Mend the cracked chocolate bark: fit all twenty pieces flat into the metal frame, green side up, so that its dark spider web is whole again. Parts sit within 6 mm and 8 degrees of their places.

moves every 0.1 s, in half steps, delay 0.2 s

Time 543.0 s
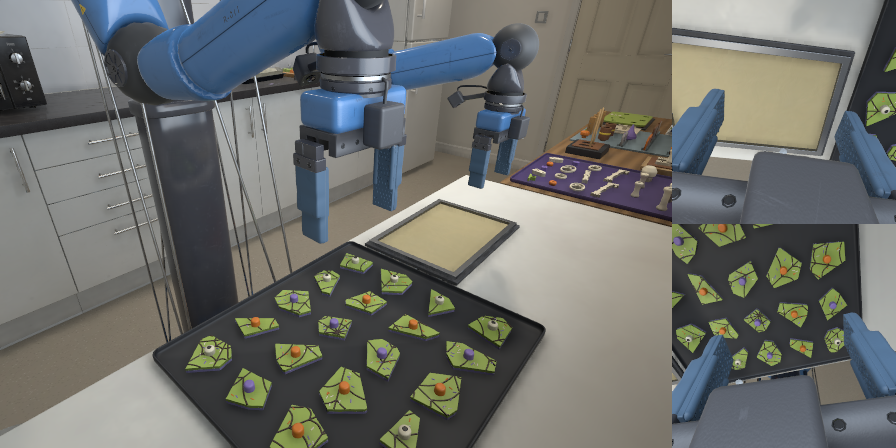C528 R504549343500600500428500430094e440515385 L574572433500600500428500430094e505523471

hold
B499501506
B495505521
B491509539
B488512551
B487513554
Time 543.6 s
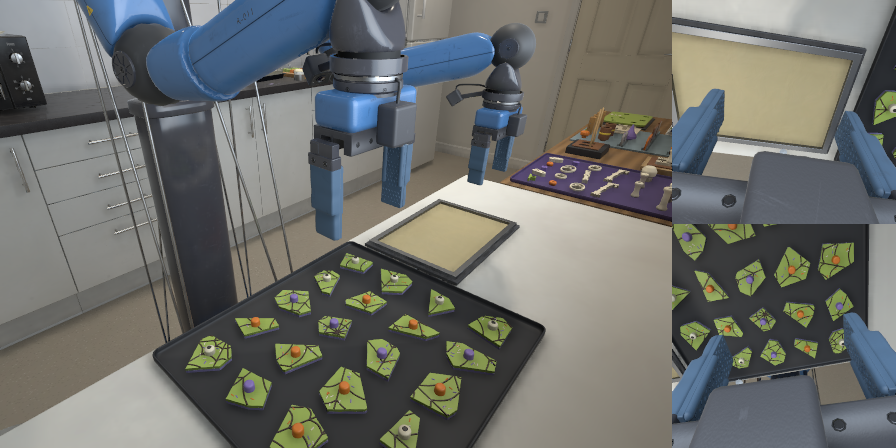C528 R509550348500600501431501427094e442515387 L575572440501600501431501427094e504523475

B488512549
R498498501 B492508536
B496503518
B498502511
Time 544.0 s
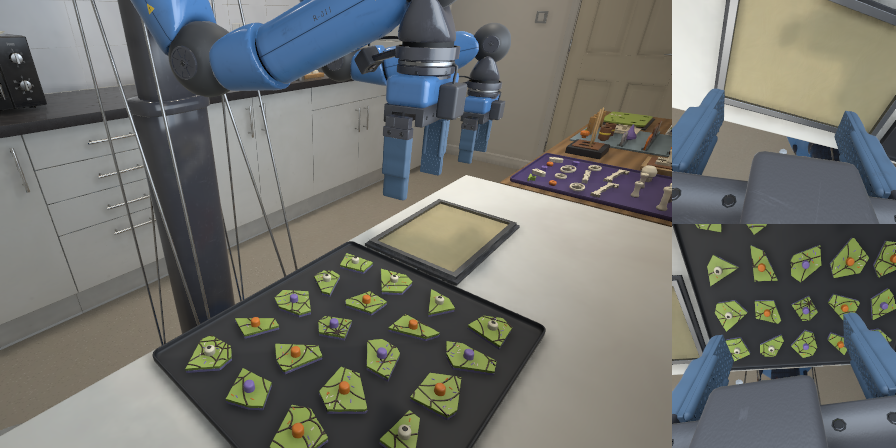C528 R526549372500600499444499417094e454515398 L577572473500600499444500417094e501523494

B497505523
B494510541
B491515552
B490516553
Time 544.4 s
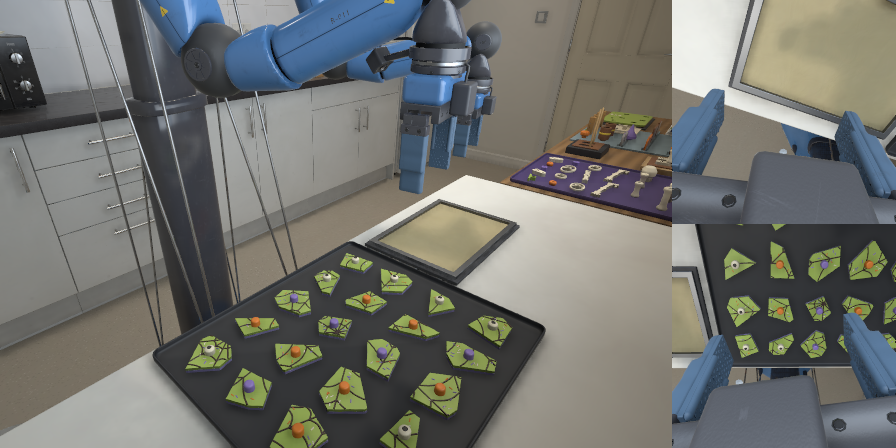C528 R531550378500600501449501414094e458515402 L576572482501600501449501414094e500523502

B491514546
B494509531
B497504514
B499502513
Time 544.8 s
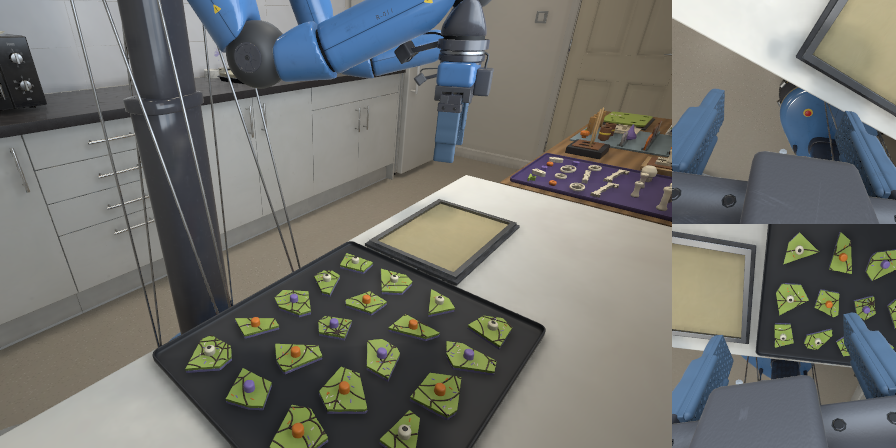C528 R545549407500600499463499407094e469515415 L573573516500600499463499407094e494523520

B498506528
B496512545
B494516554
B493517555
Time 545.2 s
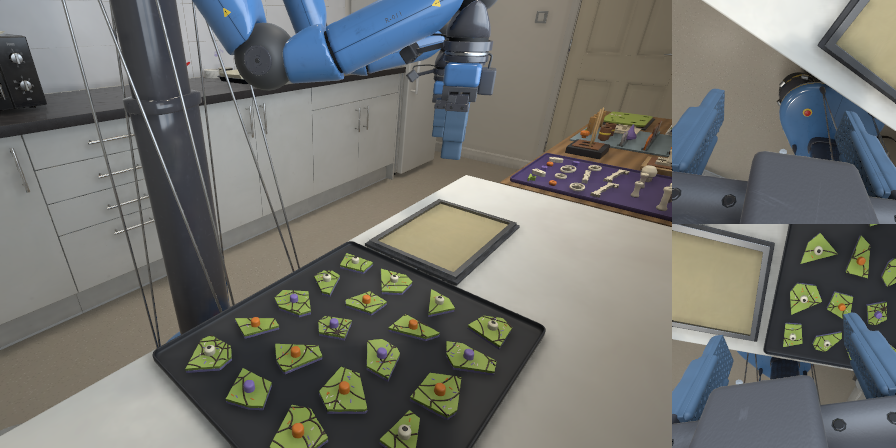C528 R549550412500600501469501405094e472515421 L570571524500600501469501405094e491523527

B494515547
B496509530
B499503513
B500502512
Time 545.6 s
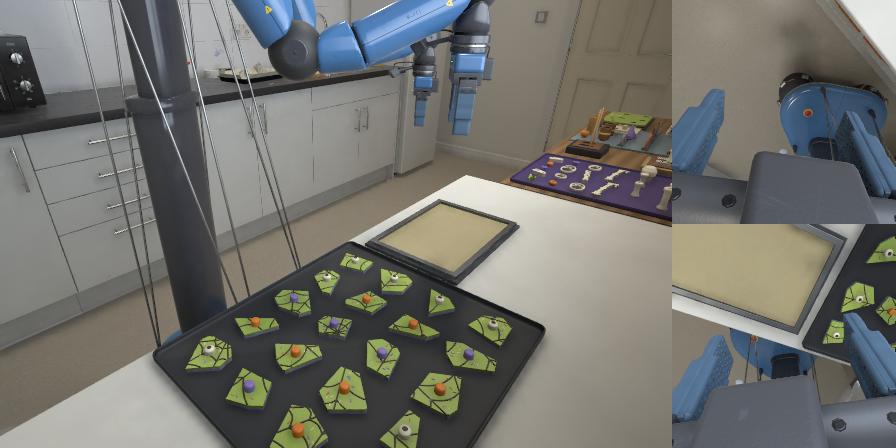C528 R558549445500600499484499401094e482515437 L561573558500600499484499401094e483523544

B499507527
B498514545
B497518554
B497519553
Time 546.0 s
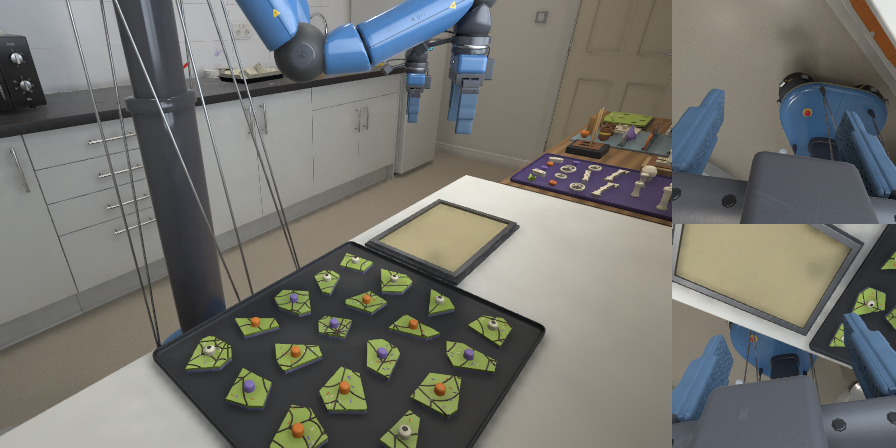C528 R561550451500600501491501400094e484515442 L556571564500600502491502400094e479523550

B498516543
B499509526
hold
hold
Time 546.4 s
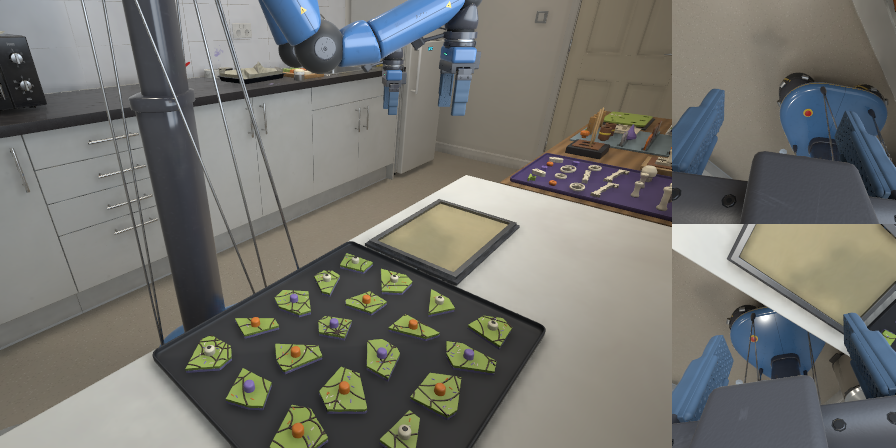C528 R565549482500600499505499400094e491515460 L544573594500600499505499400094e469523565

hold
hold
hold
hold
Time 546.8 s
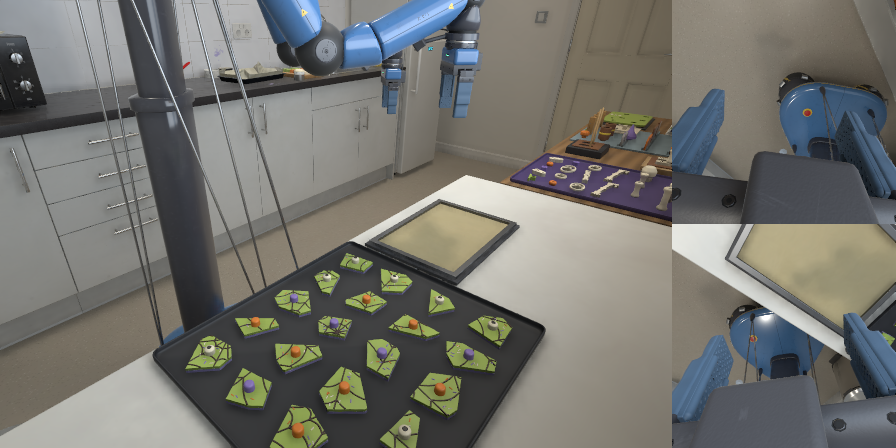C528 R565550480500600501506501400094e491515461 L543571592500600501506501400094e468523566

hold
hold
hold
hold
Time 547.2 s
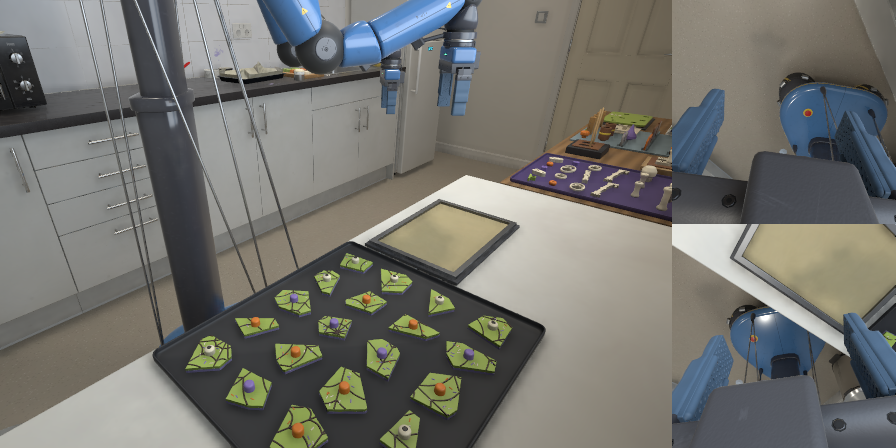C528 R565549483500600500506500400094e492515461 L543572595500600500506500400094e468523566

R499506481500498500460 L494500492
R496514464500496500460 L486504488
R490524435500492500460 L478504476
R485532407500490500500 L469502463
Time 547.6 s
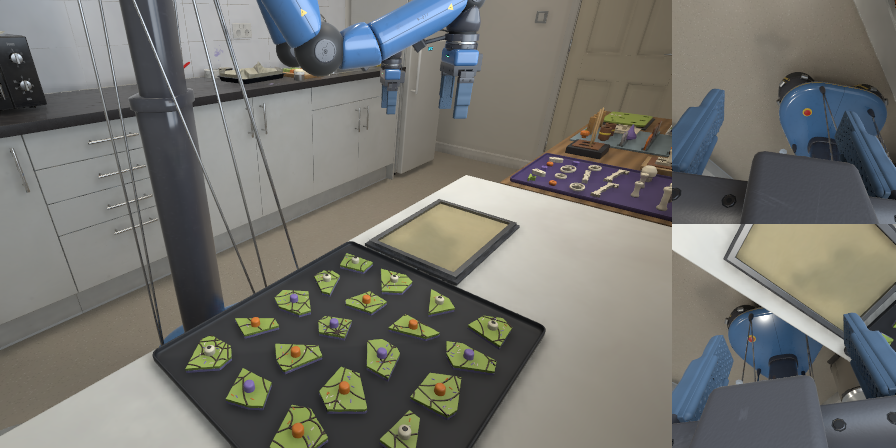C528 R565550479500600500507500400094e491515460 L542572592500600500506500400094e468523566

R478536388500488500460 L458502449
R471538381500486500460 L451502442
R461540385500486500472 L444500442
R455538390500488500500 L439500446
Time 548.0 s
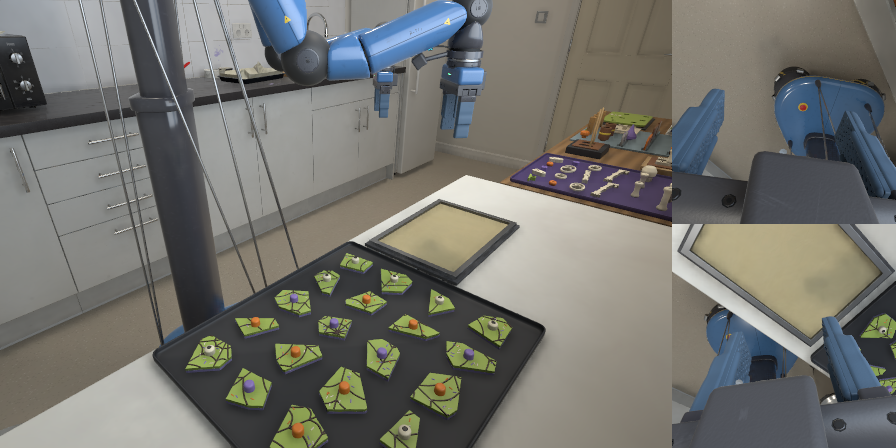C528 R561558458500600501516501401055e485519453 L535573583500600500506500400094e460525562

R446536394499486498500 L434496449
R436536398497486500500 L433492452
R427536402498486501500 L434490456
R422536406500484500500 L436488460
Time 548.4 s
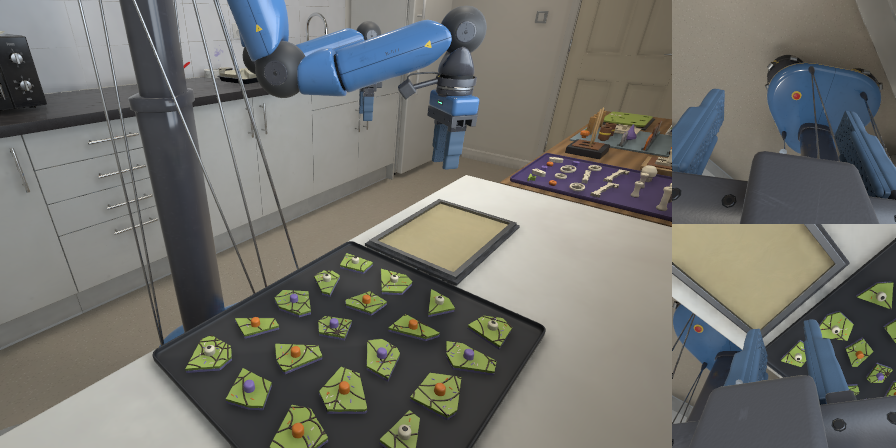C528 R550566433500600501526501404033e474523445 L521572571500600501506501400094e445527557

R420532417499486498500 L444488467
R423528430497488500500 L454488474
R439520450498490501500 L467490485
R459514470498492501500 L480494492
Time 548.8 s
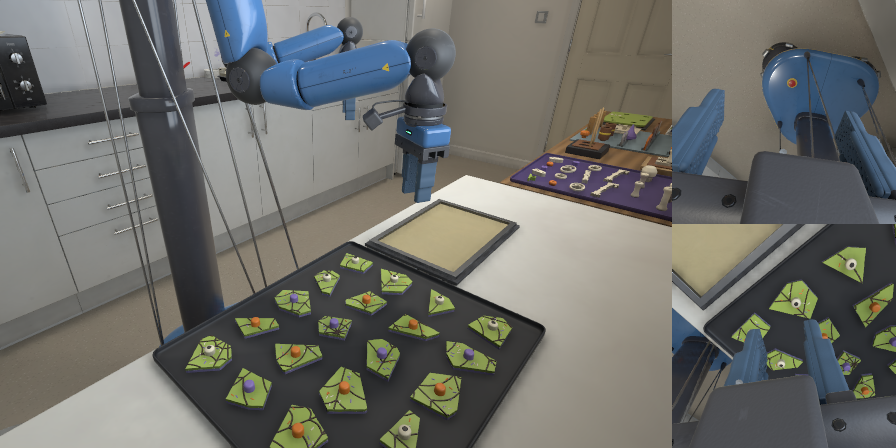C528 R533574413500600501537501407033e462526443 L508570562501600501506501400094e431527555

R481506487 L492498496
hold
L500500500
hold
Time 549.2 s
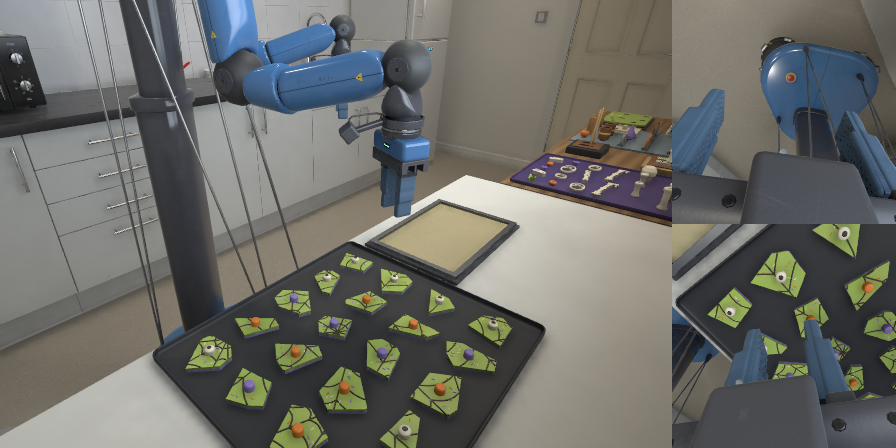C528 R525577407500600501541501409033e456527445 L504568560500600500506500400094e425526555

hold
hold
L498500501
R500498503
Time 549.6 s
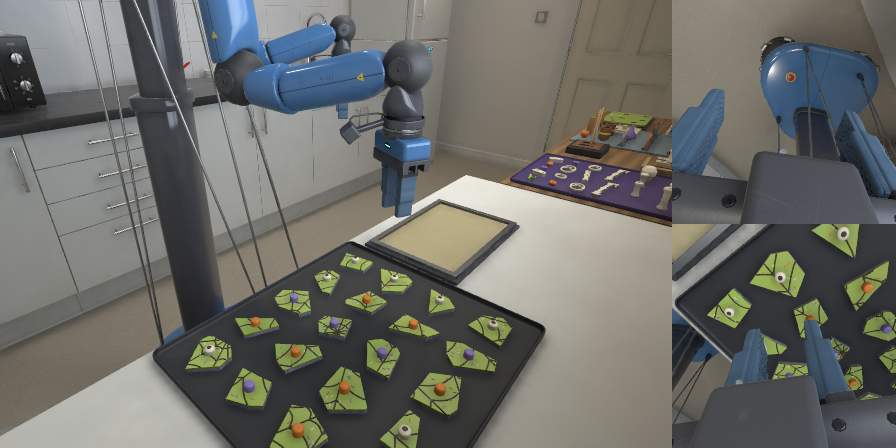C528 R526577407500600501541501409033e456527445 L504568560500600500506500400094e425526555

hold
R500500500
hold
hold
R500504500 L500502500
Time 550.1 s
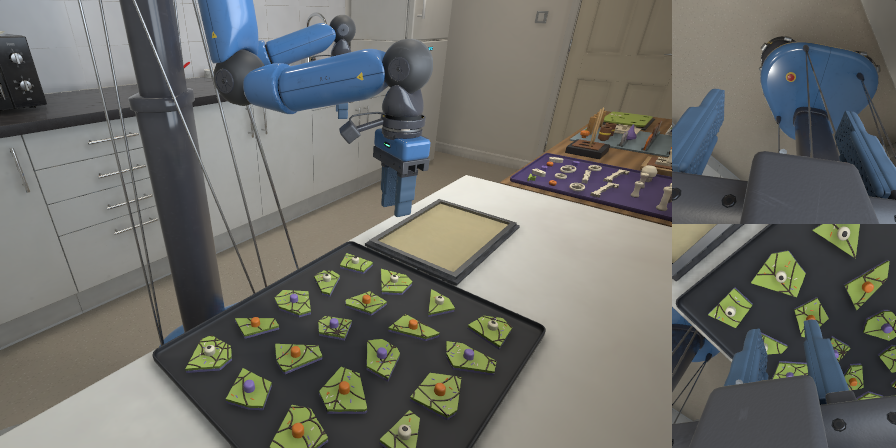C528 R526576408500600500541500409033e455527445 L504568561500600500506500400094e425526555

R500514500e500516500 L500514500e503516500
R500530500e500534500 L498530501e503534500
R500542500e500542500 L500544500e502542499
R500552500e498542501 L500552500e500540500
R500550500e498540501 L500550500e500540500
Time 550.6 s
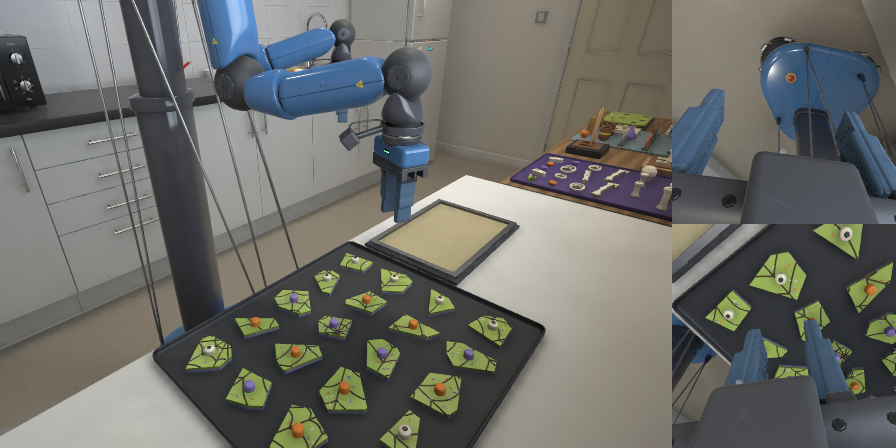C528 R526579408500600501541501409033e456530445 L503571561500600500506500400094e425529555

R500540500e500540500 L500540500e503540500
R500536500e500540500 L500536500e503540500
R500538500e500540500 L498538501e502540499
R500538500e500540500 L498538501e502540499
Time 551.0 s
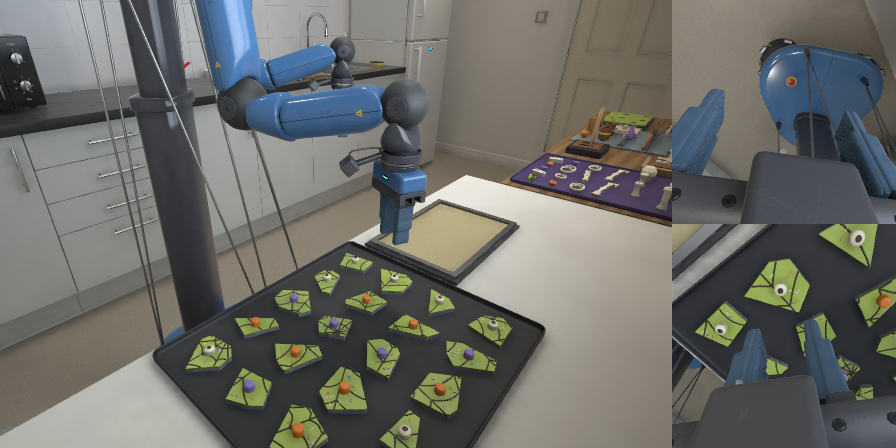C528 R526591408500600501541501409033e455540445 L504583561500600500506500400094e425538555

R500534500e500540500 L500534500e503540500
R500522500e500536500 L500522500e506536501
L500508500
hold
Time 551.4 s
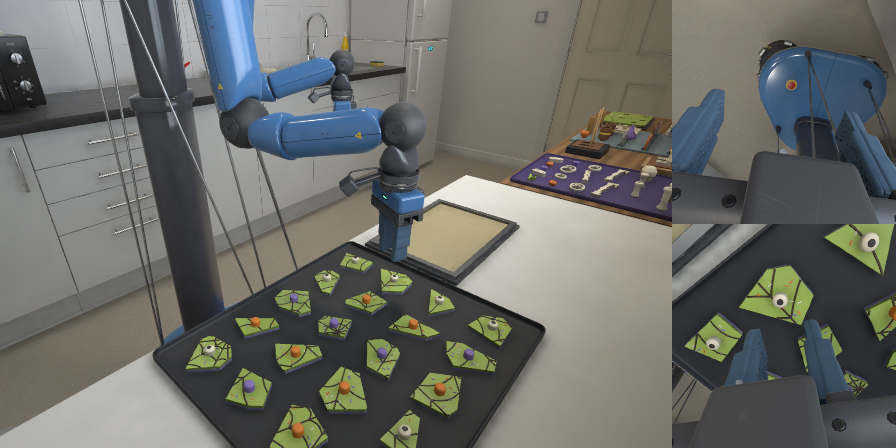C528 R526600408500600501541501409033e455549445 L503591561500600500506500400094e425548555

hold
R498502501
hold
R501506502
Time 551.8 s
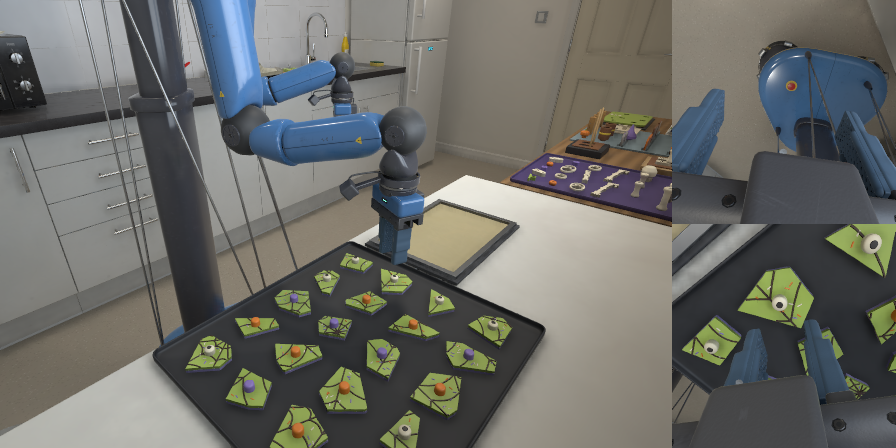C528 R526600408500600500541500409033e456551445 L504592561500600500506500400094e425550555

R505522504
R507538507
R509548509
R507548507497500500500
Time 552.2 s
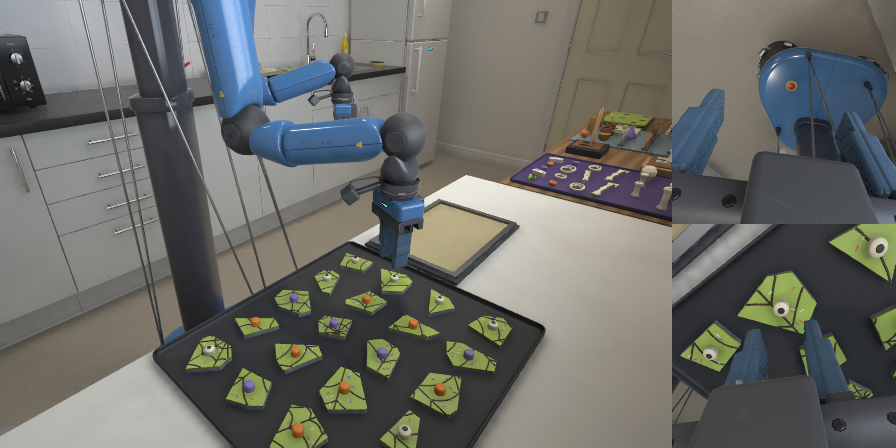C528 R526604408500600501541501409033e456551445 L504592561500600500506500400094e425550555

R504540502
R500530500500500500500
R498514501
hold
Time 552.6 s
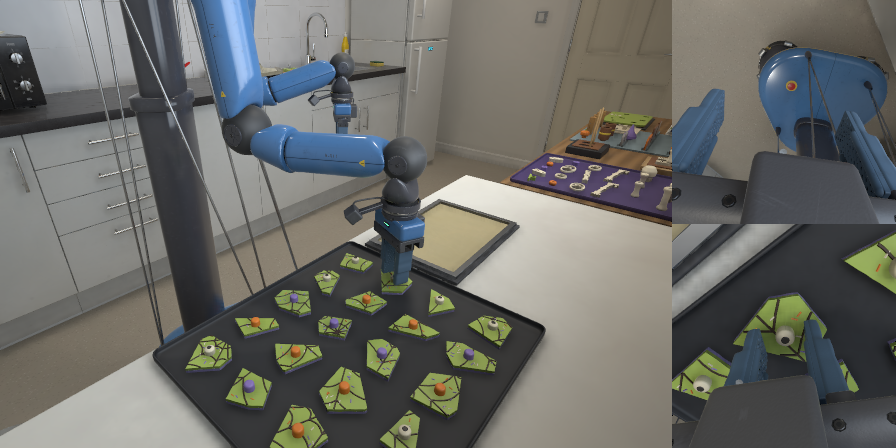C528 R528613409500600499541500409033e456551445 L504592561500600500506500400094e425550555

R500500500
R500500500500500500478
hold
hold
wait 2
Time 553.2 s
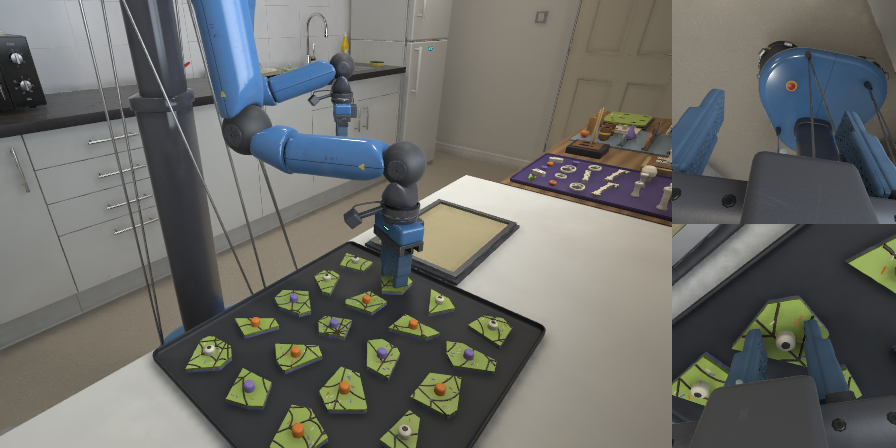C528 R528615409500600500541500409033e456551445 L504592561500600500506500400094e425550555

hold
hold
hold
R500482500
R500466503500502500500
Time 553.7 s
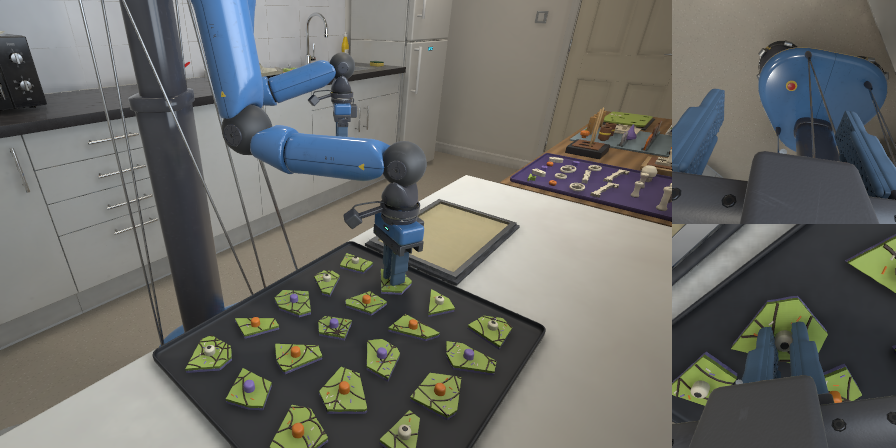C528 R528615409500600500541500409014e456551445 L504592561500600500506500400094e425550555

R502460520500510500500
R507460544500520500500
R514468574500534500500
R517478599500546500500
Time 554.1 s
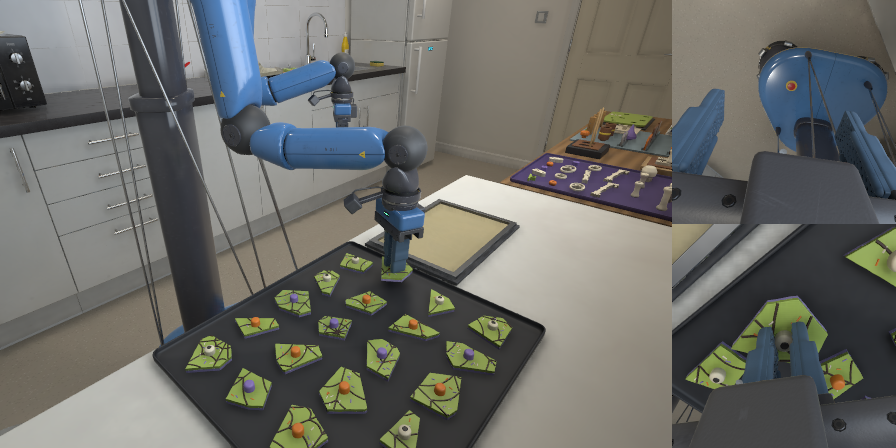C528 R528609411500600500538500407014e455551445 L504592561500600500506500400094e425550555

R517490613502552499500
R519502615502554499500
R516512602503550500500
R514518581503540500500
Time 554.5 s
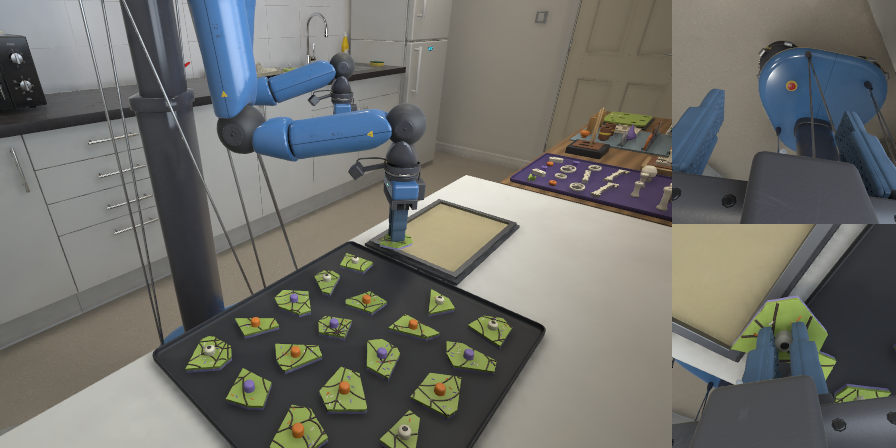C528 R531604435500600499501499400014e453551448 L504592561500600500506500400094e425550555

R509526550502524499500
R504530519
R501520504
R500506500
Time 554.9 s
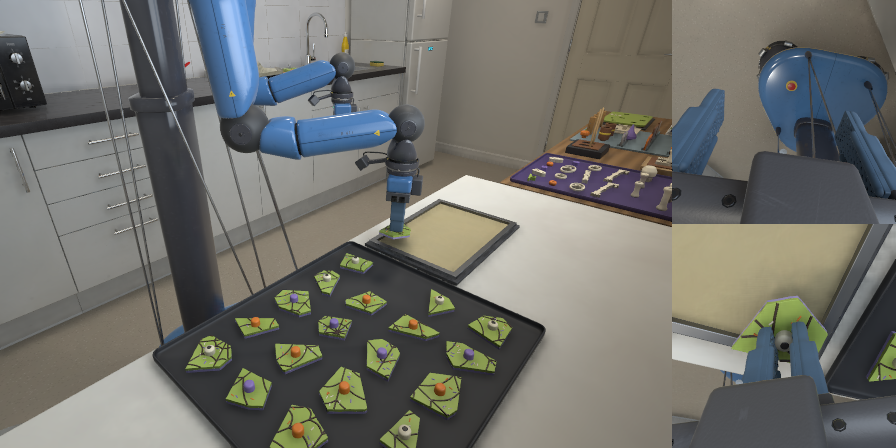C528 R534609450500600499476499403014e454551449 L504592561500600500506500400094e425550555

R500500500500500500500
R500500500
hold
R497502500
hold
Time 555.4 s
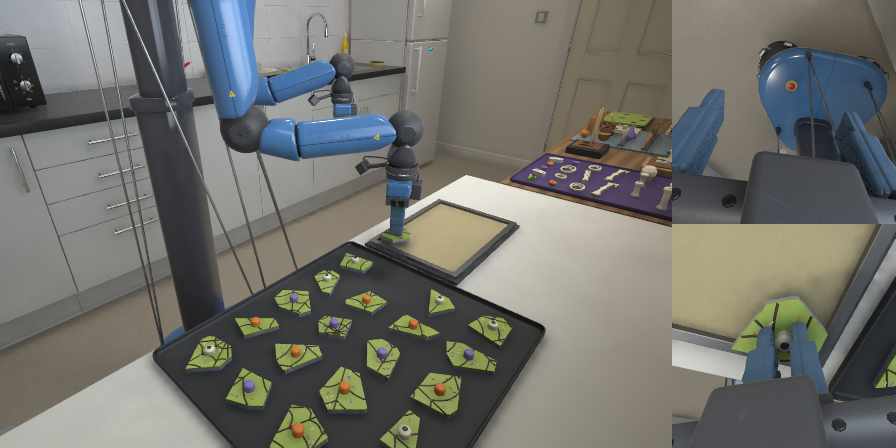C528 R534610450500600500476500403014e454551449 L504592561500600500506500400094e425550555

R497506500
R500510500
R500510500
R500508500
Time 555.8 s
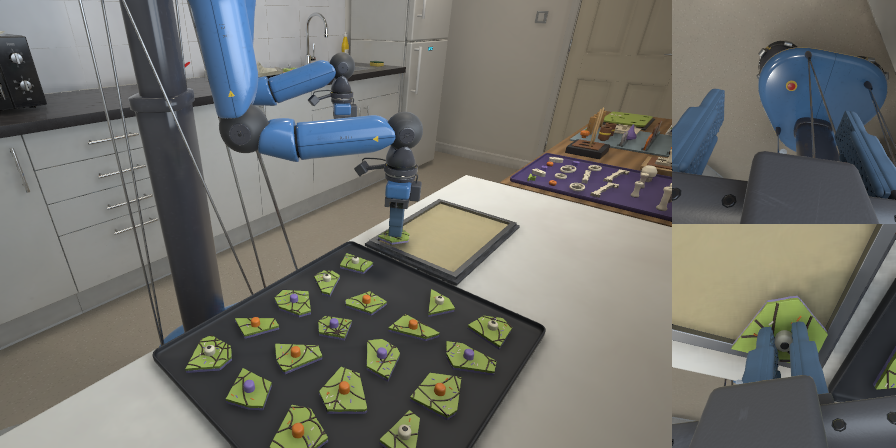C528 R533612450500600500476500403014e454551449 L504592561500600500506500400094e425550555

R496508501
R496506501
R497502500
hold
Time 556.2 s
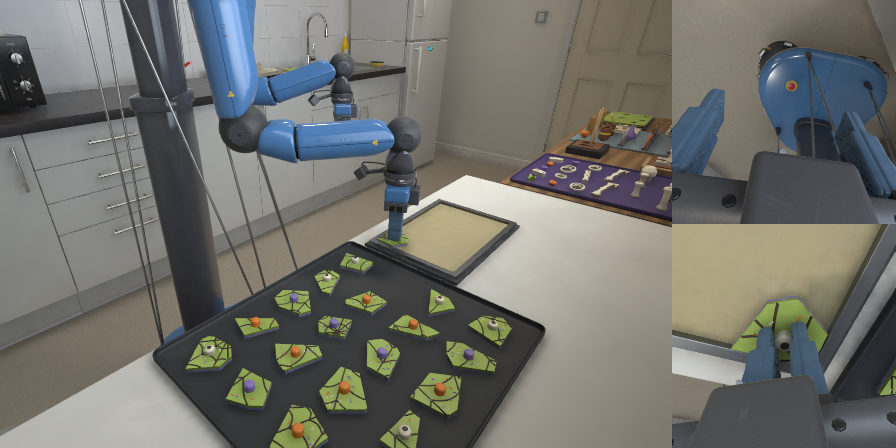C528 R533614450500600500476500403014e453551449 L504592561500600500506500400094e425550555

hold
hold
R500500500500500500510
hold
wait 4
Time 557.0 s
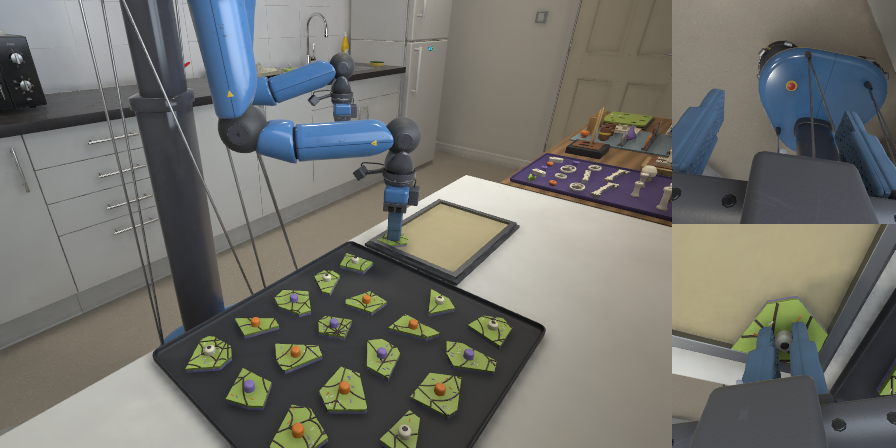C528 R533614450500600500476500403020e453551449 L504592561500600500506500400094e425550555

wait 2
R500482500
R498464497500502500500
R489460481500512500500
R478464462500522500500
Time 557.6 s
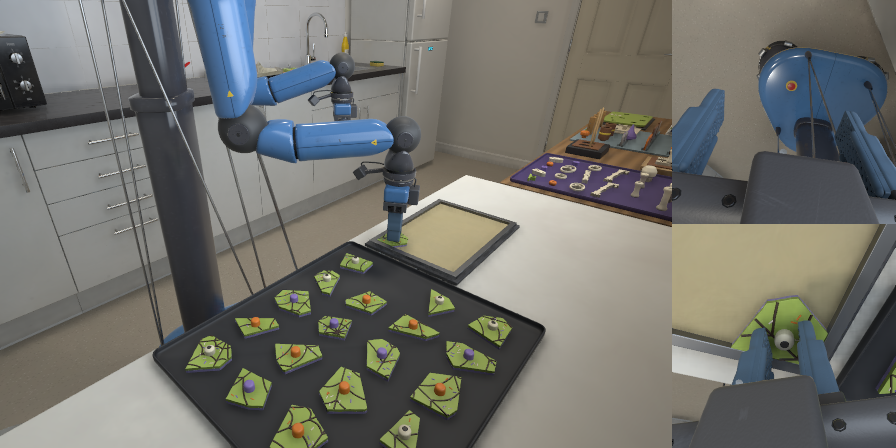C528 R533612450500600500476500403024e453551449 L504592561500600500506500400094e425550555

R459472436500538500500
R443484410500552500508
R435494396501560502500
R433498390500564500500
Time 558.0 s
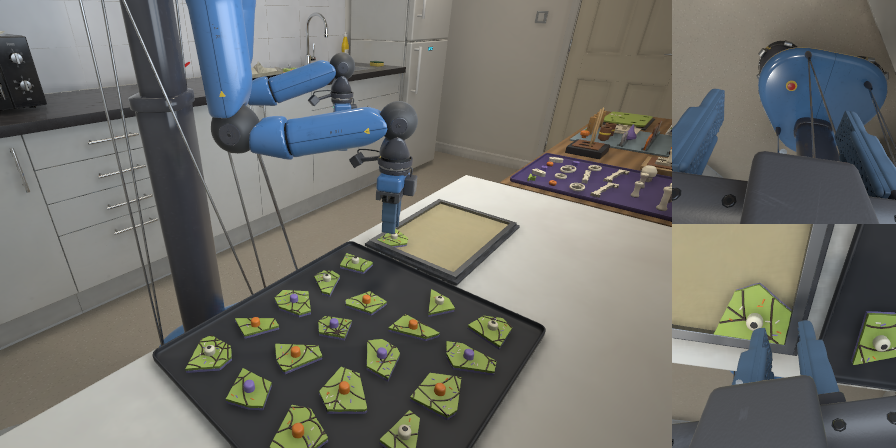C528 R528604441500600500459500409024e448551449 L504593561500600500506500400094e425550555

R432500389498566501500
R432500389498566501500
R432500389498566501500
R431502387497566502500
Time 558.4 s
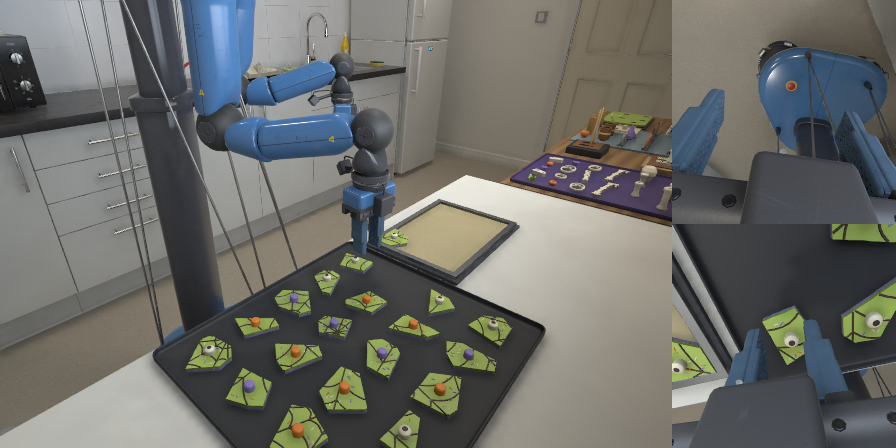C528 R513604418500600501422501438032e441551452 L503592561500600500506500400094e425550555

R431502387497566502500
R433500386498566501500
R433500386498566501500
R431500387498566501500
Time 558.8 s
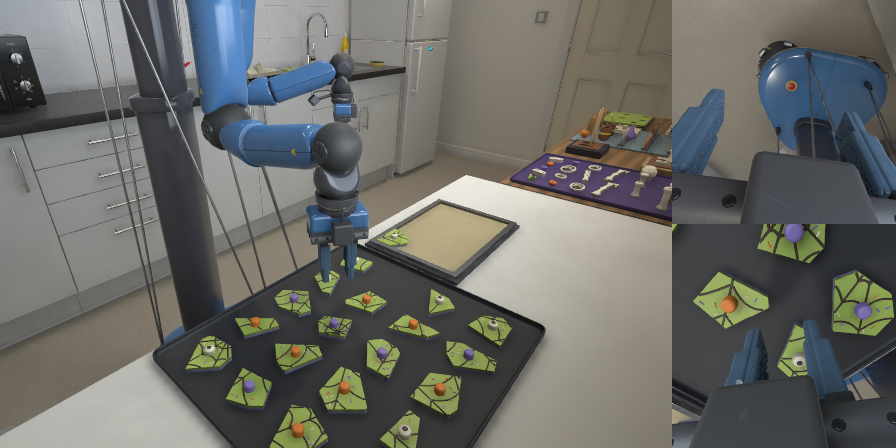C528 R498604393500600501401500484032e445551452 L504592561500600500506500400094e425550555

R431500387498566501500
R432500389498566501500
R436506394498562501500
R443512403498554501500
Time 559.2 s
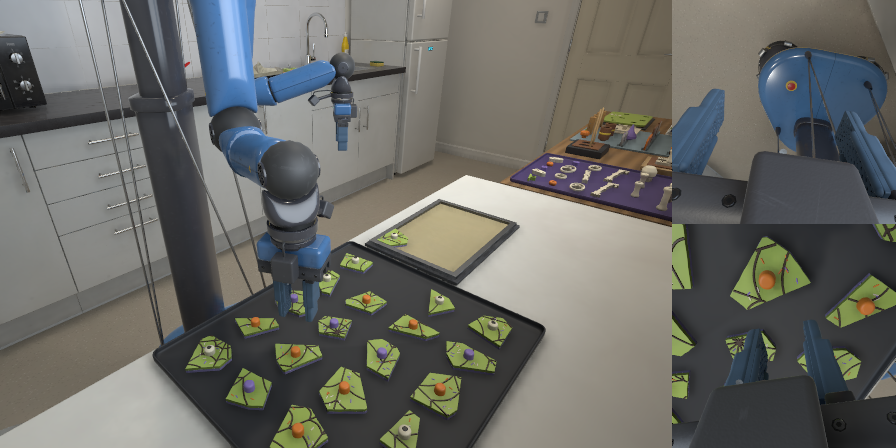C528 R483604368501600501406501534032e451551441 L504592561500600500506500400094e425550555

R460518430500540503500
R475520459500524503500
R489514481498510501500
hold
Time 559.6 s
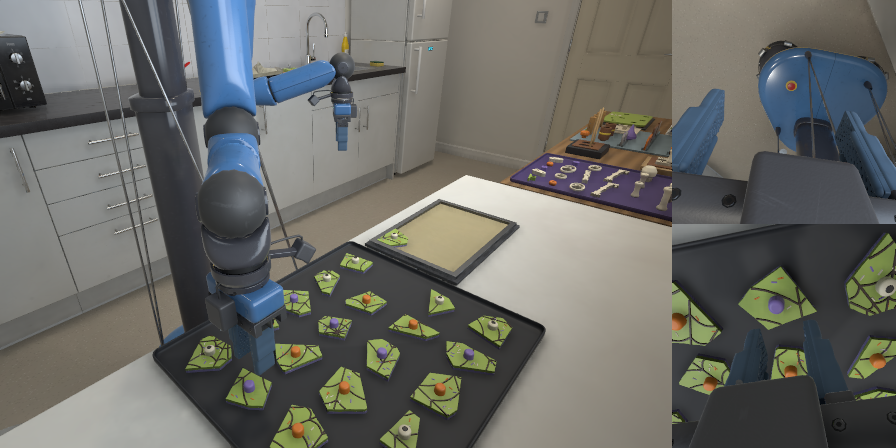C528 R472606349501600501425500566032e453548426 L503592561500600500506500400094e425550555

hold
hold
hold
hold
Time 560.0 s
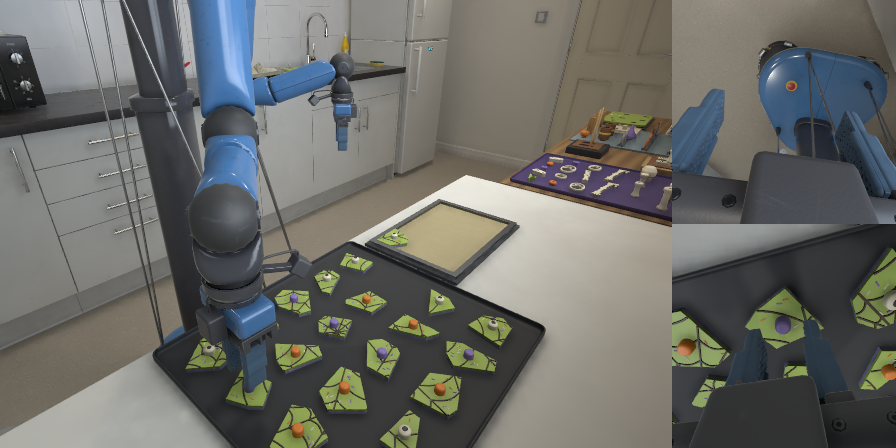C528 R470608346500600500430500572032e453548424 L504592561500600500506500400094e425550555

R502500499
R502500499
hold
hold
R500512500
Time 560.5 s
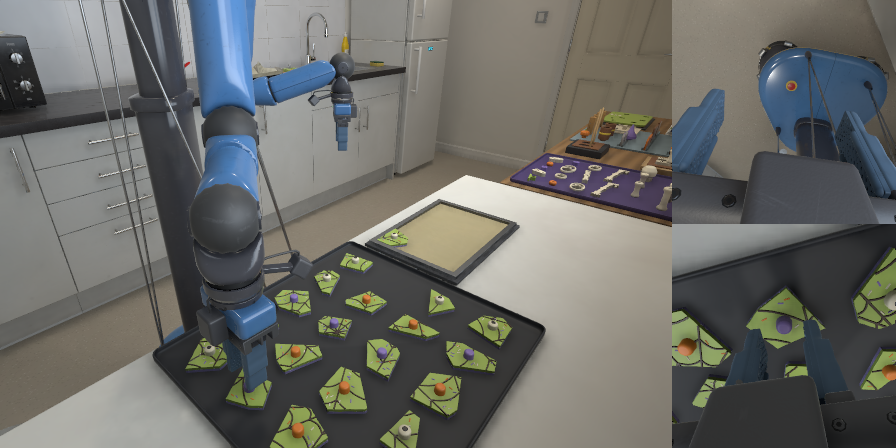C528 R470608346500600500430500572032e453548424 L504592561500600500506500400094e425550555

R500526500
R500530500
R500524500
R500514500
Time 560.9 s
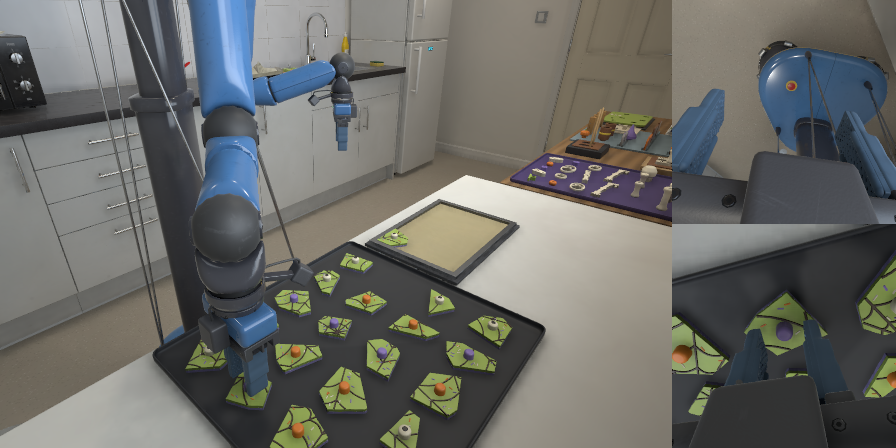C528 R470612345500600500430500572032e453547423 L503592561500600500506500400094e425550555

hold
hold
R500498500500502500479
hold
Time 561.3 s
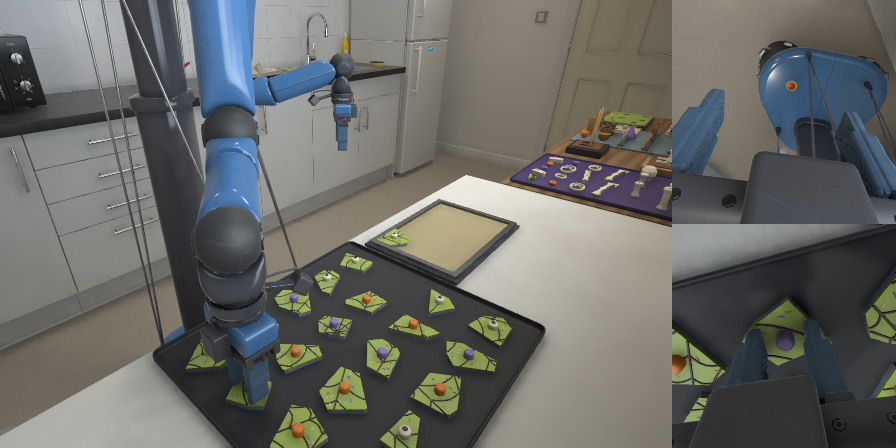C528 R470615345500600500430500572032e453547423 L504592561500600500506500400094e425550555

hold
hold
hold
hold
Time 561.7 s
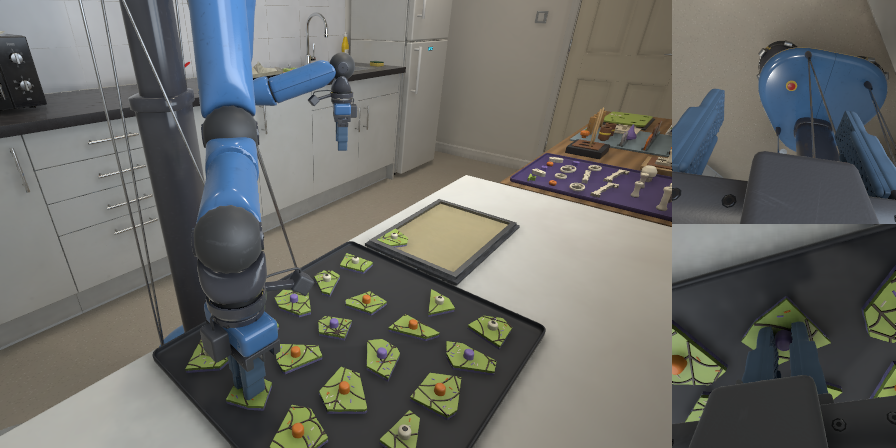C528 R470615345500600500431500572014e453547423 L504592561500600500506500400094e425550555

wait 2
R501482502
R504464505500496500500
R514458522500484500500
R528460546500472500500
R547470572500454500500
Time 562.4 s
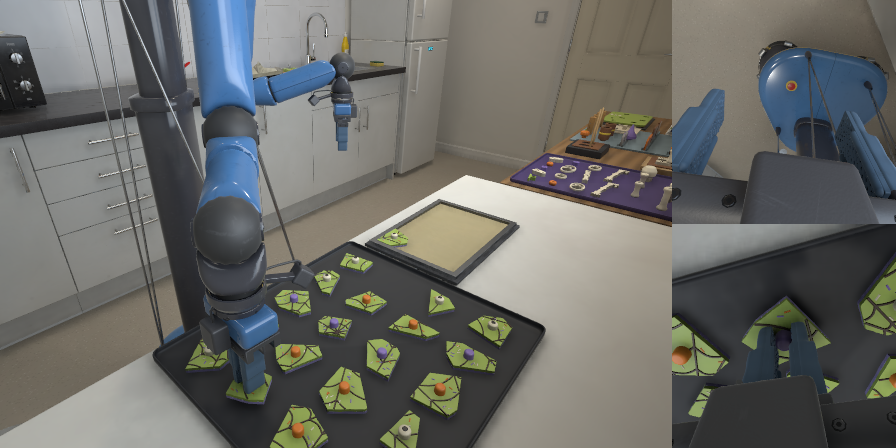C528 R470611346500600500430500571014e453548424 L504592561500600500506500400094e425550555

R562482593500440500500
R570492607500432500500
R571498612502428499500 L500500500
R572500611502428499500
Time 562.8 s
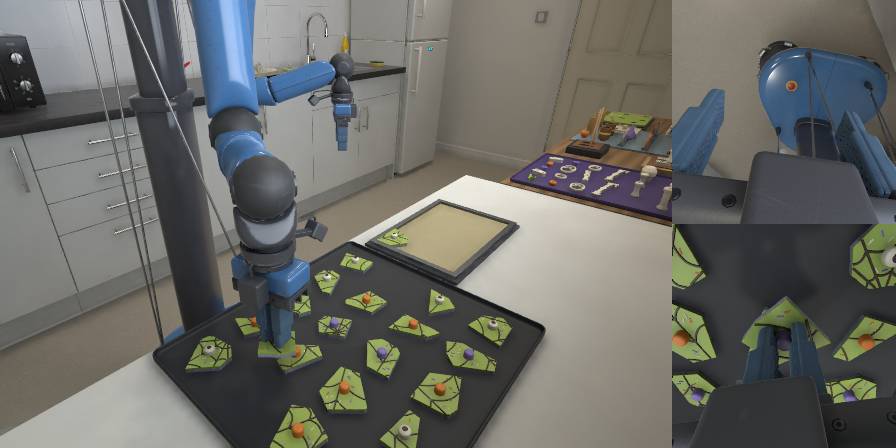C528 R478604358500600500413500550014e453550436 L503592561500600500506500400094e425550555

R573502612502428499500
R573502612502428499500
R573500612502428499500
R573500612502428499500
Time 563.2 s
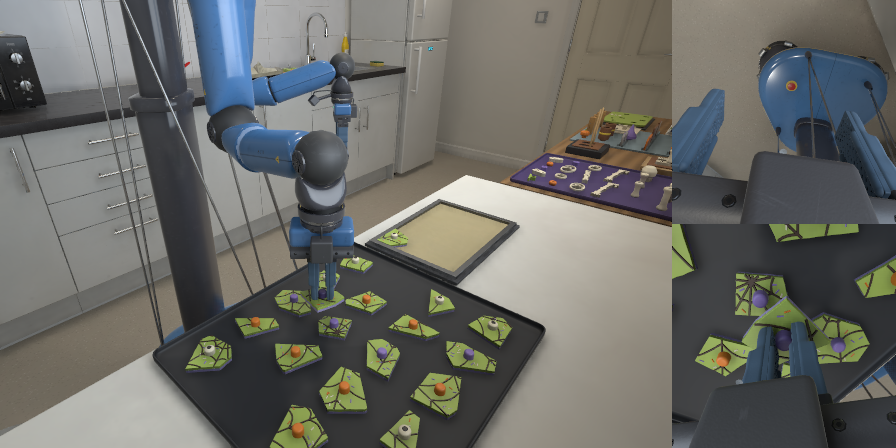C528 R496604386500600500400500491014e448551449 L504593561500600500506500400094e425550555

R575502611502428499500
R575502611502428499500
R575500611502428499500
R576500613502428499500
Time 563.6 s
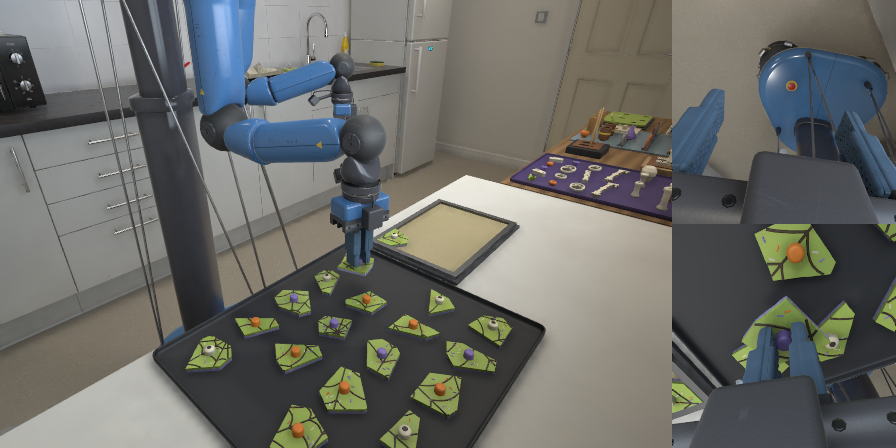C528 R512604411500600500420499439014e443551451 L503593561500600500506500400094e425550555

R576500613502428499500
R573502612502428499500
R573504608502430499500
R566510598503438500500
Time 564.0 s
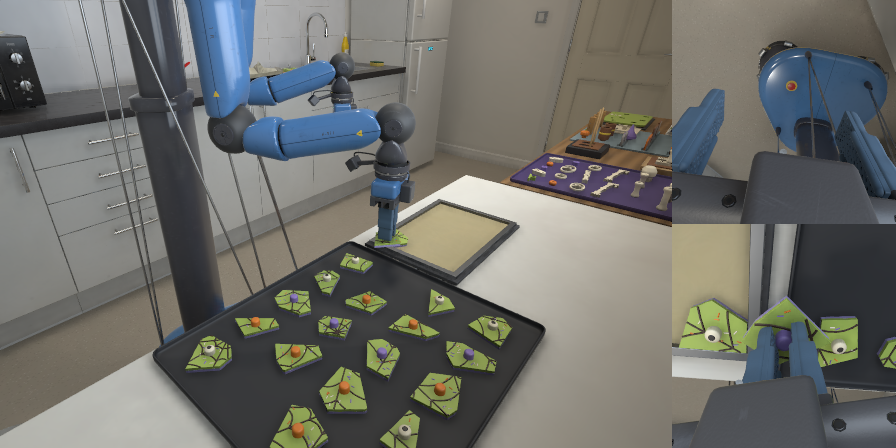C528 R528604436500600499465499407014e450551448 L503592561500600500506500400094e425550555

R554516579501450502500
R534526547500468500500
R515532521502486499500
R505520506
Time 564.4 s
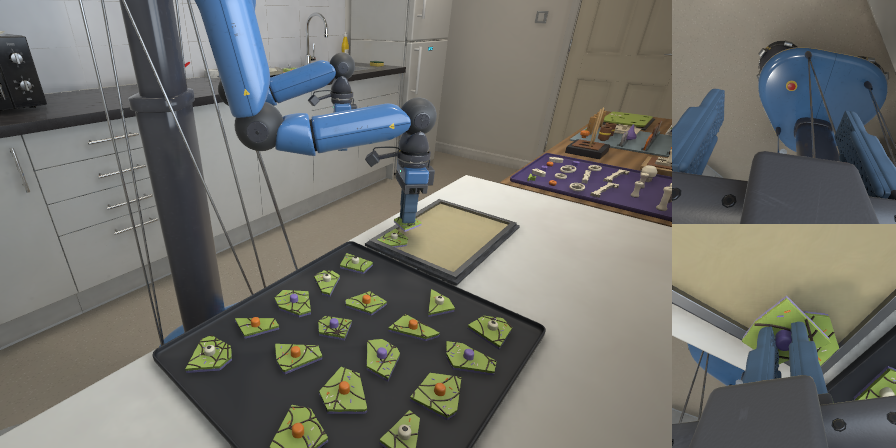C528 R542606457499600499511499401014e463550450 L504593561500600500506500400094e425550555

hold
hold
R500500500
hold
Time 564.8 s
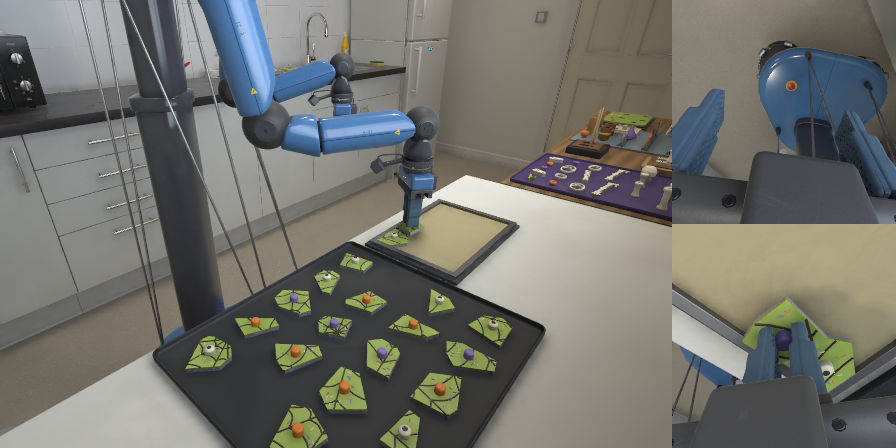C528 R544610460499600500517500401014e465550451 L503592561500600500506500400094e425550555

hold
hold
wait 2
R498500501
R498502501
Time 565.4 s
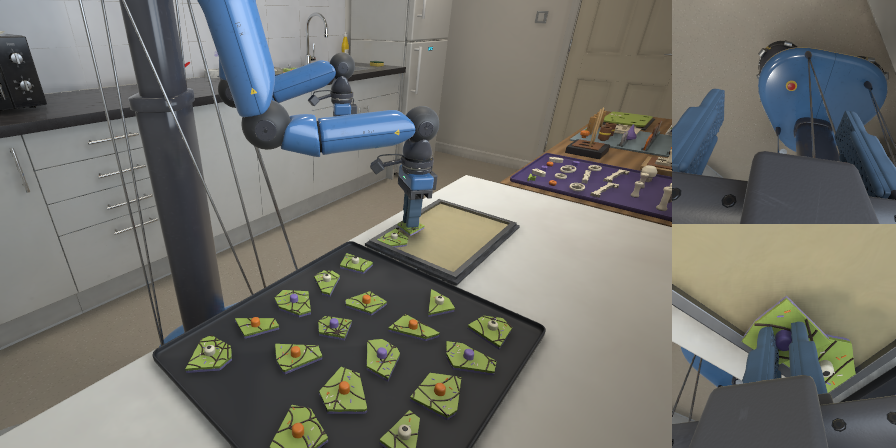C528 R544610460499600500517500401014e464550451 L504593561500600500506500400094e425550555

R500506500
R500510500
R500510500
R498510501
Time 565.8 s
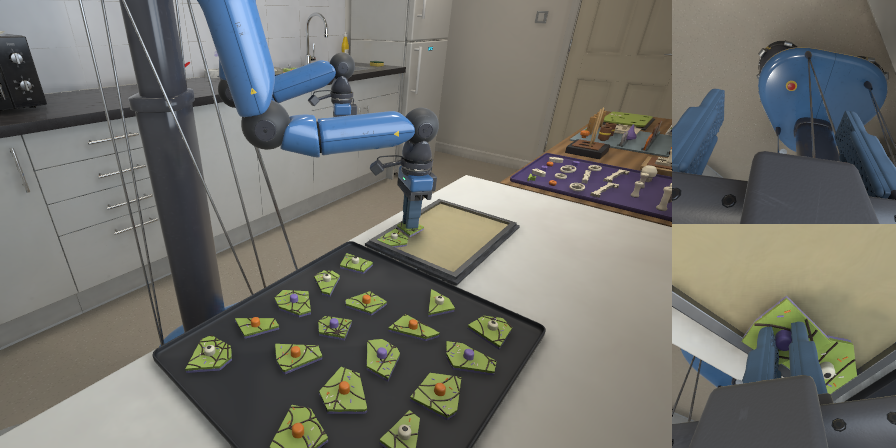C528 R543612460499600500517500401014e464550451 L504593561500600500506500400094e425550555

R497506500
R497504500
R498502501
hold
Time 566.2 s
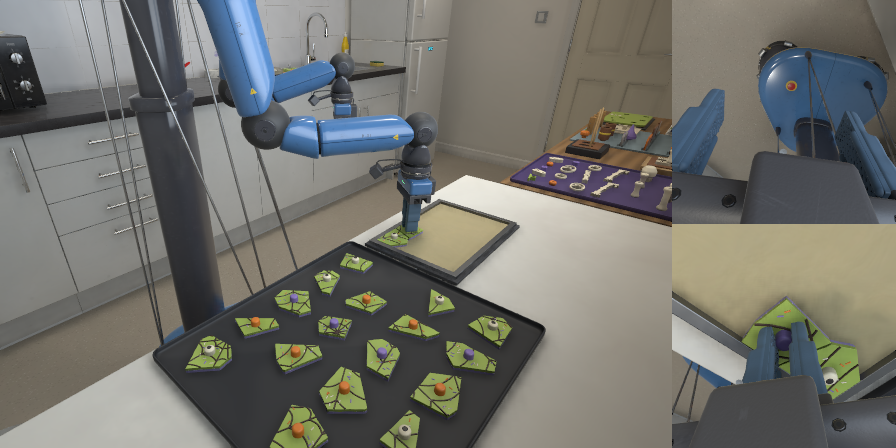C528 R543613460499600500517500401014e464550451 L504593561500600500506500400094e425550555

hold
hold
R500500500500500500511
hold
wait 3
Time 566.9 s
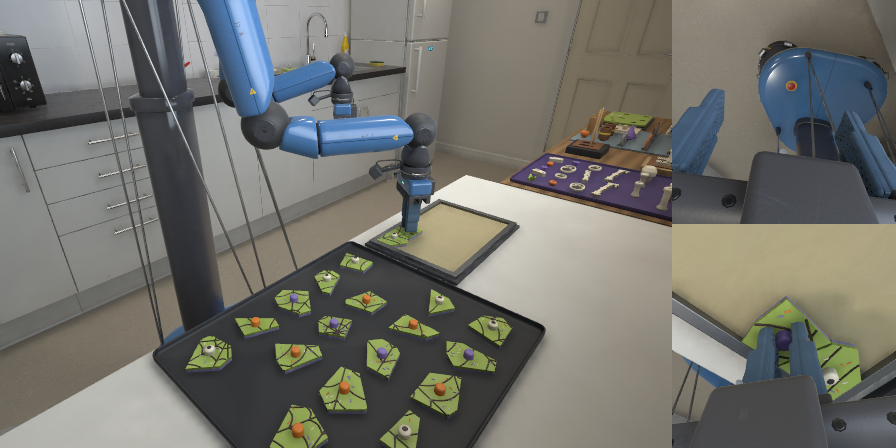C528 R543614460499600500517500401014e464550451 L504593561500600500506500400094e425550555

hold
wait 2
R499482498
R499464496500502500500
R500460476500508500500
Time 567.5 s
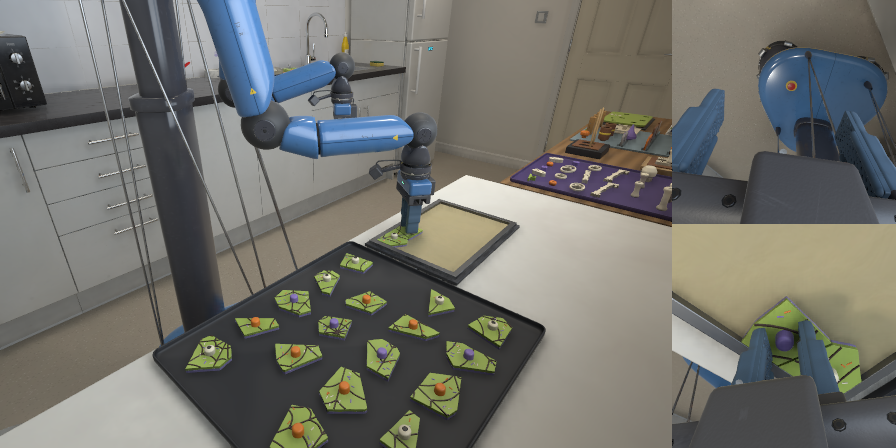C528 R543613460499600500517500401025e464550451 L504593561500600500506500400094e425550555

R501464450500516500500
R504474416500528500500
R505486388500538500508
R505494373500544500500
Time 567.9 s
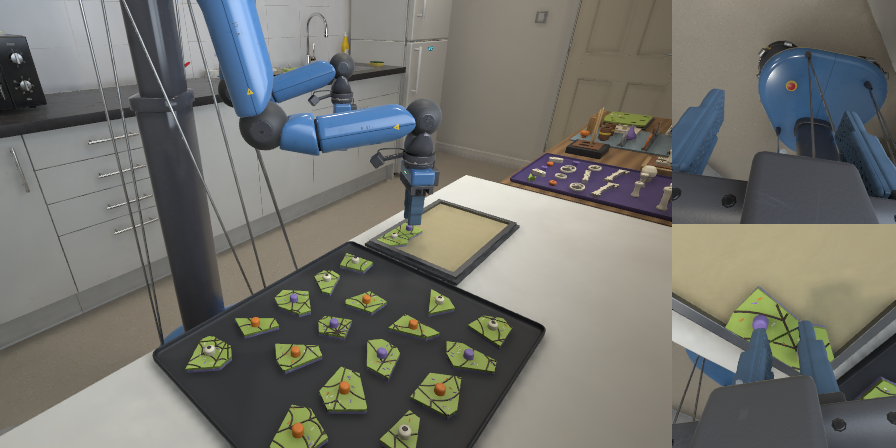C528 R543606454500600500511500401025e464550450 L504593561500600500506500400094e425550555

R505498366500546500500
R503500364497546500500
R505500366497546500500
R505506373498544501500
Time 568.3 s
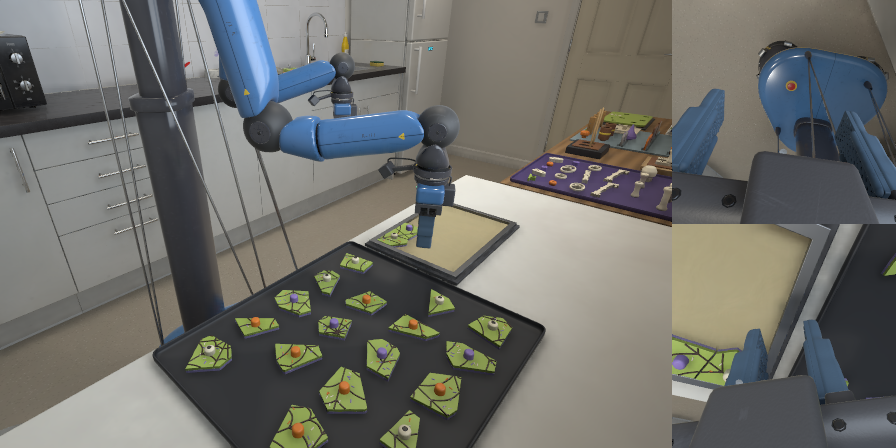C528 R545604424500600501474501403033e467549444 L504593561500600500506500400094e425550555

R504512386498538501500
R504520416499528498500
R503522449499518498500
R501514477
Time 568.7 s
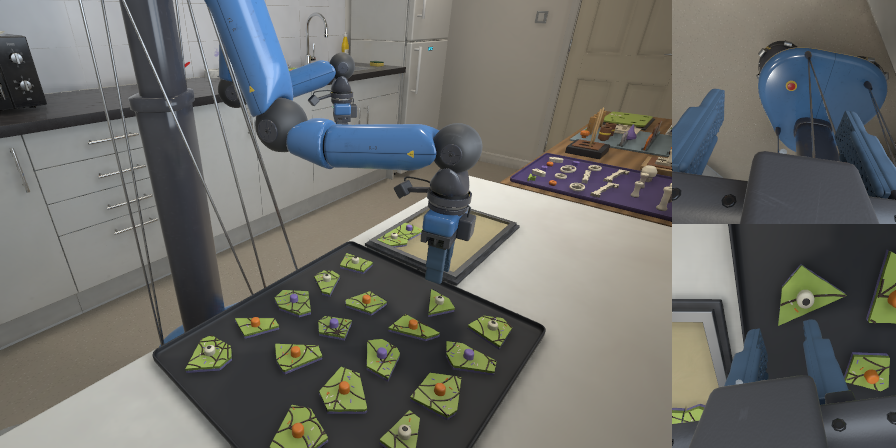C528 R546606397500600501446500416033e474546435 L504593561500600500506500400094e425550555

hold
hold
hold
R500512500
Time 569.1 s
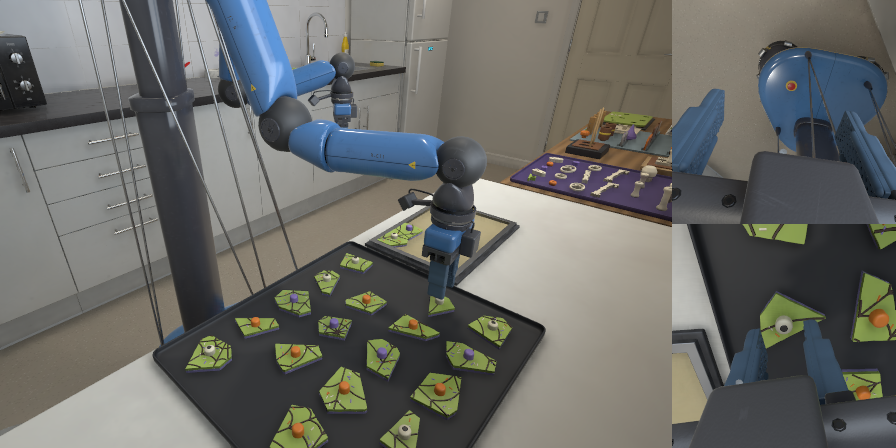C528 R546608393500600500441500419033e476545432 L504593561500600500506500400094e425550555

R500526500
R500530500
R500524500
R500514500
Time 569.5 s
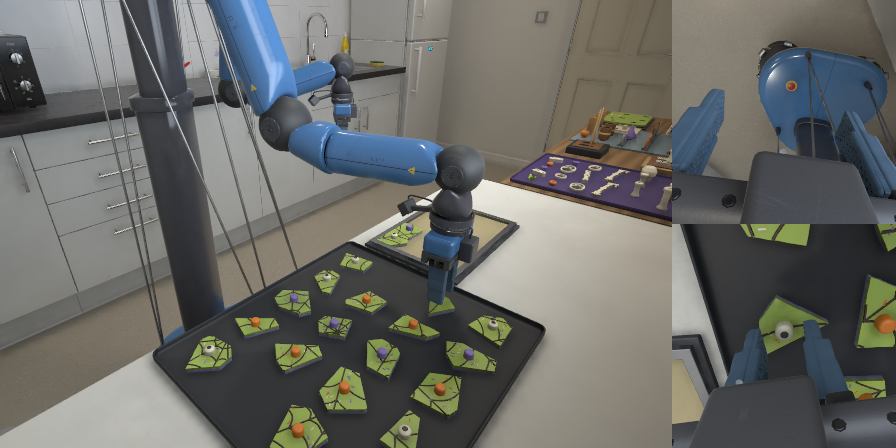C528 R546611393500600500442500419033e477545432 L504593561500600500506500400094e425550555

hold
hold
R500500500500500500479
hold
hold
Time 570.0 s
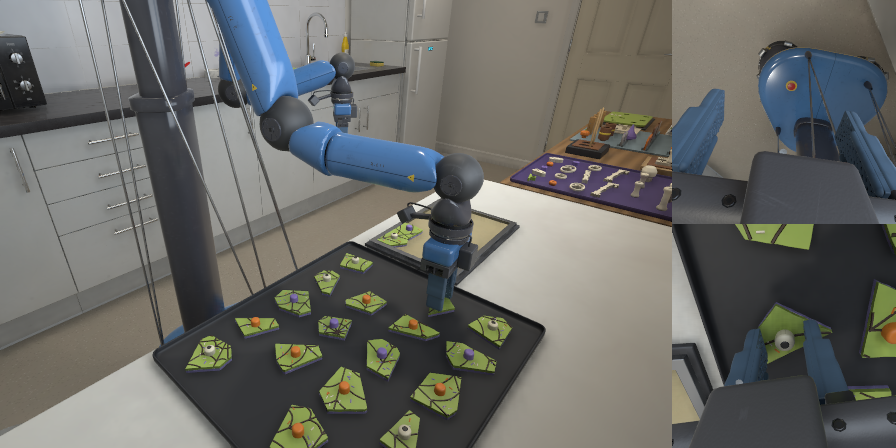C528 R546615393500600500442500419033e477545432 L504593561500600500506500400094e425550555

hold
hold
hold
hold
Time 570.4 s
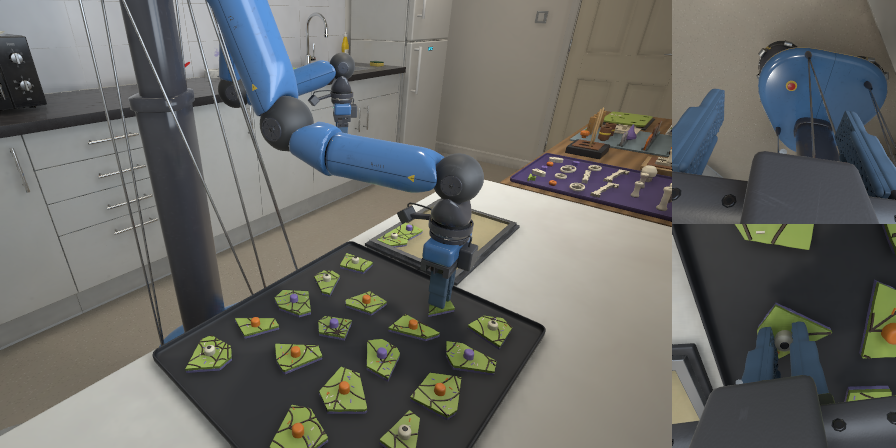C528 R546615393500600500442500419015e477545432 L504593561500600500506500400094e425550555

hold
R500482500
R499466506500498500500
R496460522500486500500
R495460541500470500500
R492468565500456500500
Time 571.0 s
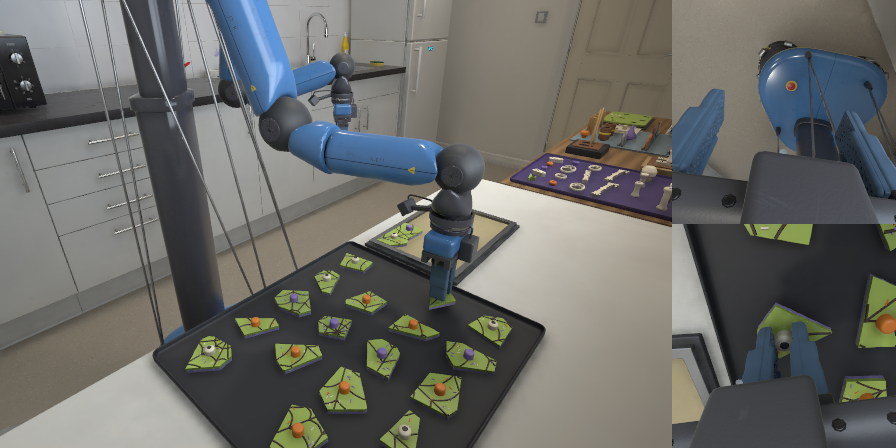C528 R546610394500600500443500418015e476545433 L504593561500600500506500400094e425550555

R491480583500444500500
R489490594501434502500
R487498598501430502500
R487502598500430500500
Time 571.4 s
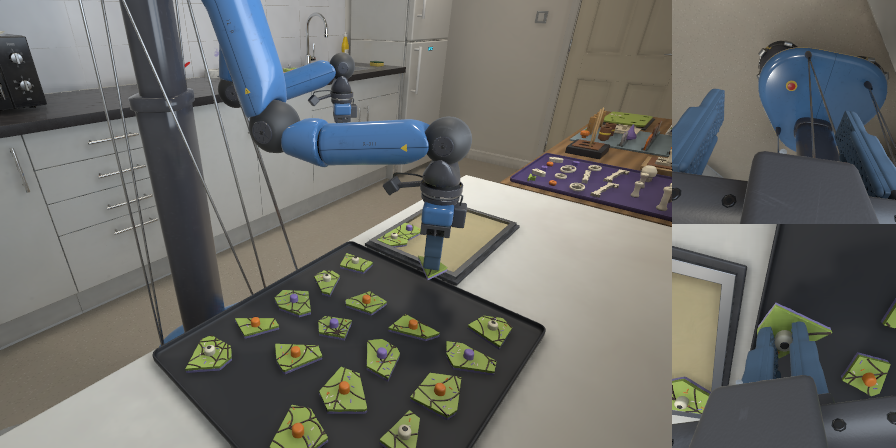C528 R544604409500600500478500403015e471548439 L504593561500600500506500400094e425550555

R489506594500434500500
R491510580500444500500
R492516565502454499500
R496526540503472500500
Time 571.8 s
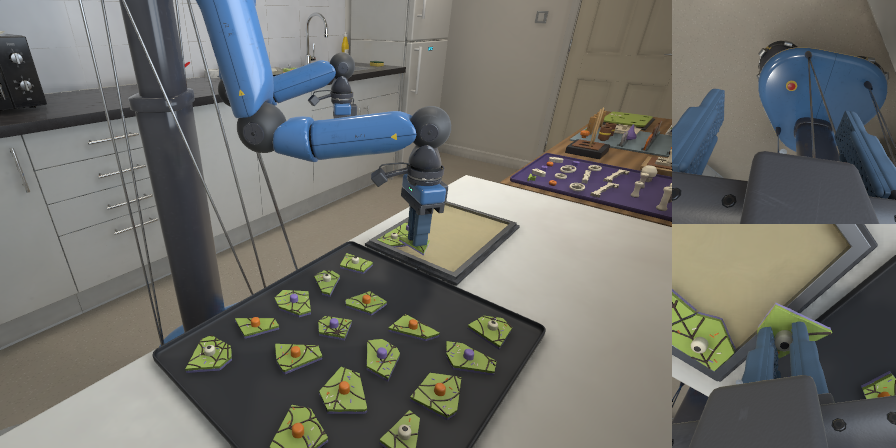C528 R541605431500600499529499404015e463550445 L504593561500600500506500400094e425550555

R499530516501488502500
R500520503
R500506500
hold
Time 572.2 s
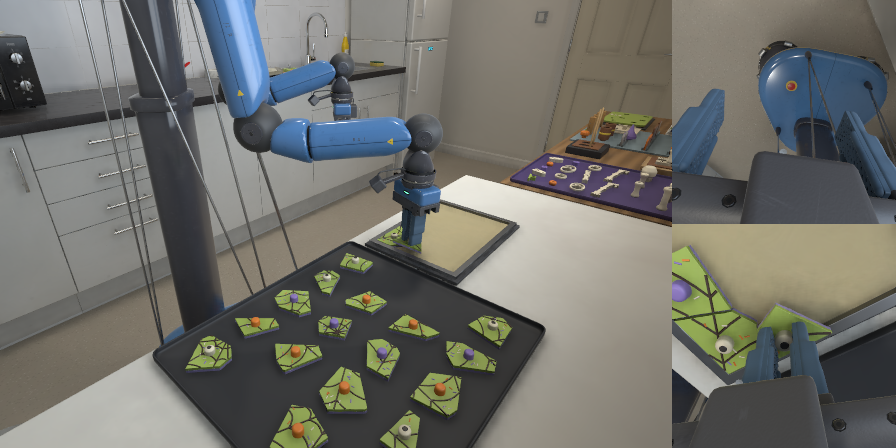C528 R540610438500600500547500411015e461550447 L504593561500600500506500400094e425550555

hold
R500500500
R500502500
R500506500
R500510500
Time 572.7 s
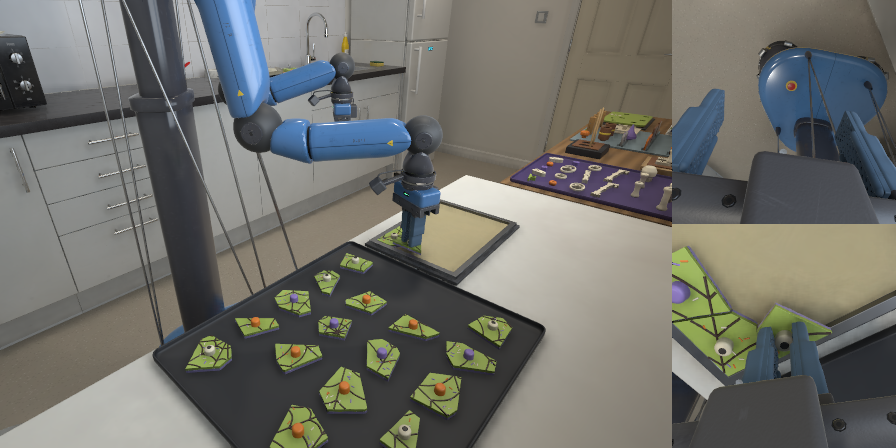C528 R540611438500600500546500411015e461550447 L503593561500600500506500400094e425550555

R499510498
R497508500
R496506501
R496506501
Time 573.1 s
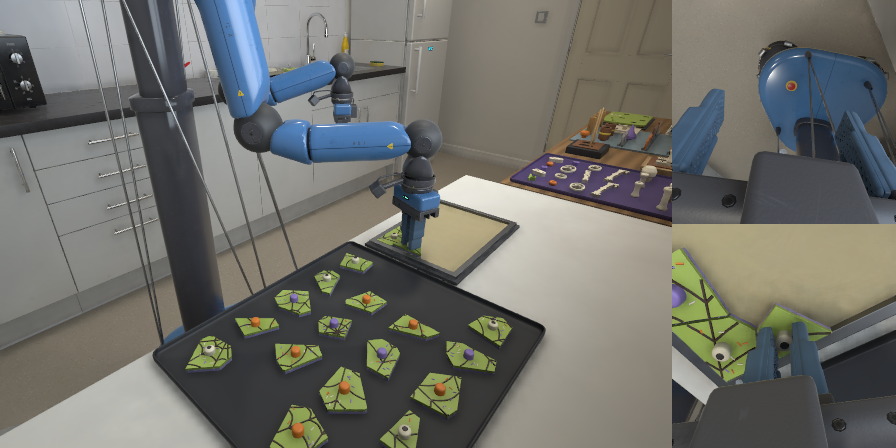C528 R540612438500600500546500411015e461550447 L504593561500600500506500400094e425550555

hold
hold
hold
R500500500500500500510
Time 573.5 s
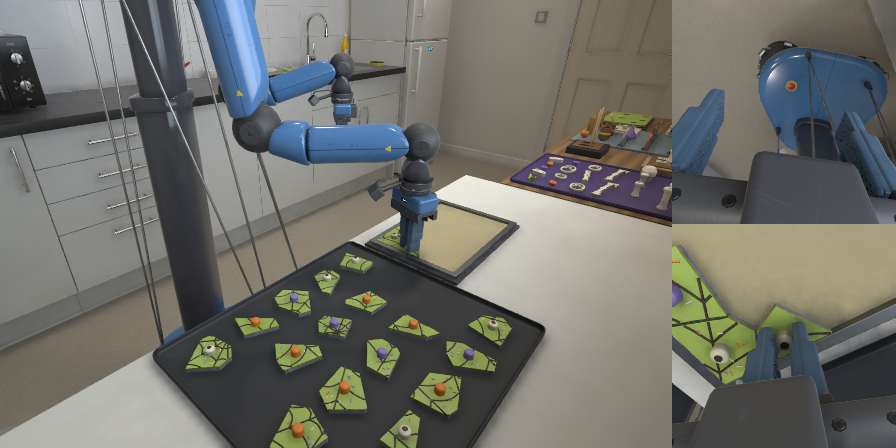C528 R540614438500600500546500411015e460550447 L504593561500600500506500400094e425550555

hold
hold
hold
hold
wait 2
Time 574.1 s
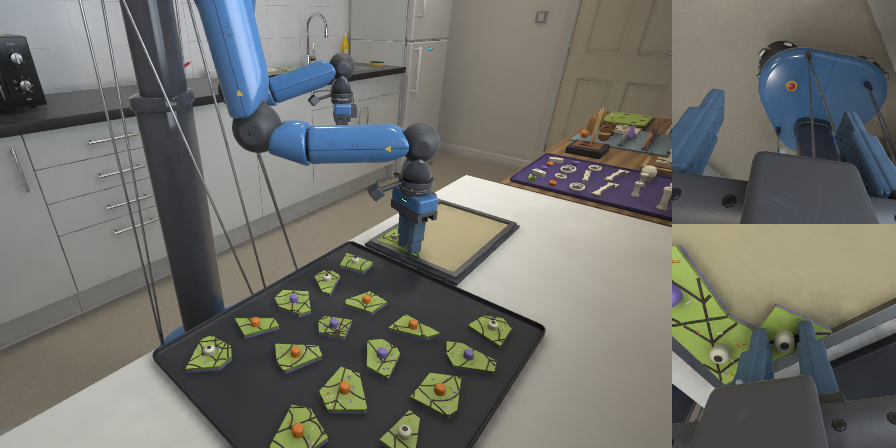C528 R540614438500600500546500411025e460550447 L504593561500600500506500400094e425550555

hold
R500482500
R500464497
R502458479500504500500
R504462455500508500500
R509474424500512500500
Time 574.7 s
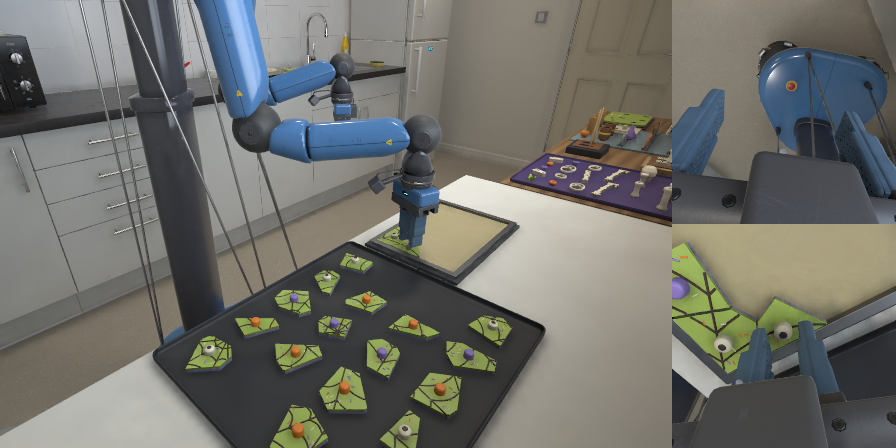C528 R540609437500600500546500411025e460550447 L504593561500600500506500400094e425550555

R514484396500516500508
R514492379500518500500
R515498373500518500500
R515500371500518500500
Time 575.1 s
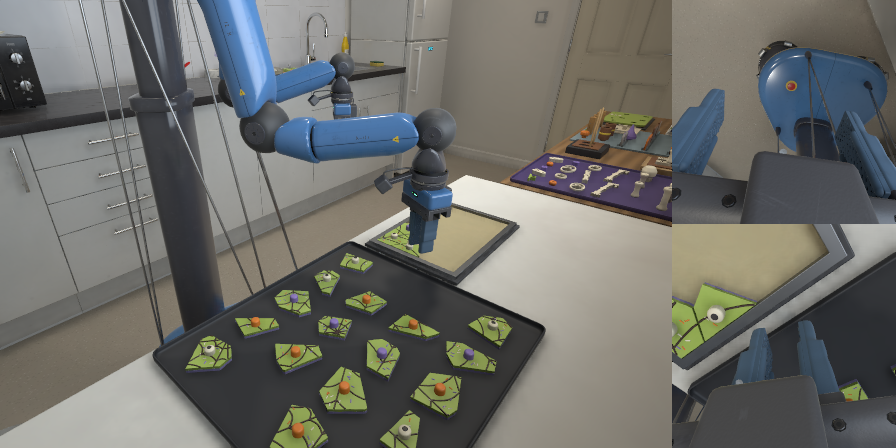C528 R542604418500600500536500407025e465550444 L503593561500600500506500400094e425550555

R515500371497520500500
R515500371497520500500
R515500371498520501500
R516504378498518501500
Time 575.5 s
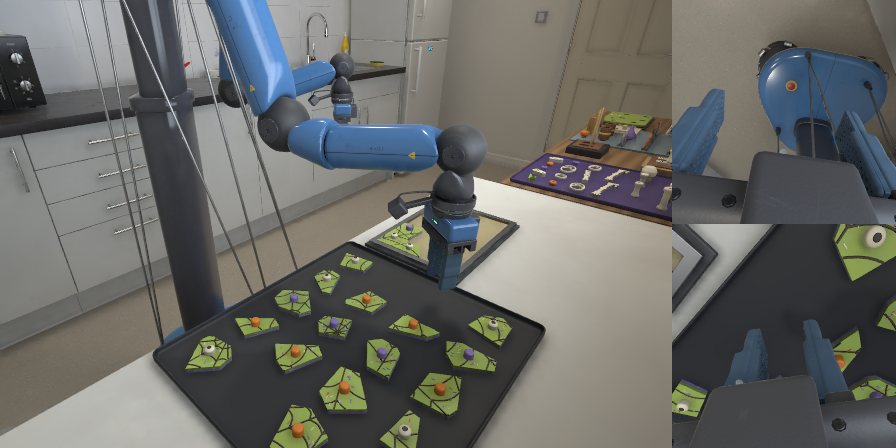C528 R546604390500600501522500402033e476545433 L504593561500600500506500400094e425550555

R513512392499516498500
R508518423499512498500
R504520455497506500500
R503514480
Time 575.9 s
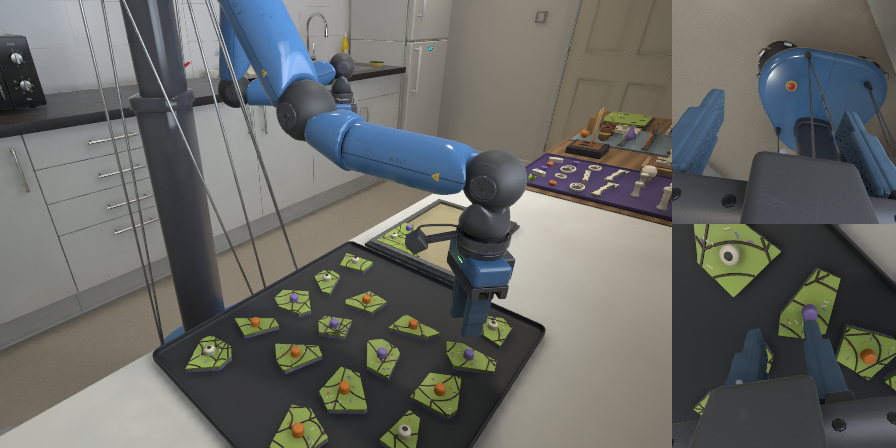C528 R549605367500600501510501401033e487536416 L504593561500600500506500400094e425550555

hold
R501500502500502500500
hold
hold
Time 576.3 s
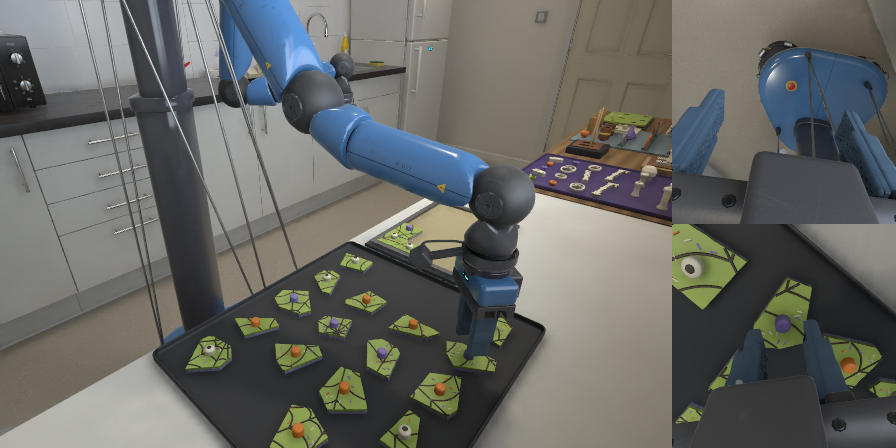C528 R549608360500600500507500400033e490532412 L504593561500600500506500400094e425550555

R500512500
R501524502
R501528502
R500524500
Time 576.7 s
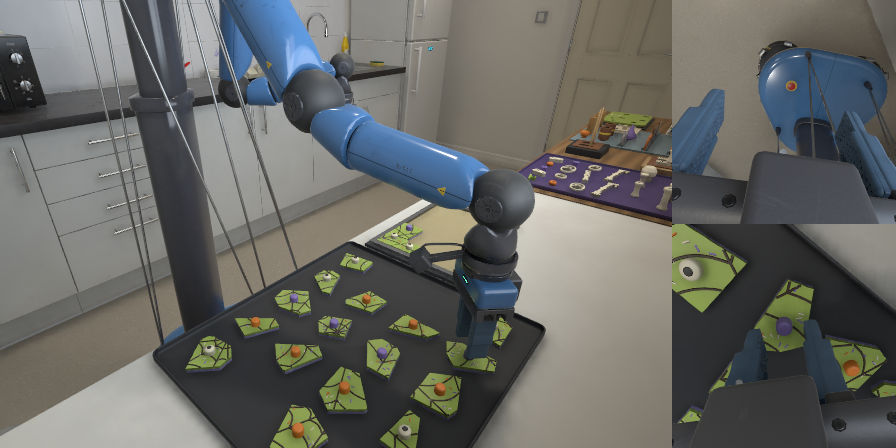C528 R549609360500600500507500400033e491531411 L504593561500600500506500400094e425550555

R500514500
hold
hold
R500500500500500500479
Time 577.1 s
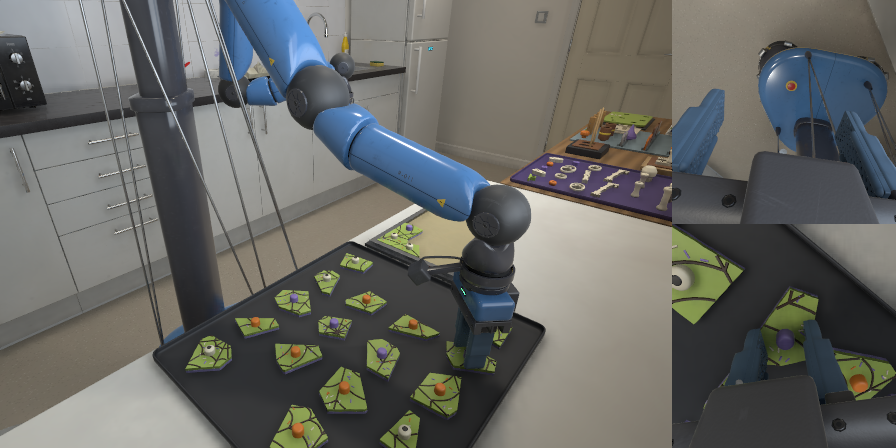C528 R550614361500600500507500400033e492530410 L504593561500600500506500400094e425550555

hold
hold
hold
hold
hold
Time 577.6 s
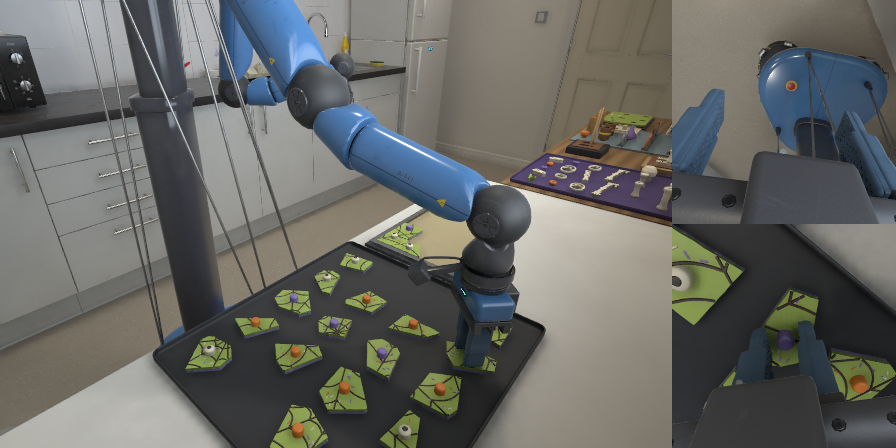C528 R550615361500600500507500400017e493530410 L504593561500600500506500400094e425550555

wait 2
R500482500
R501464504500496500500
R499458526500486500500
R499458553500476500500
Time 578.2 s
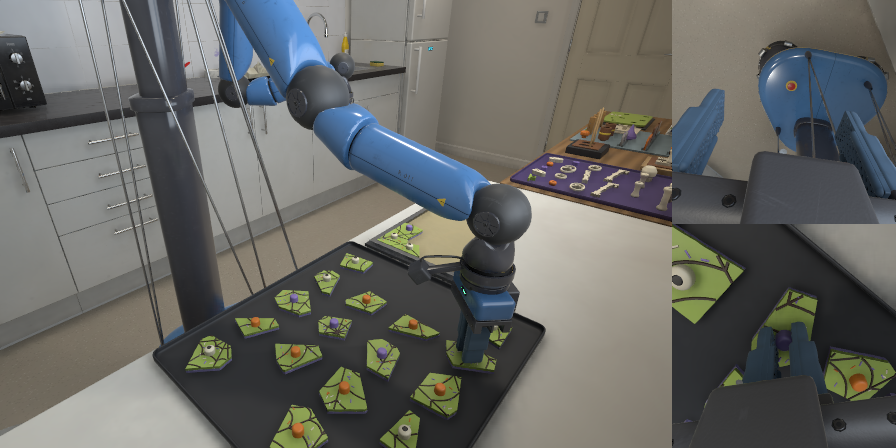C528 R550614361500600500507500400014e492530410 L504593561500600500506500400094e425550555

R499468584500462500500
R501480610500448500500
R501492628500440500500
R501500632500438500500
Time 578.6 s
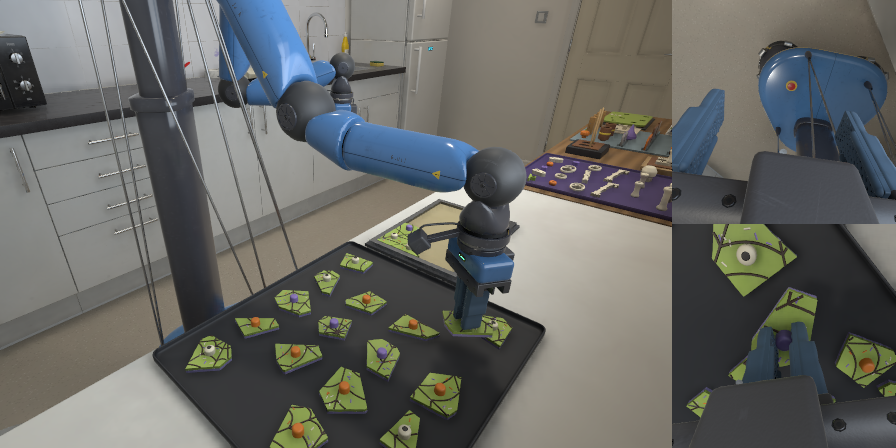C528 R550604371500600500525500403014e486538420 L504592561500600500506500400094e425550555

R500502633501438502500
R500500633501438502500
R500500633503436500500
R501502632503436500500
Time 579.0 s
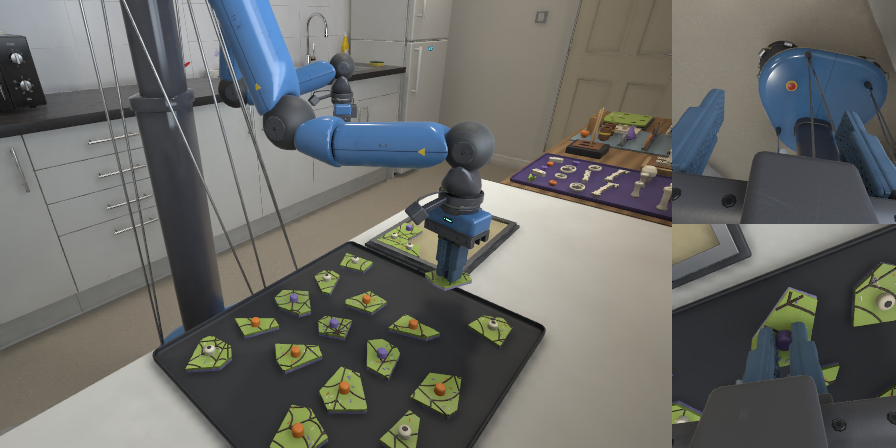C528 R550603400500600499566499425014e477545435 L504593561500600500506500400094e425550555

R501502632500438500500
R501504628500440500500
R500510613503446500500
R501518593503456500500
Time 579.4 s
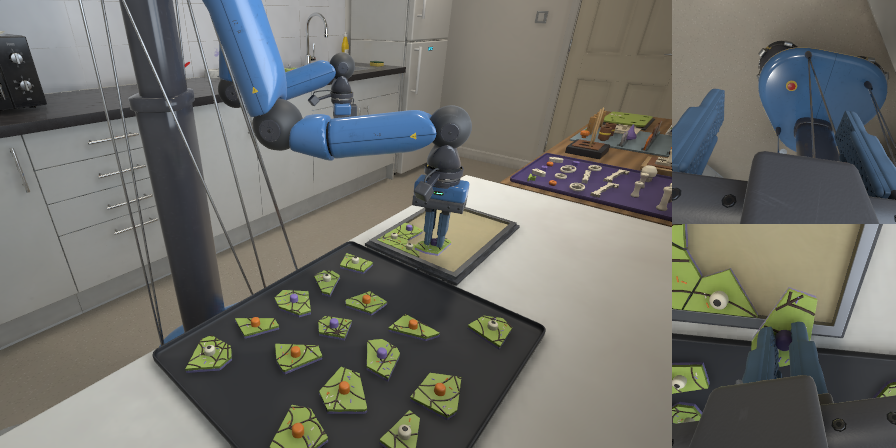C528 R549604429500600499593500464014e471548444 L504593561500600500506500400094e425550555

R501528556502474499500
R501532522502490499500
R499522506
R501506502500498500500
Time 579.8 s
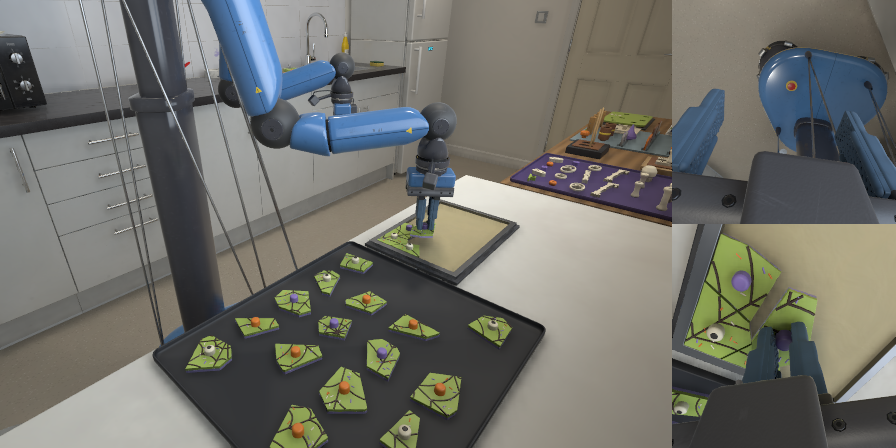C528 R549607449500600500600500496014e469549449 L504593561500600500506500400094e425550555

hold
hold
R500500500
R500502500
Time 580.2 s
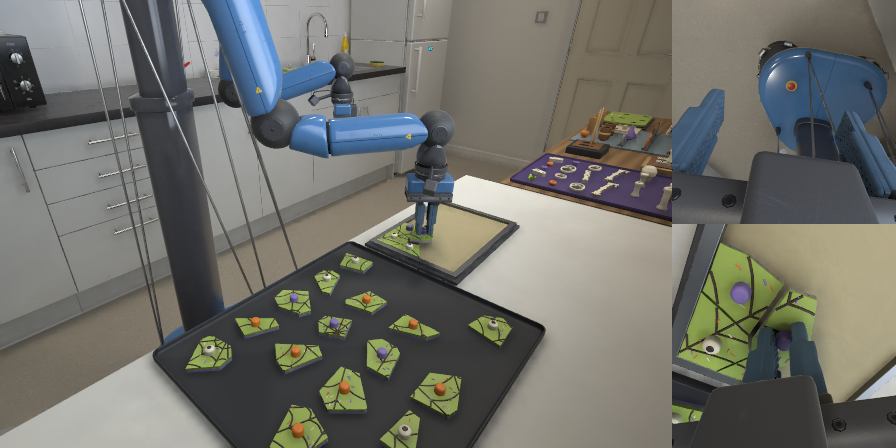C528 R549610450500600500600500498014e469549449 L504593561500600500506500400094e425550555

R499506498
R499508498
R498510501
R498510501
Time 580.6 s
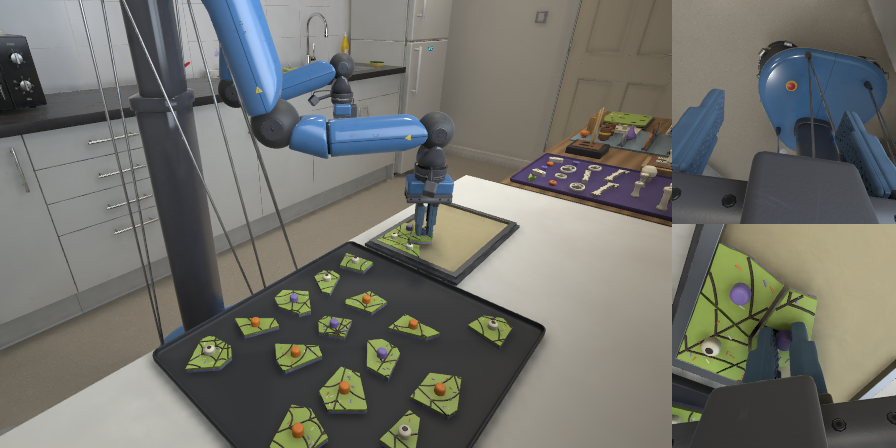C528 R549611450500600500600500498014e469549449 L504593561500600500506500400094e425550555

R497508500
R496504498
R497502500
hold
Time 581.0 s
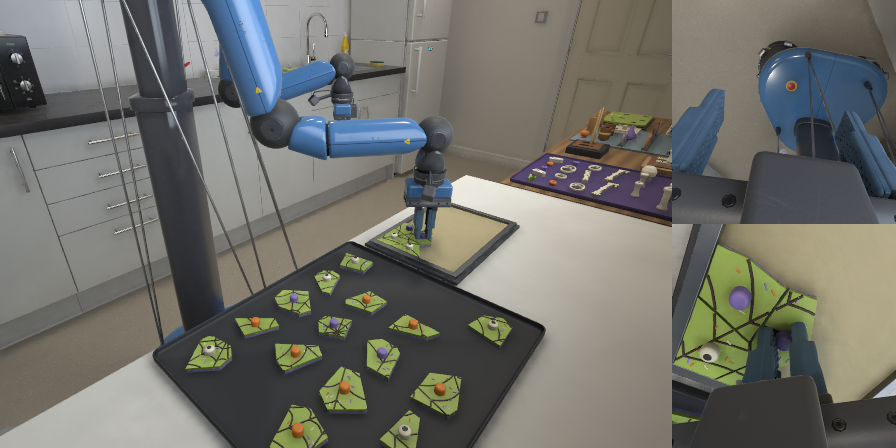C528 R549613450500600500600500498014e469549449 L504593561500600500506500400094e425550555

hold
hold
R500500500500500500511
hold
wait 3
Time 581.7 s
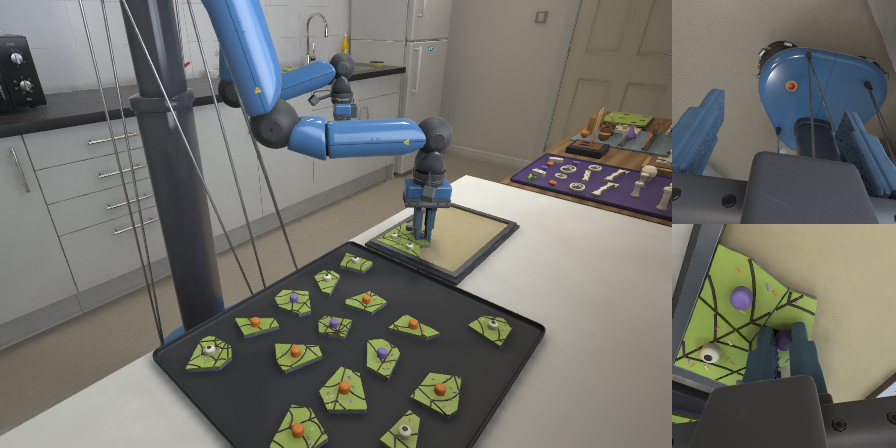C528 R549614450500600500600500497016e469549449 L504593561500600500506500400094e425550555

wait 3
R500480500
R496464498
R484460484
R467462465501502502500
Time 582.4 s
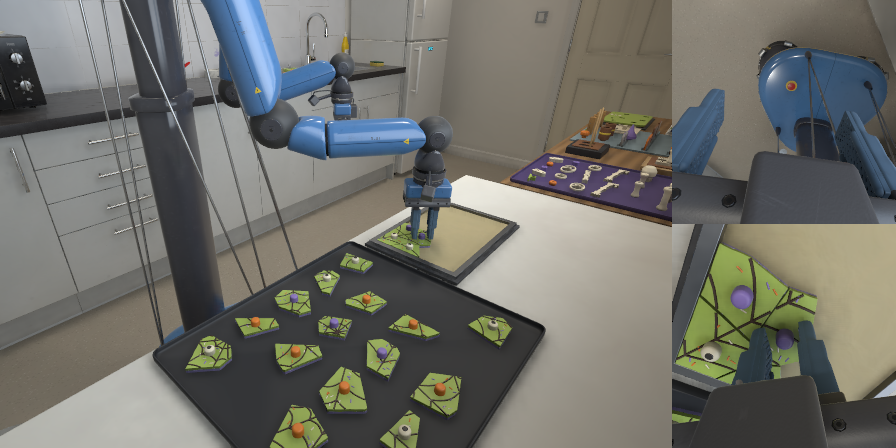C528 R549612450500600500600500497025e469549449 L504593561500600500506500400094e425550555

R447472440503502500500
R426484421503502500508
R414494412503502500500
R409498408503502500500
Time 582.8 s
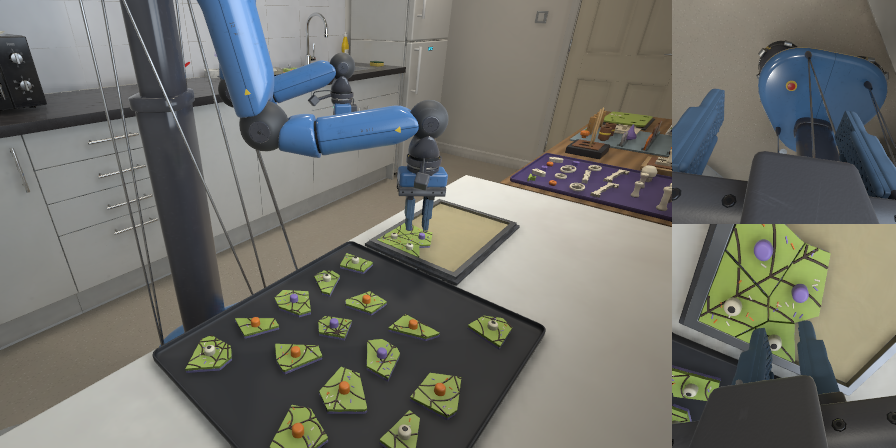C528 R542604442500600501600500497025e462550448 L504593561500600500506500400094e425550555

R405500409503502500500
R402502413501504502500
R401502414501504502500
R398500413
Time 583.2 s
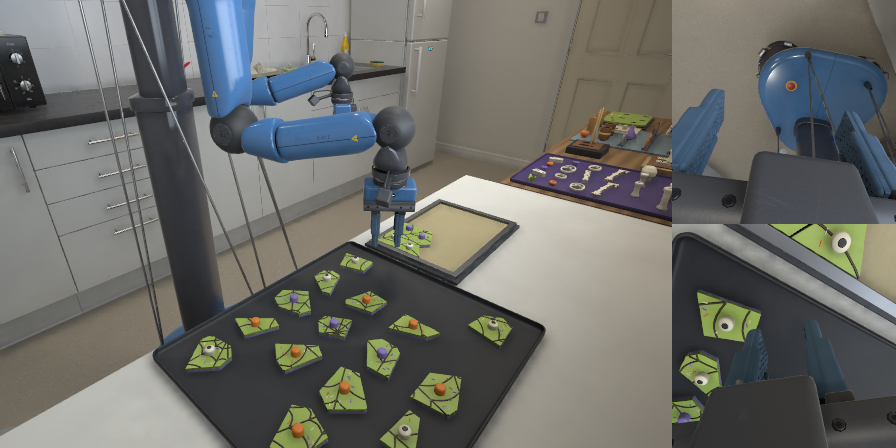C528 R522603422501600504600500495033e448551449 L503592561500600500506500400094e425550555

R396500414500502500500
R396502417503502500500
R394502421501502502500
R394502421501502502500
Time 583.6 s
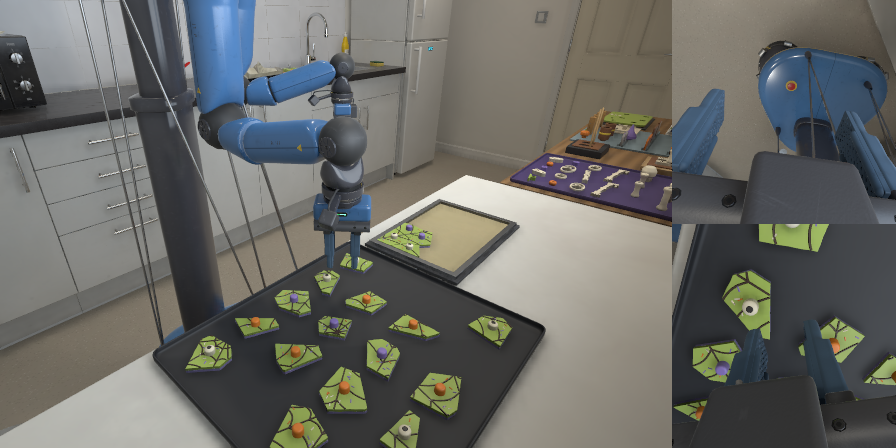C528 R500603403501600506600499493033e442551455 L504593561500600500506500400094e425550555

R399506428501502502500
R407512436501502502500
R432520453501502502500
R457524472
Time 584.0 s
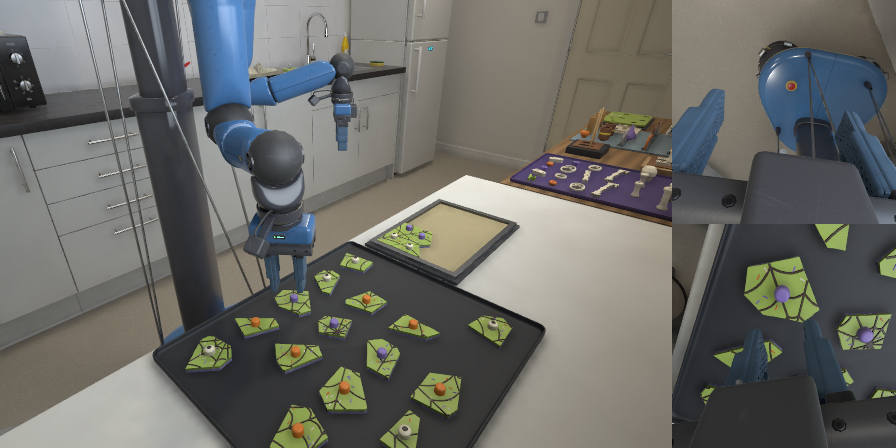C528 R477604386502600508600499491033e446551455 L504593561500600500506500400094e425550555

R479516485
hold
hold
hold
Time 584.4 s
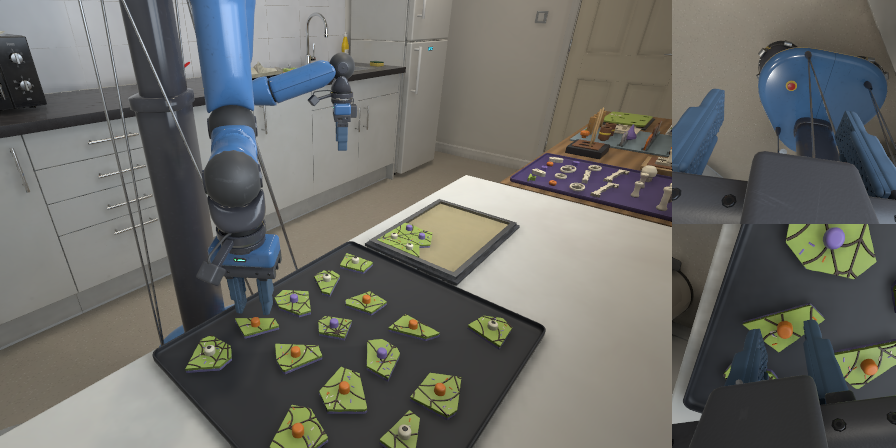C528 R466608379501600509599499490033e447551451 L503592561500600500506500400094e425550555

R500514500
R499526498
R499528498
R500524500
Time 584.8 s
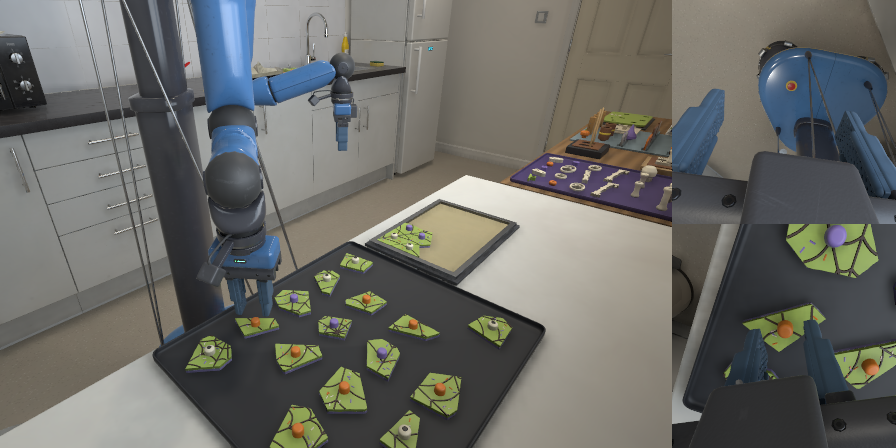C528 R466608379501600509600500490033e447551451 L504593561500600500506500400094e425550555

R500514500
hold
R500500500
R500500500500500500479
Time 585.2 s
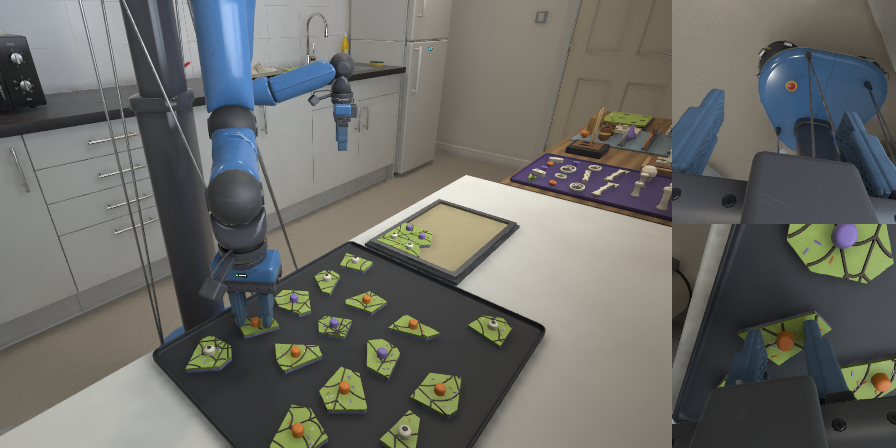C528 R466614378501600509599500490033e447551451 L504593561500600500506500400094e425550555

hold
hold
hold
hold
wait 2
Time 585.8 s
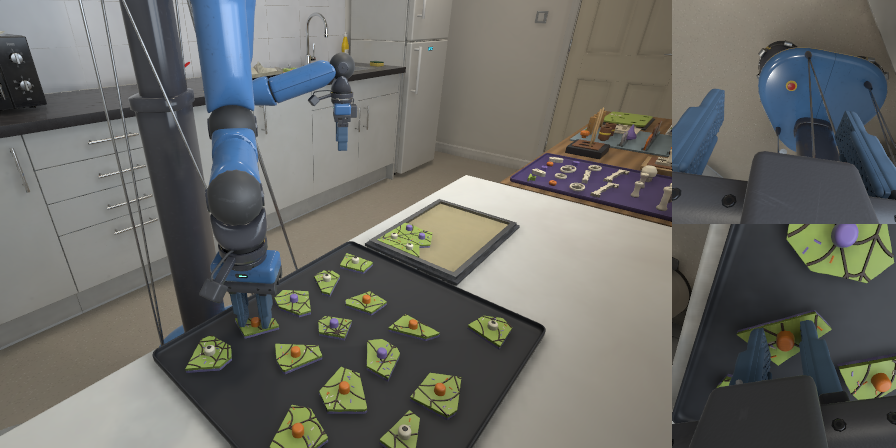C528 R466614378501600509600500490020e447551451 L504593561500600500506500400094e425550555

hold
R500484500
R504466502500502500500
R520458508500514500500
R538460515500526500500
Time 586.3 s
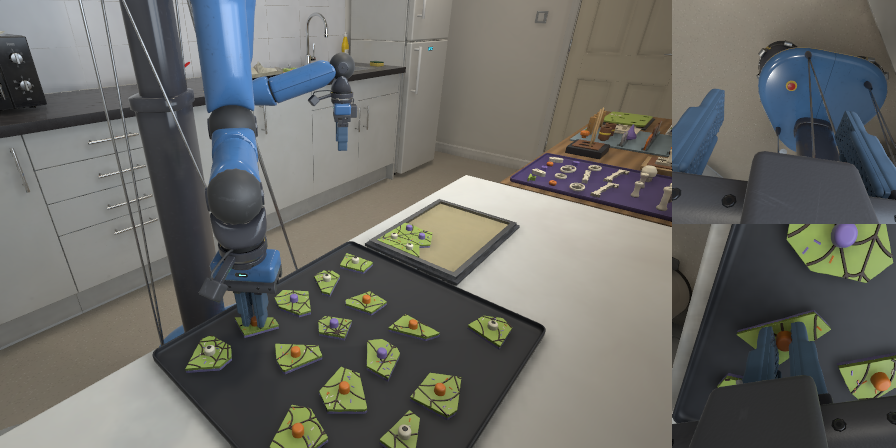C528 R466614378501600509600500490014e447551451 L504593561500600500506500400094e425550555

R563468526500542500500
R586478537500556500500
R599490545500564500500
R605498550502570499500
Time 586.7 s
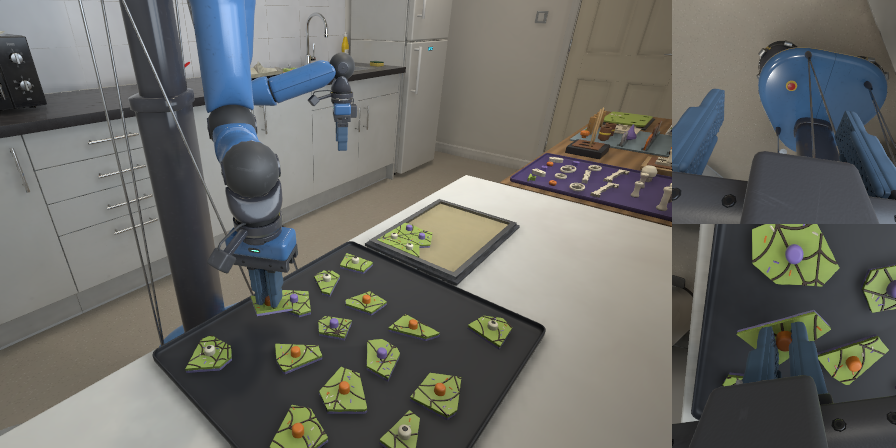C528 R475604382503600508595500470014e447551452 L503592561500600500506500400094e425550555

R605500557502572499500
R603500564499572498500
R600500571499570498500
R598500575502570499500
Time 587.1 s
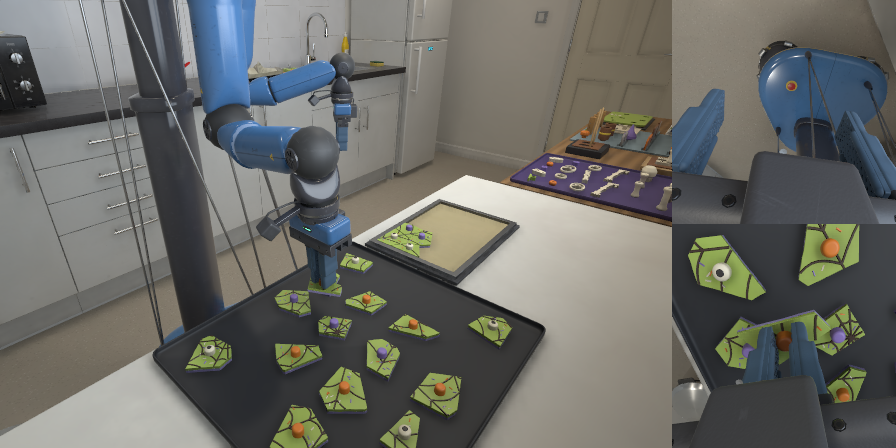C528 R497603393506600506568501427014e445551453 L504593561500600500506500400094e425550555

R593500578502572499500
R590500583500572497500
R584500590500572497500
R581500595500572497500
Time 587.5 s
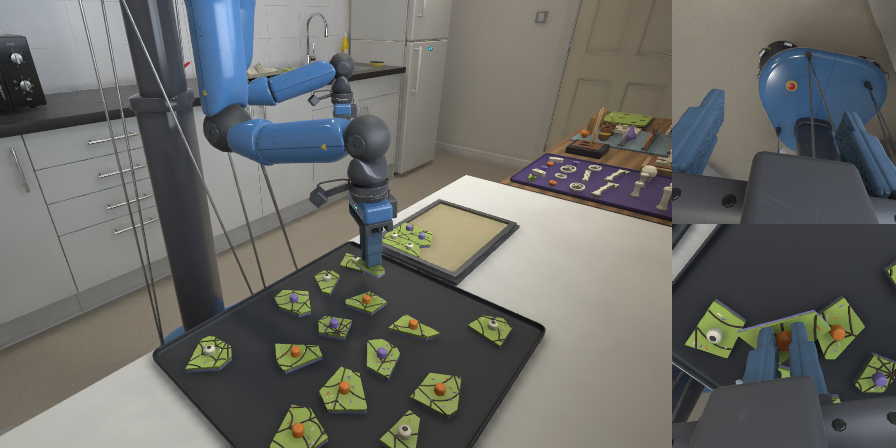C528 R519603410508600501520500402014e446551450 L503593561500600500506500400094e425550555

R574500599502570499500
R569500603502570499500
R562500606502572499500
R554500609502570499500
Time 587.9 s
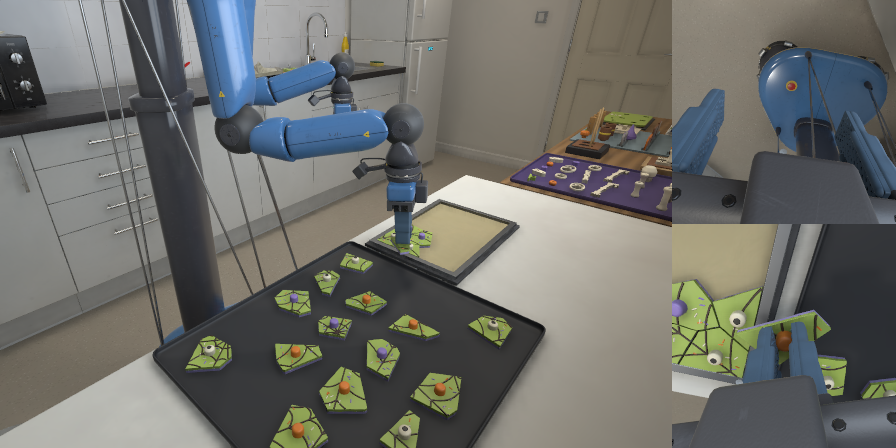C528 R536603431508600497466499406014e453551448 L504592561500600500506500400094e425550555

R545500610502568499500
R538504611502566499500
R529510598500558500500
R519516578500546500500
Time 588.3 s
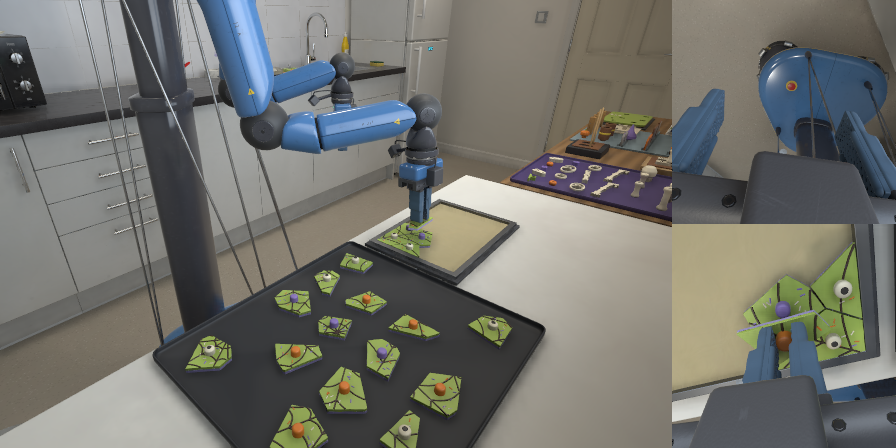C528 R548603455505600493422500437014e465550451 L504593561500600500506500400094e425550555

R511526546502528499500
R504530516
R500518503502502499500
R500504500
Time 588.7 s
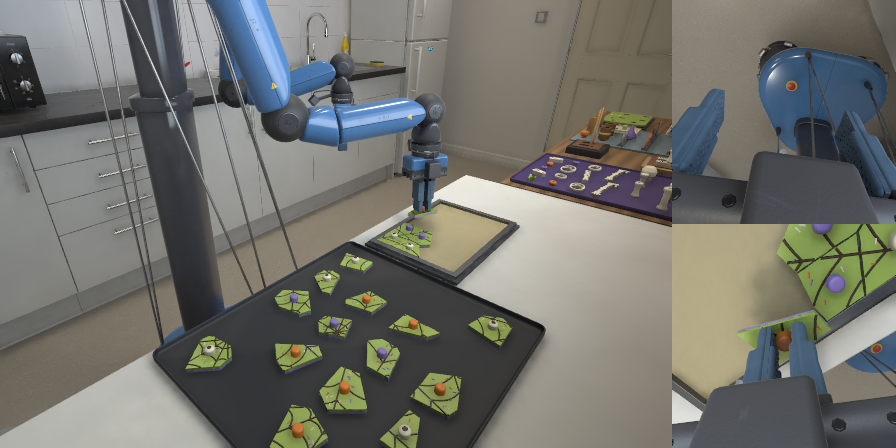C528 R552607472502600491406499467014e474547456 L504593561500600500506500400094e425550555

R500500500
hold
hold
R500502500
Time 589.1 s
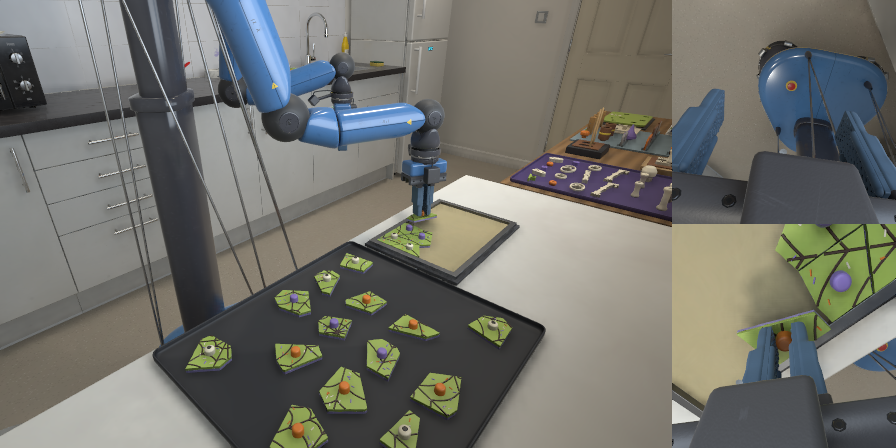C528 R552610472503600492405500468014e474547456 L504592561500600500506500400094e425550555

R500504500
R500506500
R500508500
R497510500
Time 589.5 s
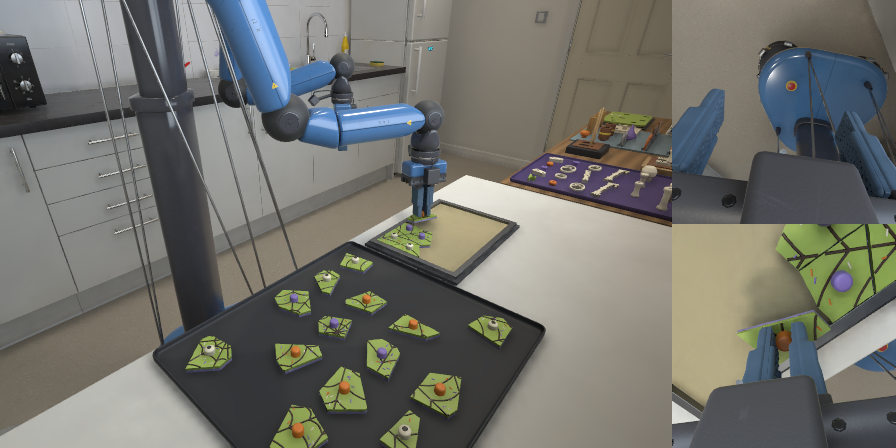C528 R552610472503600492405500468014e474547456 L504593561500600500506500400094e425550555

R497510500
R497508500
R497504500
R497502500
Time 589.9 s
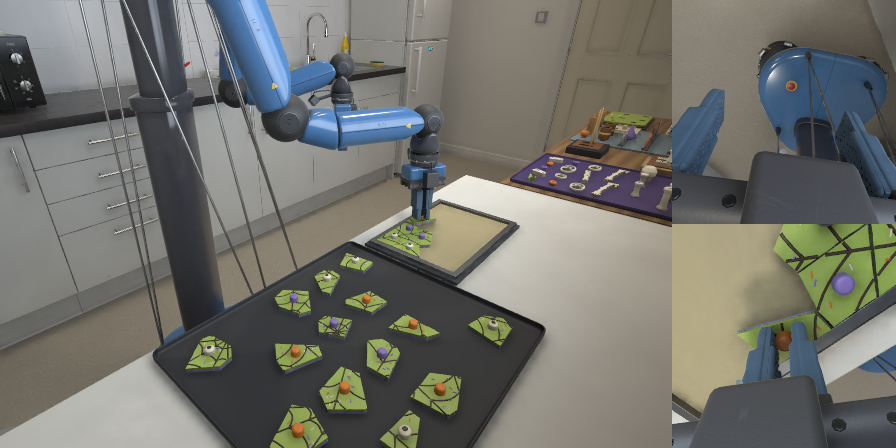C528 R552612472503600492405500468014e474547456 L504593561500600500506500400094e425550555

hold
hold
R498500501500500500511
hold
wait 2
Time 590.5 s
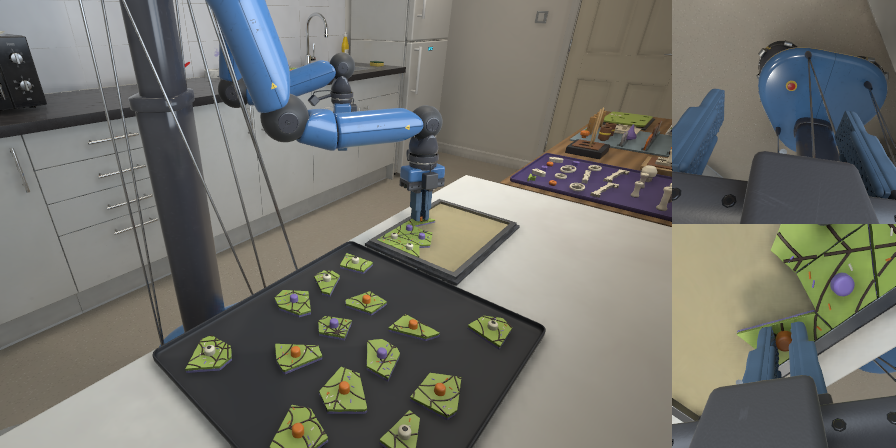C528 R552613472503600492405500468014e473547456 L504593561500600500506500400094e425550555

hold
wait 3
R500482500
R499466496
R495462479500494500500
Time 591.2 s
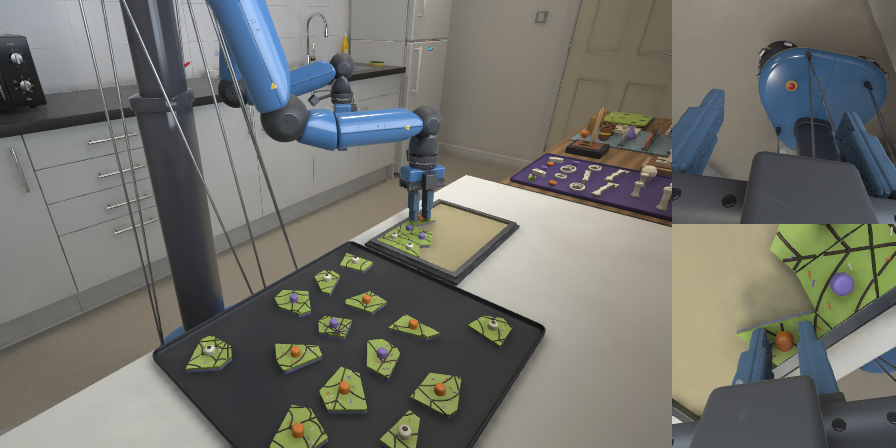C528 R551613473503600492405500468025e473547456 L504593561500600500506500400094e425550555

R487466458500486500500
R476474429501476502500
R468484405501468502508
R465492390501462502500
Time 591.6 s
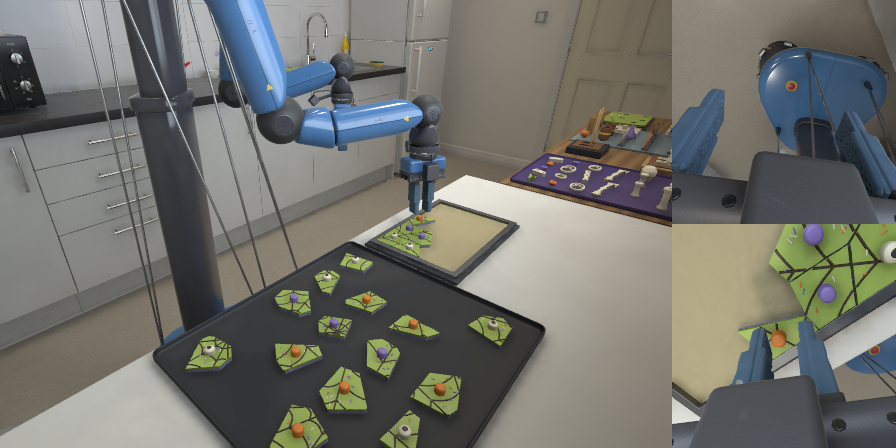C528 R551607469503600492406500465025e470548454 L504593561500600500506500400094e425550555

R463498384501460502500
R462500382501460502500
R463500381501460502500
R463500381501460502500
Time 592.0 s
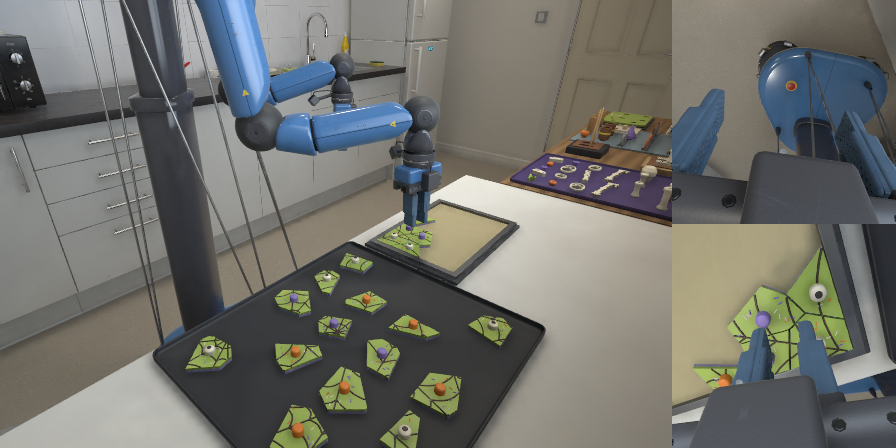C528 R543603444504600495421500439030e460550448 L503592561500600500506500400094e425550555

R463500381500460503500
R461500380500458503500
R462500379500458503500
R462500379500460503500
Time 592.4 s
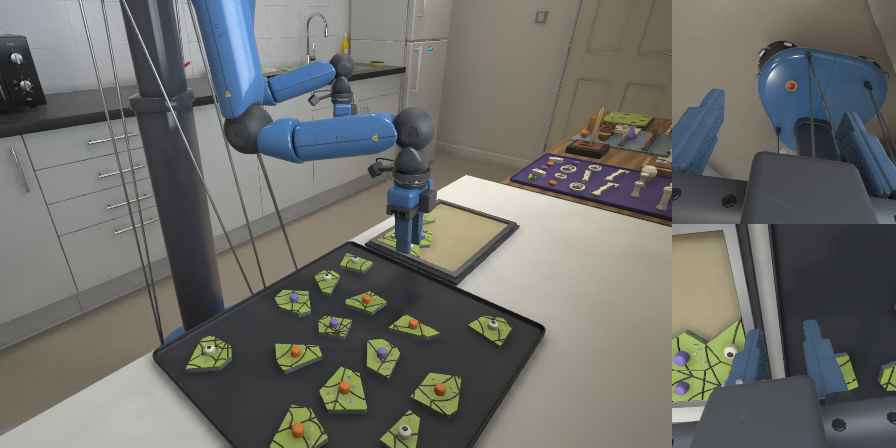C528 R535603418504600498443501418033e457551446 L504593561500600500506500400094e425550555

R462500379498460504500
R462502379498460504500
R463502381500460503500
R465506387500462503500
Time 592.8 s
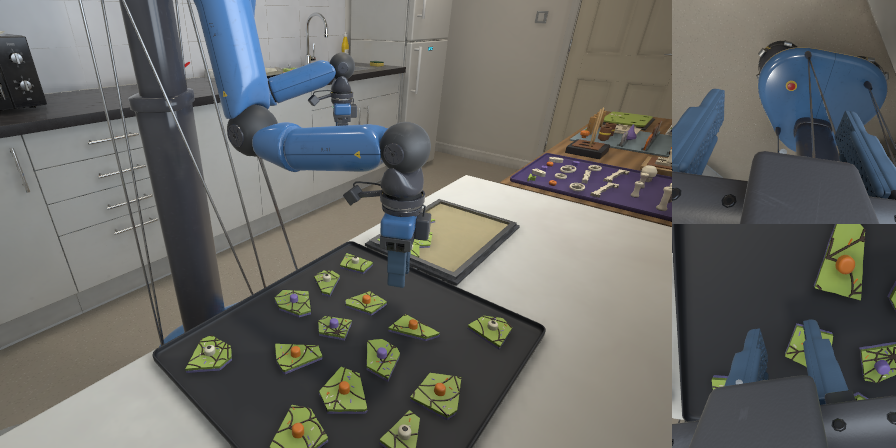C528 R526603391503600500472501404033e461550439 L504593561500600500506500400094e425550555

R470512401498466504500
R480518428498476504500
R488520457498486501500
R495512479498494501500
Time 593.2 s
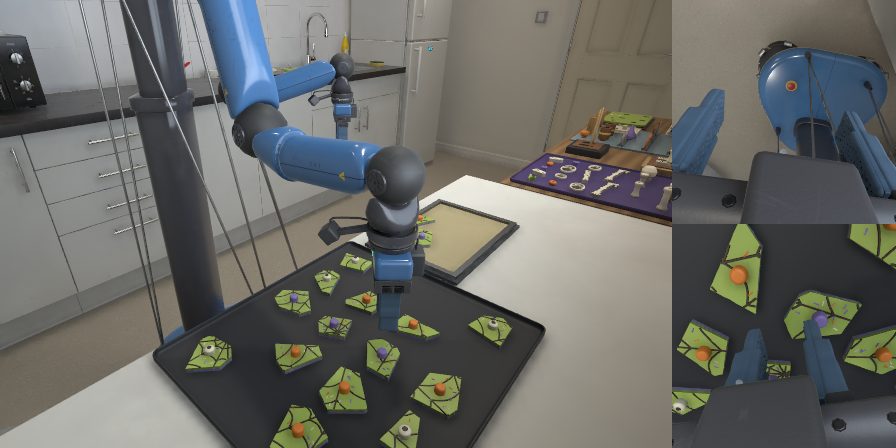C528 R518605367501600501500501400033e466547427 L504592561500600500506500400094e425550555

hold
hold
hold
R500514500
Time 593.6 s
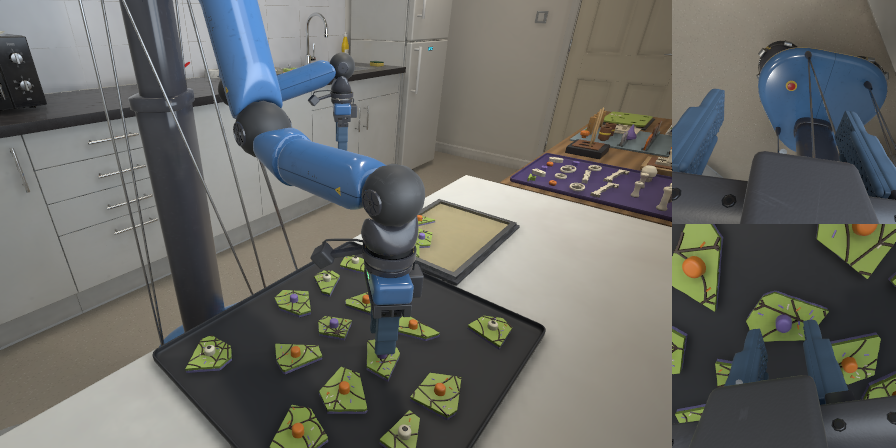C528 R517608361500600500507500400033e468545424 L504593561500600500506500400094e425550555

R500528500
R500530500
R500524500
R500514500
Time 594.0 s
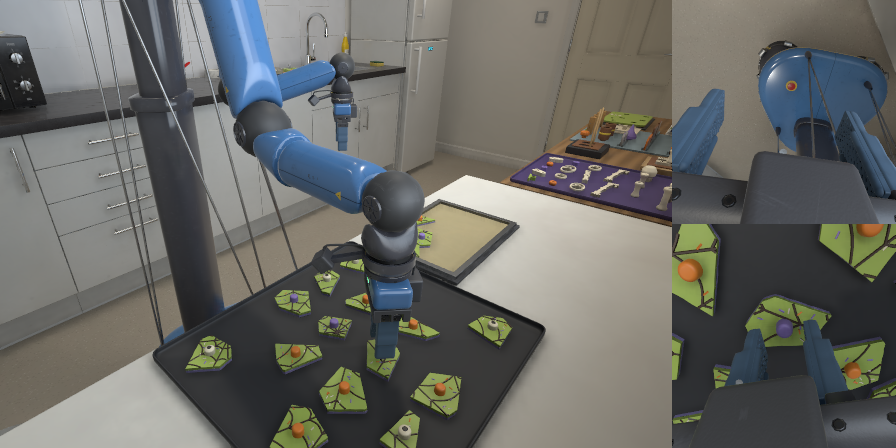C528 R517611361500600500507500400033e468545424 L504593561500600500506500400094e425550555

hold
hold
R500498500500500500479
hold
hold
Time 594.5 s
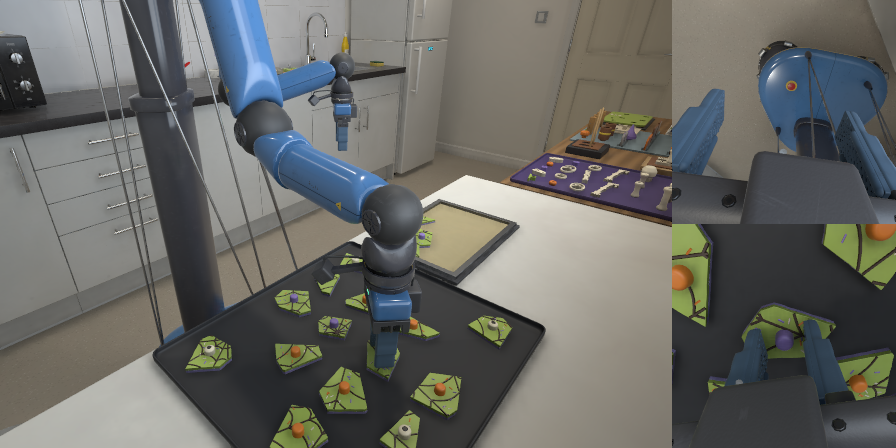C528 R517615361500600500507500400033e468545423 L504593561500600500506500400094e425550555

hold
hold
hold
hold
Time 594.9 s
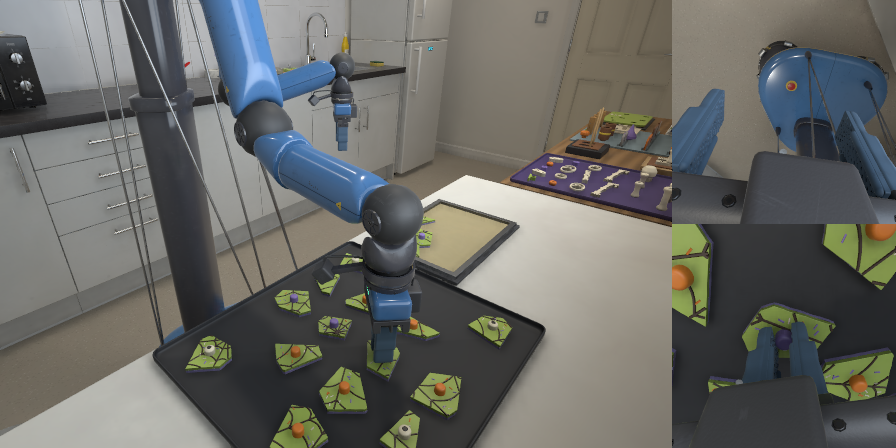C528 R517615361500600500507500400014e468545423 L504593561500600500506500400094e425550555

hold
R500484500
R502468503
R508460519
R517460537
R528468563500502500500
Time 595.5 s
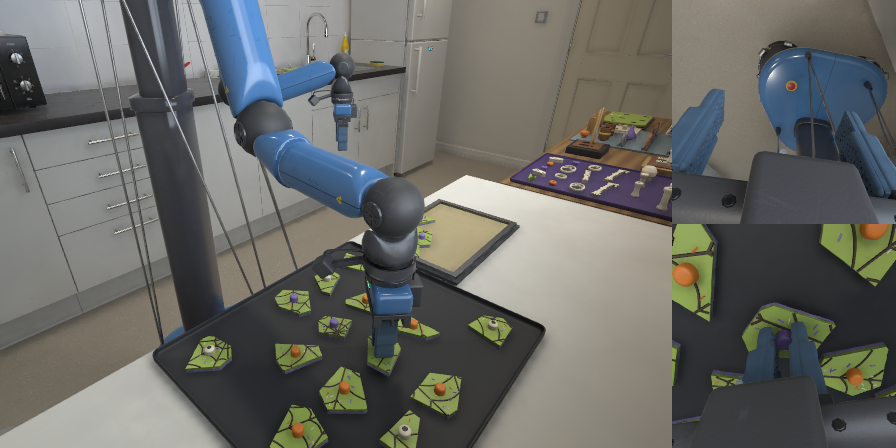C528 R517612361500600500507500400014e468545424 L504593561500600500506500400094e425550555

R541476584500504500500
R548488601500504500500
R551498609500504500500
R552500610502506499500
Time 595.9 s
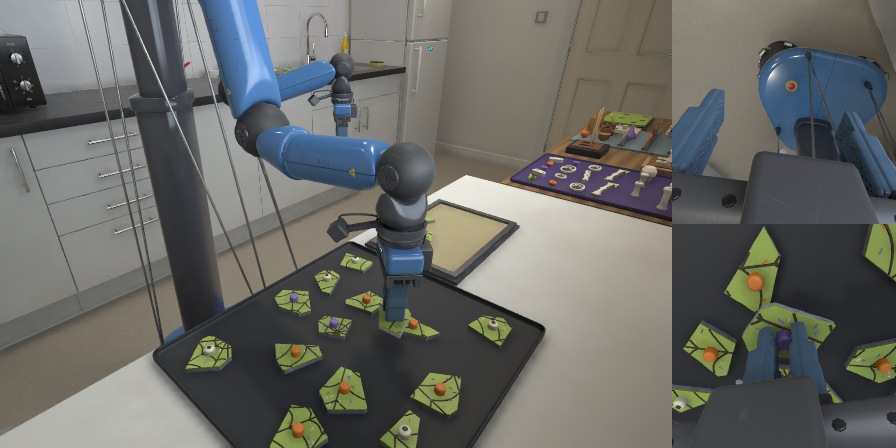C528 R522604372500600500506500400014e466548431 L503592561500600500506500400094e425550555

R552500610502506499500
R552500610502504499500
R552502610502504499500
R553502607502504499500
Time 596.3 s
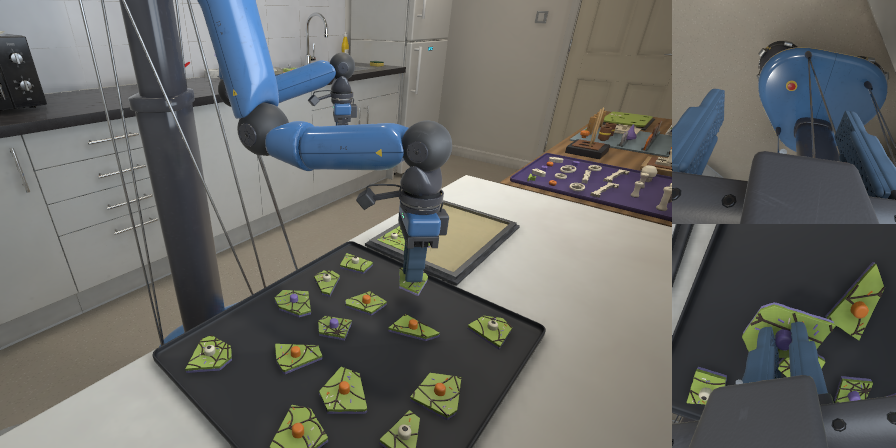C528 R535603399500600499501499400014e465549439 L504593561500600500506500400094e425550555

R553504605501504502500
R545510590501504502500
R536518570502504499500
R520526542
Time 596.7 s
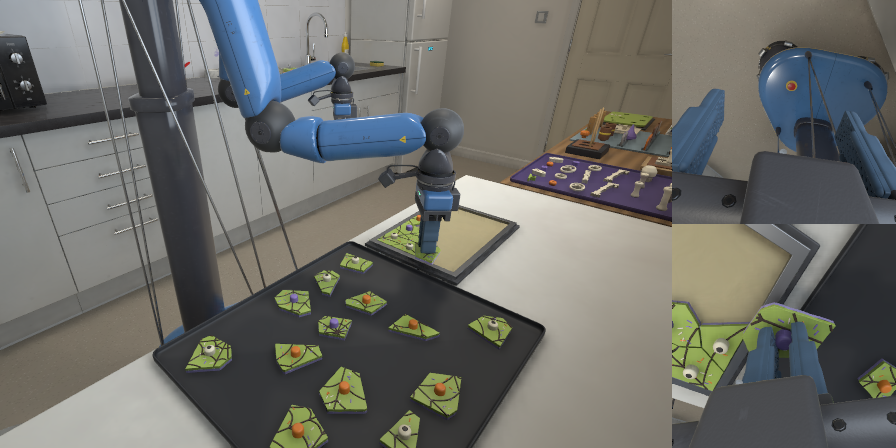C528 R546604423499600499498499400014e469549443 L503592561500600500506500400094e425550555

R506530515
R501518502
R502506499
hold
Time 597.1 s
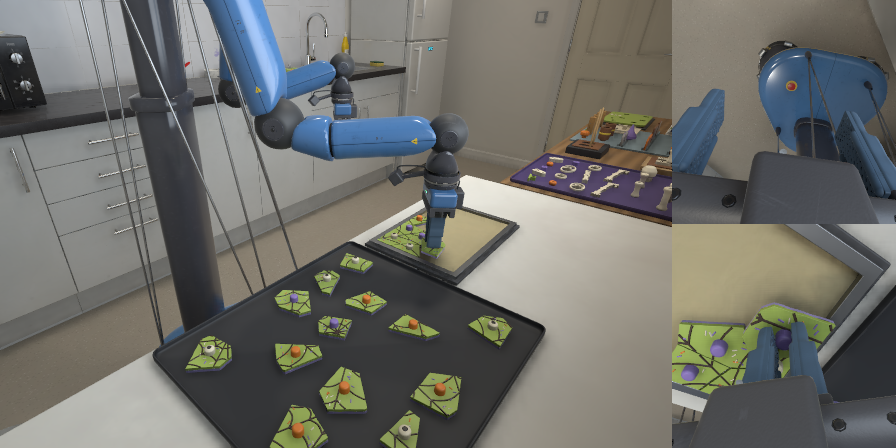C528 R551609433499600500497500400014e472548445 L504593561500600500506500400094e425550555

R500498500
R500498500
R500500500
R500502500
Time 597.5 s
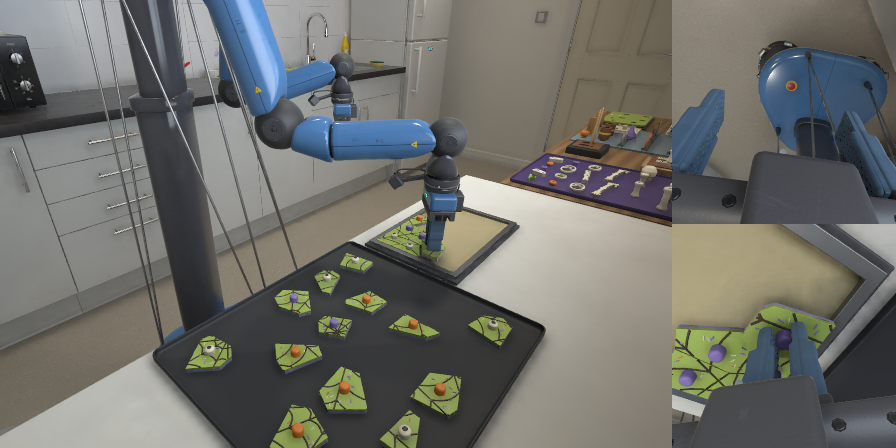C528 R551610433500600500497500400014e472548445 L504593561500600500506500400094e425550555

R500506500
R500510500
R500510500
R498508501
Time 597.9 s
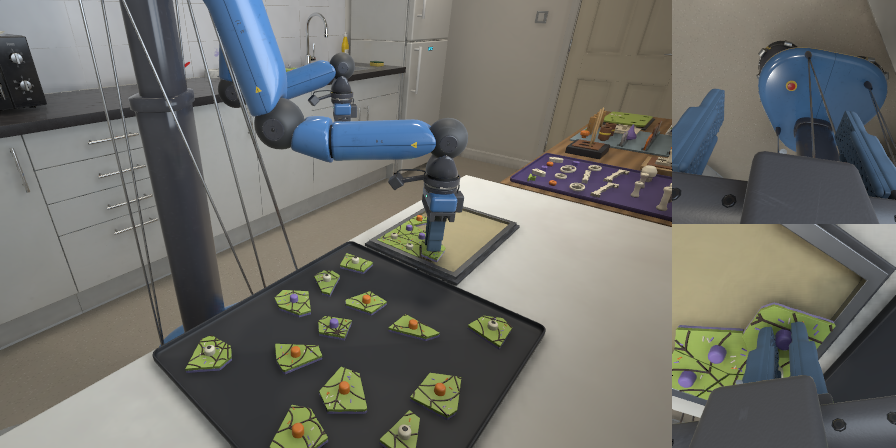C528 R551611433500600500497500400014e472548445 L504593561500600500506500400094e425550555

R496506501
R496506501
R497502500
hold
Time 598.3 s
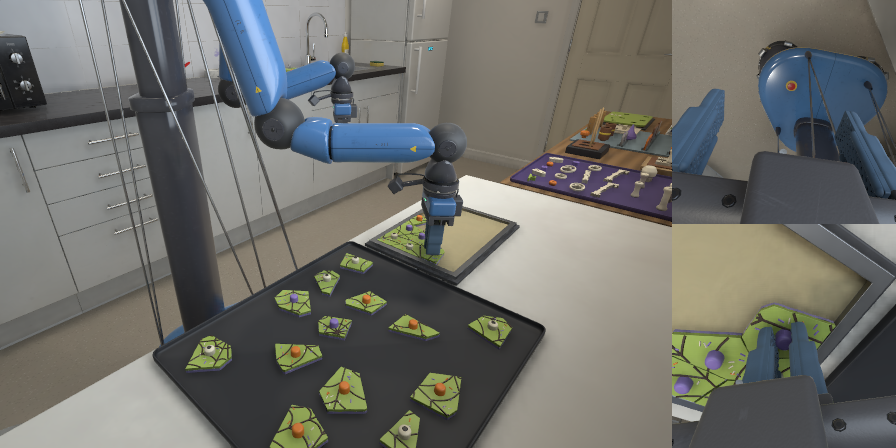C528 R551613433500600500497500400014e472548445 L504593561500600500506500400094e425550555

hold
hold
R498500501500500500511
hold
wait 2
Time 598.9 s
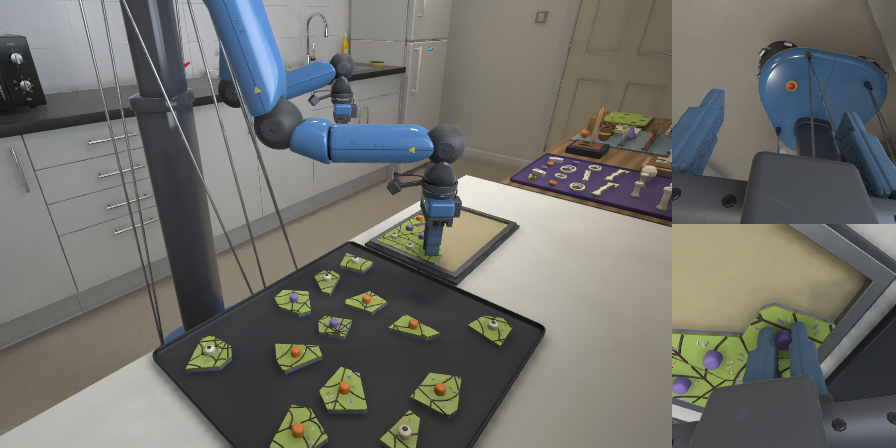C528 R550613433500600500497500400014e471548445 L504593561500600500506500400094e425550555

hold
hold
hold
hold
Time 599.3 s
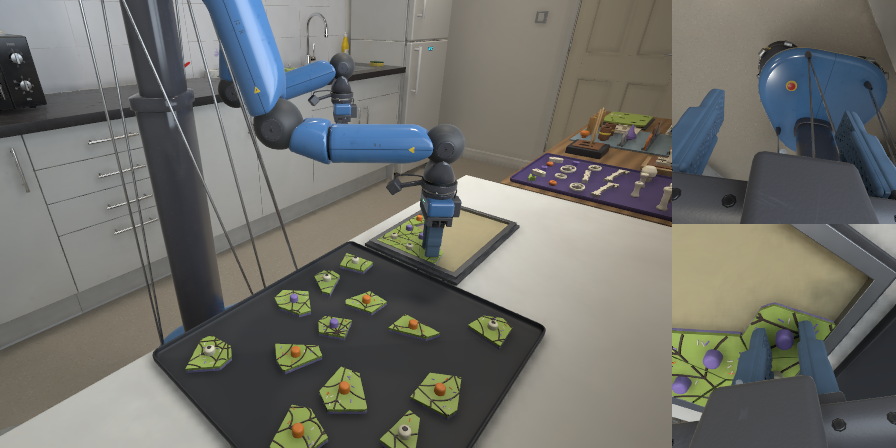C528 R550613434500600500497500400025e471548445 L504593561500600500506500400094e425550555

R500484500
R497470500
R485464496500498500500
R466464495500494500500
R440472489500488500500
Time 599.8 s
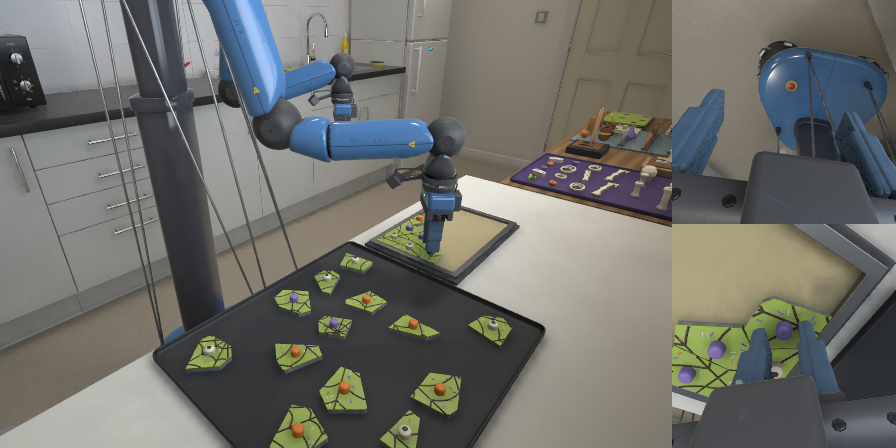C528 R550610433500600500497500400025e471548445 L504593561500600500506500400094e425550555

R415482485500482500508
R397492483500480500500
R390498481500478500500
R396506482498478501500
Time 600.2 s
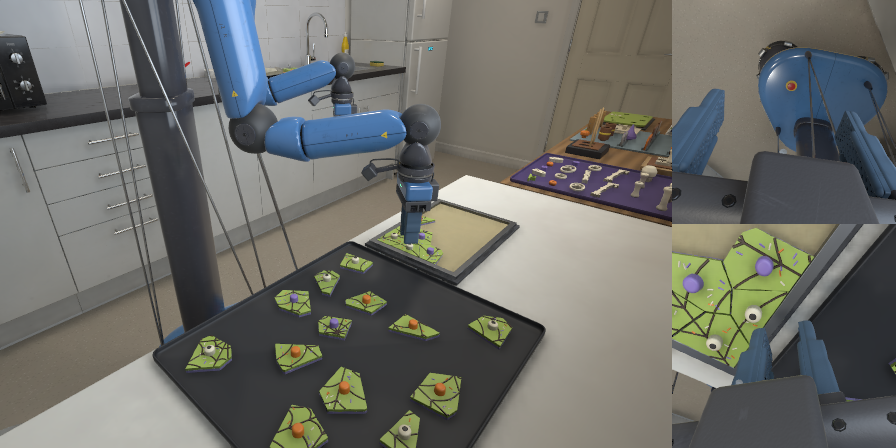C528 R535604430500600500507500400025e459551446 L504593561500600500506500400094e425550555

R409514484498482501500
R437520488500488500500
R464522494500492500500
R483514497
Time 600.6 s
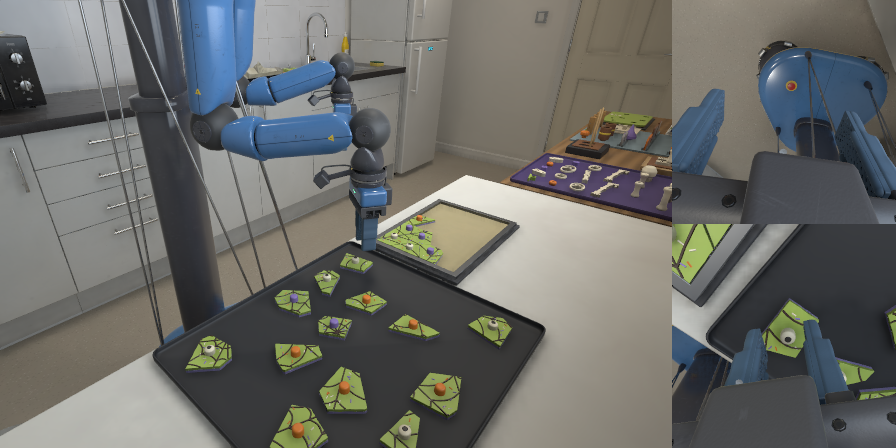C528 R513606427501600500522500402033e439551452 L503592561500600500506500400094e425550555

hold
hold
R502512499
R499526498
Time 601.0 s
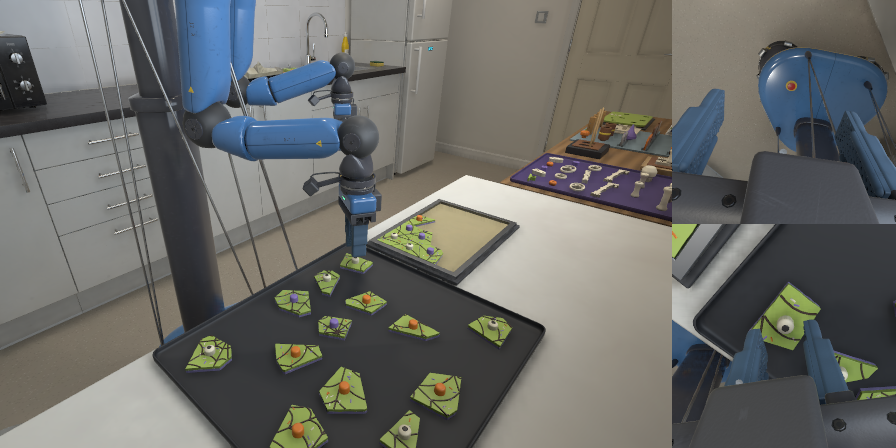C528 R510608426501600500525500403033e434550454 L504593561500600500506500400094e425550555

R499530498
R500526500
R500514500
hold
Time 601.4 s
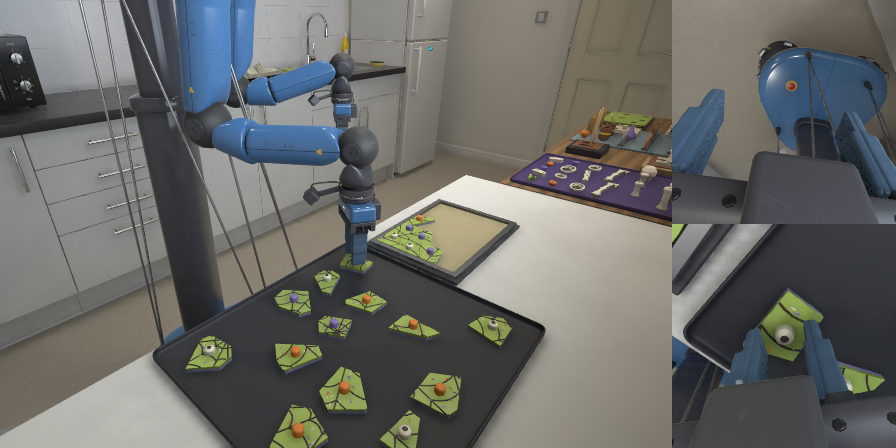C528 R510613426500600500525500403033e435550454 L504593561500600500506500400094e425550555

hold
R500500500500500500479
hold
hold
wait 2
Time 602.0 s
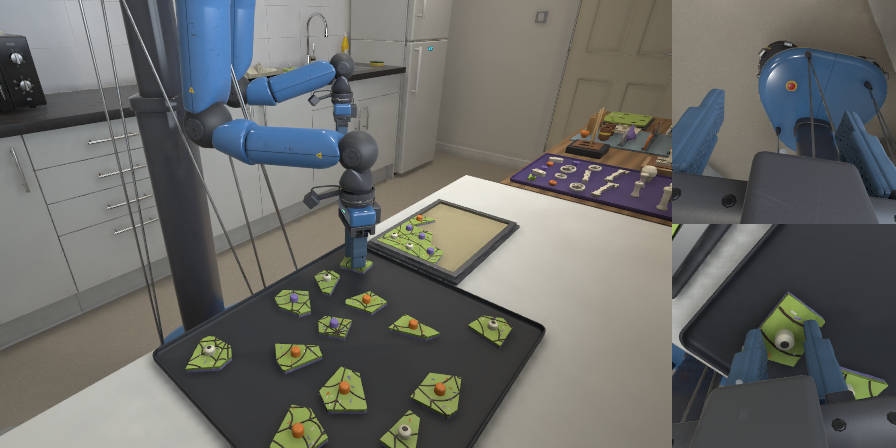C528 R510615426500600500524500403033e435550454 L503593561500600500506500400094e425550555

hold
hold
hold
R500482500
R503464500500504500500
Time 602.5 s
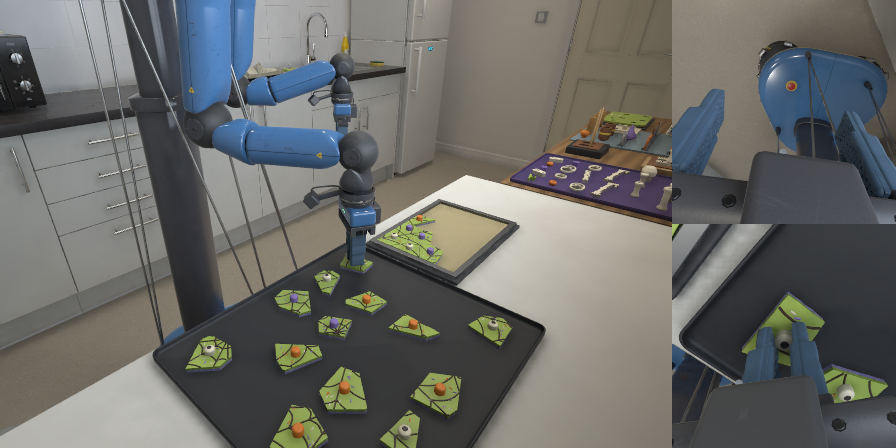C528 R510615426500600500524500403014e435550454 L504593561500600500506500400094e425550555

R516460501500516500500
R532462499501530502500
R549470499501546502500
R562478500500560500500
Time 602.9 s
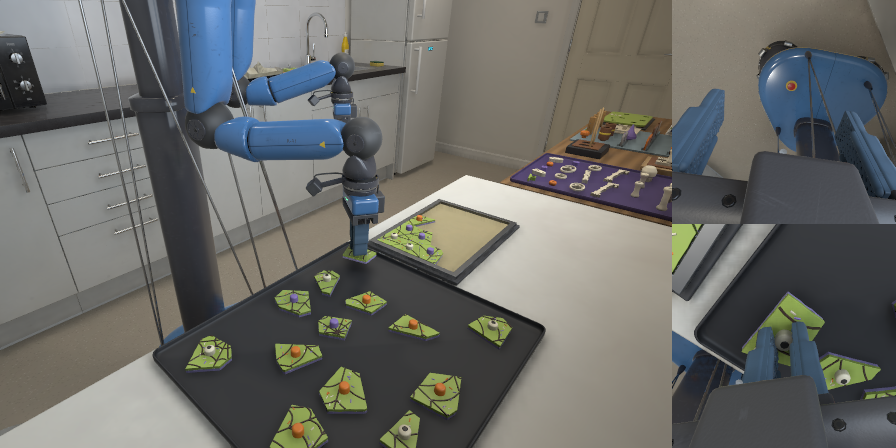C528 R512608426500600500516500401014e436550453 L503592561500600500506500400094e425550555

R569490500500568500500
R573496499500570500500
R573498499500572500500
R573498499500574500500
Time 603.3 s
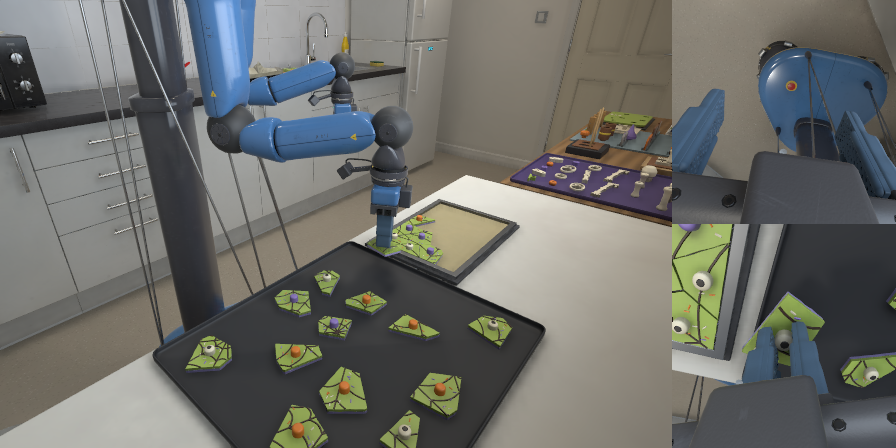C528 R526604426500600500470500405014e448551449 L504593561500600500506500400094e425550555

R573498499499574498500
R574500501499574498500
R572502500500572500500
R568504498502568499500
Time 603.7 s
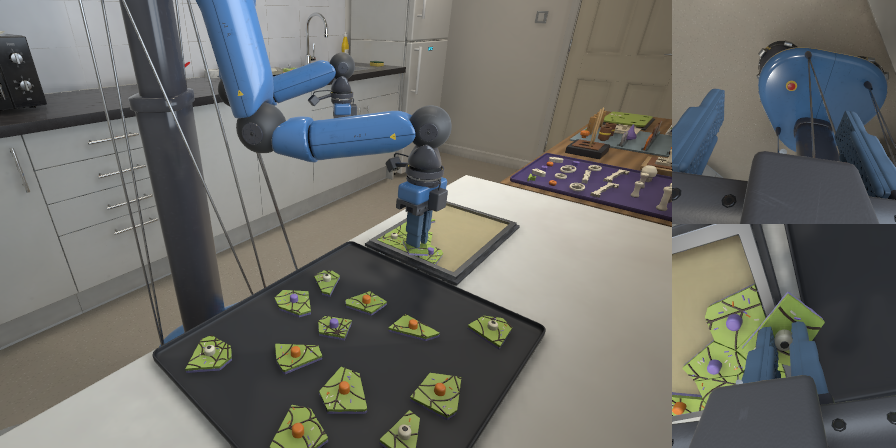C528 R543604426500600499423499436014e463550445 L504593561500600500506500400094e425550555

R560508498500558497500
R547514501499546498500
R527524500500530500500
R512528499500514500500
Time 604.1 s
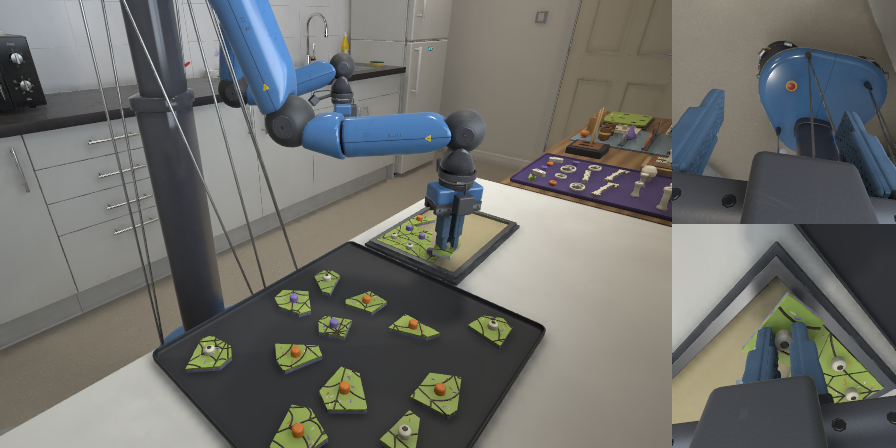C528 R557606426500600500402500479014e478546442 L504593561500600500506500400094e425550555

R503518500
hold
hold
hold
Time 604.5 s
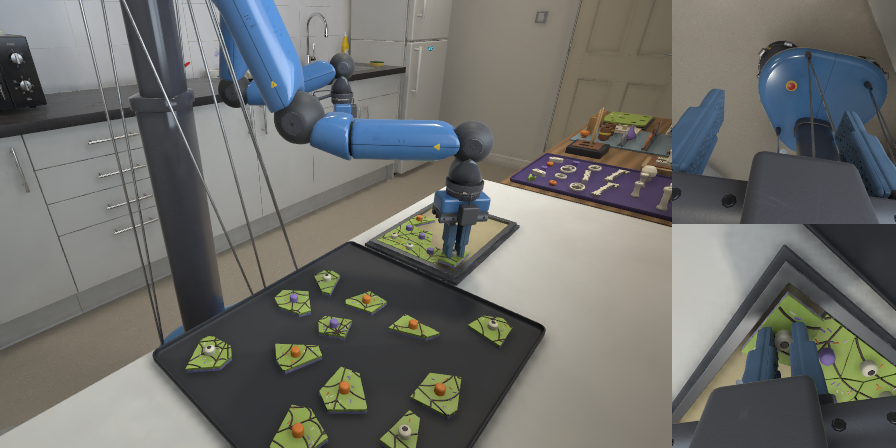C528 R560610426499600500401499489014e482544442 L504593561500600500506500400094e425550555

R499502498
R499504498
R498506501
R498508501
R497510500
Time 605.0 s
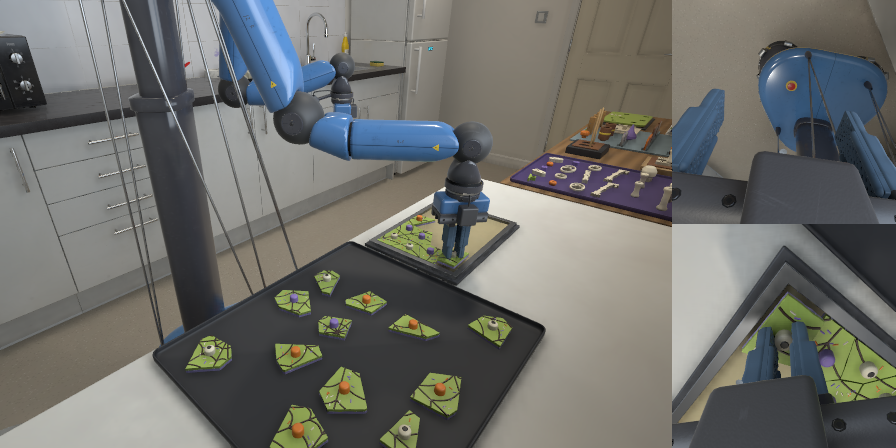C528 R560610426500600500401500489014e482544442 L504593561500600500506500400094e425550555

R499510498
R499508498
R500504497
hold
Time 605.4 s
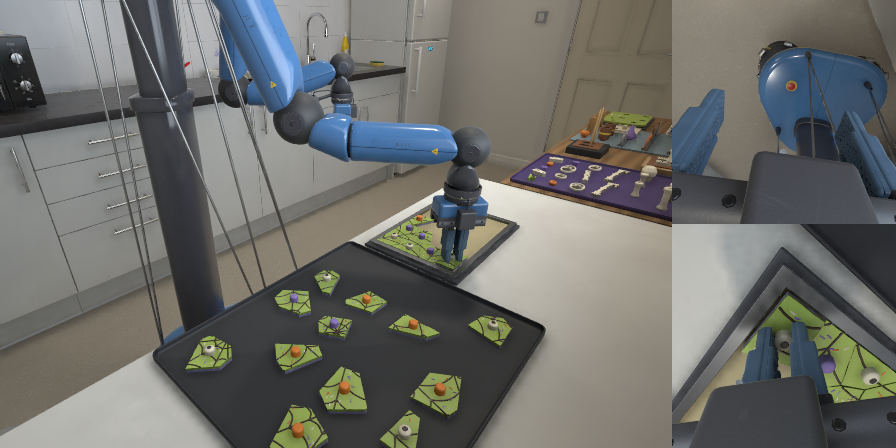C528 R559613426500600500401499489014e482545442 L504593561500600500506500400094e425550555

hold
hold
R498500501500500500510
hold
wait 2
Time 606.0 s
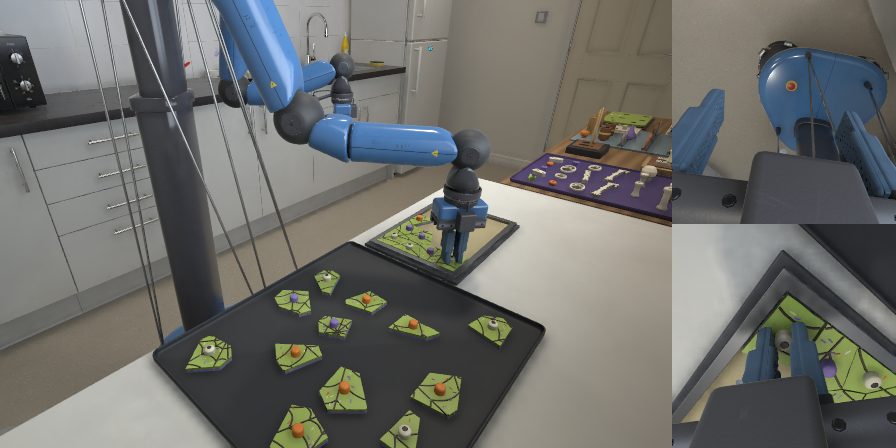C528 R559614425500600500401500489014e482544442 L504593561500600500506500400094e425550555

hold
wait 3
R500482500
R499464496
R493460480
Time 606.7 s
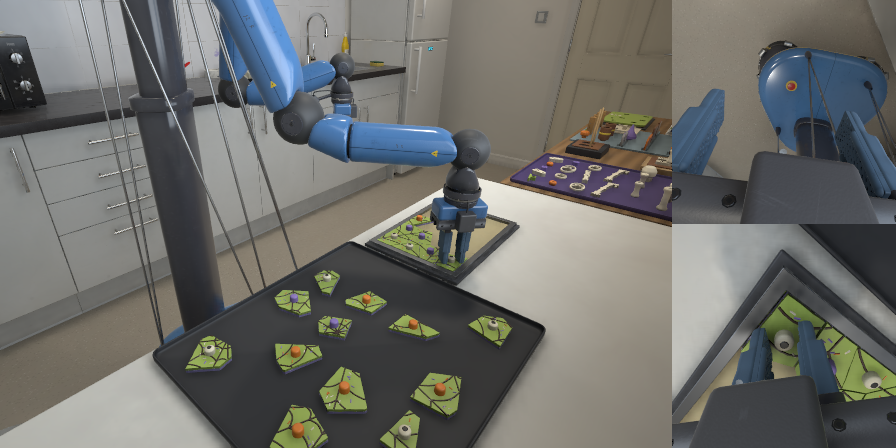C528 R559614425500600500401500489024e482544442 L504593561500600500506500400094e425550555

R484464460499500498500
R471472432499498498500
R462482406497496500508
R456492391497494500500
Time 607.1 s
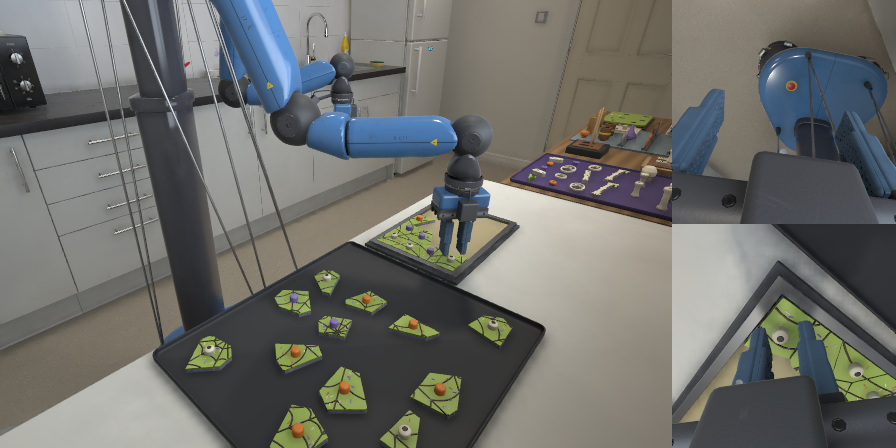C528 R557606421500600499401500489024e480545441 L504593561500600500506500400094e425550555

R453498383497494502500
R452500382496496501500
R452498382497496500500
R452498382496496501500
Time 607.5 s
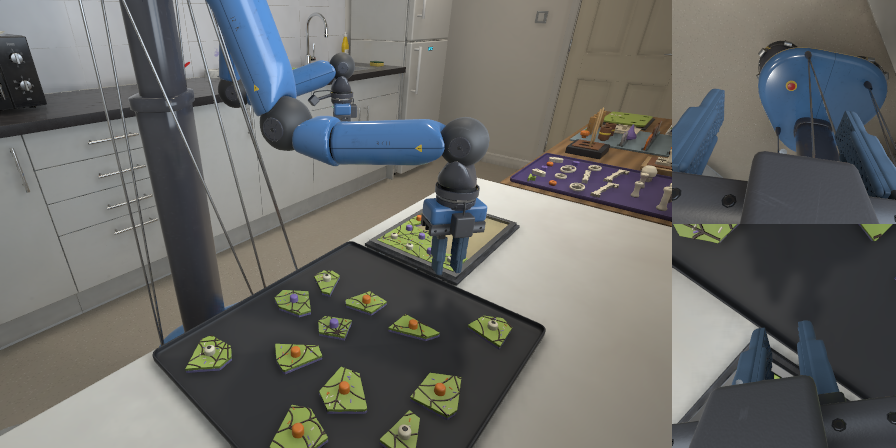C528 R549603401501600498401501485024e476546435 L504593561500600500506500400094e425550555

R453500381494496499500
R452500382496494501500
R452498382496494501500
R452500382496496498500
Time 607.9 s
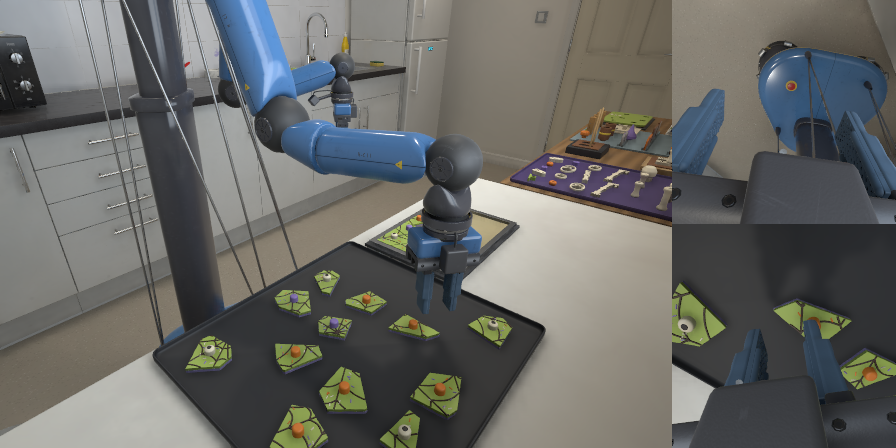C528 R538603371501600496402500482032e476544425 L504593561500600500506500400094e425550555

R455500382496496498500
R458504390496496501500
R463512404496496501500
R473518431
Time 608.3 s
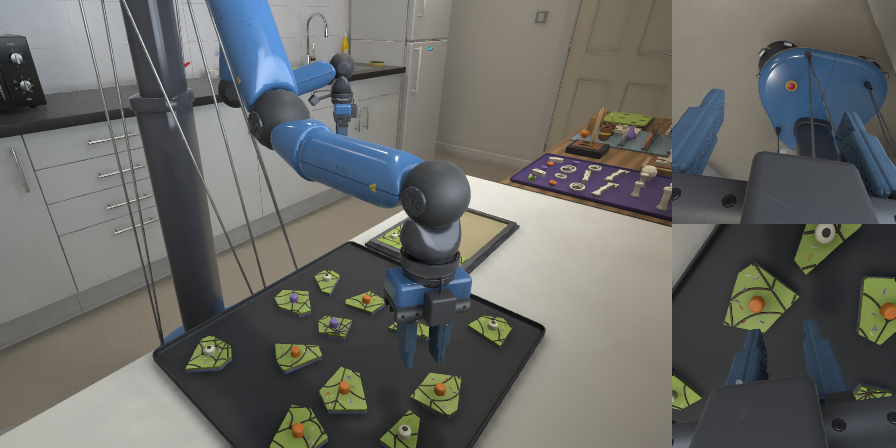C528 R527603345502600494402501478032e477538411 L504593561500600500506500400094e425550555

R484518460
R493512483
hold
hold
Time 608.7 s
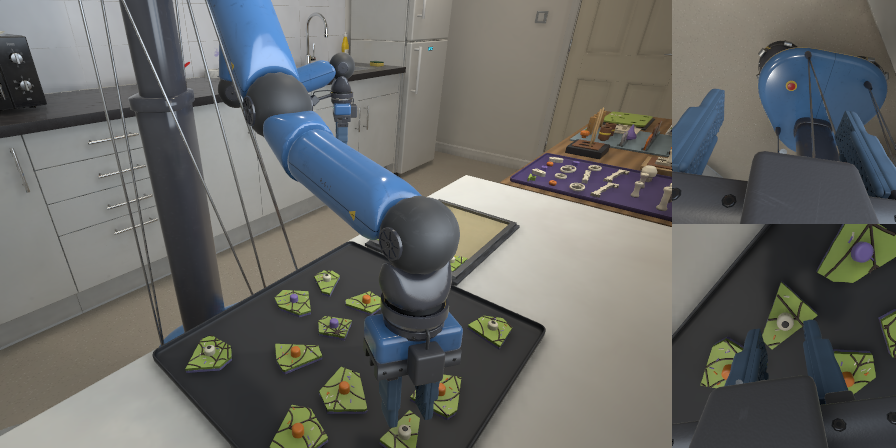C528 R520607329502600492403500476032e478531400 L504592560500600500506500400094e425550555

hold
hold
R503514500500498500500
R503526500
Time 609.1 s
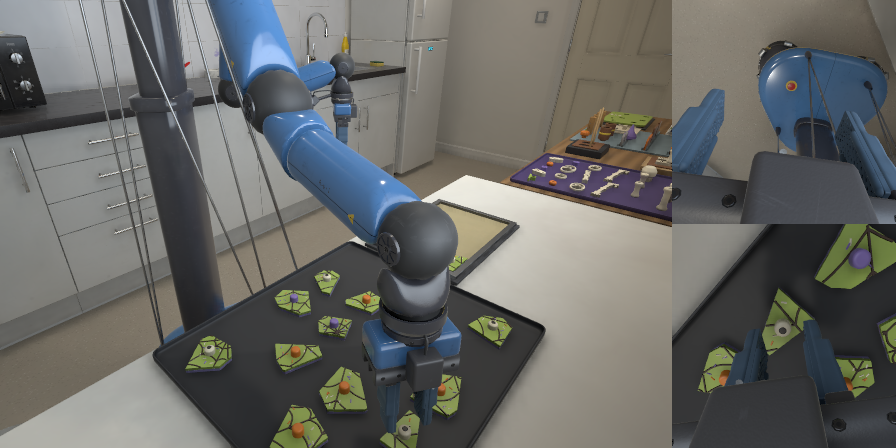C528 R520608328502600492403500476032e478530399 L504593561500600500506500400094e425550555

R503530500
R502526499
R500514500
hold
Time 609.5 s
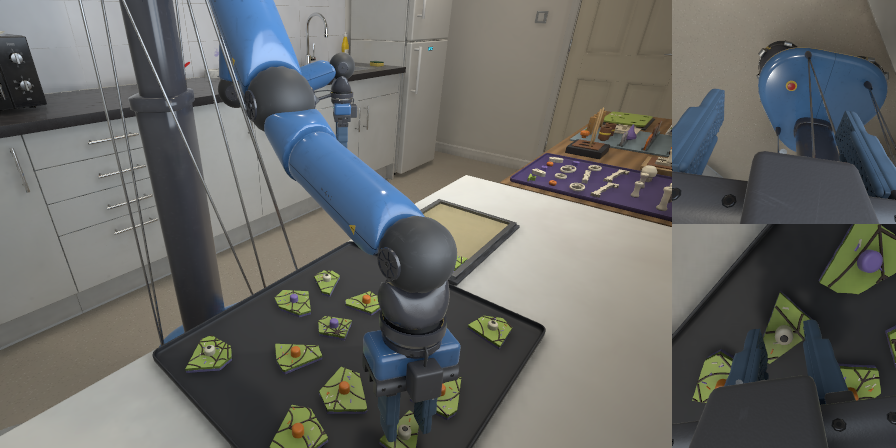C528 R521612328502600492403500475032e480528397 L504593561500600500506500400094e425550555

hold
R500498500500500500479
hold
hold
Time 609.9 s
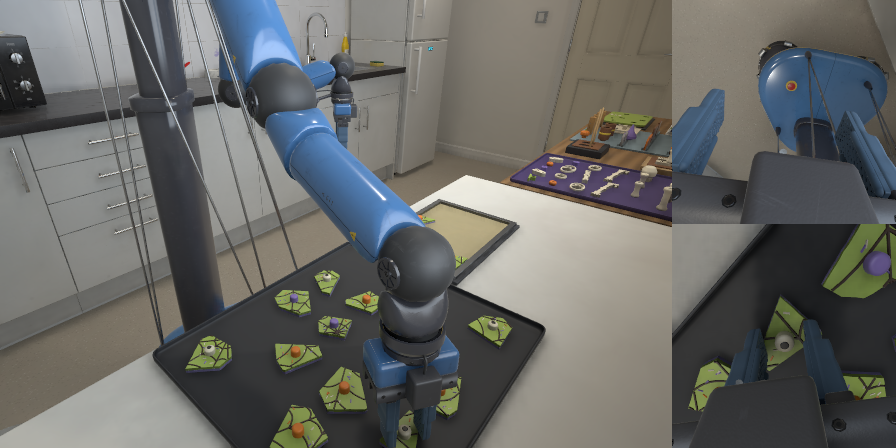C528 R521614328502600492403500475032e480528397 L504593561500600500506500400094e425550555

hold
hold
hold
hold
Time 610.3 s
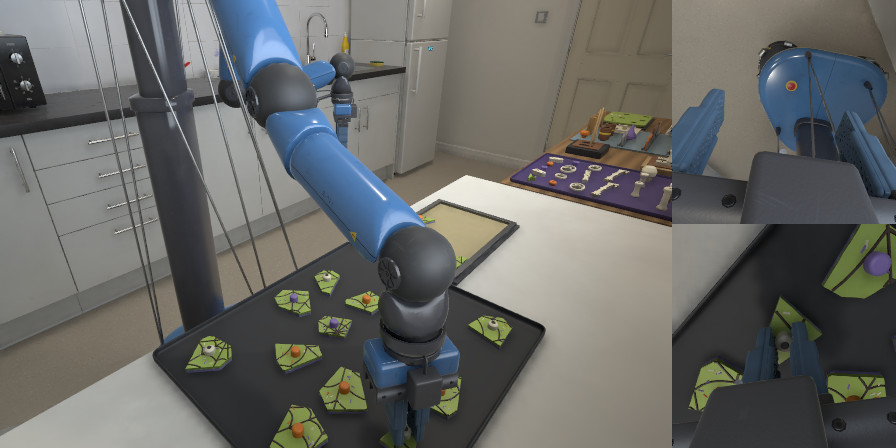C528 R521614328502600492403500475014e480528397 L504593561500600500506500400094e425550555

hold
R500482500
R501466504
R505460524
R511458546
R521468576
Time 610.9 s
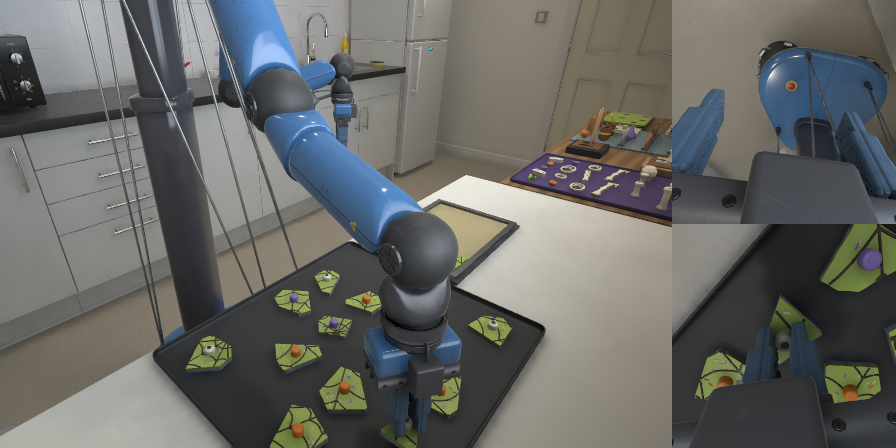C528 R521609329502600492403500475014e479530399 L504592561500600500506500400094e425550555

R528480603
R531490618500498500500
R533498624
R534502626
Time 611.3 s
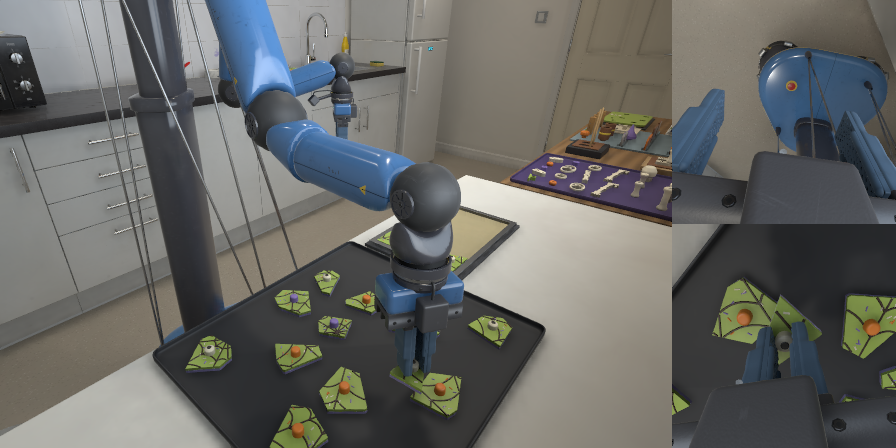C528 R526603348502600491403500475014e475539413 L504593561500600500506500400094e425550555

R532502627502498499500
R532502627
R534502626501498502500
R534500626
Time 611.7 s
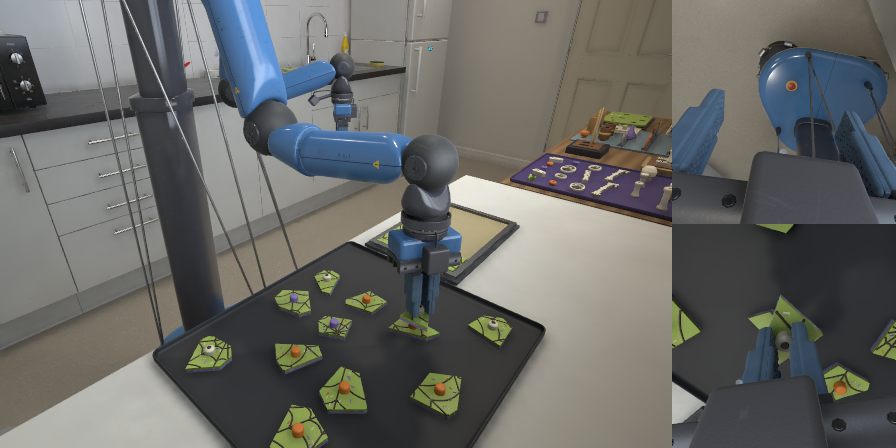C528 R533603376503600491404500474014e470546429 L504593561500600500506500400094e425550555

R535500628502498499500
R534502626
R534502626
R534500626
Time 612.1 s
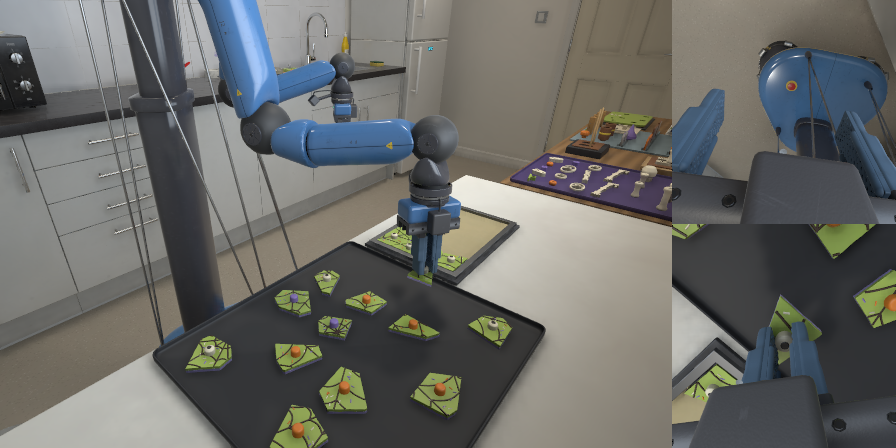C528 R540603403503600491404500472014e466549440 L504593561500600500506500400094e425550555

R534500626501498502500
R534500626
R535500628502498499500
R535500628
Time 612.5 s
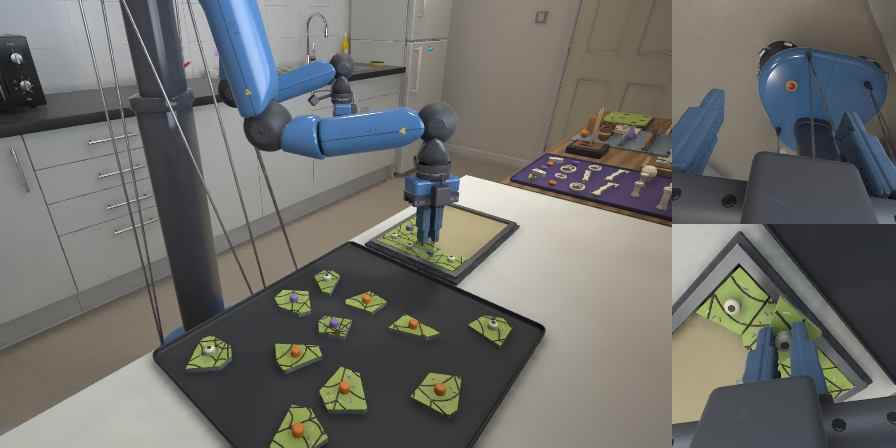C528 R547603431502600491404499472014e467549446 L503592561500600500506500400094e425550555

R535502628502498499500
R535502628
R533504621503498500500
R530510607
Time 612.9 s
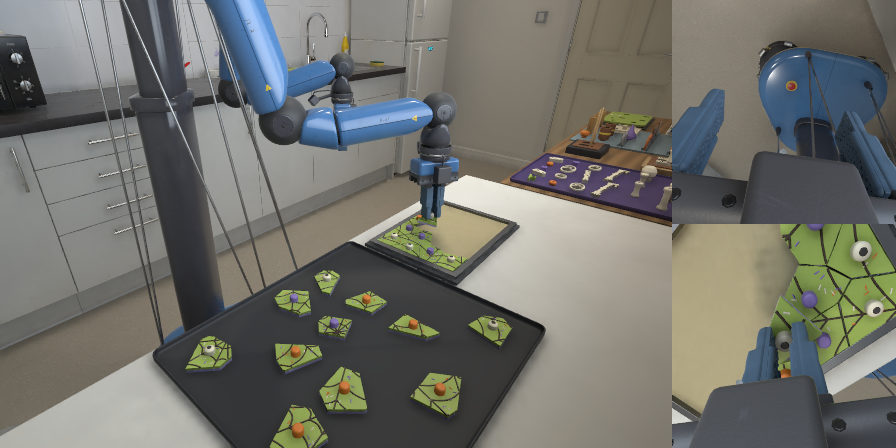C528 R555603459503600491404500470014e473548452 L504593561500600500506500400094e425550555

R524516588
R514526554
R505530521
R501520504
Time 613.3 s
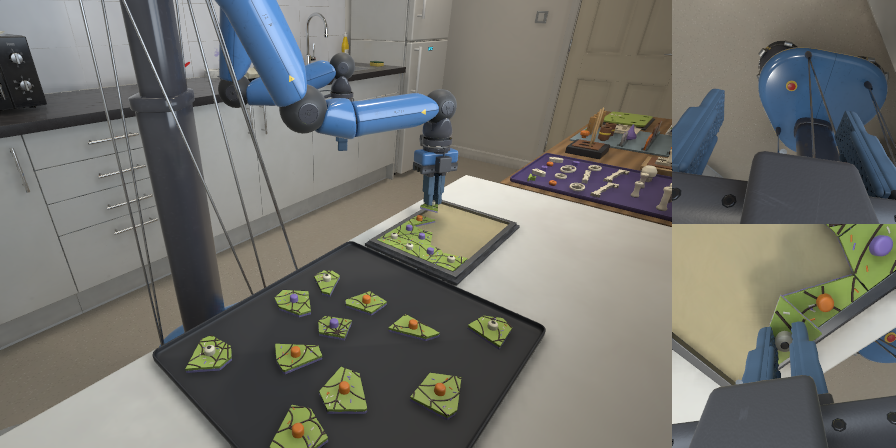C528 R560606481502600492405500470014e482544460 L504593561500600500506500400094e425550555

hold
hold
hold
R500502500
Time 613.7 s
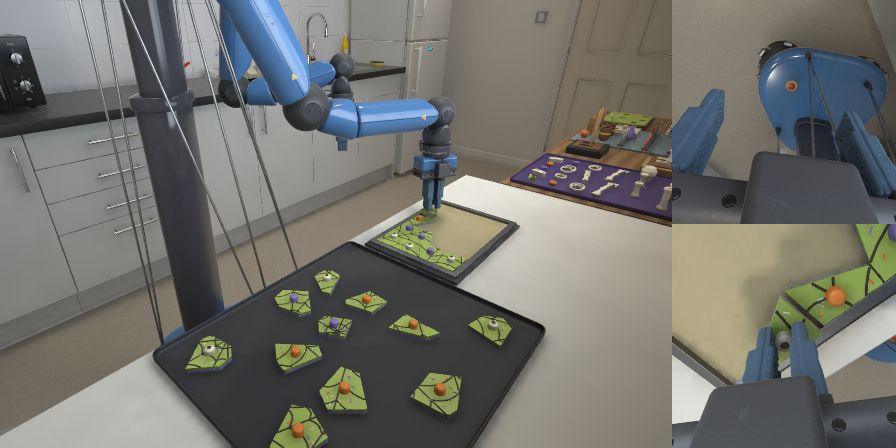C528 R561610482502600492405500470014e484543461 L504592561500600500506500400094e425550555

R500504500
R500506500
R500508500
R499510498
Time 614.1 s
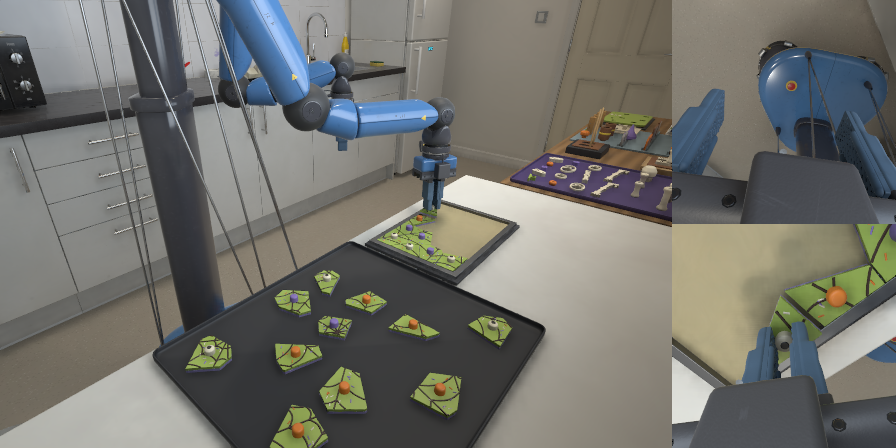C528 R561611482502600492405500470014e484543461 L504593561500600500506500400094e425550555

R497510500
R497508500
R497504500
R497502500
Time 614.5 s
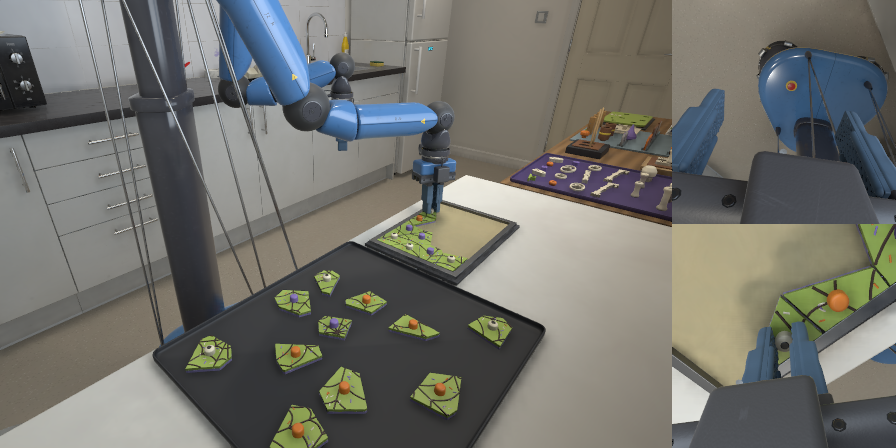C528 R560613482502600492405500470014e484543461 L504593561500600500506500400094e425550555

hold
hold
R500500500500500500511
hold
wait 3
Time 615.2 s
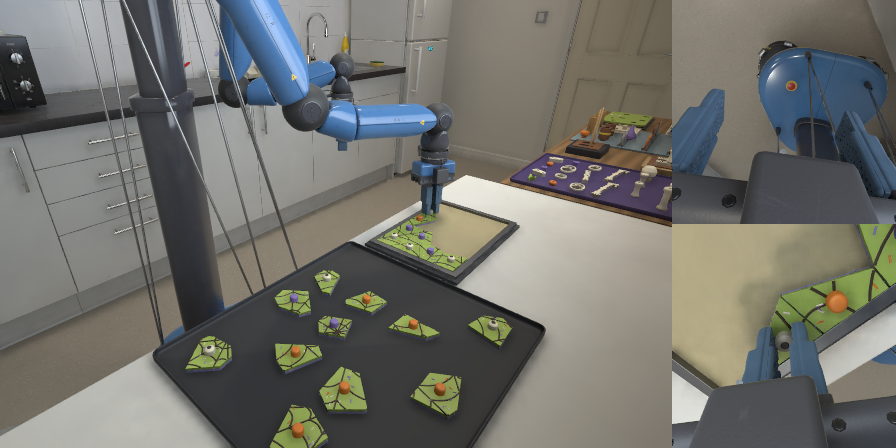C528 R560613482502600492405500470014e484543461 L504593561500600500506500400094e425550555

hold
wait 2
R500482500
R498464497
R492458479497500500500
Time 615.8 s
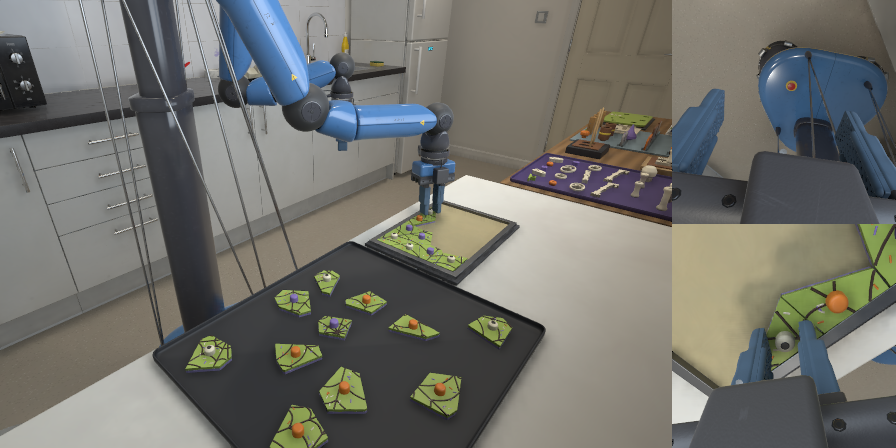C528 R560613482502600492405500470025e484543461 L504593561500600500506500400094e425550555

R484462457
R475472427
R468484400497500500508
R464492385
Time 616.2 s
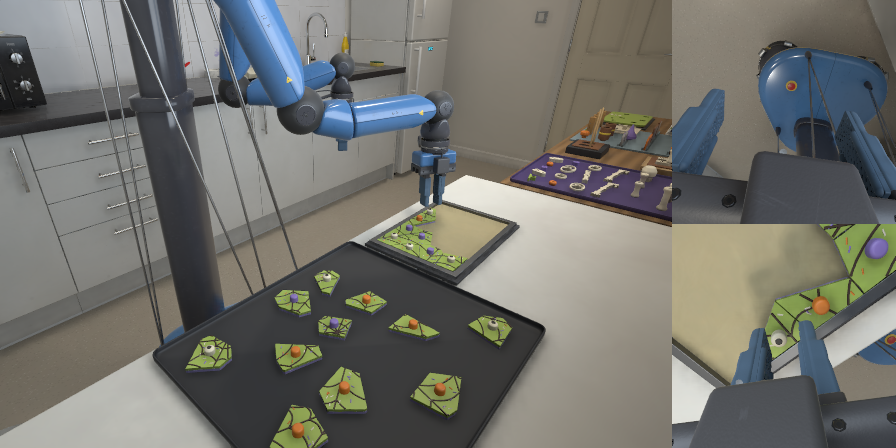C528 R558605477503600491405500470025e480545459 L504593561500600500506500400094e425550555

R462498379497502500500
R460500379494502499500
R458500377494502499500
R460500376494502499500
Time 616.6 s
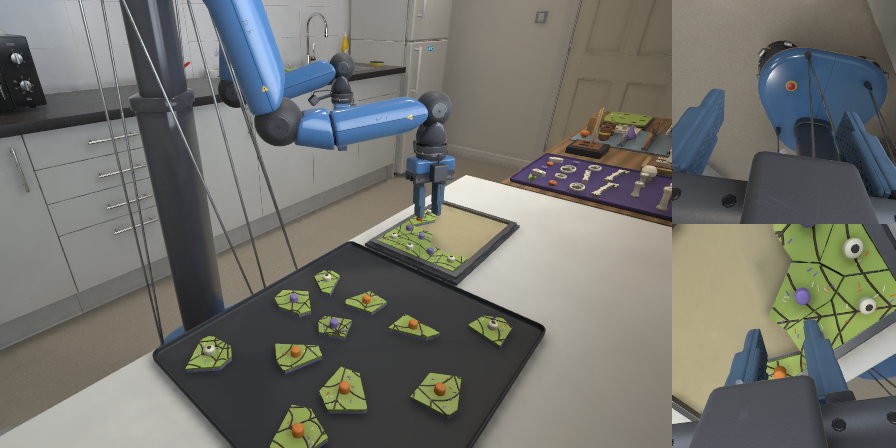C528 R551603453504599490405501470033e469549451 L504592561500600500506500400094e425550555

R460500376494502499500
R460502376
R463502376494500499500
R463500376
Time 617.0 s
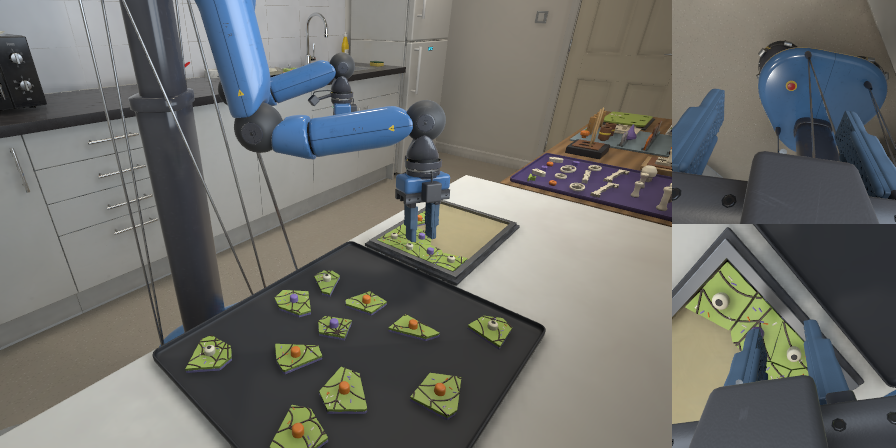C528 R542603425504599487404501472033e461550446 L504593561500600500506500400094e425550555

R460500376494502499500
R460500376494502499500
R462500375494502499500
R462500375494502499500
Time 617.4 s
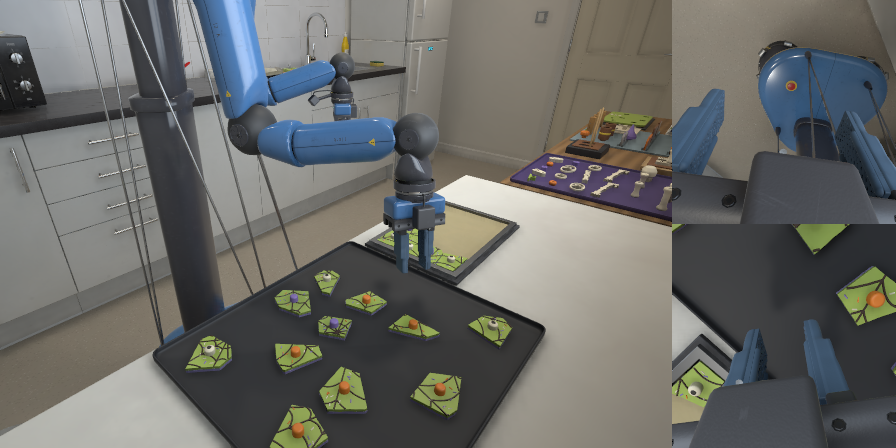C528 R533603398505599484404501472033e459550443 L504593561500600500506500400094e425550555

R462500375494502499500
R462498375
R462498375496500501500
R462500375493502500500
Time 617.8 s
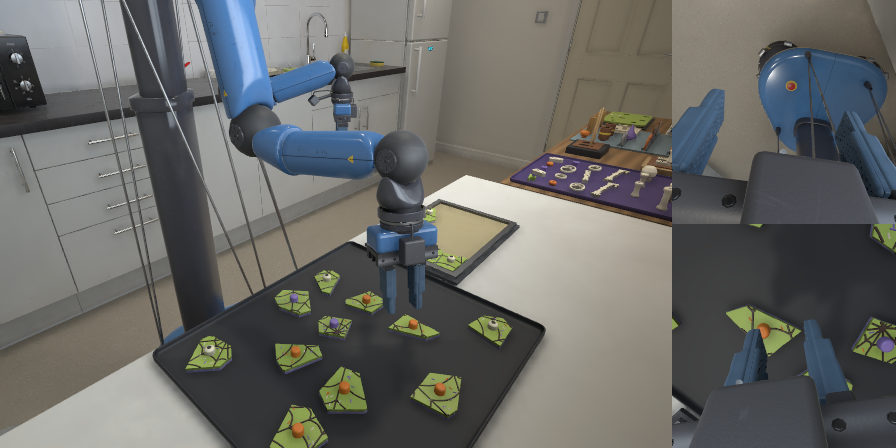C528 R525603370506598481404501473033e462549435 L504593561500600500506500400094e425550555

R462500375
R462498375494502499500
R463498376
R466506384494500499500
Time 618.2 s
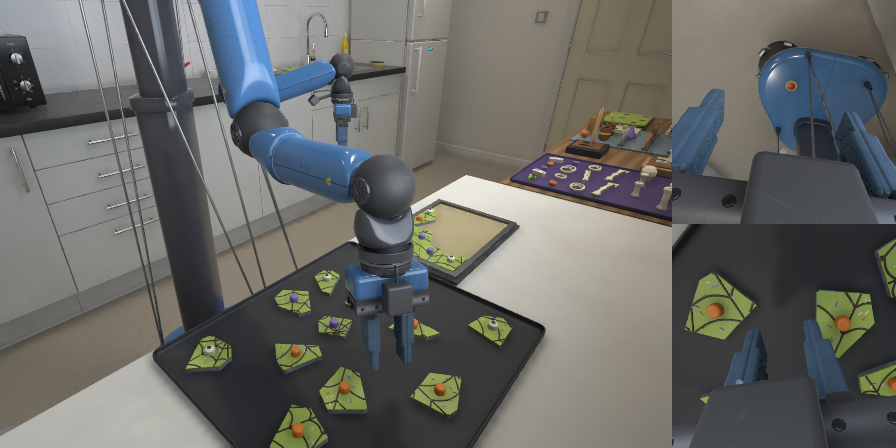C528 R516603343506598479403500474033e467545421 L504593561500600500506500400094e425550555

R470510396
R476516426497502500500
R487518455
R496512481
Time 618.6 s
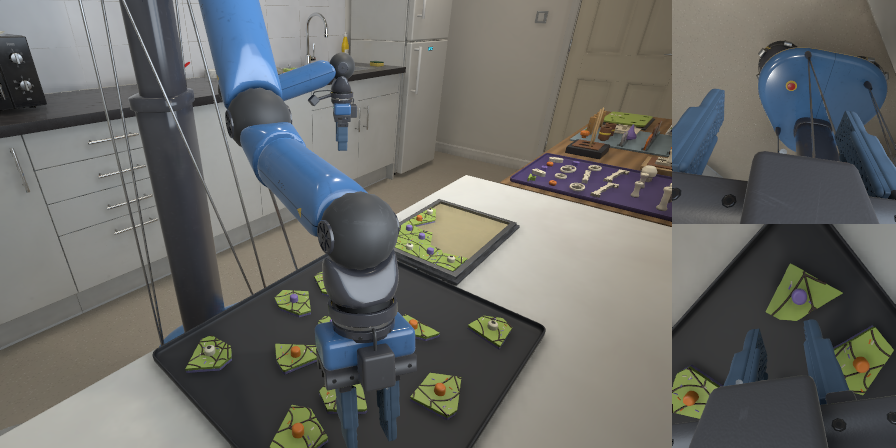C528 R508604317507597476403500475033e470536403 L504593561500600500506500400094e425550555

hold
R500500500
hold
hold
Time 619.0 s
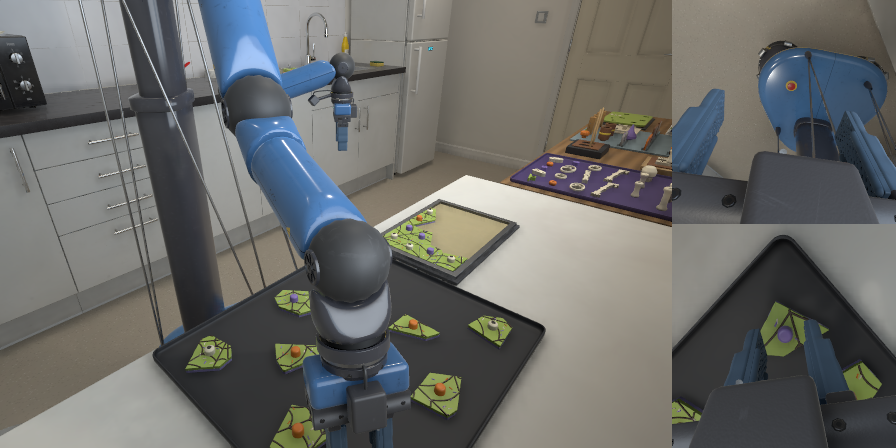C528 R506607311506597475403500475033e471532397 L504593561500600500506500400094e425550555

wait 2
R500514500
R502526499
R502528499
R502526499
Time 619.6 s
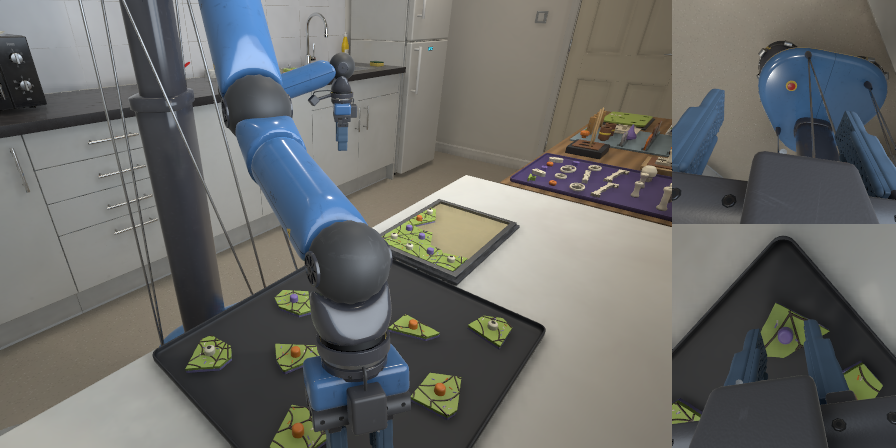C528 R506608311507597475403500476033e471531397 L504592561500600500506500400094e425550555

hold
R500504500
hold
R498498501500500500478
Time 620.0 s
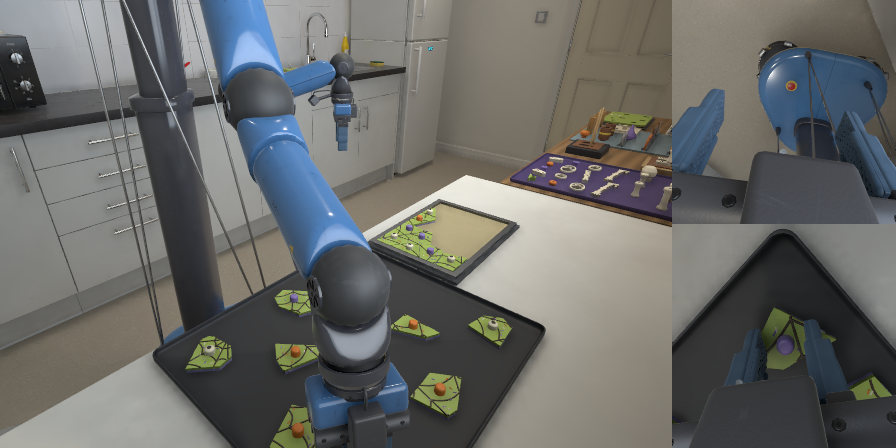C528 R507614311506597475403500476033e472529394 L504593561500600500506500400094e425550555

hold
hold
hold
hold
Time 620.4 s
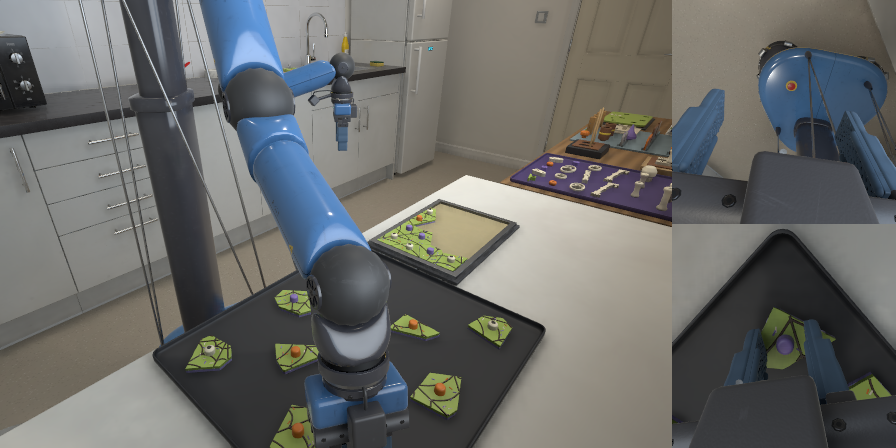C528 R506614311506597475403500476033e472529394 L504593561500600500506500400094e425550555

hold
hold
hold
R500482500
R502464503500498500500
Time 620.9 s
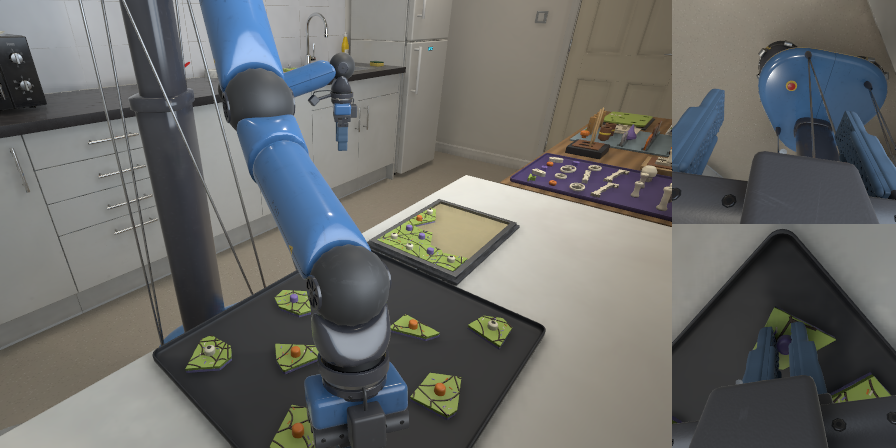C528 R506614311506597475403500476013e472529394 L504593561500600500506500400094e425550555

R509458523500490500500
R518458549500480500500
R528468581500466500500
R539480605500454500500
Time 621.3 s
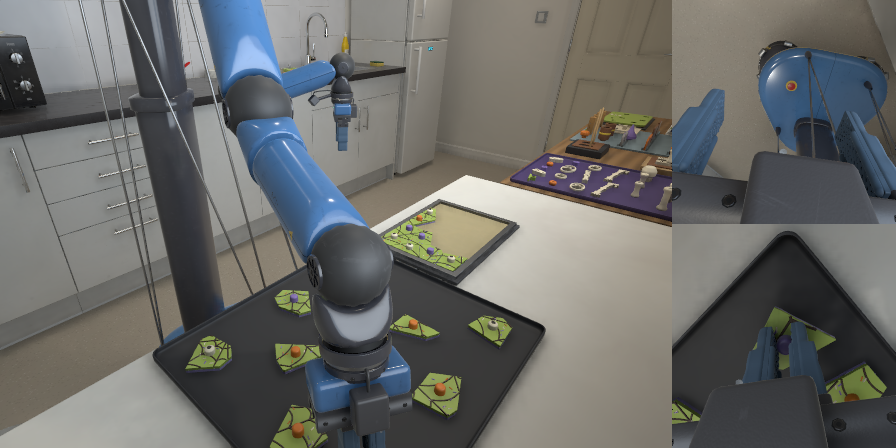C528 R507608313507597475404500472013e471533399 L504592560500600500506500400094e425550555

R544492619500446500500
R546500625500444500500
R546502629500444500500
R549502630502442499500
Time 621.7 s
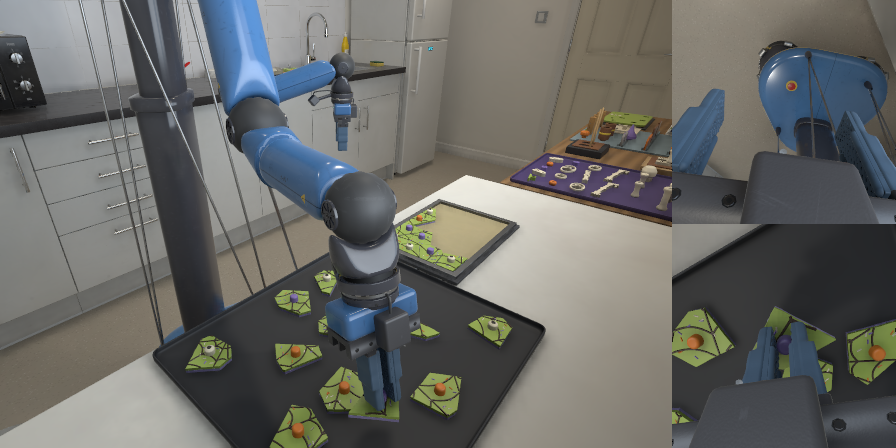C528 R514602331514596478415500448013e467543416 L504593561500600500506500400094e425550555

R548502628503442500500
R548502628502442499500
R548500628500442500500
R546500629500442500500
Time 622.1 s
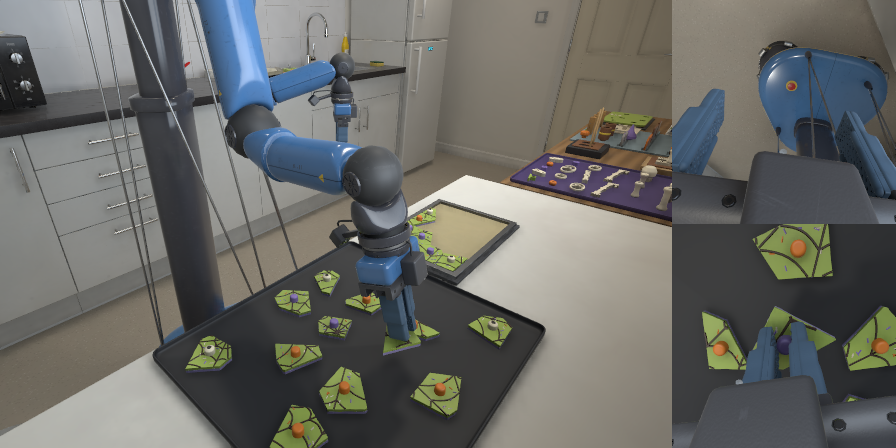C528 R525602363522597487449500414013e461549432 L504593561500600500506500400094e425550555

R546502629502444499500
R549502630503444500500
R548502628503442500500
R548500628502442499500
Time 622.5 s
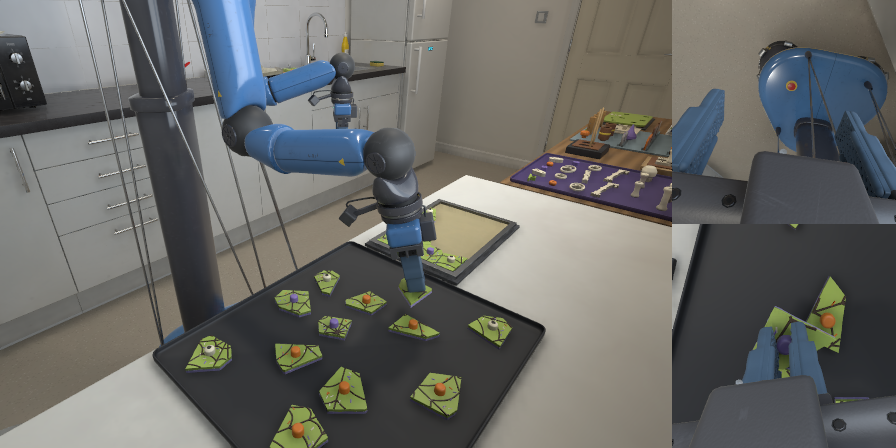C528 R534602387526597495485499401013e457551442 L504593561500600500506500400094e425550555

R548500628502442499500
R546500629502442499500
R548500628502444499500
R548500628501444502500
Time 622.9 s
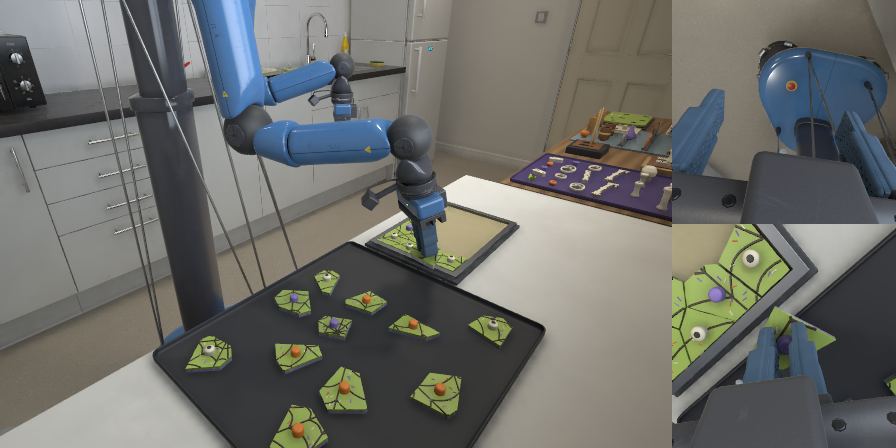C528 R545603419524597508533500406013e457551445 L504593561500600500506500400094e425550555

R547502627501444502500
R547500627502444499500
R548500628502444499500
R548500628502444499500
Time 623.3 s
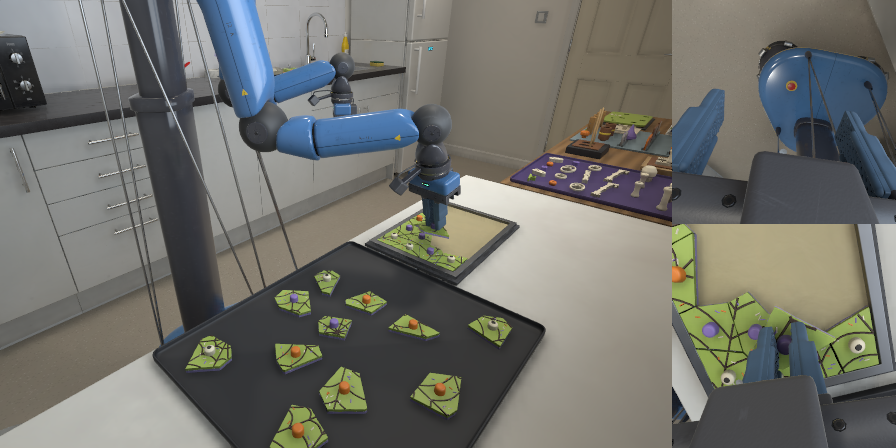C528 R554603444519597516566500425013e466550447 L503592561500600500506500400094e425550555

R546500625503444500500
R543502622501446502500
R540508607500452500500
R533516587502462499500
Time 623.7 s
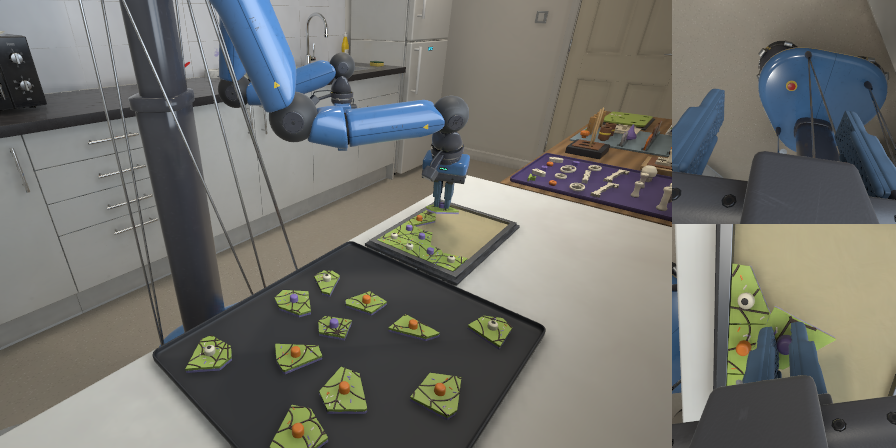C528 R564603472511597523591500459013e480545452 L504593561500600500506500400094e425550555

R519526553502478499500
R506530523502490499500
R501520504
hold
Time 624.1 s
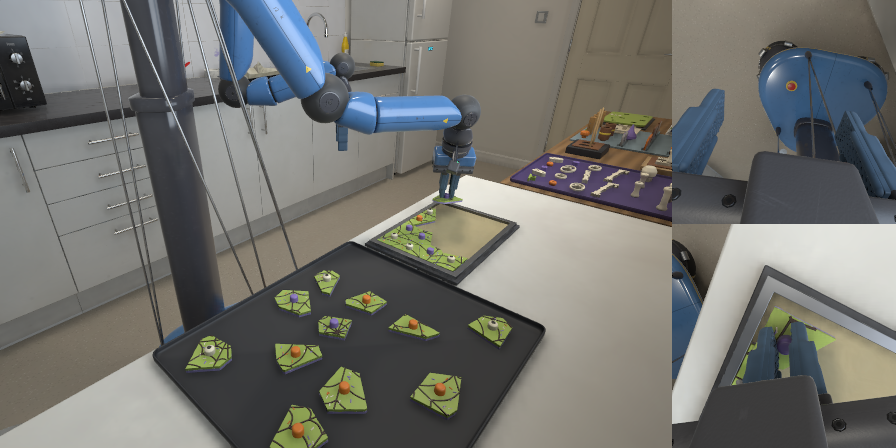C528 R572607494502597525600500491013e494538460 L504593561500600500506500400094e425550555

hold
hold
R501500502
R501502502
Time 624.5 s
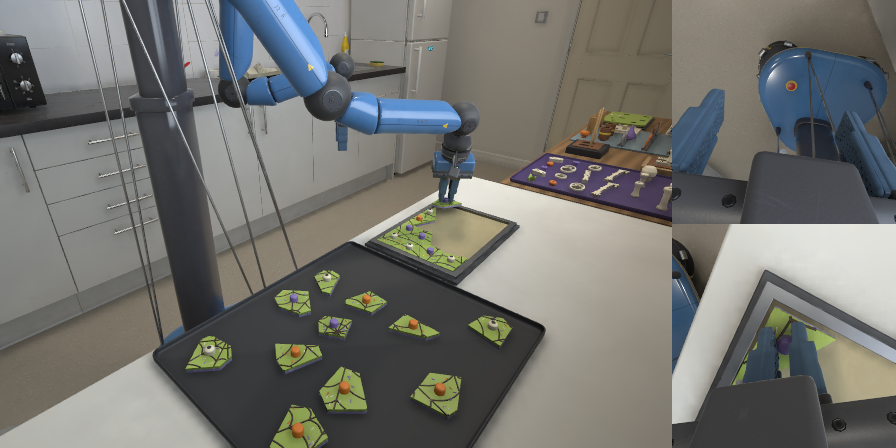C528 R572609494502597526600500492013e495537460 L503592561500600500506500400094e425550555

R500506500
R498510501
R498510501
R498508501
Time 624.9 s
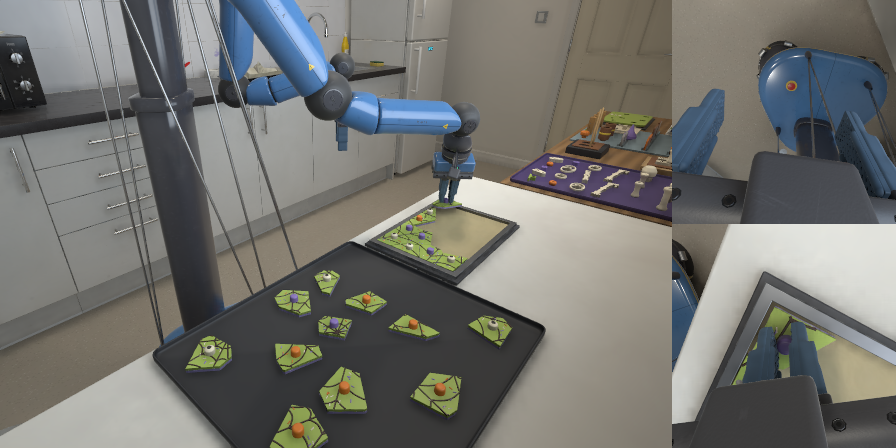C528 R572610494502597526600500492013e495537460 L504593561500600500506500400094e425550555

R498508501
R500506503
hold
hold
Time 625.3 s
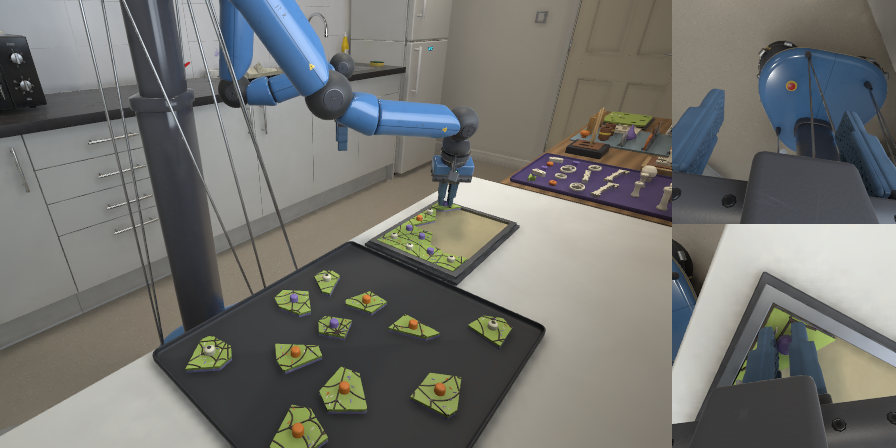C528 R572612495502596526600500492013e496537460 L504593561500600500506500400094e425550555

hold
R497500500500500500512
hold
hold
hold
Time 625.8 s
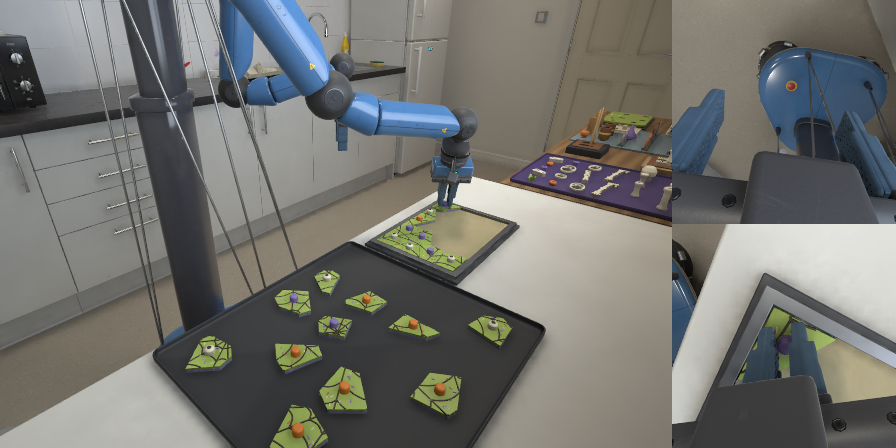C528 R572613495502596526600500492013e496537461 L504593561500600500506500400094e425550555

hold
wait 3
R500482500
R498466497498502501500
R488464479497508500500
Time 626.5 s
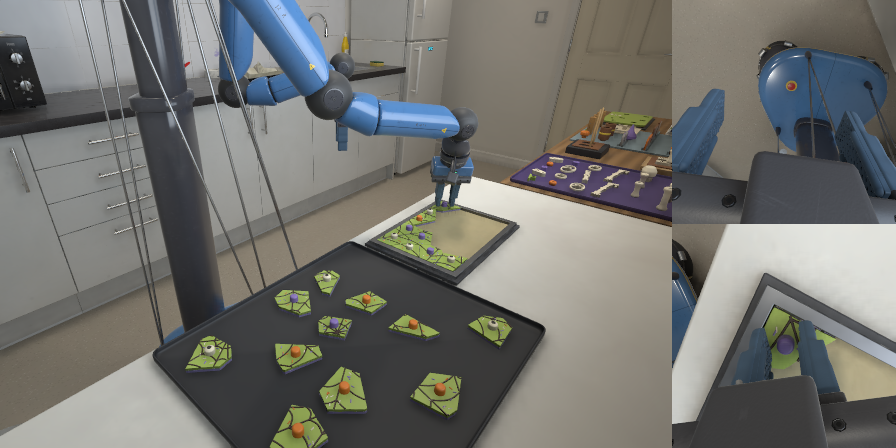C528 R572612495502597526600500492025e496537461 L504593561500600500506500400094e425550555

R475468459497516500500
R460478430496528501500
R446486408494536502508
R439494398492540503500
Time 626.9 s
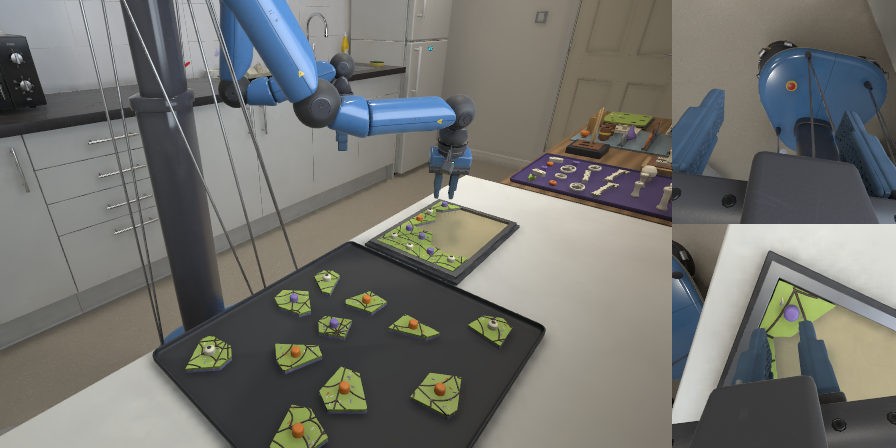C528 R568605488504597524599500483025e489541458 L504593561500600500506500400094e425550555

R437500392492544503500
R436502391494544505500
R436502391492544506500
R436500394492544506500
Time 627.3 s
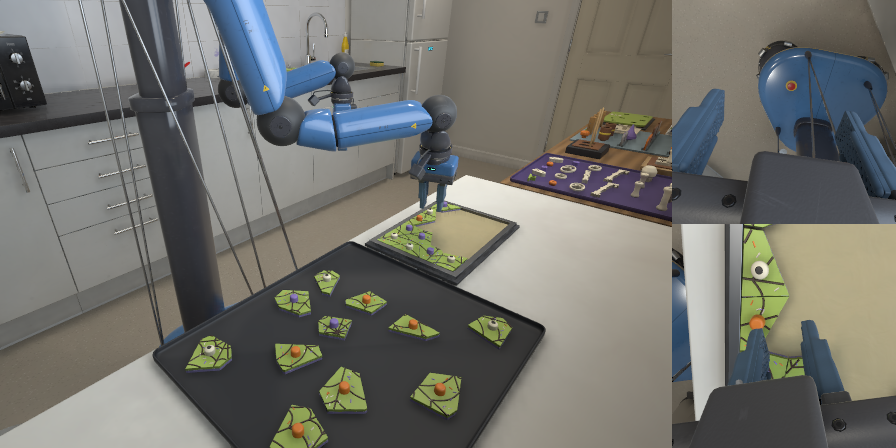C528 R555603465509598517588500453033e472548451 L503592561500600500506500400094e425550555

R436502391493544507500
R436502391493544507500
R436500391493544507500
R436500391495544506500
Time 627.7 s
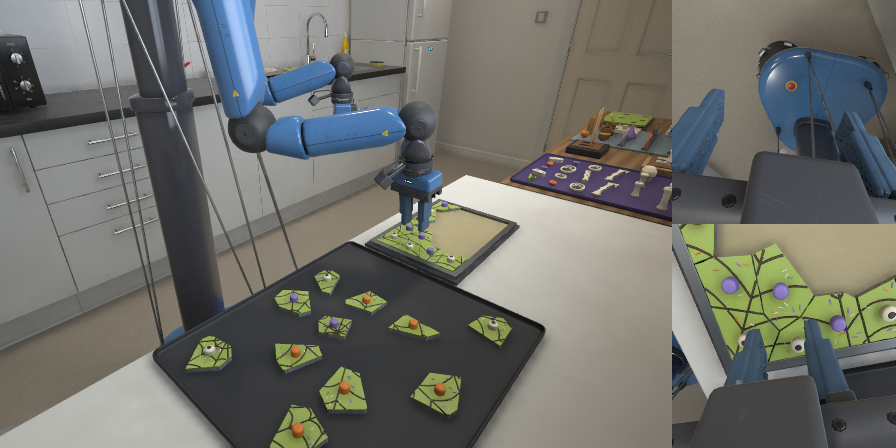C528 R541603441509599509568501427033e458551448 L504593561500600500506500400094e425550555

R436502391495544506500
R436502391496544508500
R437502392497544510500
R442508399497540510500
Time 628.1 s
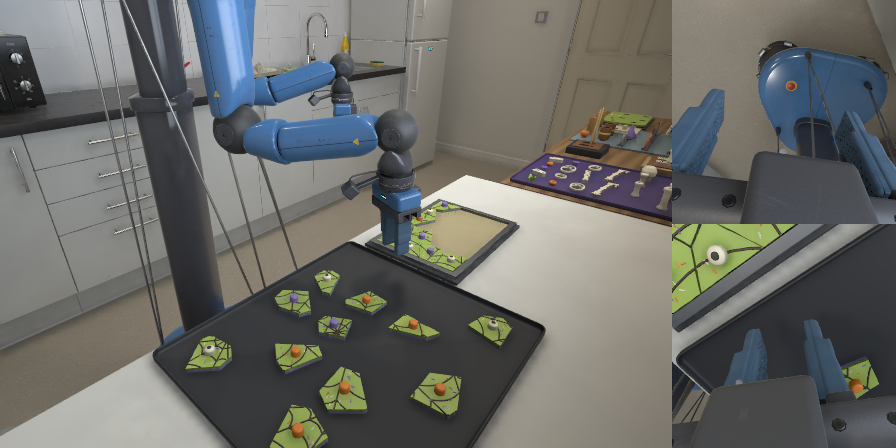C528 R529603420507600504543500410033e451551448 L504593561500600500506500400094e425550555

R449516411496536508500
R462522436497526507500
R478522462498514504500
R492512481498506501500
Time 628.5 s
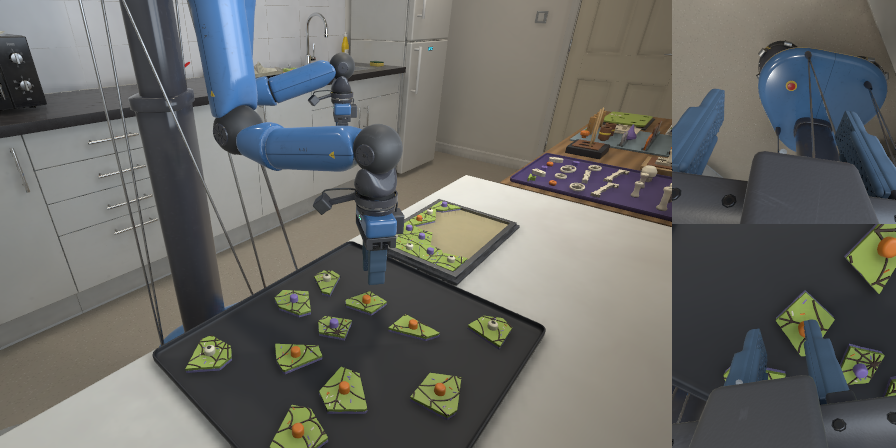C528 R515606397501600501512501401033e452551446 L504593561500600500506500400094e425550555

R496504495
hold
R500500500
hold
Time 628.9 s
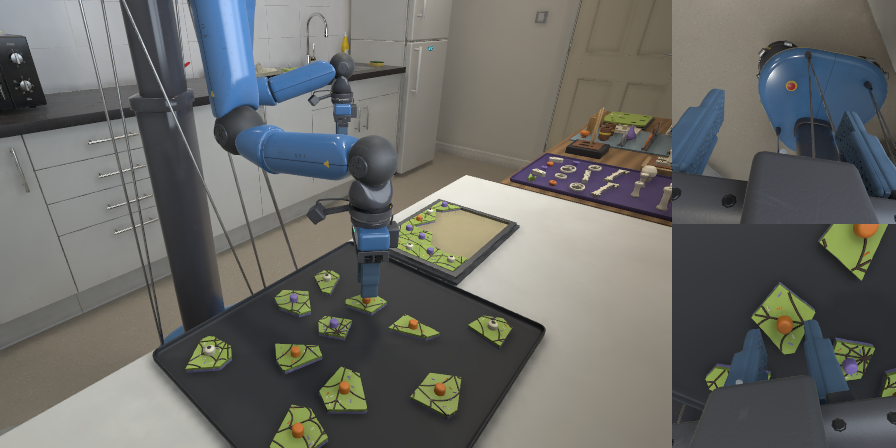C528 R513608393500600500507500400033e452551445 L504593561500600500506500400094e425550555

hold
R500514500
R500526500
R500528500
R498524501
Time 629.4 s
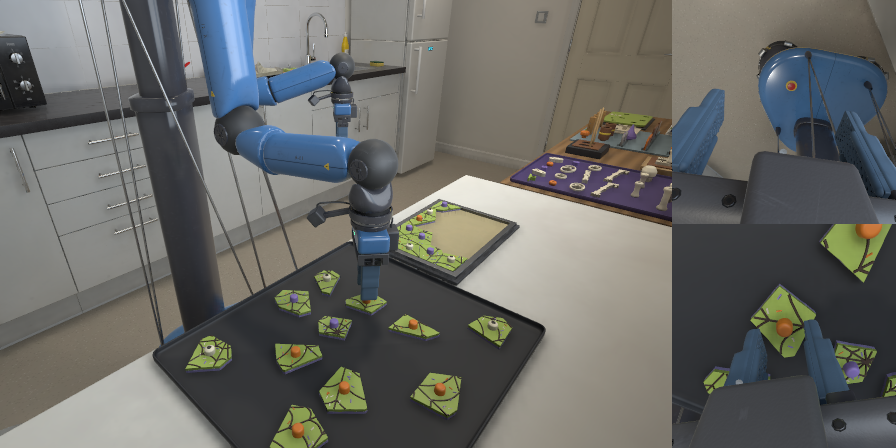C528 R513610393500600500507500400033e452551445 L504593561500600500506500400094e425550555

R498514501
hold
hold
R500498500500500500478
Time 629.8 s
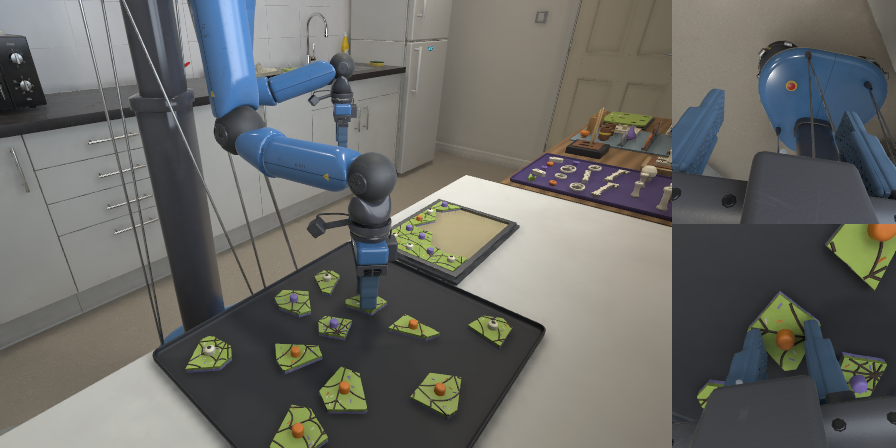C528 R513614393500600500507500400033e452551445 L504593561500600500506500400094e425550555

hold
hold
hold
hold
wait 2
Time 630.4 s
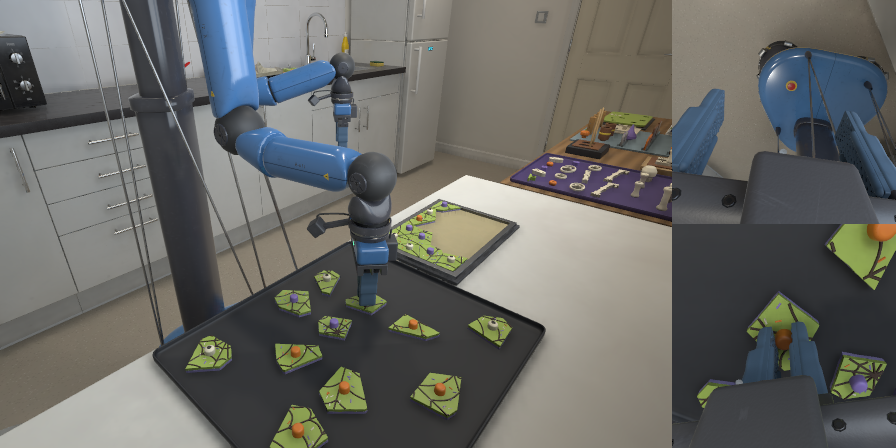C528 R513614393500600500507500400014e452551445 L504593561500600500506500400094e425550555

hold
R500484500
R503466500
R517460513
R534460527
R557468545
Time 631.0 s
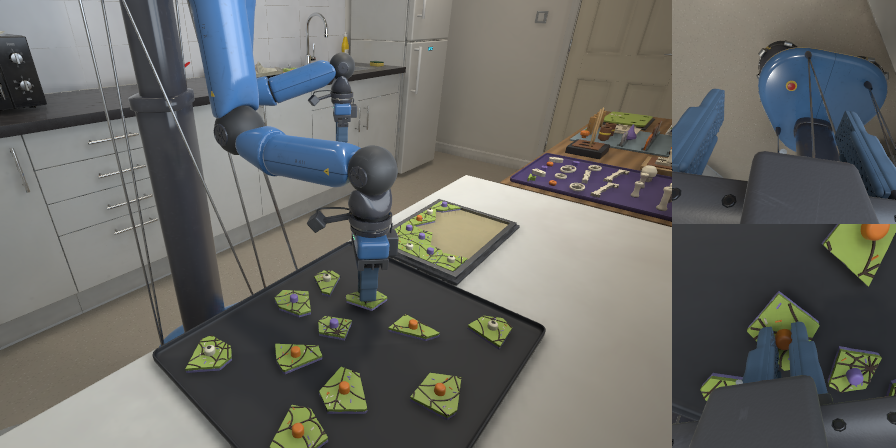C528 R513612393500600500507500400014e452551445 L504593561500600500506500400094e425550555

R579478562500498500500
R590490571
R597498576500498500500
R599500576502498499500
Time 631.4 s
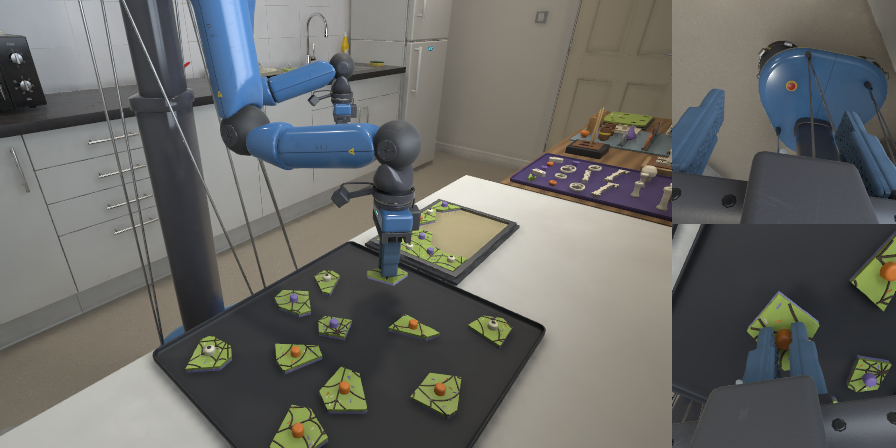C528 R526604403500600500508500400014e457551444 L503592561500600500506500400094e425550555

R599500576502498499500
R598500578502498499500
R595502574502498499500
R581510565
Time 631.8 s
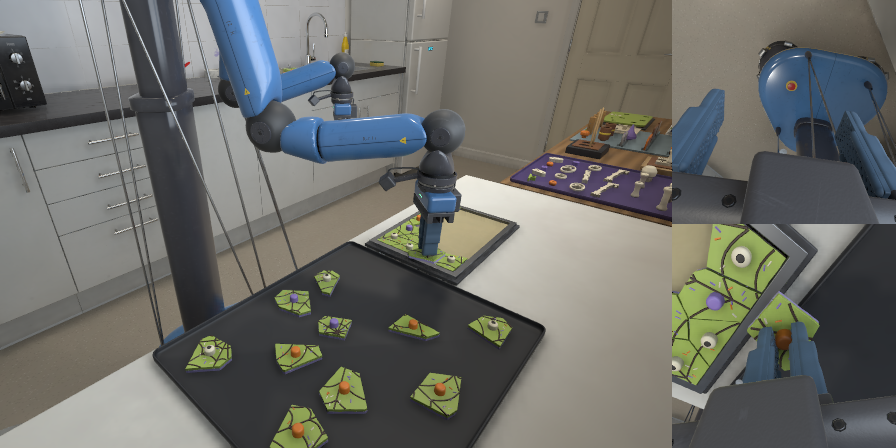C528 R547604420500600500510500400014e470548442 L504593561500600500506500400094e425550555

R565518552502498499500
R539526531
R515530511
R503520500
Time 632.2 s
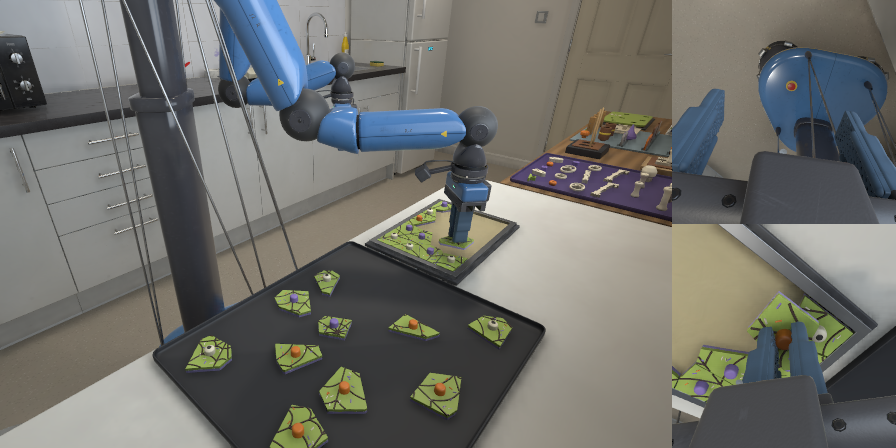C528 R565606435500600500511500401014e486543444 L504593561500600500506500400094e425550555

hold
hold
hold
R498502501
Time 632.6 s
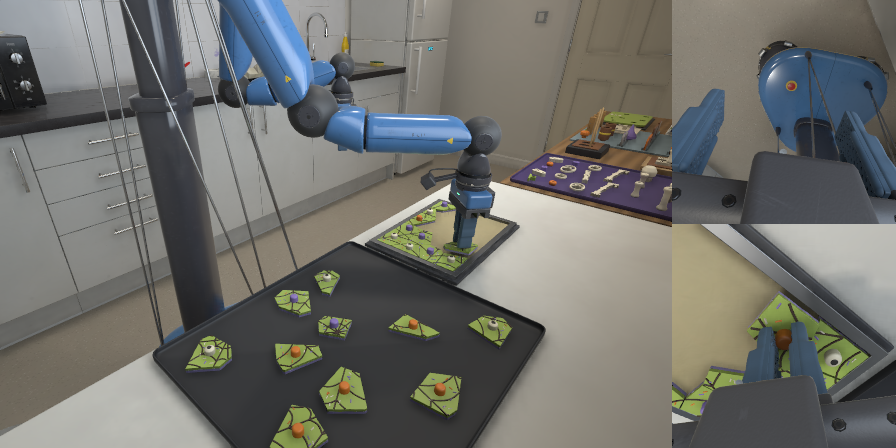C528 R567610436500600501511501401014e488542444 L504593561500600500506500400094e425550555

hold
R500506500
R500510500
R499510498
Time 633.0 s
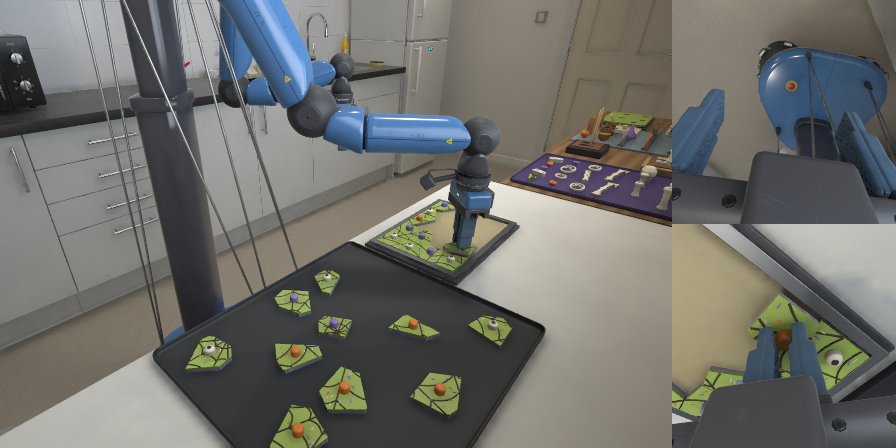C528 R567610436500600501511501401014e488542444 L504593561500600500506500400094e425550555

R499508498
R500508497
R500504497
hold
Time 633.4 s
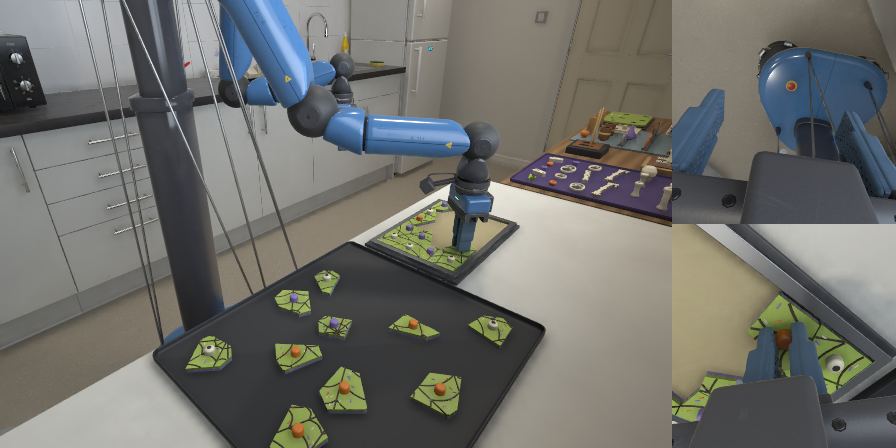C528 R567613436500600501511501401014e488542444 L504593561500600500506500400094e425550555

R499500498
hold
hold
R500500500500500500511
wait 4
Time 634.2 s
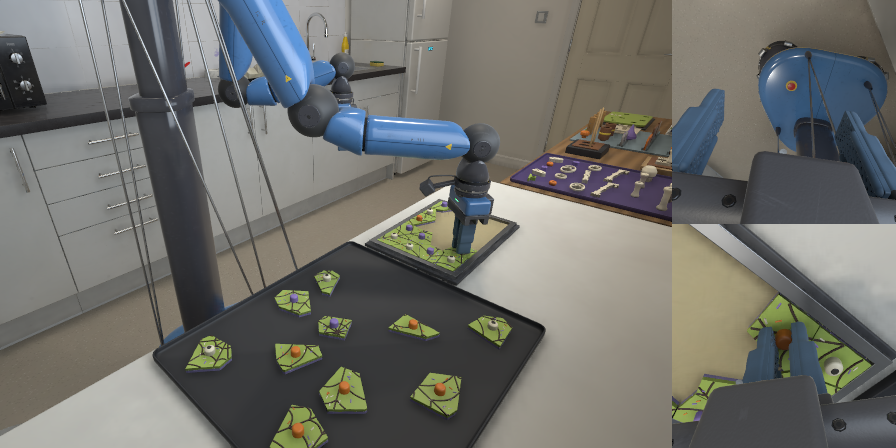C528 R567613436500600501511501401014e488542444 L504593561500600500506500400094e425550555

hold
hold
hold
R500482500
R498464497
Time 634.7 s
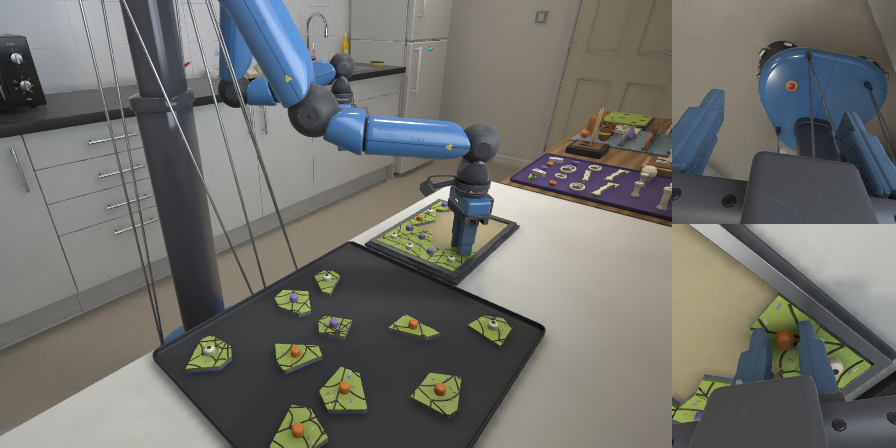C528 R567614436500600501511501401025e489542444 L504593561500600500506500400094e425550555

R486460481498504501500
R468464459498510501500
R448474431500516500500
R435486409500522500508
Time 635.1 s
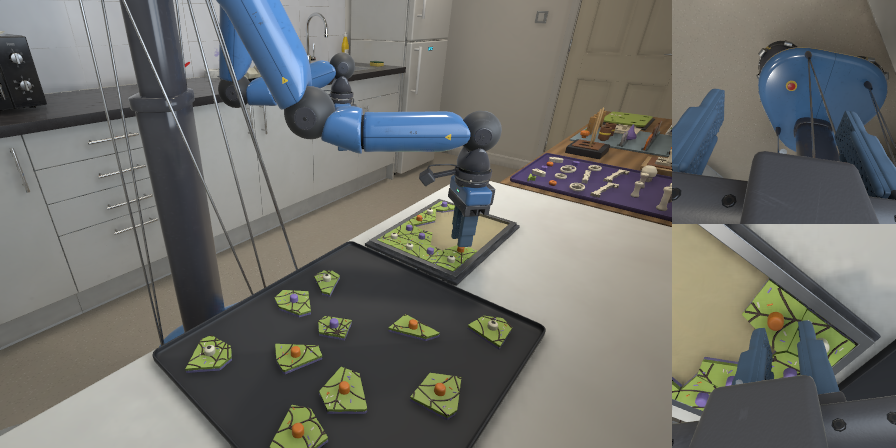C528 R565606433500600500509500400025e487542444 L504593561500600500506500400094e425550555

R426494398500524500500
R423498393500524500500
R423502393500526500500
R421502394498526501500
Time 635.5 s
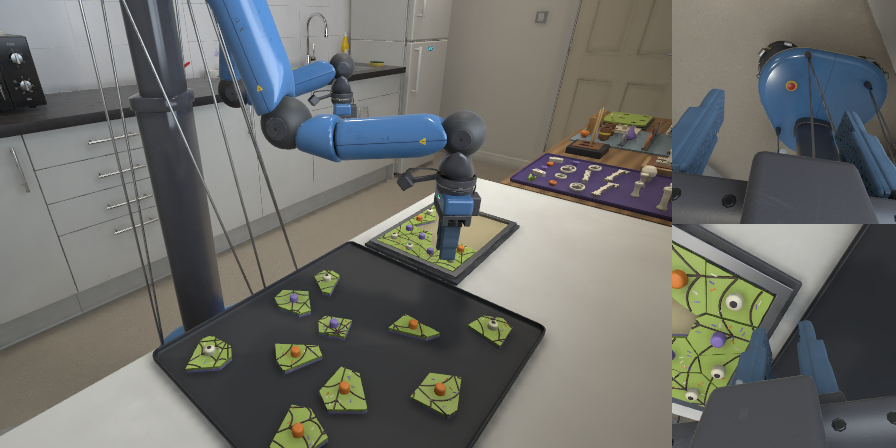C528 R550603412500600500492500400028e476546440 L503592561500600500506500400094e425550555

R420500392500526503500
R422500391500526503500
R423500390498526501500
R423500390498524501500
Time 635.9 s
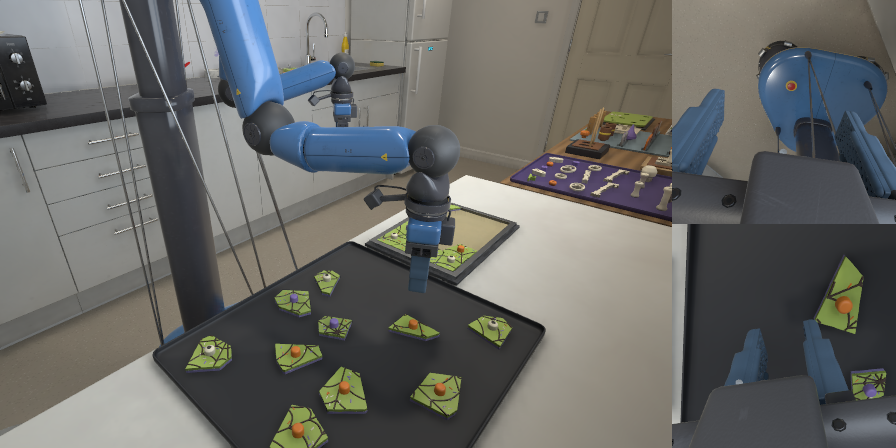C528 R535604391500600501475501403033e468548435 L504593561500600500506500400094e425550555

R423500390498524501500
R423500393498526501500
R428504397498524501500
R436512408498520501500
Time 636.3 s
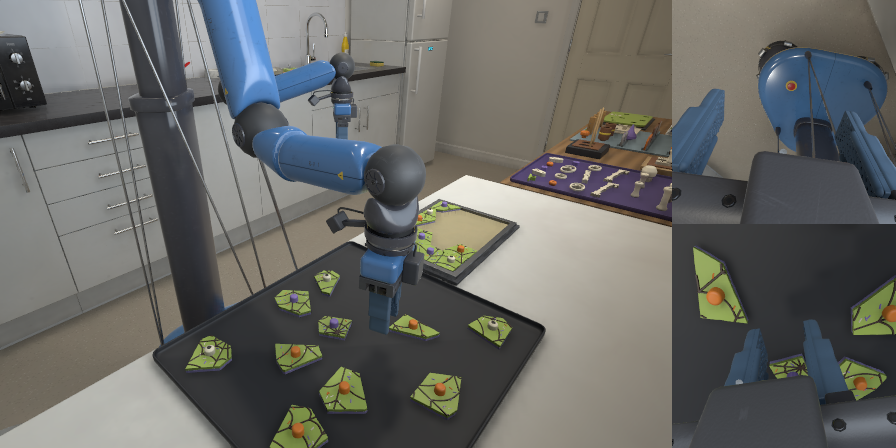C528 R516604364500600501454501411033e466547427 L504593561500600500506500400094e425550555

R454520432498516501500
R471522459498510501500
R487514482
hold
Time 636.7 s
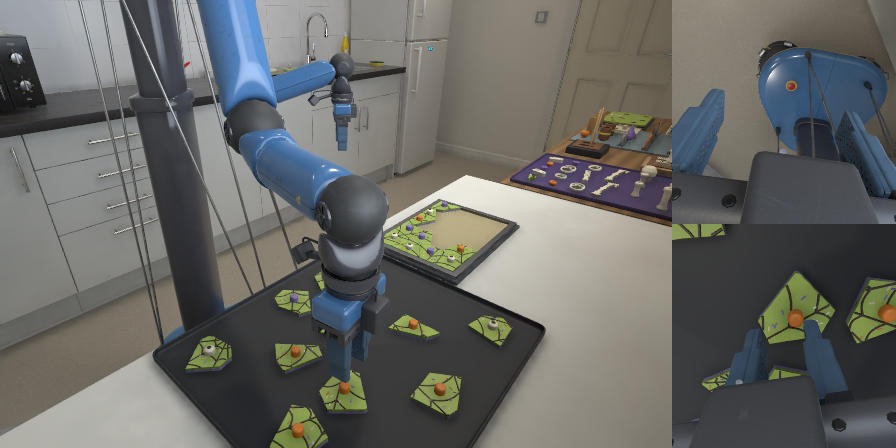C528 R503607346500600501442500418033e466544417 L503592561500600500506500400094e425550555

R502498499
hold
hold
hold
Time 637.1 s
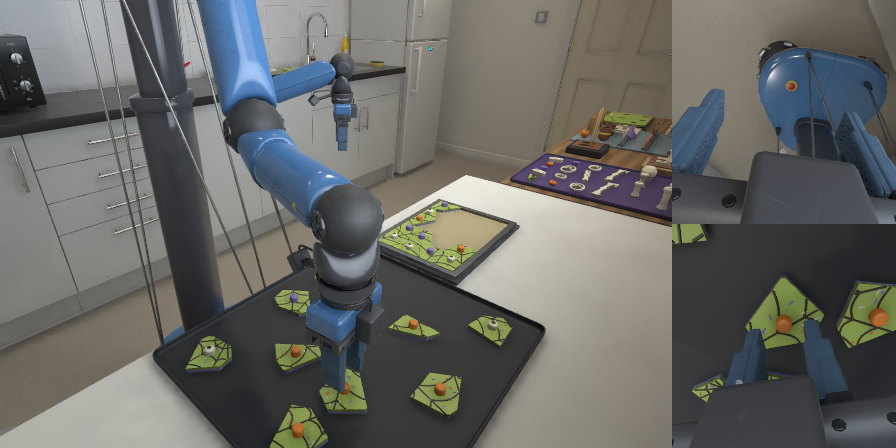C528 R502608345499600500442500419033e465543415 L504593561500600500506500400094e425550555

R500512500
R500526500
R500530500
R500524500
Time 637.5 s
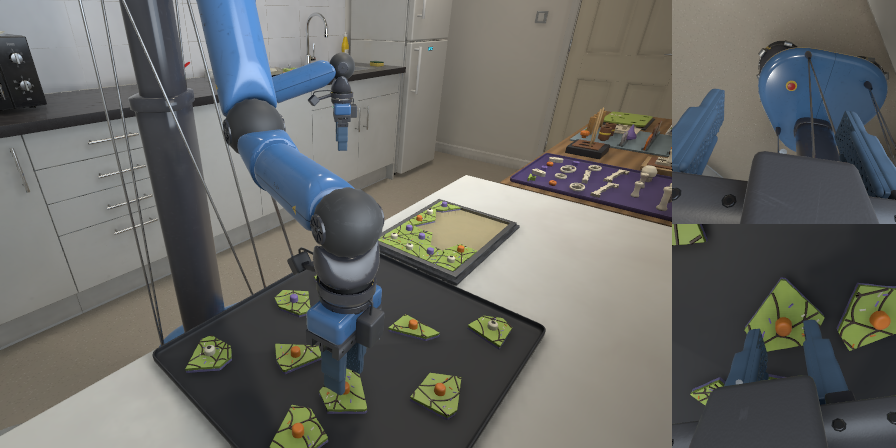C528 R502610345499600500442500419033e466543415 L504593561500600500506500400094e425550555

R500514500
hold
hold
R498498501499500498479
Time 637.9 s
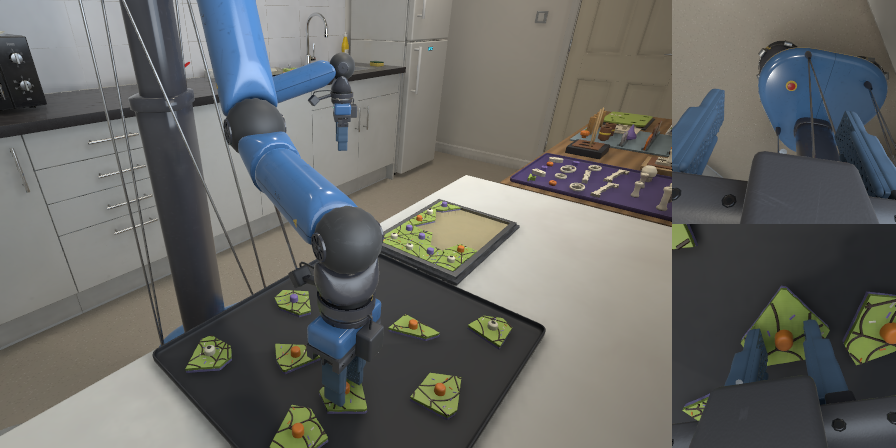C528 R503615345499600500442500419033e466543415 L504593561500600500506500400094e425550555

hold
R500500500
hold
hold
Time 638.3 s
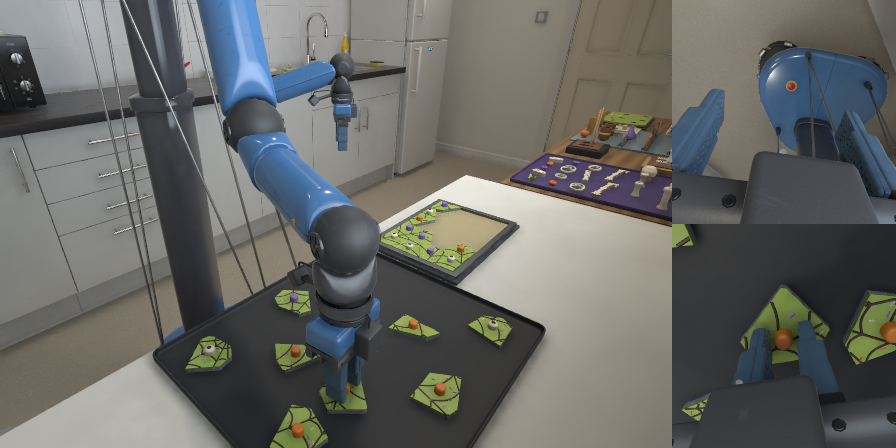C528 R502614345500600500442500419017e466543415 L504593561500600500506500400094e425550555

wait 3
R500484500
R502466503500498500500
R510460517500488500500
R520462538501474502500
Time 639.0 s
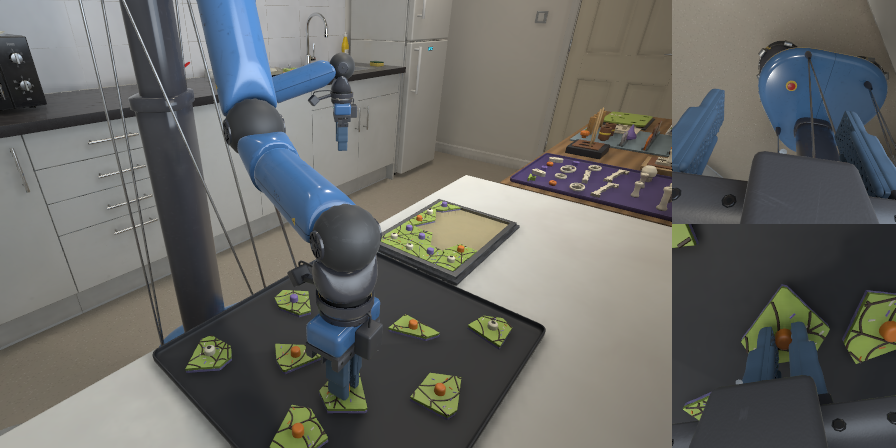C528 R502613345500600500442500419014e466543415 L504593561500600500506500400094e425550555

R532468558501456502500
R543478573500444500500
R550490583502436499500
R551496589502430499500
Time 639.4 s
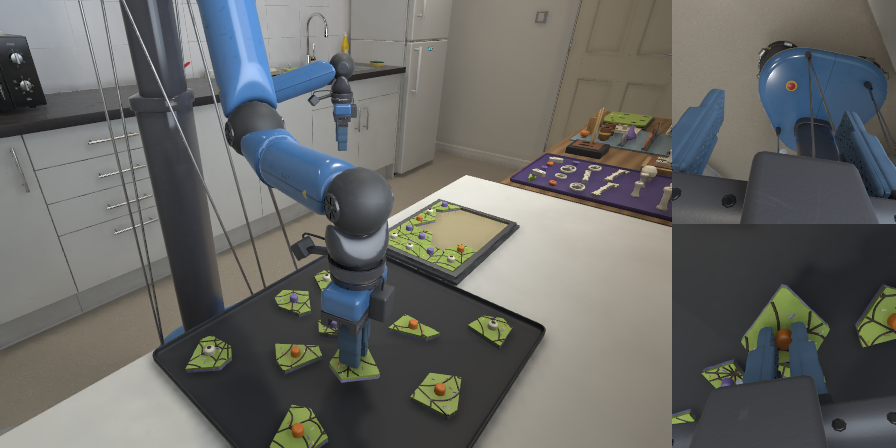C528 R506606351500600500454499411014e465545421 L503592561500600500506500400094e425550555

R553500590500430500500
R553500590500430500500
R553500590502430499500
R554500592502430499500
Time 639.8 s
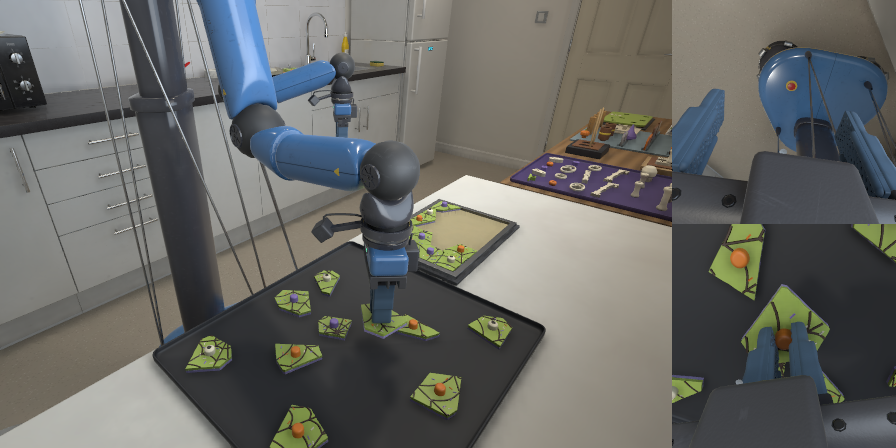C528 R518604372500600499510499401014e464548431 L504593561500600500506500400094e425550555

R554500592502430499500
R553500590500430500500
R553498590500430500500
R553498590502430499500
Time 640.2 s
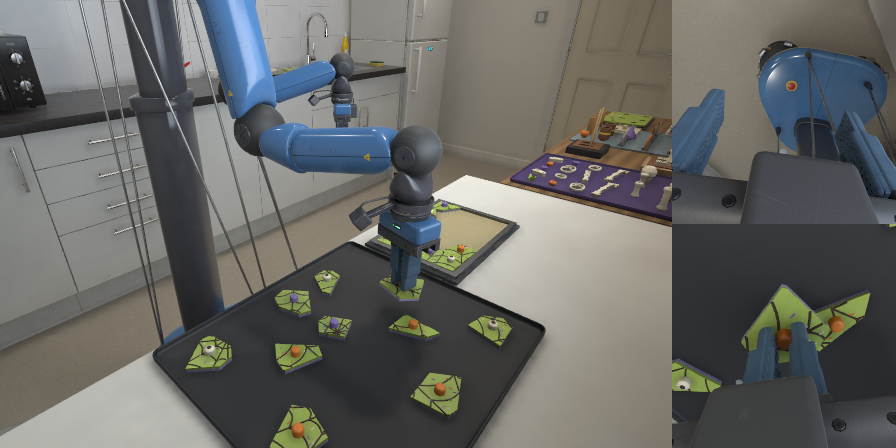C528 R530604393500600500561500421014e464549438 L504593561500600500506500400094e425550555

R554500589502430499500
R554500589502430499500
R553500590502430499500
R553500590502430499500
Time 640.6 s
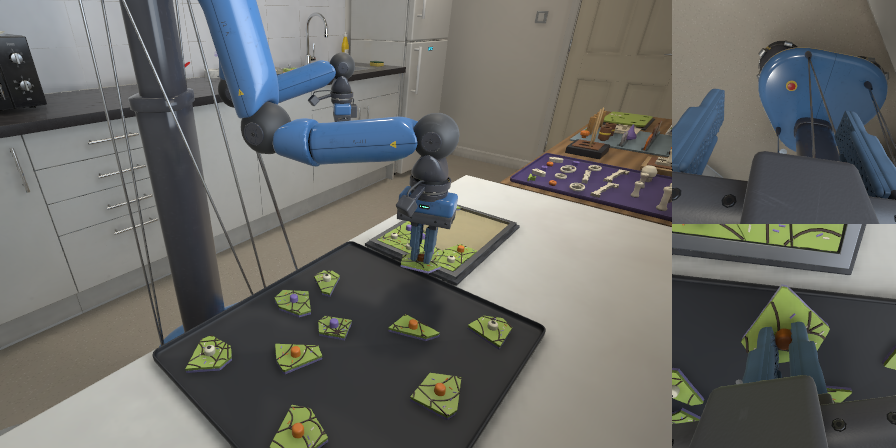C528 R542604413500600500593500464014e467549442 L504593561500600500506500400094e425550555

R553500587500432500500
R549504585500436500500
R544510574502444499500
R535516559502454499500
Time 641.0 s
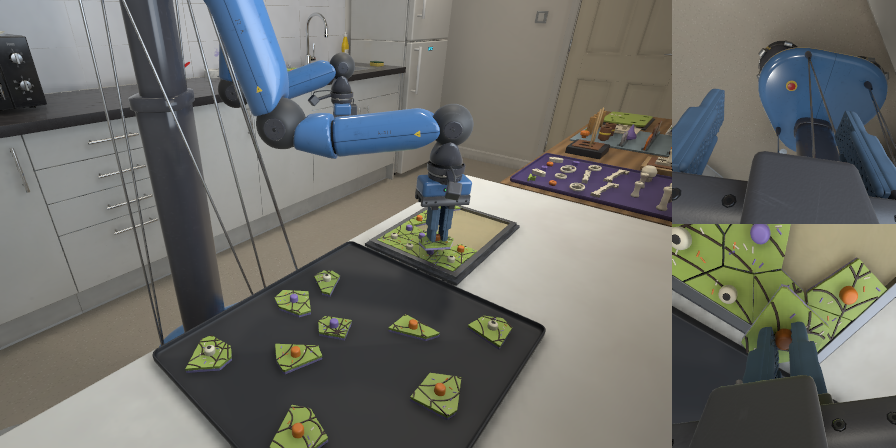C528 R553604433500600500598500518014e474547445 L504593561500600500506500400094e425550555

R520524535502472499500
R507528513500490500500
R501518502500498500500
hold
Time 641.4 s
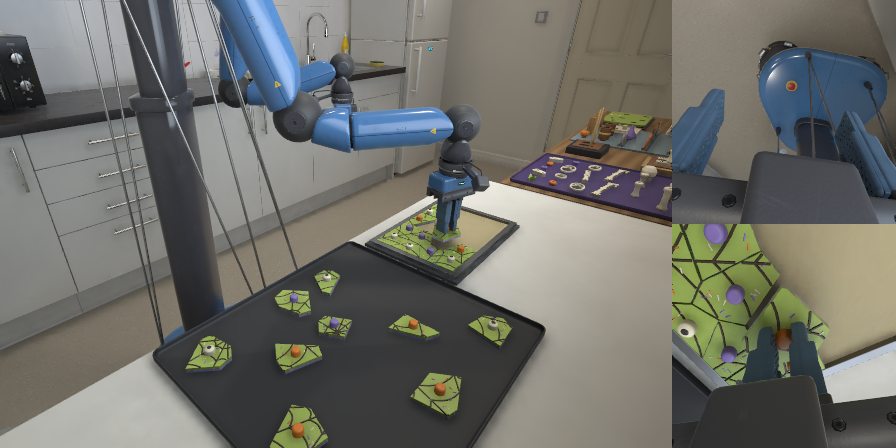C528 R561608447500600500586500550014e481545448 L504593561500600500506500400094e425550555

hold
hold
R500500500
R500502500
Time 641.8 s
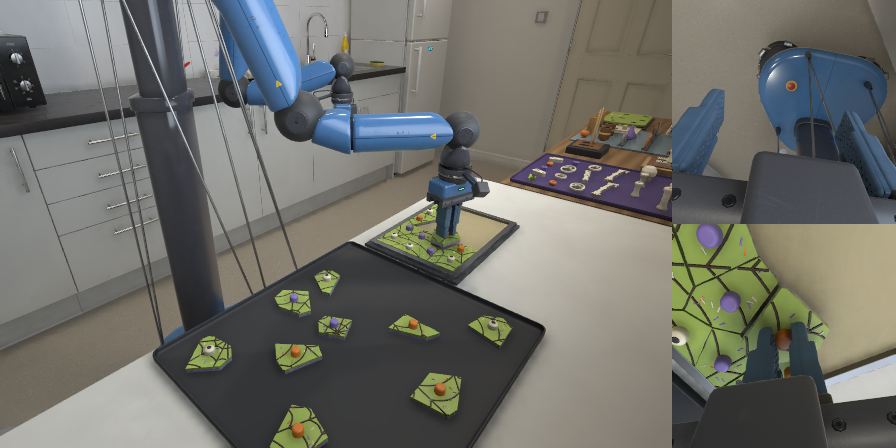C528 R561610447500600500586500551014e481545448 L504593561500600500506500400094e425550555

R500506500
R500510500
R500510500
R499510498
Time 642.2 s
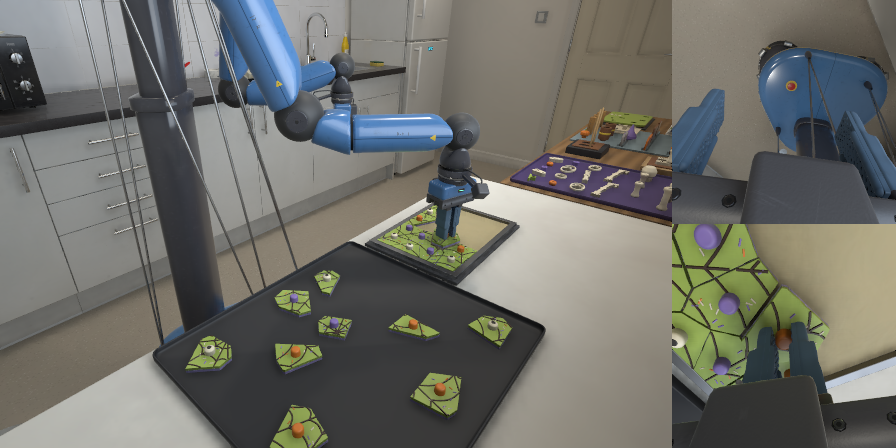C528 R561611447500600500586500551014e481545448 L504593561500600500506500400094e425550555

R498508497
R498504497
hold
hold
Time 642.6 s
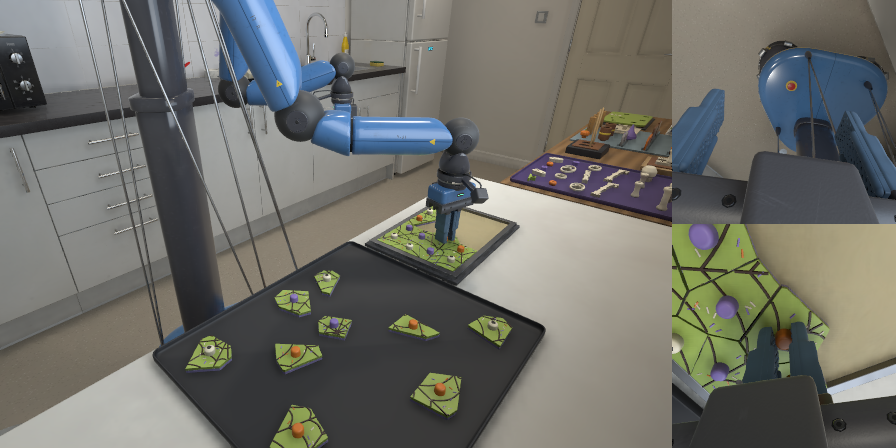C528 R561613447500600500586500551014e481545448 L504593561500600500506500400094e425550555

R499500498500500500511
hold
hold
hold
hold
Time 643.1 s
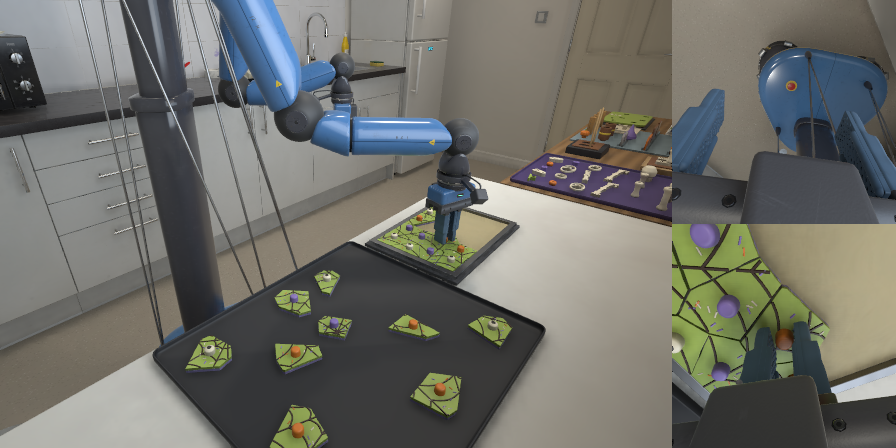C528 R561614446500600500586500551017e481545448 L504593561500600500506500400094e425550555

hold
R500482500
R499466498
R494462482500502500500
R488464457500504500500
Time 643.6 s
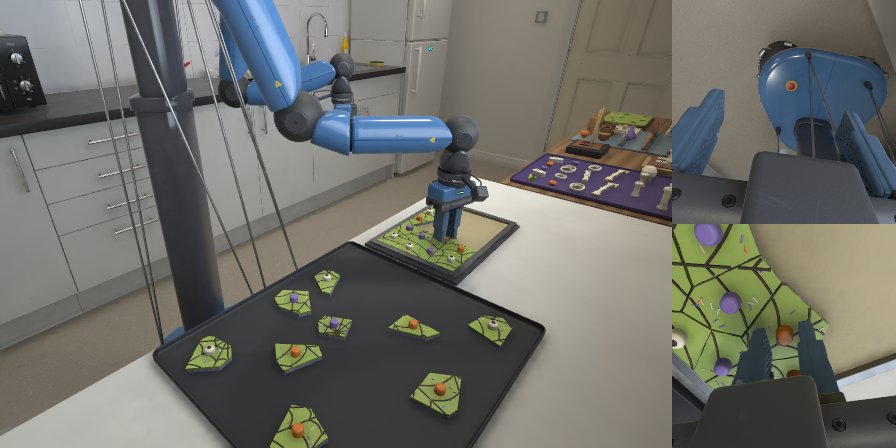C528 R561612446500600500586500551025e481545448 L504593561500600500506500400094e425550555

R481472425500506500500
R473484401500508500508
R470494386500510500500
R470498379500510500500
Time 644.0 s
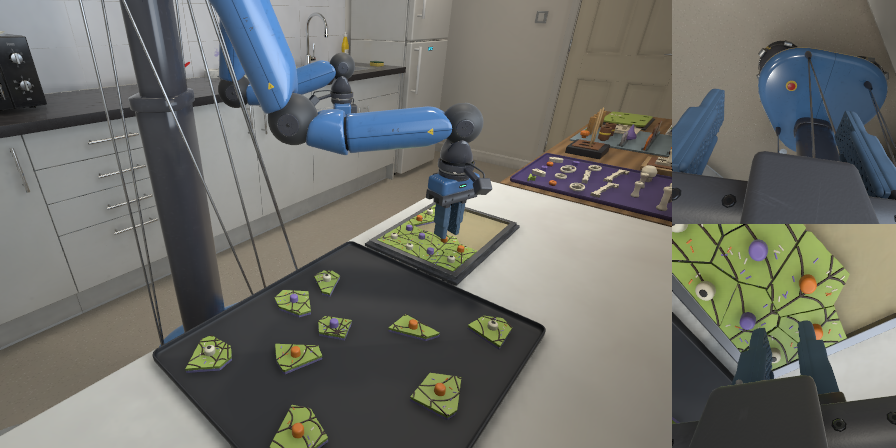C528 R558604434500600500588499548025e479546445 L504593561500600500506500400094e425550555

R467500376500510500500
R467500376498510501500
R468500377498510501500
R470498376498510501500
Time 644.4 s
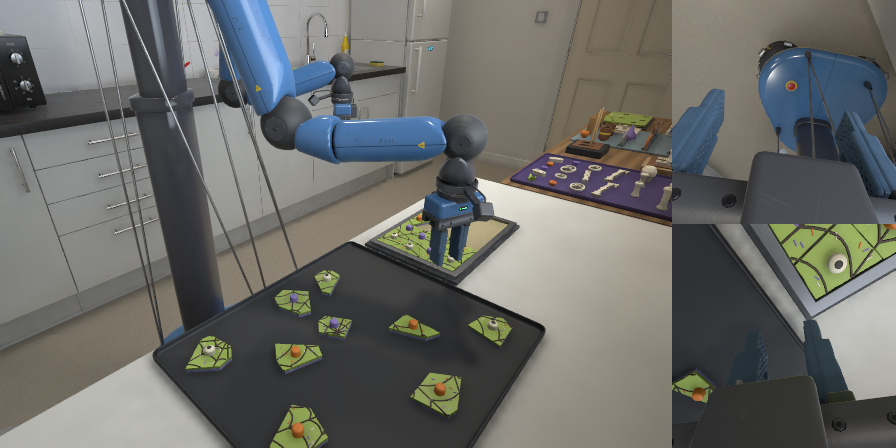C528 R551604410501600501591499542033e476546438 L504593561500600500506500400094e425550555

R470498376498510501500
R468500377498510501500
R467500376497510500500
R468500377497510500500
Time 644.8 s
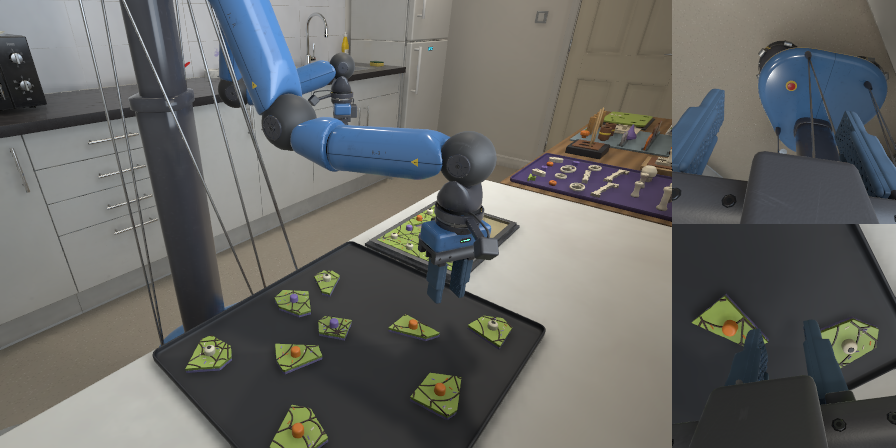C528 R544604379500600501594500534033e479543427 L504593561500600500506500400094e425550555

R470506386500510500500
R475512400500508500500
R483516428497506500500
R490520458
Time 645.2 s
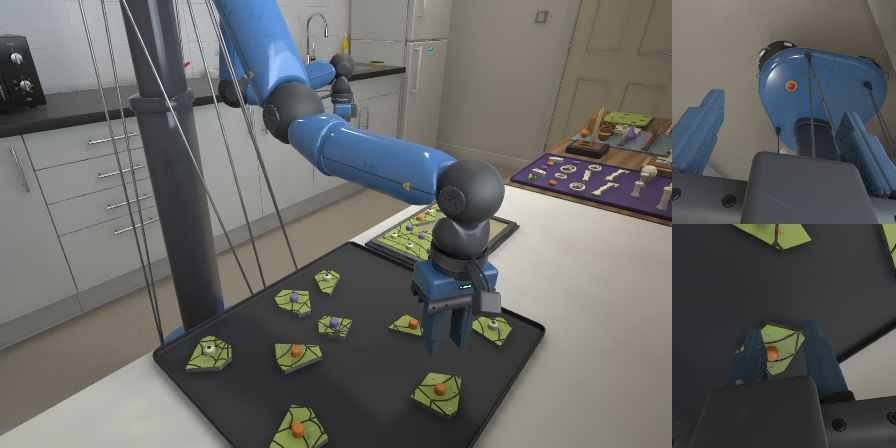C528 R537605353500600501596500526033e483536412 L504593561500600500506500400094e425550555

R497512482
R499502496
hold
hold
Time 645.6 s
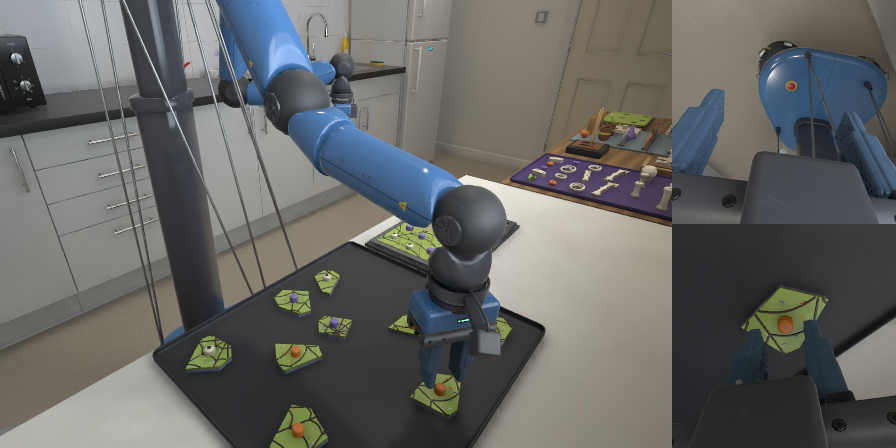C528 R535608344500600500597500525033e485531404 L504593561500600500506500400094e425550555

R501514502
R501526502
R500528500
R500526500
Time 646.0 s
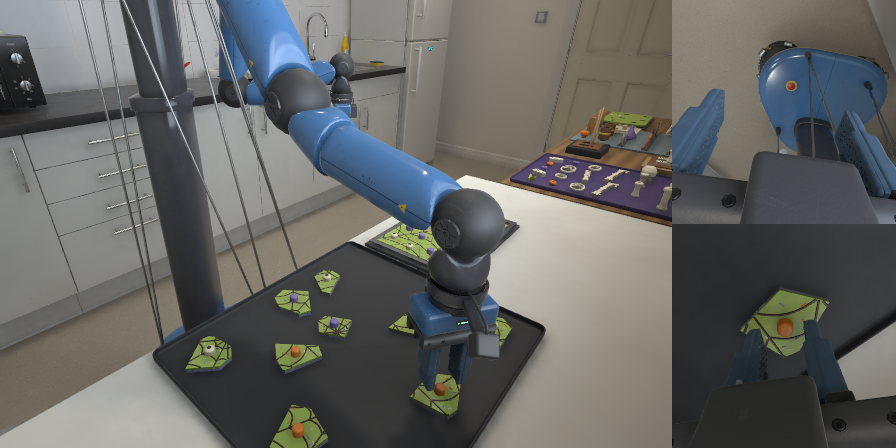C528 R535610345500600500597500525033e485530404 L503593561500600500506500400094e425550555

R500514500
hold
R500500500
R498500501500500500479
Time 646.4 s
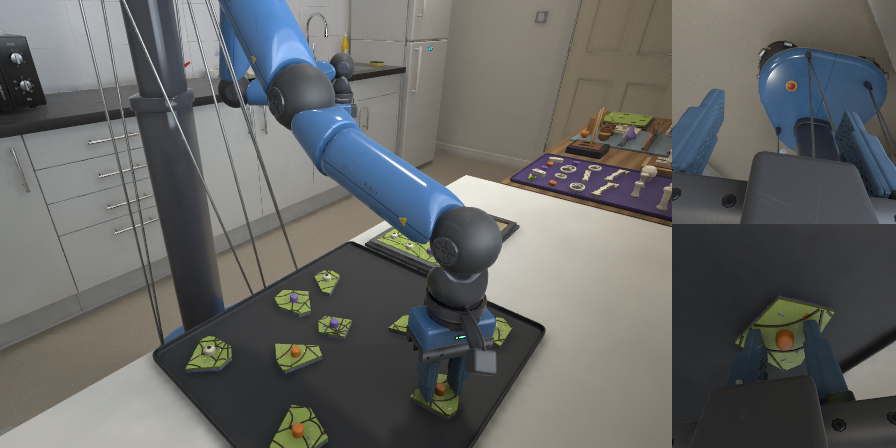C528 R535614344500600500597500525033e487528402 L504593561500600500506500400094e425550555

R500500500
hold
hold
hold
hold
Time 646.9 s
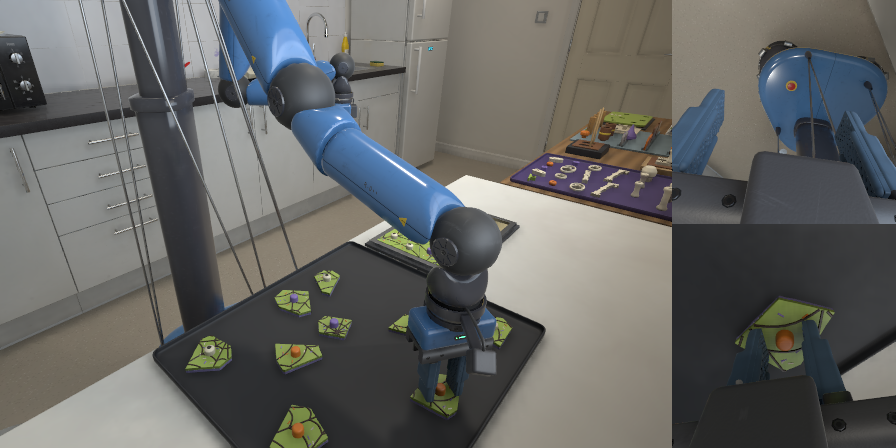C528 R535615344500600500597500525030e487528402 L504593561500600500506500400094e425550555

hold
hold
R500482503
R502464506
R508458524500504500500
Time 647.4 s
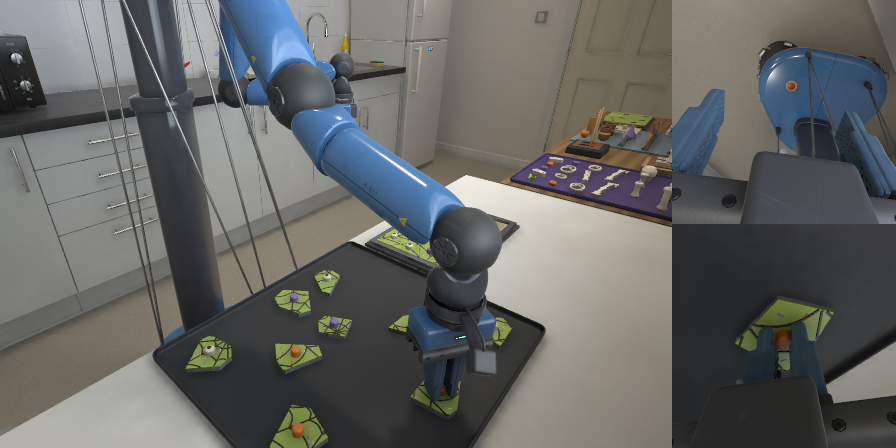C528 R535615344500600500597500525014e487528402 L504593561500600500506500400094e425550555

R514460547501506502500
R526468577501508502500
R535480603500512500500
R537492616500514500500
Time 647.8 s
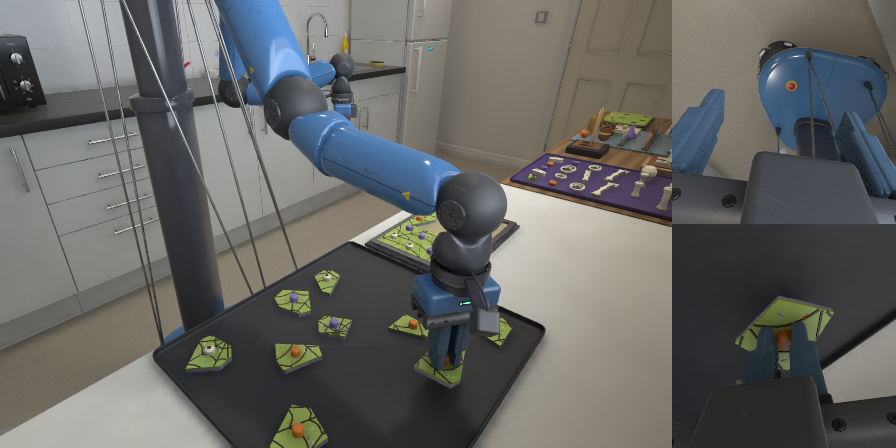C528 R538605352500600500598500522014e484534409 L503592561500600500506500400094e425550555

R539498622500514500500
R542500623502514499500
R540500621502514499500
R540500621500514500500
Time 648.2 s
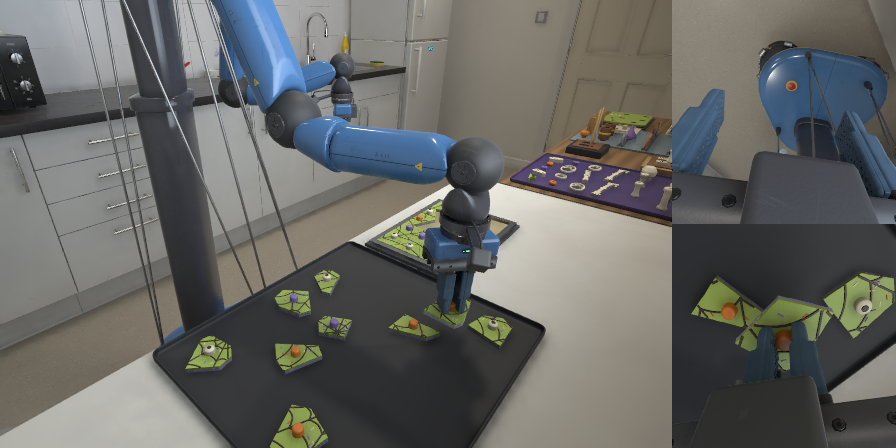C528 R546604378500600499599500511014e481541424 L504593561500600500506500400094e425550555

R540502624501514502500
R540500624503514500500
R542500623502514499500
R542500623502514499500
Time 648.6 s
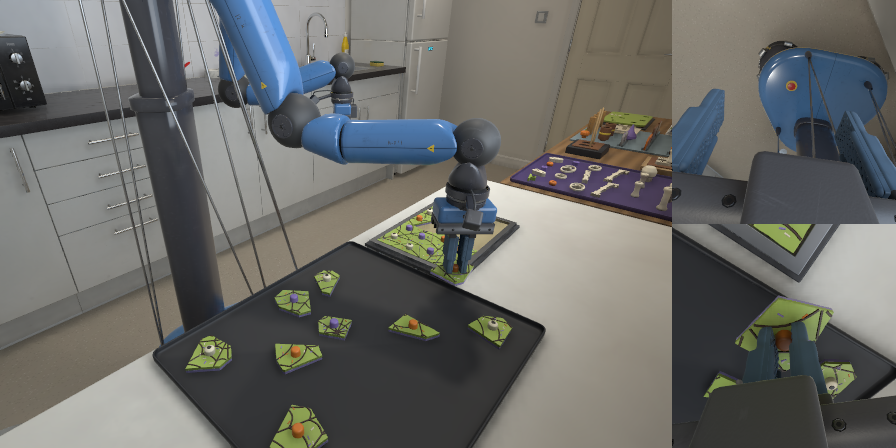C528 R555604406500600499600500500014e480544435 L504593561500600500506500400094e425550555

R542500623502514499500
R542498623500514500500
R540498621500514500500
R540500621502514499500
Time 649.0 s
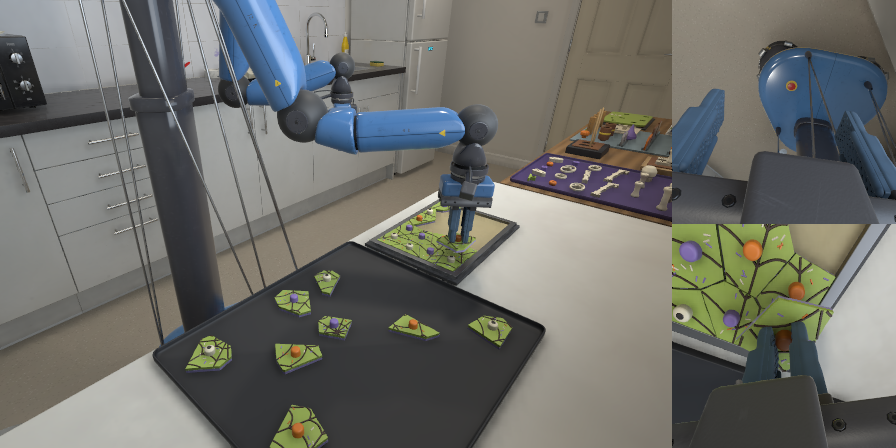C528 R562604430500600499600500491014e483544443 L504593561500600500506500400094e425550555

R540500621502514499500
R540500621502514499500
R540502617502514499500
R535508603500512500500
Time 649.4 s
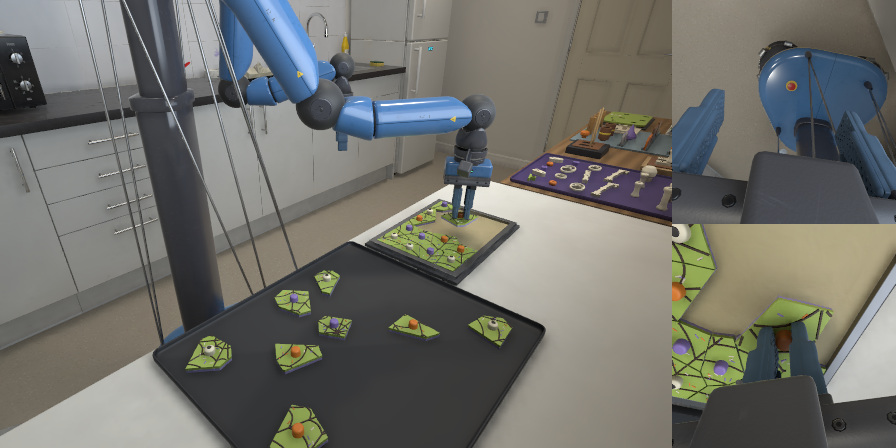C528 R572604461500600499598500479014e492540452 L504593561500600500506500400094e425550555

R528514583500510500500
R518524549502506499500
R507530517
R500520503
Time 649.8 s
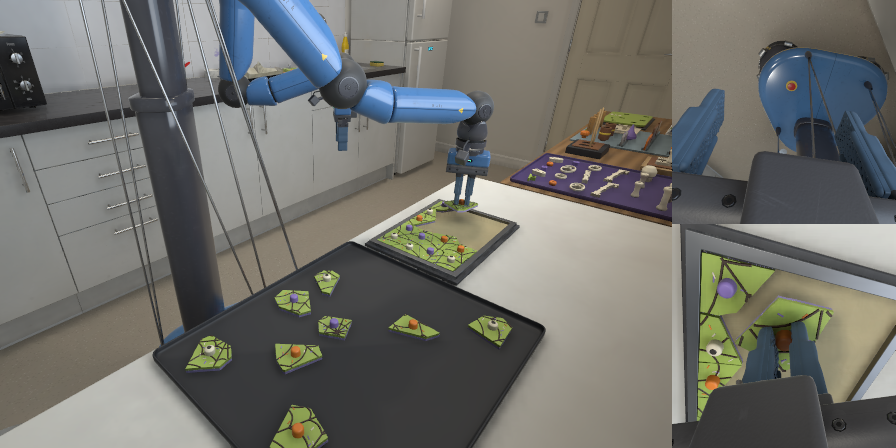C528 R579606481500600499596500471014e503532462 L504593561500600500506500400094e425550555

hold
hold
hold
R500500500
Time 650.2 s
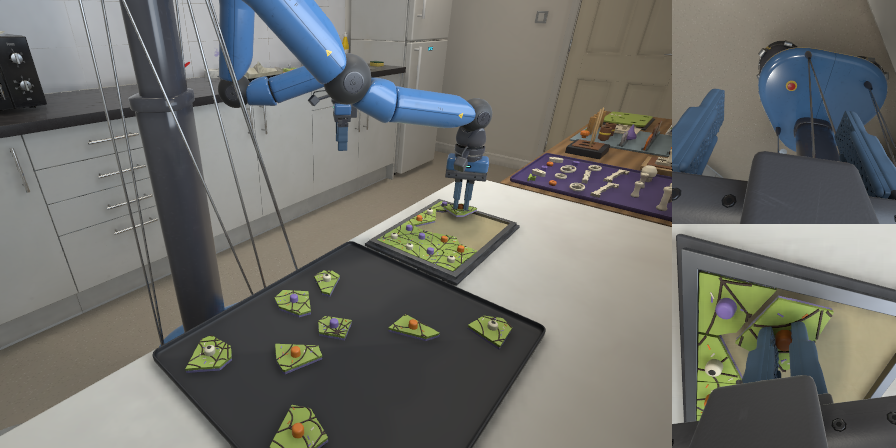C528 R579610483500600500595500470014e505530464 L504592561500600500506500400094e425550555

R502504499
R502506499
R499508498
R500510500
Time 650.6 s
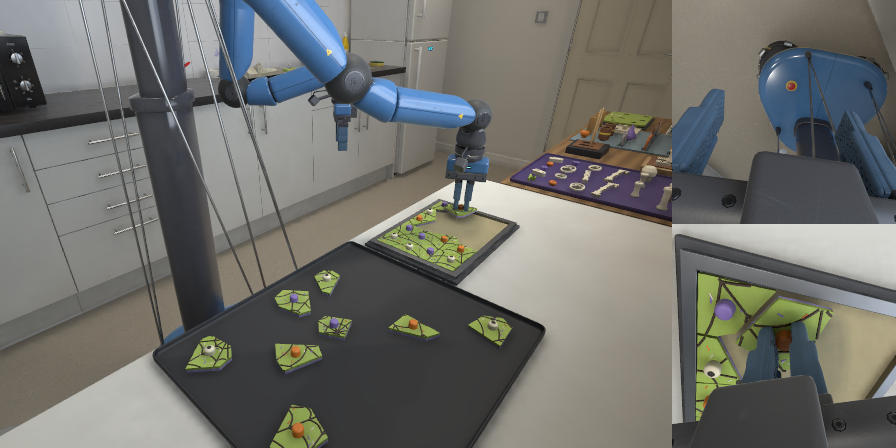C528 R580611483500600500595500470014e505529464 L504593561500600500506500400094e425550555

R501510502
R502506503
R501504504
hold
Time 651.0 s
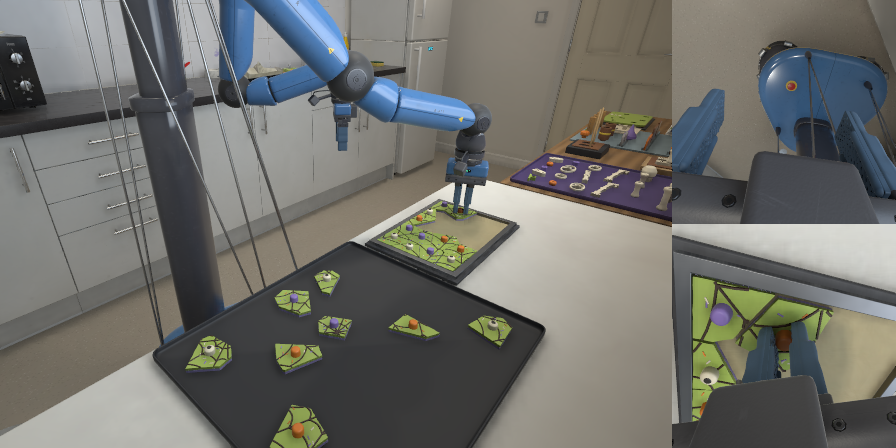C528 R580613483500600500595500470014e506528464 L504593561500600500506500400094e425550555

hold
hold
R499500498500500500511
hold
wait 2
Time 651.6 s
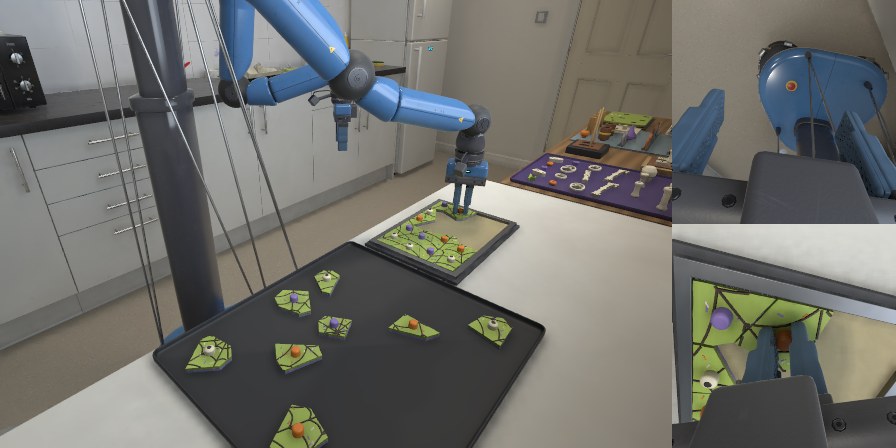C528 R580614483500600500595500470014e507528464 L504593561500600500506500400094e425550555

hold
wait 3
R500484500
R497466500
R489460491502498499500
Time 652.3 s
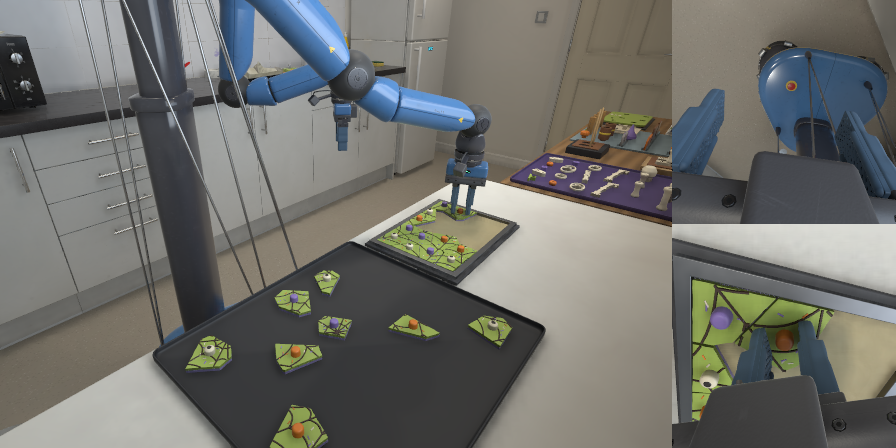C528 R580614483500600500595500470025e507528464 L504593561500600500506500400094e425550555

R475462479503494500500
R452468461504488499500
R432478443506484498508
R416490428507480500500
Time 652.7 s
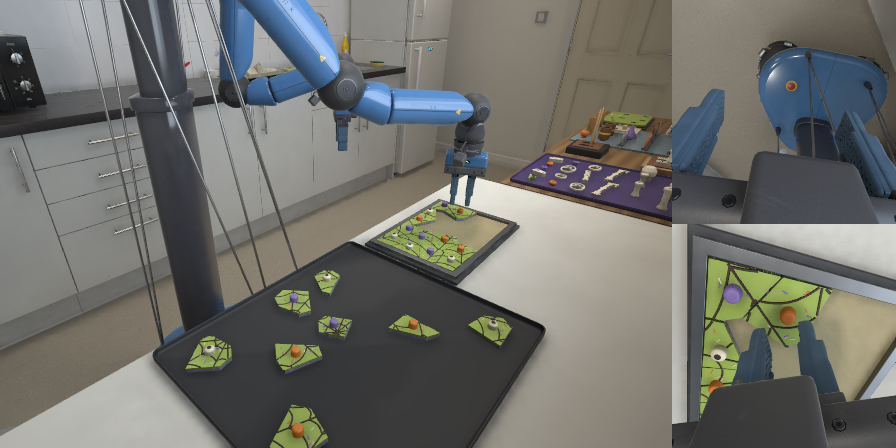C528 R577606481501600501596500472025e500534462 L504593561500600500506500400094e425550555

R408496423507478500500
R405500423507476500500
R406502420507476500500
R406502420508478501500
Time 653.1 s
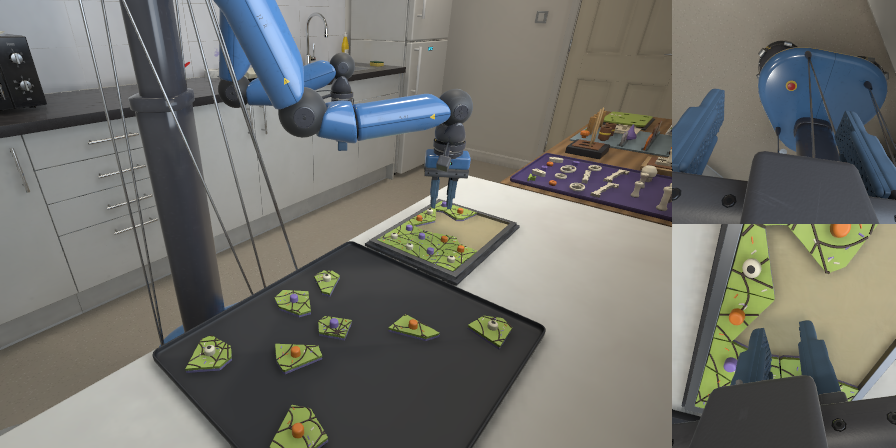C528 R560603466501600506599499486033e480545453 L504593561500600500506500400094e425550555

R407502422508478501500
R407502422508476501500
R404500421507476503500
R404500421507476503500
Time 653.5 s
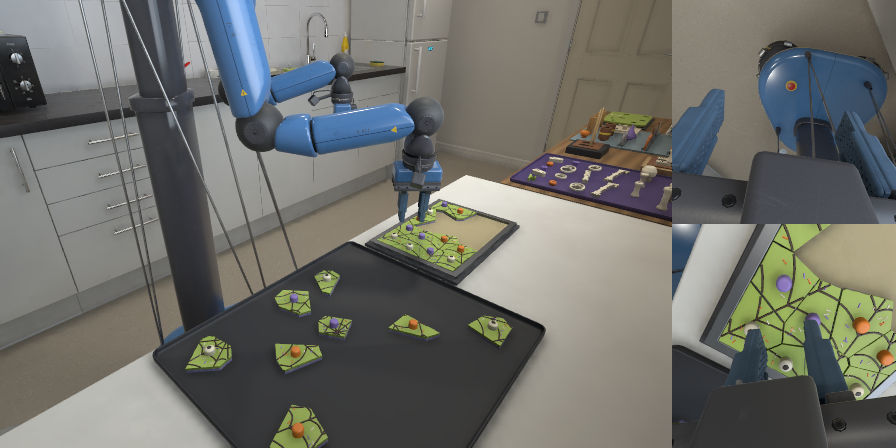C528 R542603451500599512600500501033e460550448 L504593561500600500506500400094e425550555

R406502420507476503500
R406502420507476503500
R407502422507478503500
R413508427507480503500
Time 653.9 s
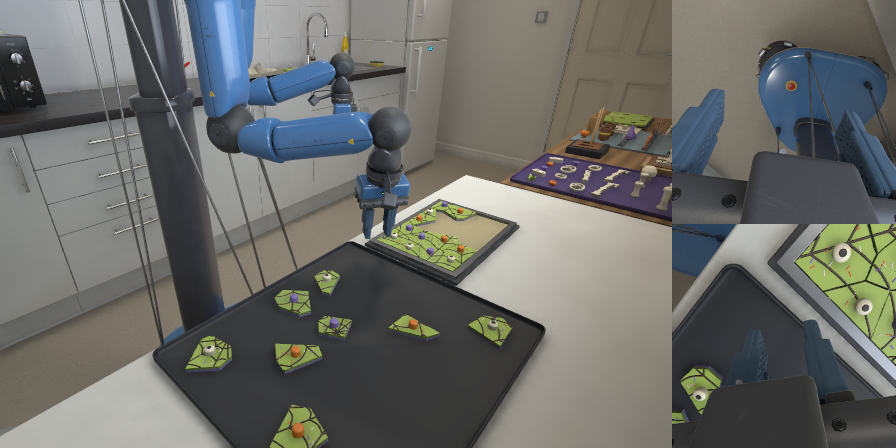C528 R518603431496598519598500522033e446551449 L503593561500600500506500400094e425550555

R423514435505480504500
R445520451502486503500
R466522470501492504500
R485514486500496503500
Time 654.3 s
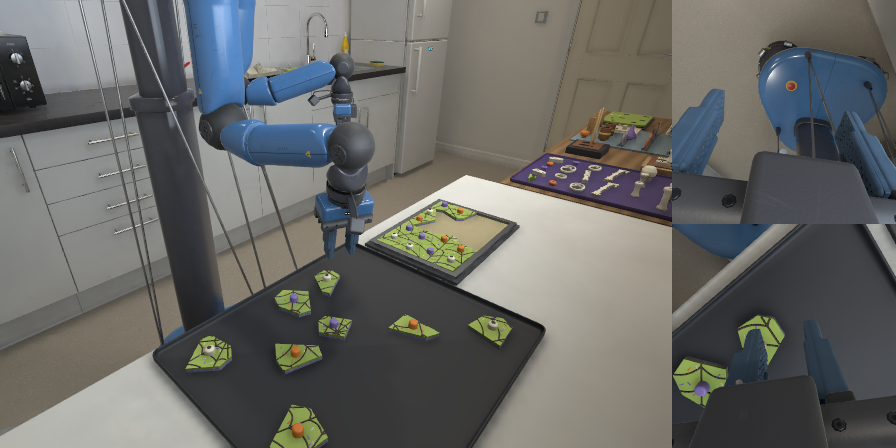C528 R499604415492597523593499537033e443551453 L503593561500600500506500400094e425550555

R496504495
hold
hold
R500514500
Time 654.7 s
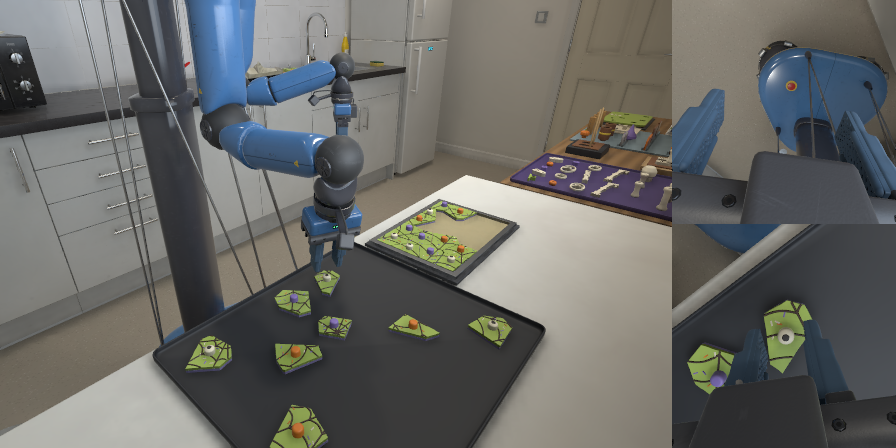C528 R495607411490597523591500541033e443551453 L504593561500600500506500400094e425550555

R500528500
R500530500
R500524500
R500514500
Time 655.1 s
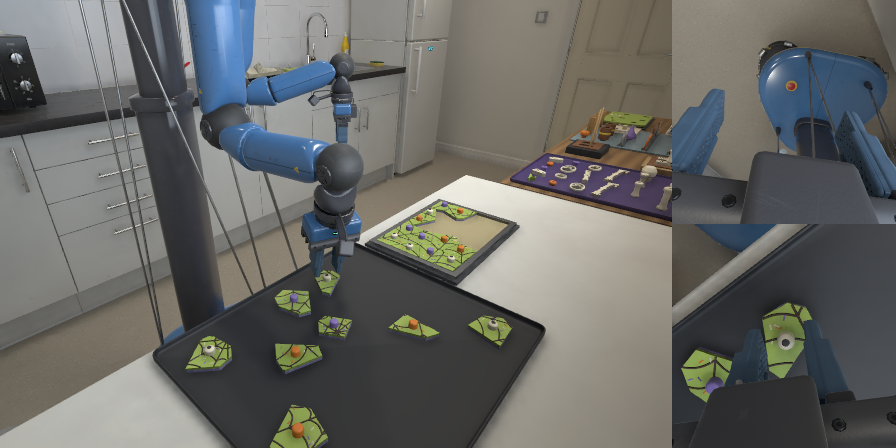C528 R495611411489597523591500541033e443551453 L503593561500600500506500400094e425550555

hold
hold
R500500500500500500479
hold
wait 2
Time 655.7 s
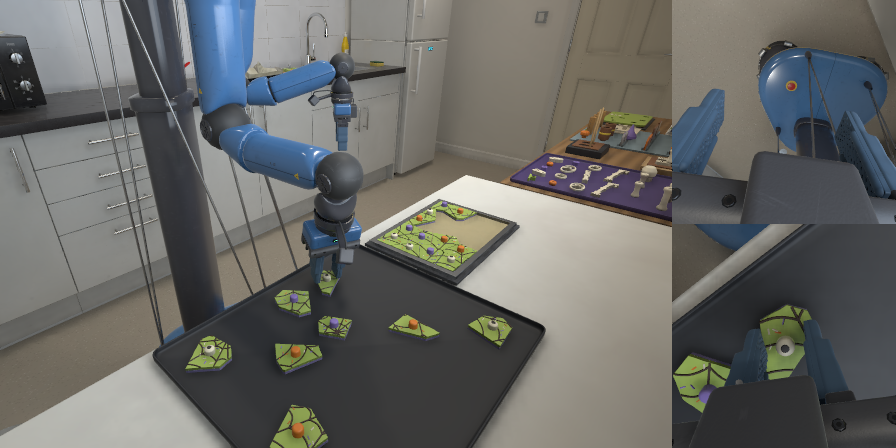C528 R495614411489597523591500541033e444551453 L504593561500600500506500400094e425550555

hold
hold
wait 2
R500482500
R501466502500502500500
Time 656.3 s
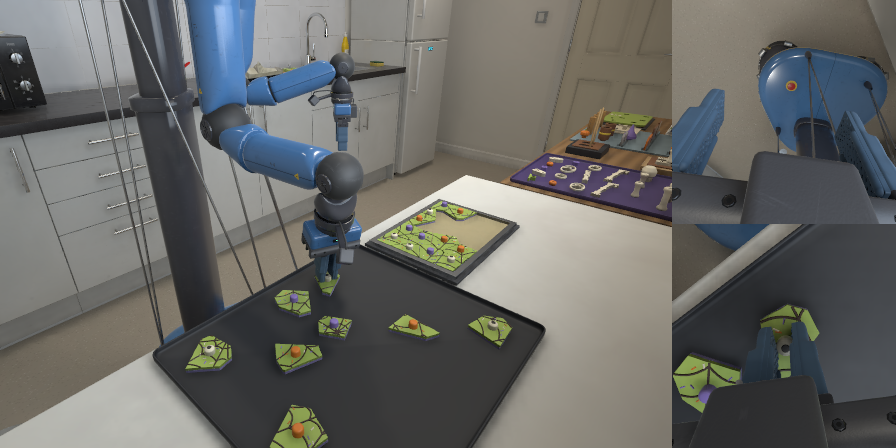C528 R495614411489597523591500541014e444551453 L504593561500600500506500400094e425550555

R513460511500514500500
R528460522500530500500
R543468533500546500500
R552480541502558499500
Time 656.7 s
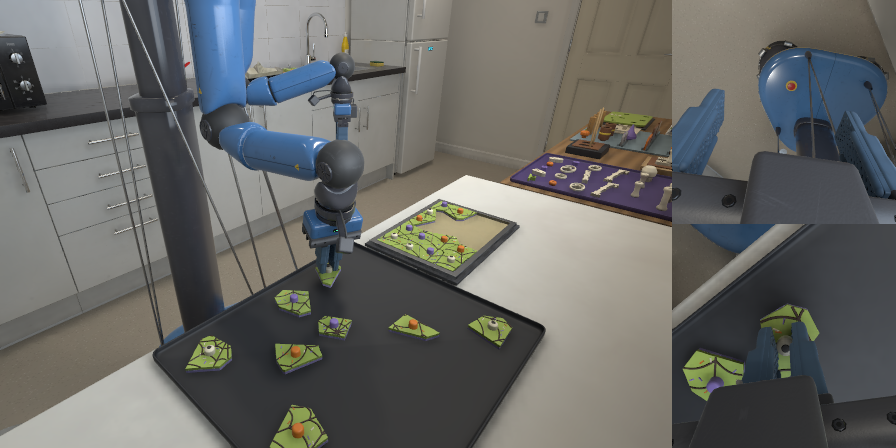C528 R495609412490597523592500538014e443551453 L504593561500600500506500400094e425550555

R558490547502566499500
R565496549500570500500
R566498551500572500500
R565500549502572499500
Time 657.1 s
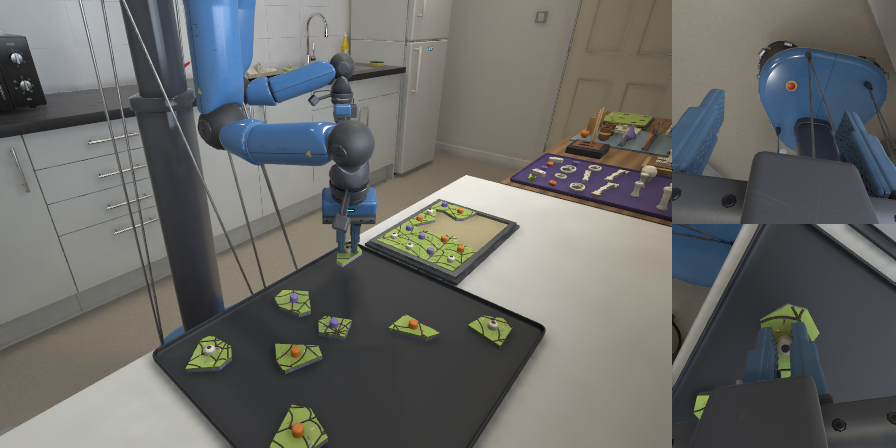C528 R507603421501597525600500495014e442551453 L504593561500600500506500400094e425550555

R565500552502572499500
R565500552502574499500
R565500552502574499500
R563500550500572500500
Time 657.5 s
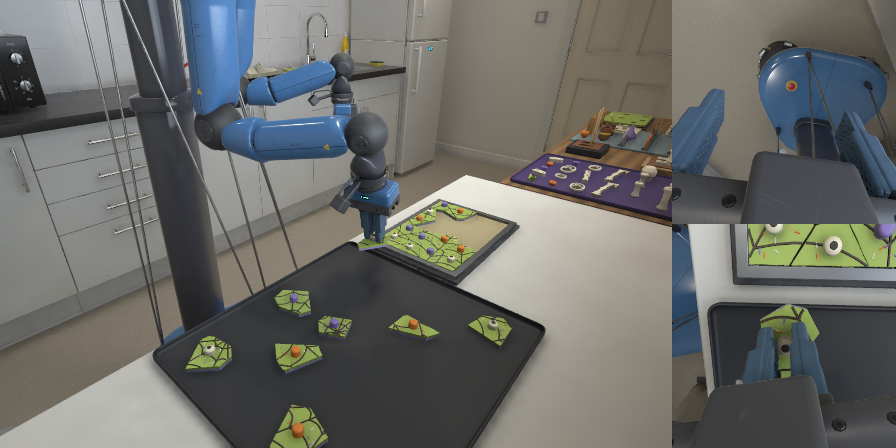C528 R522603432514597521582500443014e440551452 L504593561500600500506500400094e425550555

R563500550499572498500
R563500550500574497500
R562500552502574499500
R560498553502572499500
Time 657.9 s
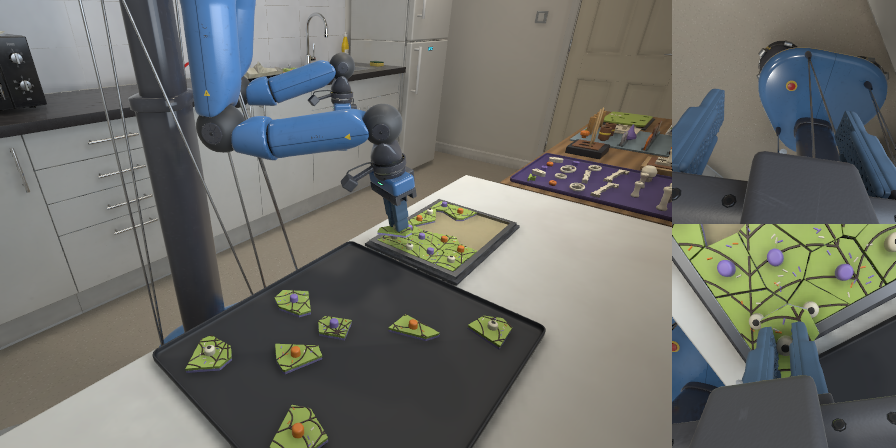C528 R534603443522597512546500411014e443551449 L503592561500600500506500400094e425550555

R559498554500572500500
R559500554500572500500
R557500552502572499500
R555498552502574499500
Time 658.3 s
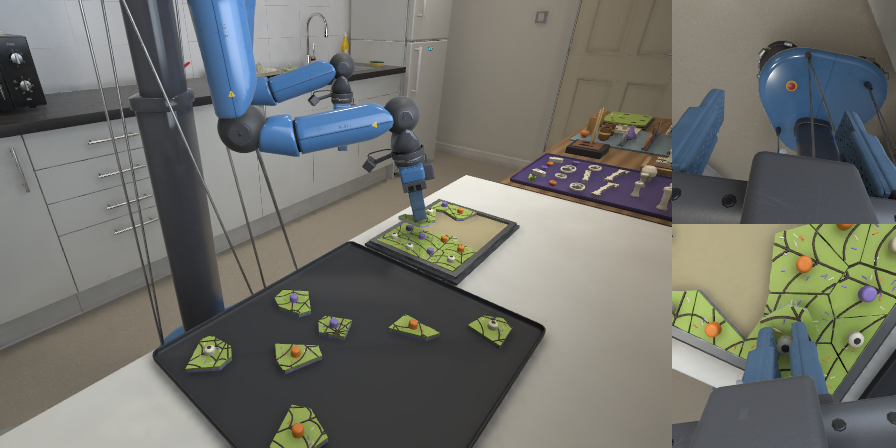C528 R549603456525597496485500401014e455551449 L504592561500600500506500400094e425550555

R553500553502572499500
R549504551502566499500
R542510544500558500500
R533514535500546500500
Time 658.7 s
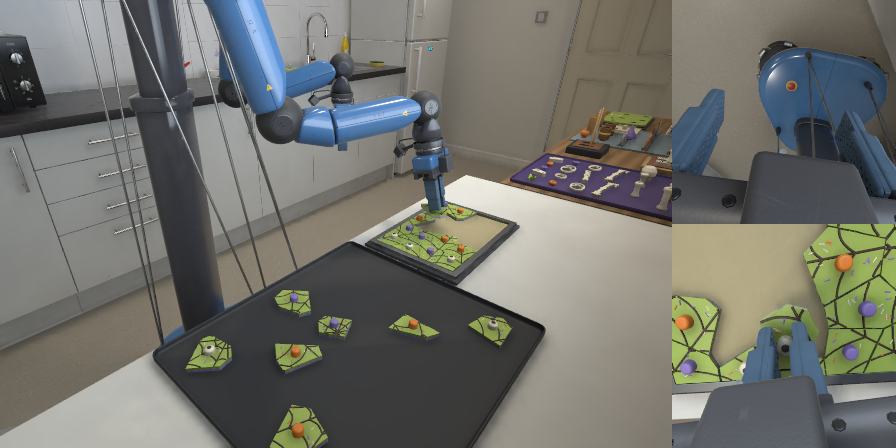C528 R560603466521597484440500420014e473547456 L504593561500600500506500400094e425550555

R519522523502528499500
R507528510502512499500
R501520502502504499500
hold
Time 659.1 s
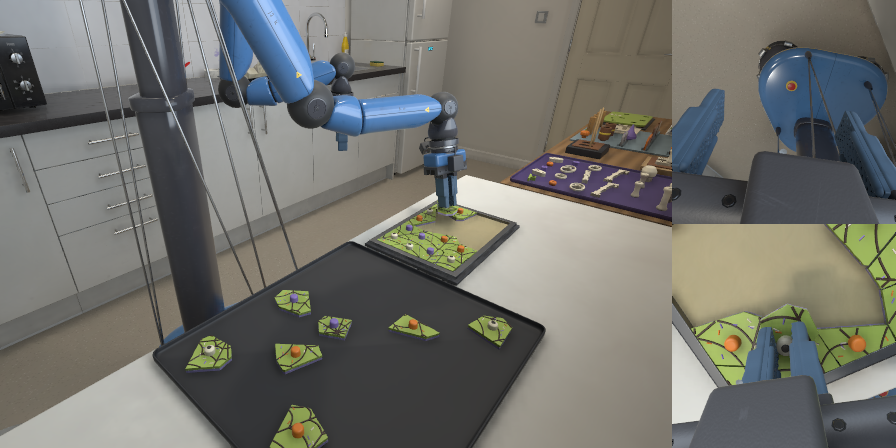C528 R569607476513597477413500451014e487542463 L504593561500600500506500400094e425550555

hold
hold
hold
R499502498
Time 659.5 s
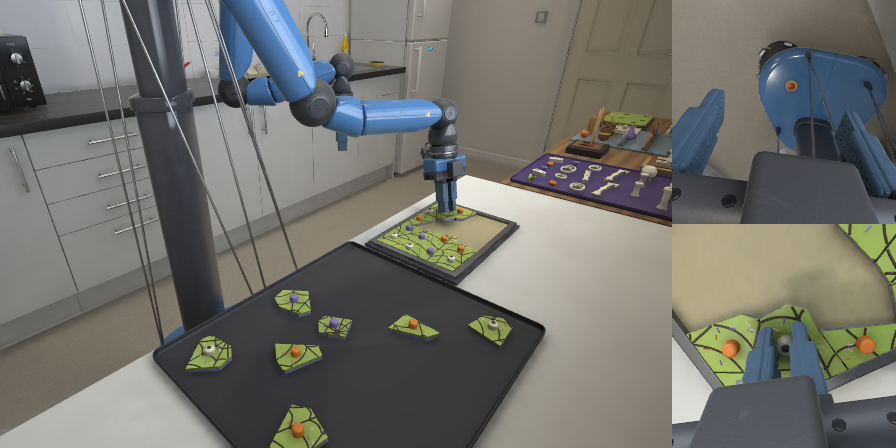C528 R569609476513597477412500453014e487541463 L503593561500600500506500400094e425550555

R499506498
R500510500
R501510502
R500510503
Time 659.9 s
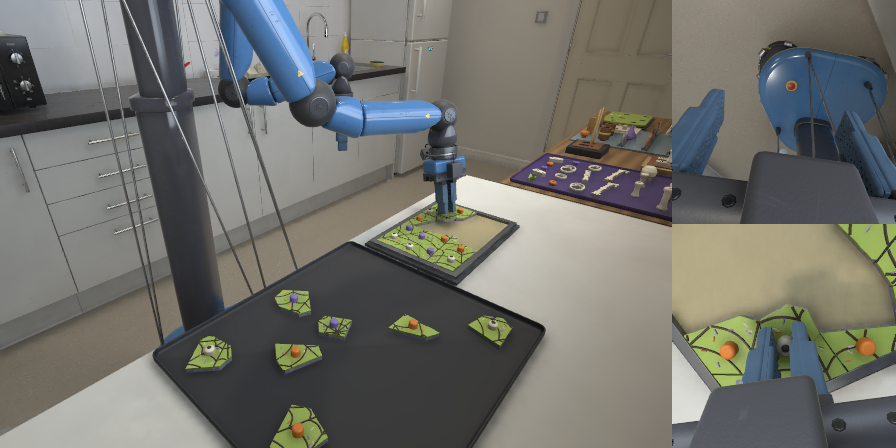C528 R569611476513597477412500453014e487541463 L504593561500600500506500400094e425550555

R500508503
R500504503
hold
R498500501
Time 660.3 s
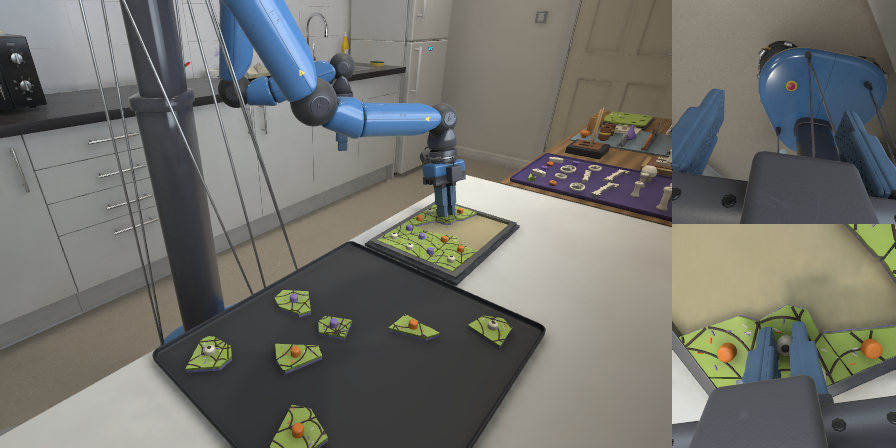C528 R569613477513597477412500453014e488541463 L504593561500600500506500400094e425550555

hold
hold
R500500500500500500511
hold
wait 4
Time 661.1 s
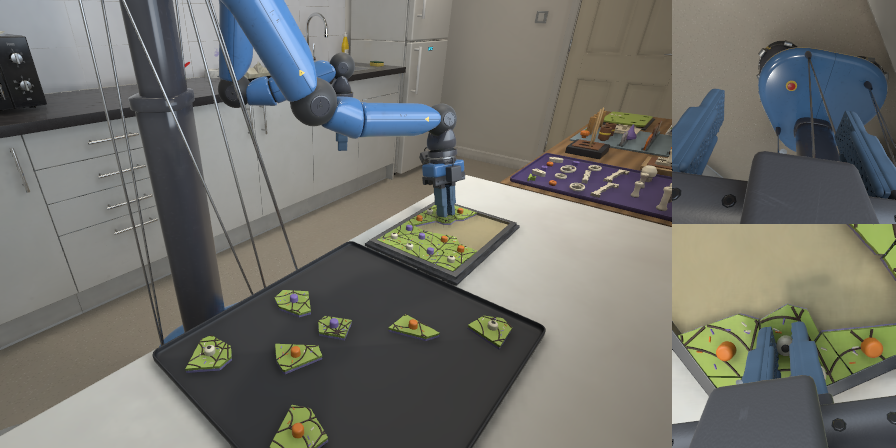C528 R569613477513597477412500453020e488541463 L504593561500600500506500400094e425550555

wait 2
R500482500
R499466496
R498464477501504502500
R496468454502506503500
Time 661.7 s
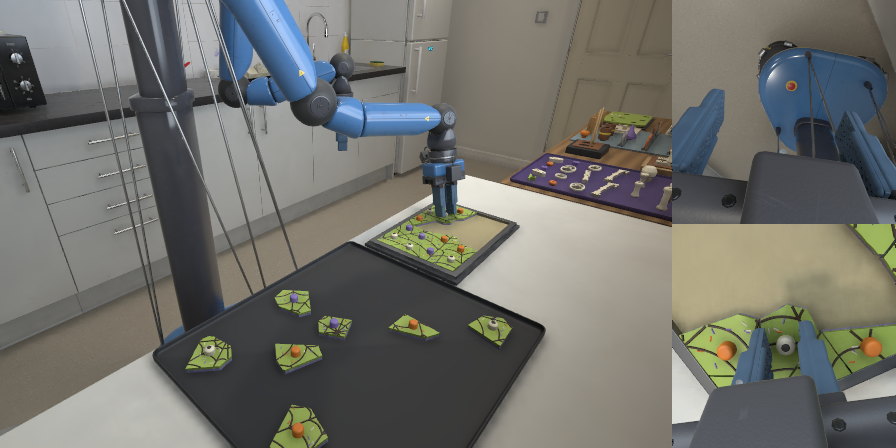C528 R569611477513597477412501453025e487541463 L504593561500600500506500400094e425550555

R495474425505508504500
R494484399507512503508
R493494384508514504500
R493498381508516504500
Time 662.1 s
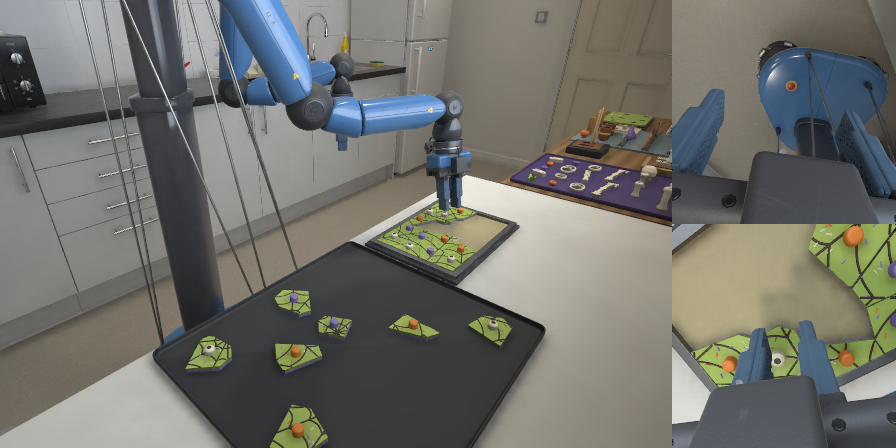C528 R568604467510597479410500456025e485543458 L504593561500600500506500400094e425550555

R494500379507516503500
R494500379507514503500
R492500380510514503500
R492498380508514501500
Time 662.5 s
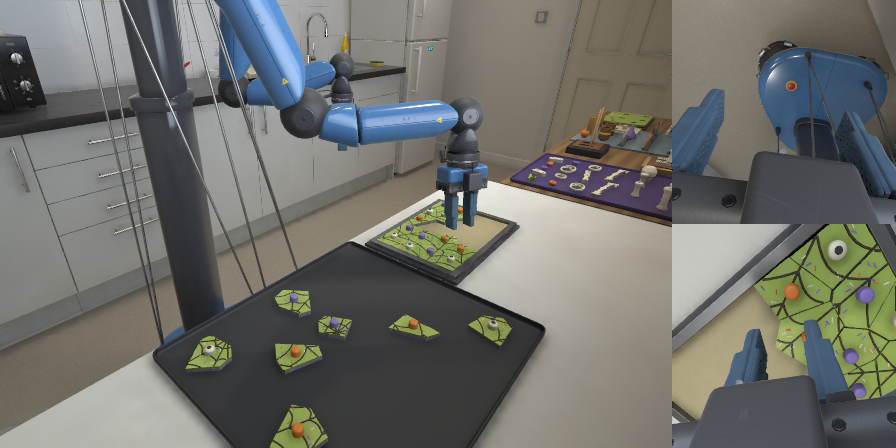C528 R567603440506599485406500467033e484544449 L504593561500600500506500400094e425550555

R494498379507514503500
R494500379507514503500
R492500380507516503500
R492500383508516501500
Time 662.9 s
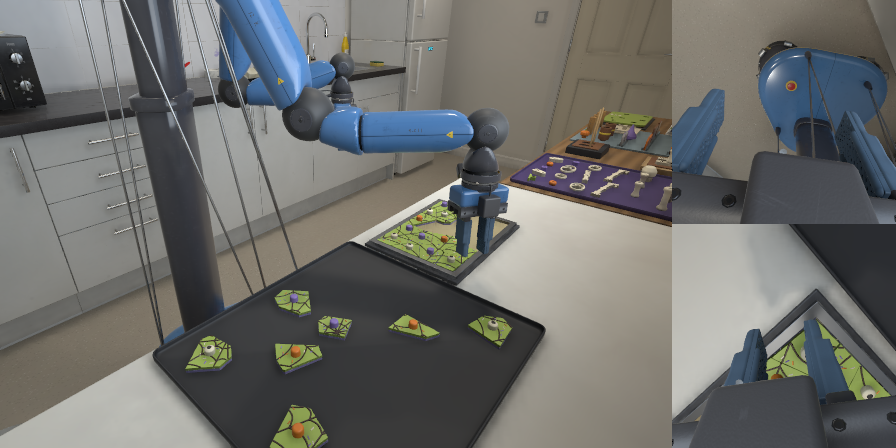C528 R566603413502600491403500477033e487542438 L504593561500600500506500400094e425550555

R495506390508512501500
R494512403506510501500
R495518432503508500500
R496520461502506499500
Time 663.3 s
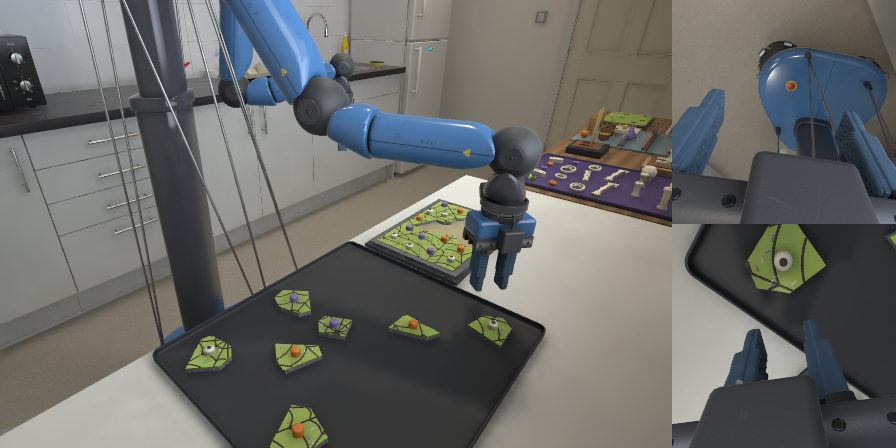C528 R565604387500600498401500488033e494535425 L504593561500600500506500400094e425550555

R500512483
hold
hold
hold
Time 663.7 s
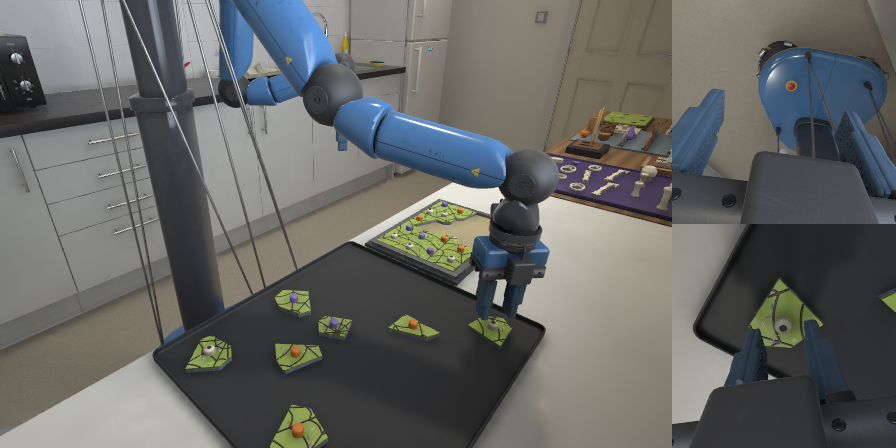C528 R564608376500600500400500493033e498529417 L504593561500600500506500400094e425550555

R498514501
R500526500
R502528499
R502524499500500500500
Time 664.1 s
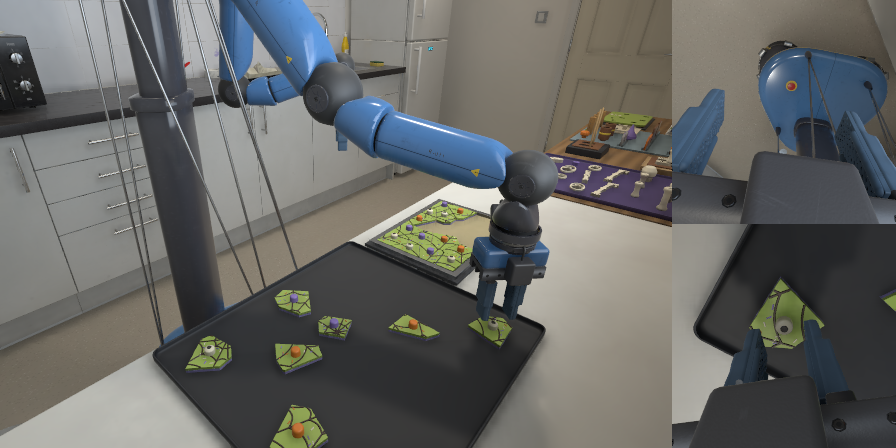C528 R564609376500600500400500493033e498529417 L503593561500600500506500400094e425550555

R498516501
hold
hold
R500498500500500500478
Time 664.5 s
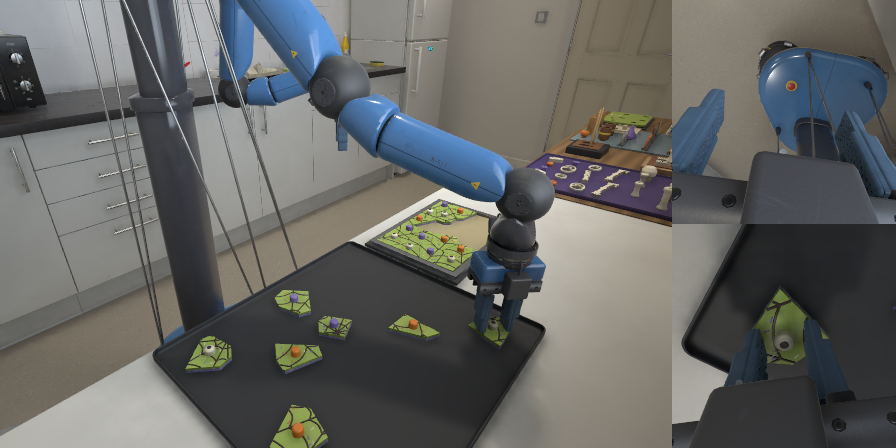C528 R564615376500600500400500493033e501527416 L504593561500600500506500400094e425550555

hold
hold
hold
hold
hold
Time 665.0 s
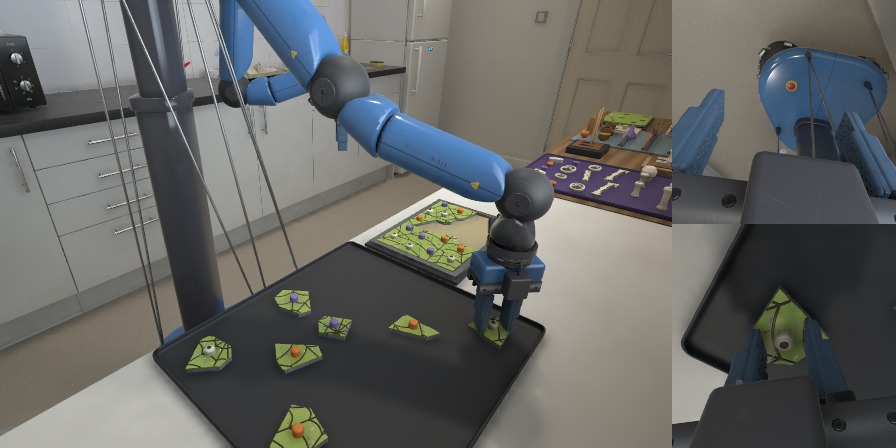C528 R564615376500600500400500493033e501527416 L504593561500600500506500400094e425550555

hold
hold
R500482500
R501464504500496500500
R502458523500484500500
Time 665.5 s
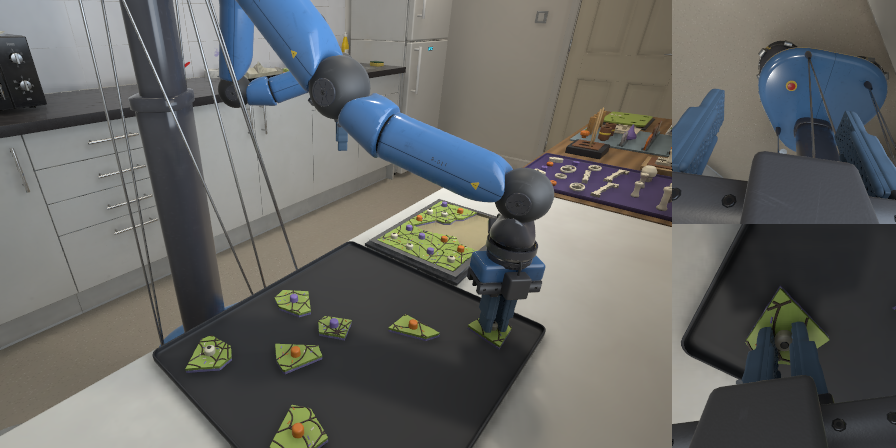C528 R564615376500600500400500493014e501527416 L504593561500600500506500400094e425550555

R506460545500468500500
R512470568500452500500
R518480586501440502500
R519490598501432502500
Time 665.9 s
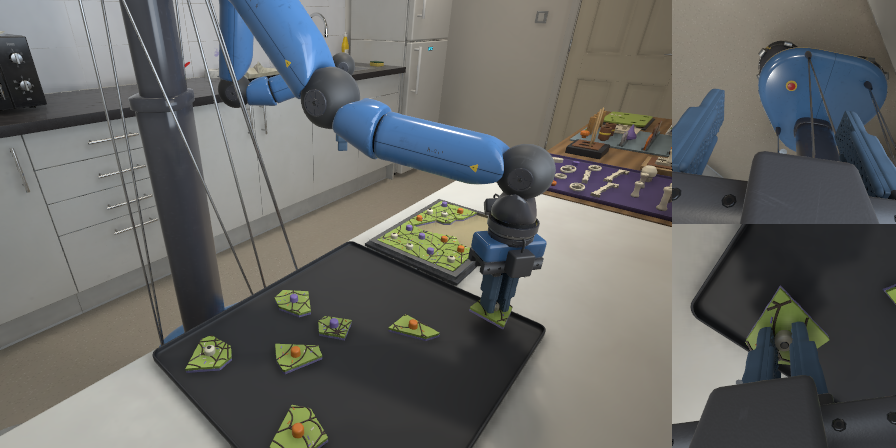C528 R565606381500600500402500480014e496532421 L504592561500600500506500400094e425550555

R519498602500426500500
R519502602500426500500
R519500602500426500500
R518500603500426500500
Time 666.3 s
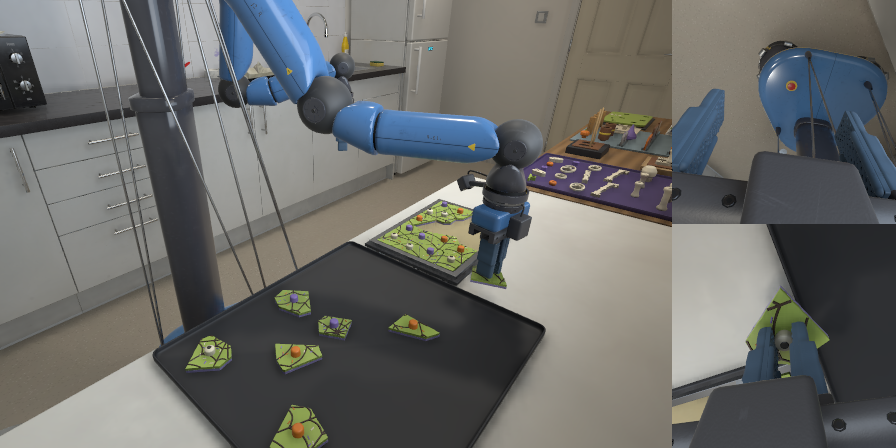C528 R568604399500600500420500440014e494537431 L504593561500600500506500400094e425550555

R519498602503426500500
R518502600503428500500
R519504598500430500500
R516510584500438500500
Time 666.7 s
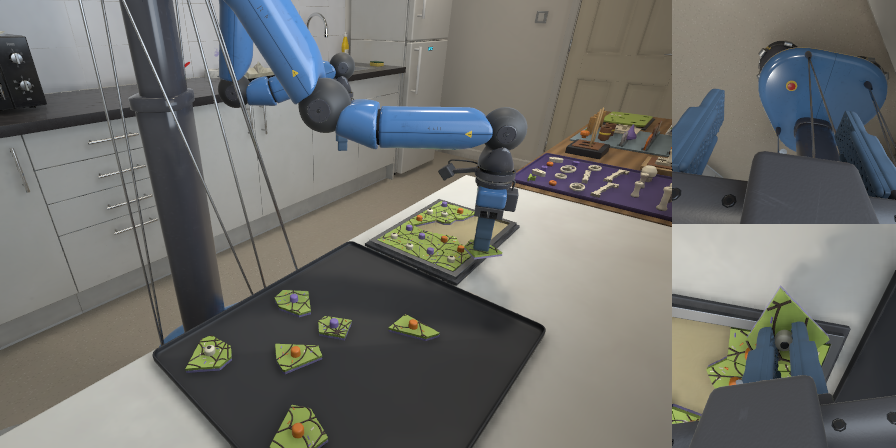C528 R572604422500600499466499406014e494538440 L504593561500600500506500400094e425550555

R512514568500450500500
R508524541502470499500
R503530518502488499500
R501520504
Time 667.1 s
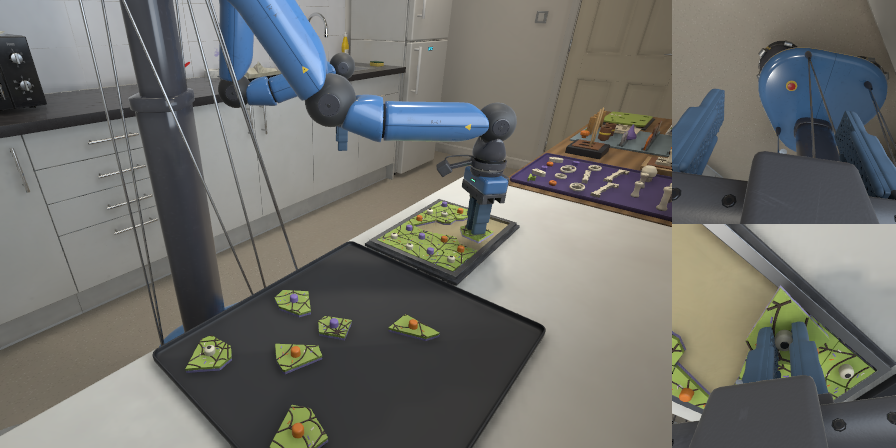C528 R576606444500600499520499402014e497537447 L504593561500600500506500400094e425550555

R500506500500500500500
hold
R500498500
hold
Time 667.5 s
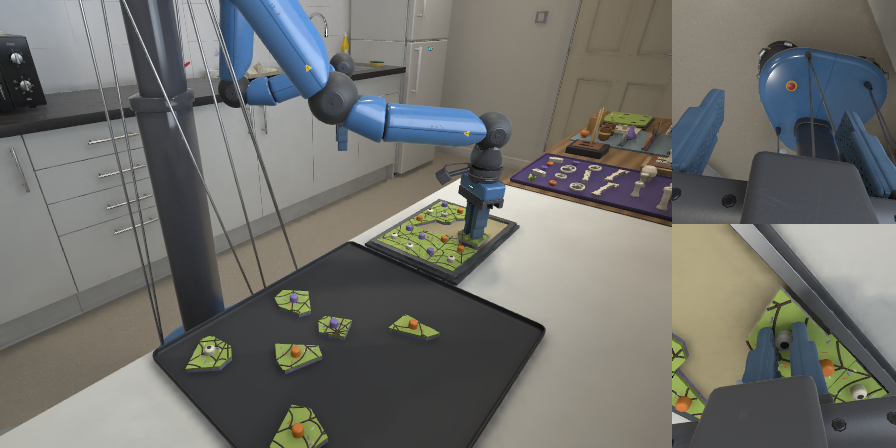C528 R576610447500600500526500403014e498536448 L504593561500600500506500400094e425550555

hold
R500500500
R500502500
R500506500
R500508500
R500510500
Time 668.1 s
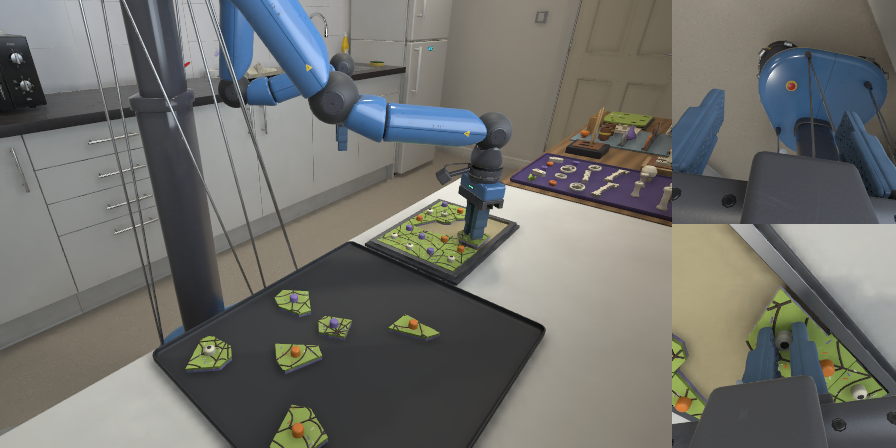C528 R577611447500600500526500403014e498536448 L504593561500600500506500400094e425550555

R500510497
R499508496
R496504495
R498502497
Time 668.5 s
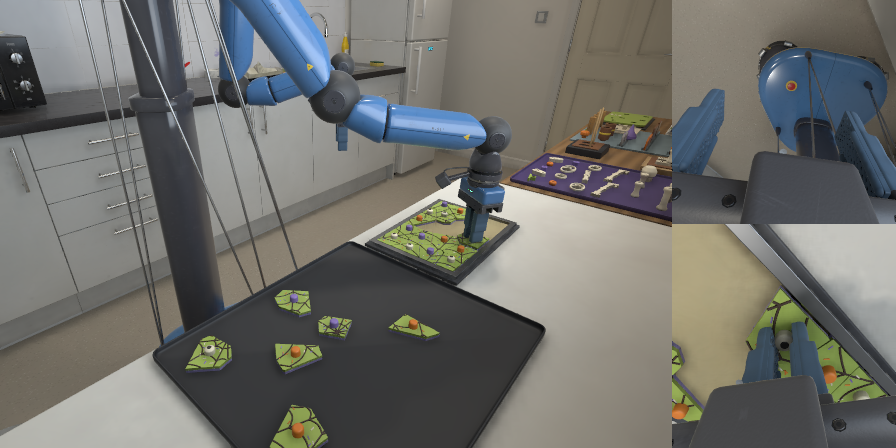C528 R577613446500600500526500403014e499536448 L504593561500600500506500400094e425550555

hold
hold
R500500500500500500511
hold
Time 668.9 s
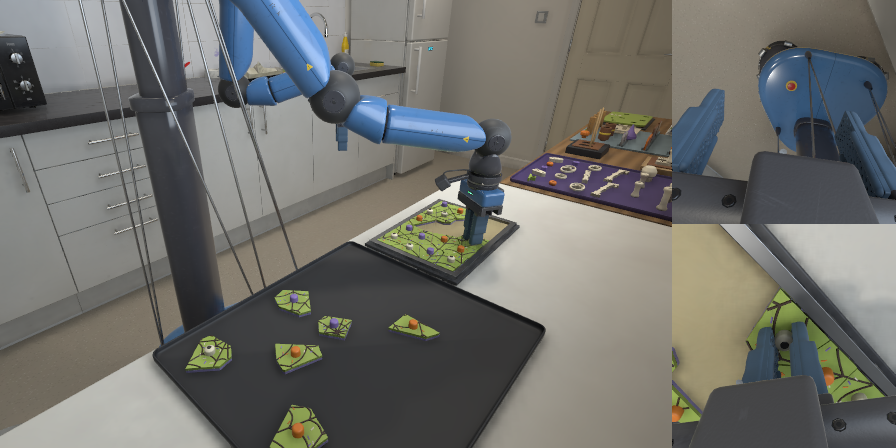C528 R576614446500600500526500403014e499536448 L504593561500600500506500400094e425550555

hold
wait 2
R500498500
hold
hold
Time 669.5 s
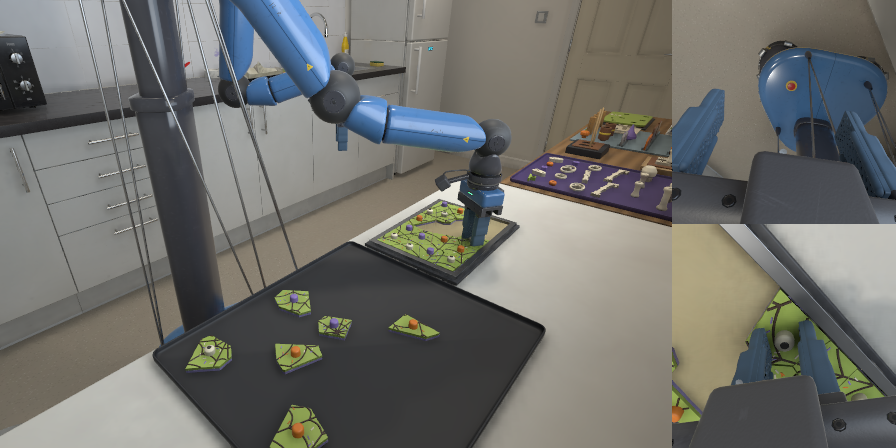C528 R576614446500600500526500403025e499536448 L504593561500600500506500400094e425550555

hold
R500484500
R499466498
R488458487500502500500
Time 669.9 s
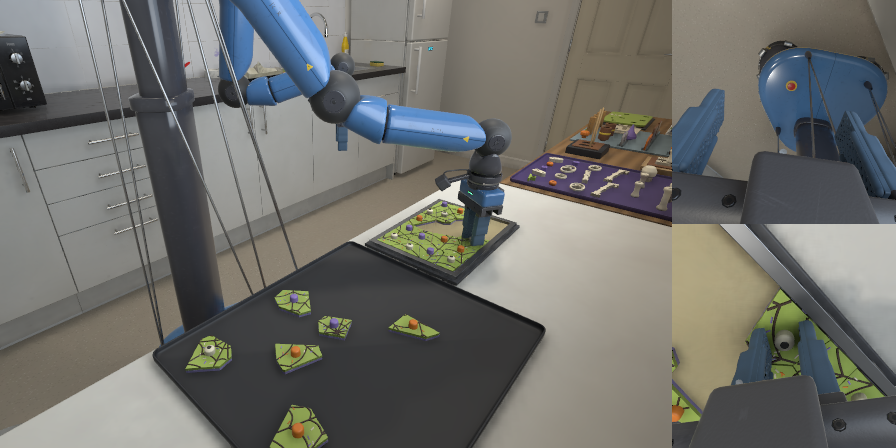C528 R576613446500600500526500403025e499536448 L504593561500600500506500400094e425550555

R474462467498504501500
R454472442500508503500
R438482421501510504508
R428492407499512506500
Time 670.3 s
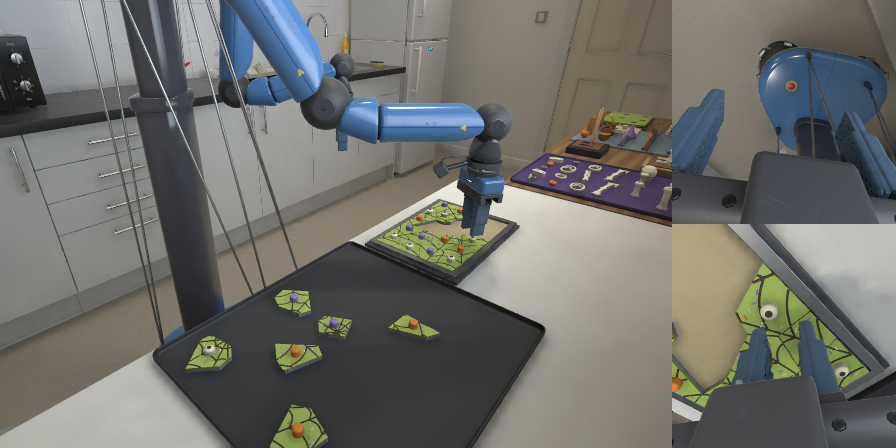C528 R573605441500600499523499403025e494539446 L504593561500600500506500400094e425550555

R421498401499514506500
R420500400499514506500
R420500400499512506500
R420500400498512504500
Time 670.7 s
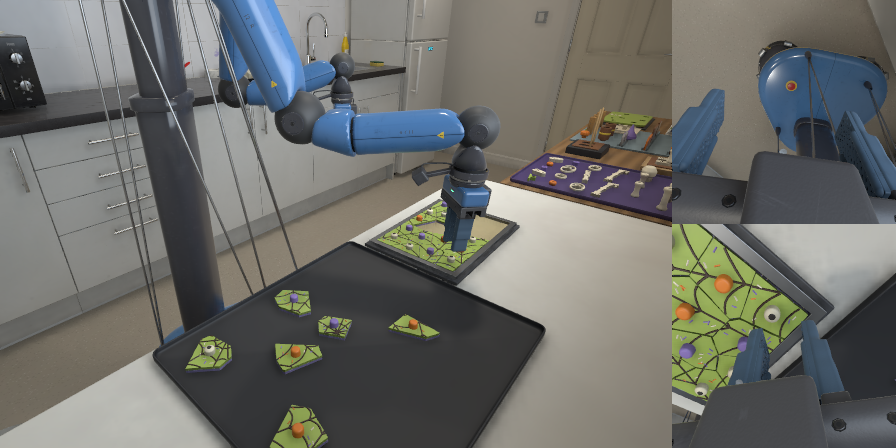C528 R556603420496600500514500401033e483544441 L504593561500600500506500400094e425550555

R422500398498514504500
R422500398499514506500
R422502398499514506500
R423500400499514506500
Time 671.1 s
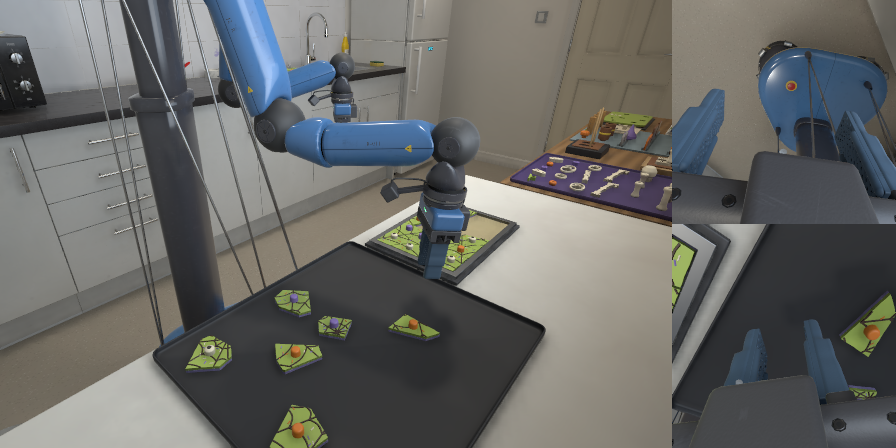C528 R539603397493600500504500400033e473547436 L504593561500600500506500400094e425550555

R423500400499512506500
R422500398499512506500
R422500398499514506500
R424498397499514506500
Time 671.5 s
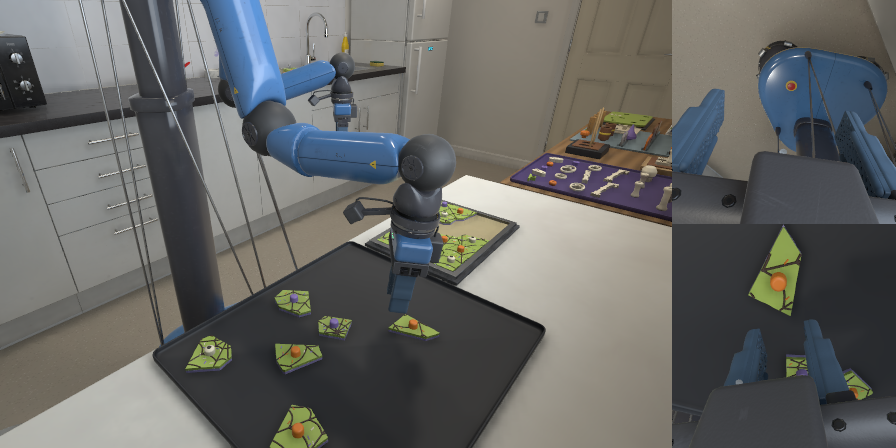C528 R522603375490599501493501400033e470547430 L504593561500600500506500400094e425550555

R424500397499514506500
R422500398499512506500
R423500400499512506500
R428504404500512503500
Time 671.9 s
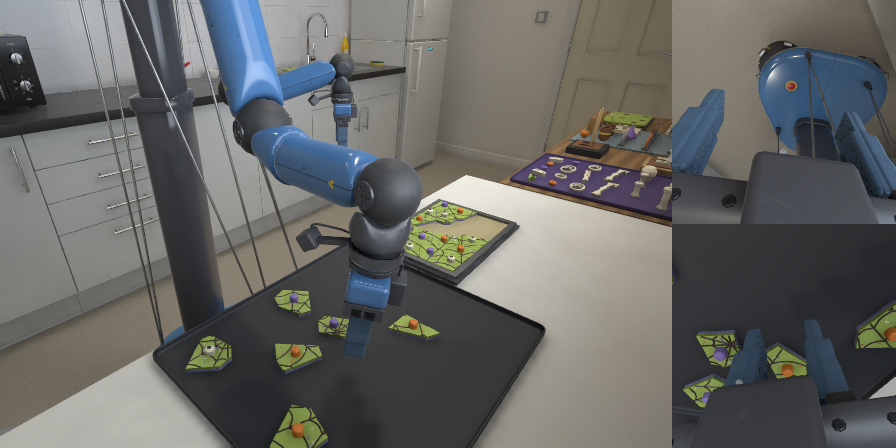C528 R504603352486599503483501402033e469544419 L504593561500600500506500400094e425550555

R436512415500512503500
R454518440500508503500
R474520464500504503500
R489512485
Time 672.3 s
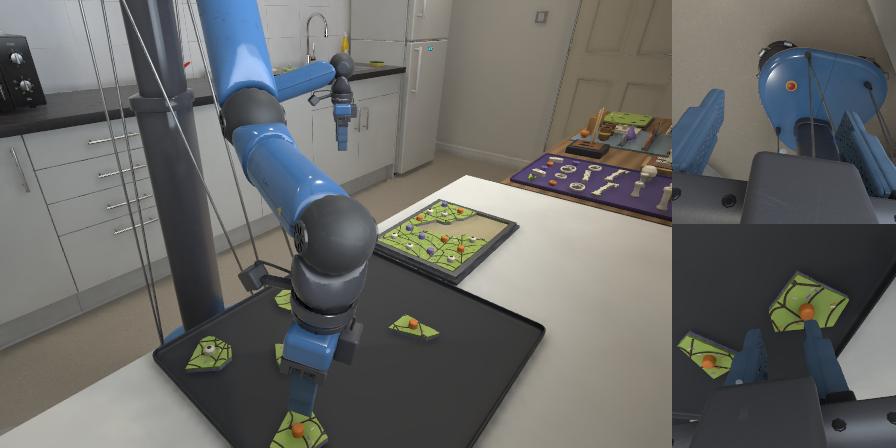C528 R489605333484599505474501404033e468537404 L503592561500600500506500400094e425550555

R498502497
hold
hold
hold
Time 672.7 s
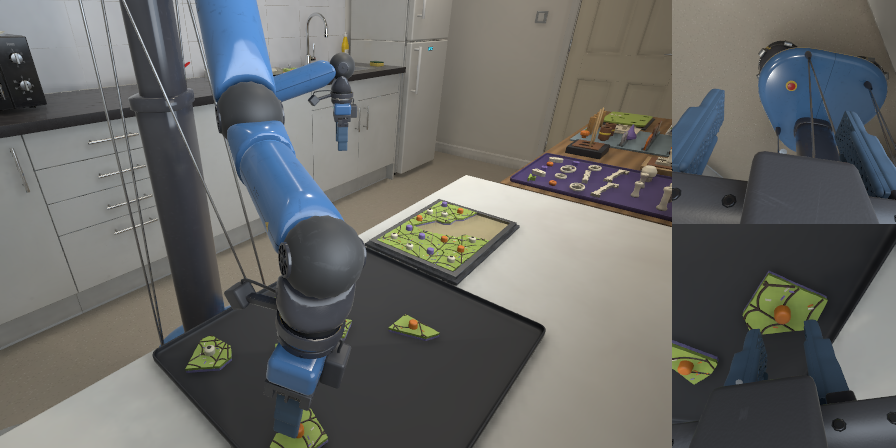C528 R487607329483598505473500404033e468534399 L504593561500600500506500400094e425550555

hold
R502500499
hold
hold
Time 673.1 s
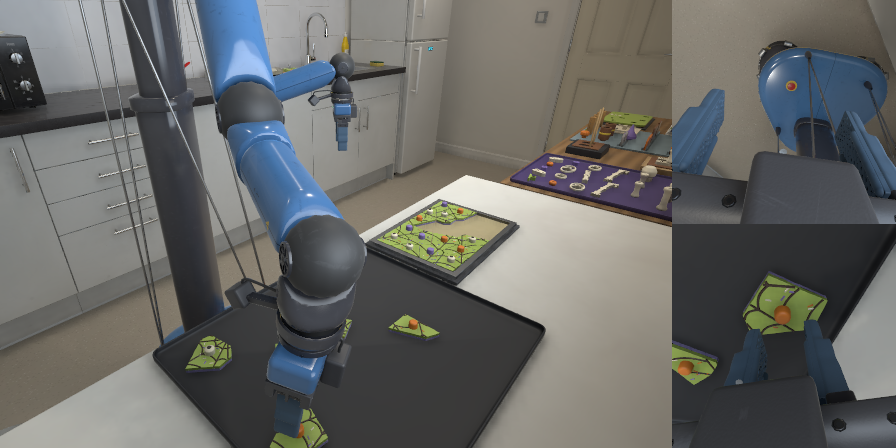C528 R487607329483598505473500404033e468534399 L503592561500600500506500400094e425550555

hold
R500512500
R500526500
R500530500
R500526500
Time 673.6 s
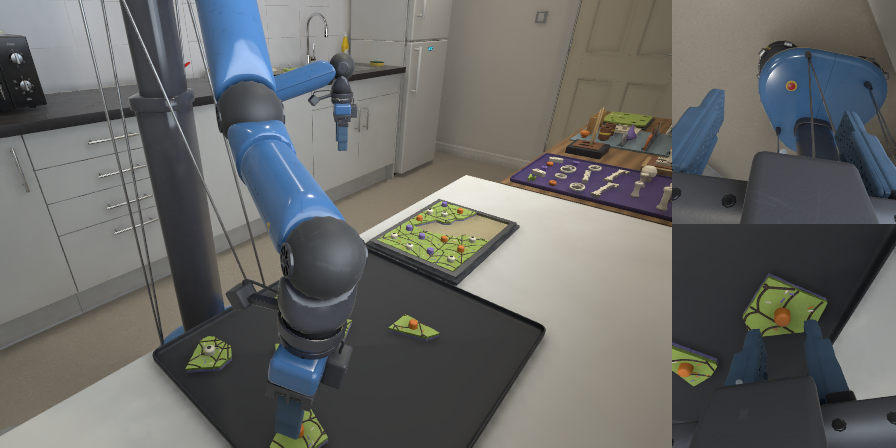C528 R487609329483598505473500404033e468534399 L504593561500600500506500400094e425550555

R500514500
hold
hold
R500500503500500500478
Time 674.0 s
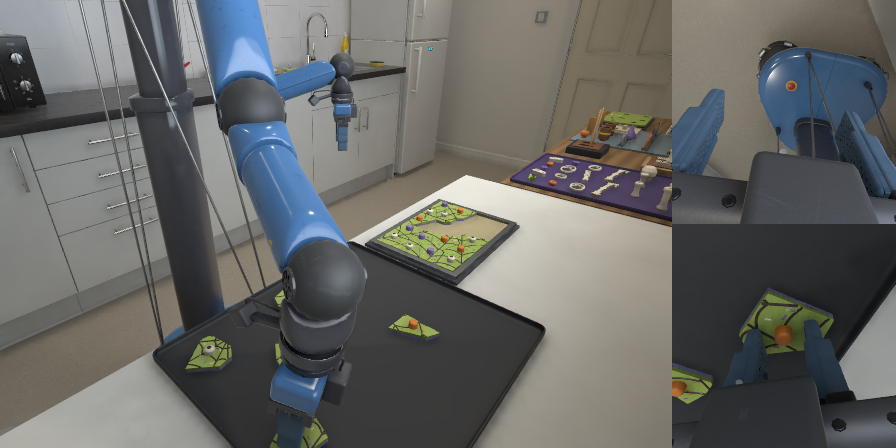C528 R487614329483598505473500404033e469532397 L504593561500600500506500400094e425550555

hold
R500500500
hold
hold
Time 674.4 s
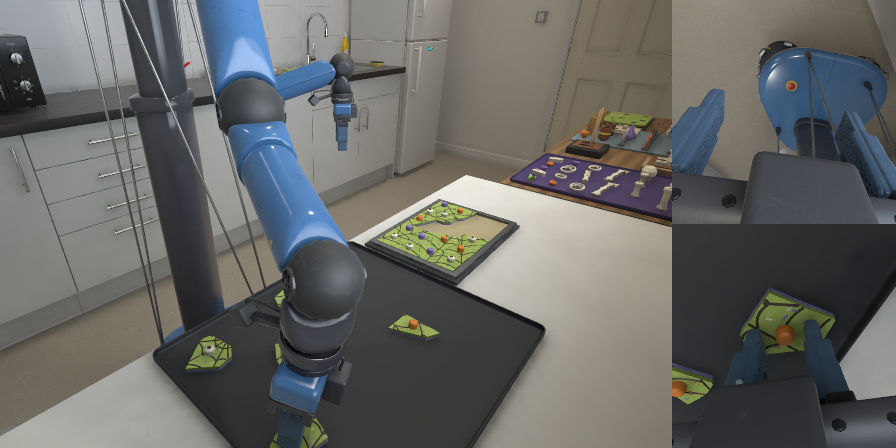C528 R487614330483598505473500404033e469533398 L504593561500600500506500400094e425550555

R500498500
hold
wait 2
R500482500
R502464503500498500500
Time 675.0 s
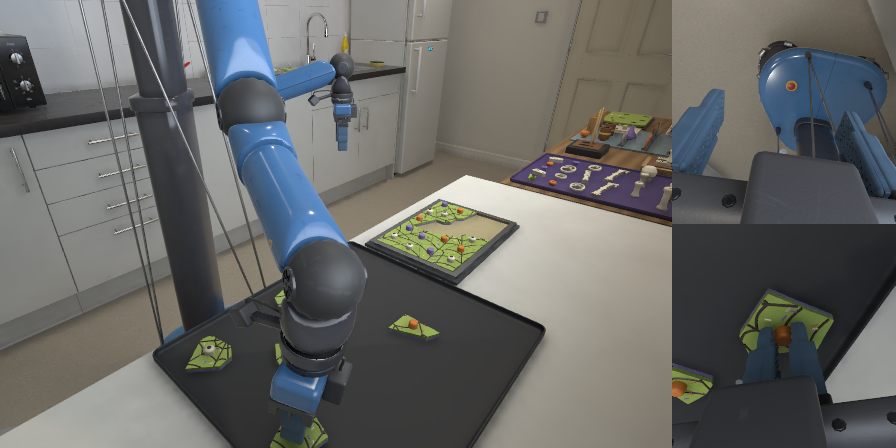C528 R487614329483598505473500404013e469533397 L504593561500600500506500400094e425550555

R514458519500488500500
R529460541500476500500
R547470565500460500500
R562480586500446500500
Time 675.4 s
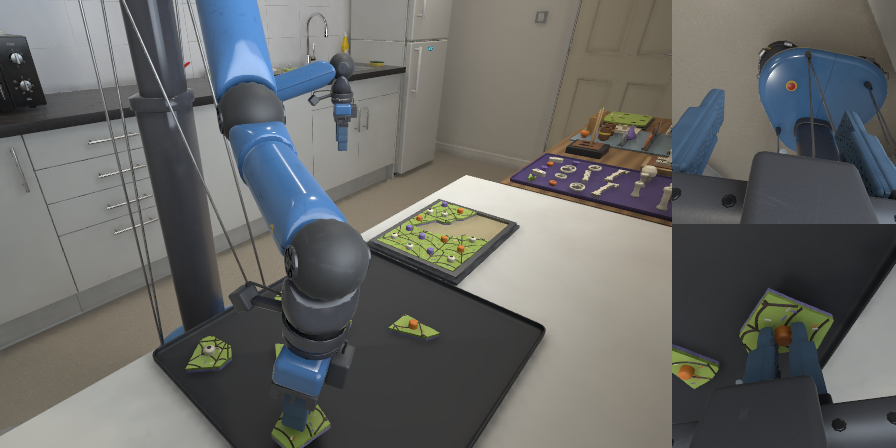C528 R488609330483598505475500403013e468535401 L504592561500600500506500400094e425550555

R570490597500438500500
R574498602500434500500
R576502605500434500500
R576502605500434500500
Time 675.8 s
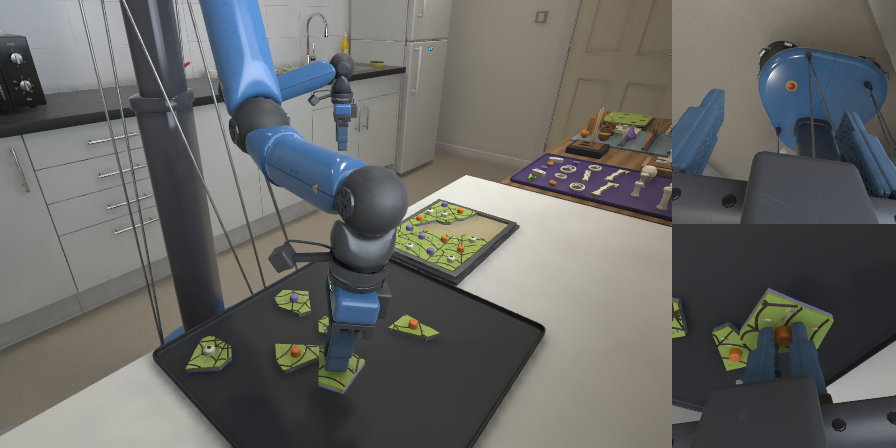C528 R501603349483598497515500401013e468543418 L504593561500600500506500400094e425550555

R575502604501434502500
R578500604503434500500
R578500604502434499500
R578502604502432499500
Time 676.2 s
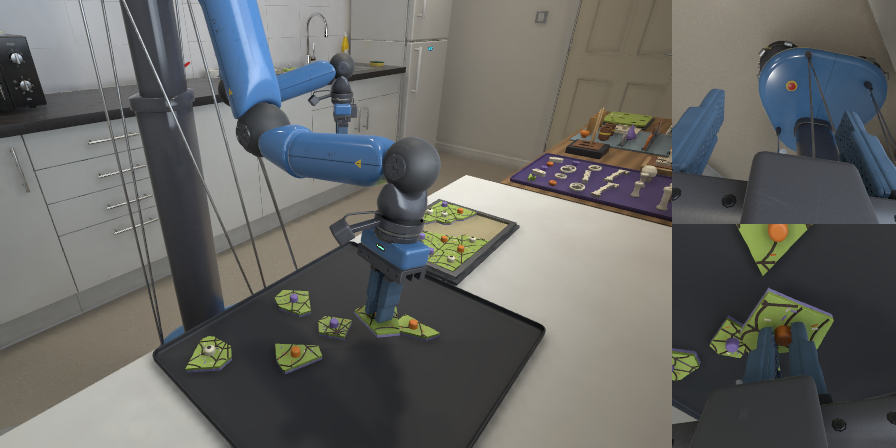C528 R518603372486598488561499421013e467548432 L504593561500600500506500400094e425550555

R579502606502432499500
R580500608502432499500
R577500607502432499500
R579500606502432499500
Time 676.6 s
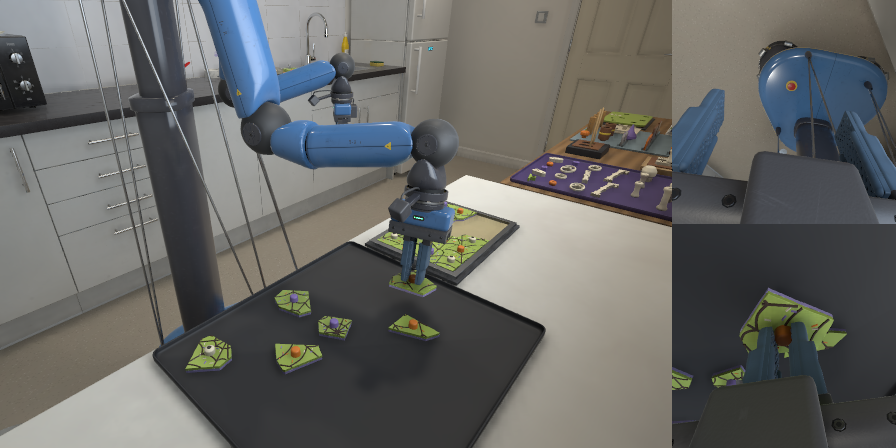C528 R535603395493598483593500462013e467549440 L504593561500600500506500400094e425550555

R582500606500432500500
R581500609500432500500
R580500608502432499500
R580500608503432500500
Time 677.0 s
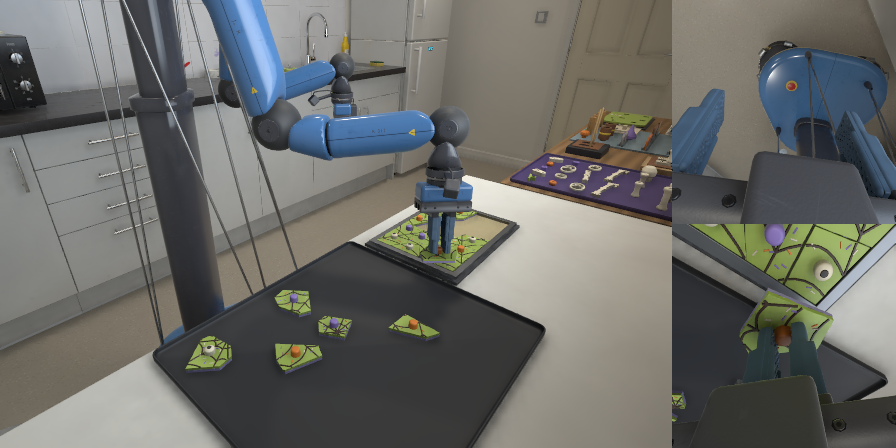C528 R552603419502598482599500514013e472548444 L503592561500600500506500400094e425550555

R583500608502432499500
R583500608502432499500
R580500608502432499500
R579502606502434499500
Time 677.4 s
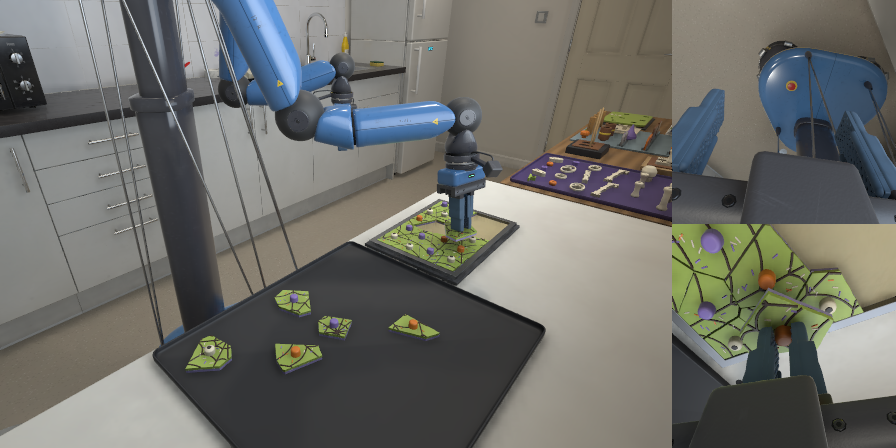C528 R569603444510598485579501562013e483544450 L504593561500600500506500400094e425550555

R569508593502442499500
R557514575502452499500
R534524544502470499500
R516530518502488499500
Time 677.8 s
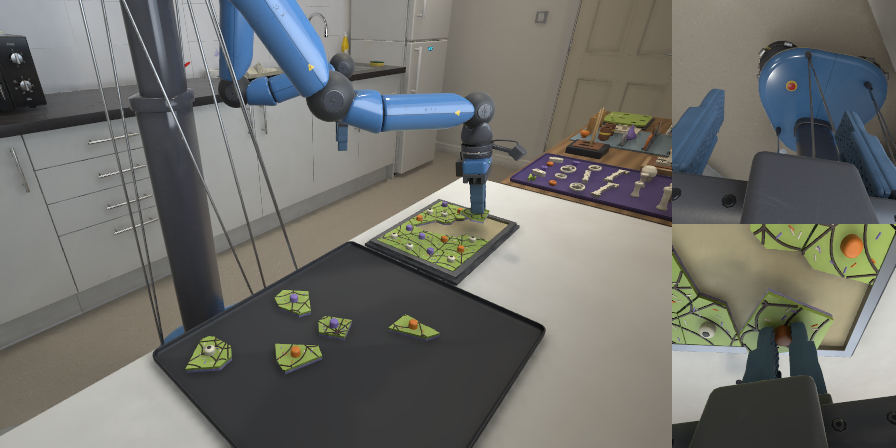C528 R586604466516598492540501592013e498536457 L504593561500600500506500400094e425550555

R505520504
R500506500500500500500
hold
hold
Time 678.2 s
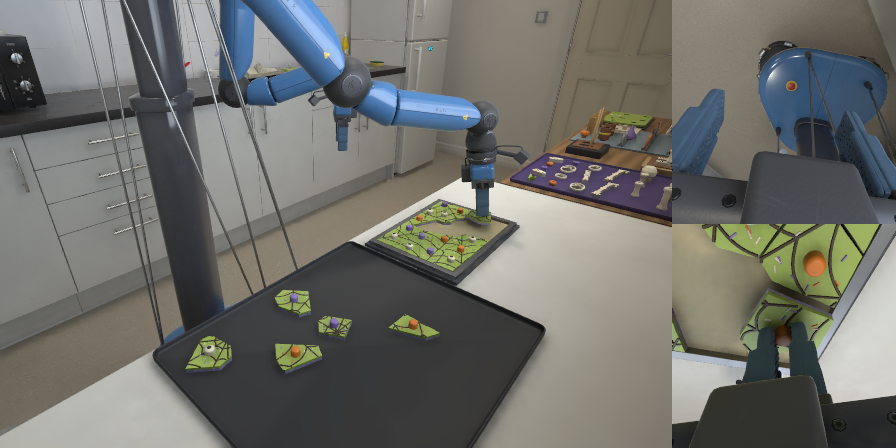C528 R590610473517598495527500596013e505531460 L504593561500600500506500400094e425550555

hold
R500502500
R500506500
R500508500
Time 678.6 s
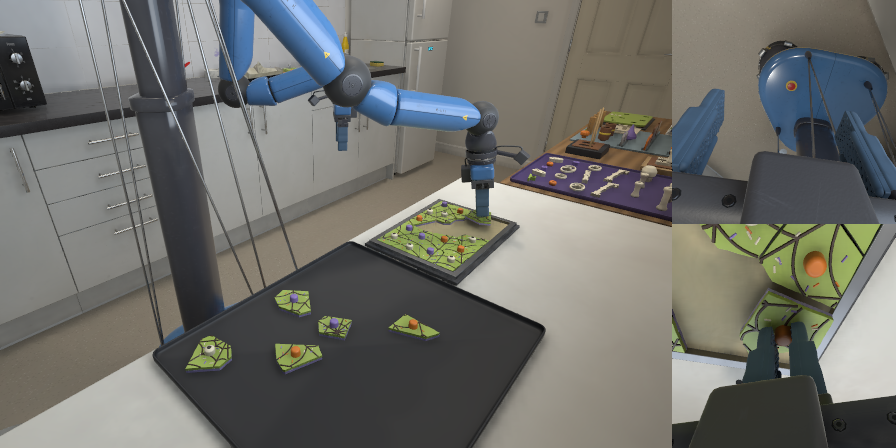C528 R590610473517598495527501596013e505530460 L504593561500600500506500400094e425550555

R500510500
R500510500
R500506503
R498504504
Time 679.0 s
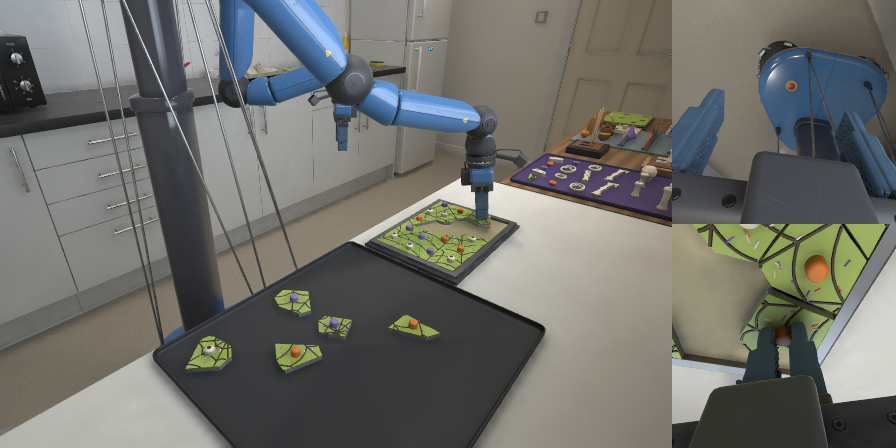C528 R590612473517598495527500596013e506530460 L504593561500600500506500400094e425550555

hold
hold
hold
hold
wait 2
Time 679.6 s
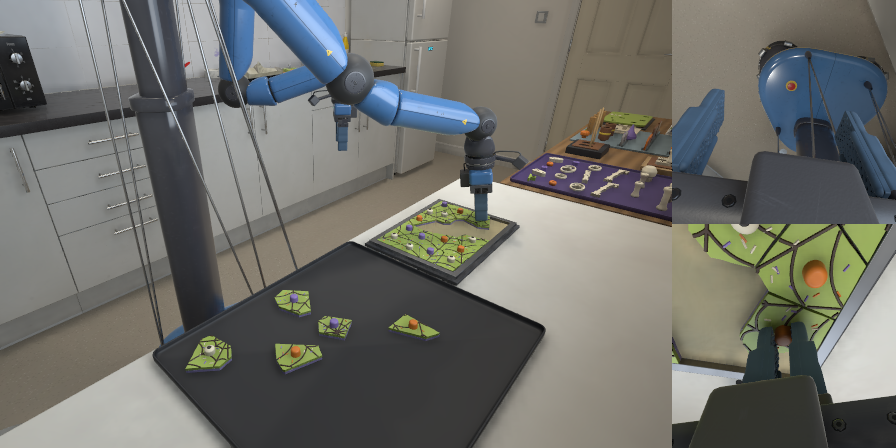C528 R590613473517598495527500596013e506529461 L504593561500600500506500400094e425550555

R498498501
hold
hold
R500500500
R500500500500500500511
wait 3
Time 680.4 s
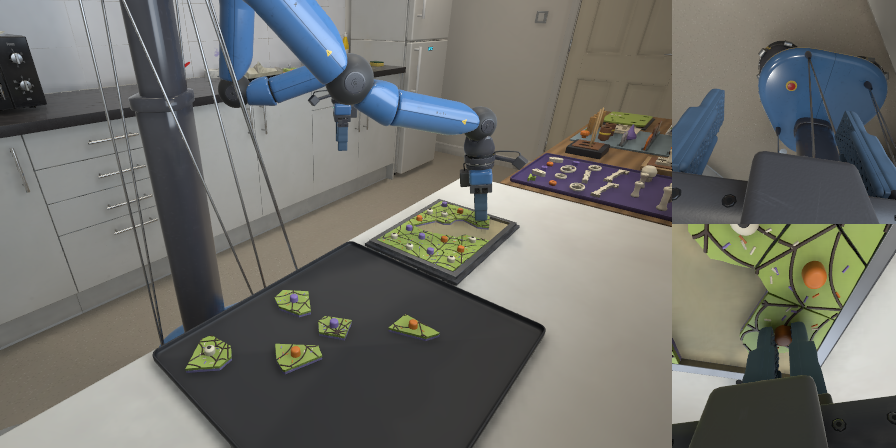C528 R590613473517598495527500596013e506529461 L504593561500600500506500400094e425550555

hold
hold
R500482500
R495466496
R480462480500508500500
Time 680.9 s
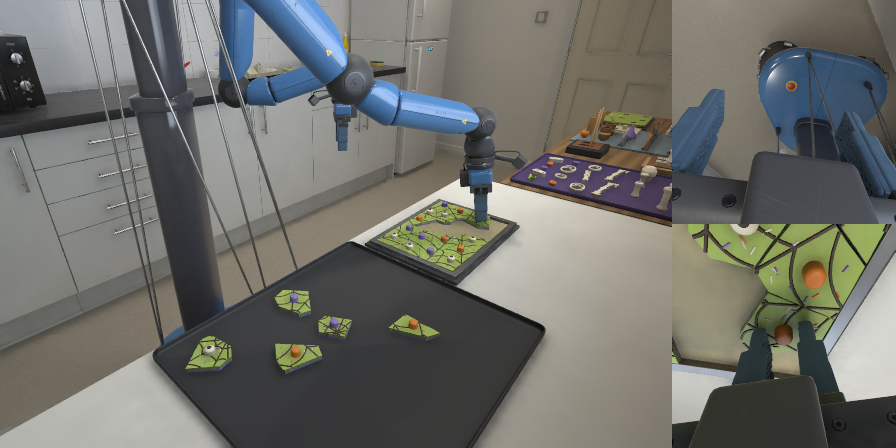C528 R590613473517598495527500596024e506529461 L504593561500600500506500400094e425550555

R461466459501516502500
R439476436502522503500
R420488417502530503508
R411496407501534504500
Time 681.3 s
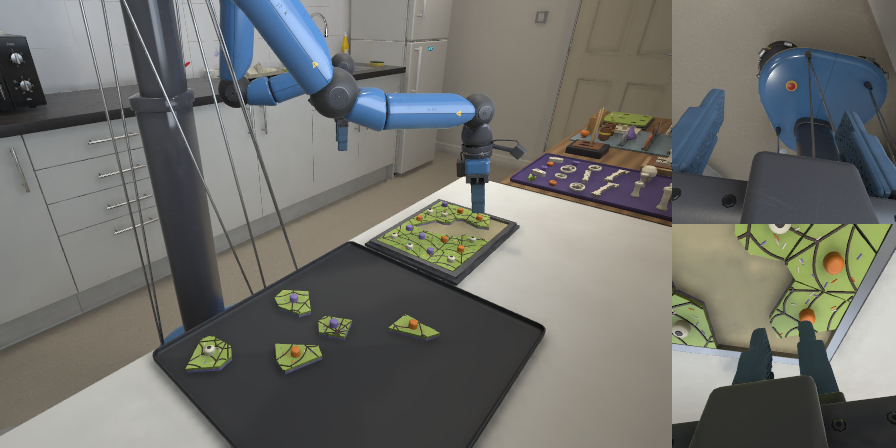C528 R584604467516599494535500594024e498536458 L504593561500600500506500400094e425550555

R408500403501534504500
R408502403501534504500
R407502405502536506500
R407500405504536505500
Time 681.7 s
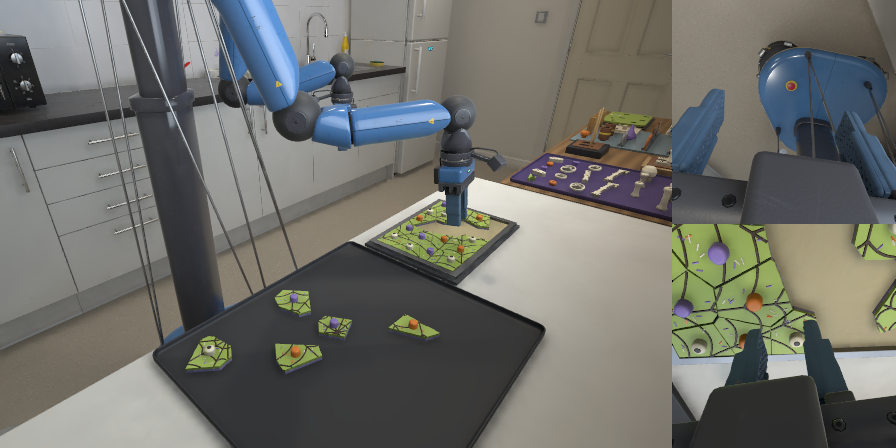C528 R567603449512599493554499584032e480545450 L504592561500600500506500400094e425550555

R408500403502536503500
R408502403502536503500
R407502405502534503500
R408502403502534503500
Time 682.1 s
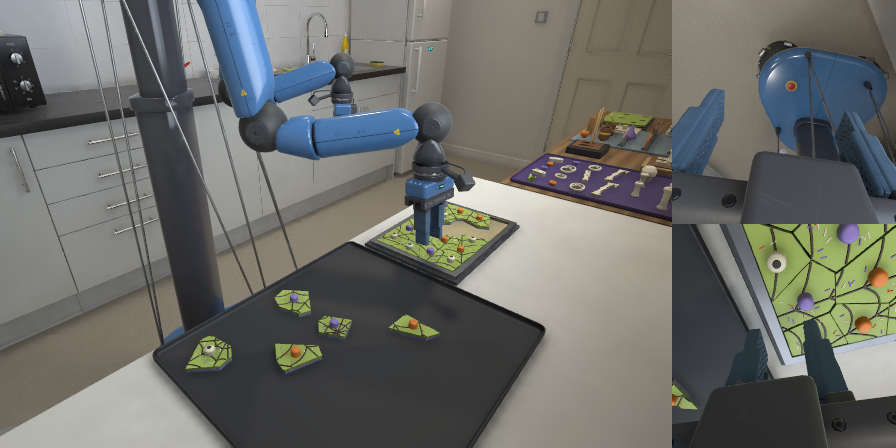C528 R547603428508599493575499567032e464550446 L504593561500600500506500400094e425550555

R408502403502536503500
R408502403502536503500
R408500403502534503500
R408500403502534503500
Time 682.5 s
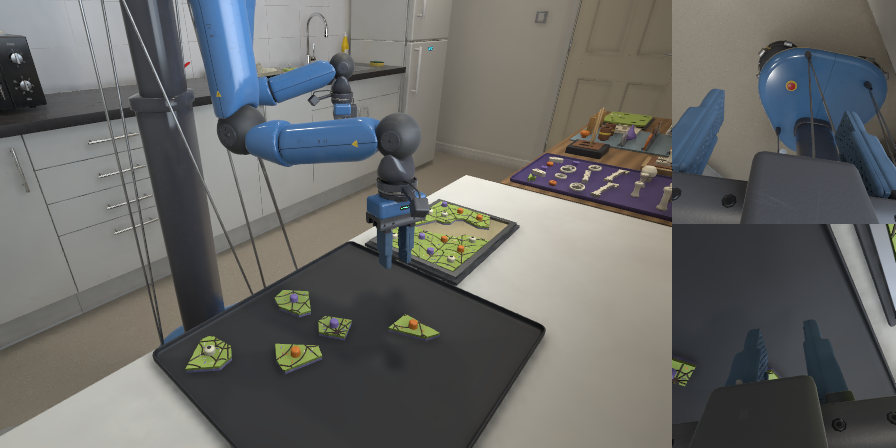C528 R525603404504600494591499542032e453551446 L503593561500600500506500400094e425550555

R407502405504534502500
R408502403504536502500
R409502405502536503500
R416506410502532503500
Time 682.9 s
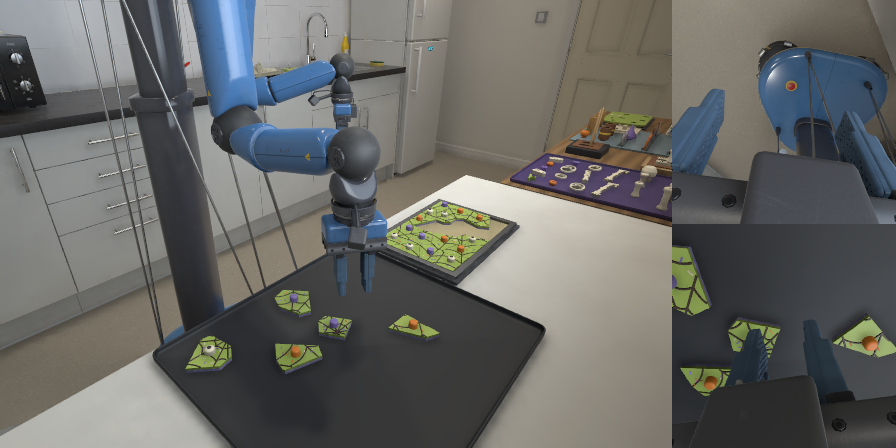C528 R507603386502600497598499520032e451551445 L504593561500600500506500400094e425550555

R423512420503528500500
R444520442503520500500
R466522463501512502500
R484514482498506501500
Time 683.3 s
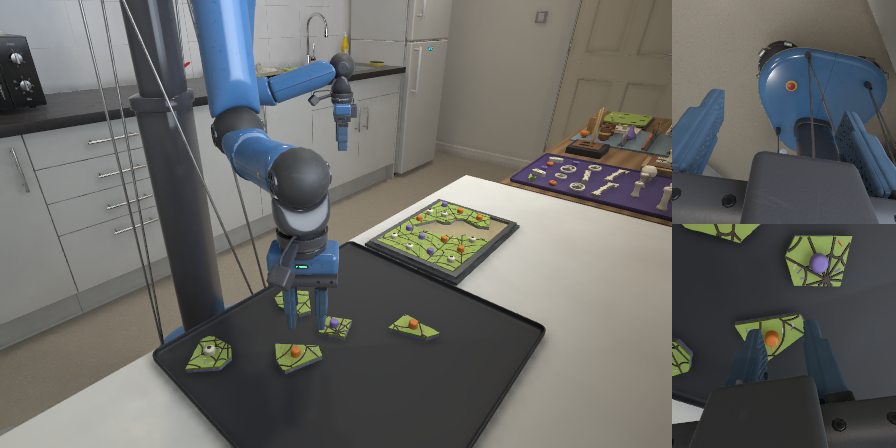C528 R487605365501600500600499494032e453551438 L504593561500600500506500400094e425550555

hold
hold
hold
R500514500
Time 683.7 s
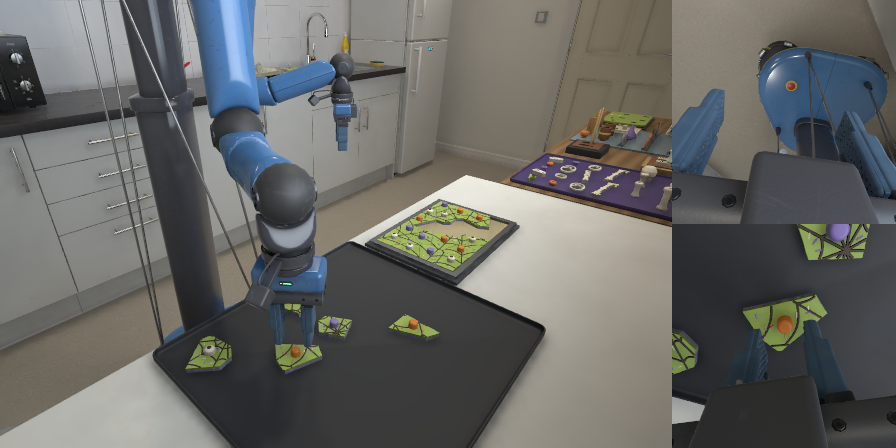C528 R484608362501600500600499490032e453550435 L504593561500600500506500400094e425550555

R500528500
R500530500
R500524500
R500514500
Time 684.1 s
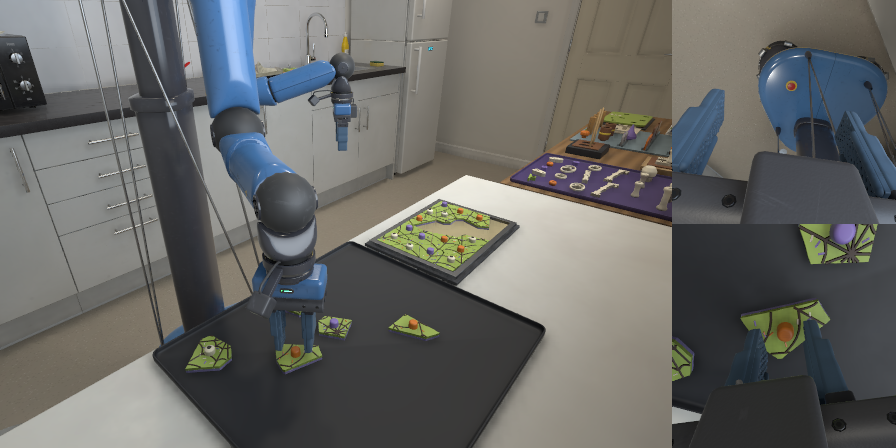C528 R484612362500600500600500490032e453550436 L503593561500600500506500400094e425550555

hold
hold
R500500500500500500479
R500500500
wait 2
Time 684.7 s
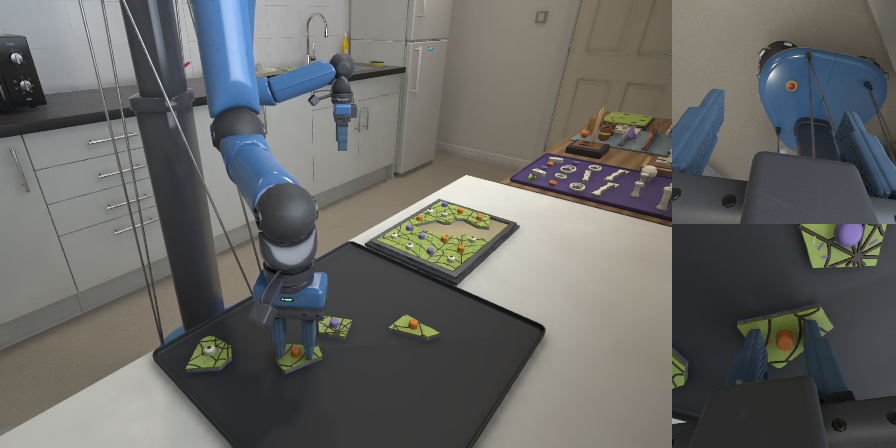C528 R484614362500600500600500490032e454550435 L504593561500600500506500400094e425550555

hold
hold
hold
hold
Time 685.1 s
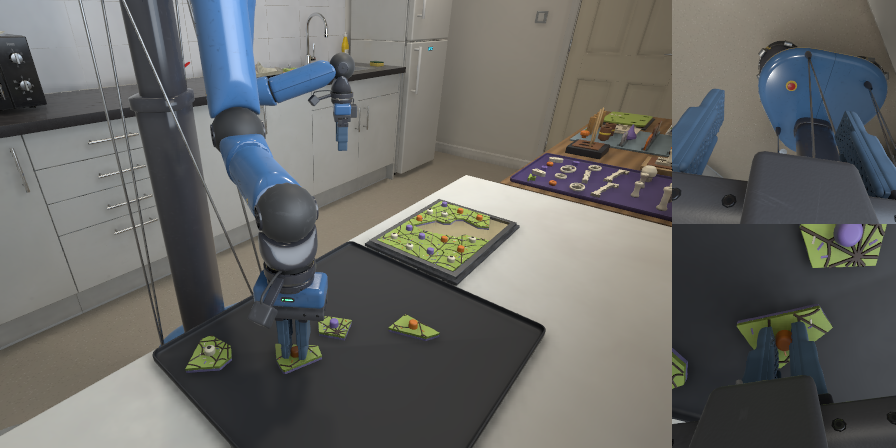C528 R484615362500600500600500490014e454550435 L504593561500600500506500400094e425550555

R500482500
R502466503
R513460518500498500500
R525460538500496500500
R544468562500492500500
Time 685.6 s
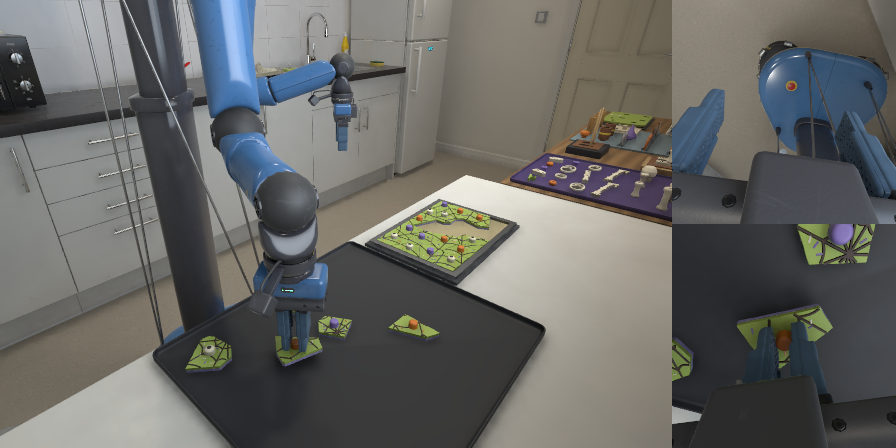C528 R485610362500600500600500490014e453550436 L504592561500600500506500400094e425550555

R560478583501488502500
R568490594500488500500
R571498602502486499500
R572500603502486499500
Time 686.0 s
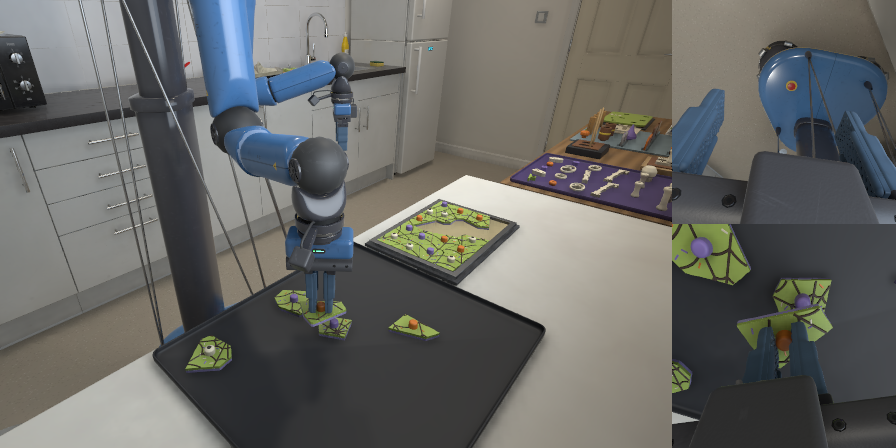C528 R496603377500600499600500497014e452551443 L503593561500600500506500400094e425550555

R574500602502486499500
R575500604502486499500
R575502604502486499500
R575502604502486499500
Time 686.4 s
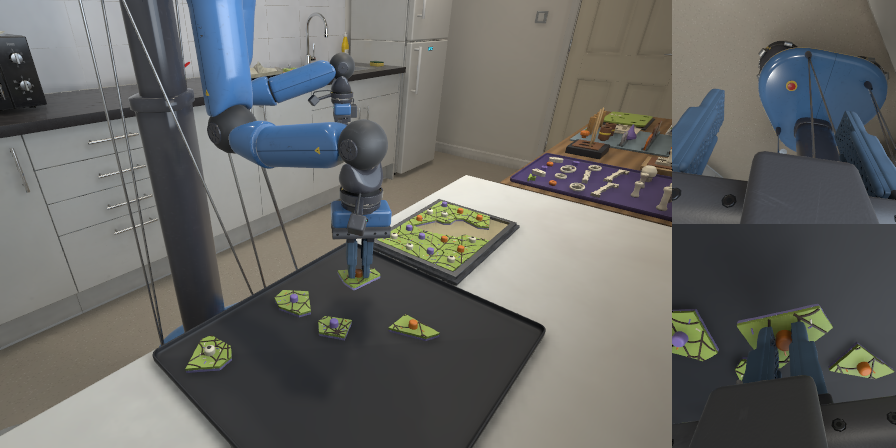C528 R512603400500600499600500508014e448551449 L503592561500600500506500400094e425550555

R575500604502486499500
R575500604502486499500
R575500604502486499500
R575500604502486499500
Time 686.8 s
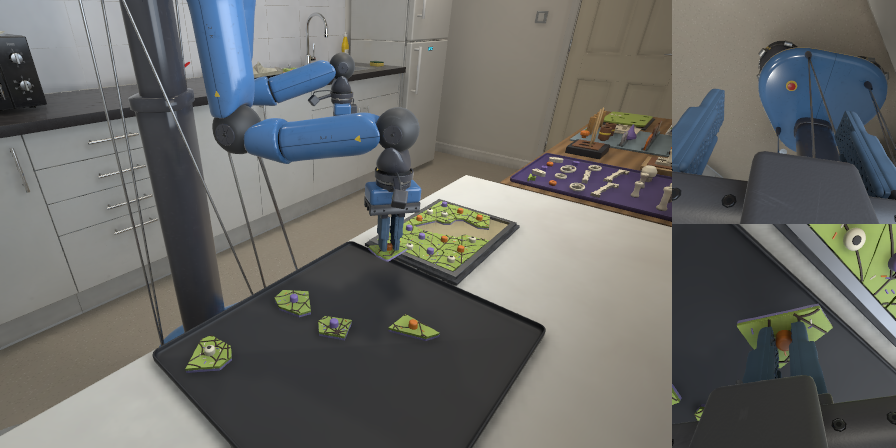C528 R528603424500600499598500519014e451551448 L504593561500600500506500400094e425550555

R576500603502486499500
R576500603502486499500
R572502601502486499500
R562510586502488499500
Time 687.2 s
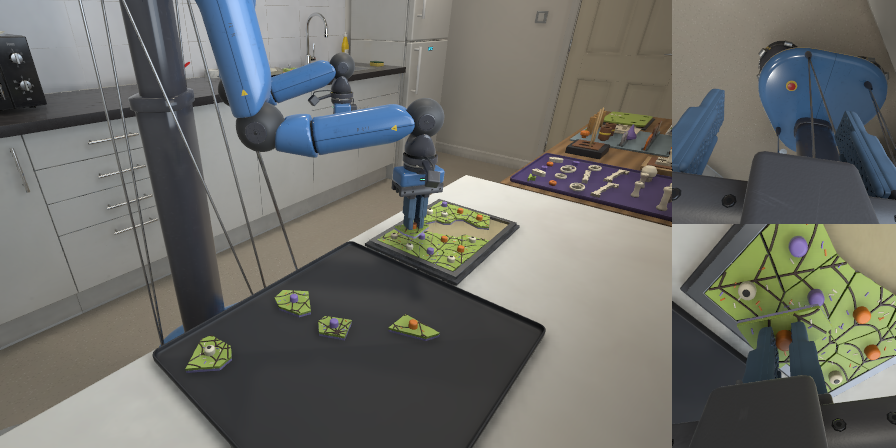C528 R544604447500600499596500529014e462550448 L504592561500600500506500400094e425550555

R552516569502492499500
R532526541502496499500
R512530516
R502520503
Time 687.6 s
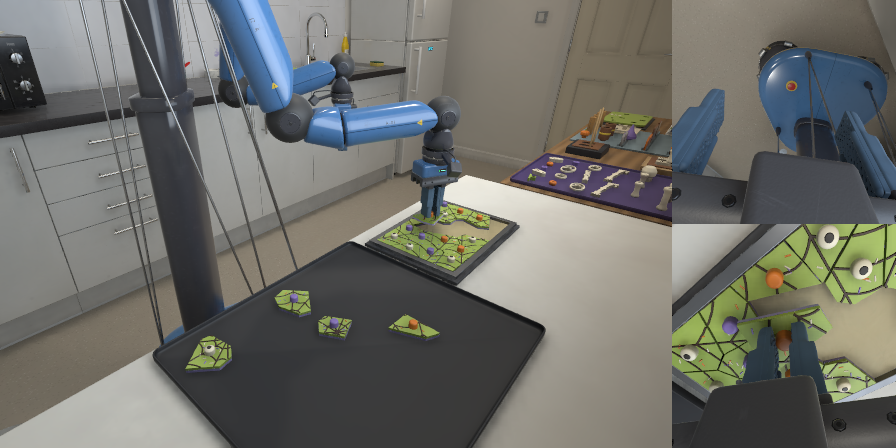C528 R556607464500600500593500537014e476547453 L504593561500600500506500400094e425550555

hold
hold
hold
R500500500
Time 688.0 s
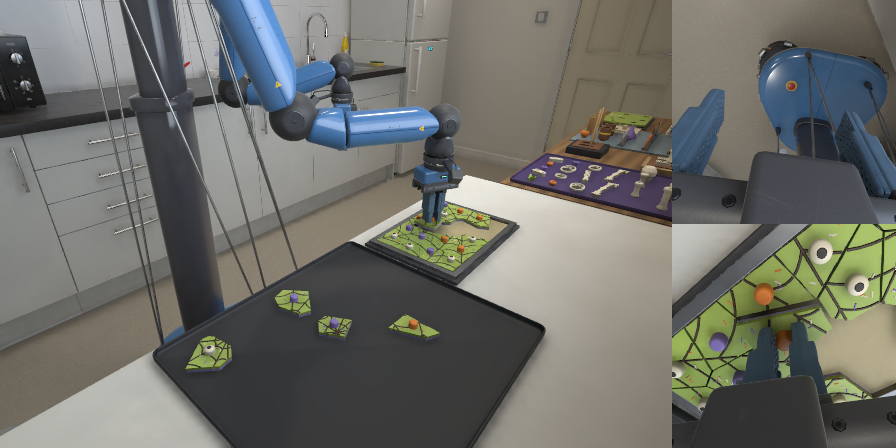C528 R557610465500600500593500537014e478546453 L503592561500600500506500400094e425550555

R500502500
R500506500
R500508500
R500510500
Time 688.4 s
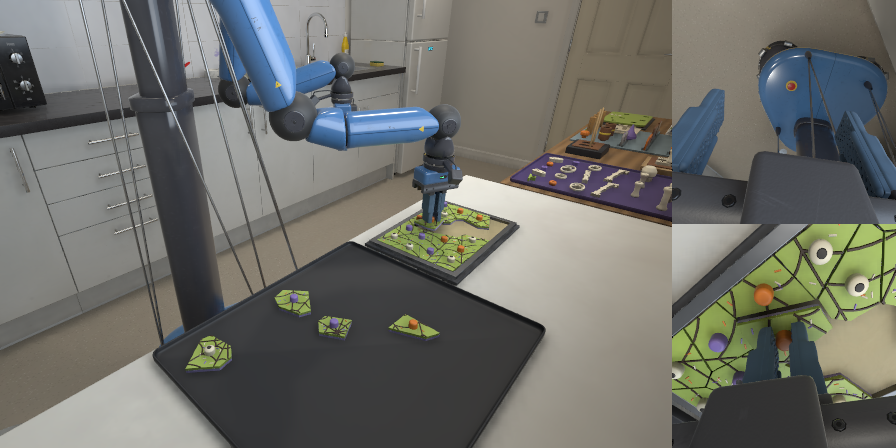C528 R557611465500600500593500537014e478546453 L504593561500600500506500400094e425550555

R498510501
R498508501
R497504500
R497502500
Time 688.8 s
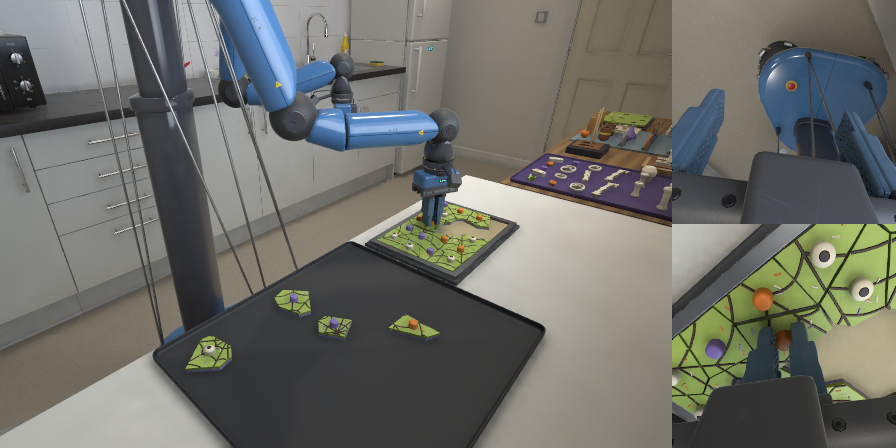C528 R557613465500600500593500537014e478546453 L504593561500600500506500400094e425550555

hold
hold
R500500500500498500511
hold
hold
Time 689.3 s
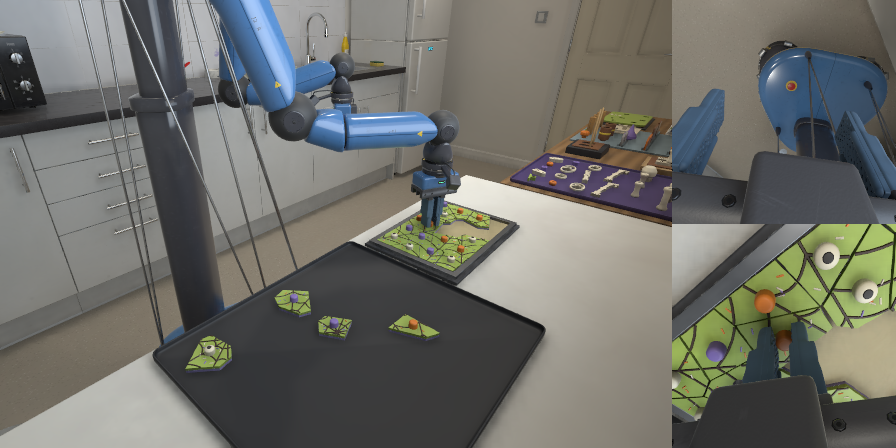C528 R556614465500600500593499537014e478546453 L504593561500600500506500400094e425550555

hold
hold
hold
hold
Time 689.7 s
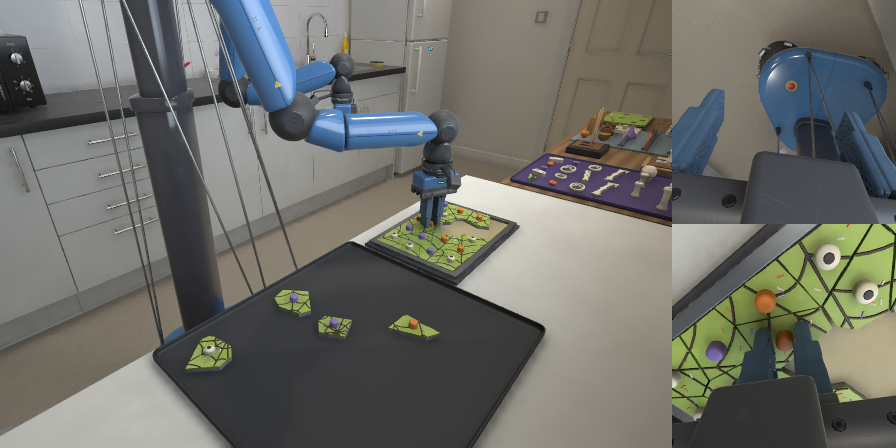C528 R556614465500600500593500538025e478546453 L504593561500600500506500400094e425550555

hold
R500482500
R499464498
R494458482501502502500
R487460458504506502500
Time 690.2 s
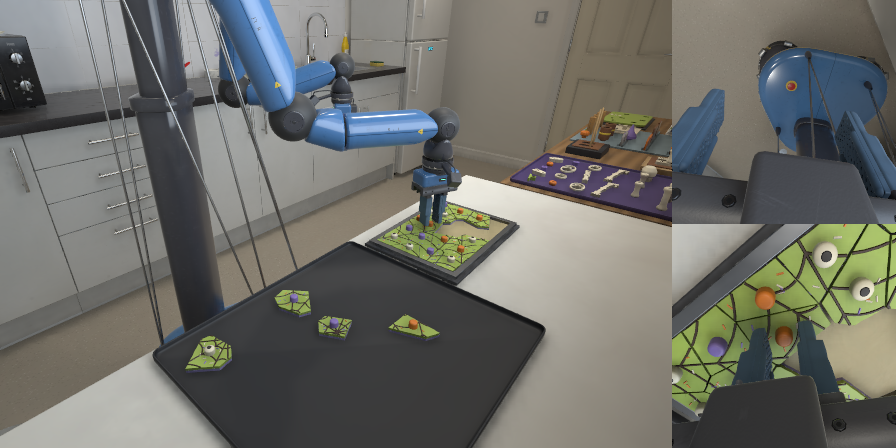C528 R557612465501600500593499538025e477546453 L504593561500600500506500400094e425550555

R477470428507508503500
R470482401507510503508
R467492386508512504500
R463498381510512503500
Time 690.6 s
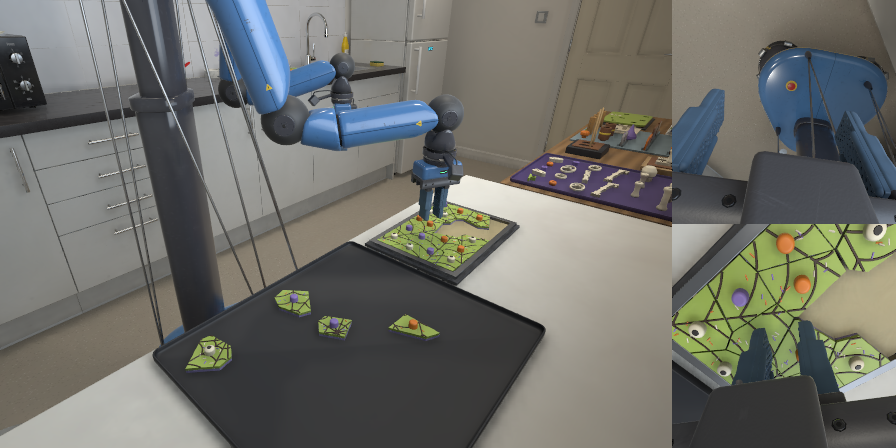C528 R553603453499600504594499533025e474547450 L504593561500600500506500400094e425550555

R462500379510512503500
R464500378508512504500
R464500378510512503500
R463500376510512503500
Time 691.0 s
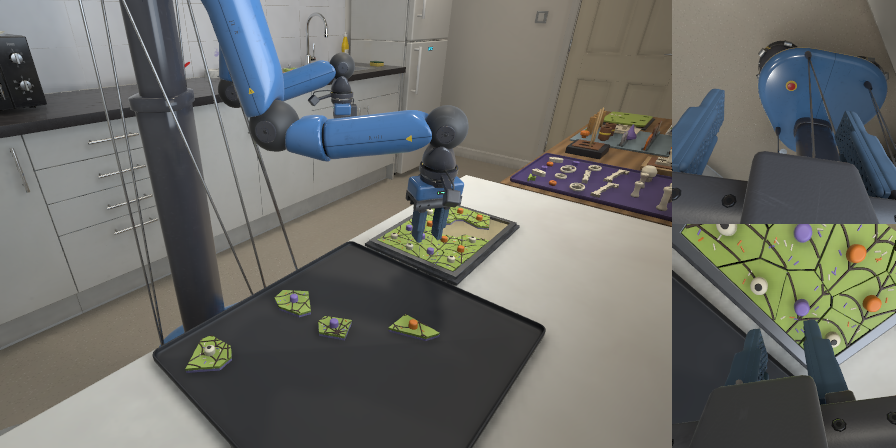C528 R546603430498599511597499525033e470548443 L504593561500600500506500400094e425550555

R463500376510512503500
R466502377510512503500
R469506385508512501500
R471512398506510501500
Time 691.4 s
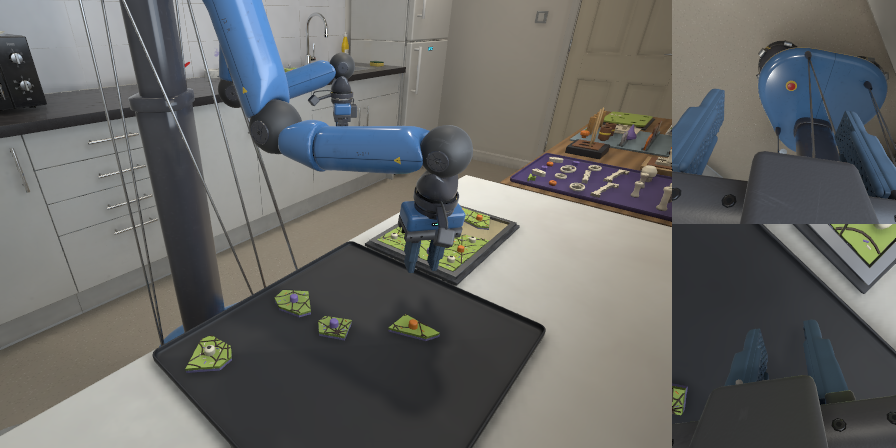C528 R537603399497598520599499515033e472547434 L504593561500600500506500400094e425550555

R479518426504508502500
R488520457
R496512481500502500500
hold
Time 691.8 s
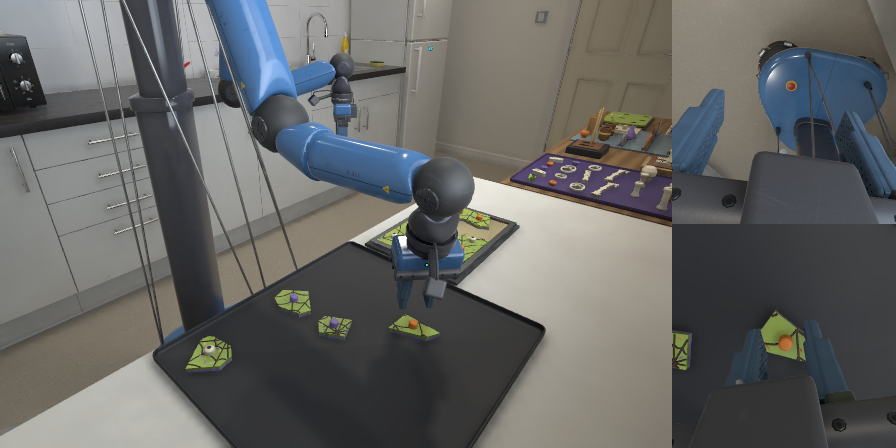C528 R532606380498597526600500508033e476543421 L504592561500600500506500400094e425550555

R500498500
hold
R500502500
R500514500
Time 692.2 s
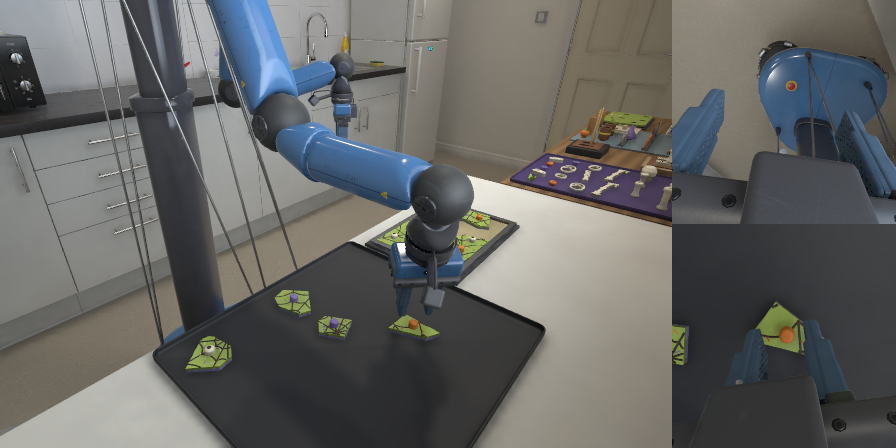C528 R531607378498597526600500507033e476542420 L504593561500600500506500400094e425550555

R500524500
R500528500
R500526500
R500514500
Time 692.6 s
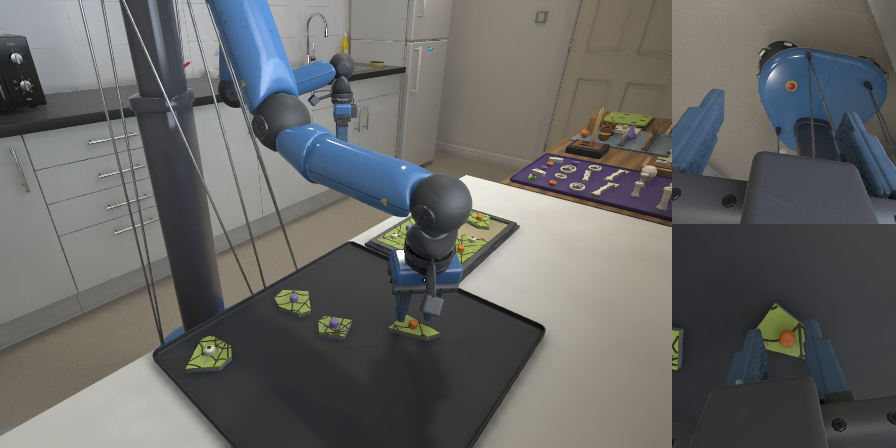C528 R531611378498597526600500507033e477542419 L504593561500600500506500400094e425550555

R500504500
hold
R500500503500500500479
hold
hold
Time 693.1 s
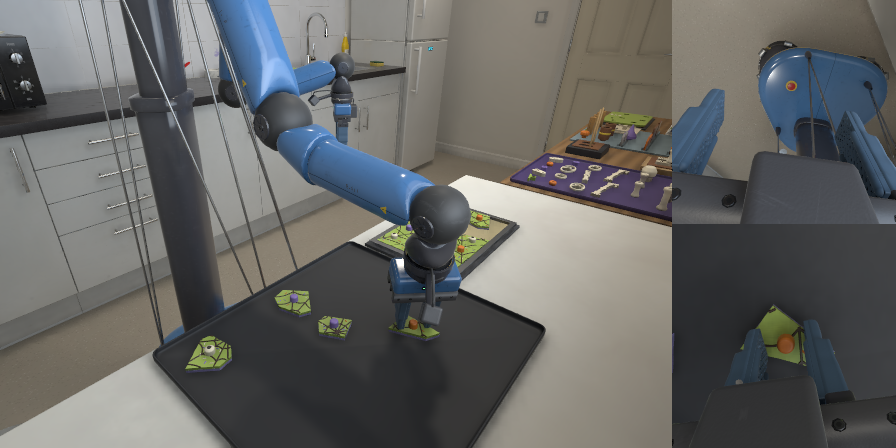C528 R531614378498597526600500507033e477541419 L504593561500600500506500400094e425550555

hold
hold
hold
hold
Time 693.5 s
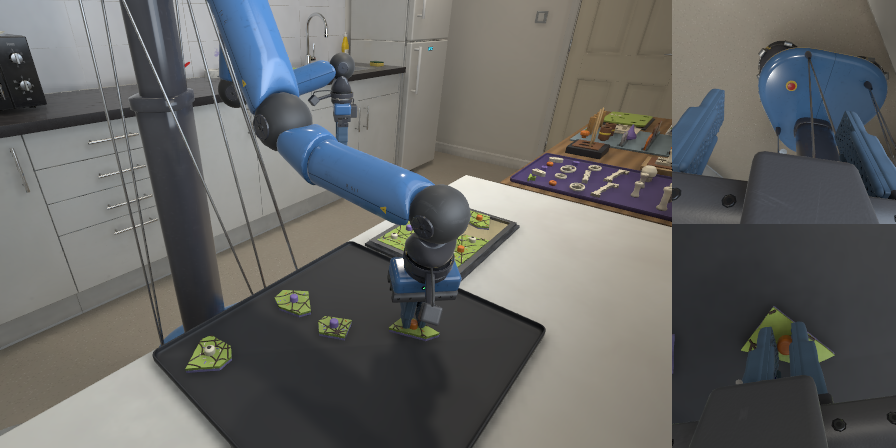C528 R531614378498597526600500507014e477541419 L504593561500600500506500400094e425550555

hold
R500482500
R502466503
R514458517500508500500
R529458536500518500500
R546468560500530500500
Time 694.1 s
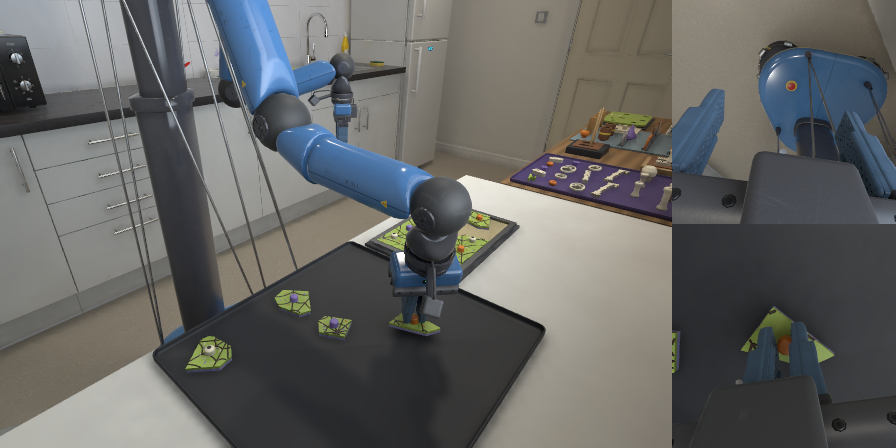C528 R531611378499597526600500507013e477542420 L504593561500600500506500400094e425550555

R564480582501542502500
R575490594500548500500
R577498600500550500500
R577500600500550500500
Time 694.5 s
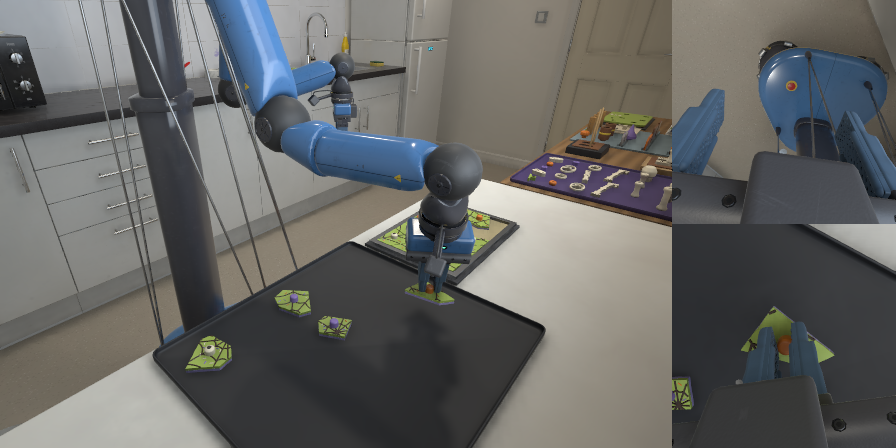C528 R539603389503597525599500489013e477544426 L503592561500600500506500400094e425550555

R580500600502550499500
R580500600502550499500
R577500600502550499500
R577500600502550499500
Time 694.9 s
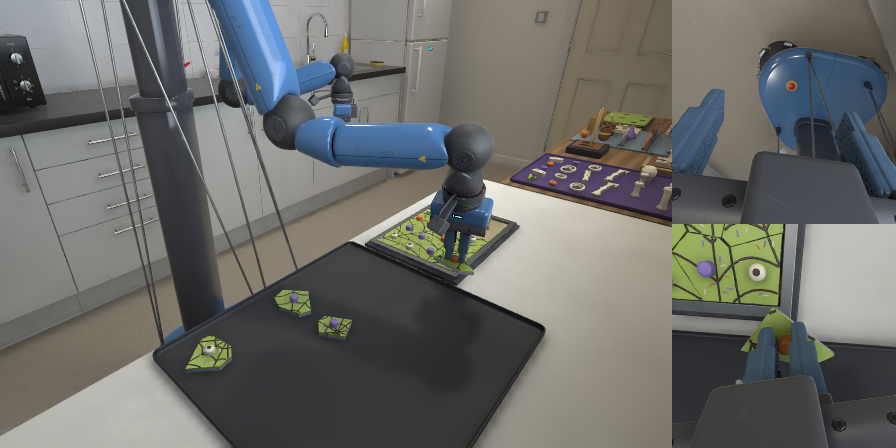C528 R559603414513597522586500449013e479545435 L504593561500600500506500400094e425550555

R579498599499550498500
R580498598499550498500
R577500597502550499500
R576500595502550499500
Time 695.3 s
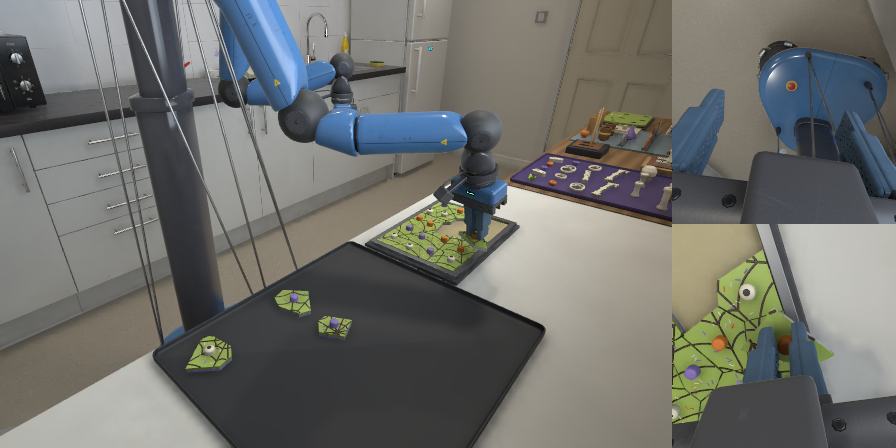C528 R576603436520597515561500420013e485543442 L504592561500600500506500400094e425550555

R574502592500548500500
R564508582500542500500
R550516565500532500500
R530524538500520497500
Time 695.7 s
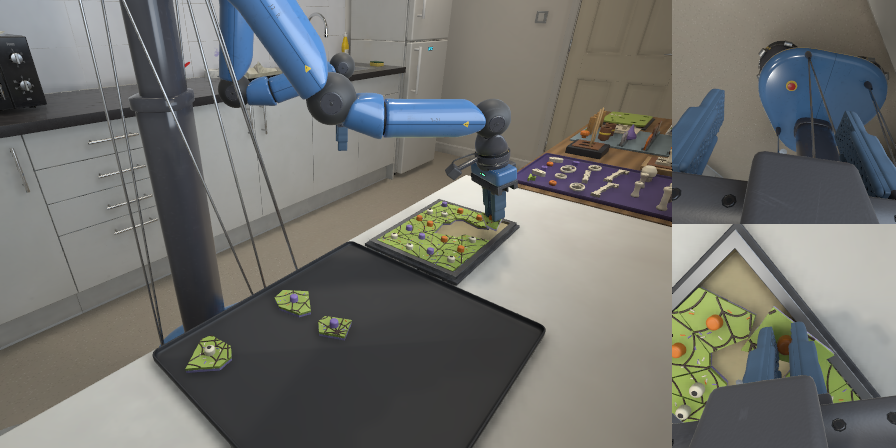C528 R593603458524597507527500404013e499535451 L504593561500600500506500400094e425550555

R512528513
R501520502500502500500
hold
hold
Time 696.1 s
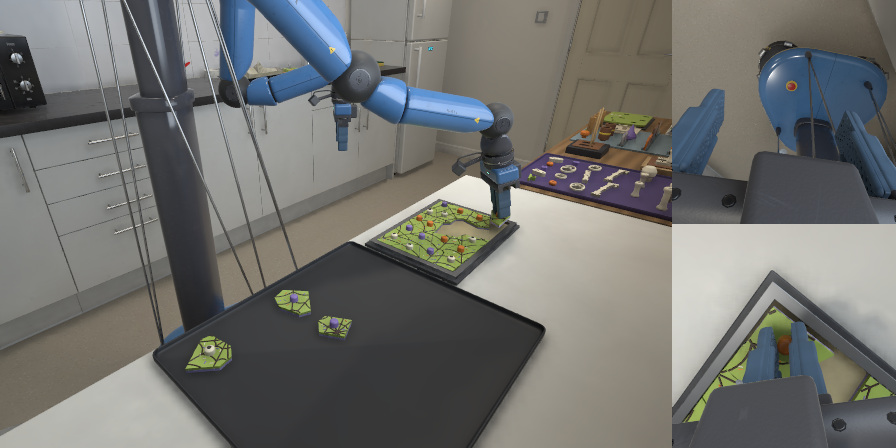C528 R600609468526597502511500401013e509527457 L504593561500600500506500400094e425550555

hold
R499500498
R499502498
R500506500
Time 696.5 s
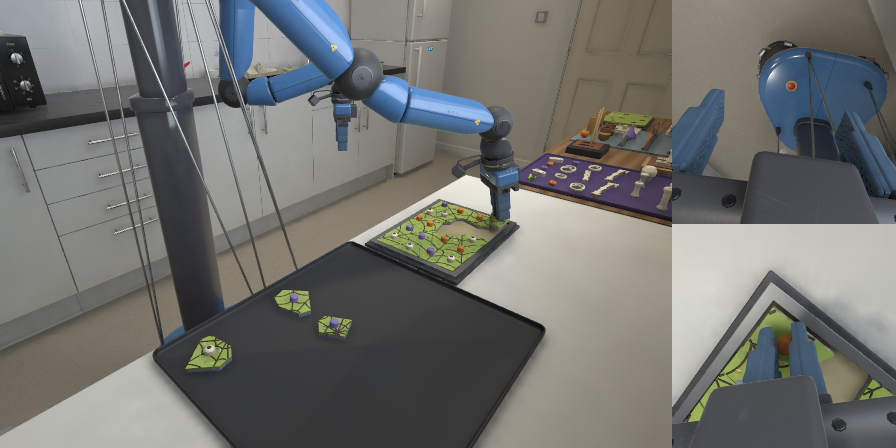C528 R600609468526597502510500401013e510526457 L504593561500600500506500400094e425550555

R500508500
R500510500
R500510500
R500508500
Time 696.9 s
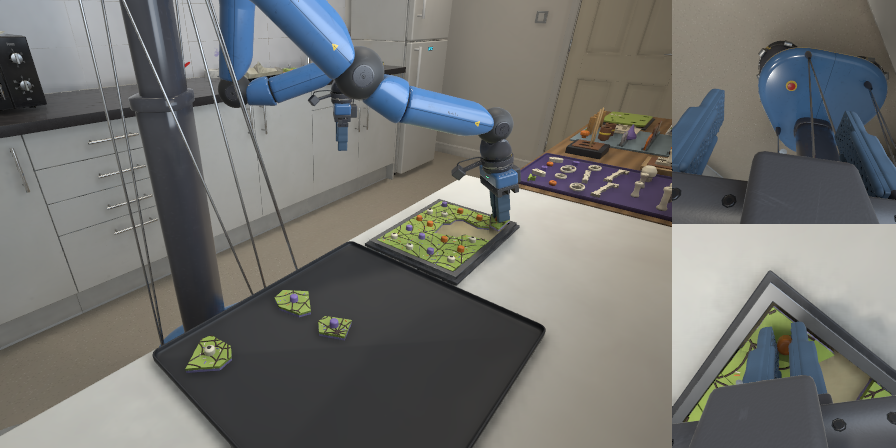C528 R600611468525597502510500401013e511526457 L504593561500600500506500400094e425550555

R503504500
hold
hold
hold
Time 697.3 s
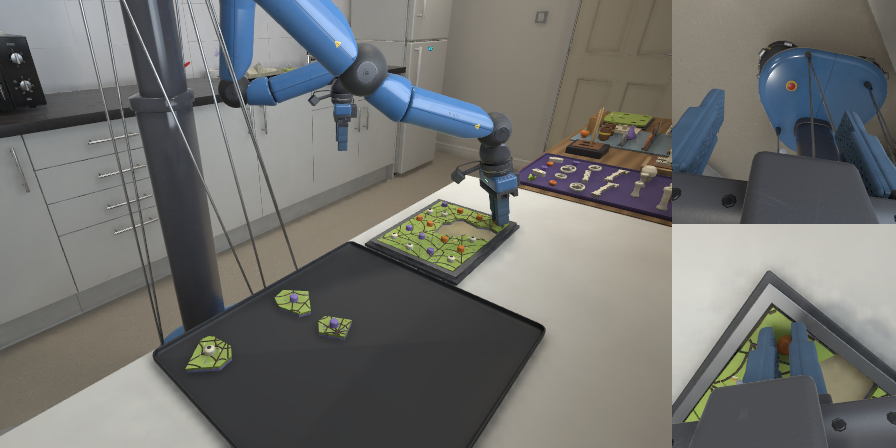C528 R600613468526597502510500401013e512524457 L504593561500600500506500400094e425550555

R498500501500500500511
hold
hold
hold
hold
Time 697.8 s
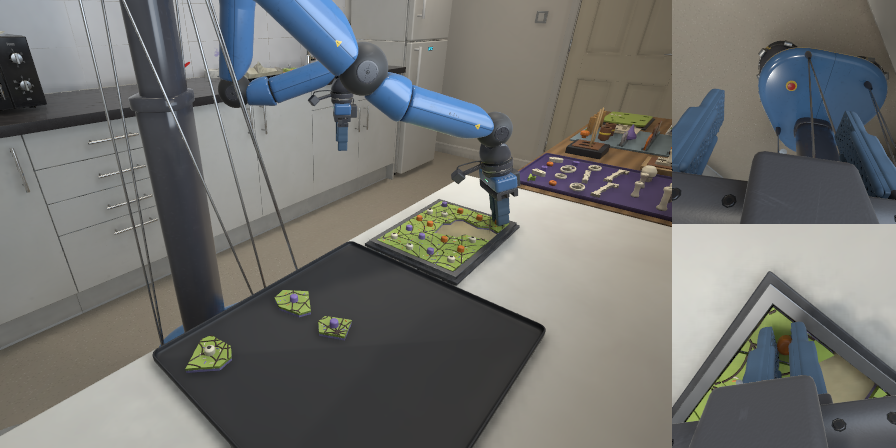C528 R600613468526597502510500401014e512524457 L504593561500600500506500400094e425550555

hold
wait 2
R499482498
R496466495
R482464481501496502500
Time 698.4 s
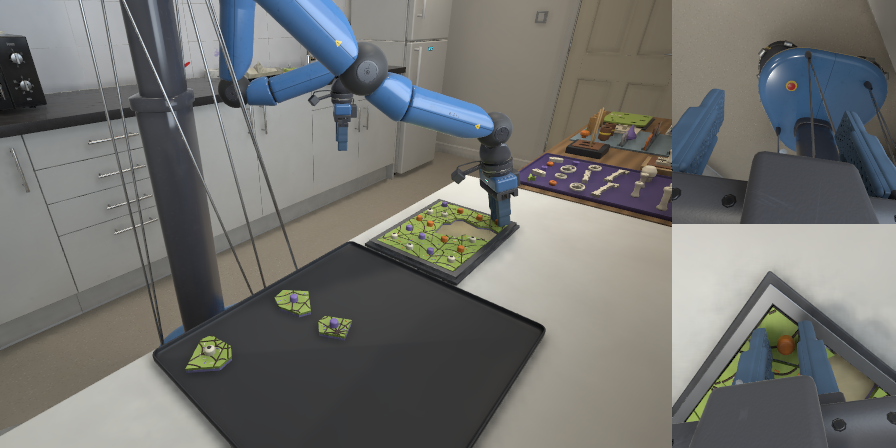C528 R600612468525597502510500401024e512524457 L504593561500600500506500400094e425550555

R460468465500494503500
R436476445499492506500
R417486429499488506508
R407494419499486506500
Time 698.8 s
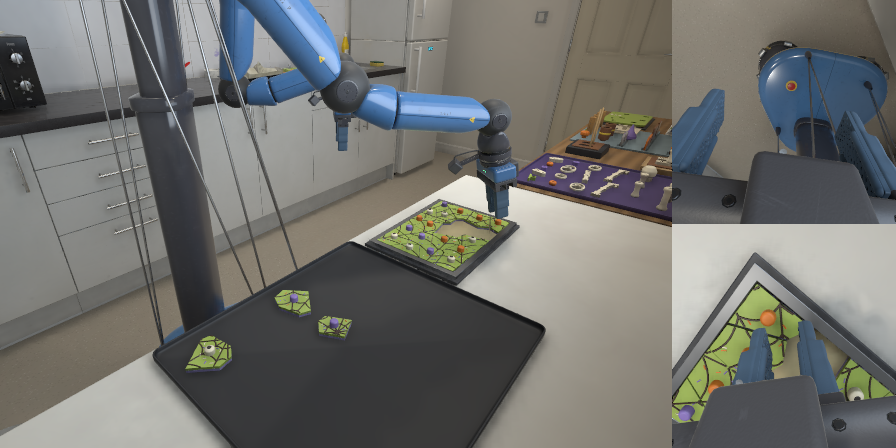C528 R596605464524597503513500401024e503532454 L504593561500600500506500400094e425550555

R404500414500486507500
R402502415499486508500
R402502415499488508500
R402500415499488508500
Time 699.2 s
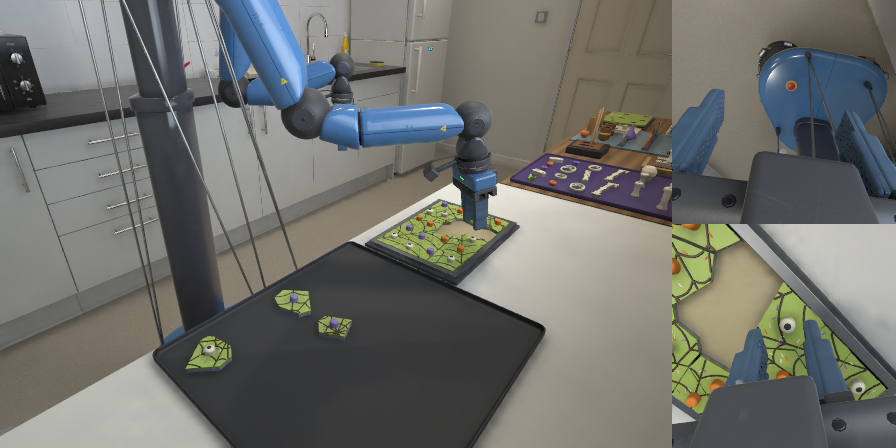C528 R574603444519598505524500403032e485543447 L503592561500600500506500400094e425550555

R404500414496486508500
R404502414496486508500
R402502415496486508500
R402502415496486508500
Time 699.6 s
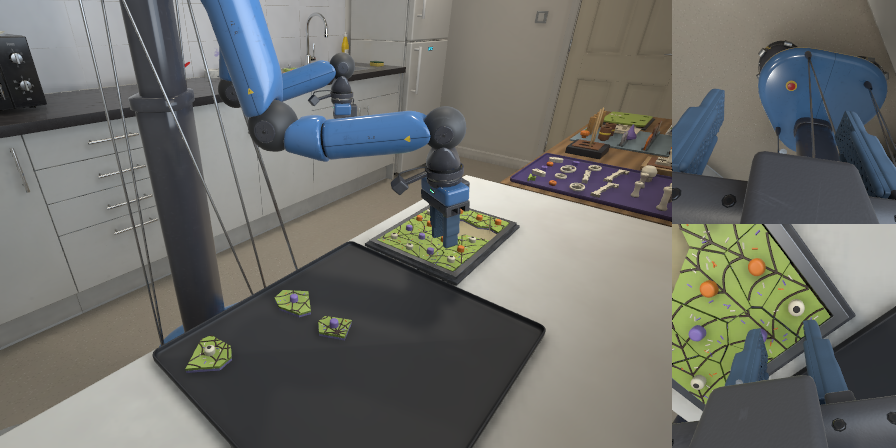C528 R552603425513599505533500406032e469549444 L504593561500600500506500400094e425550555

R402502413497486507500
R402502413497488507500
R402500415496488508500
R402500415494486509500
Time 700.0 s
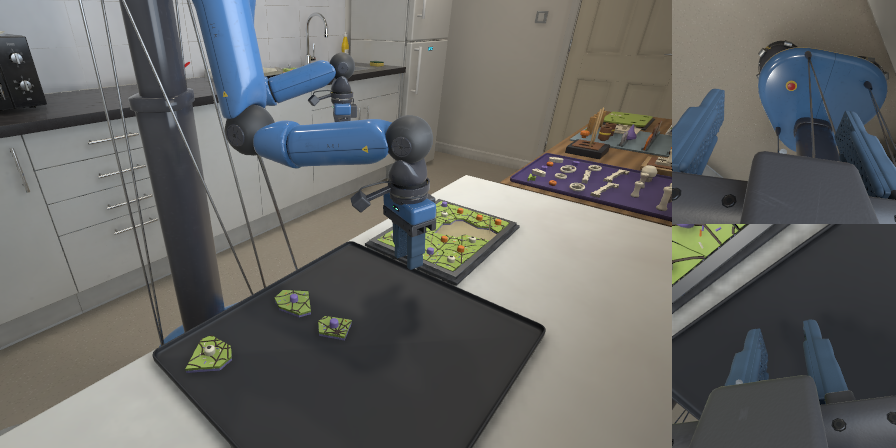C528 R534603408509600504542500409032e458551443 L504593561500600500506500400094e425550555

R404502414496486508500
R410508419496488508500
R419516428495488506500
R443522448496492505500
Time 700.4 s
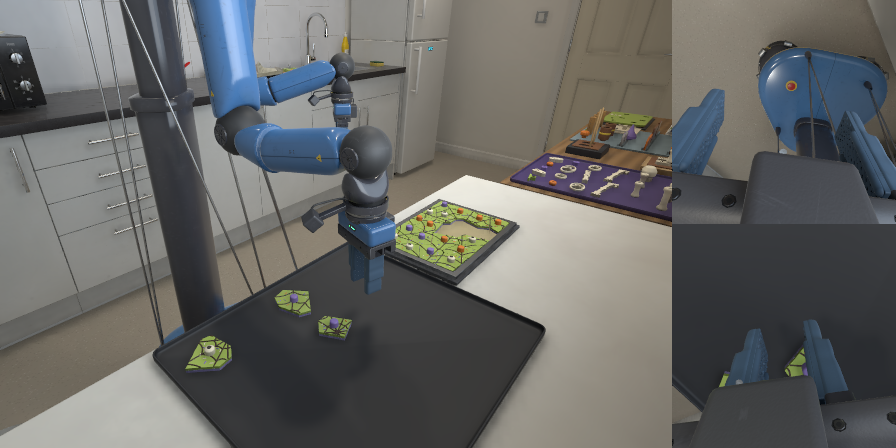C528 R512603390504600503551500414032e453551444 L503593561500600500506500400094e425550555

R465522469498496504500
R484514484
hold
hold
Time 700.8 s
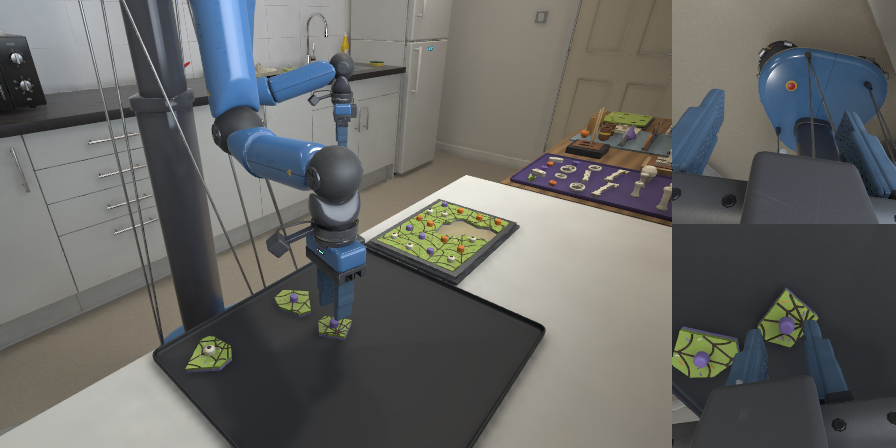C528 R499607378500600501556500417032e452551443 L503592561500600500506500400094e425550555

hold
R500514500
R502528499
R502530499
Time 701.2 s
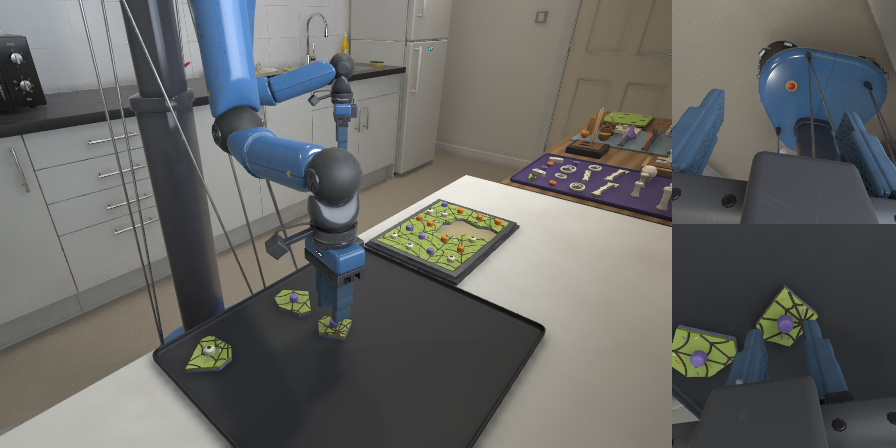C528 R499608378500600500556500417032e452551443 L504593561500600500506500400094e425550555

R500524500
R498514501
hold
R500500500
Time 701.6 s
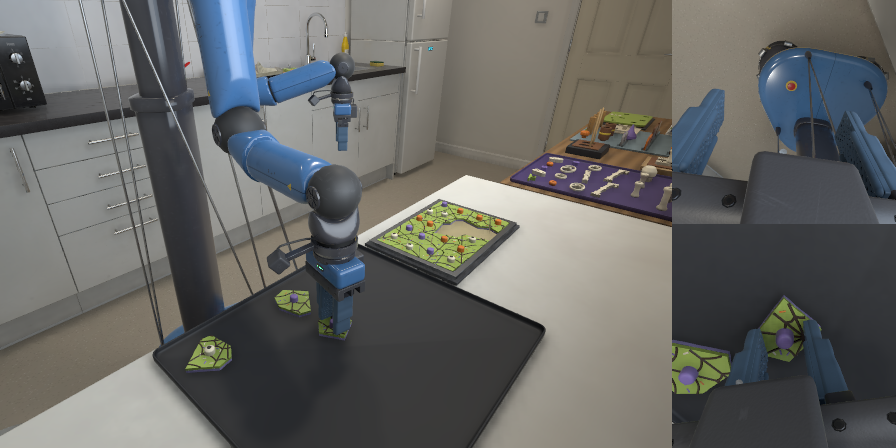C528 R499614377500600500556500417032e453551442 L504593561500600500506500400094e425550555

R500500500500500500479
hold
hold
hold
hold
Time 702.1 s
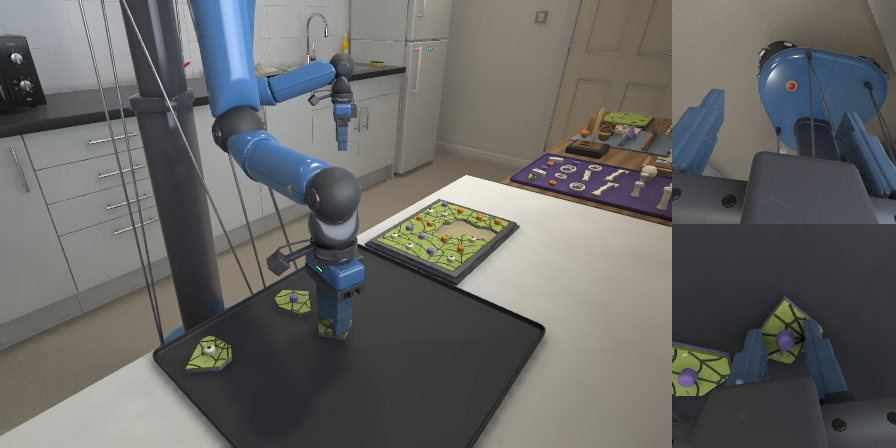C528 R499615378500600500556500417032e452551442 L504593561500600500506500400094e425550555

hold
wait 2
R500480500
R504464502
R518458519500504500500
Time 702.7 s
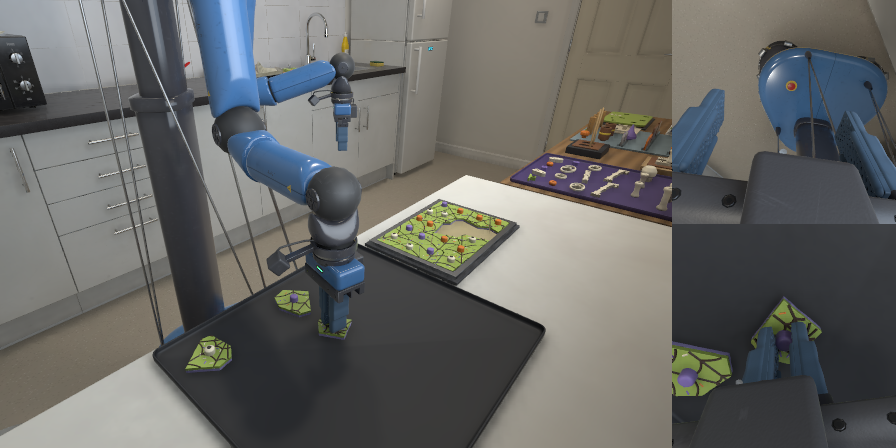C528 R499615378500600500556500417014e453551442 L504593561500600500506500400094e425550555

R534460540500510500500
R554470562500516500500
R572482583500522500500
R582492594500526500500
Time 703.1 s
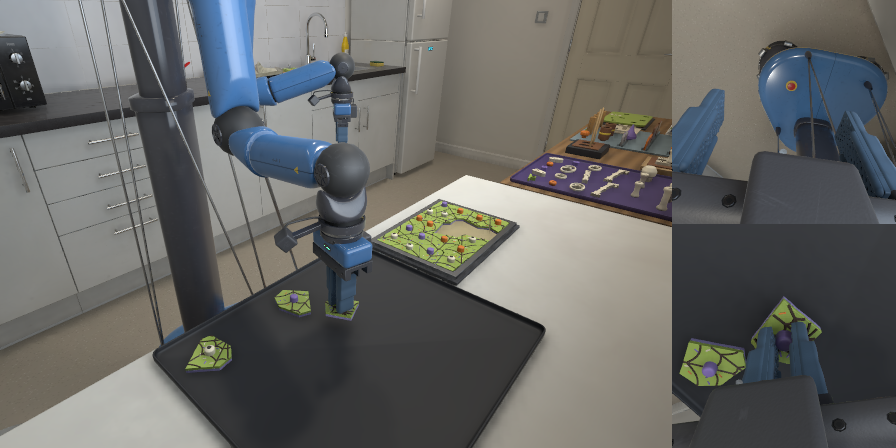C528 R503606382500600500553500415014e452551444 L503592561500600500506500400094e425550555

R587498597502526499500
R589500599502526499500
R589500599502526499500
R589500599502526499500
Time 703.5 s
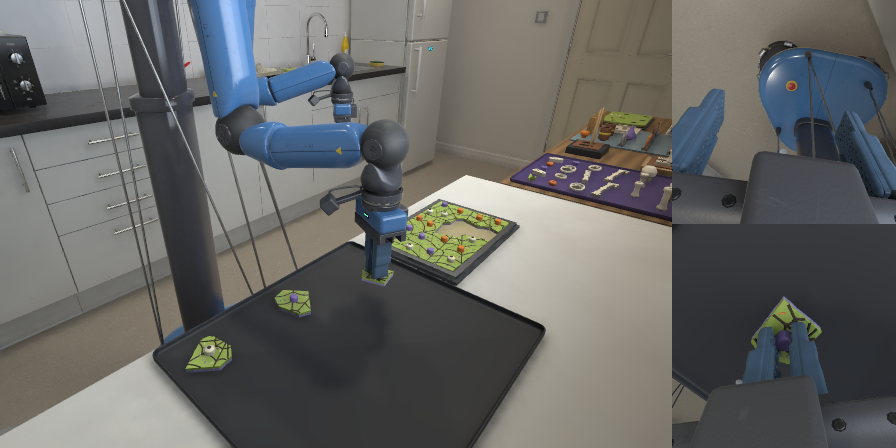C528 R520604402500600499537500407014e453551445 L504593561500600500506500400094e425550555

R589500599502528499500
R591500599502528499500
R591500599502526499500
R589500599502526499500
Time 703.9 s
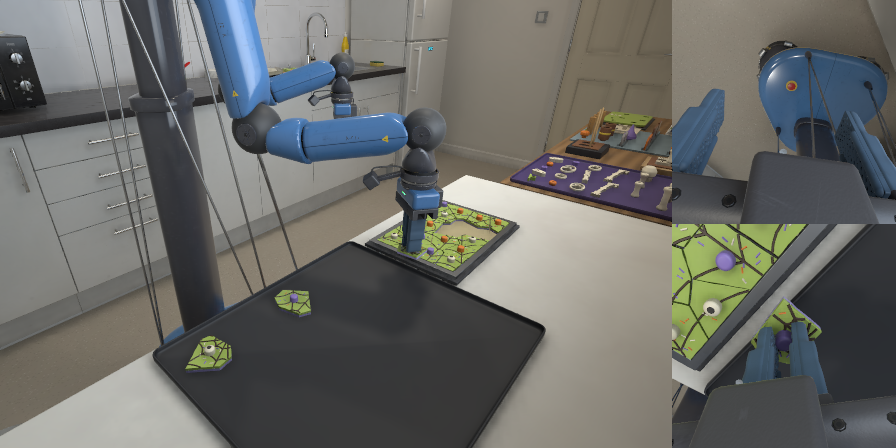C528 R539604424499600500517500401014e463550445 L504592561500600500506500400094e425550555

R589500599502526499500
R589500599502526499500
R586502596502526499500
R578508584502524499500
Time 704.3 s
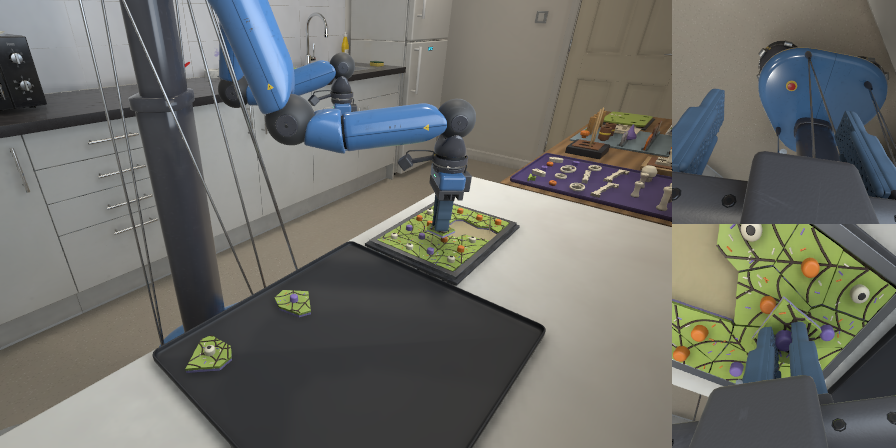C528 R559604446499600500497500400014e479546448 L504593561500600500506500400094e425550555

R564516568502518499500
R538526542502510499500
R516530518502504499500
R504520502
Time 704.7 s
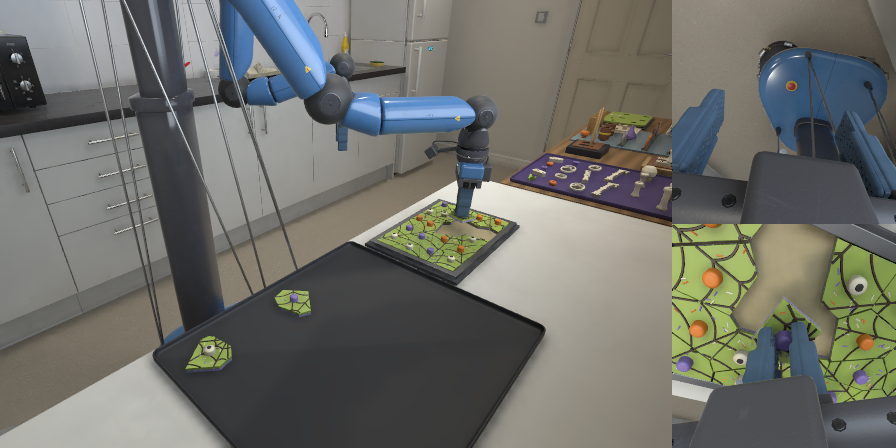C528 R575606465499600500480500402014e497537455 L504593561500600500506500400094e425550555

hold
hold
hold
R500500500
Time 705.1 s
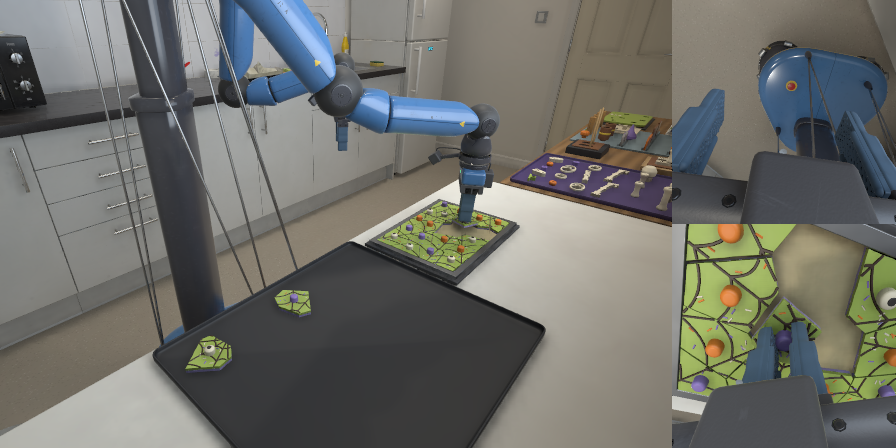C528 R577610467500600501478500403014e500534456 L504593561500600500506500400094e425550555

R500502500500502500500
R500506500
R500510500
R500510500
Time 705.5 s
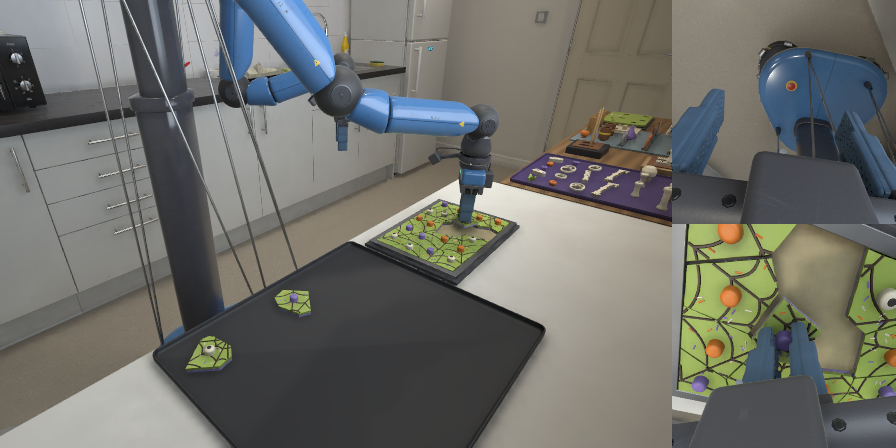C528 R577611467500600501477501403014e500534456 L504593561500600500506500400094e425550555

R501510502
R501506504
R500504503
R500502503
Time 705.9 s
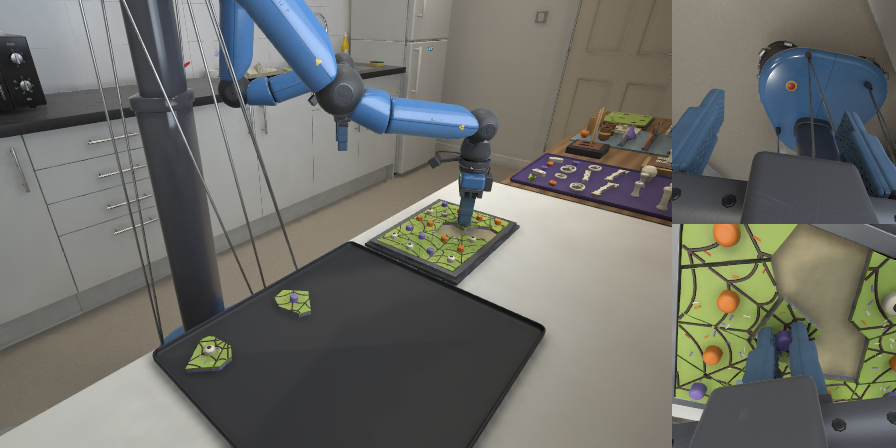C528 R578613467500600501477501403014e501534456 L504593561500600500506500400094e425550555

hold
R500500500
hold
R500500500500500500511
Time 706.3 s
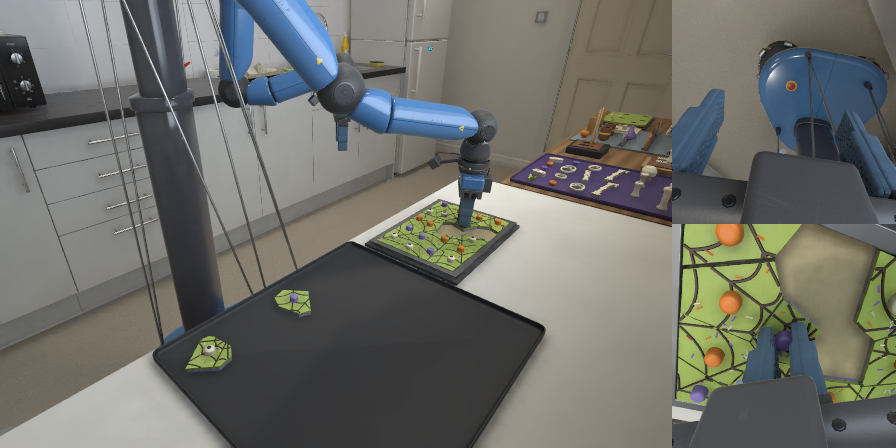C528 R578614468500600501477501403014e502533457 L504593561500600500506500400094e425550555

hold
hold
hold
hold
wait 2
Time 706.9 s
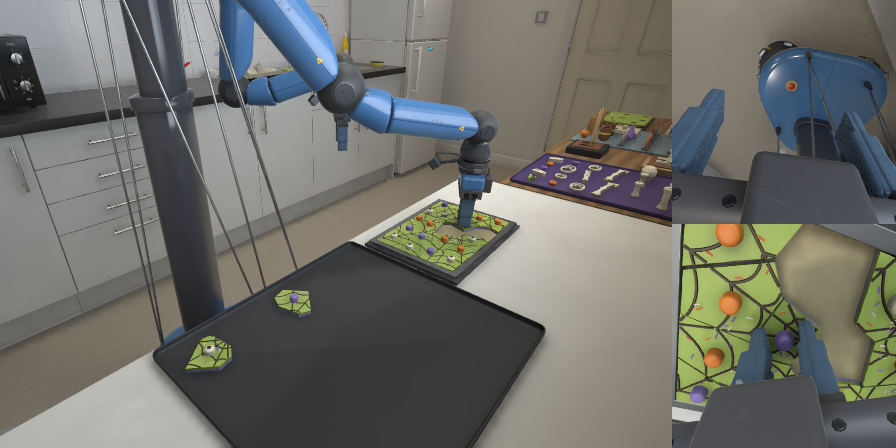C528 R578614468500600501477501403025e502533457 L504593561500600500506500400094e425550555

hold
R499482498
R496464498
R483458487
R467460475500502503500
R438470456501504504500
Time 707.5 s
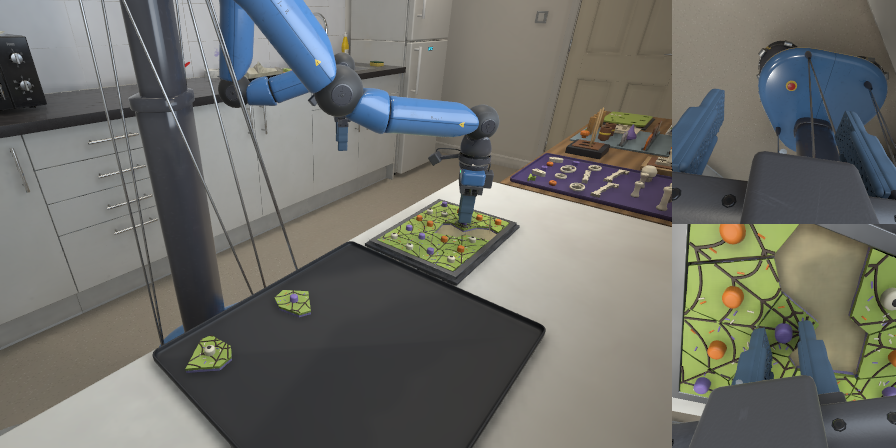C528 R577610468500600501477501403025e500535456 L504593561500600500506500400094e425550555

R416480438502506506508
R400492426501506509500
R394498421501506509500
R391502421501506509500
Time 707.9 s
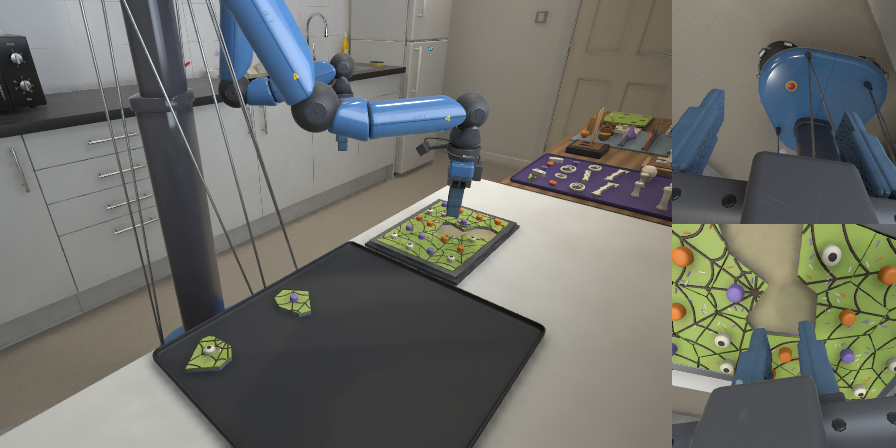C528 R565603458497600502474501403025e487543452 L504593561500600500506500400094e425550555

R391502421501508509500
R392502422503508510500
R394500421503506510500
R393500420501506509500
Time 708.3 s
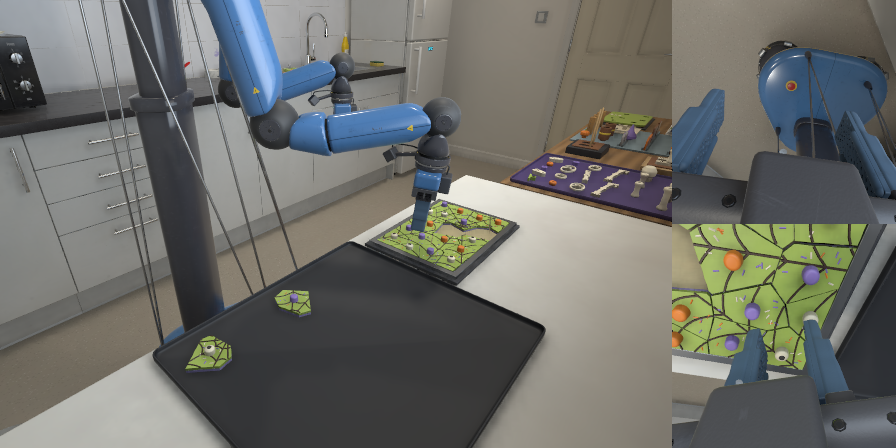C528 R542603441492600503469501405033e467549447 L504593561500600500506500400094e425550555

R391502421500506507500
R392502422500506507500
R394500421500508507500
R394500421500508507500
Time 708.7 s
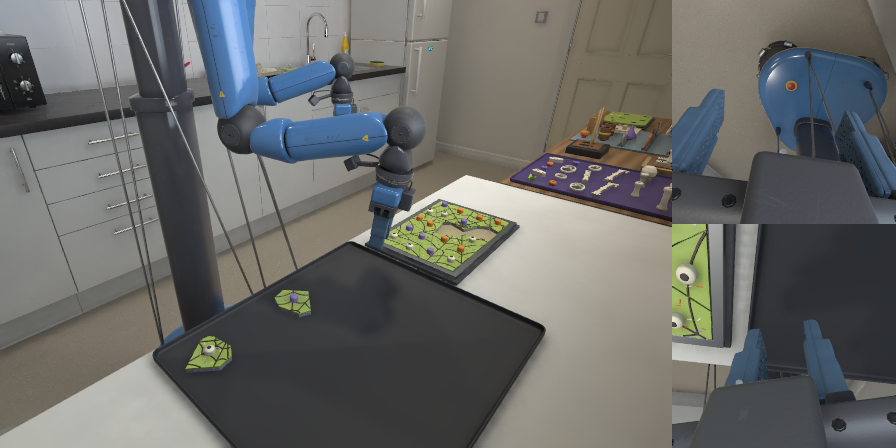C528 R518603423486599506465501406033e451551447 L504593561500600500506500400094e425550555

R394502421500506507500
R400508426501506509500
R409514435501506509500
R433520452501504509500
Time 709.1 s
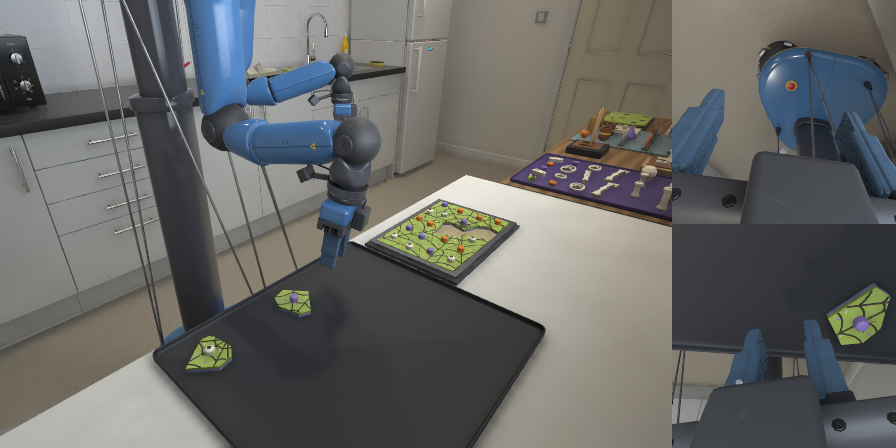C528 R495603406483598508460501409033e444551452 L503593561500600500506500400094e425550555

R461522469503502508500
R481516484
hold
hold
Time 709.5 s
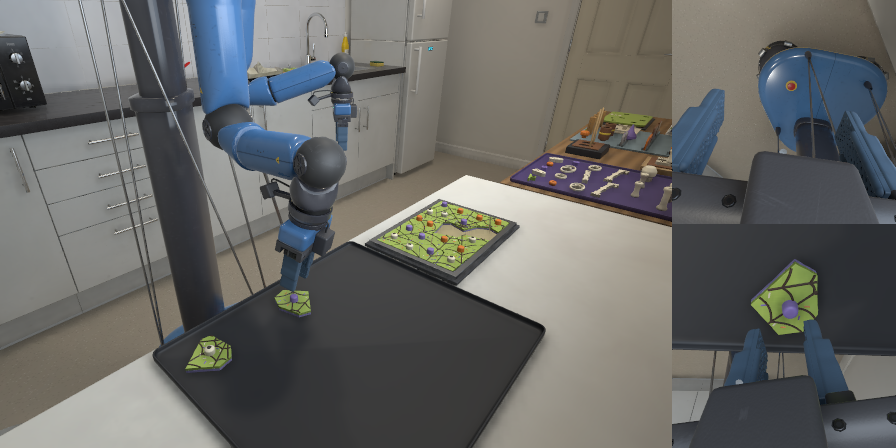C528 R480606395478597512456501410033e445551452 L503592561500600500506500400094e425550555

hold
R500512500
R499526498
R499530498
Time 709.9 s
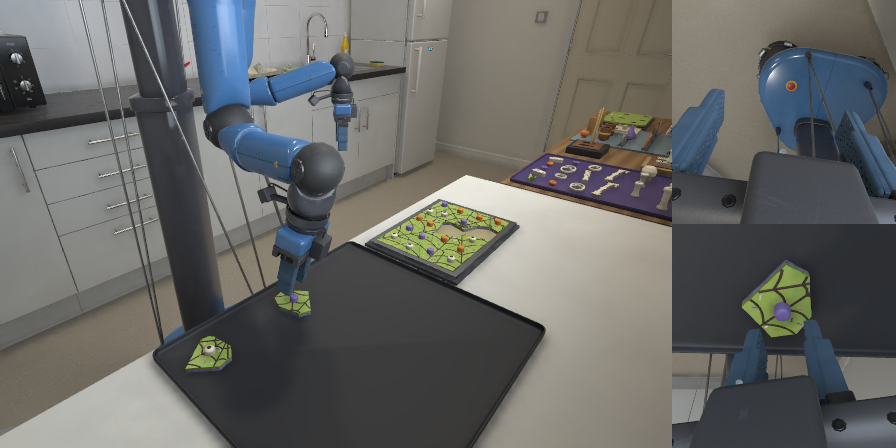C528 R480607395477597511457500410033e445551452 L504593561500600500506500400094e425550555

R500526500
R500514500
hold
hold
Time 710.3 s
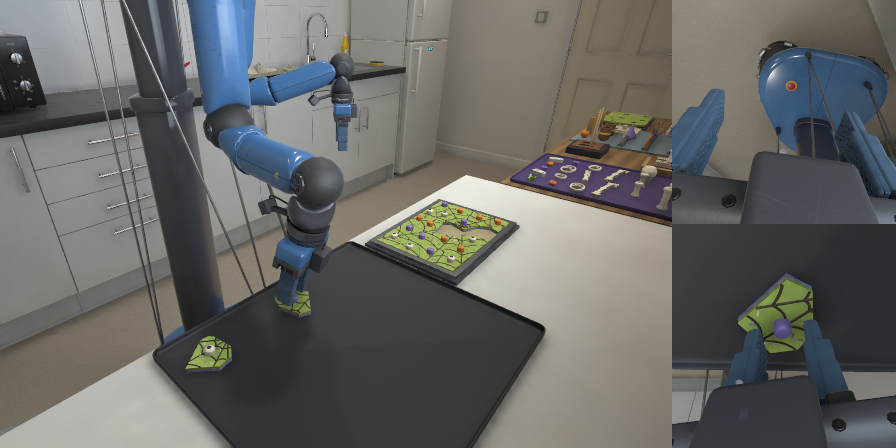C528 R479613394477597512456500410033e446551452 L504593561500600500506500400094e425550555

R500498500500500500479
hold
hold
R500500500
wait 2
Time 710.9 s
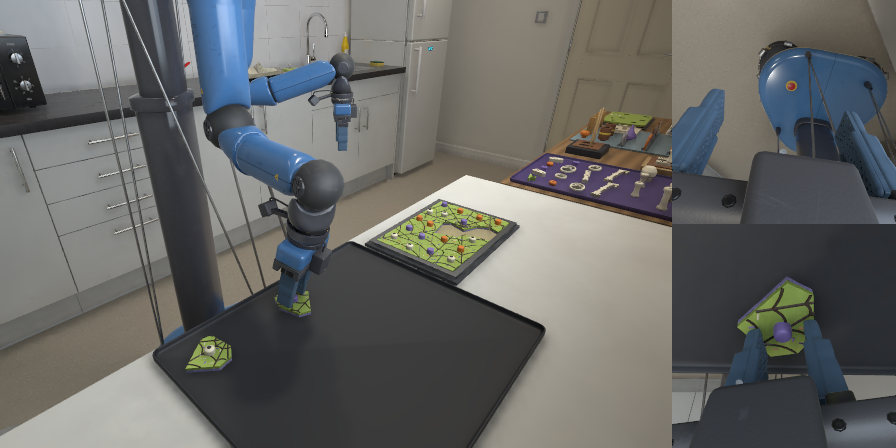C528 R479614394477597511456500410033e446551452 L504593561500600500506500400094e425550555

hold
hold
R500482500
R505464504499502498500
R522458514495514496500
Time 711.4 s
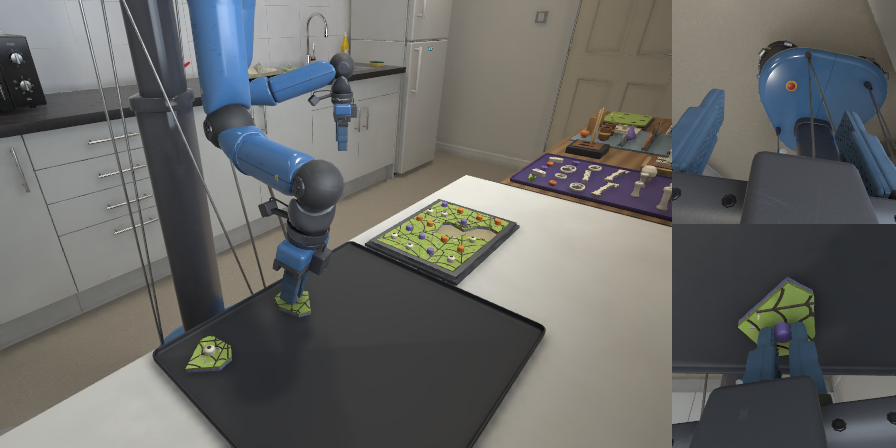C528 R479614394477597511456500410013e446551452 L504593561500600500506500400094e425550555

R546458526493528493500
R576468544495544494500
R602482560501560494500
R614492566505568496500
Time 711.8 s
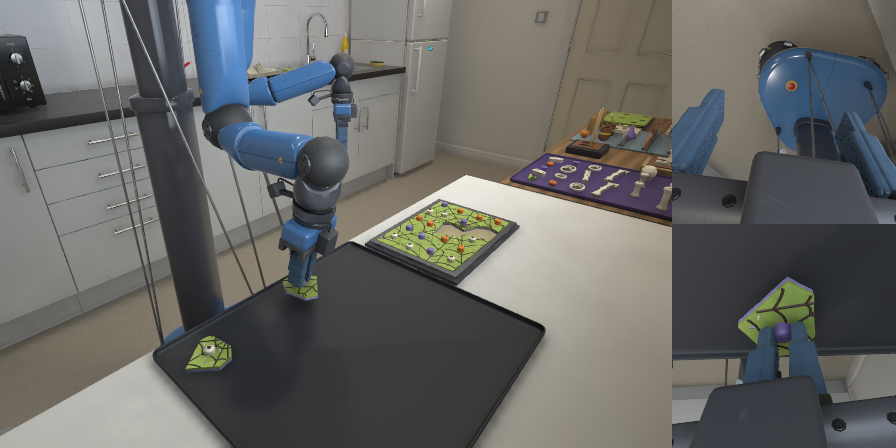C528 R485605397481598510447498415013e445551453 L503592561500600500506500400094e425550555

R620498567508572497500
R622500570507572500500
R620500571507572503500
R619500570507572503500
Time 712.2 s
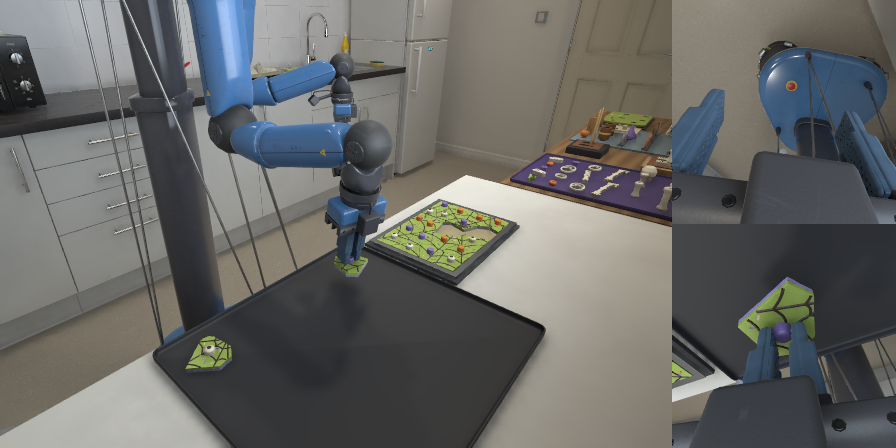C528 R509603412491598519413501451013e450551447 L504593561500600500506500400094e425550555

R621500568506572501500
R622500570503572500500
R622500570502572499500
R621498568500572497500
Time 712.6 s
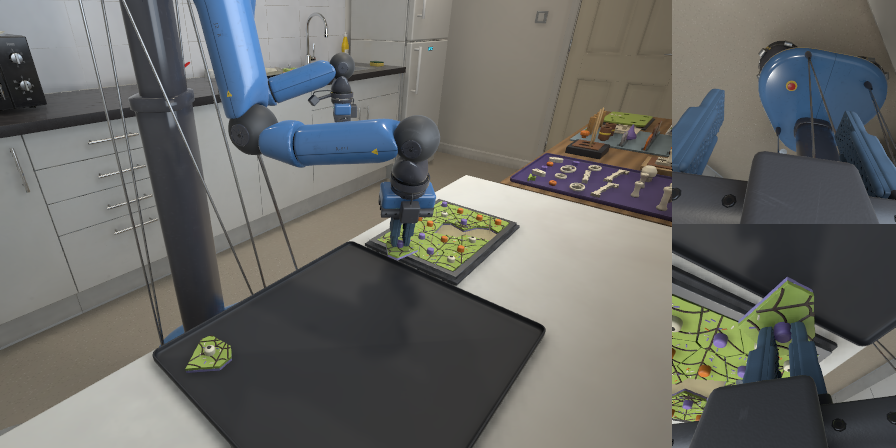C528 R535603427500597525400500503013e461550443 L504592561500600500506500400094e425550555

R618498568500572497500
R618500568500570497500
R616502565500568497500
R603508557500560497500
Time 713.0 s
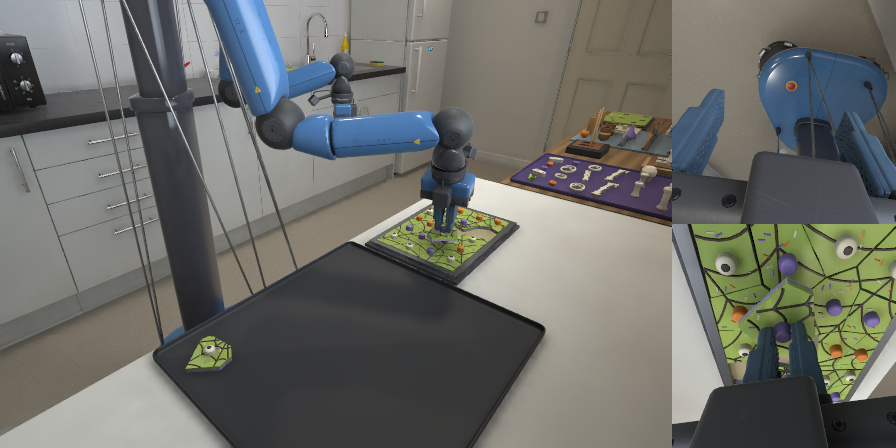C528 R561603443513597521417499555013e475547444 L504593561500600500506500400094e425550555

R583516546499550498500
R550526528499532498500
R523530511
R506520501502504499500
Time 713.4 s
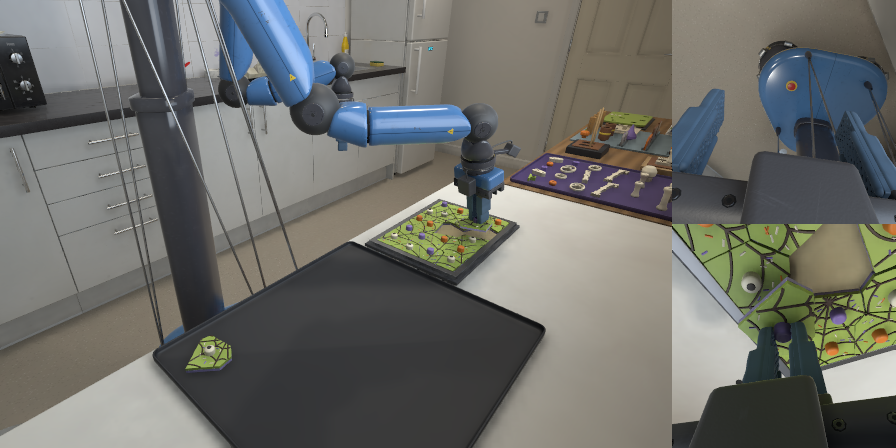C528 R583605456522597513449500586013e491541449 L504593561500600500506500400094e425550555

hold
hold
R500500500
hold
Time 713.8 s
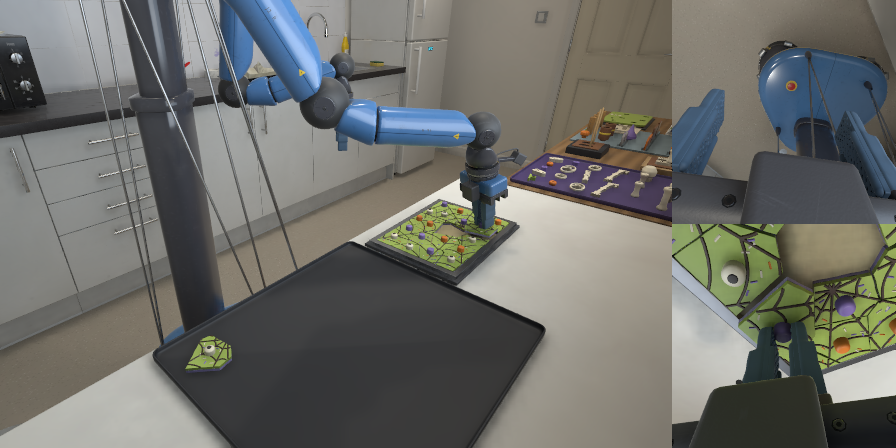C528 R586609457523597512455500589013e494539449 L504593561500600500506500400094e425550555

hold
R500502500
R500506500
R500510500
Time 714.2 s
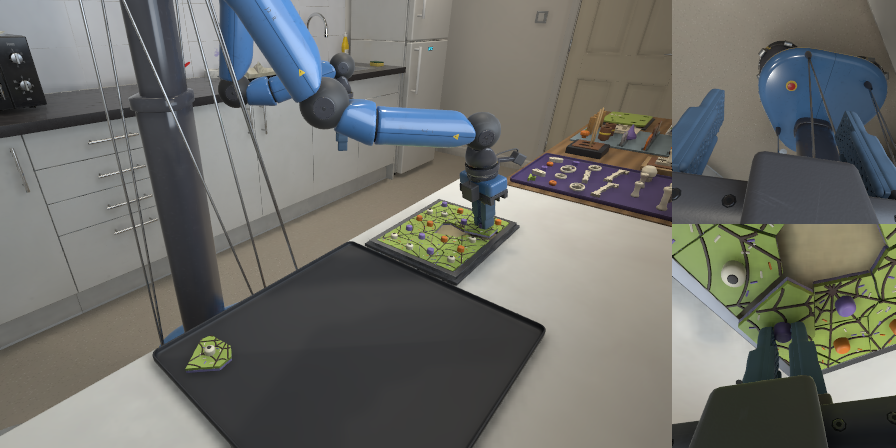C528 R586609457523597512455500589013e494539449 L504593561500600500506500400094e425550555

R500510500
R500510500
R500508500
R502504499
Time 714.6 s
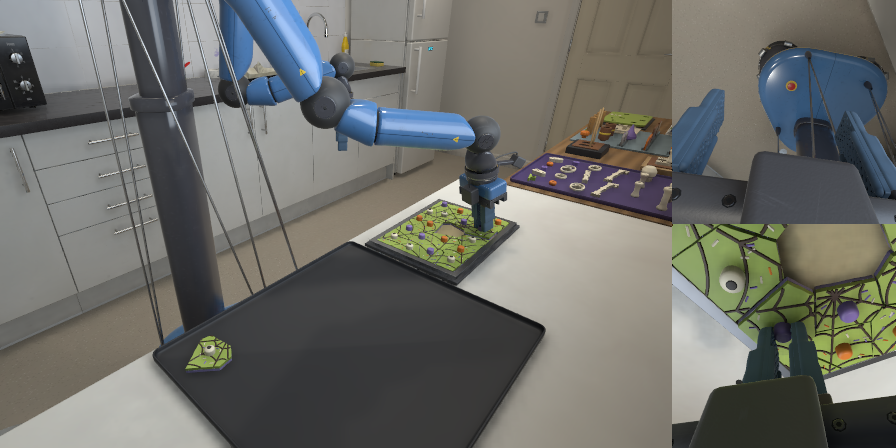C528 R586611457523597512455500589013e494539449 L504593561500600500506500400094e425550555

hold
R500500500
hold
hold
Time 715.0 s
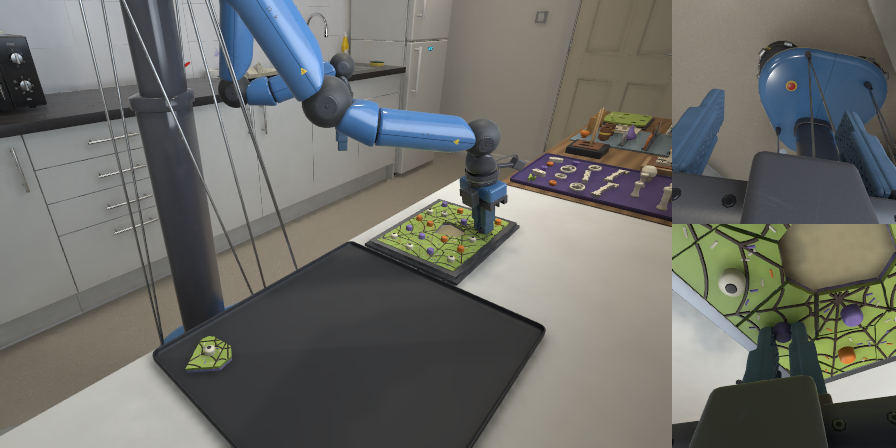C528 R586613457523597512455500589013e495538449 L504593561500600500506500400094e425550555

R498500501500500500512
hold
R500500500
hold
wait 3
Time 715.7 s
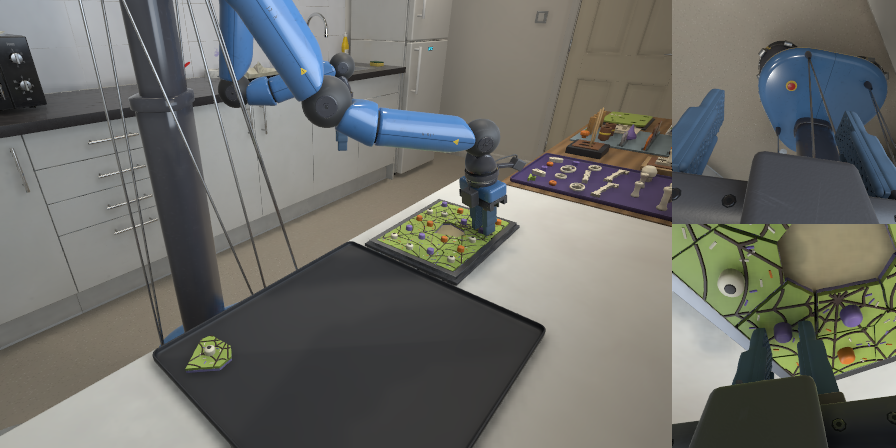C528 R586613457523597512455500589025e495538449 L503593561500600500506500400094e425550555

hold
R500482500
R495466496
R477462485498498501500
R455466468497494502500
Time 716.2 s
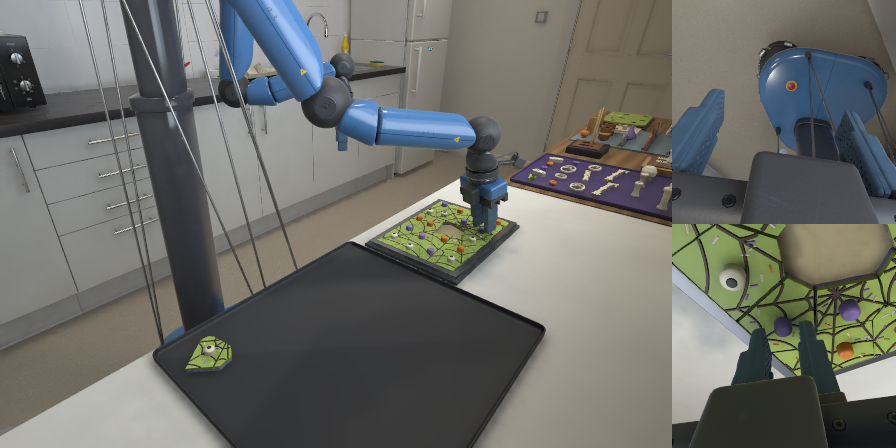C528 R587610457523597512455500589025e495538449 L504593561500600500506500400094e425550555

R431476451498492504500
R408488438499492506508
R398496430498490504500
R396500427496488505500
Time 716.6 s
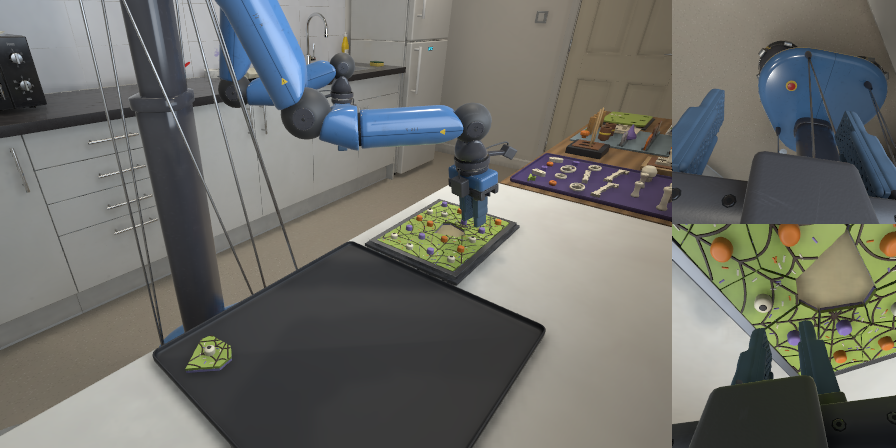C528 R575604449521597511451500587025e485544447 L504593561500600500506500400094e425550555

R393500427496488508500
R393502427497490507500
R395502426496490505500
R395502426495488506500
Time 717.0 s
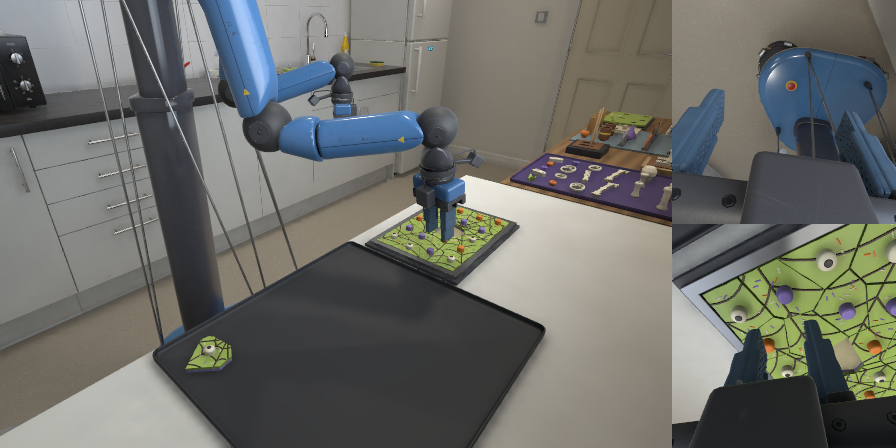C528 R551603433516598511444500583033e466549445 L503592561500600500506500400094e425550555

R393502427495488506500
R392500425496490505500
R393500424496490505500
R395502426495490506500
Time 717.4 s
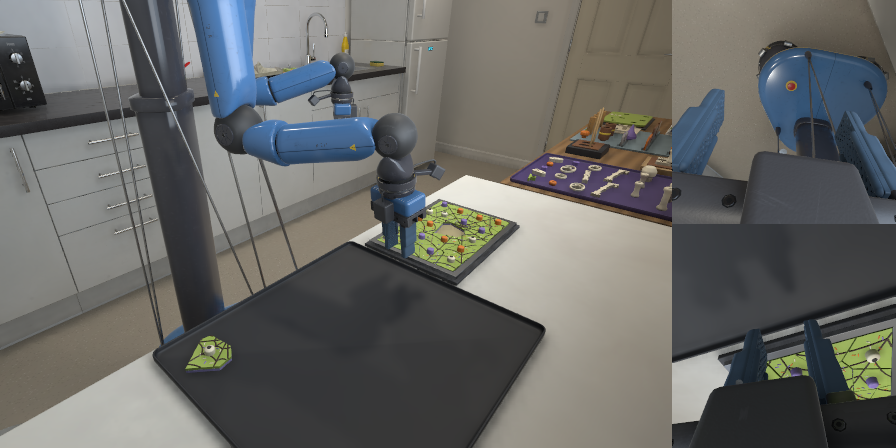C528 R531603418513599510438500578033e452551447 L504593561500600500506500400094e425550555

R393502427495490506500
R393502427495488506500
R393502424495488506500
R393502424495490506500
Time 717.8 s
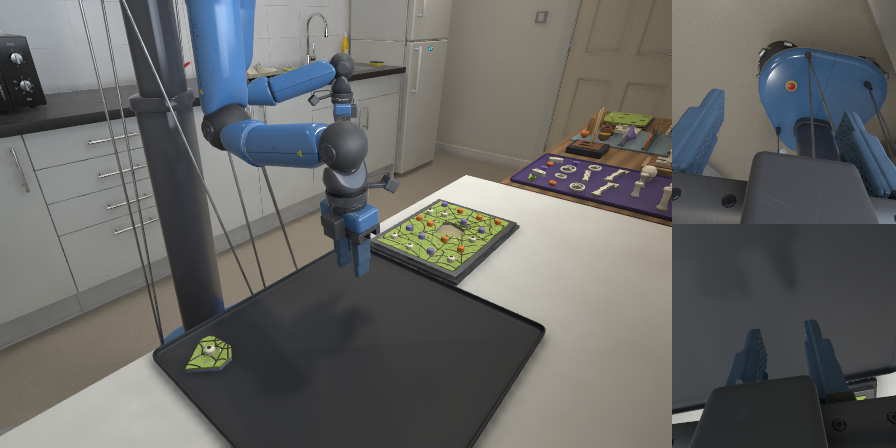C528 R505603400508599508431500573033e444551452 L504593561500600500506500400094e425550555

R393500424495490506500
R393500424495488506500
R392502425495488506500
R395502426494490505500
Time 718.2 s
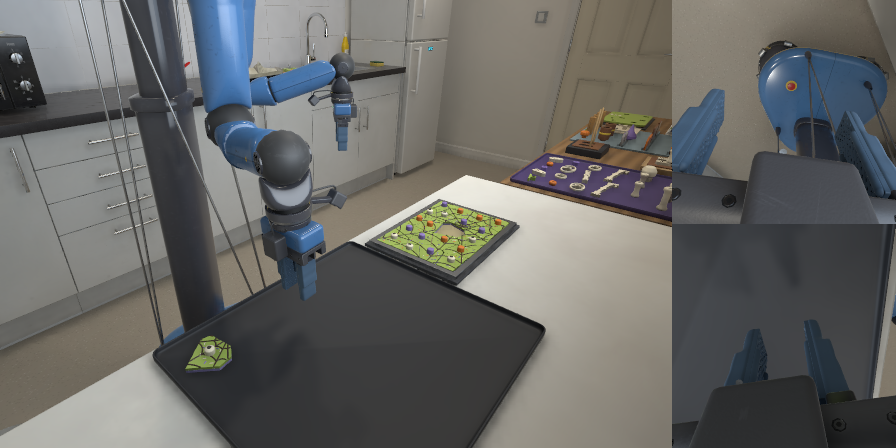C528 R481603383505600505426500567033e446551453 L504593561500600500506500400094e425550555

R400508429494490505500
R410514437495490506500
R436520455496492505500
R462522471
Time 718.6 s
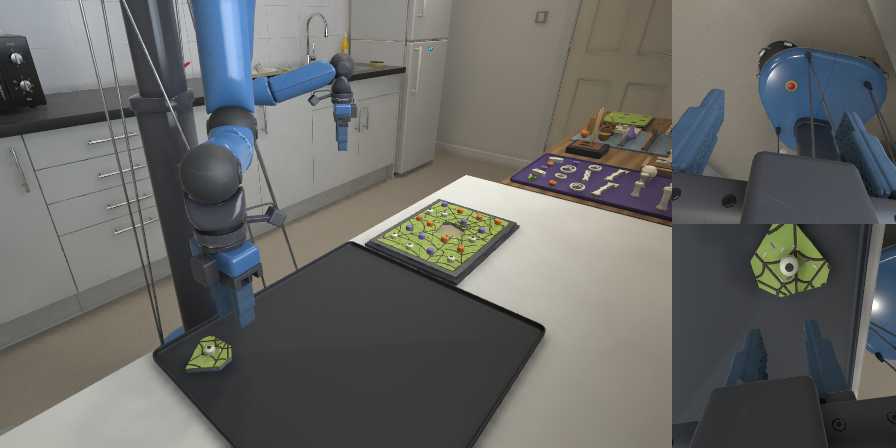C528 R459604368502600501420501561033e448551447 L504593561500600500506500400094e425550555

R482514486
R495504496
hold
hold
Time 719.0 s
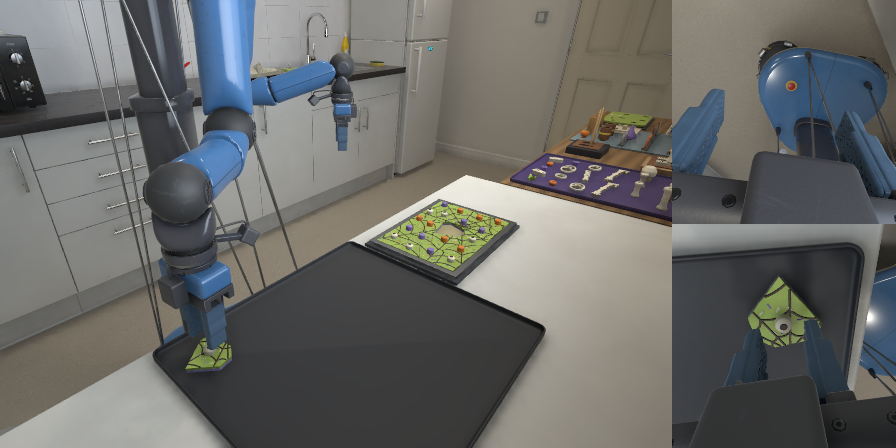C528 R452608362500600500419500559033e448551442 L503592561500600500506500400094e425550555

R499514498
R499528498
R500530500
R500524500
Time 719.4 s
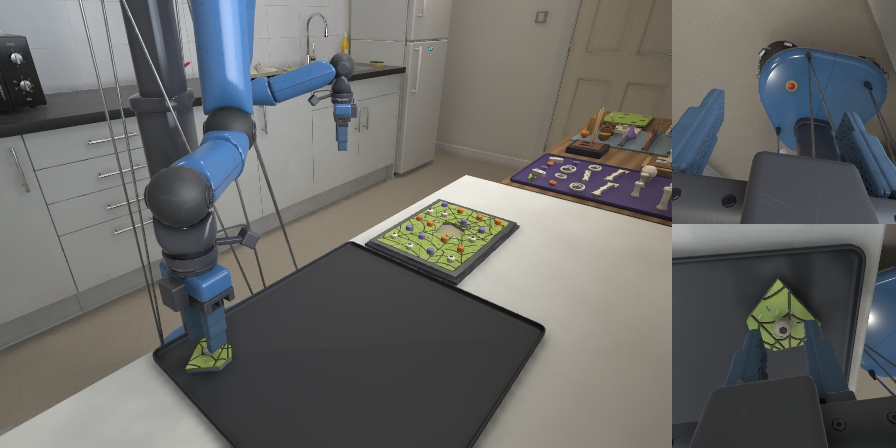C528 R452610362500600500419500559033e448551442 L504593561500600500506500400094e425550555

R500514500
hold
R500500500
R500500500500500500478
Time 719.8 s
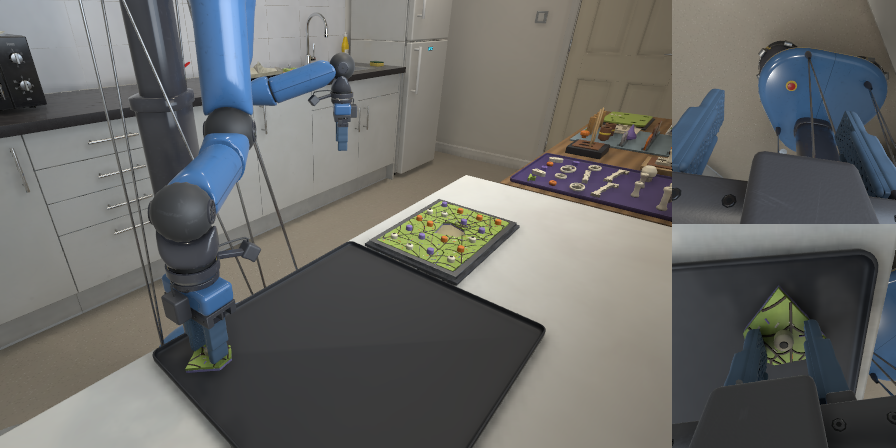C528 R452615362500600500419500559033e448551442 L504593561500600500506500400094e425550555

hold
hold
hold
hold
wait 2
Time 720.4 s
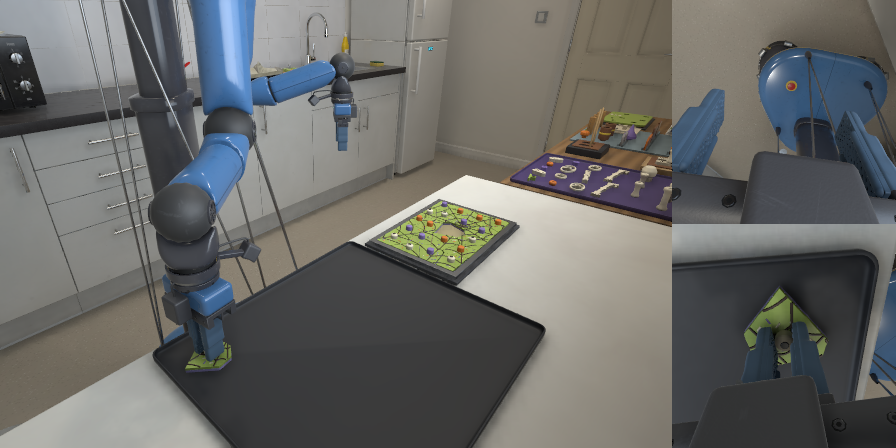C528 R452615362500600500419500559015e448551442 L504593561500600500506500400094e425550555

hold
R500482500
R504466502
R517460513500502500500
R533460525500504500500
R560468543500506500500
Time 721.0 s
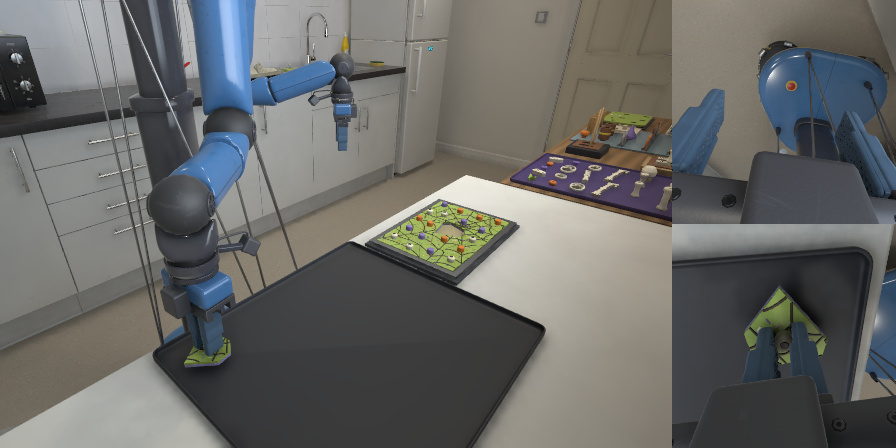C528 R452611362500600500419500559014e448551442 L504592561500600500506500400094e425550555

R581478558500510500500
R594490568500512500500
R599496572502512499500
R600500574500512497500
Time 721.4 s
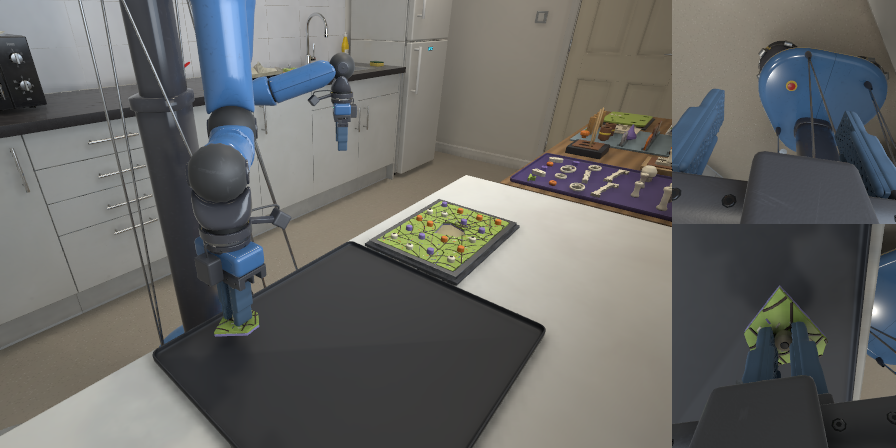C528 R464604371499600500422500563014e448551449 L503592561500600500506500400094e425550555

R599502576500512497500
R599502576502512499500
R599500576502512499500
R601500578500512497500
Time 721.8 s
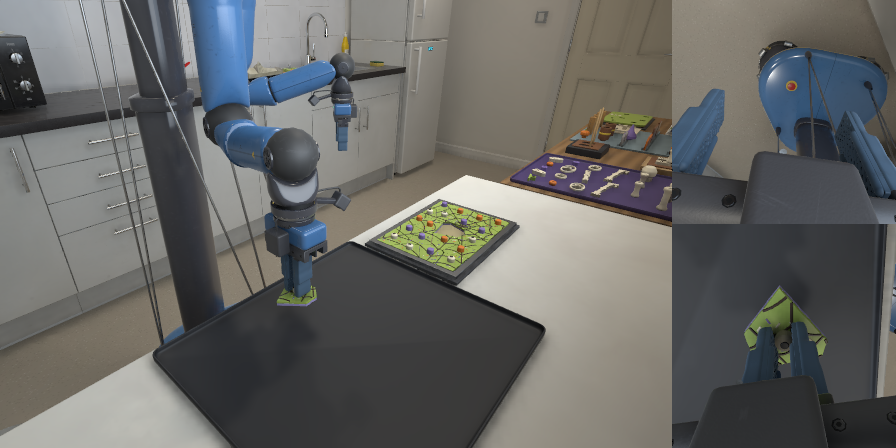C528 R486604388499600499428500570014e444551455 L504593561500600500506500400094e425550555

R599500579500512497500
R598500578502512499500
R599500579502512499500
R598500582502512499500
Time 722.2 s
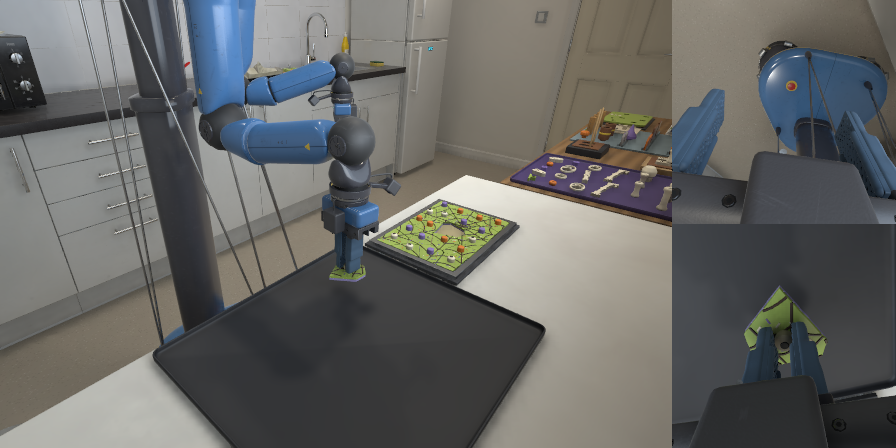C528 R508604405499600499435500576014e443551452 L504593561500600500506500400094e425550555

R597500583502512499500
R596500581502512499500
R594500583502512499500
R595498584500512497500
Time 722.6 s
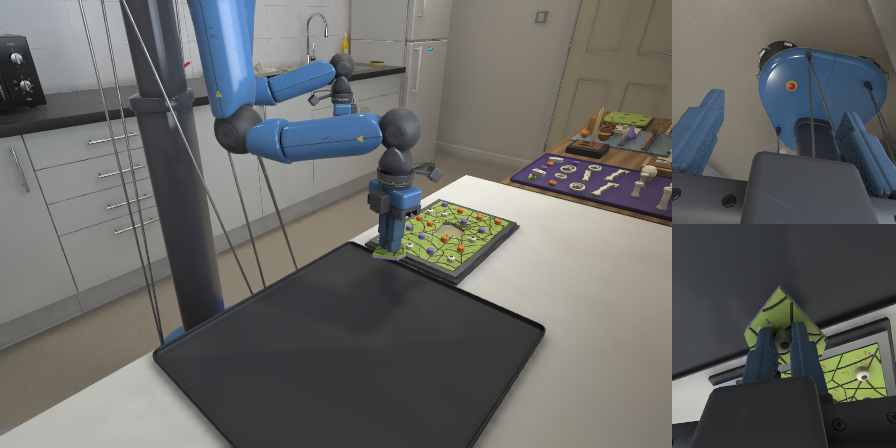C528 R529604423499600499442500581014e453551447 L504592561500600500506500400094e425550555

R595498584500512497500
R594500585502512499500
R588504585502512499500
R577510573502510499500
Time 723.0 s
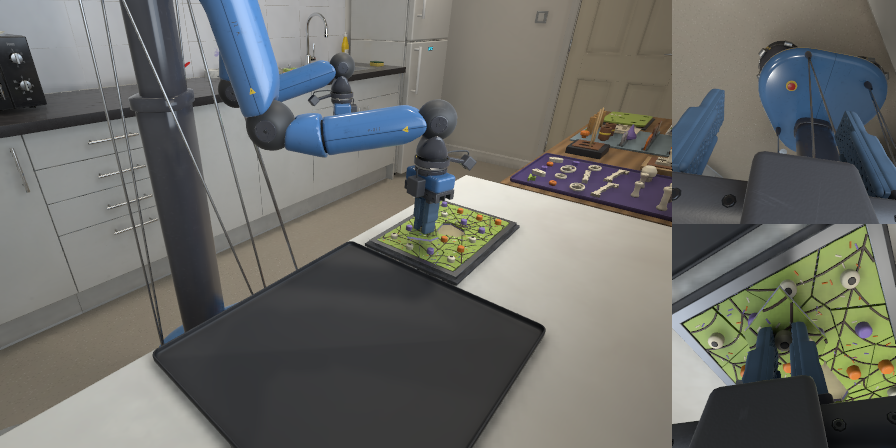C528 R549604442500600499450500586014e470549447 L504592561500600500506500400094e425550555

R561516557502508499500
R537524535
R514528512
R504518502
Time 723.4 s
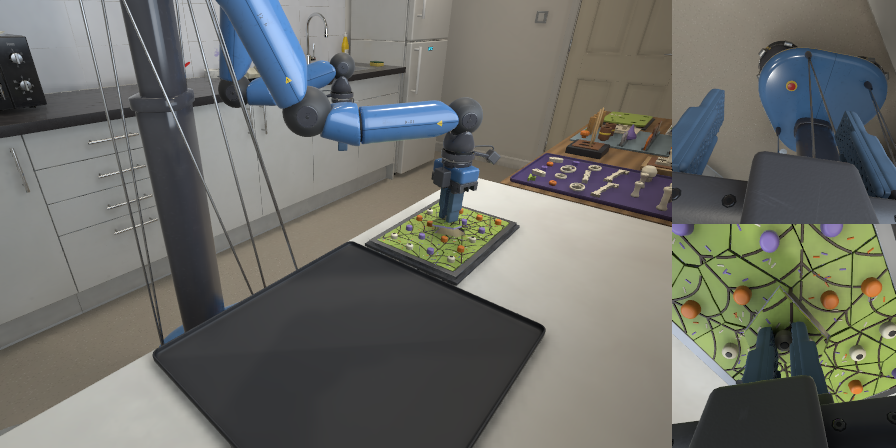C528 R566606458499600500456500590014e486543452 L504593561500600500506500400094e425550555

R502506499
R500500500
hold
hold
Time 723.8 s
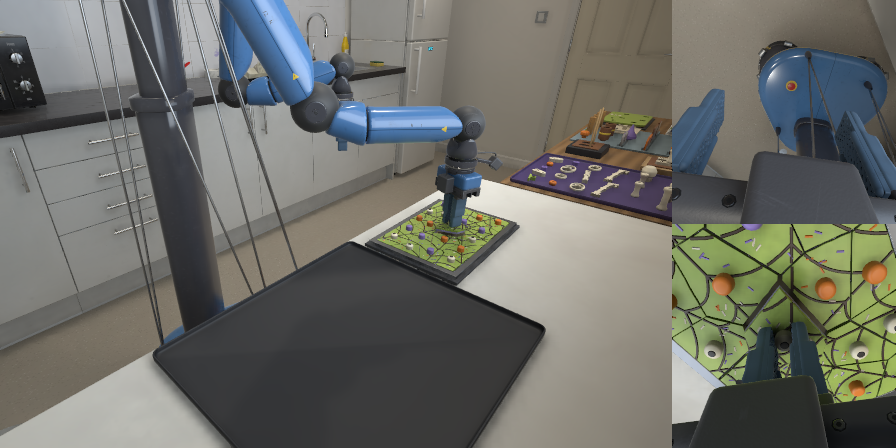C528 R568610460500600500457500590014e489542452 L503592561500600500506500400094e425550555

R500500500
R499502498
R499506498
R500510500
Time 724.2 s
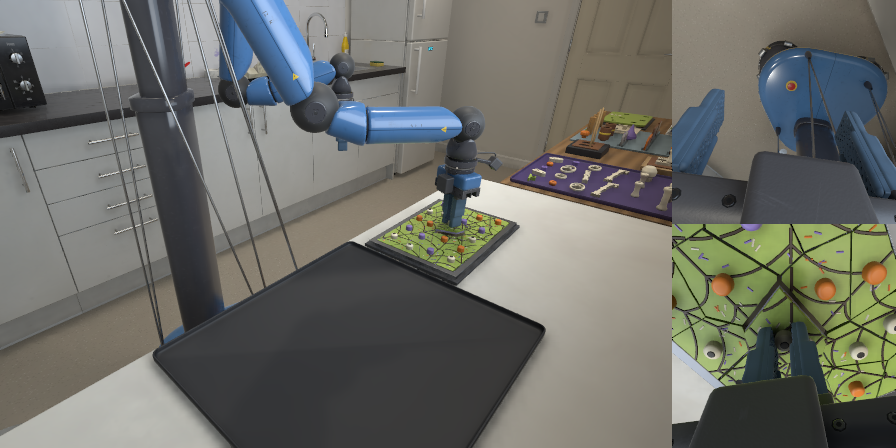C528 R568610460500600500457500590014e489542453 L504593561500600500506500400094e425550555

R500510500
R500510500
R500508500
hold
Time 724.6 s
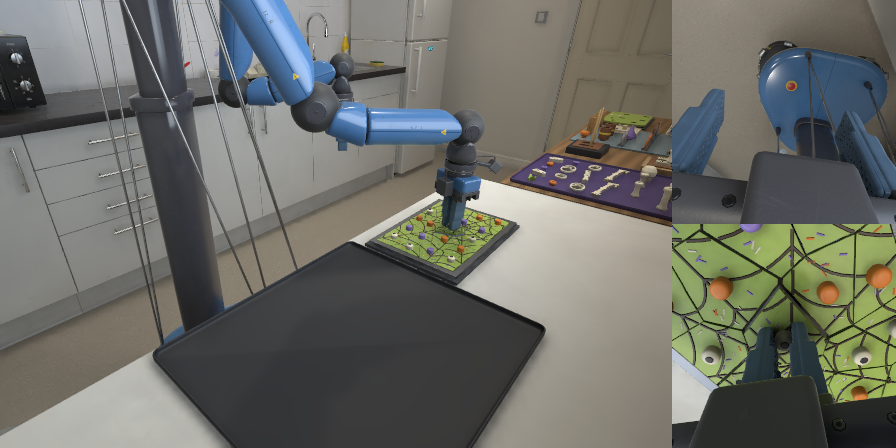C528 R568612460500600500457500590014e489541453 L504593561500600500506500400094e425550555

hold
R500500500
hold
hold
R500500500500502500510
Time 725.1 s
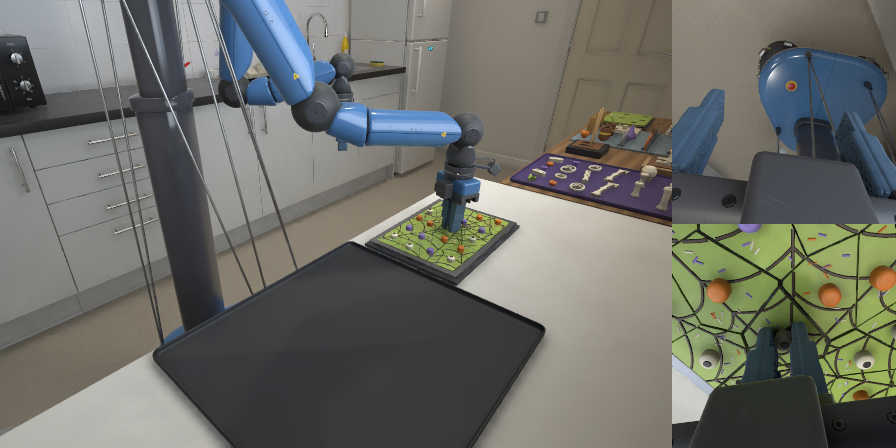C528 R568614460500600500457500590014e489541453 L504593561500600500506500400094e425550555

hold
hold
hold
hold
hold
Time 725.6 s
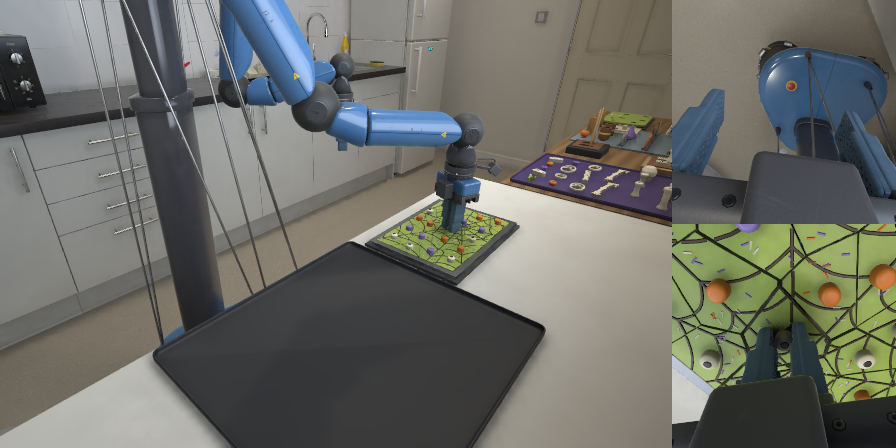C528 R568614460500600500458500591021e489541453 L504593561500600500506500400094e425550555

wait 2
R498486501
R500470500
R502460499498496501500
R506452498498492501540
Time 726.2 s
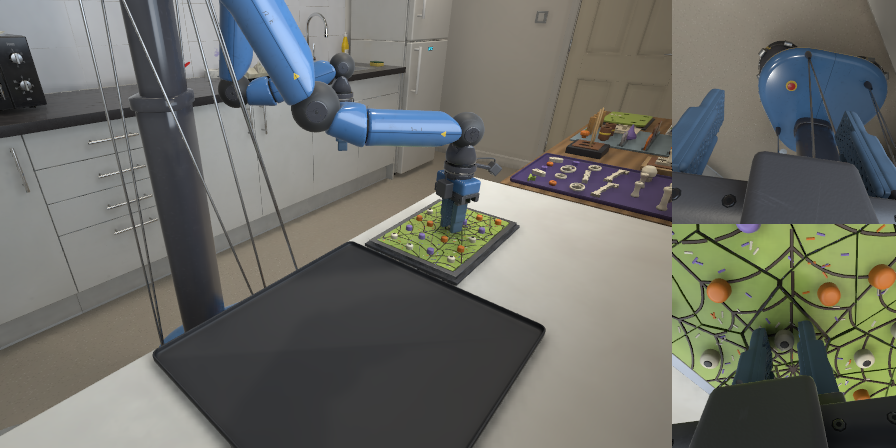C528 R568613460500600500458500591024e489541453 L504593561500600500506500400094e425550555

R519438499500484500540
R531428495500476500540
R538424495500470500540
R540428494500468500540
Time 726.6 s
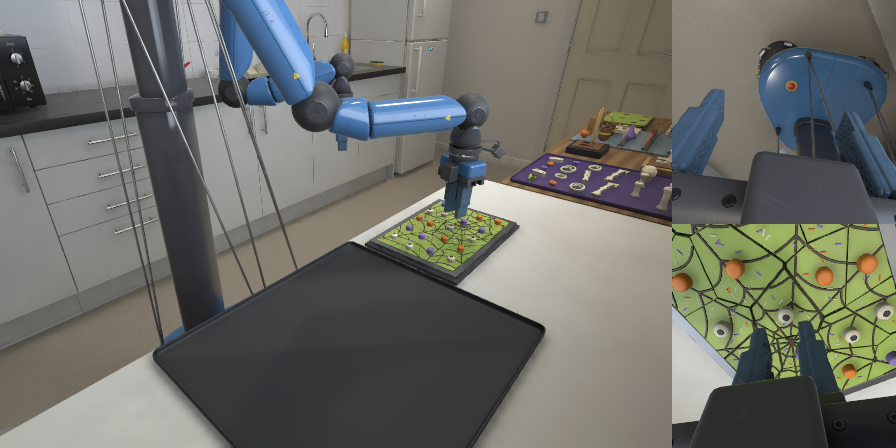C528 R570601460500600500451500587024e490541453 L503593561500600500506500400094e425550555

R531444495500474500528
R520464498500482500500
R509482499
R502494499500498500500
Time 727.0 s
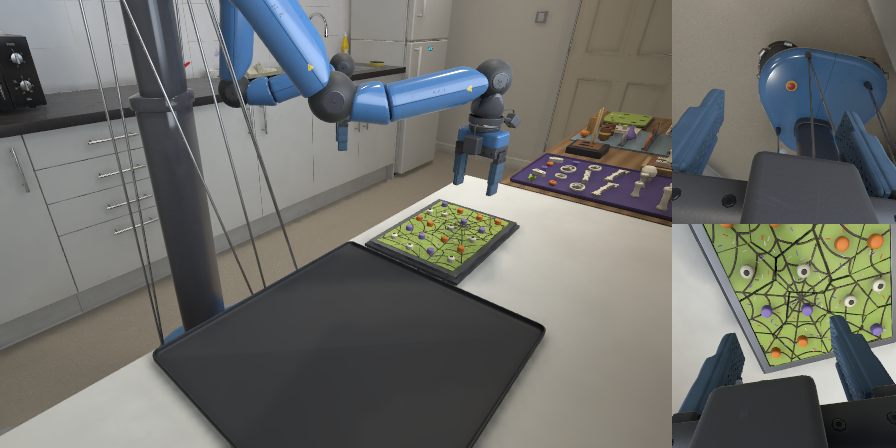C528 R577587459500600500435500576073e498536453 L504593561500600500506500400094e425550555

R500500500
hold
hold
hold
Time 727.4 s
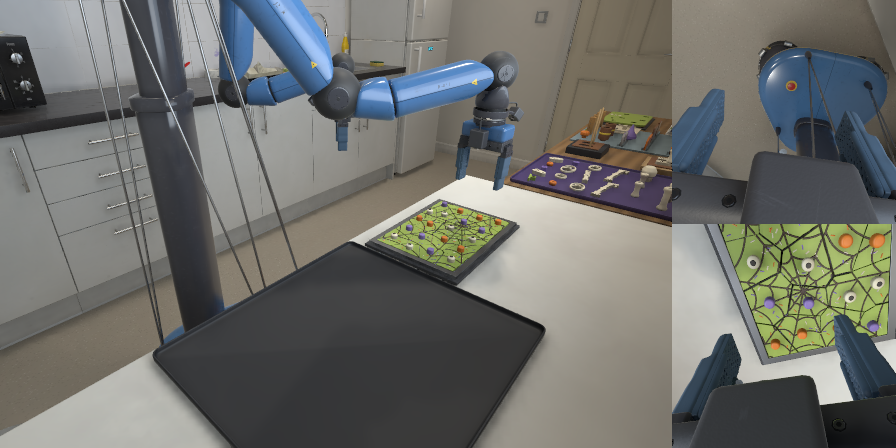C528 R579584459500600500430500572079e500535453 L504593561500600500506500400094e425550555

hold
hold
hold
hold
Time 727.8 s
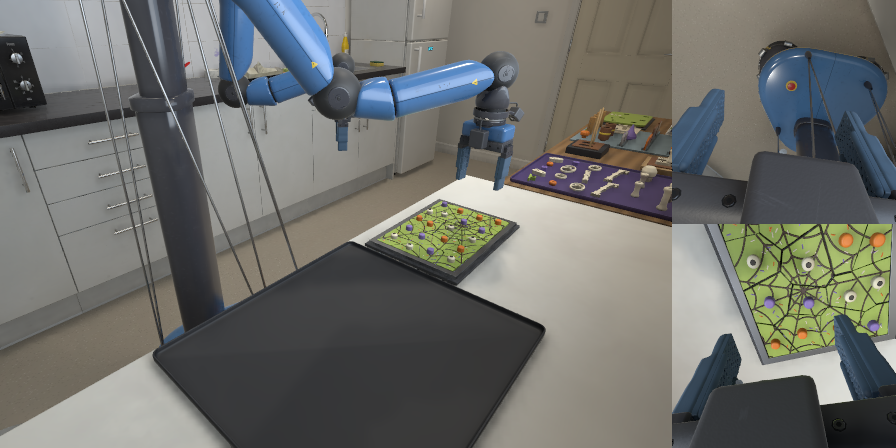C528 R579584459500600500430500572079e500535453 L504593561500600500506500400094e425550555

hold
hold
hold
hold
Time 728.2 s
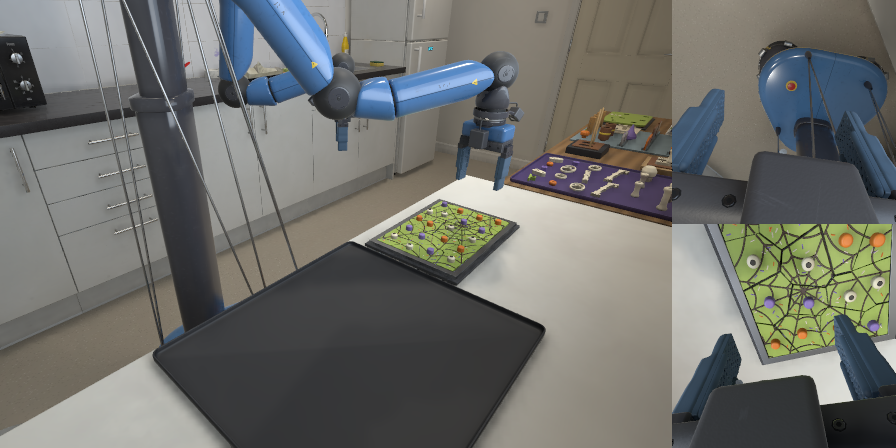C528 R579584459500600500430500572079e500535453 L504593561500600500506500400094e425550555

done
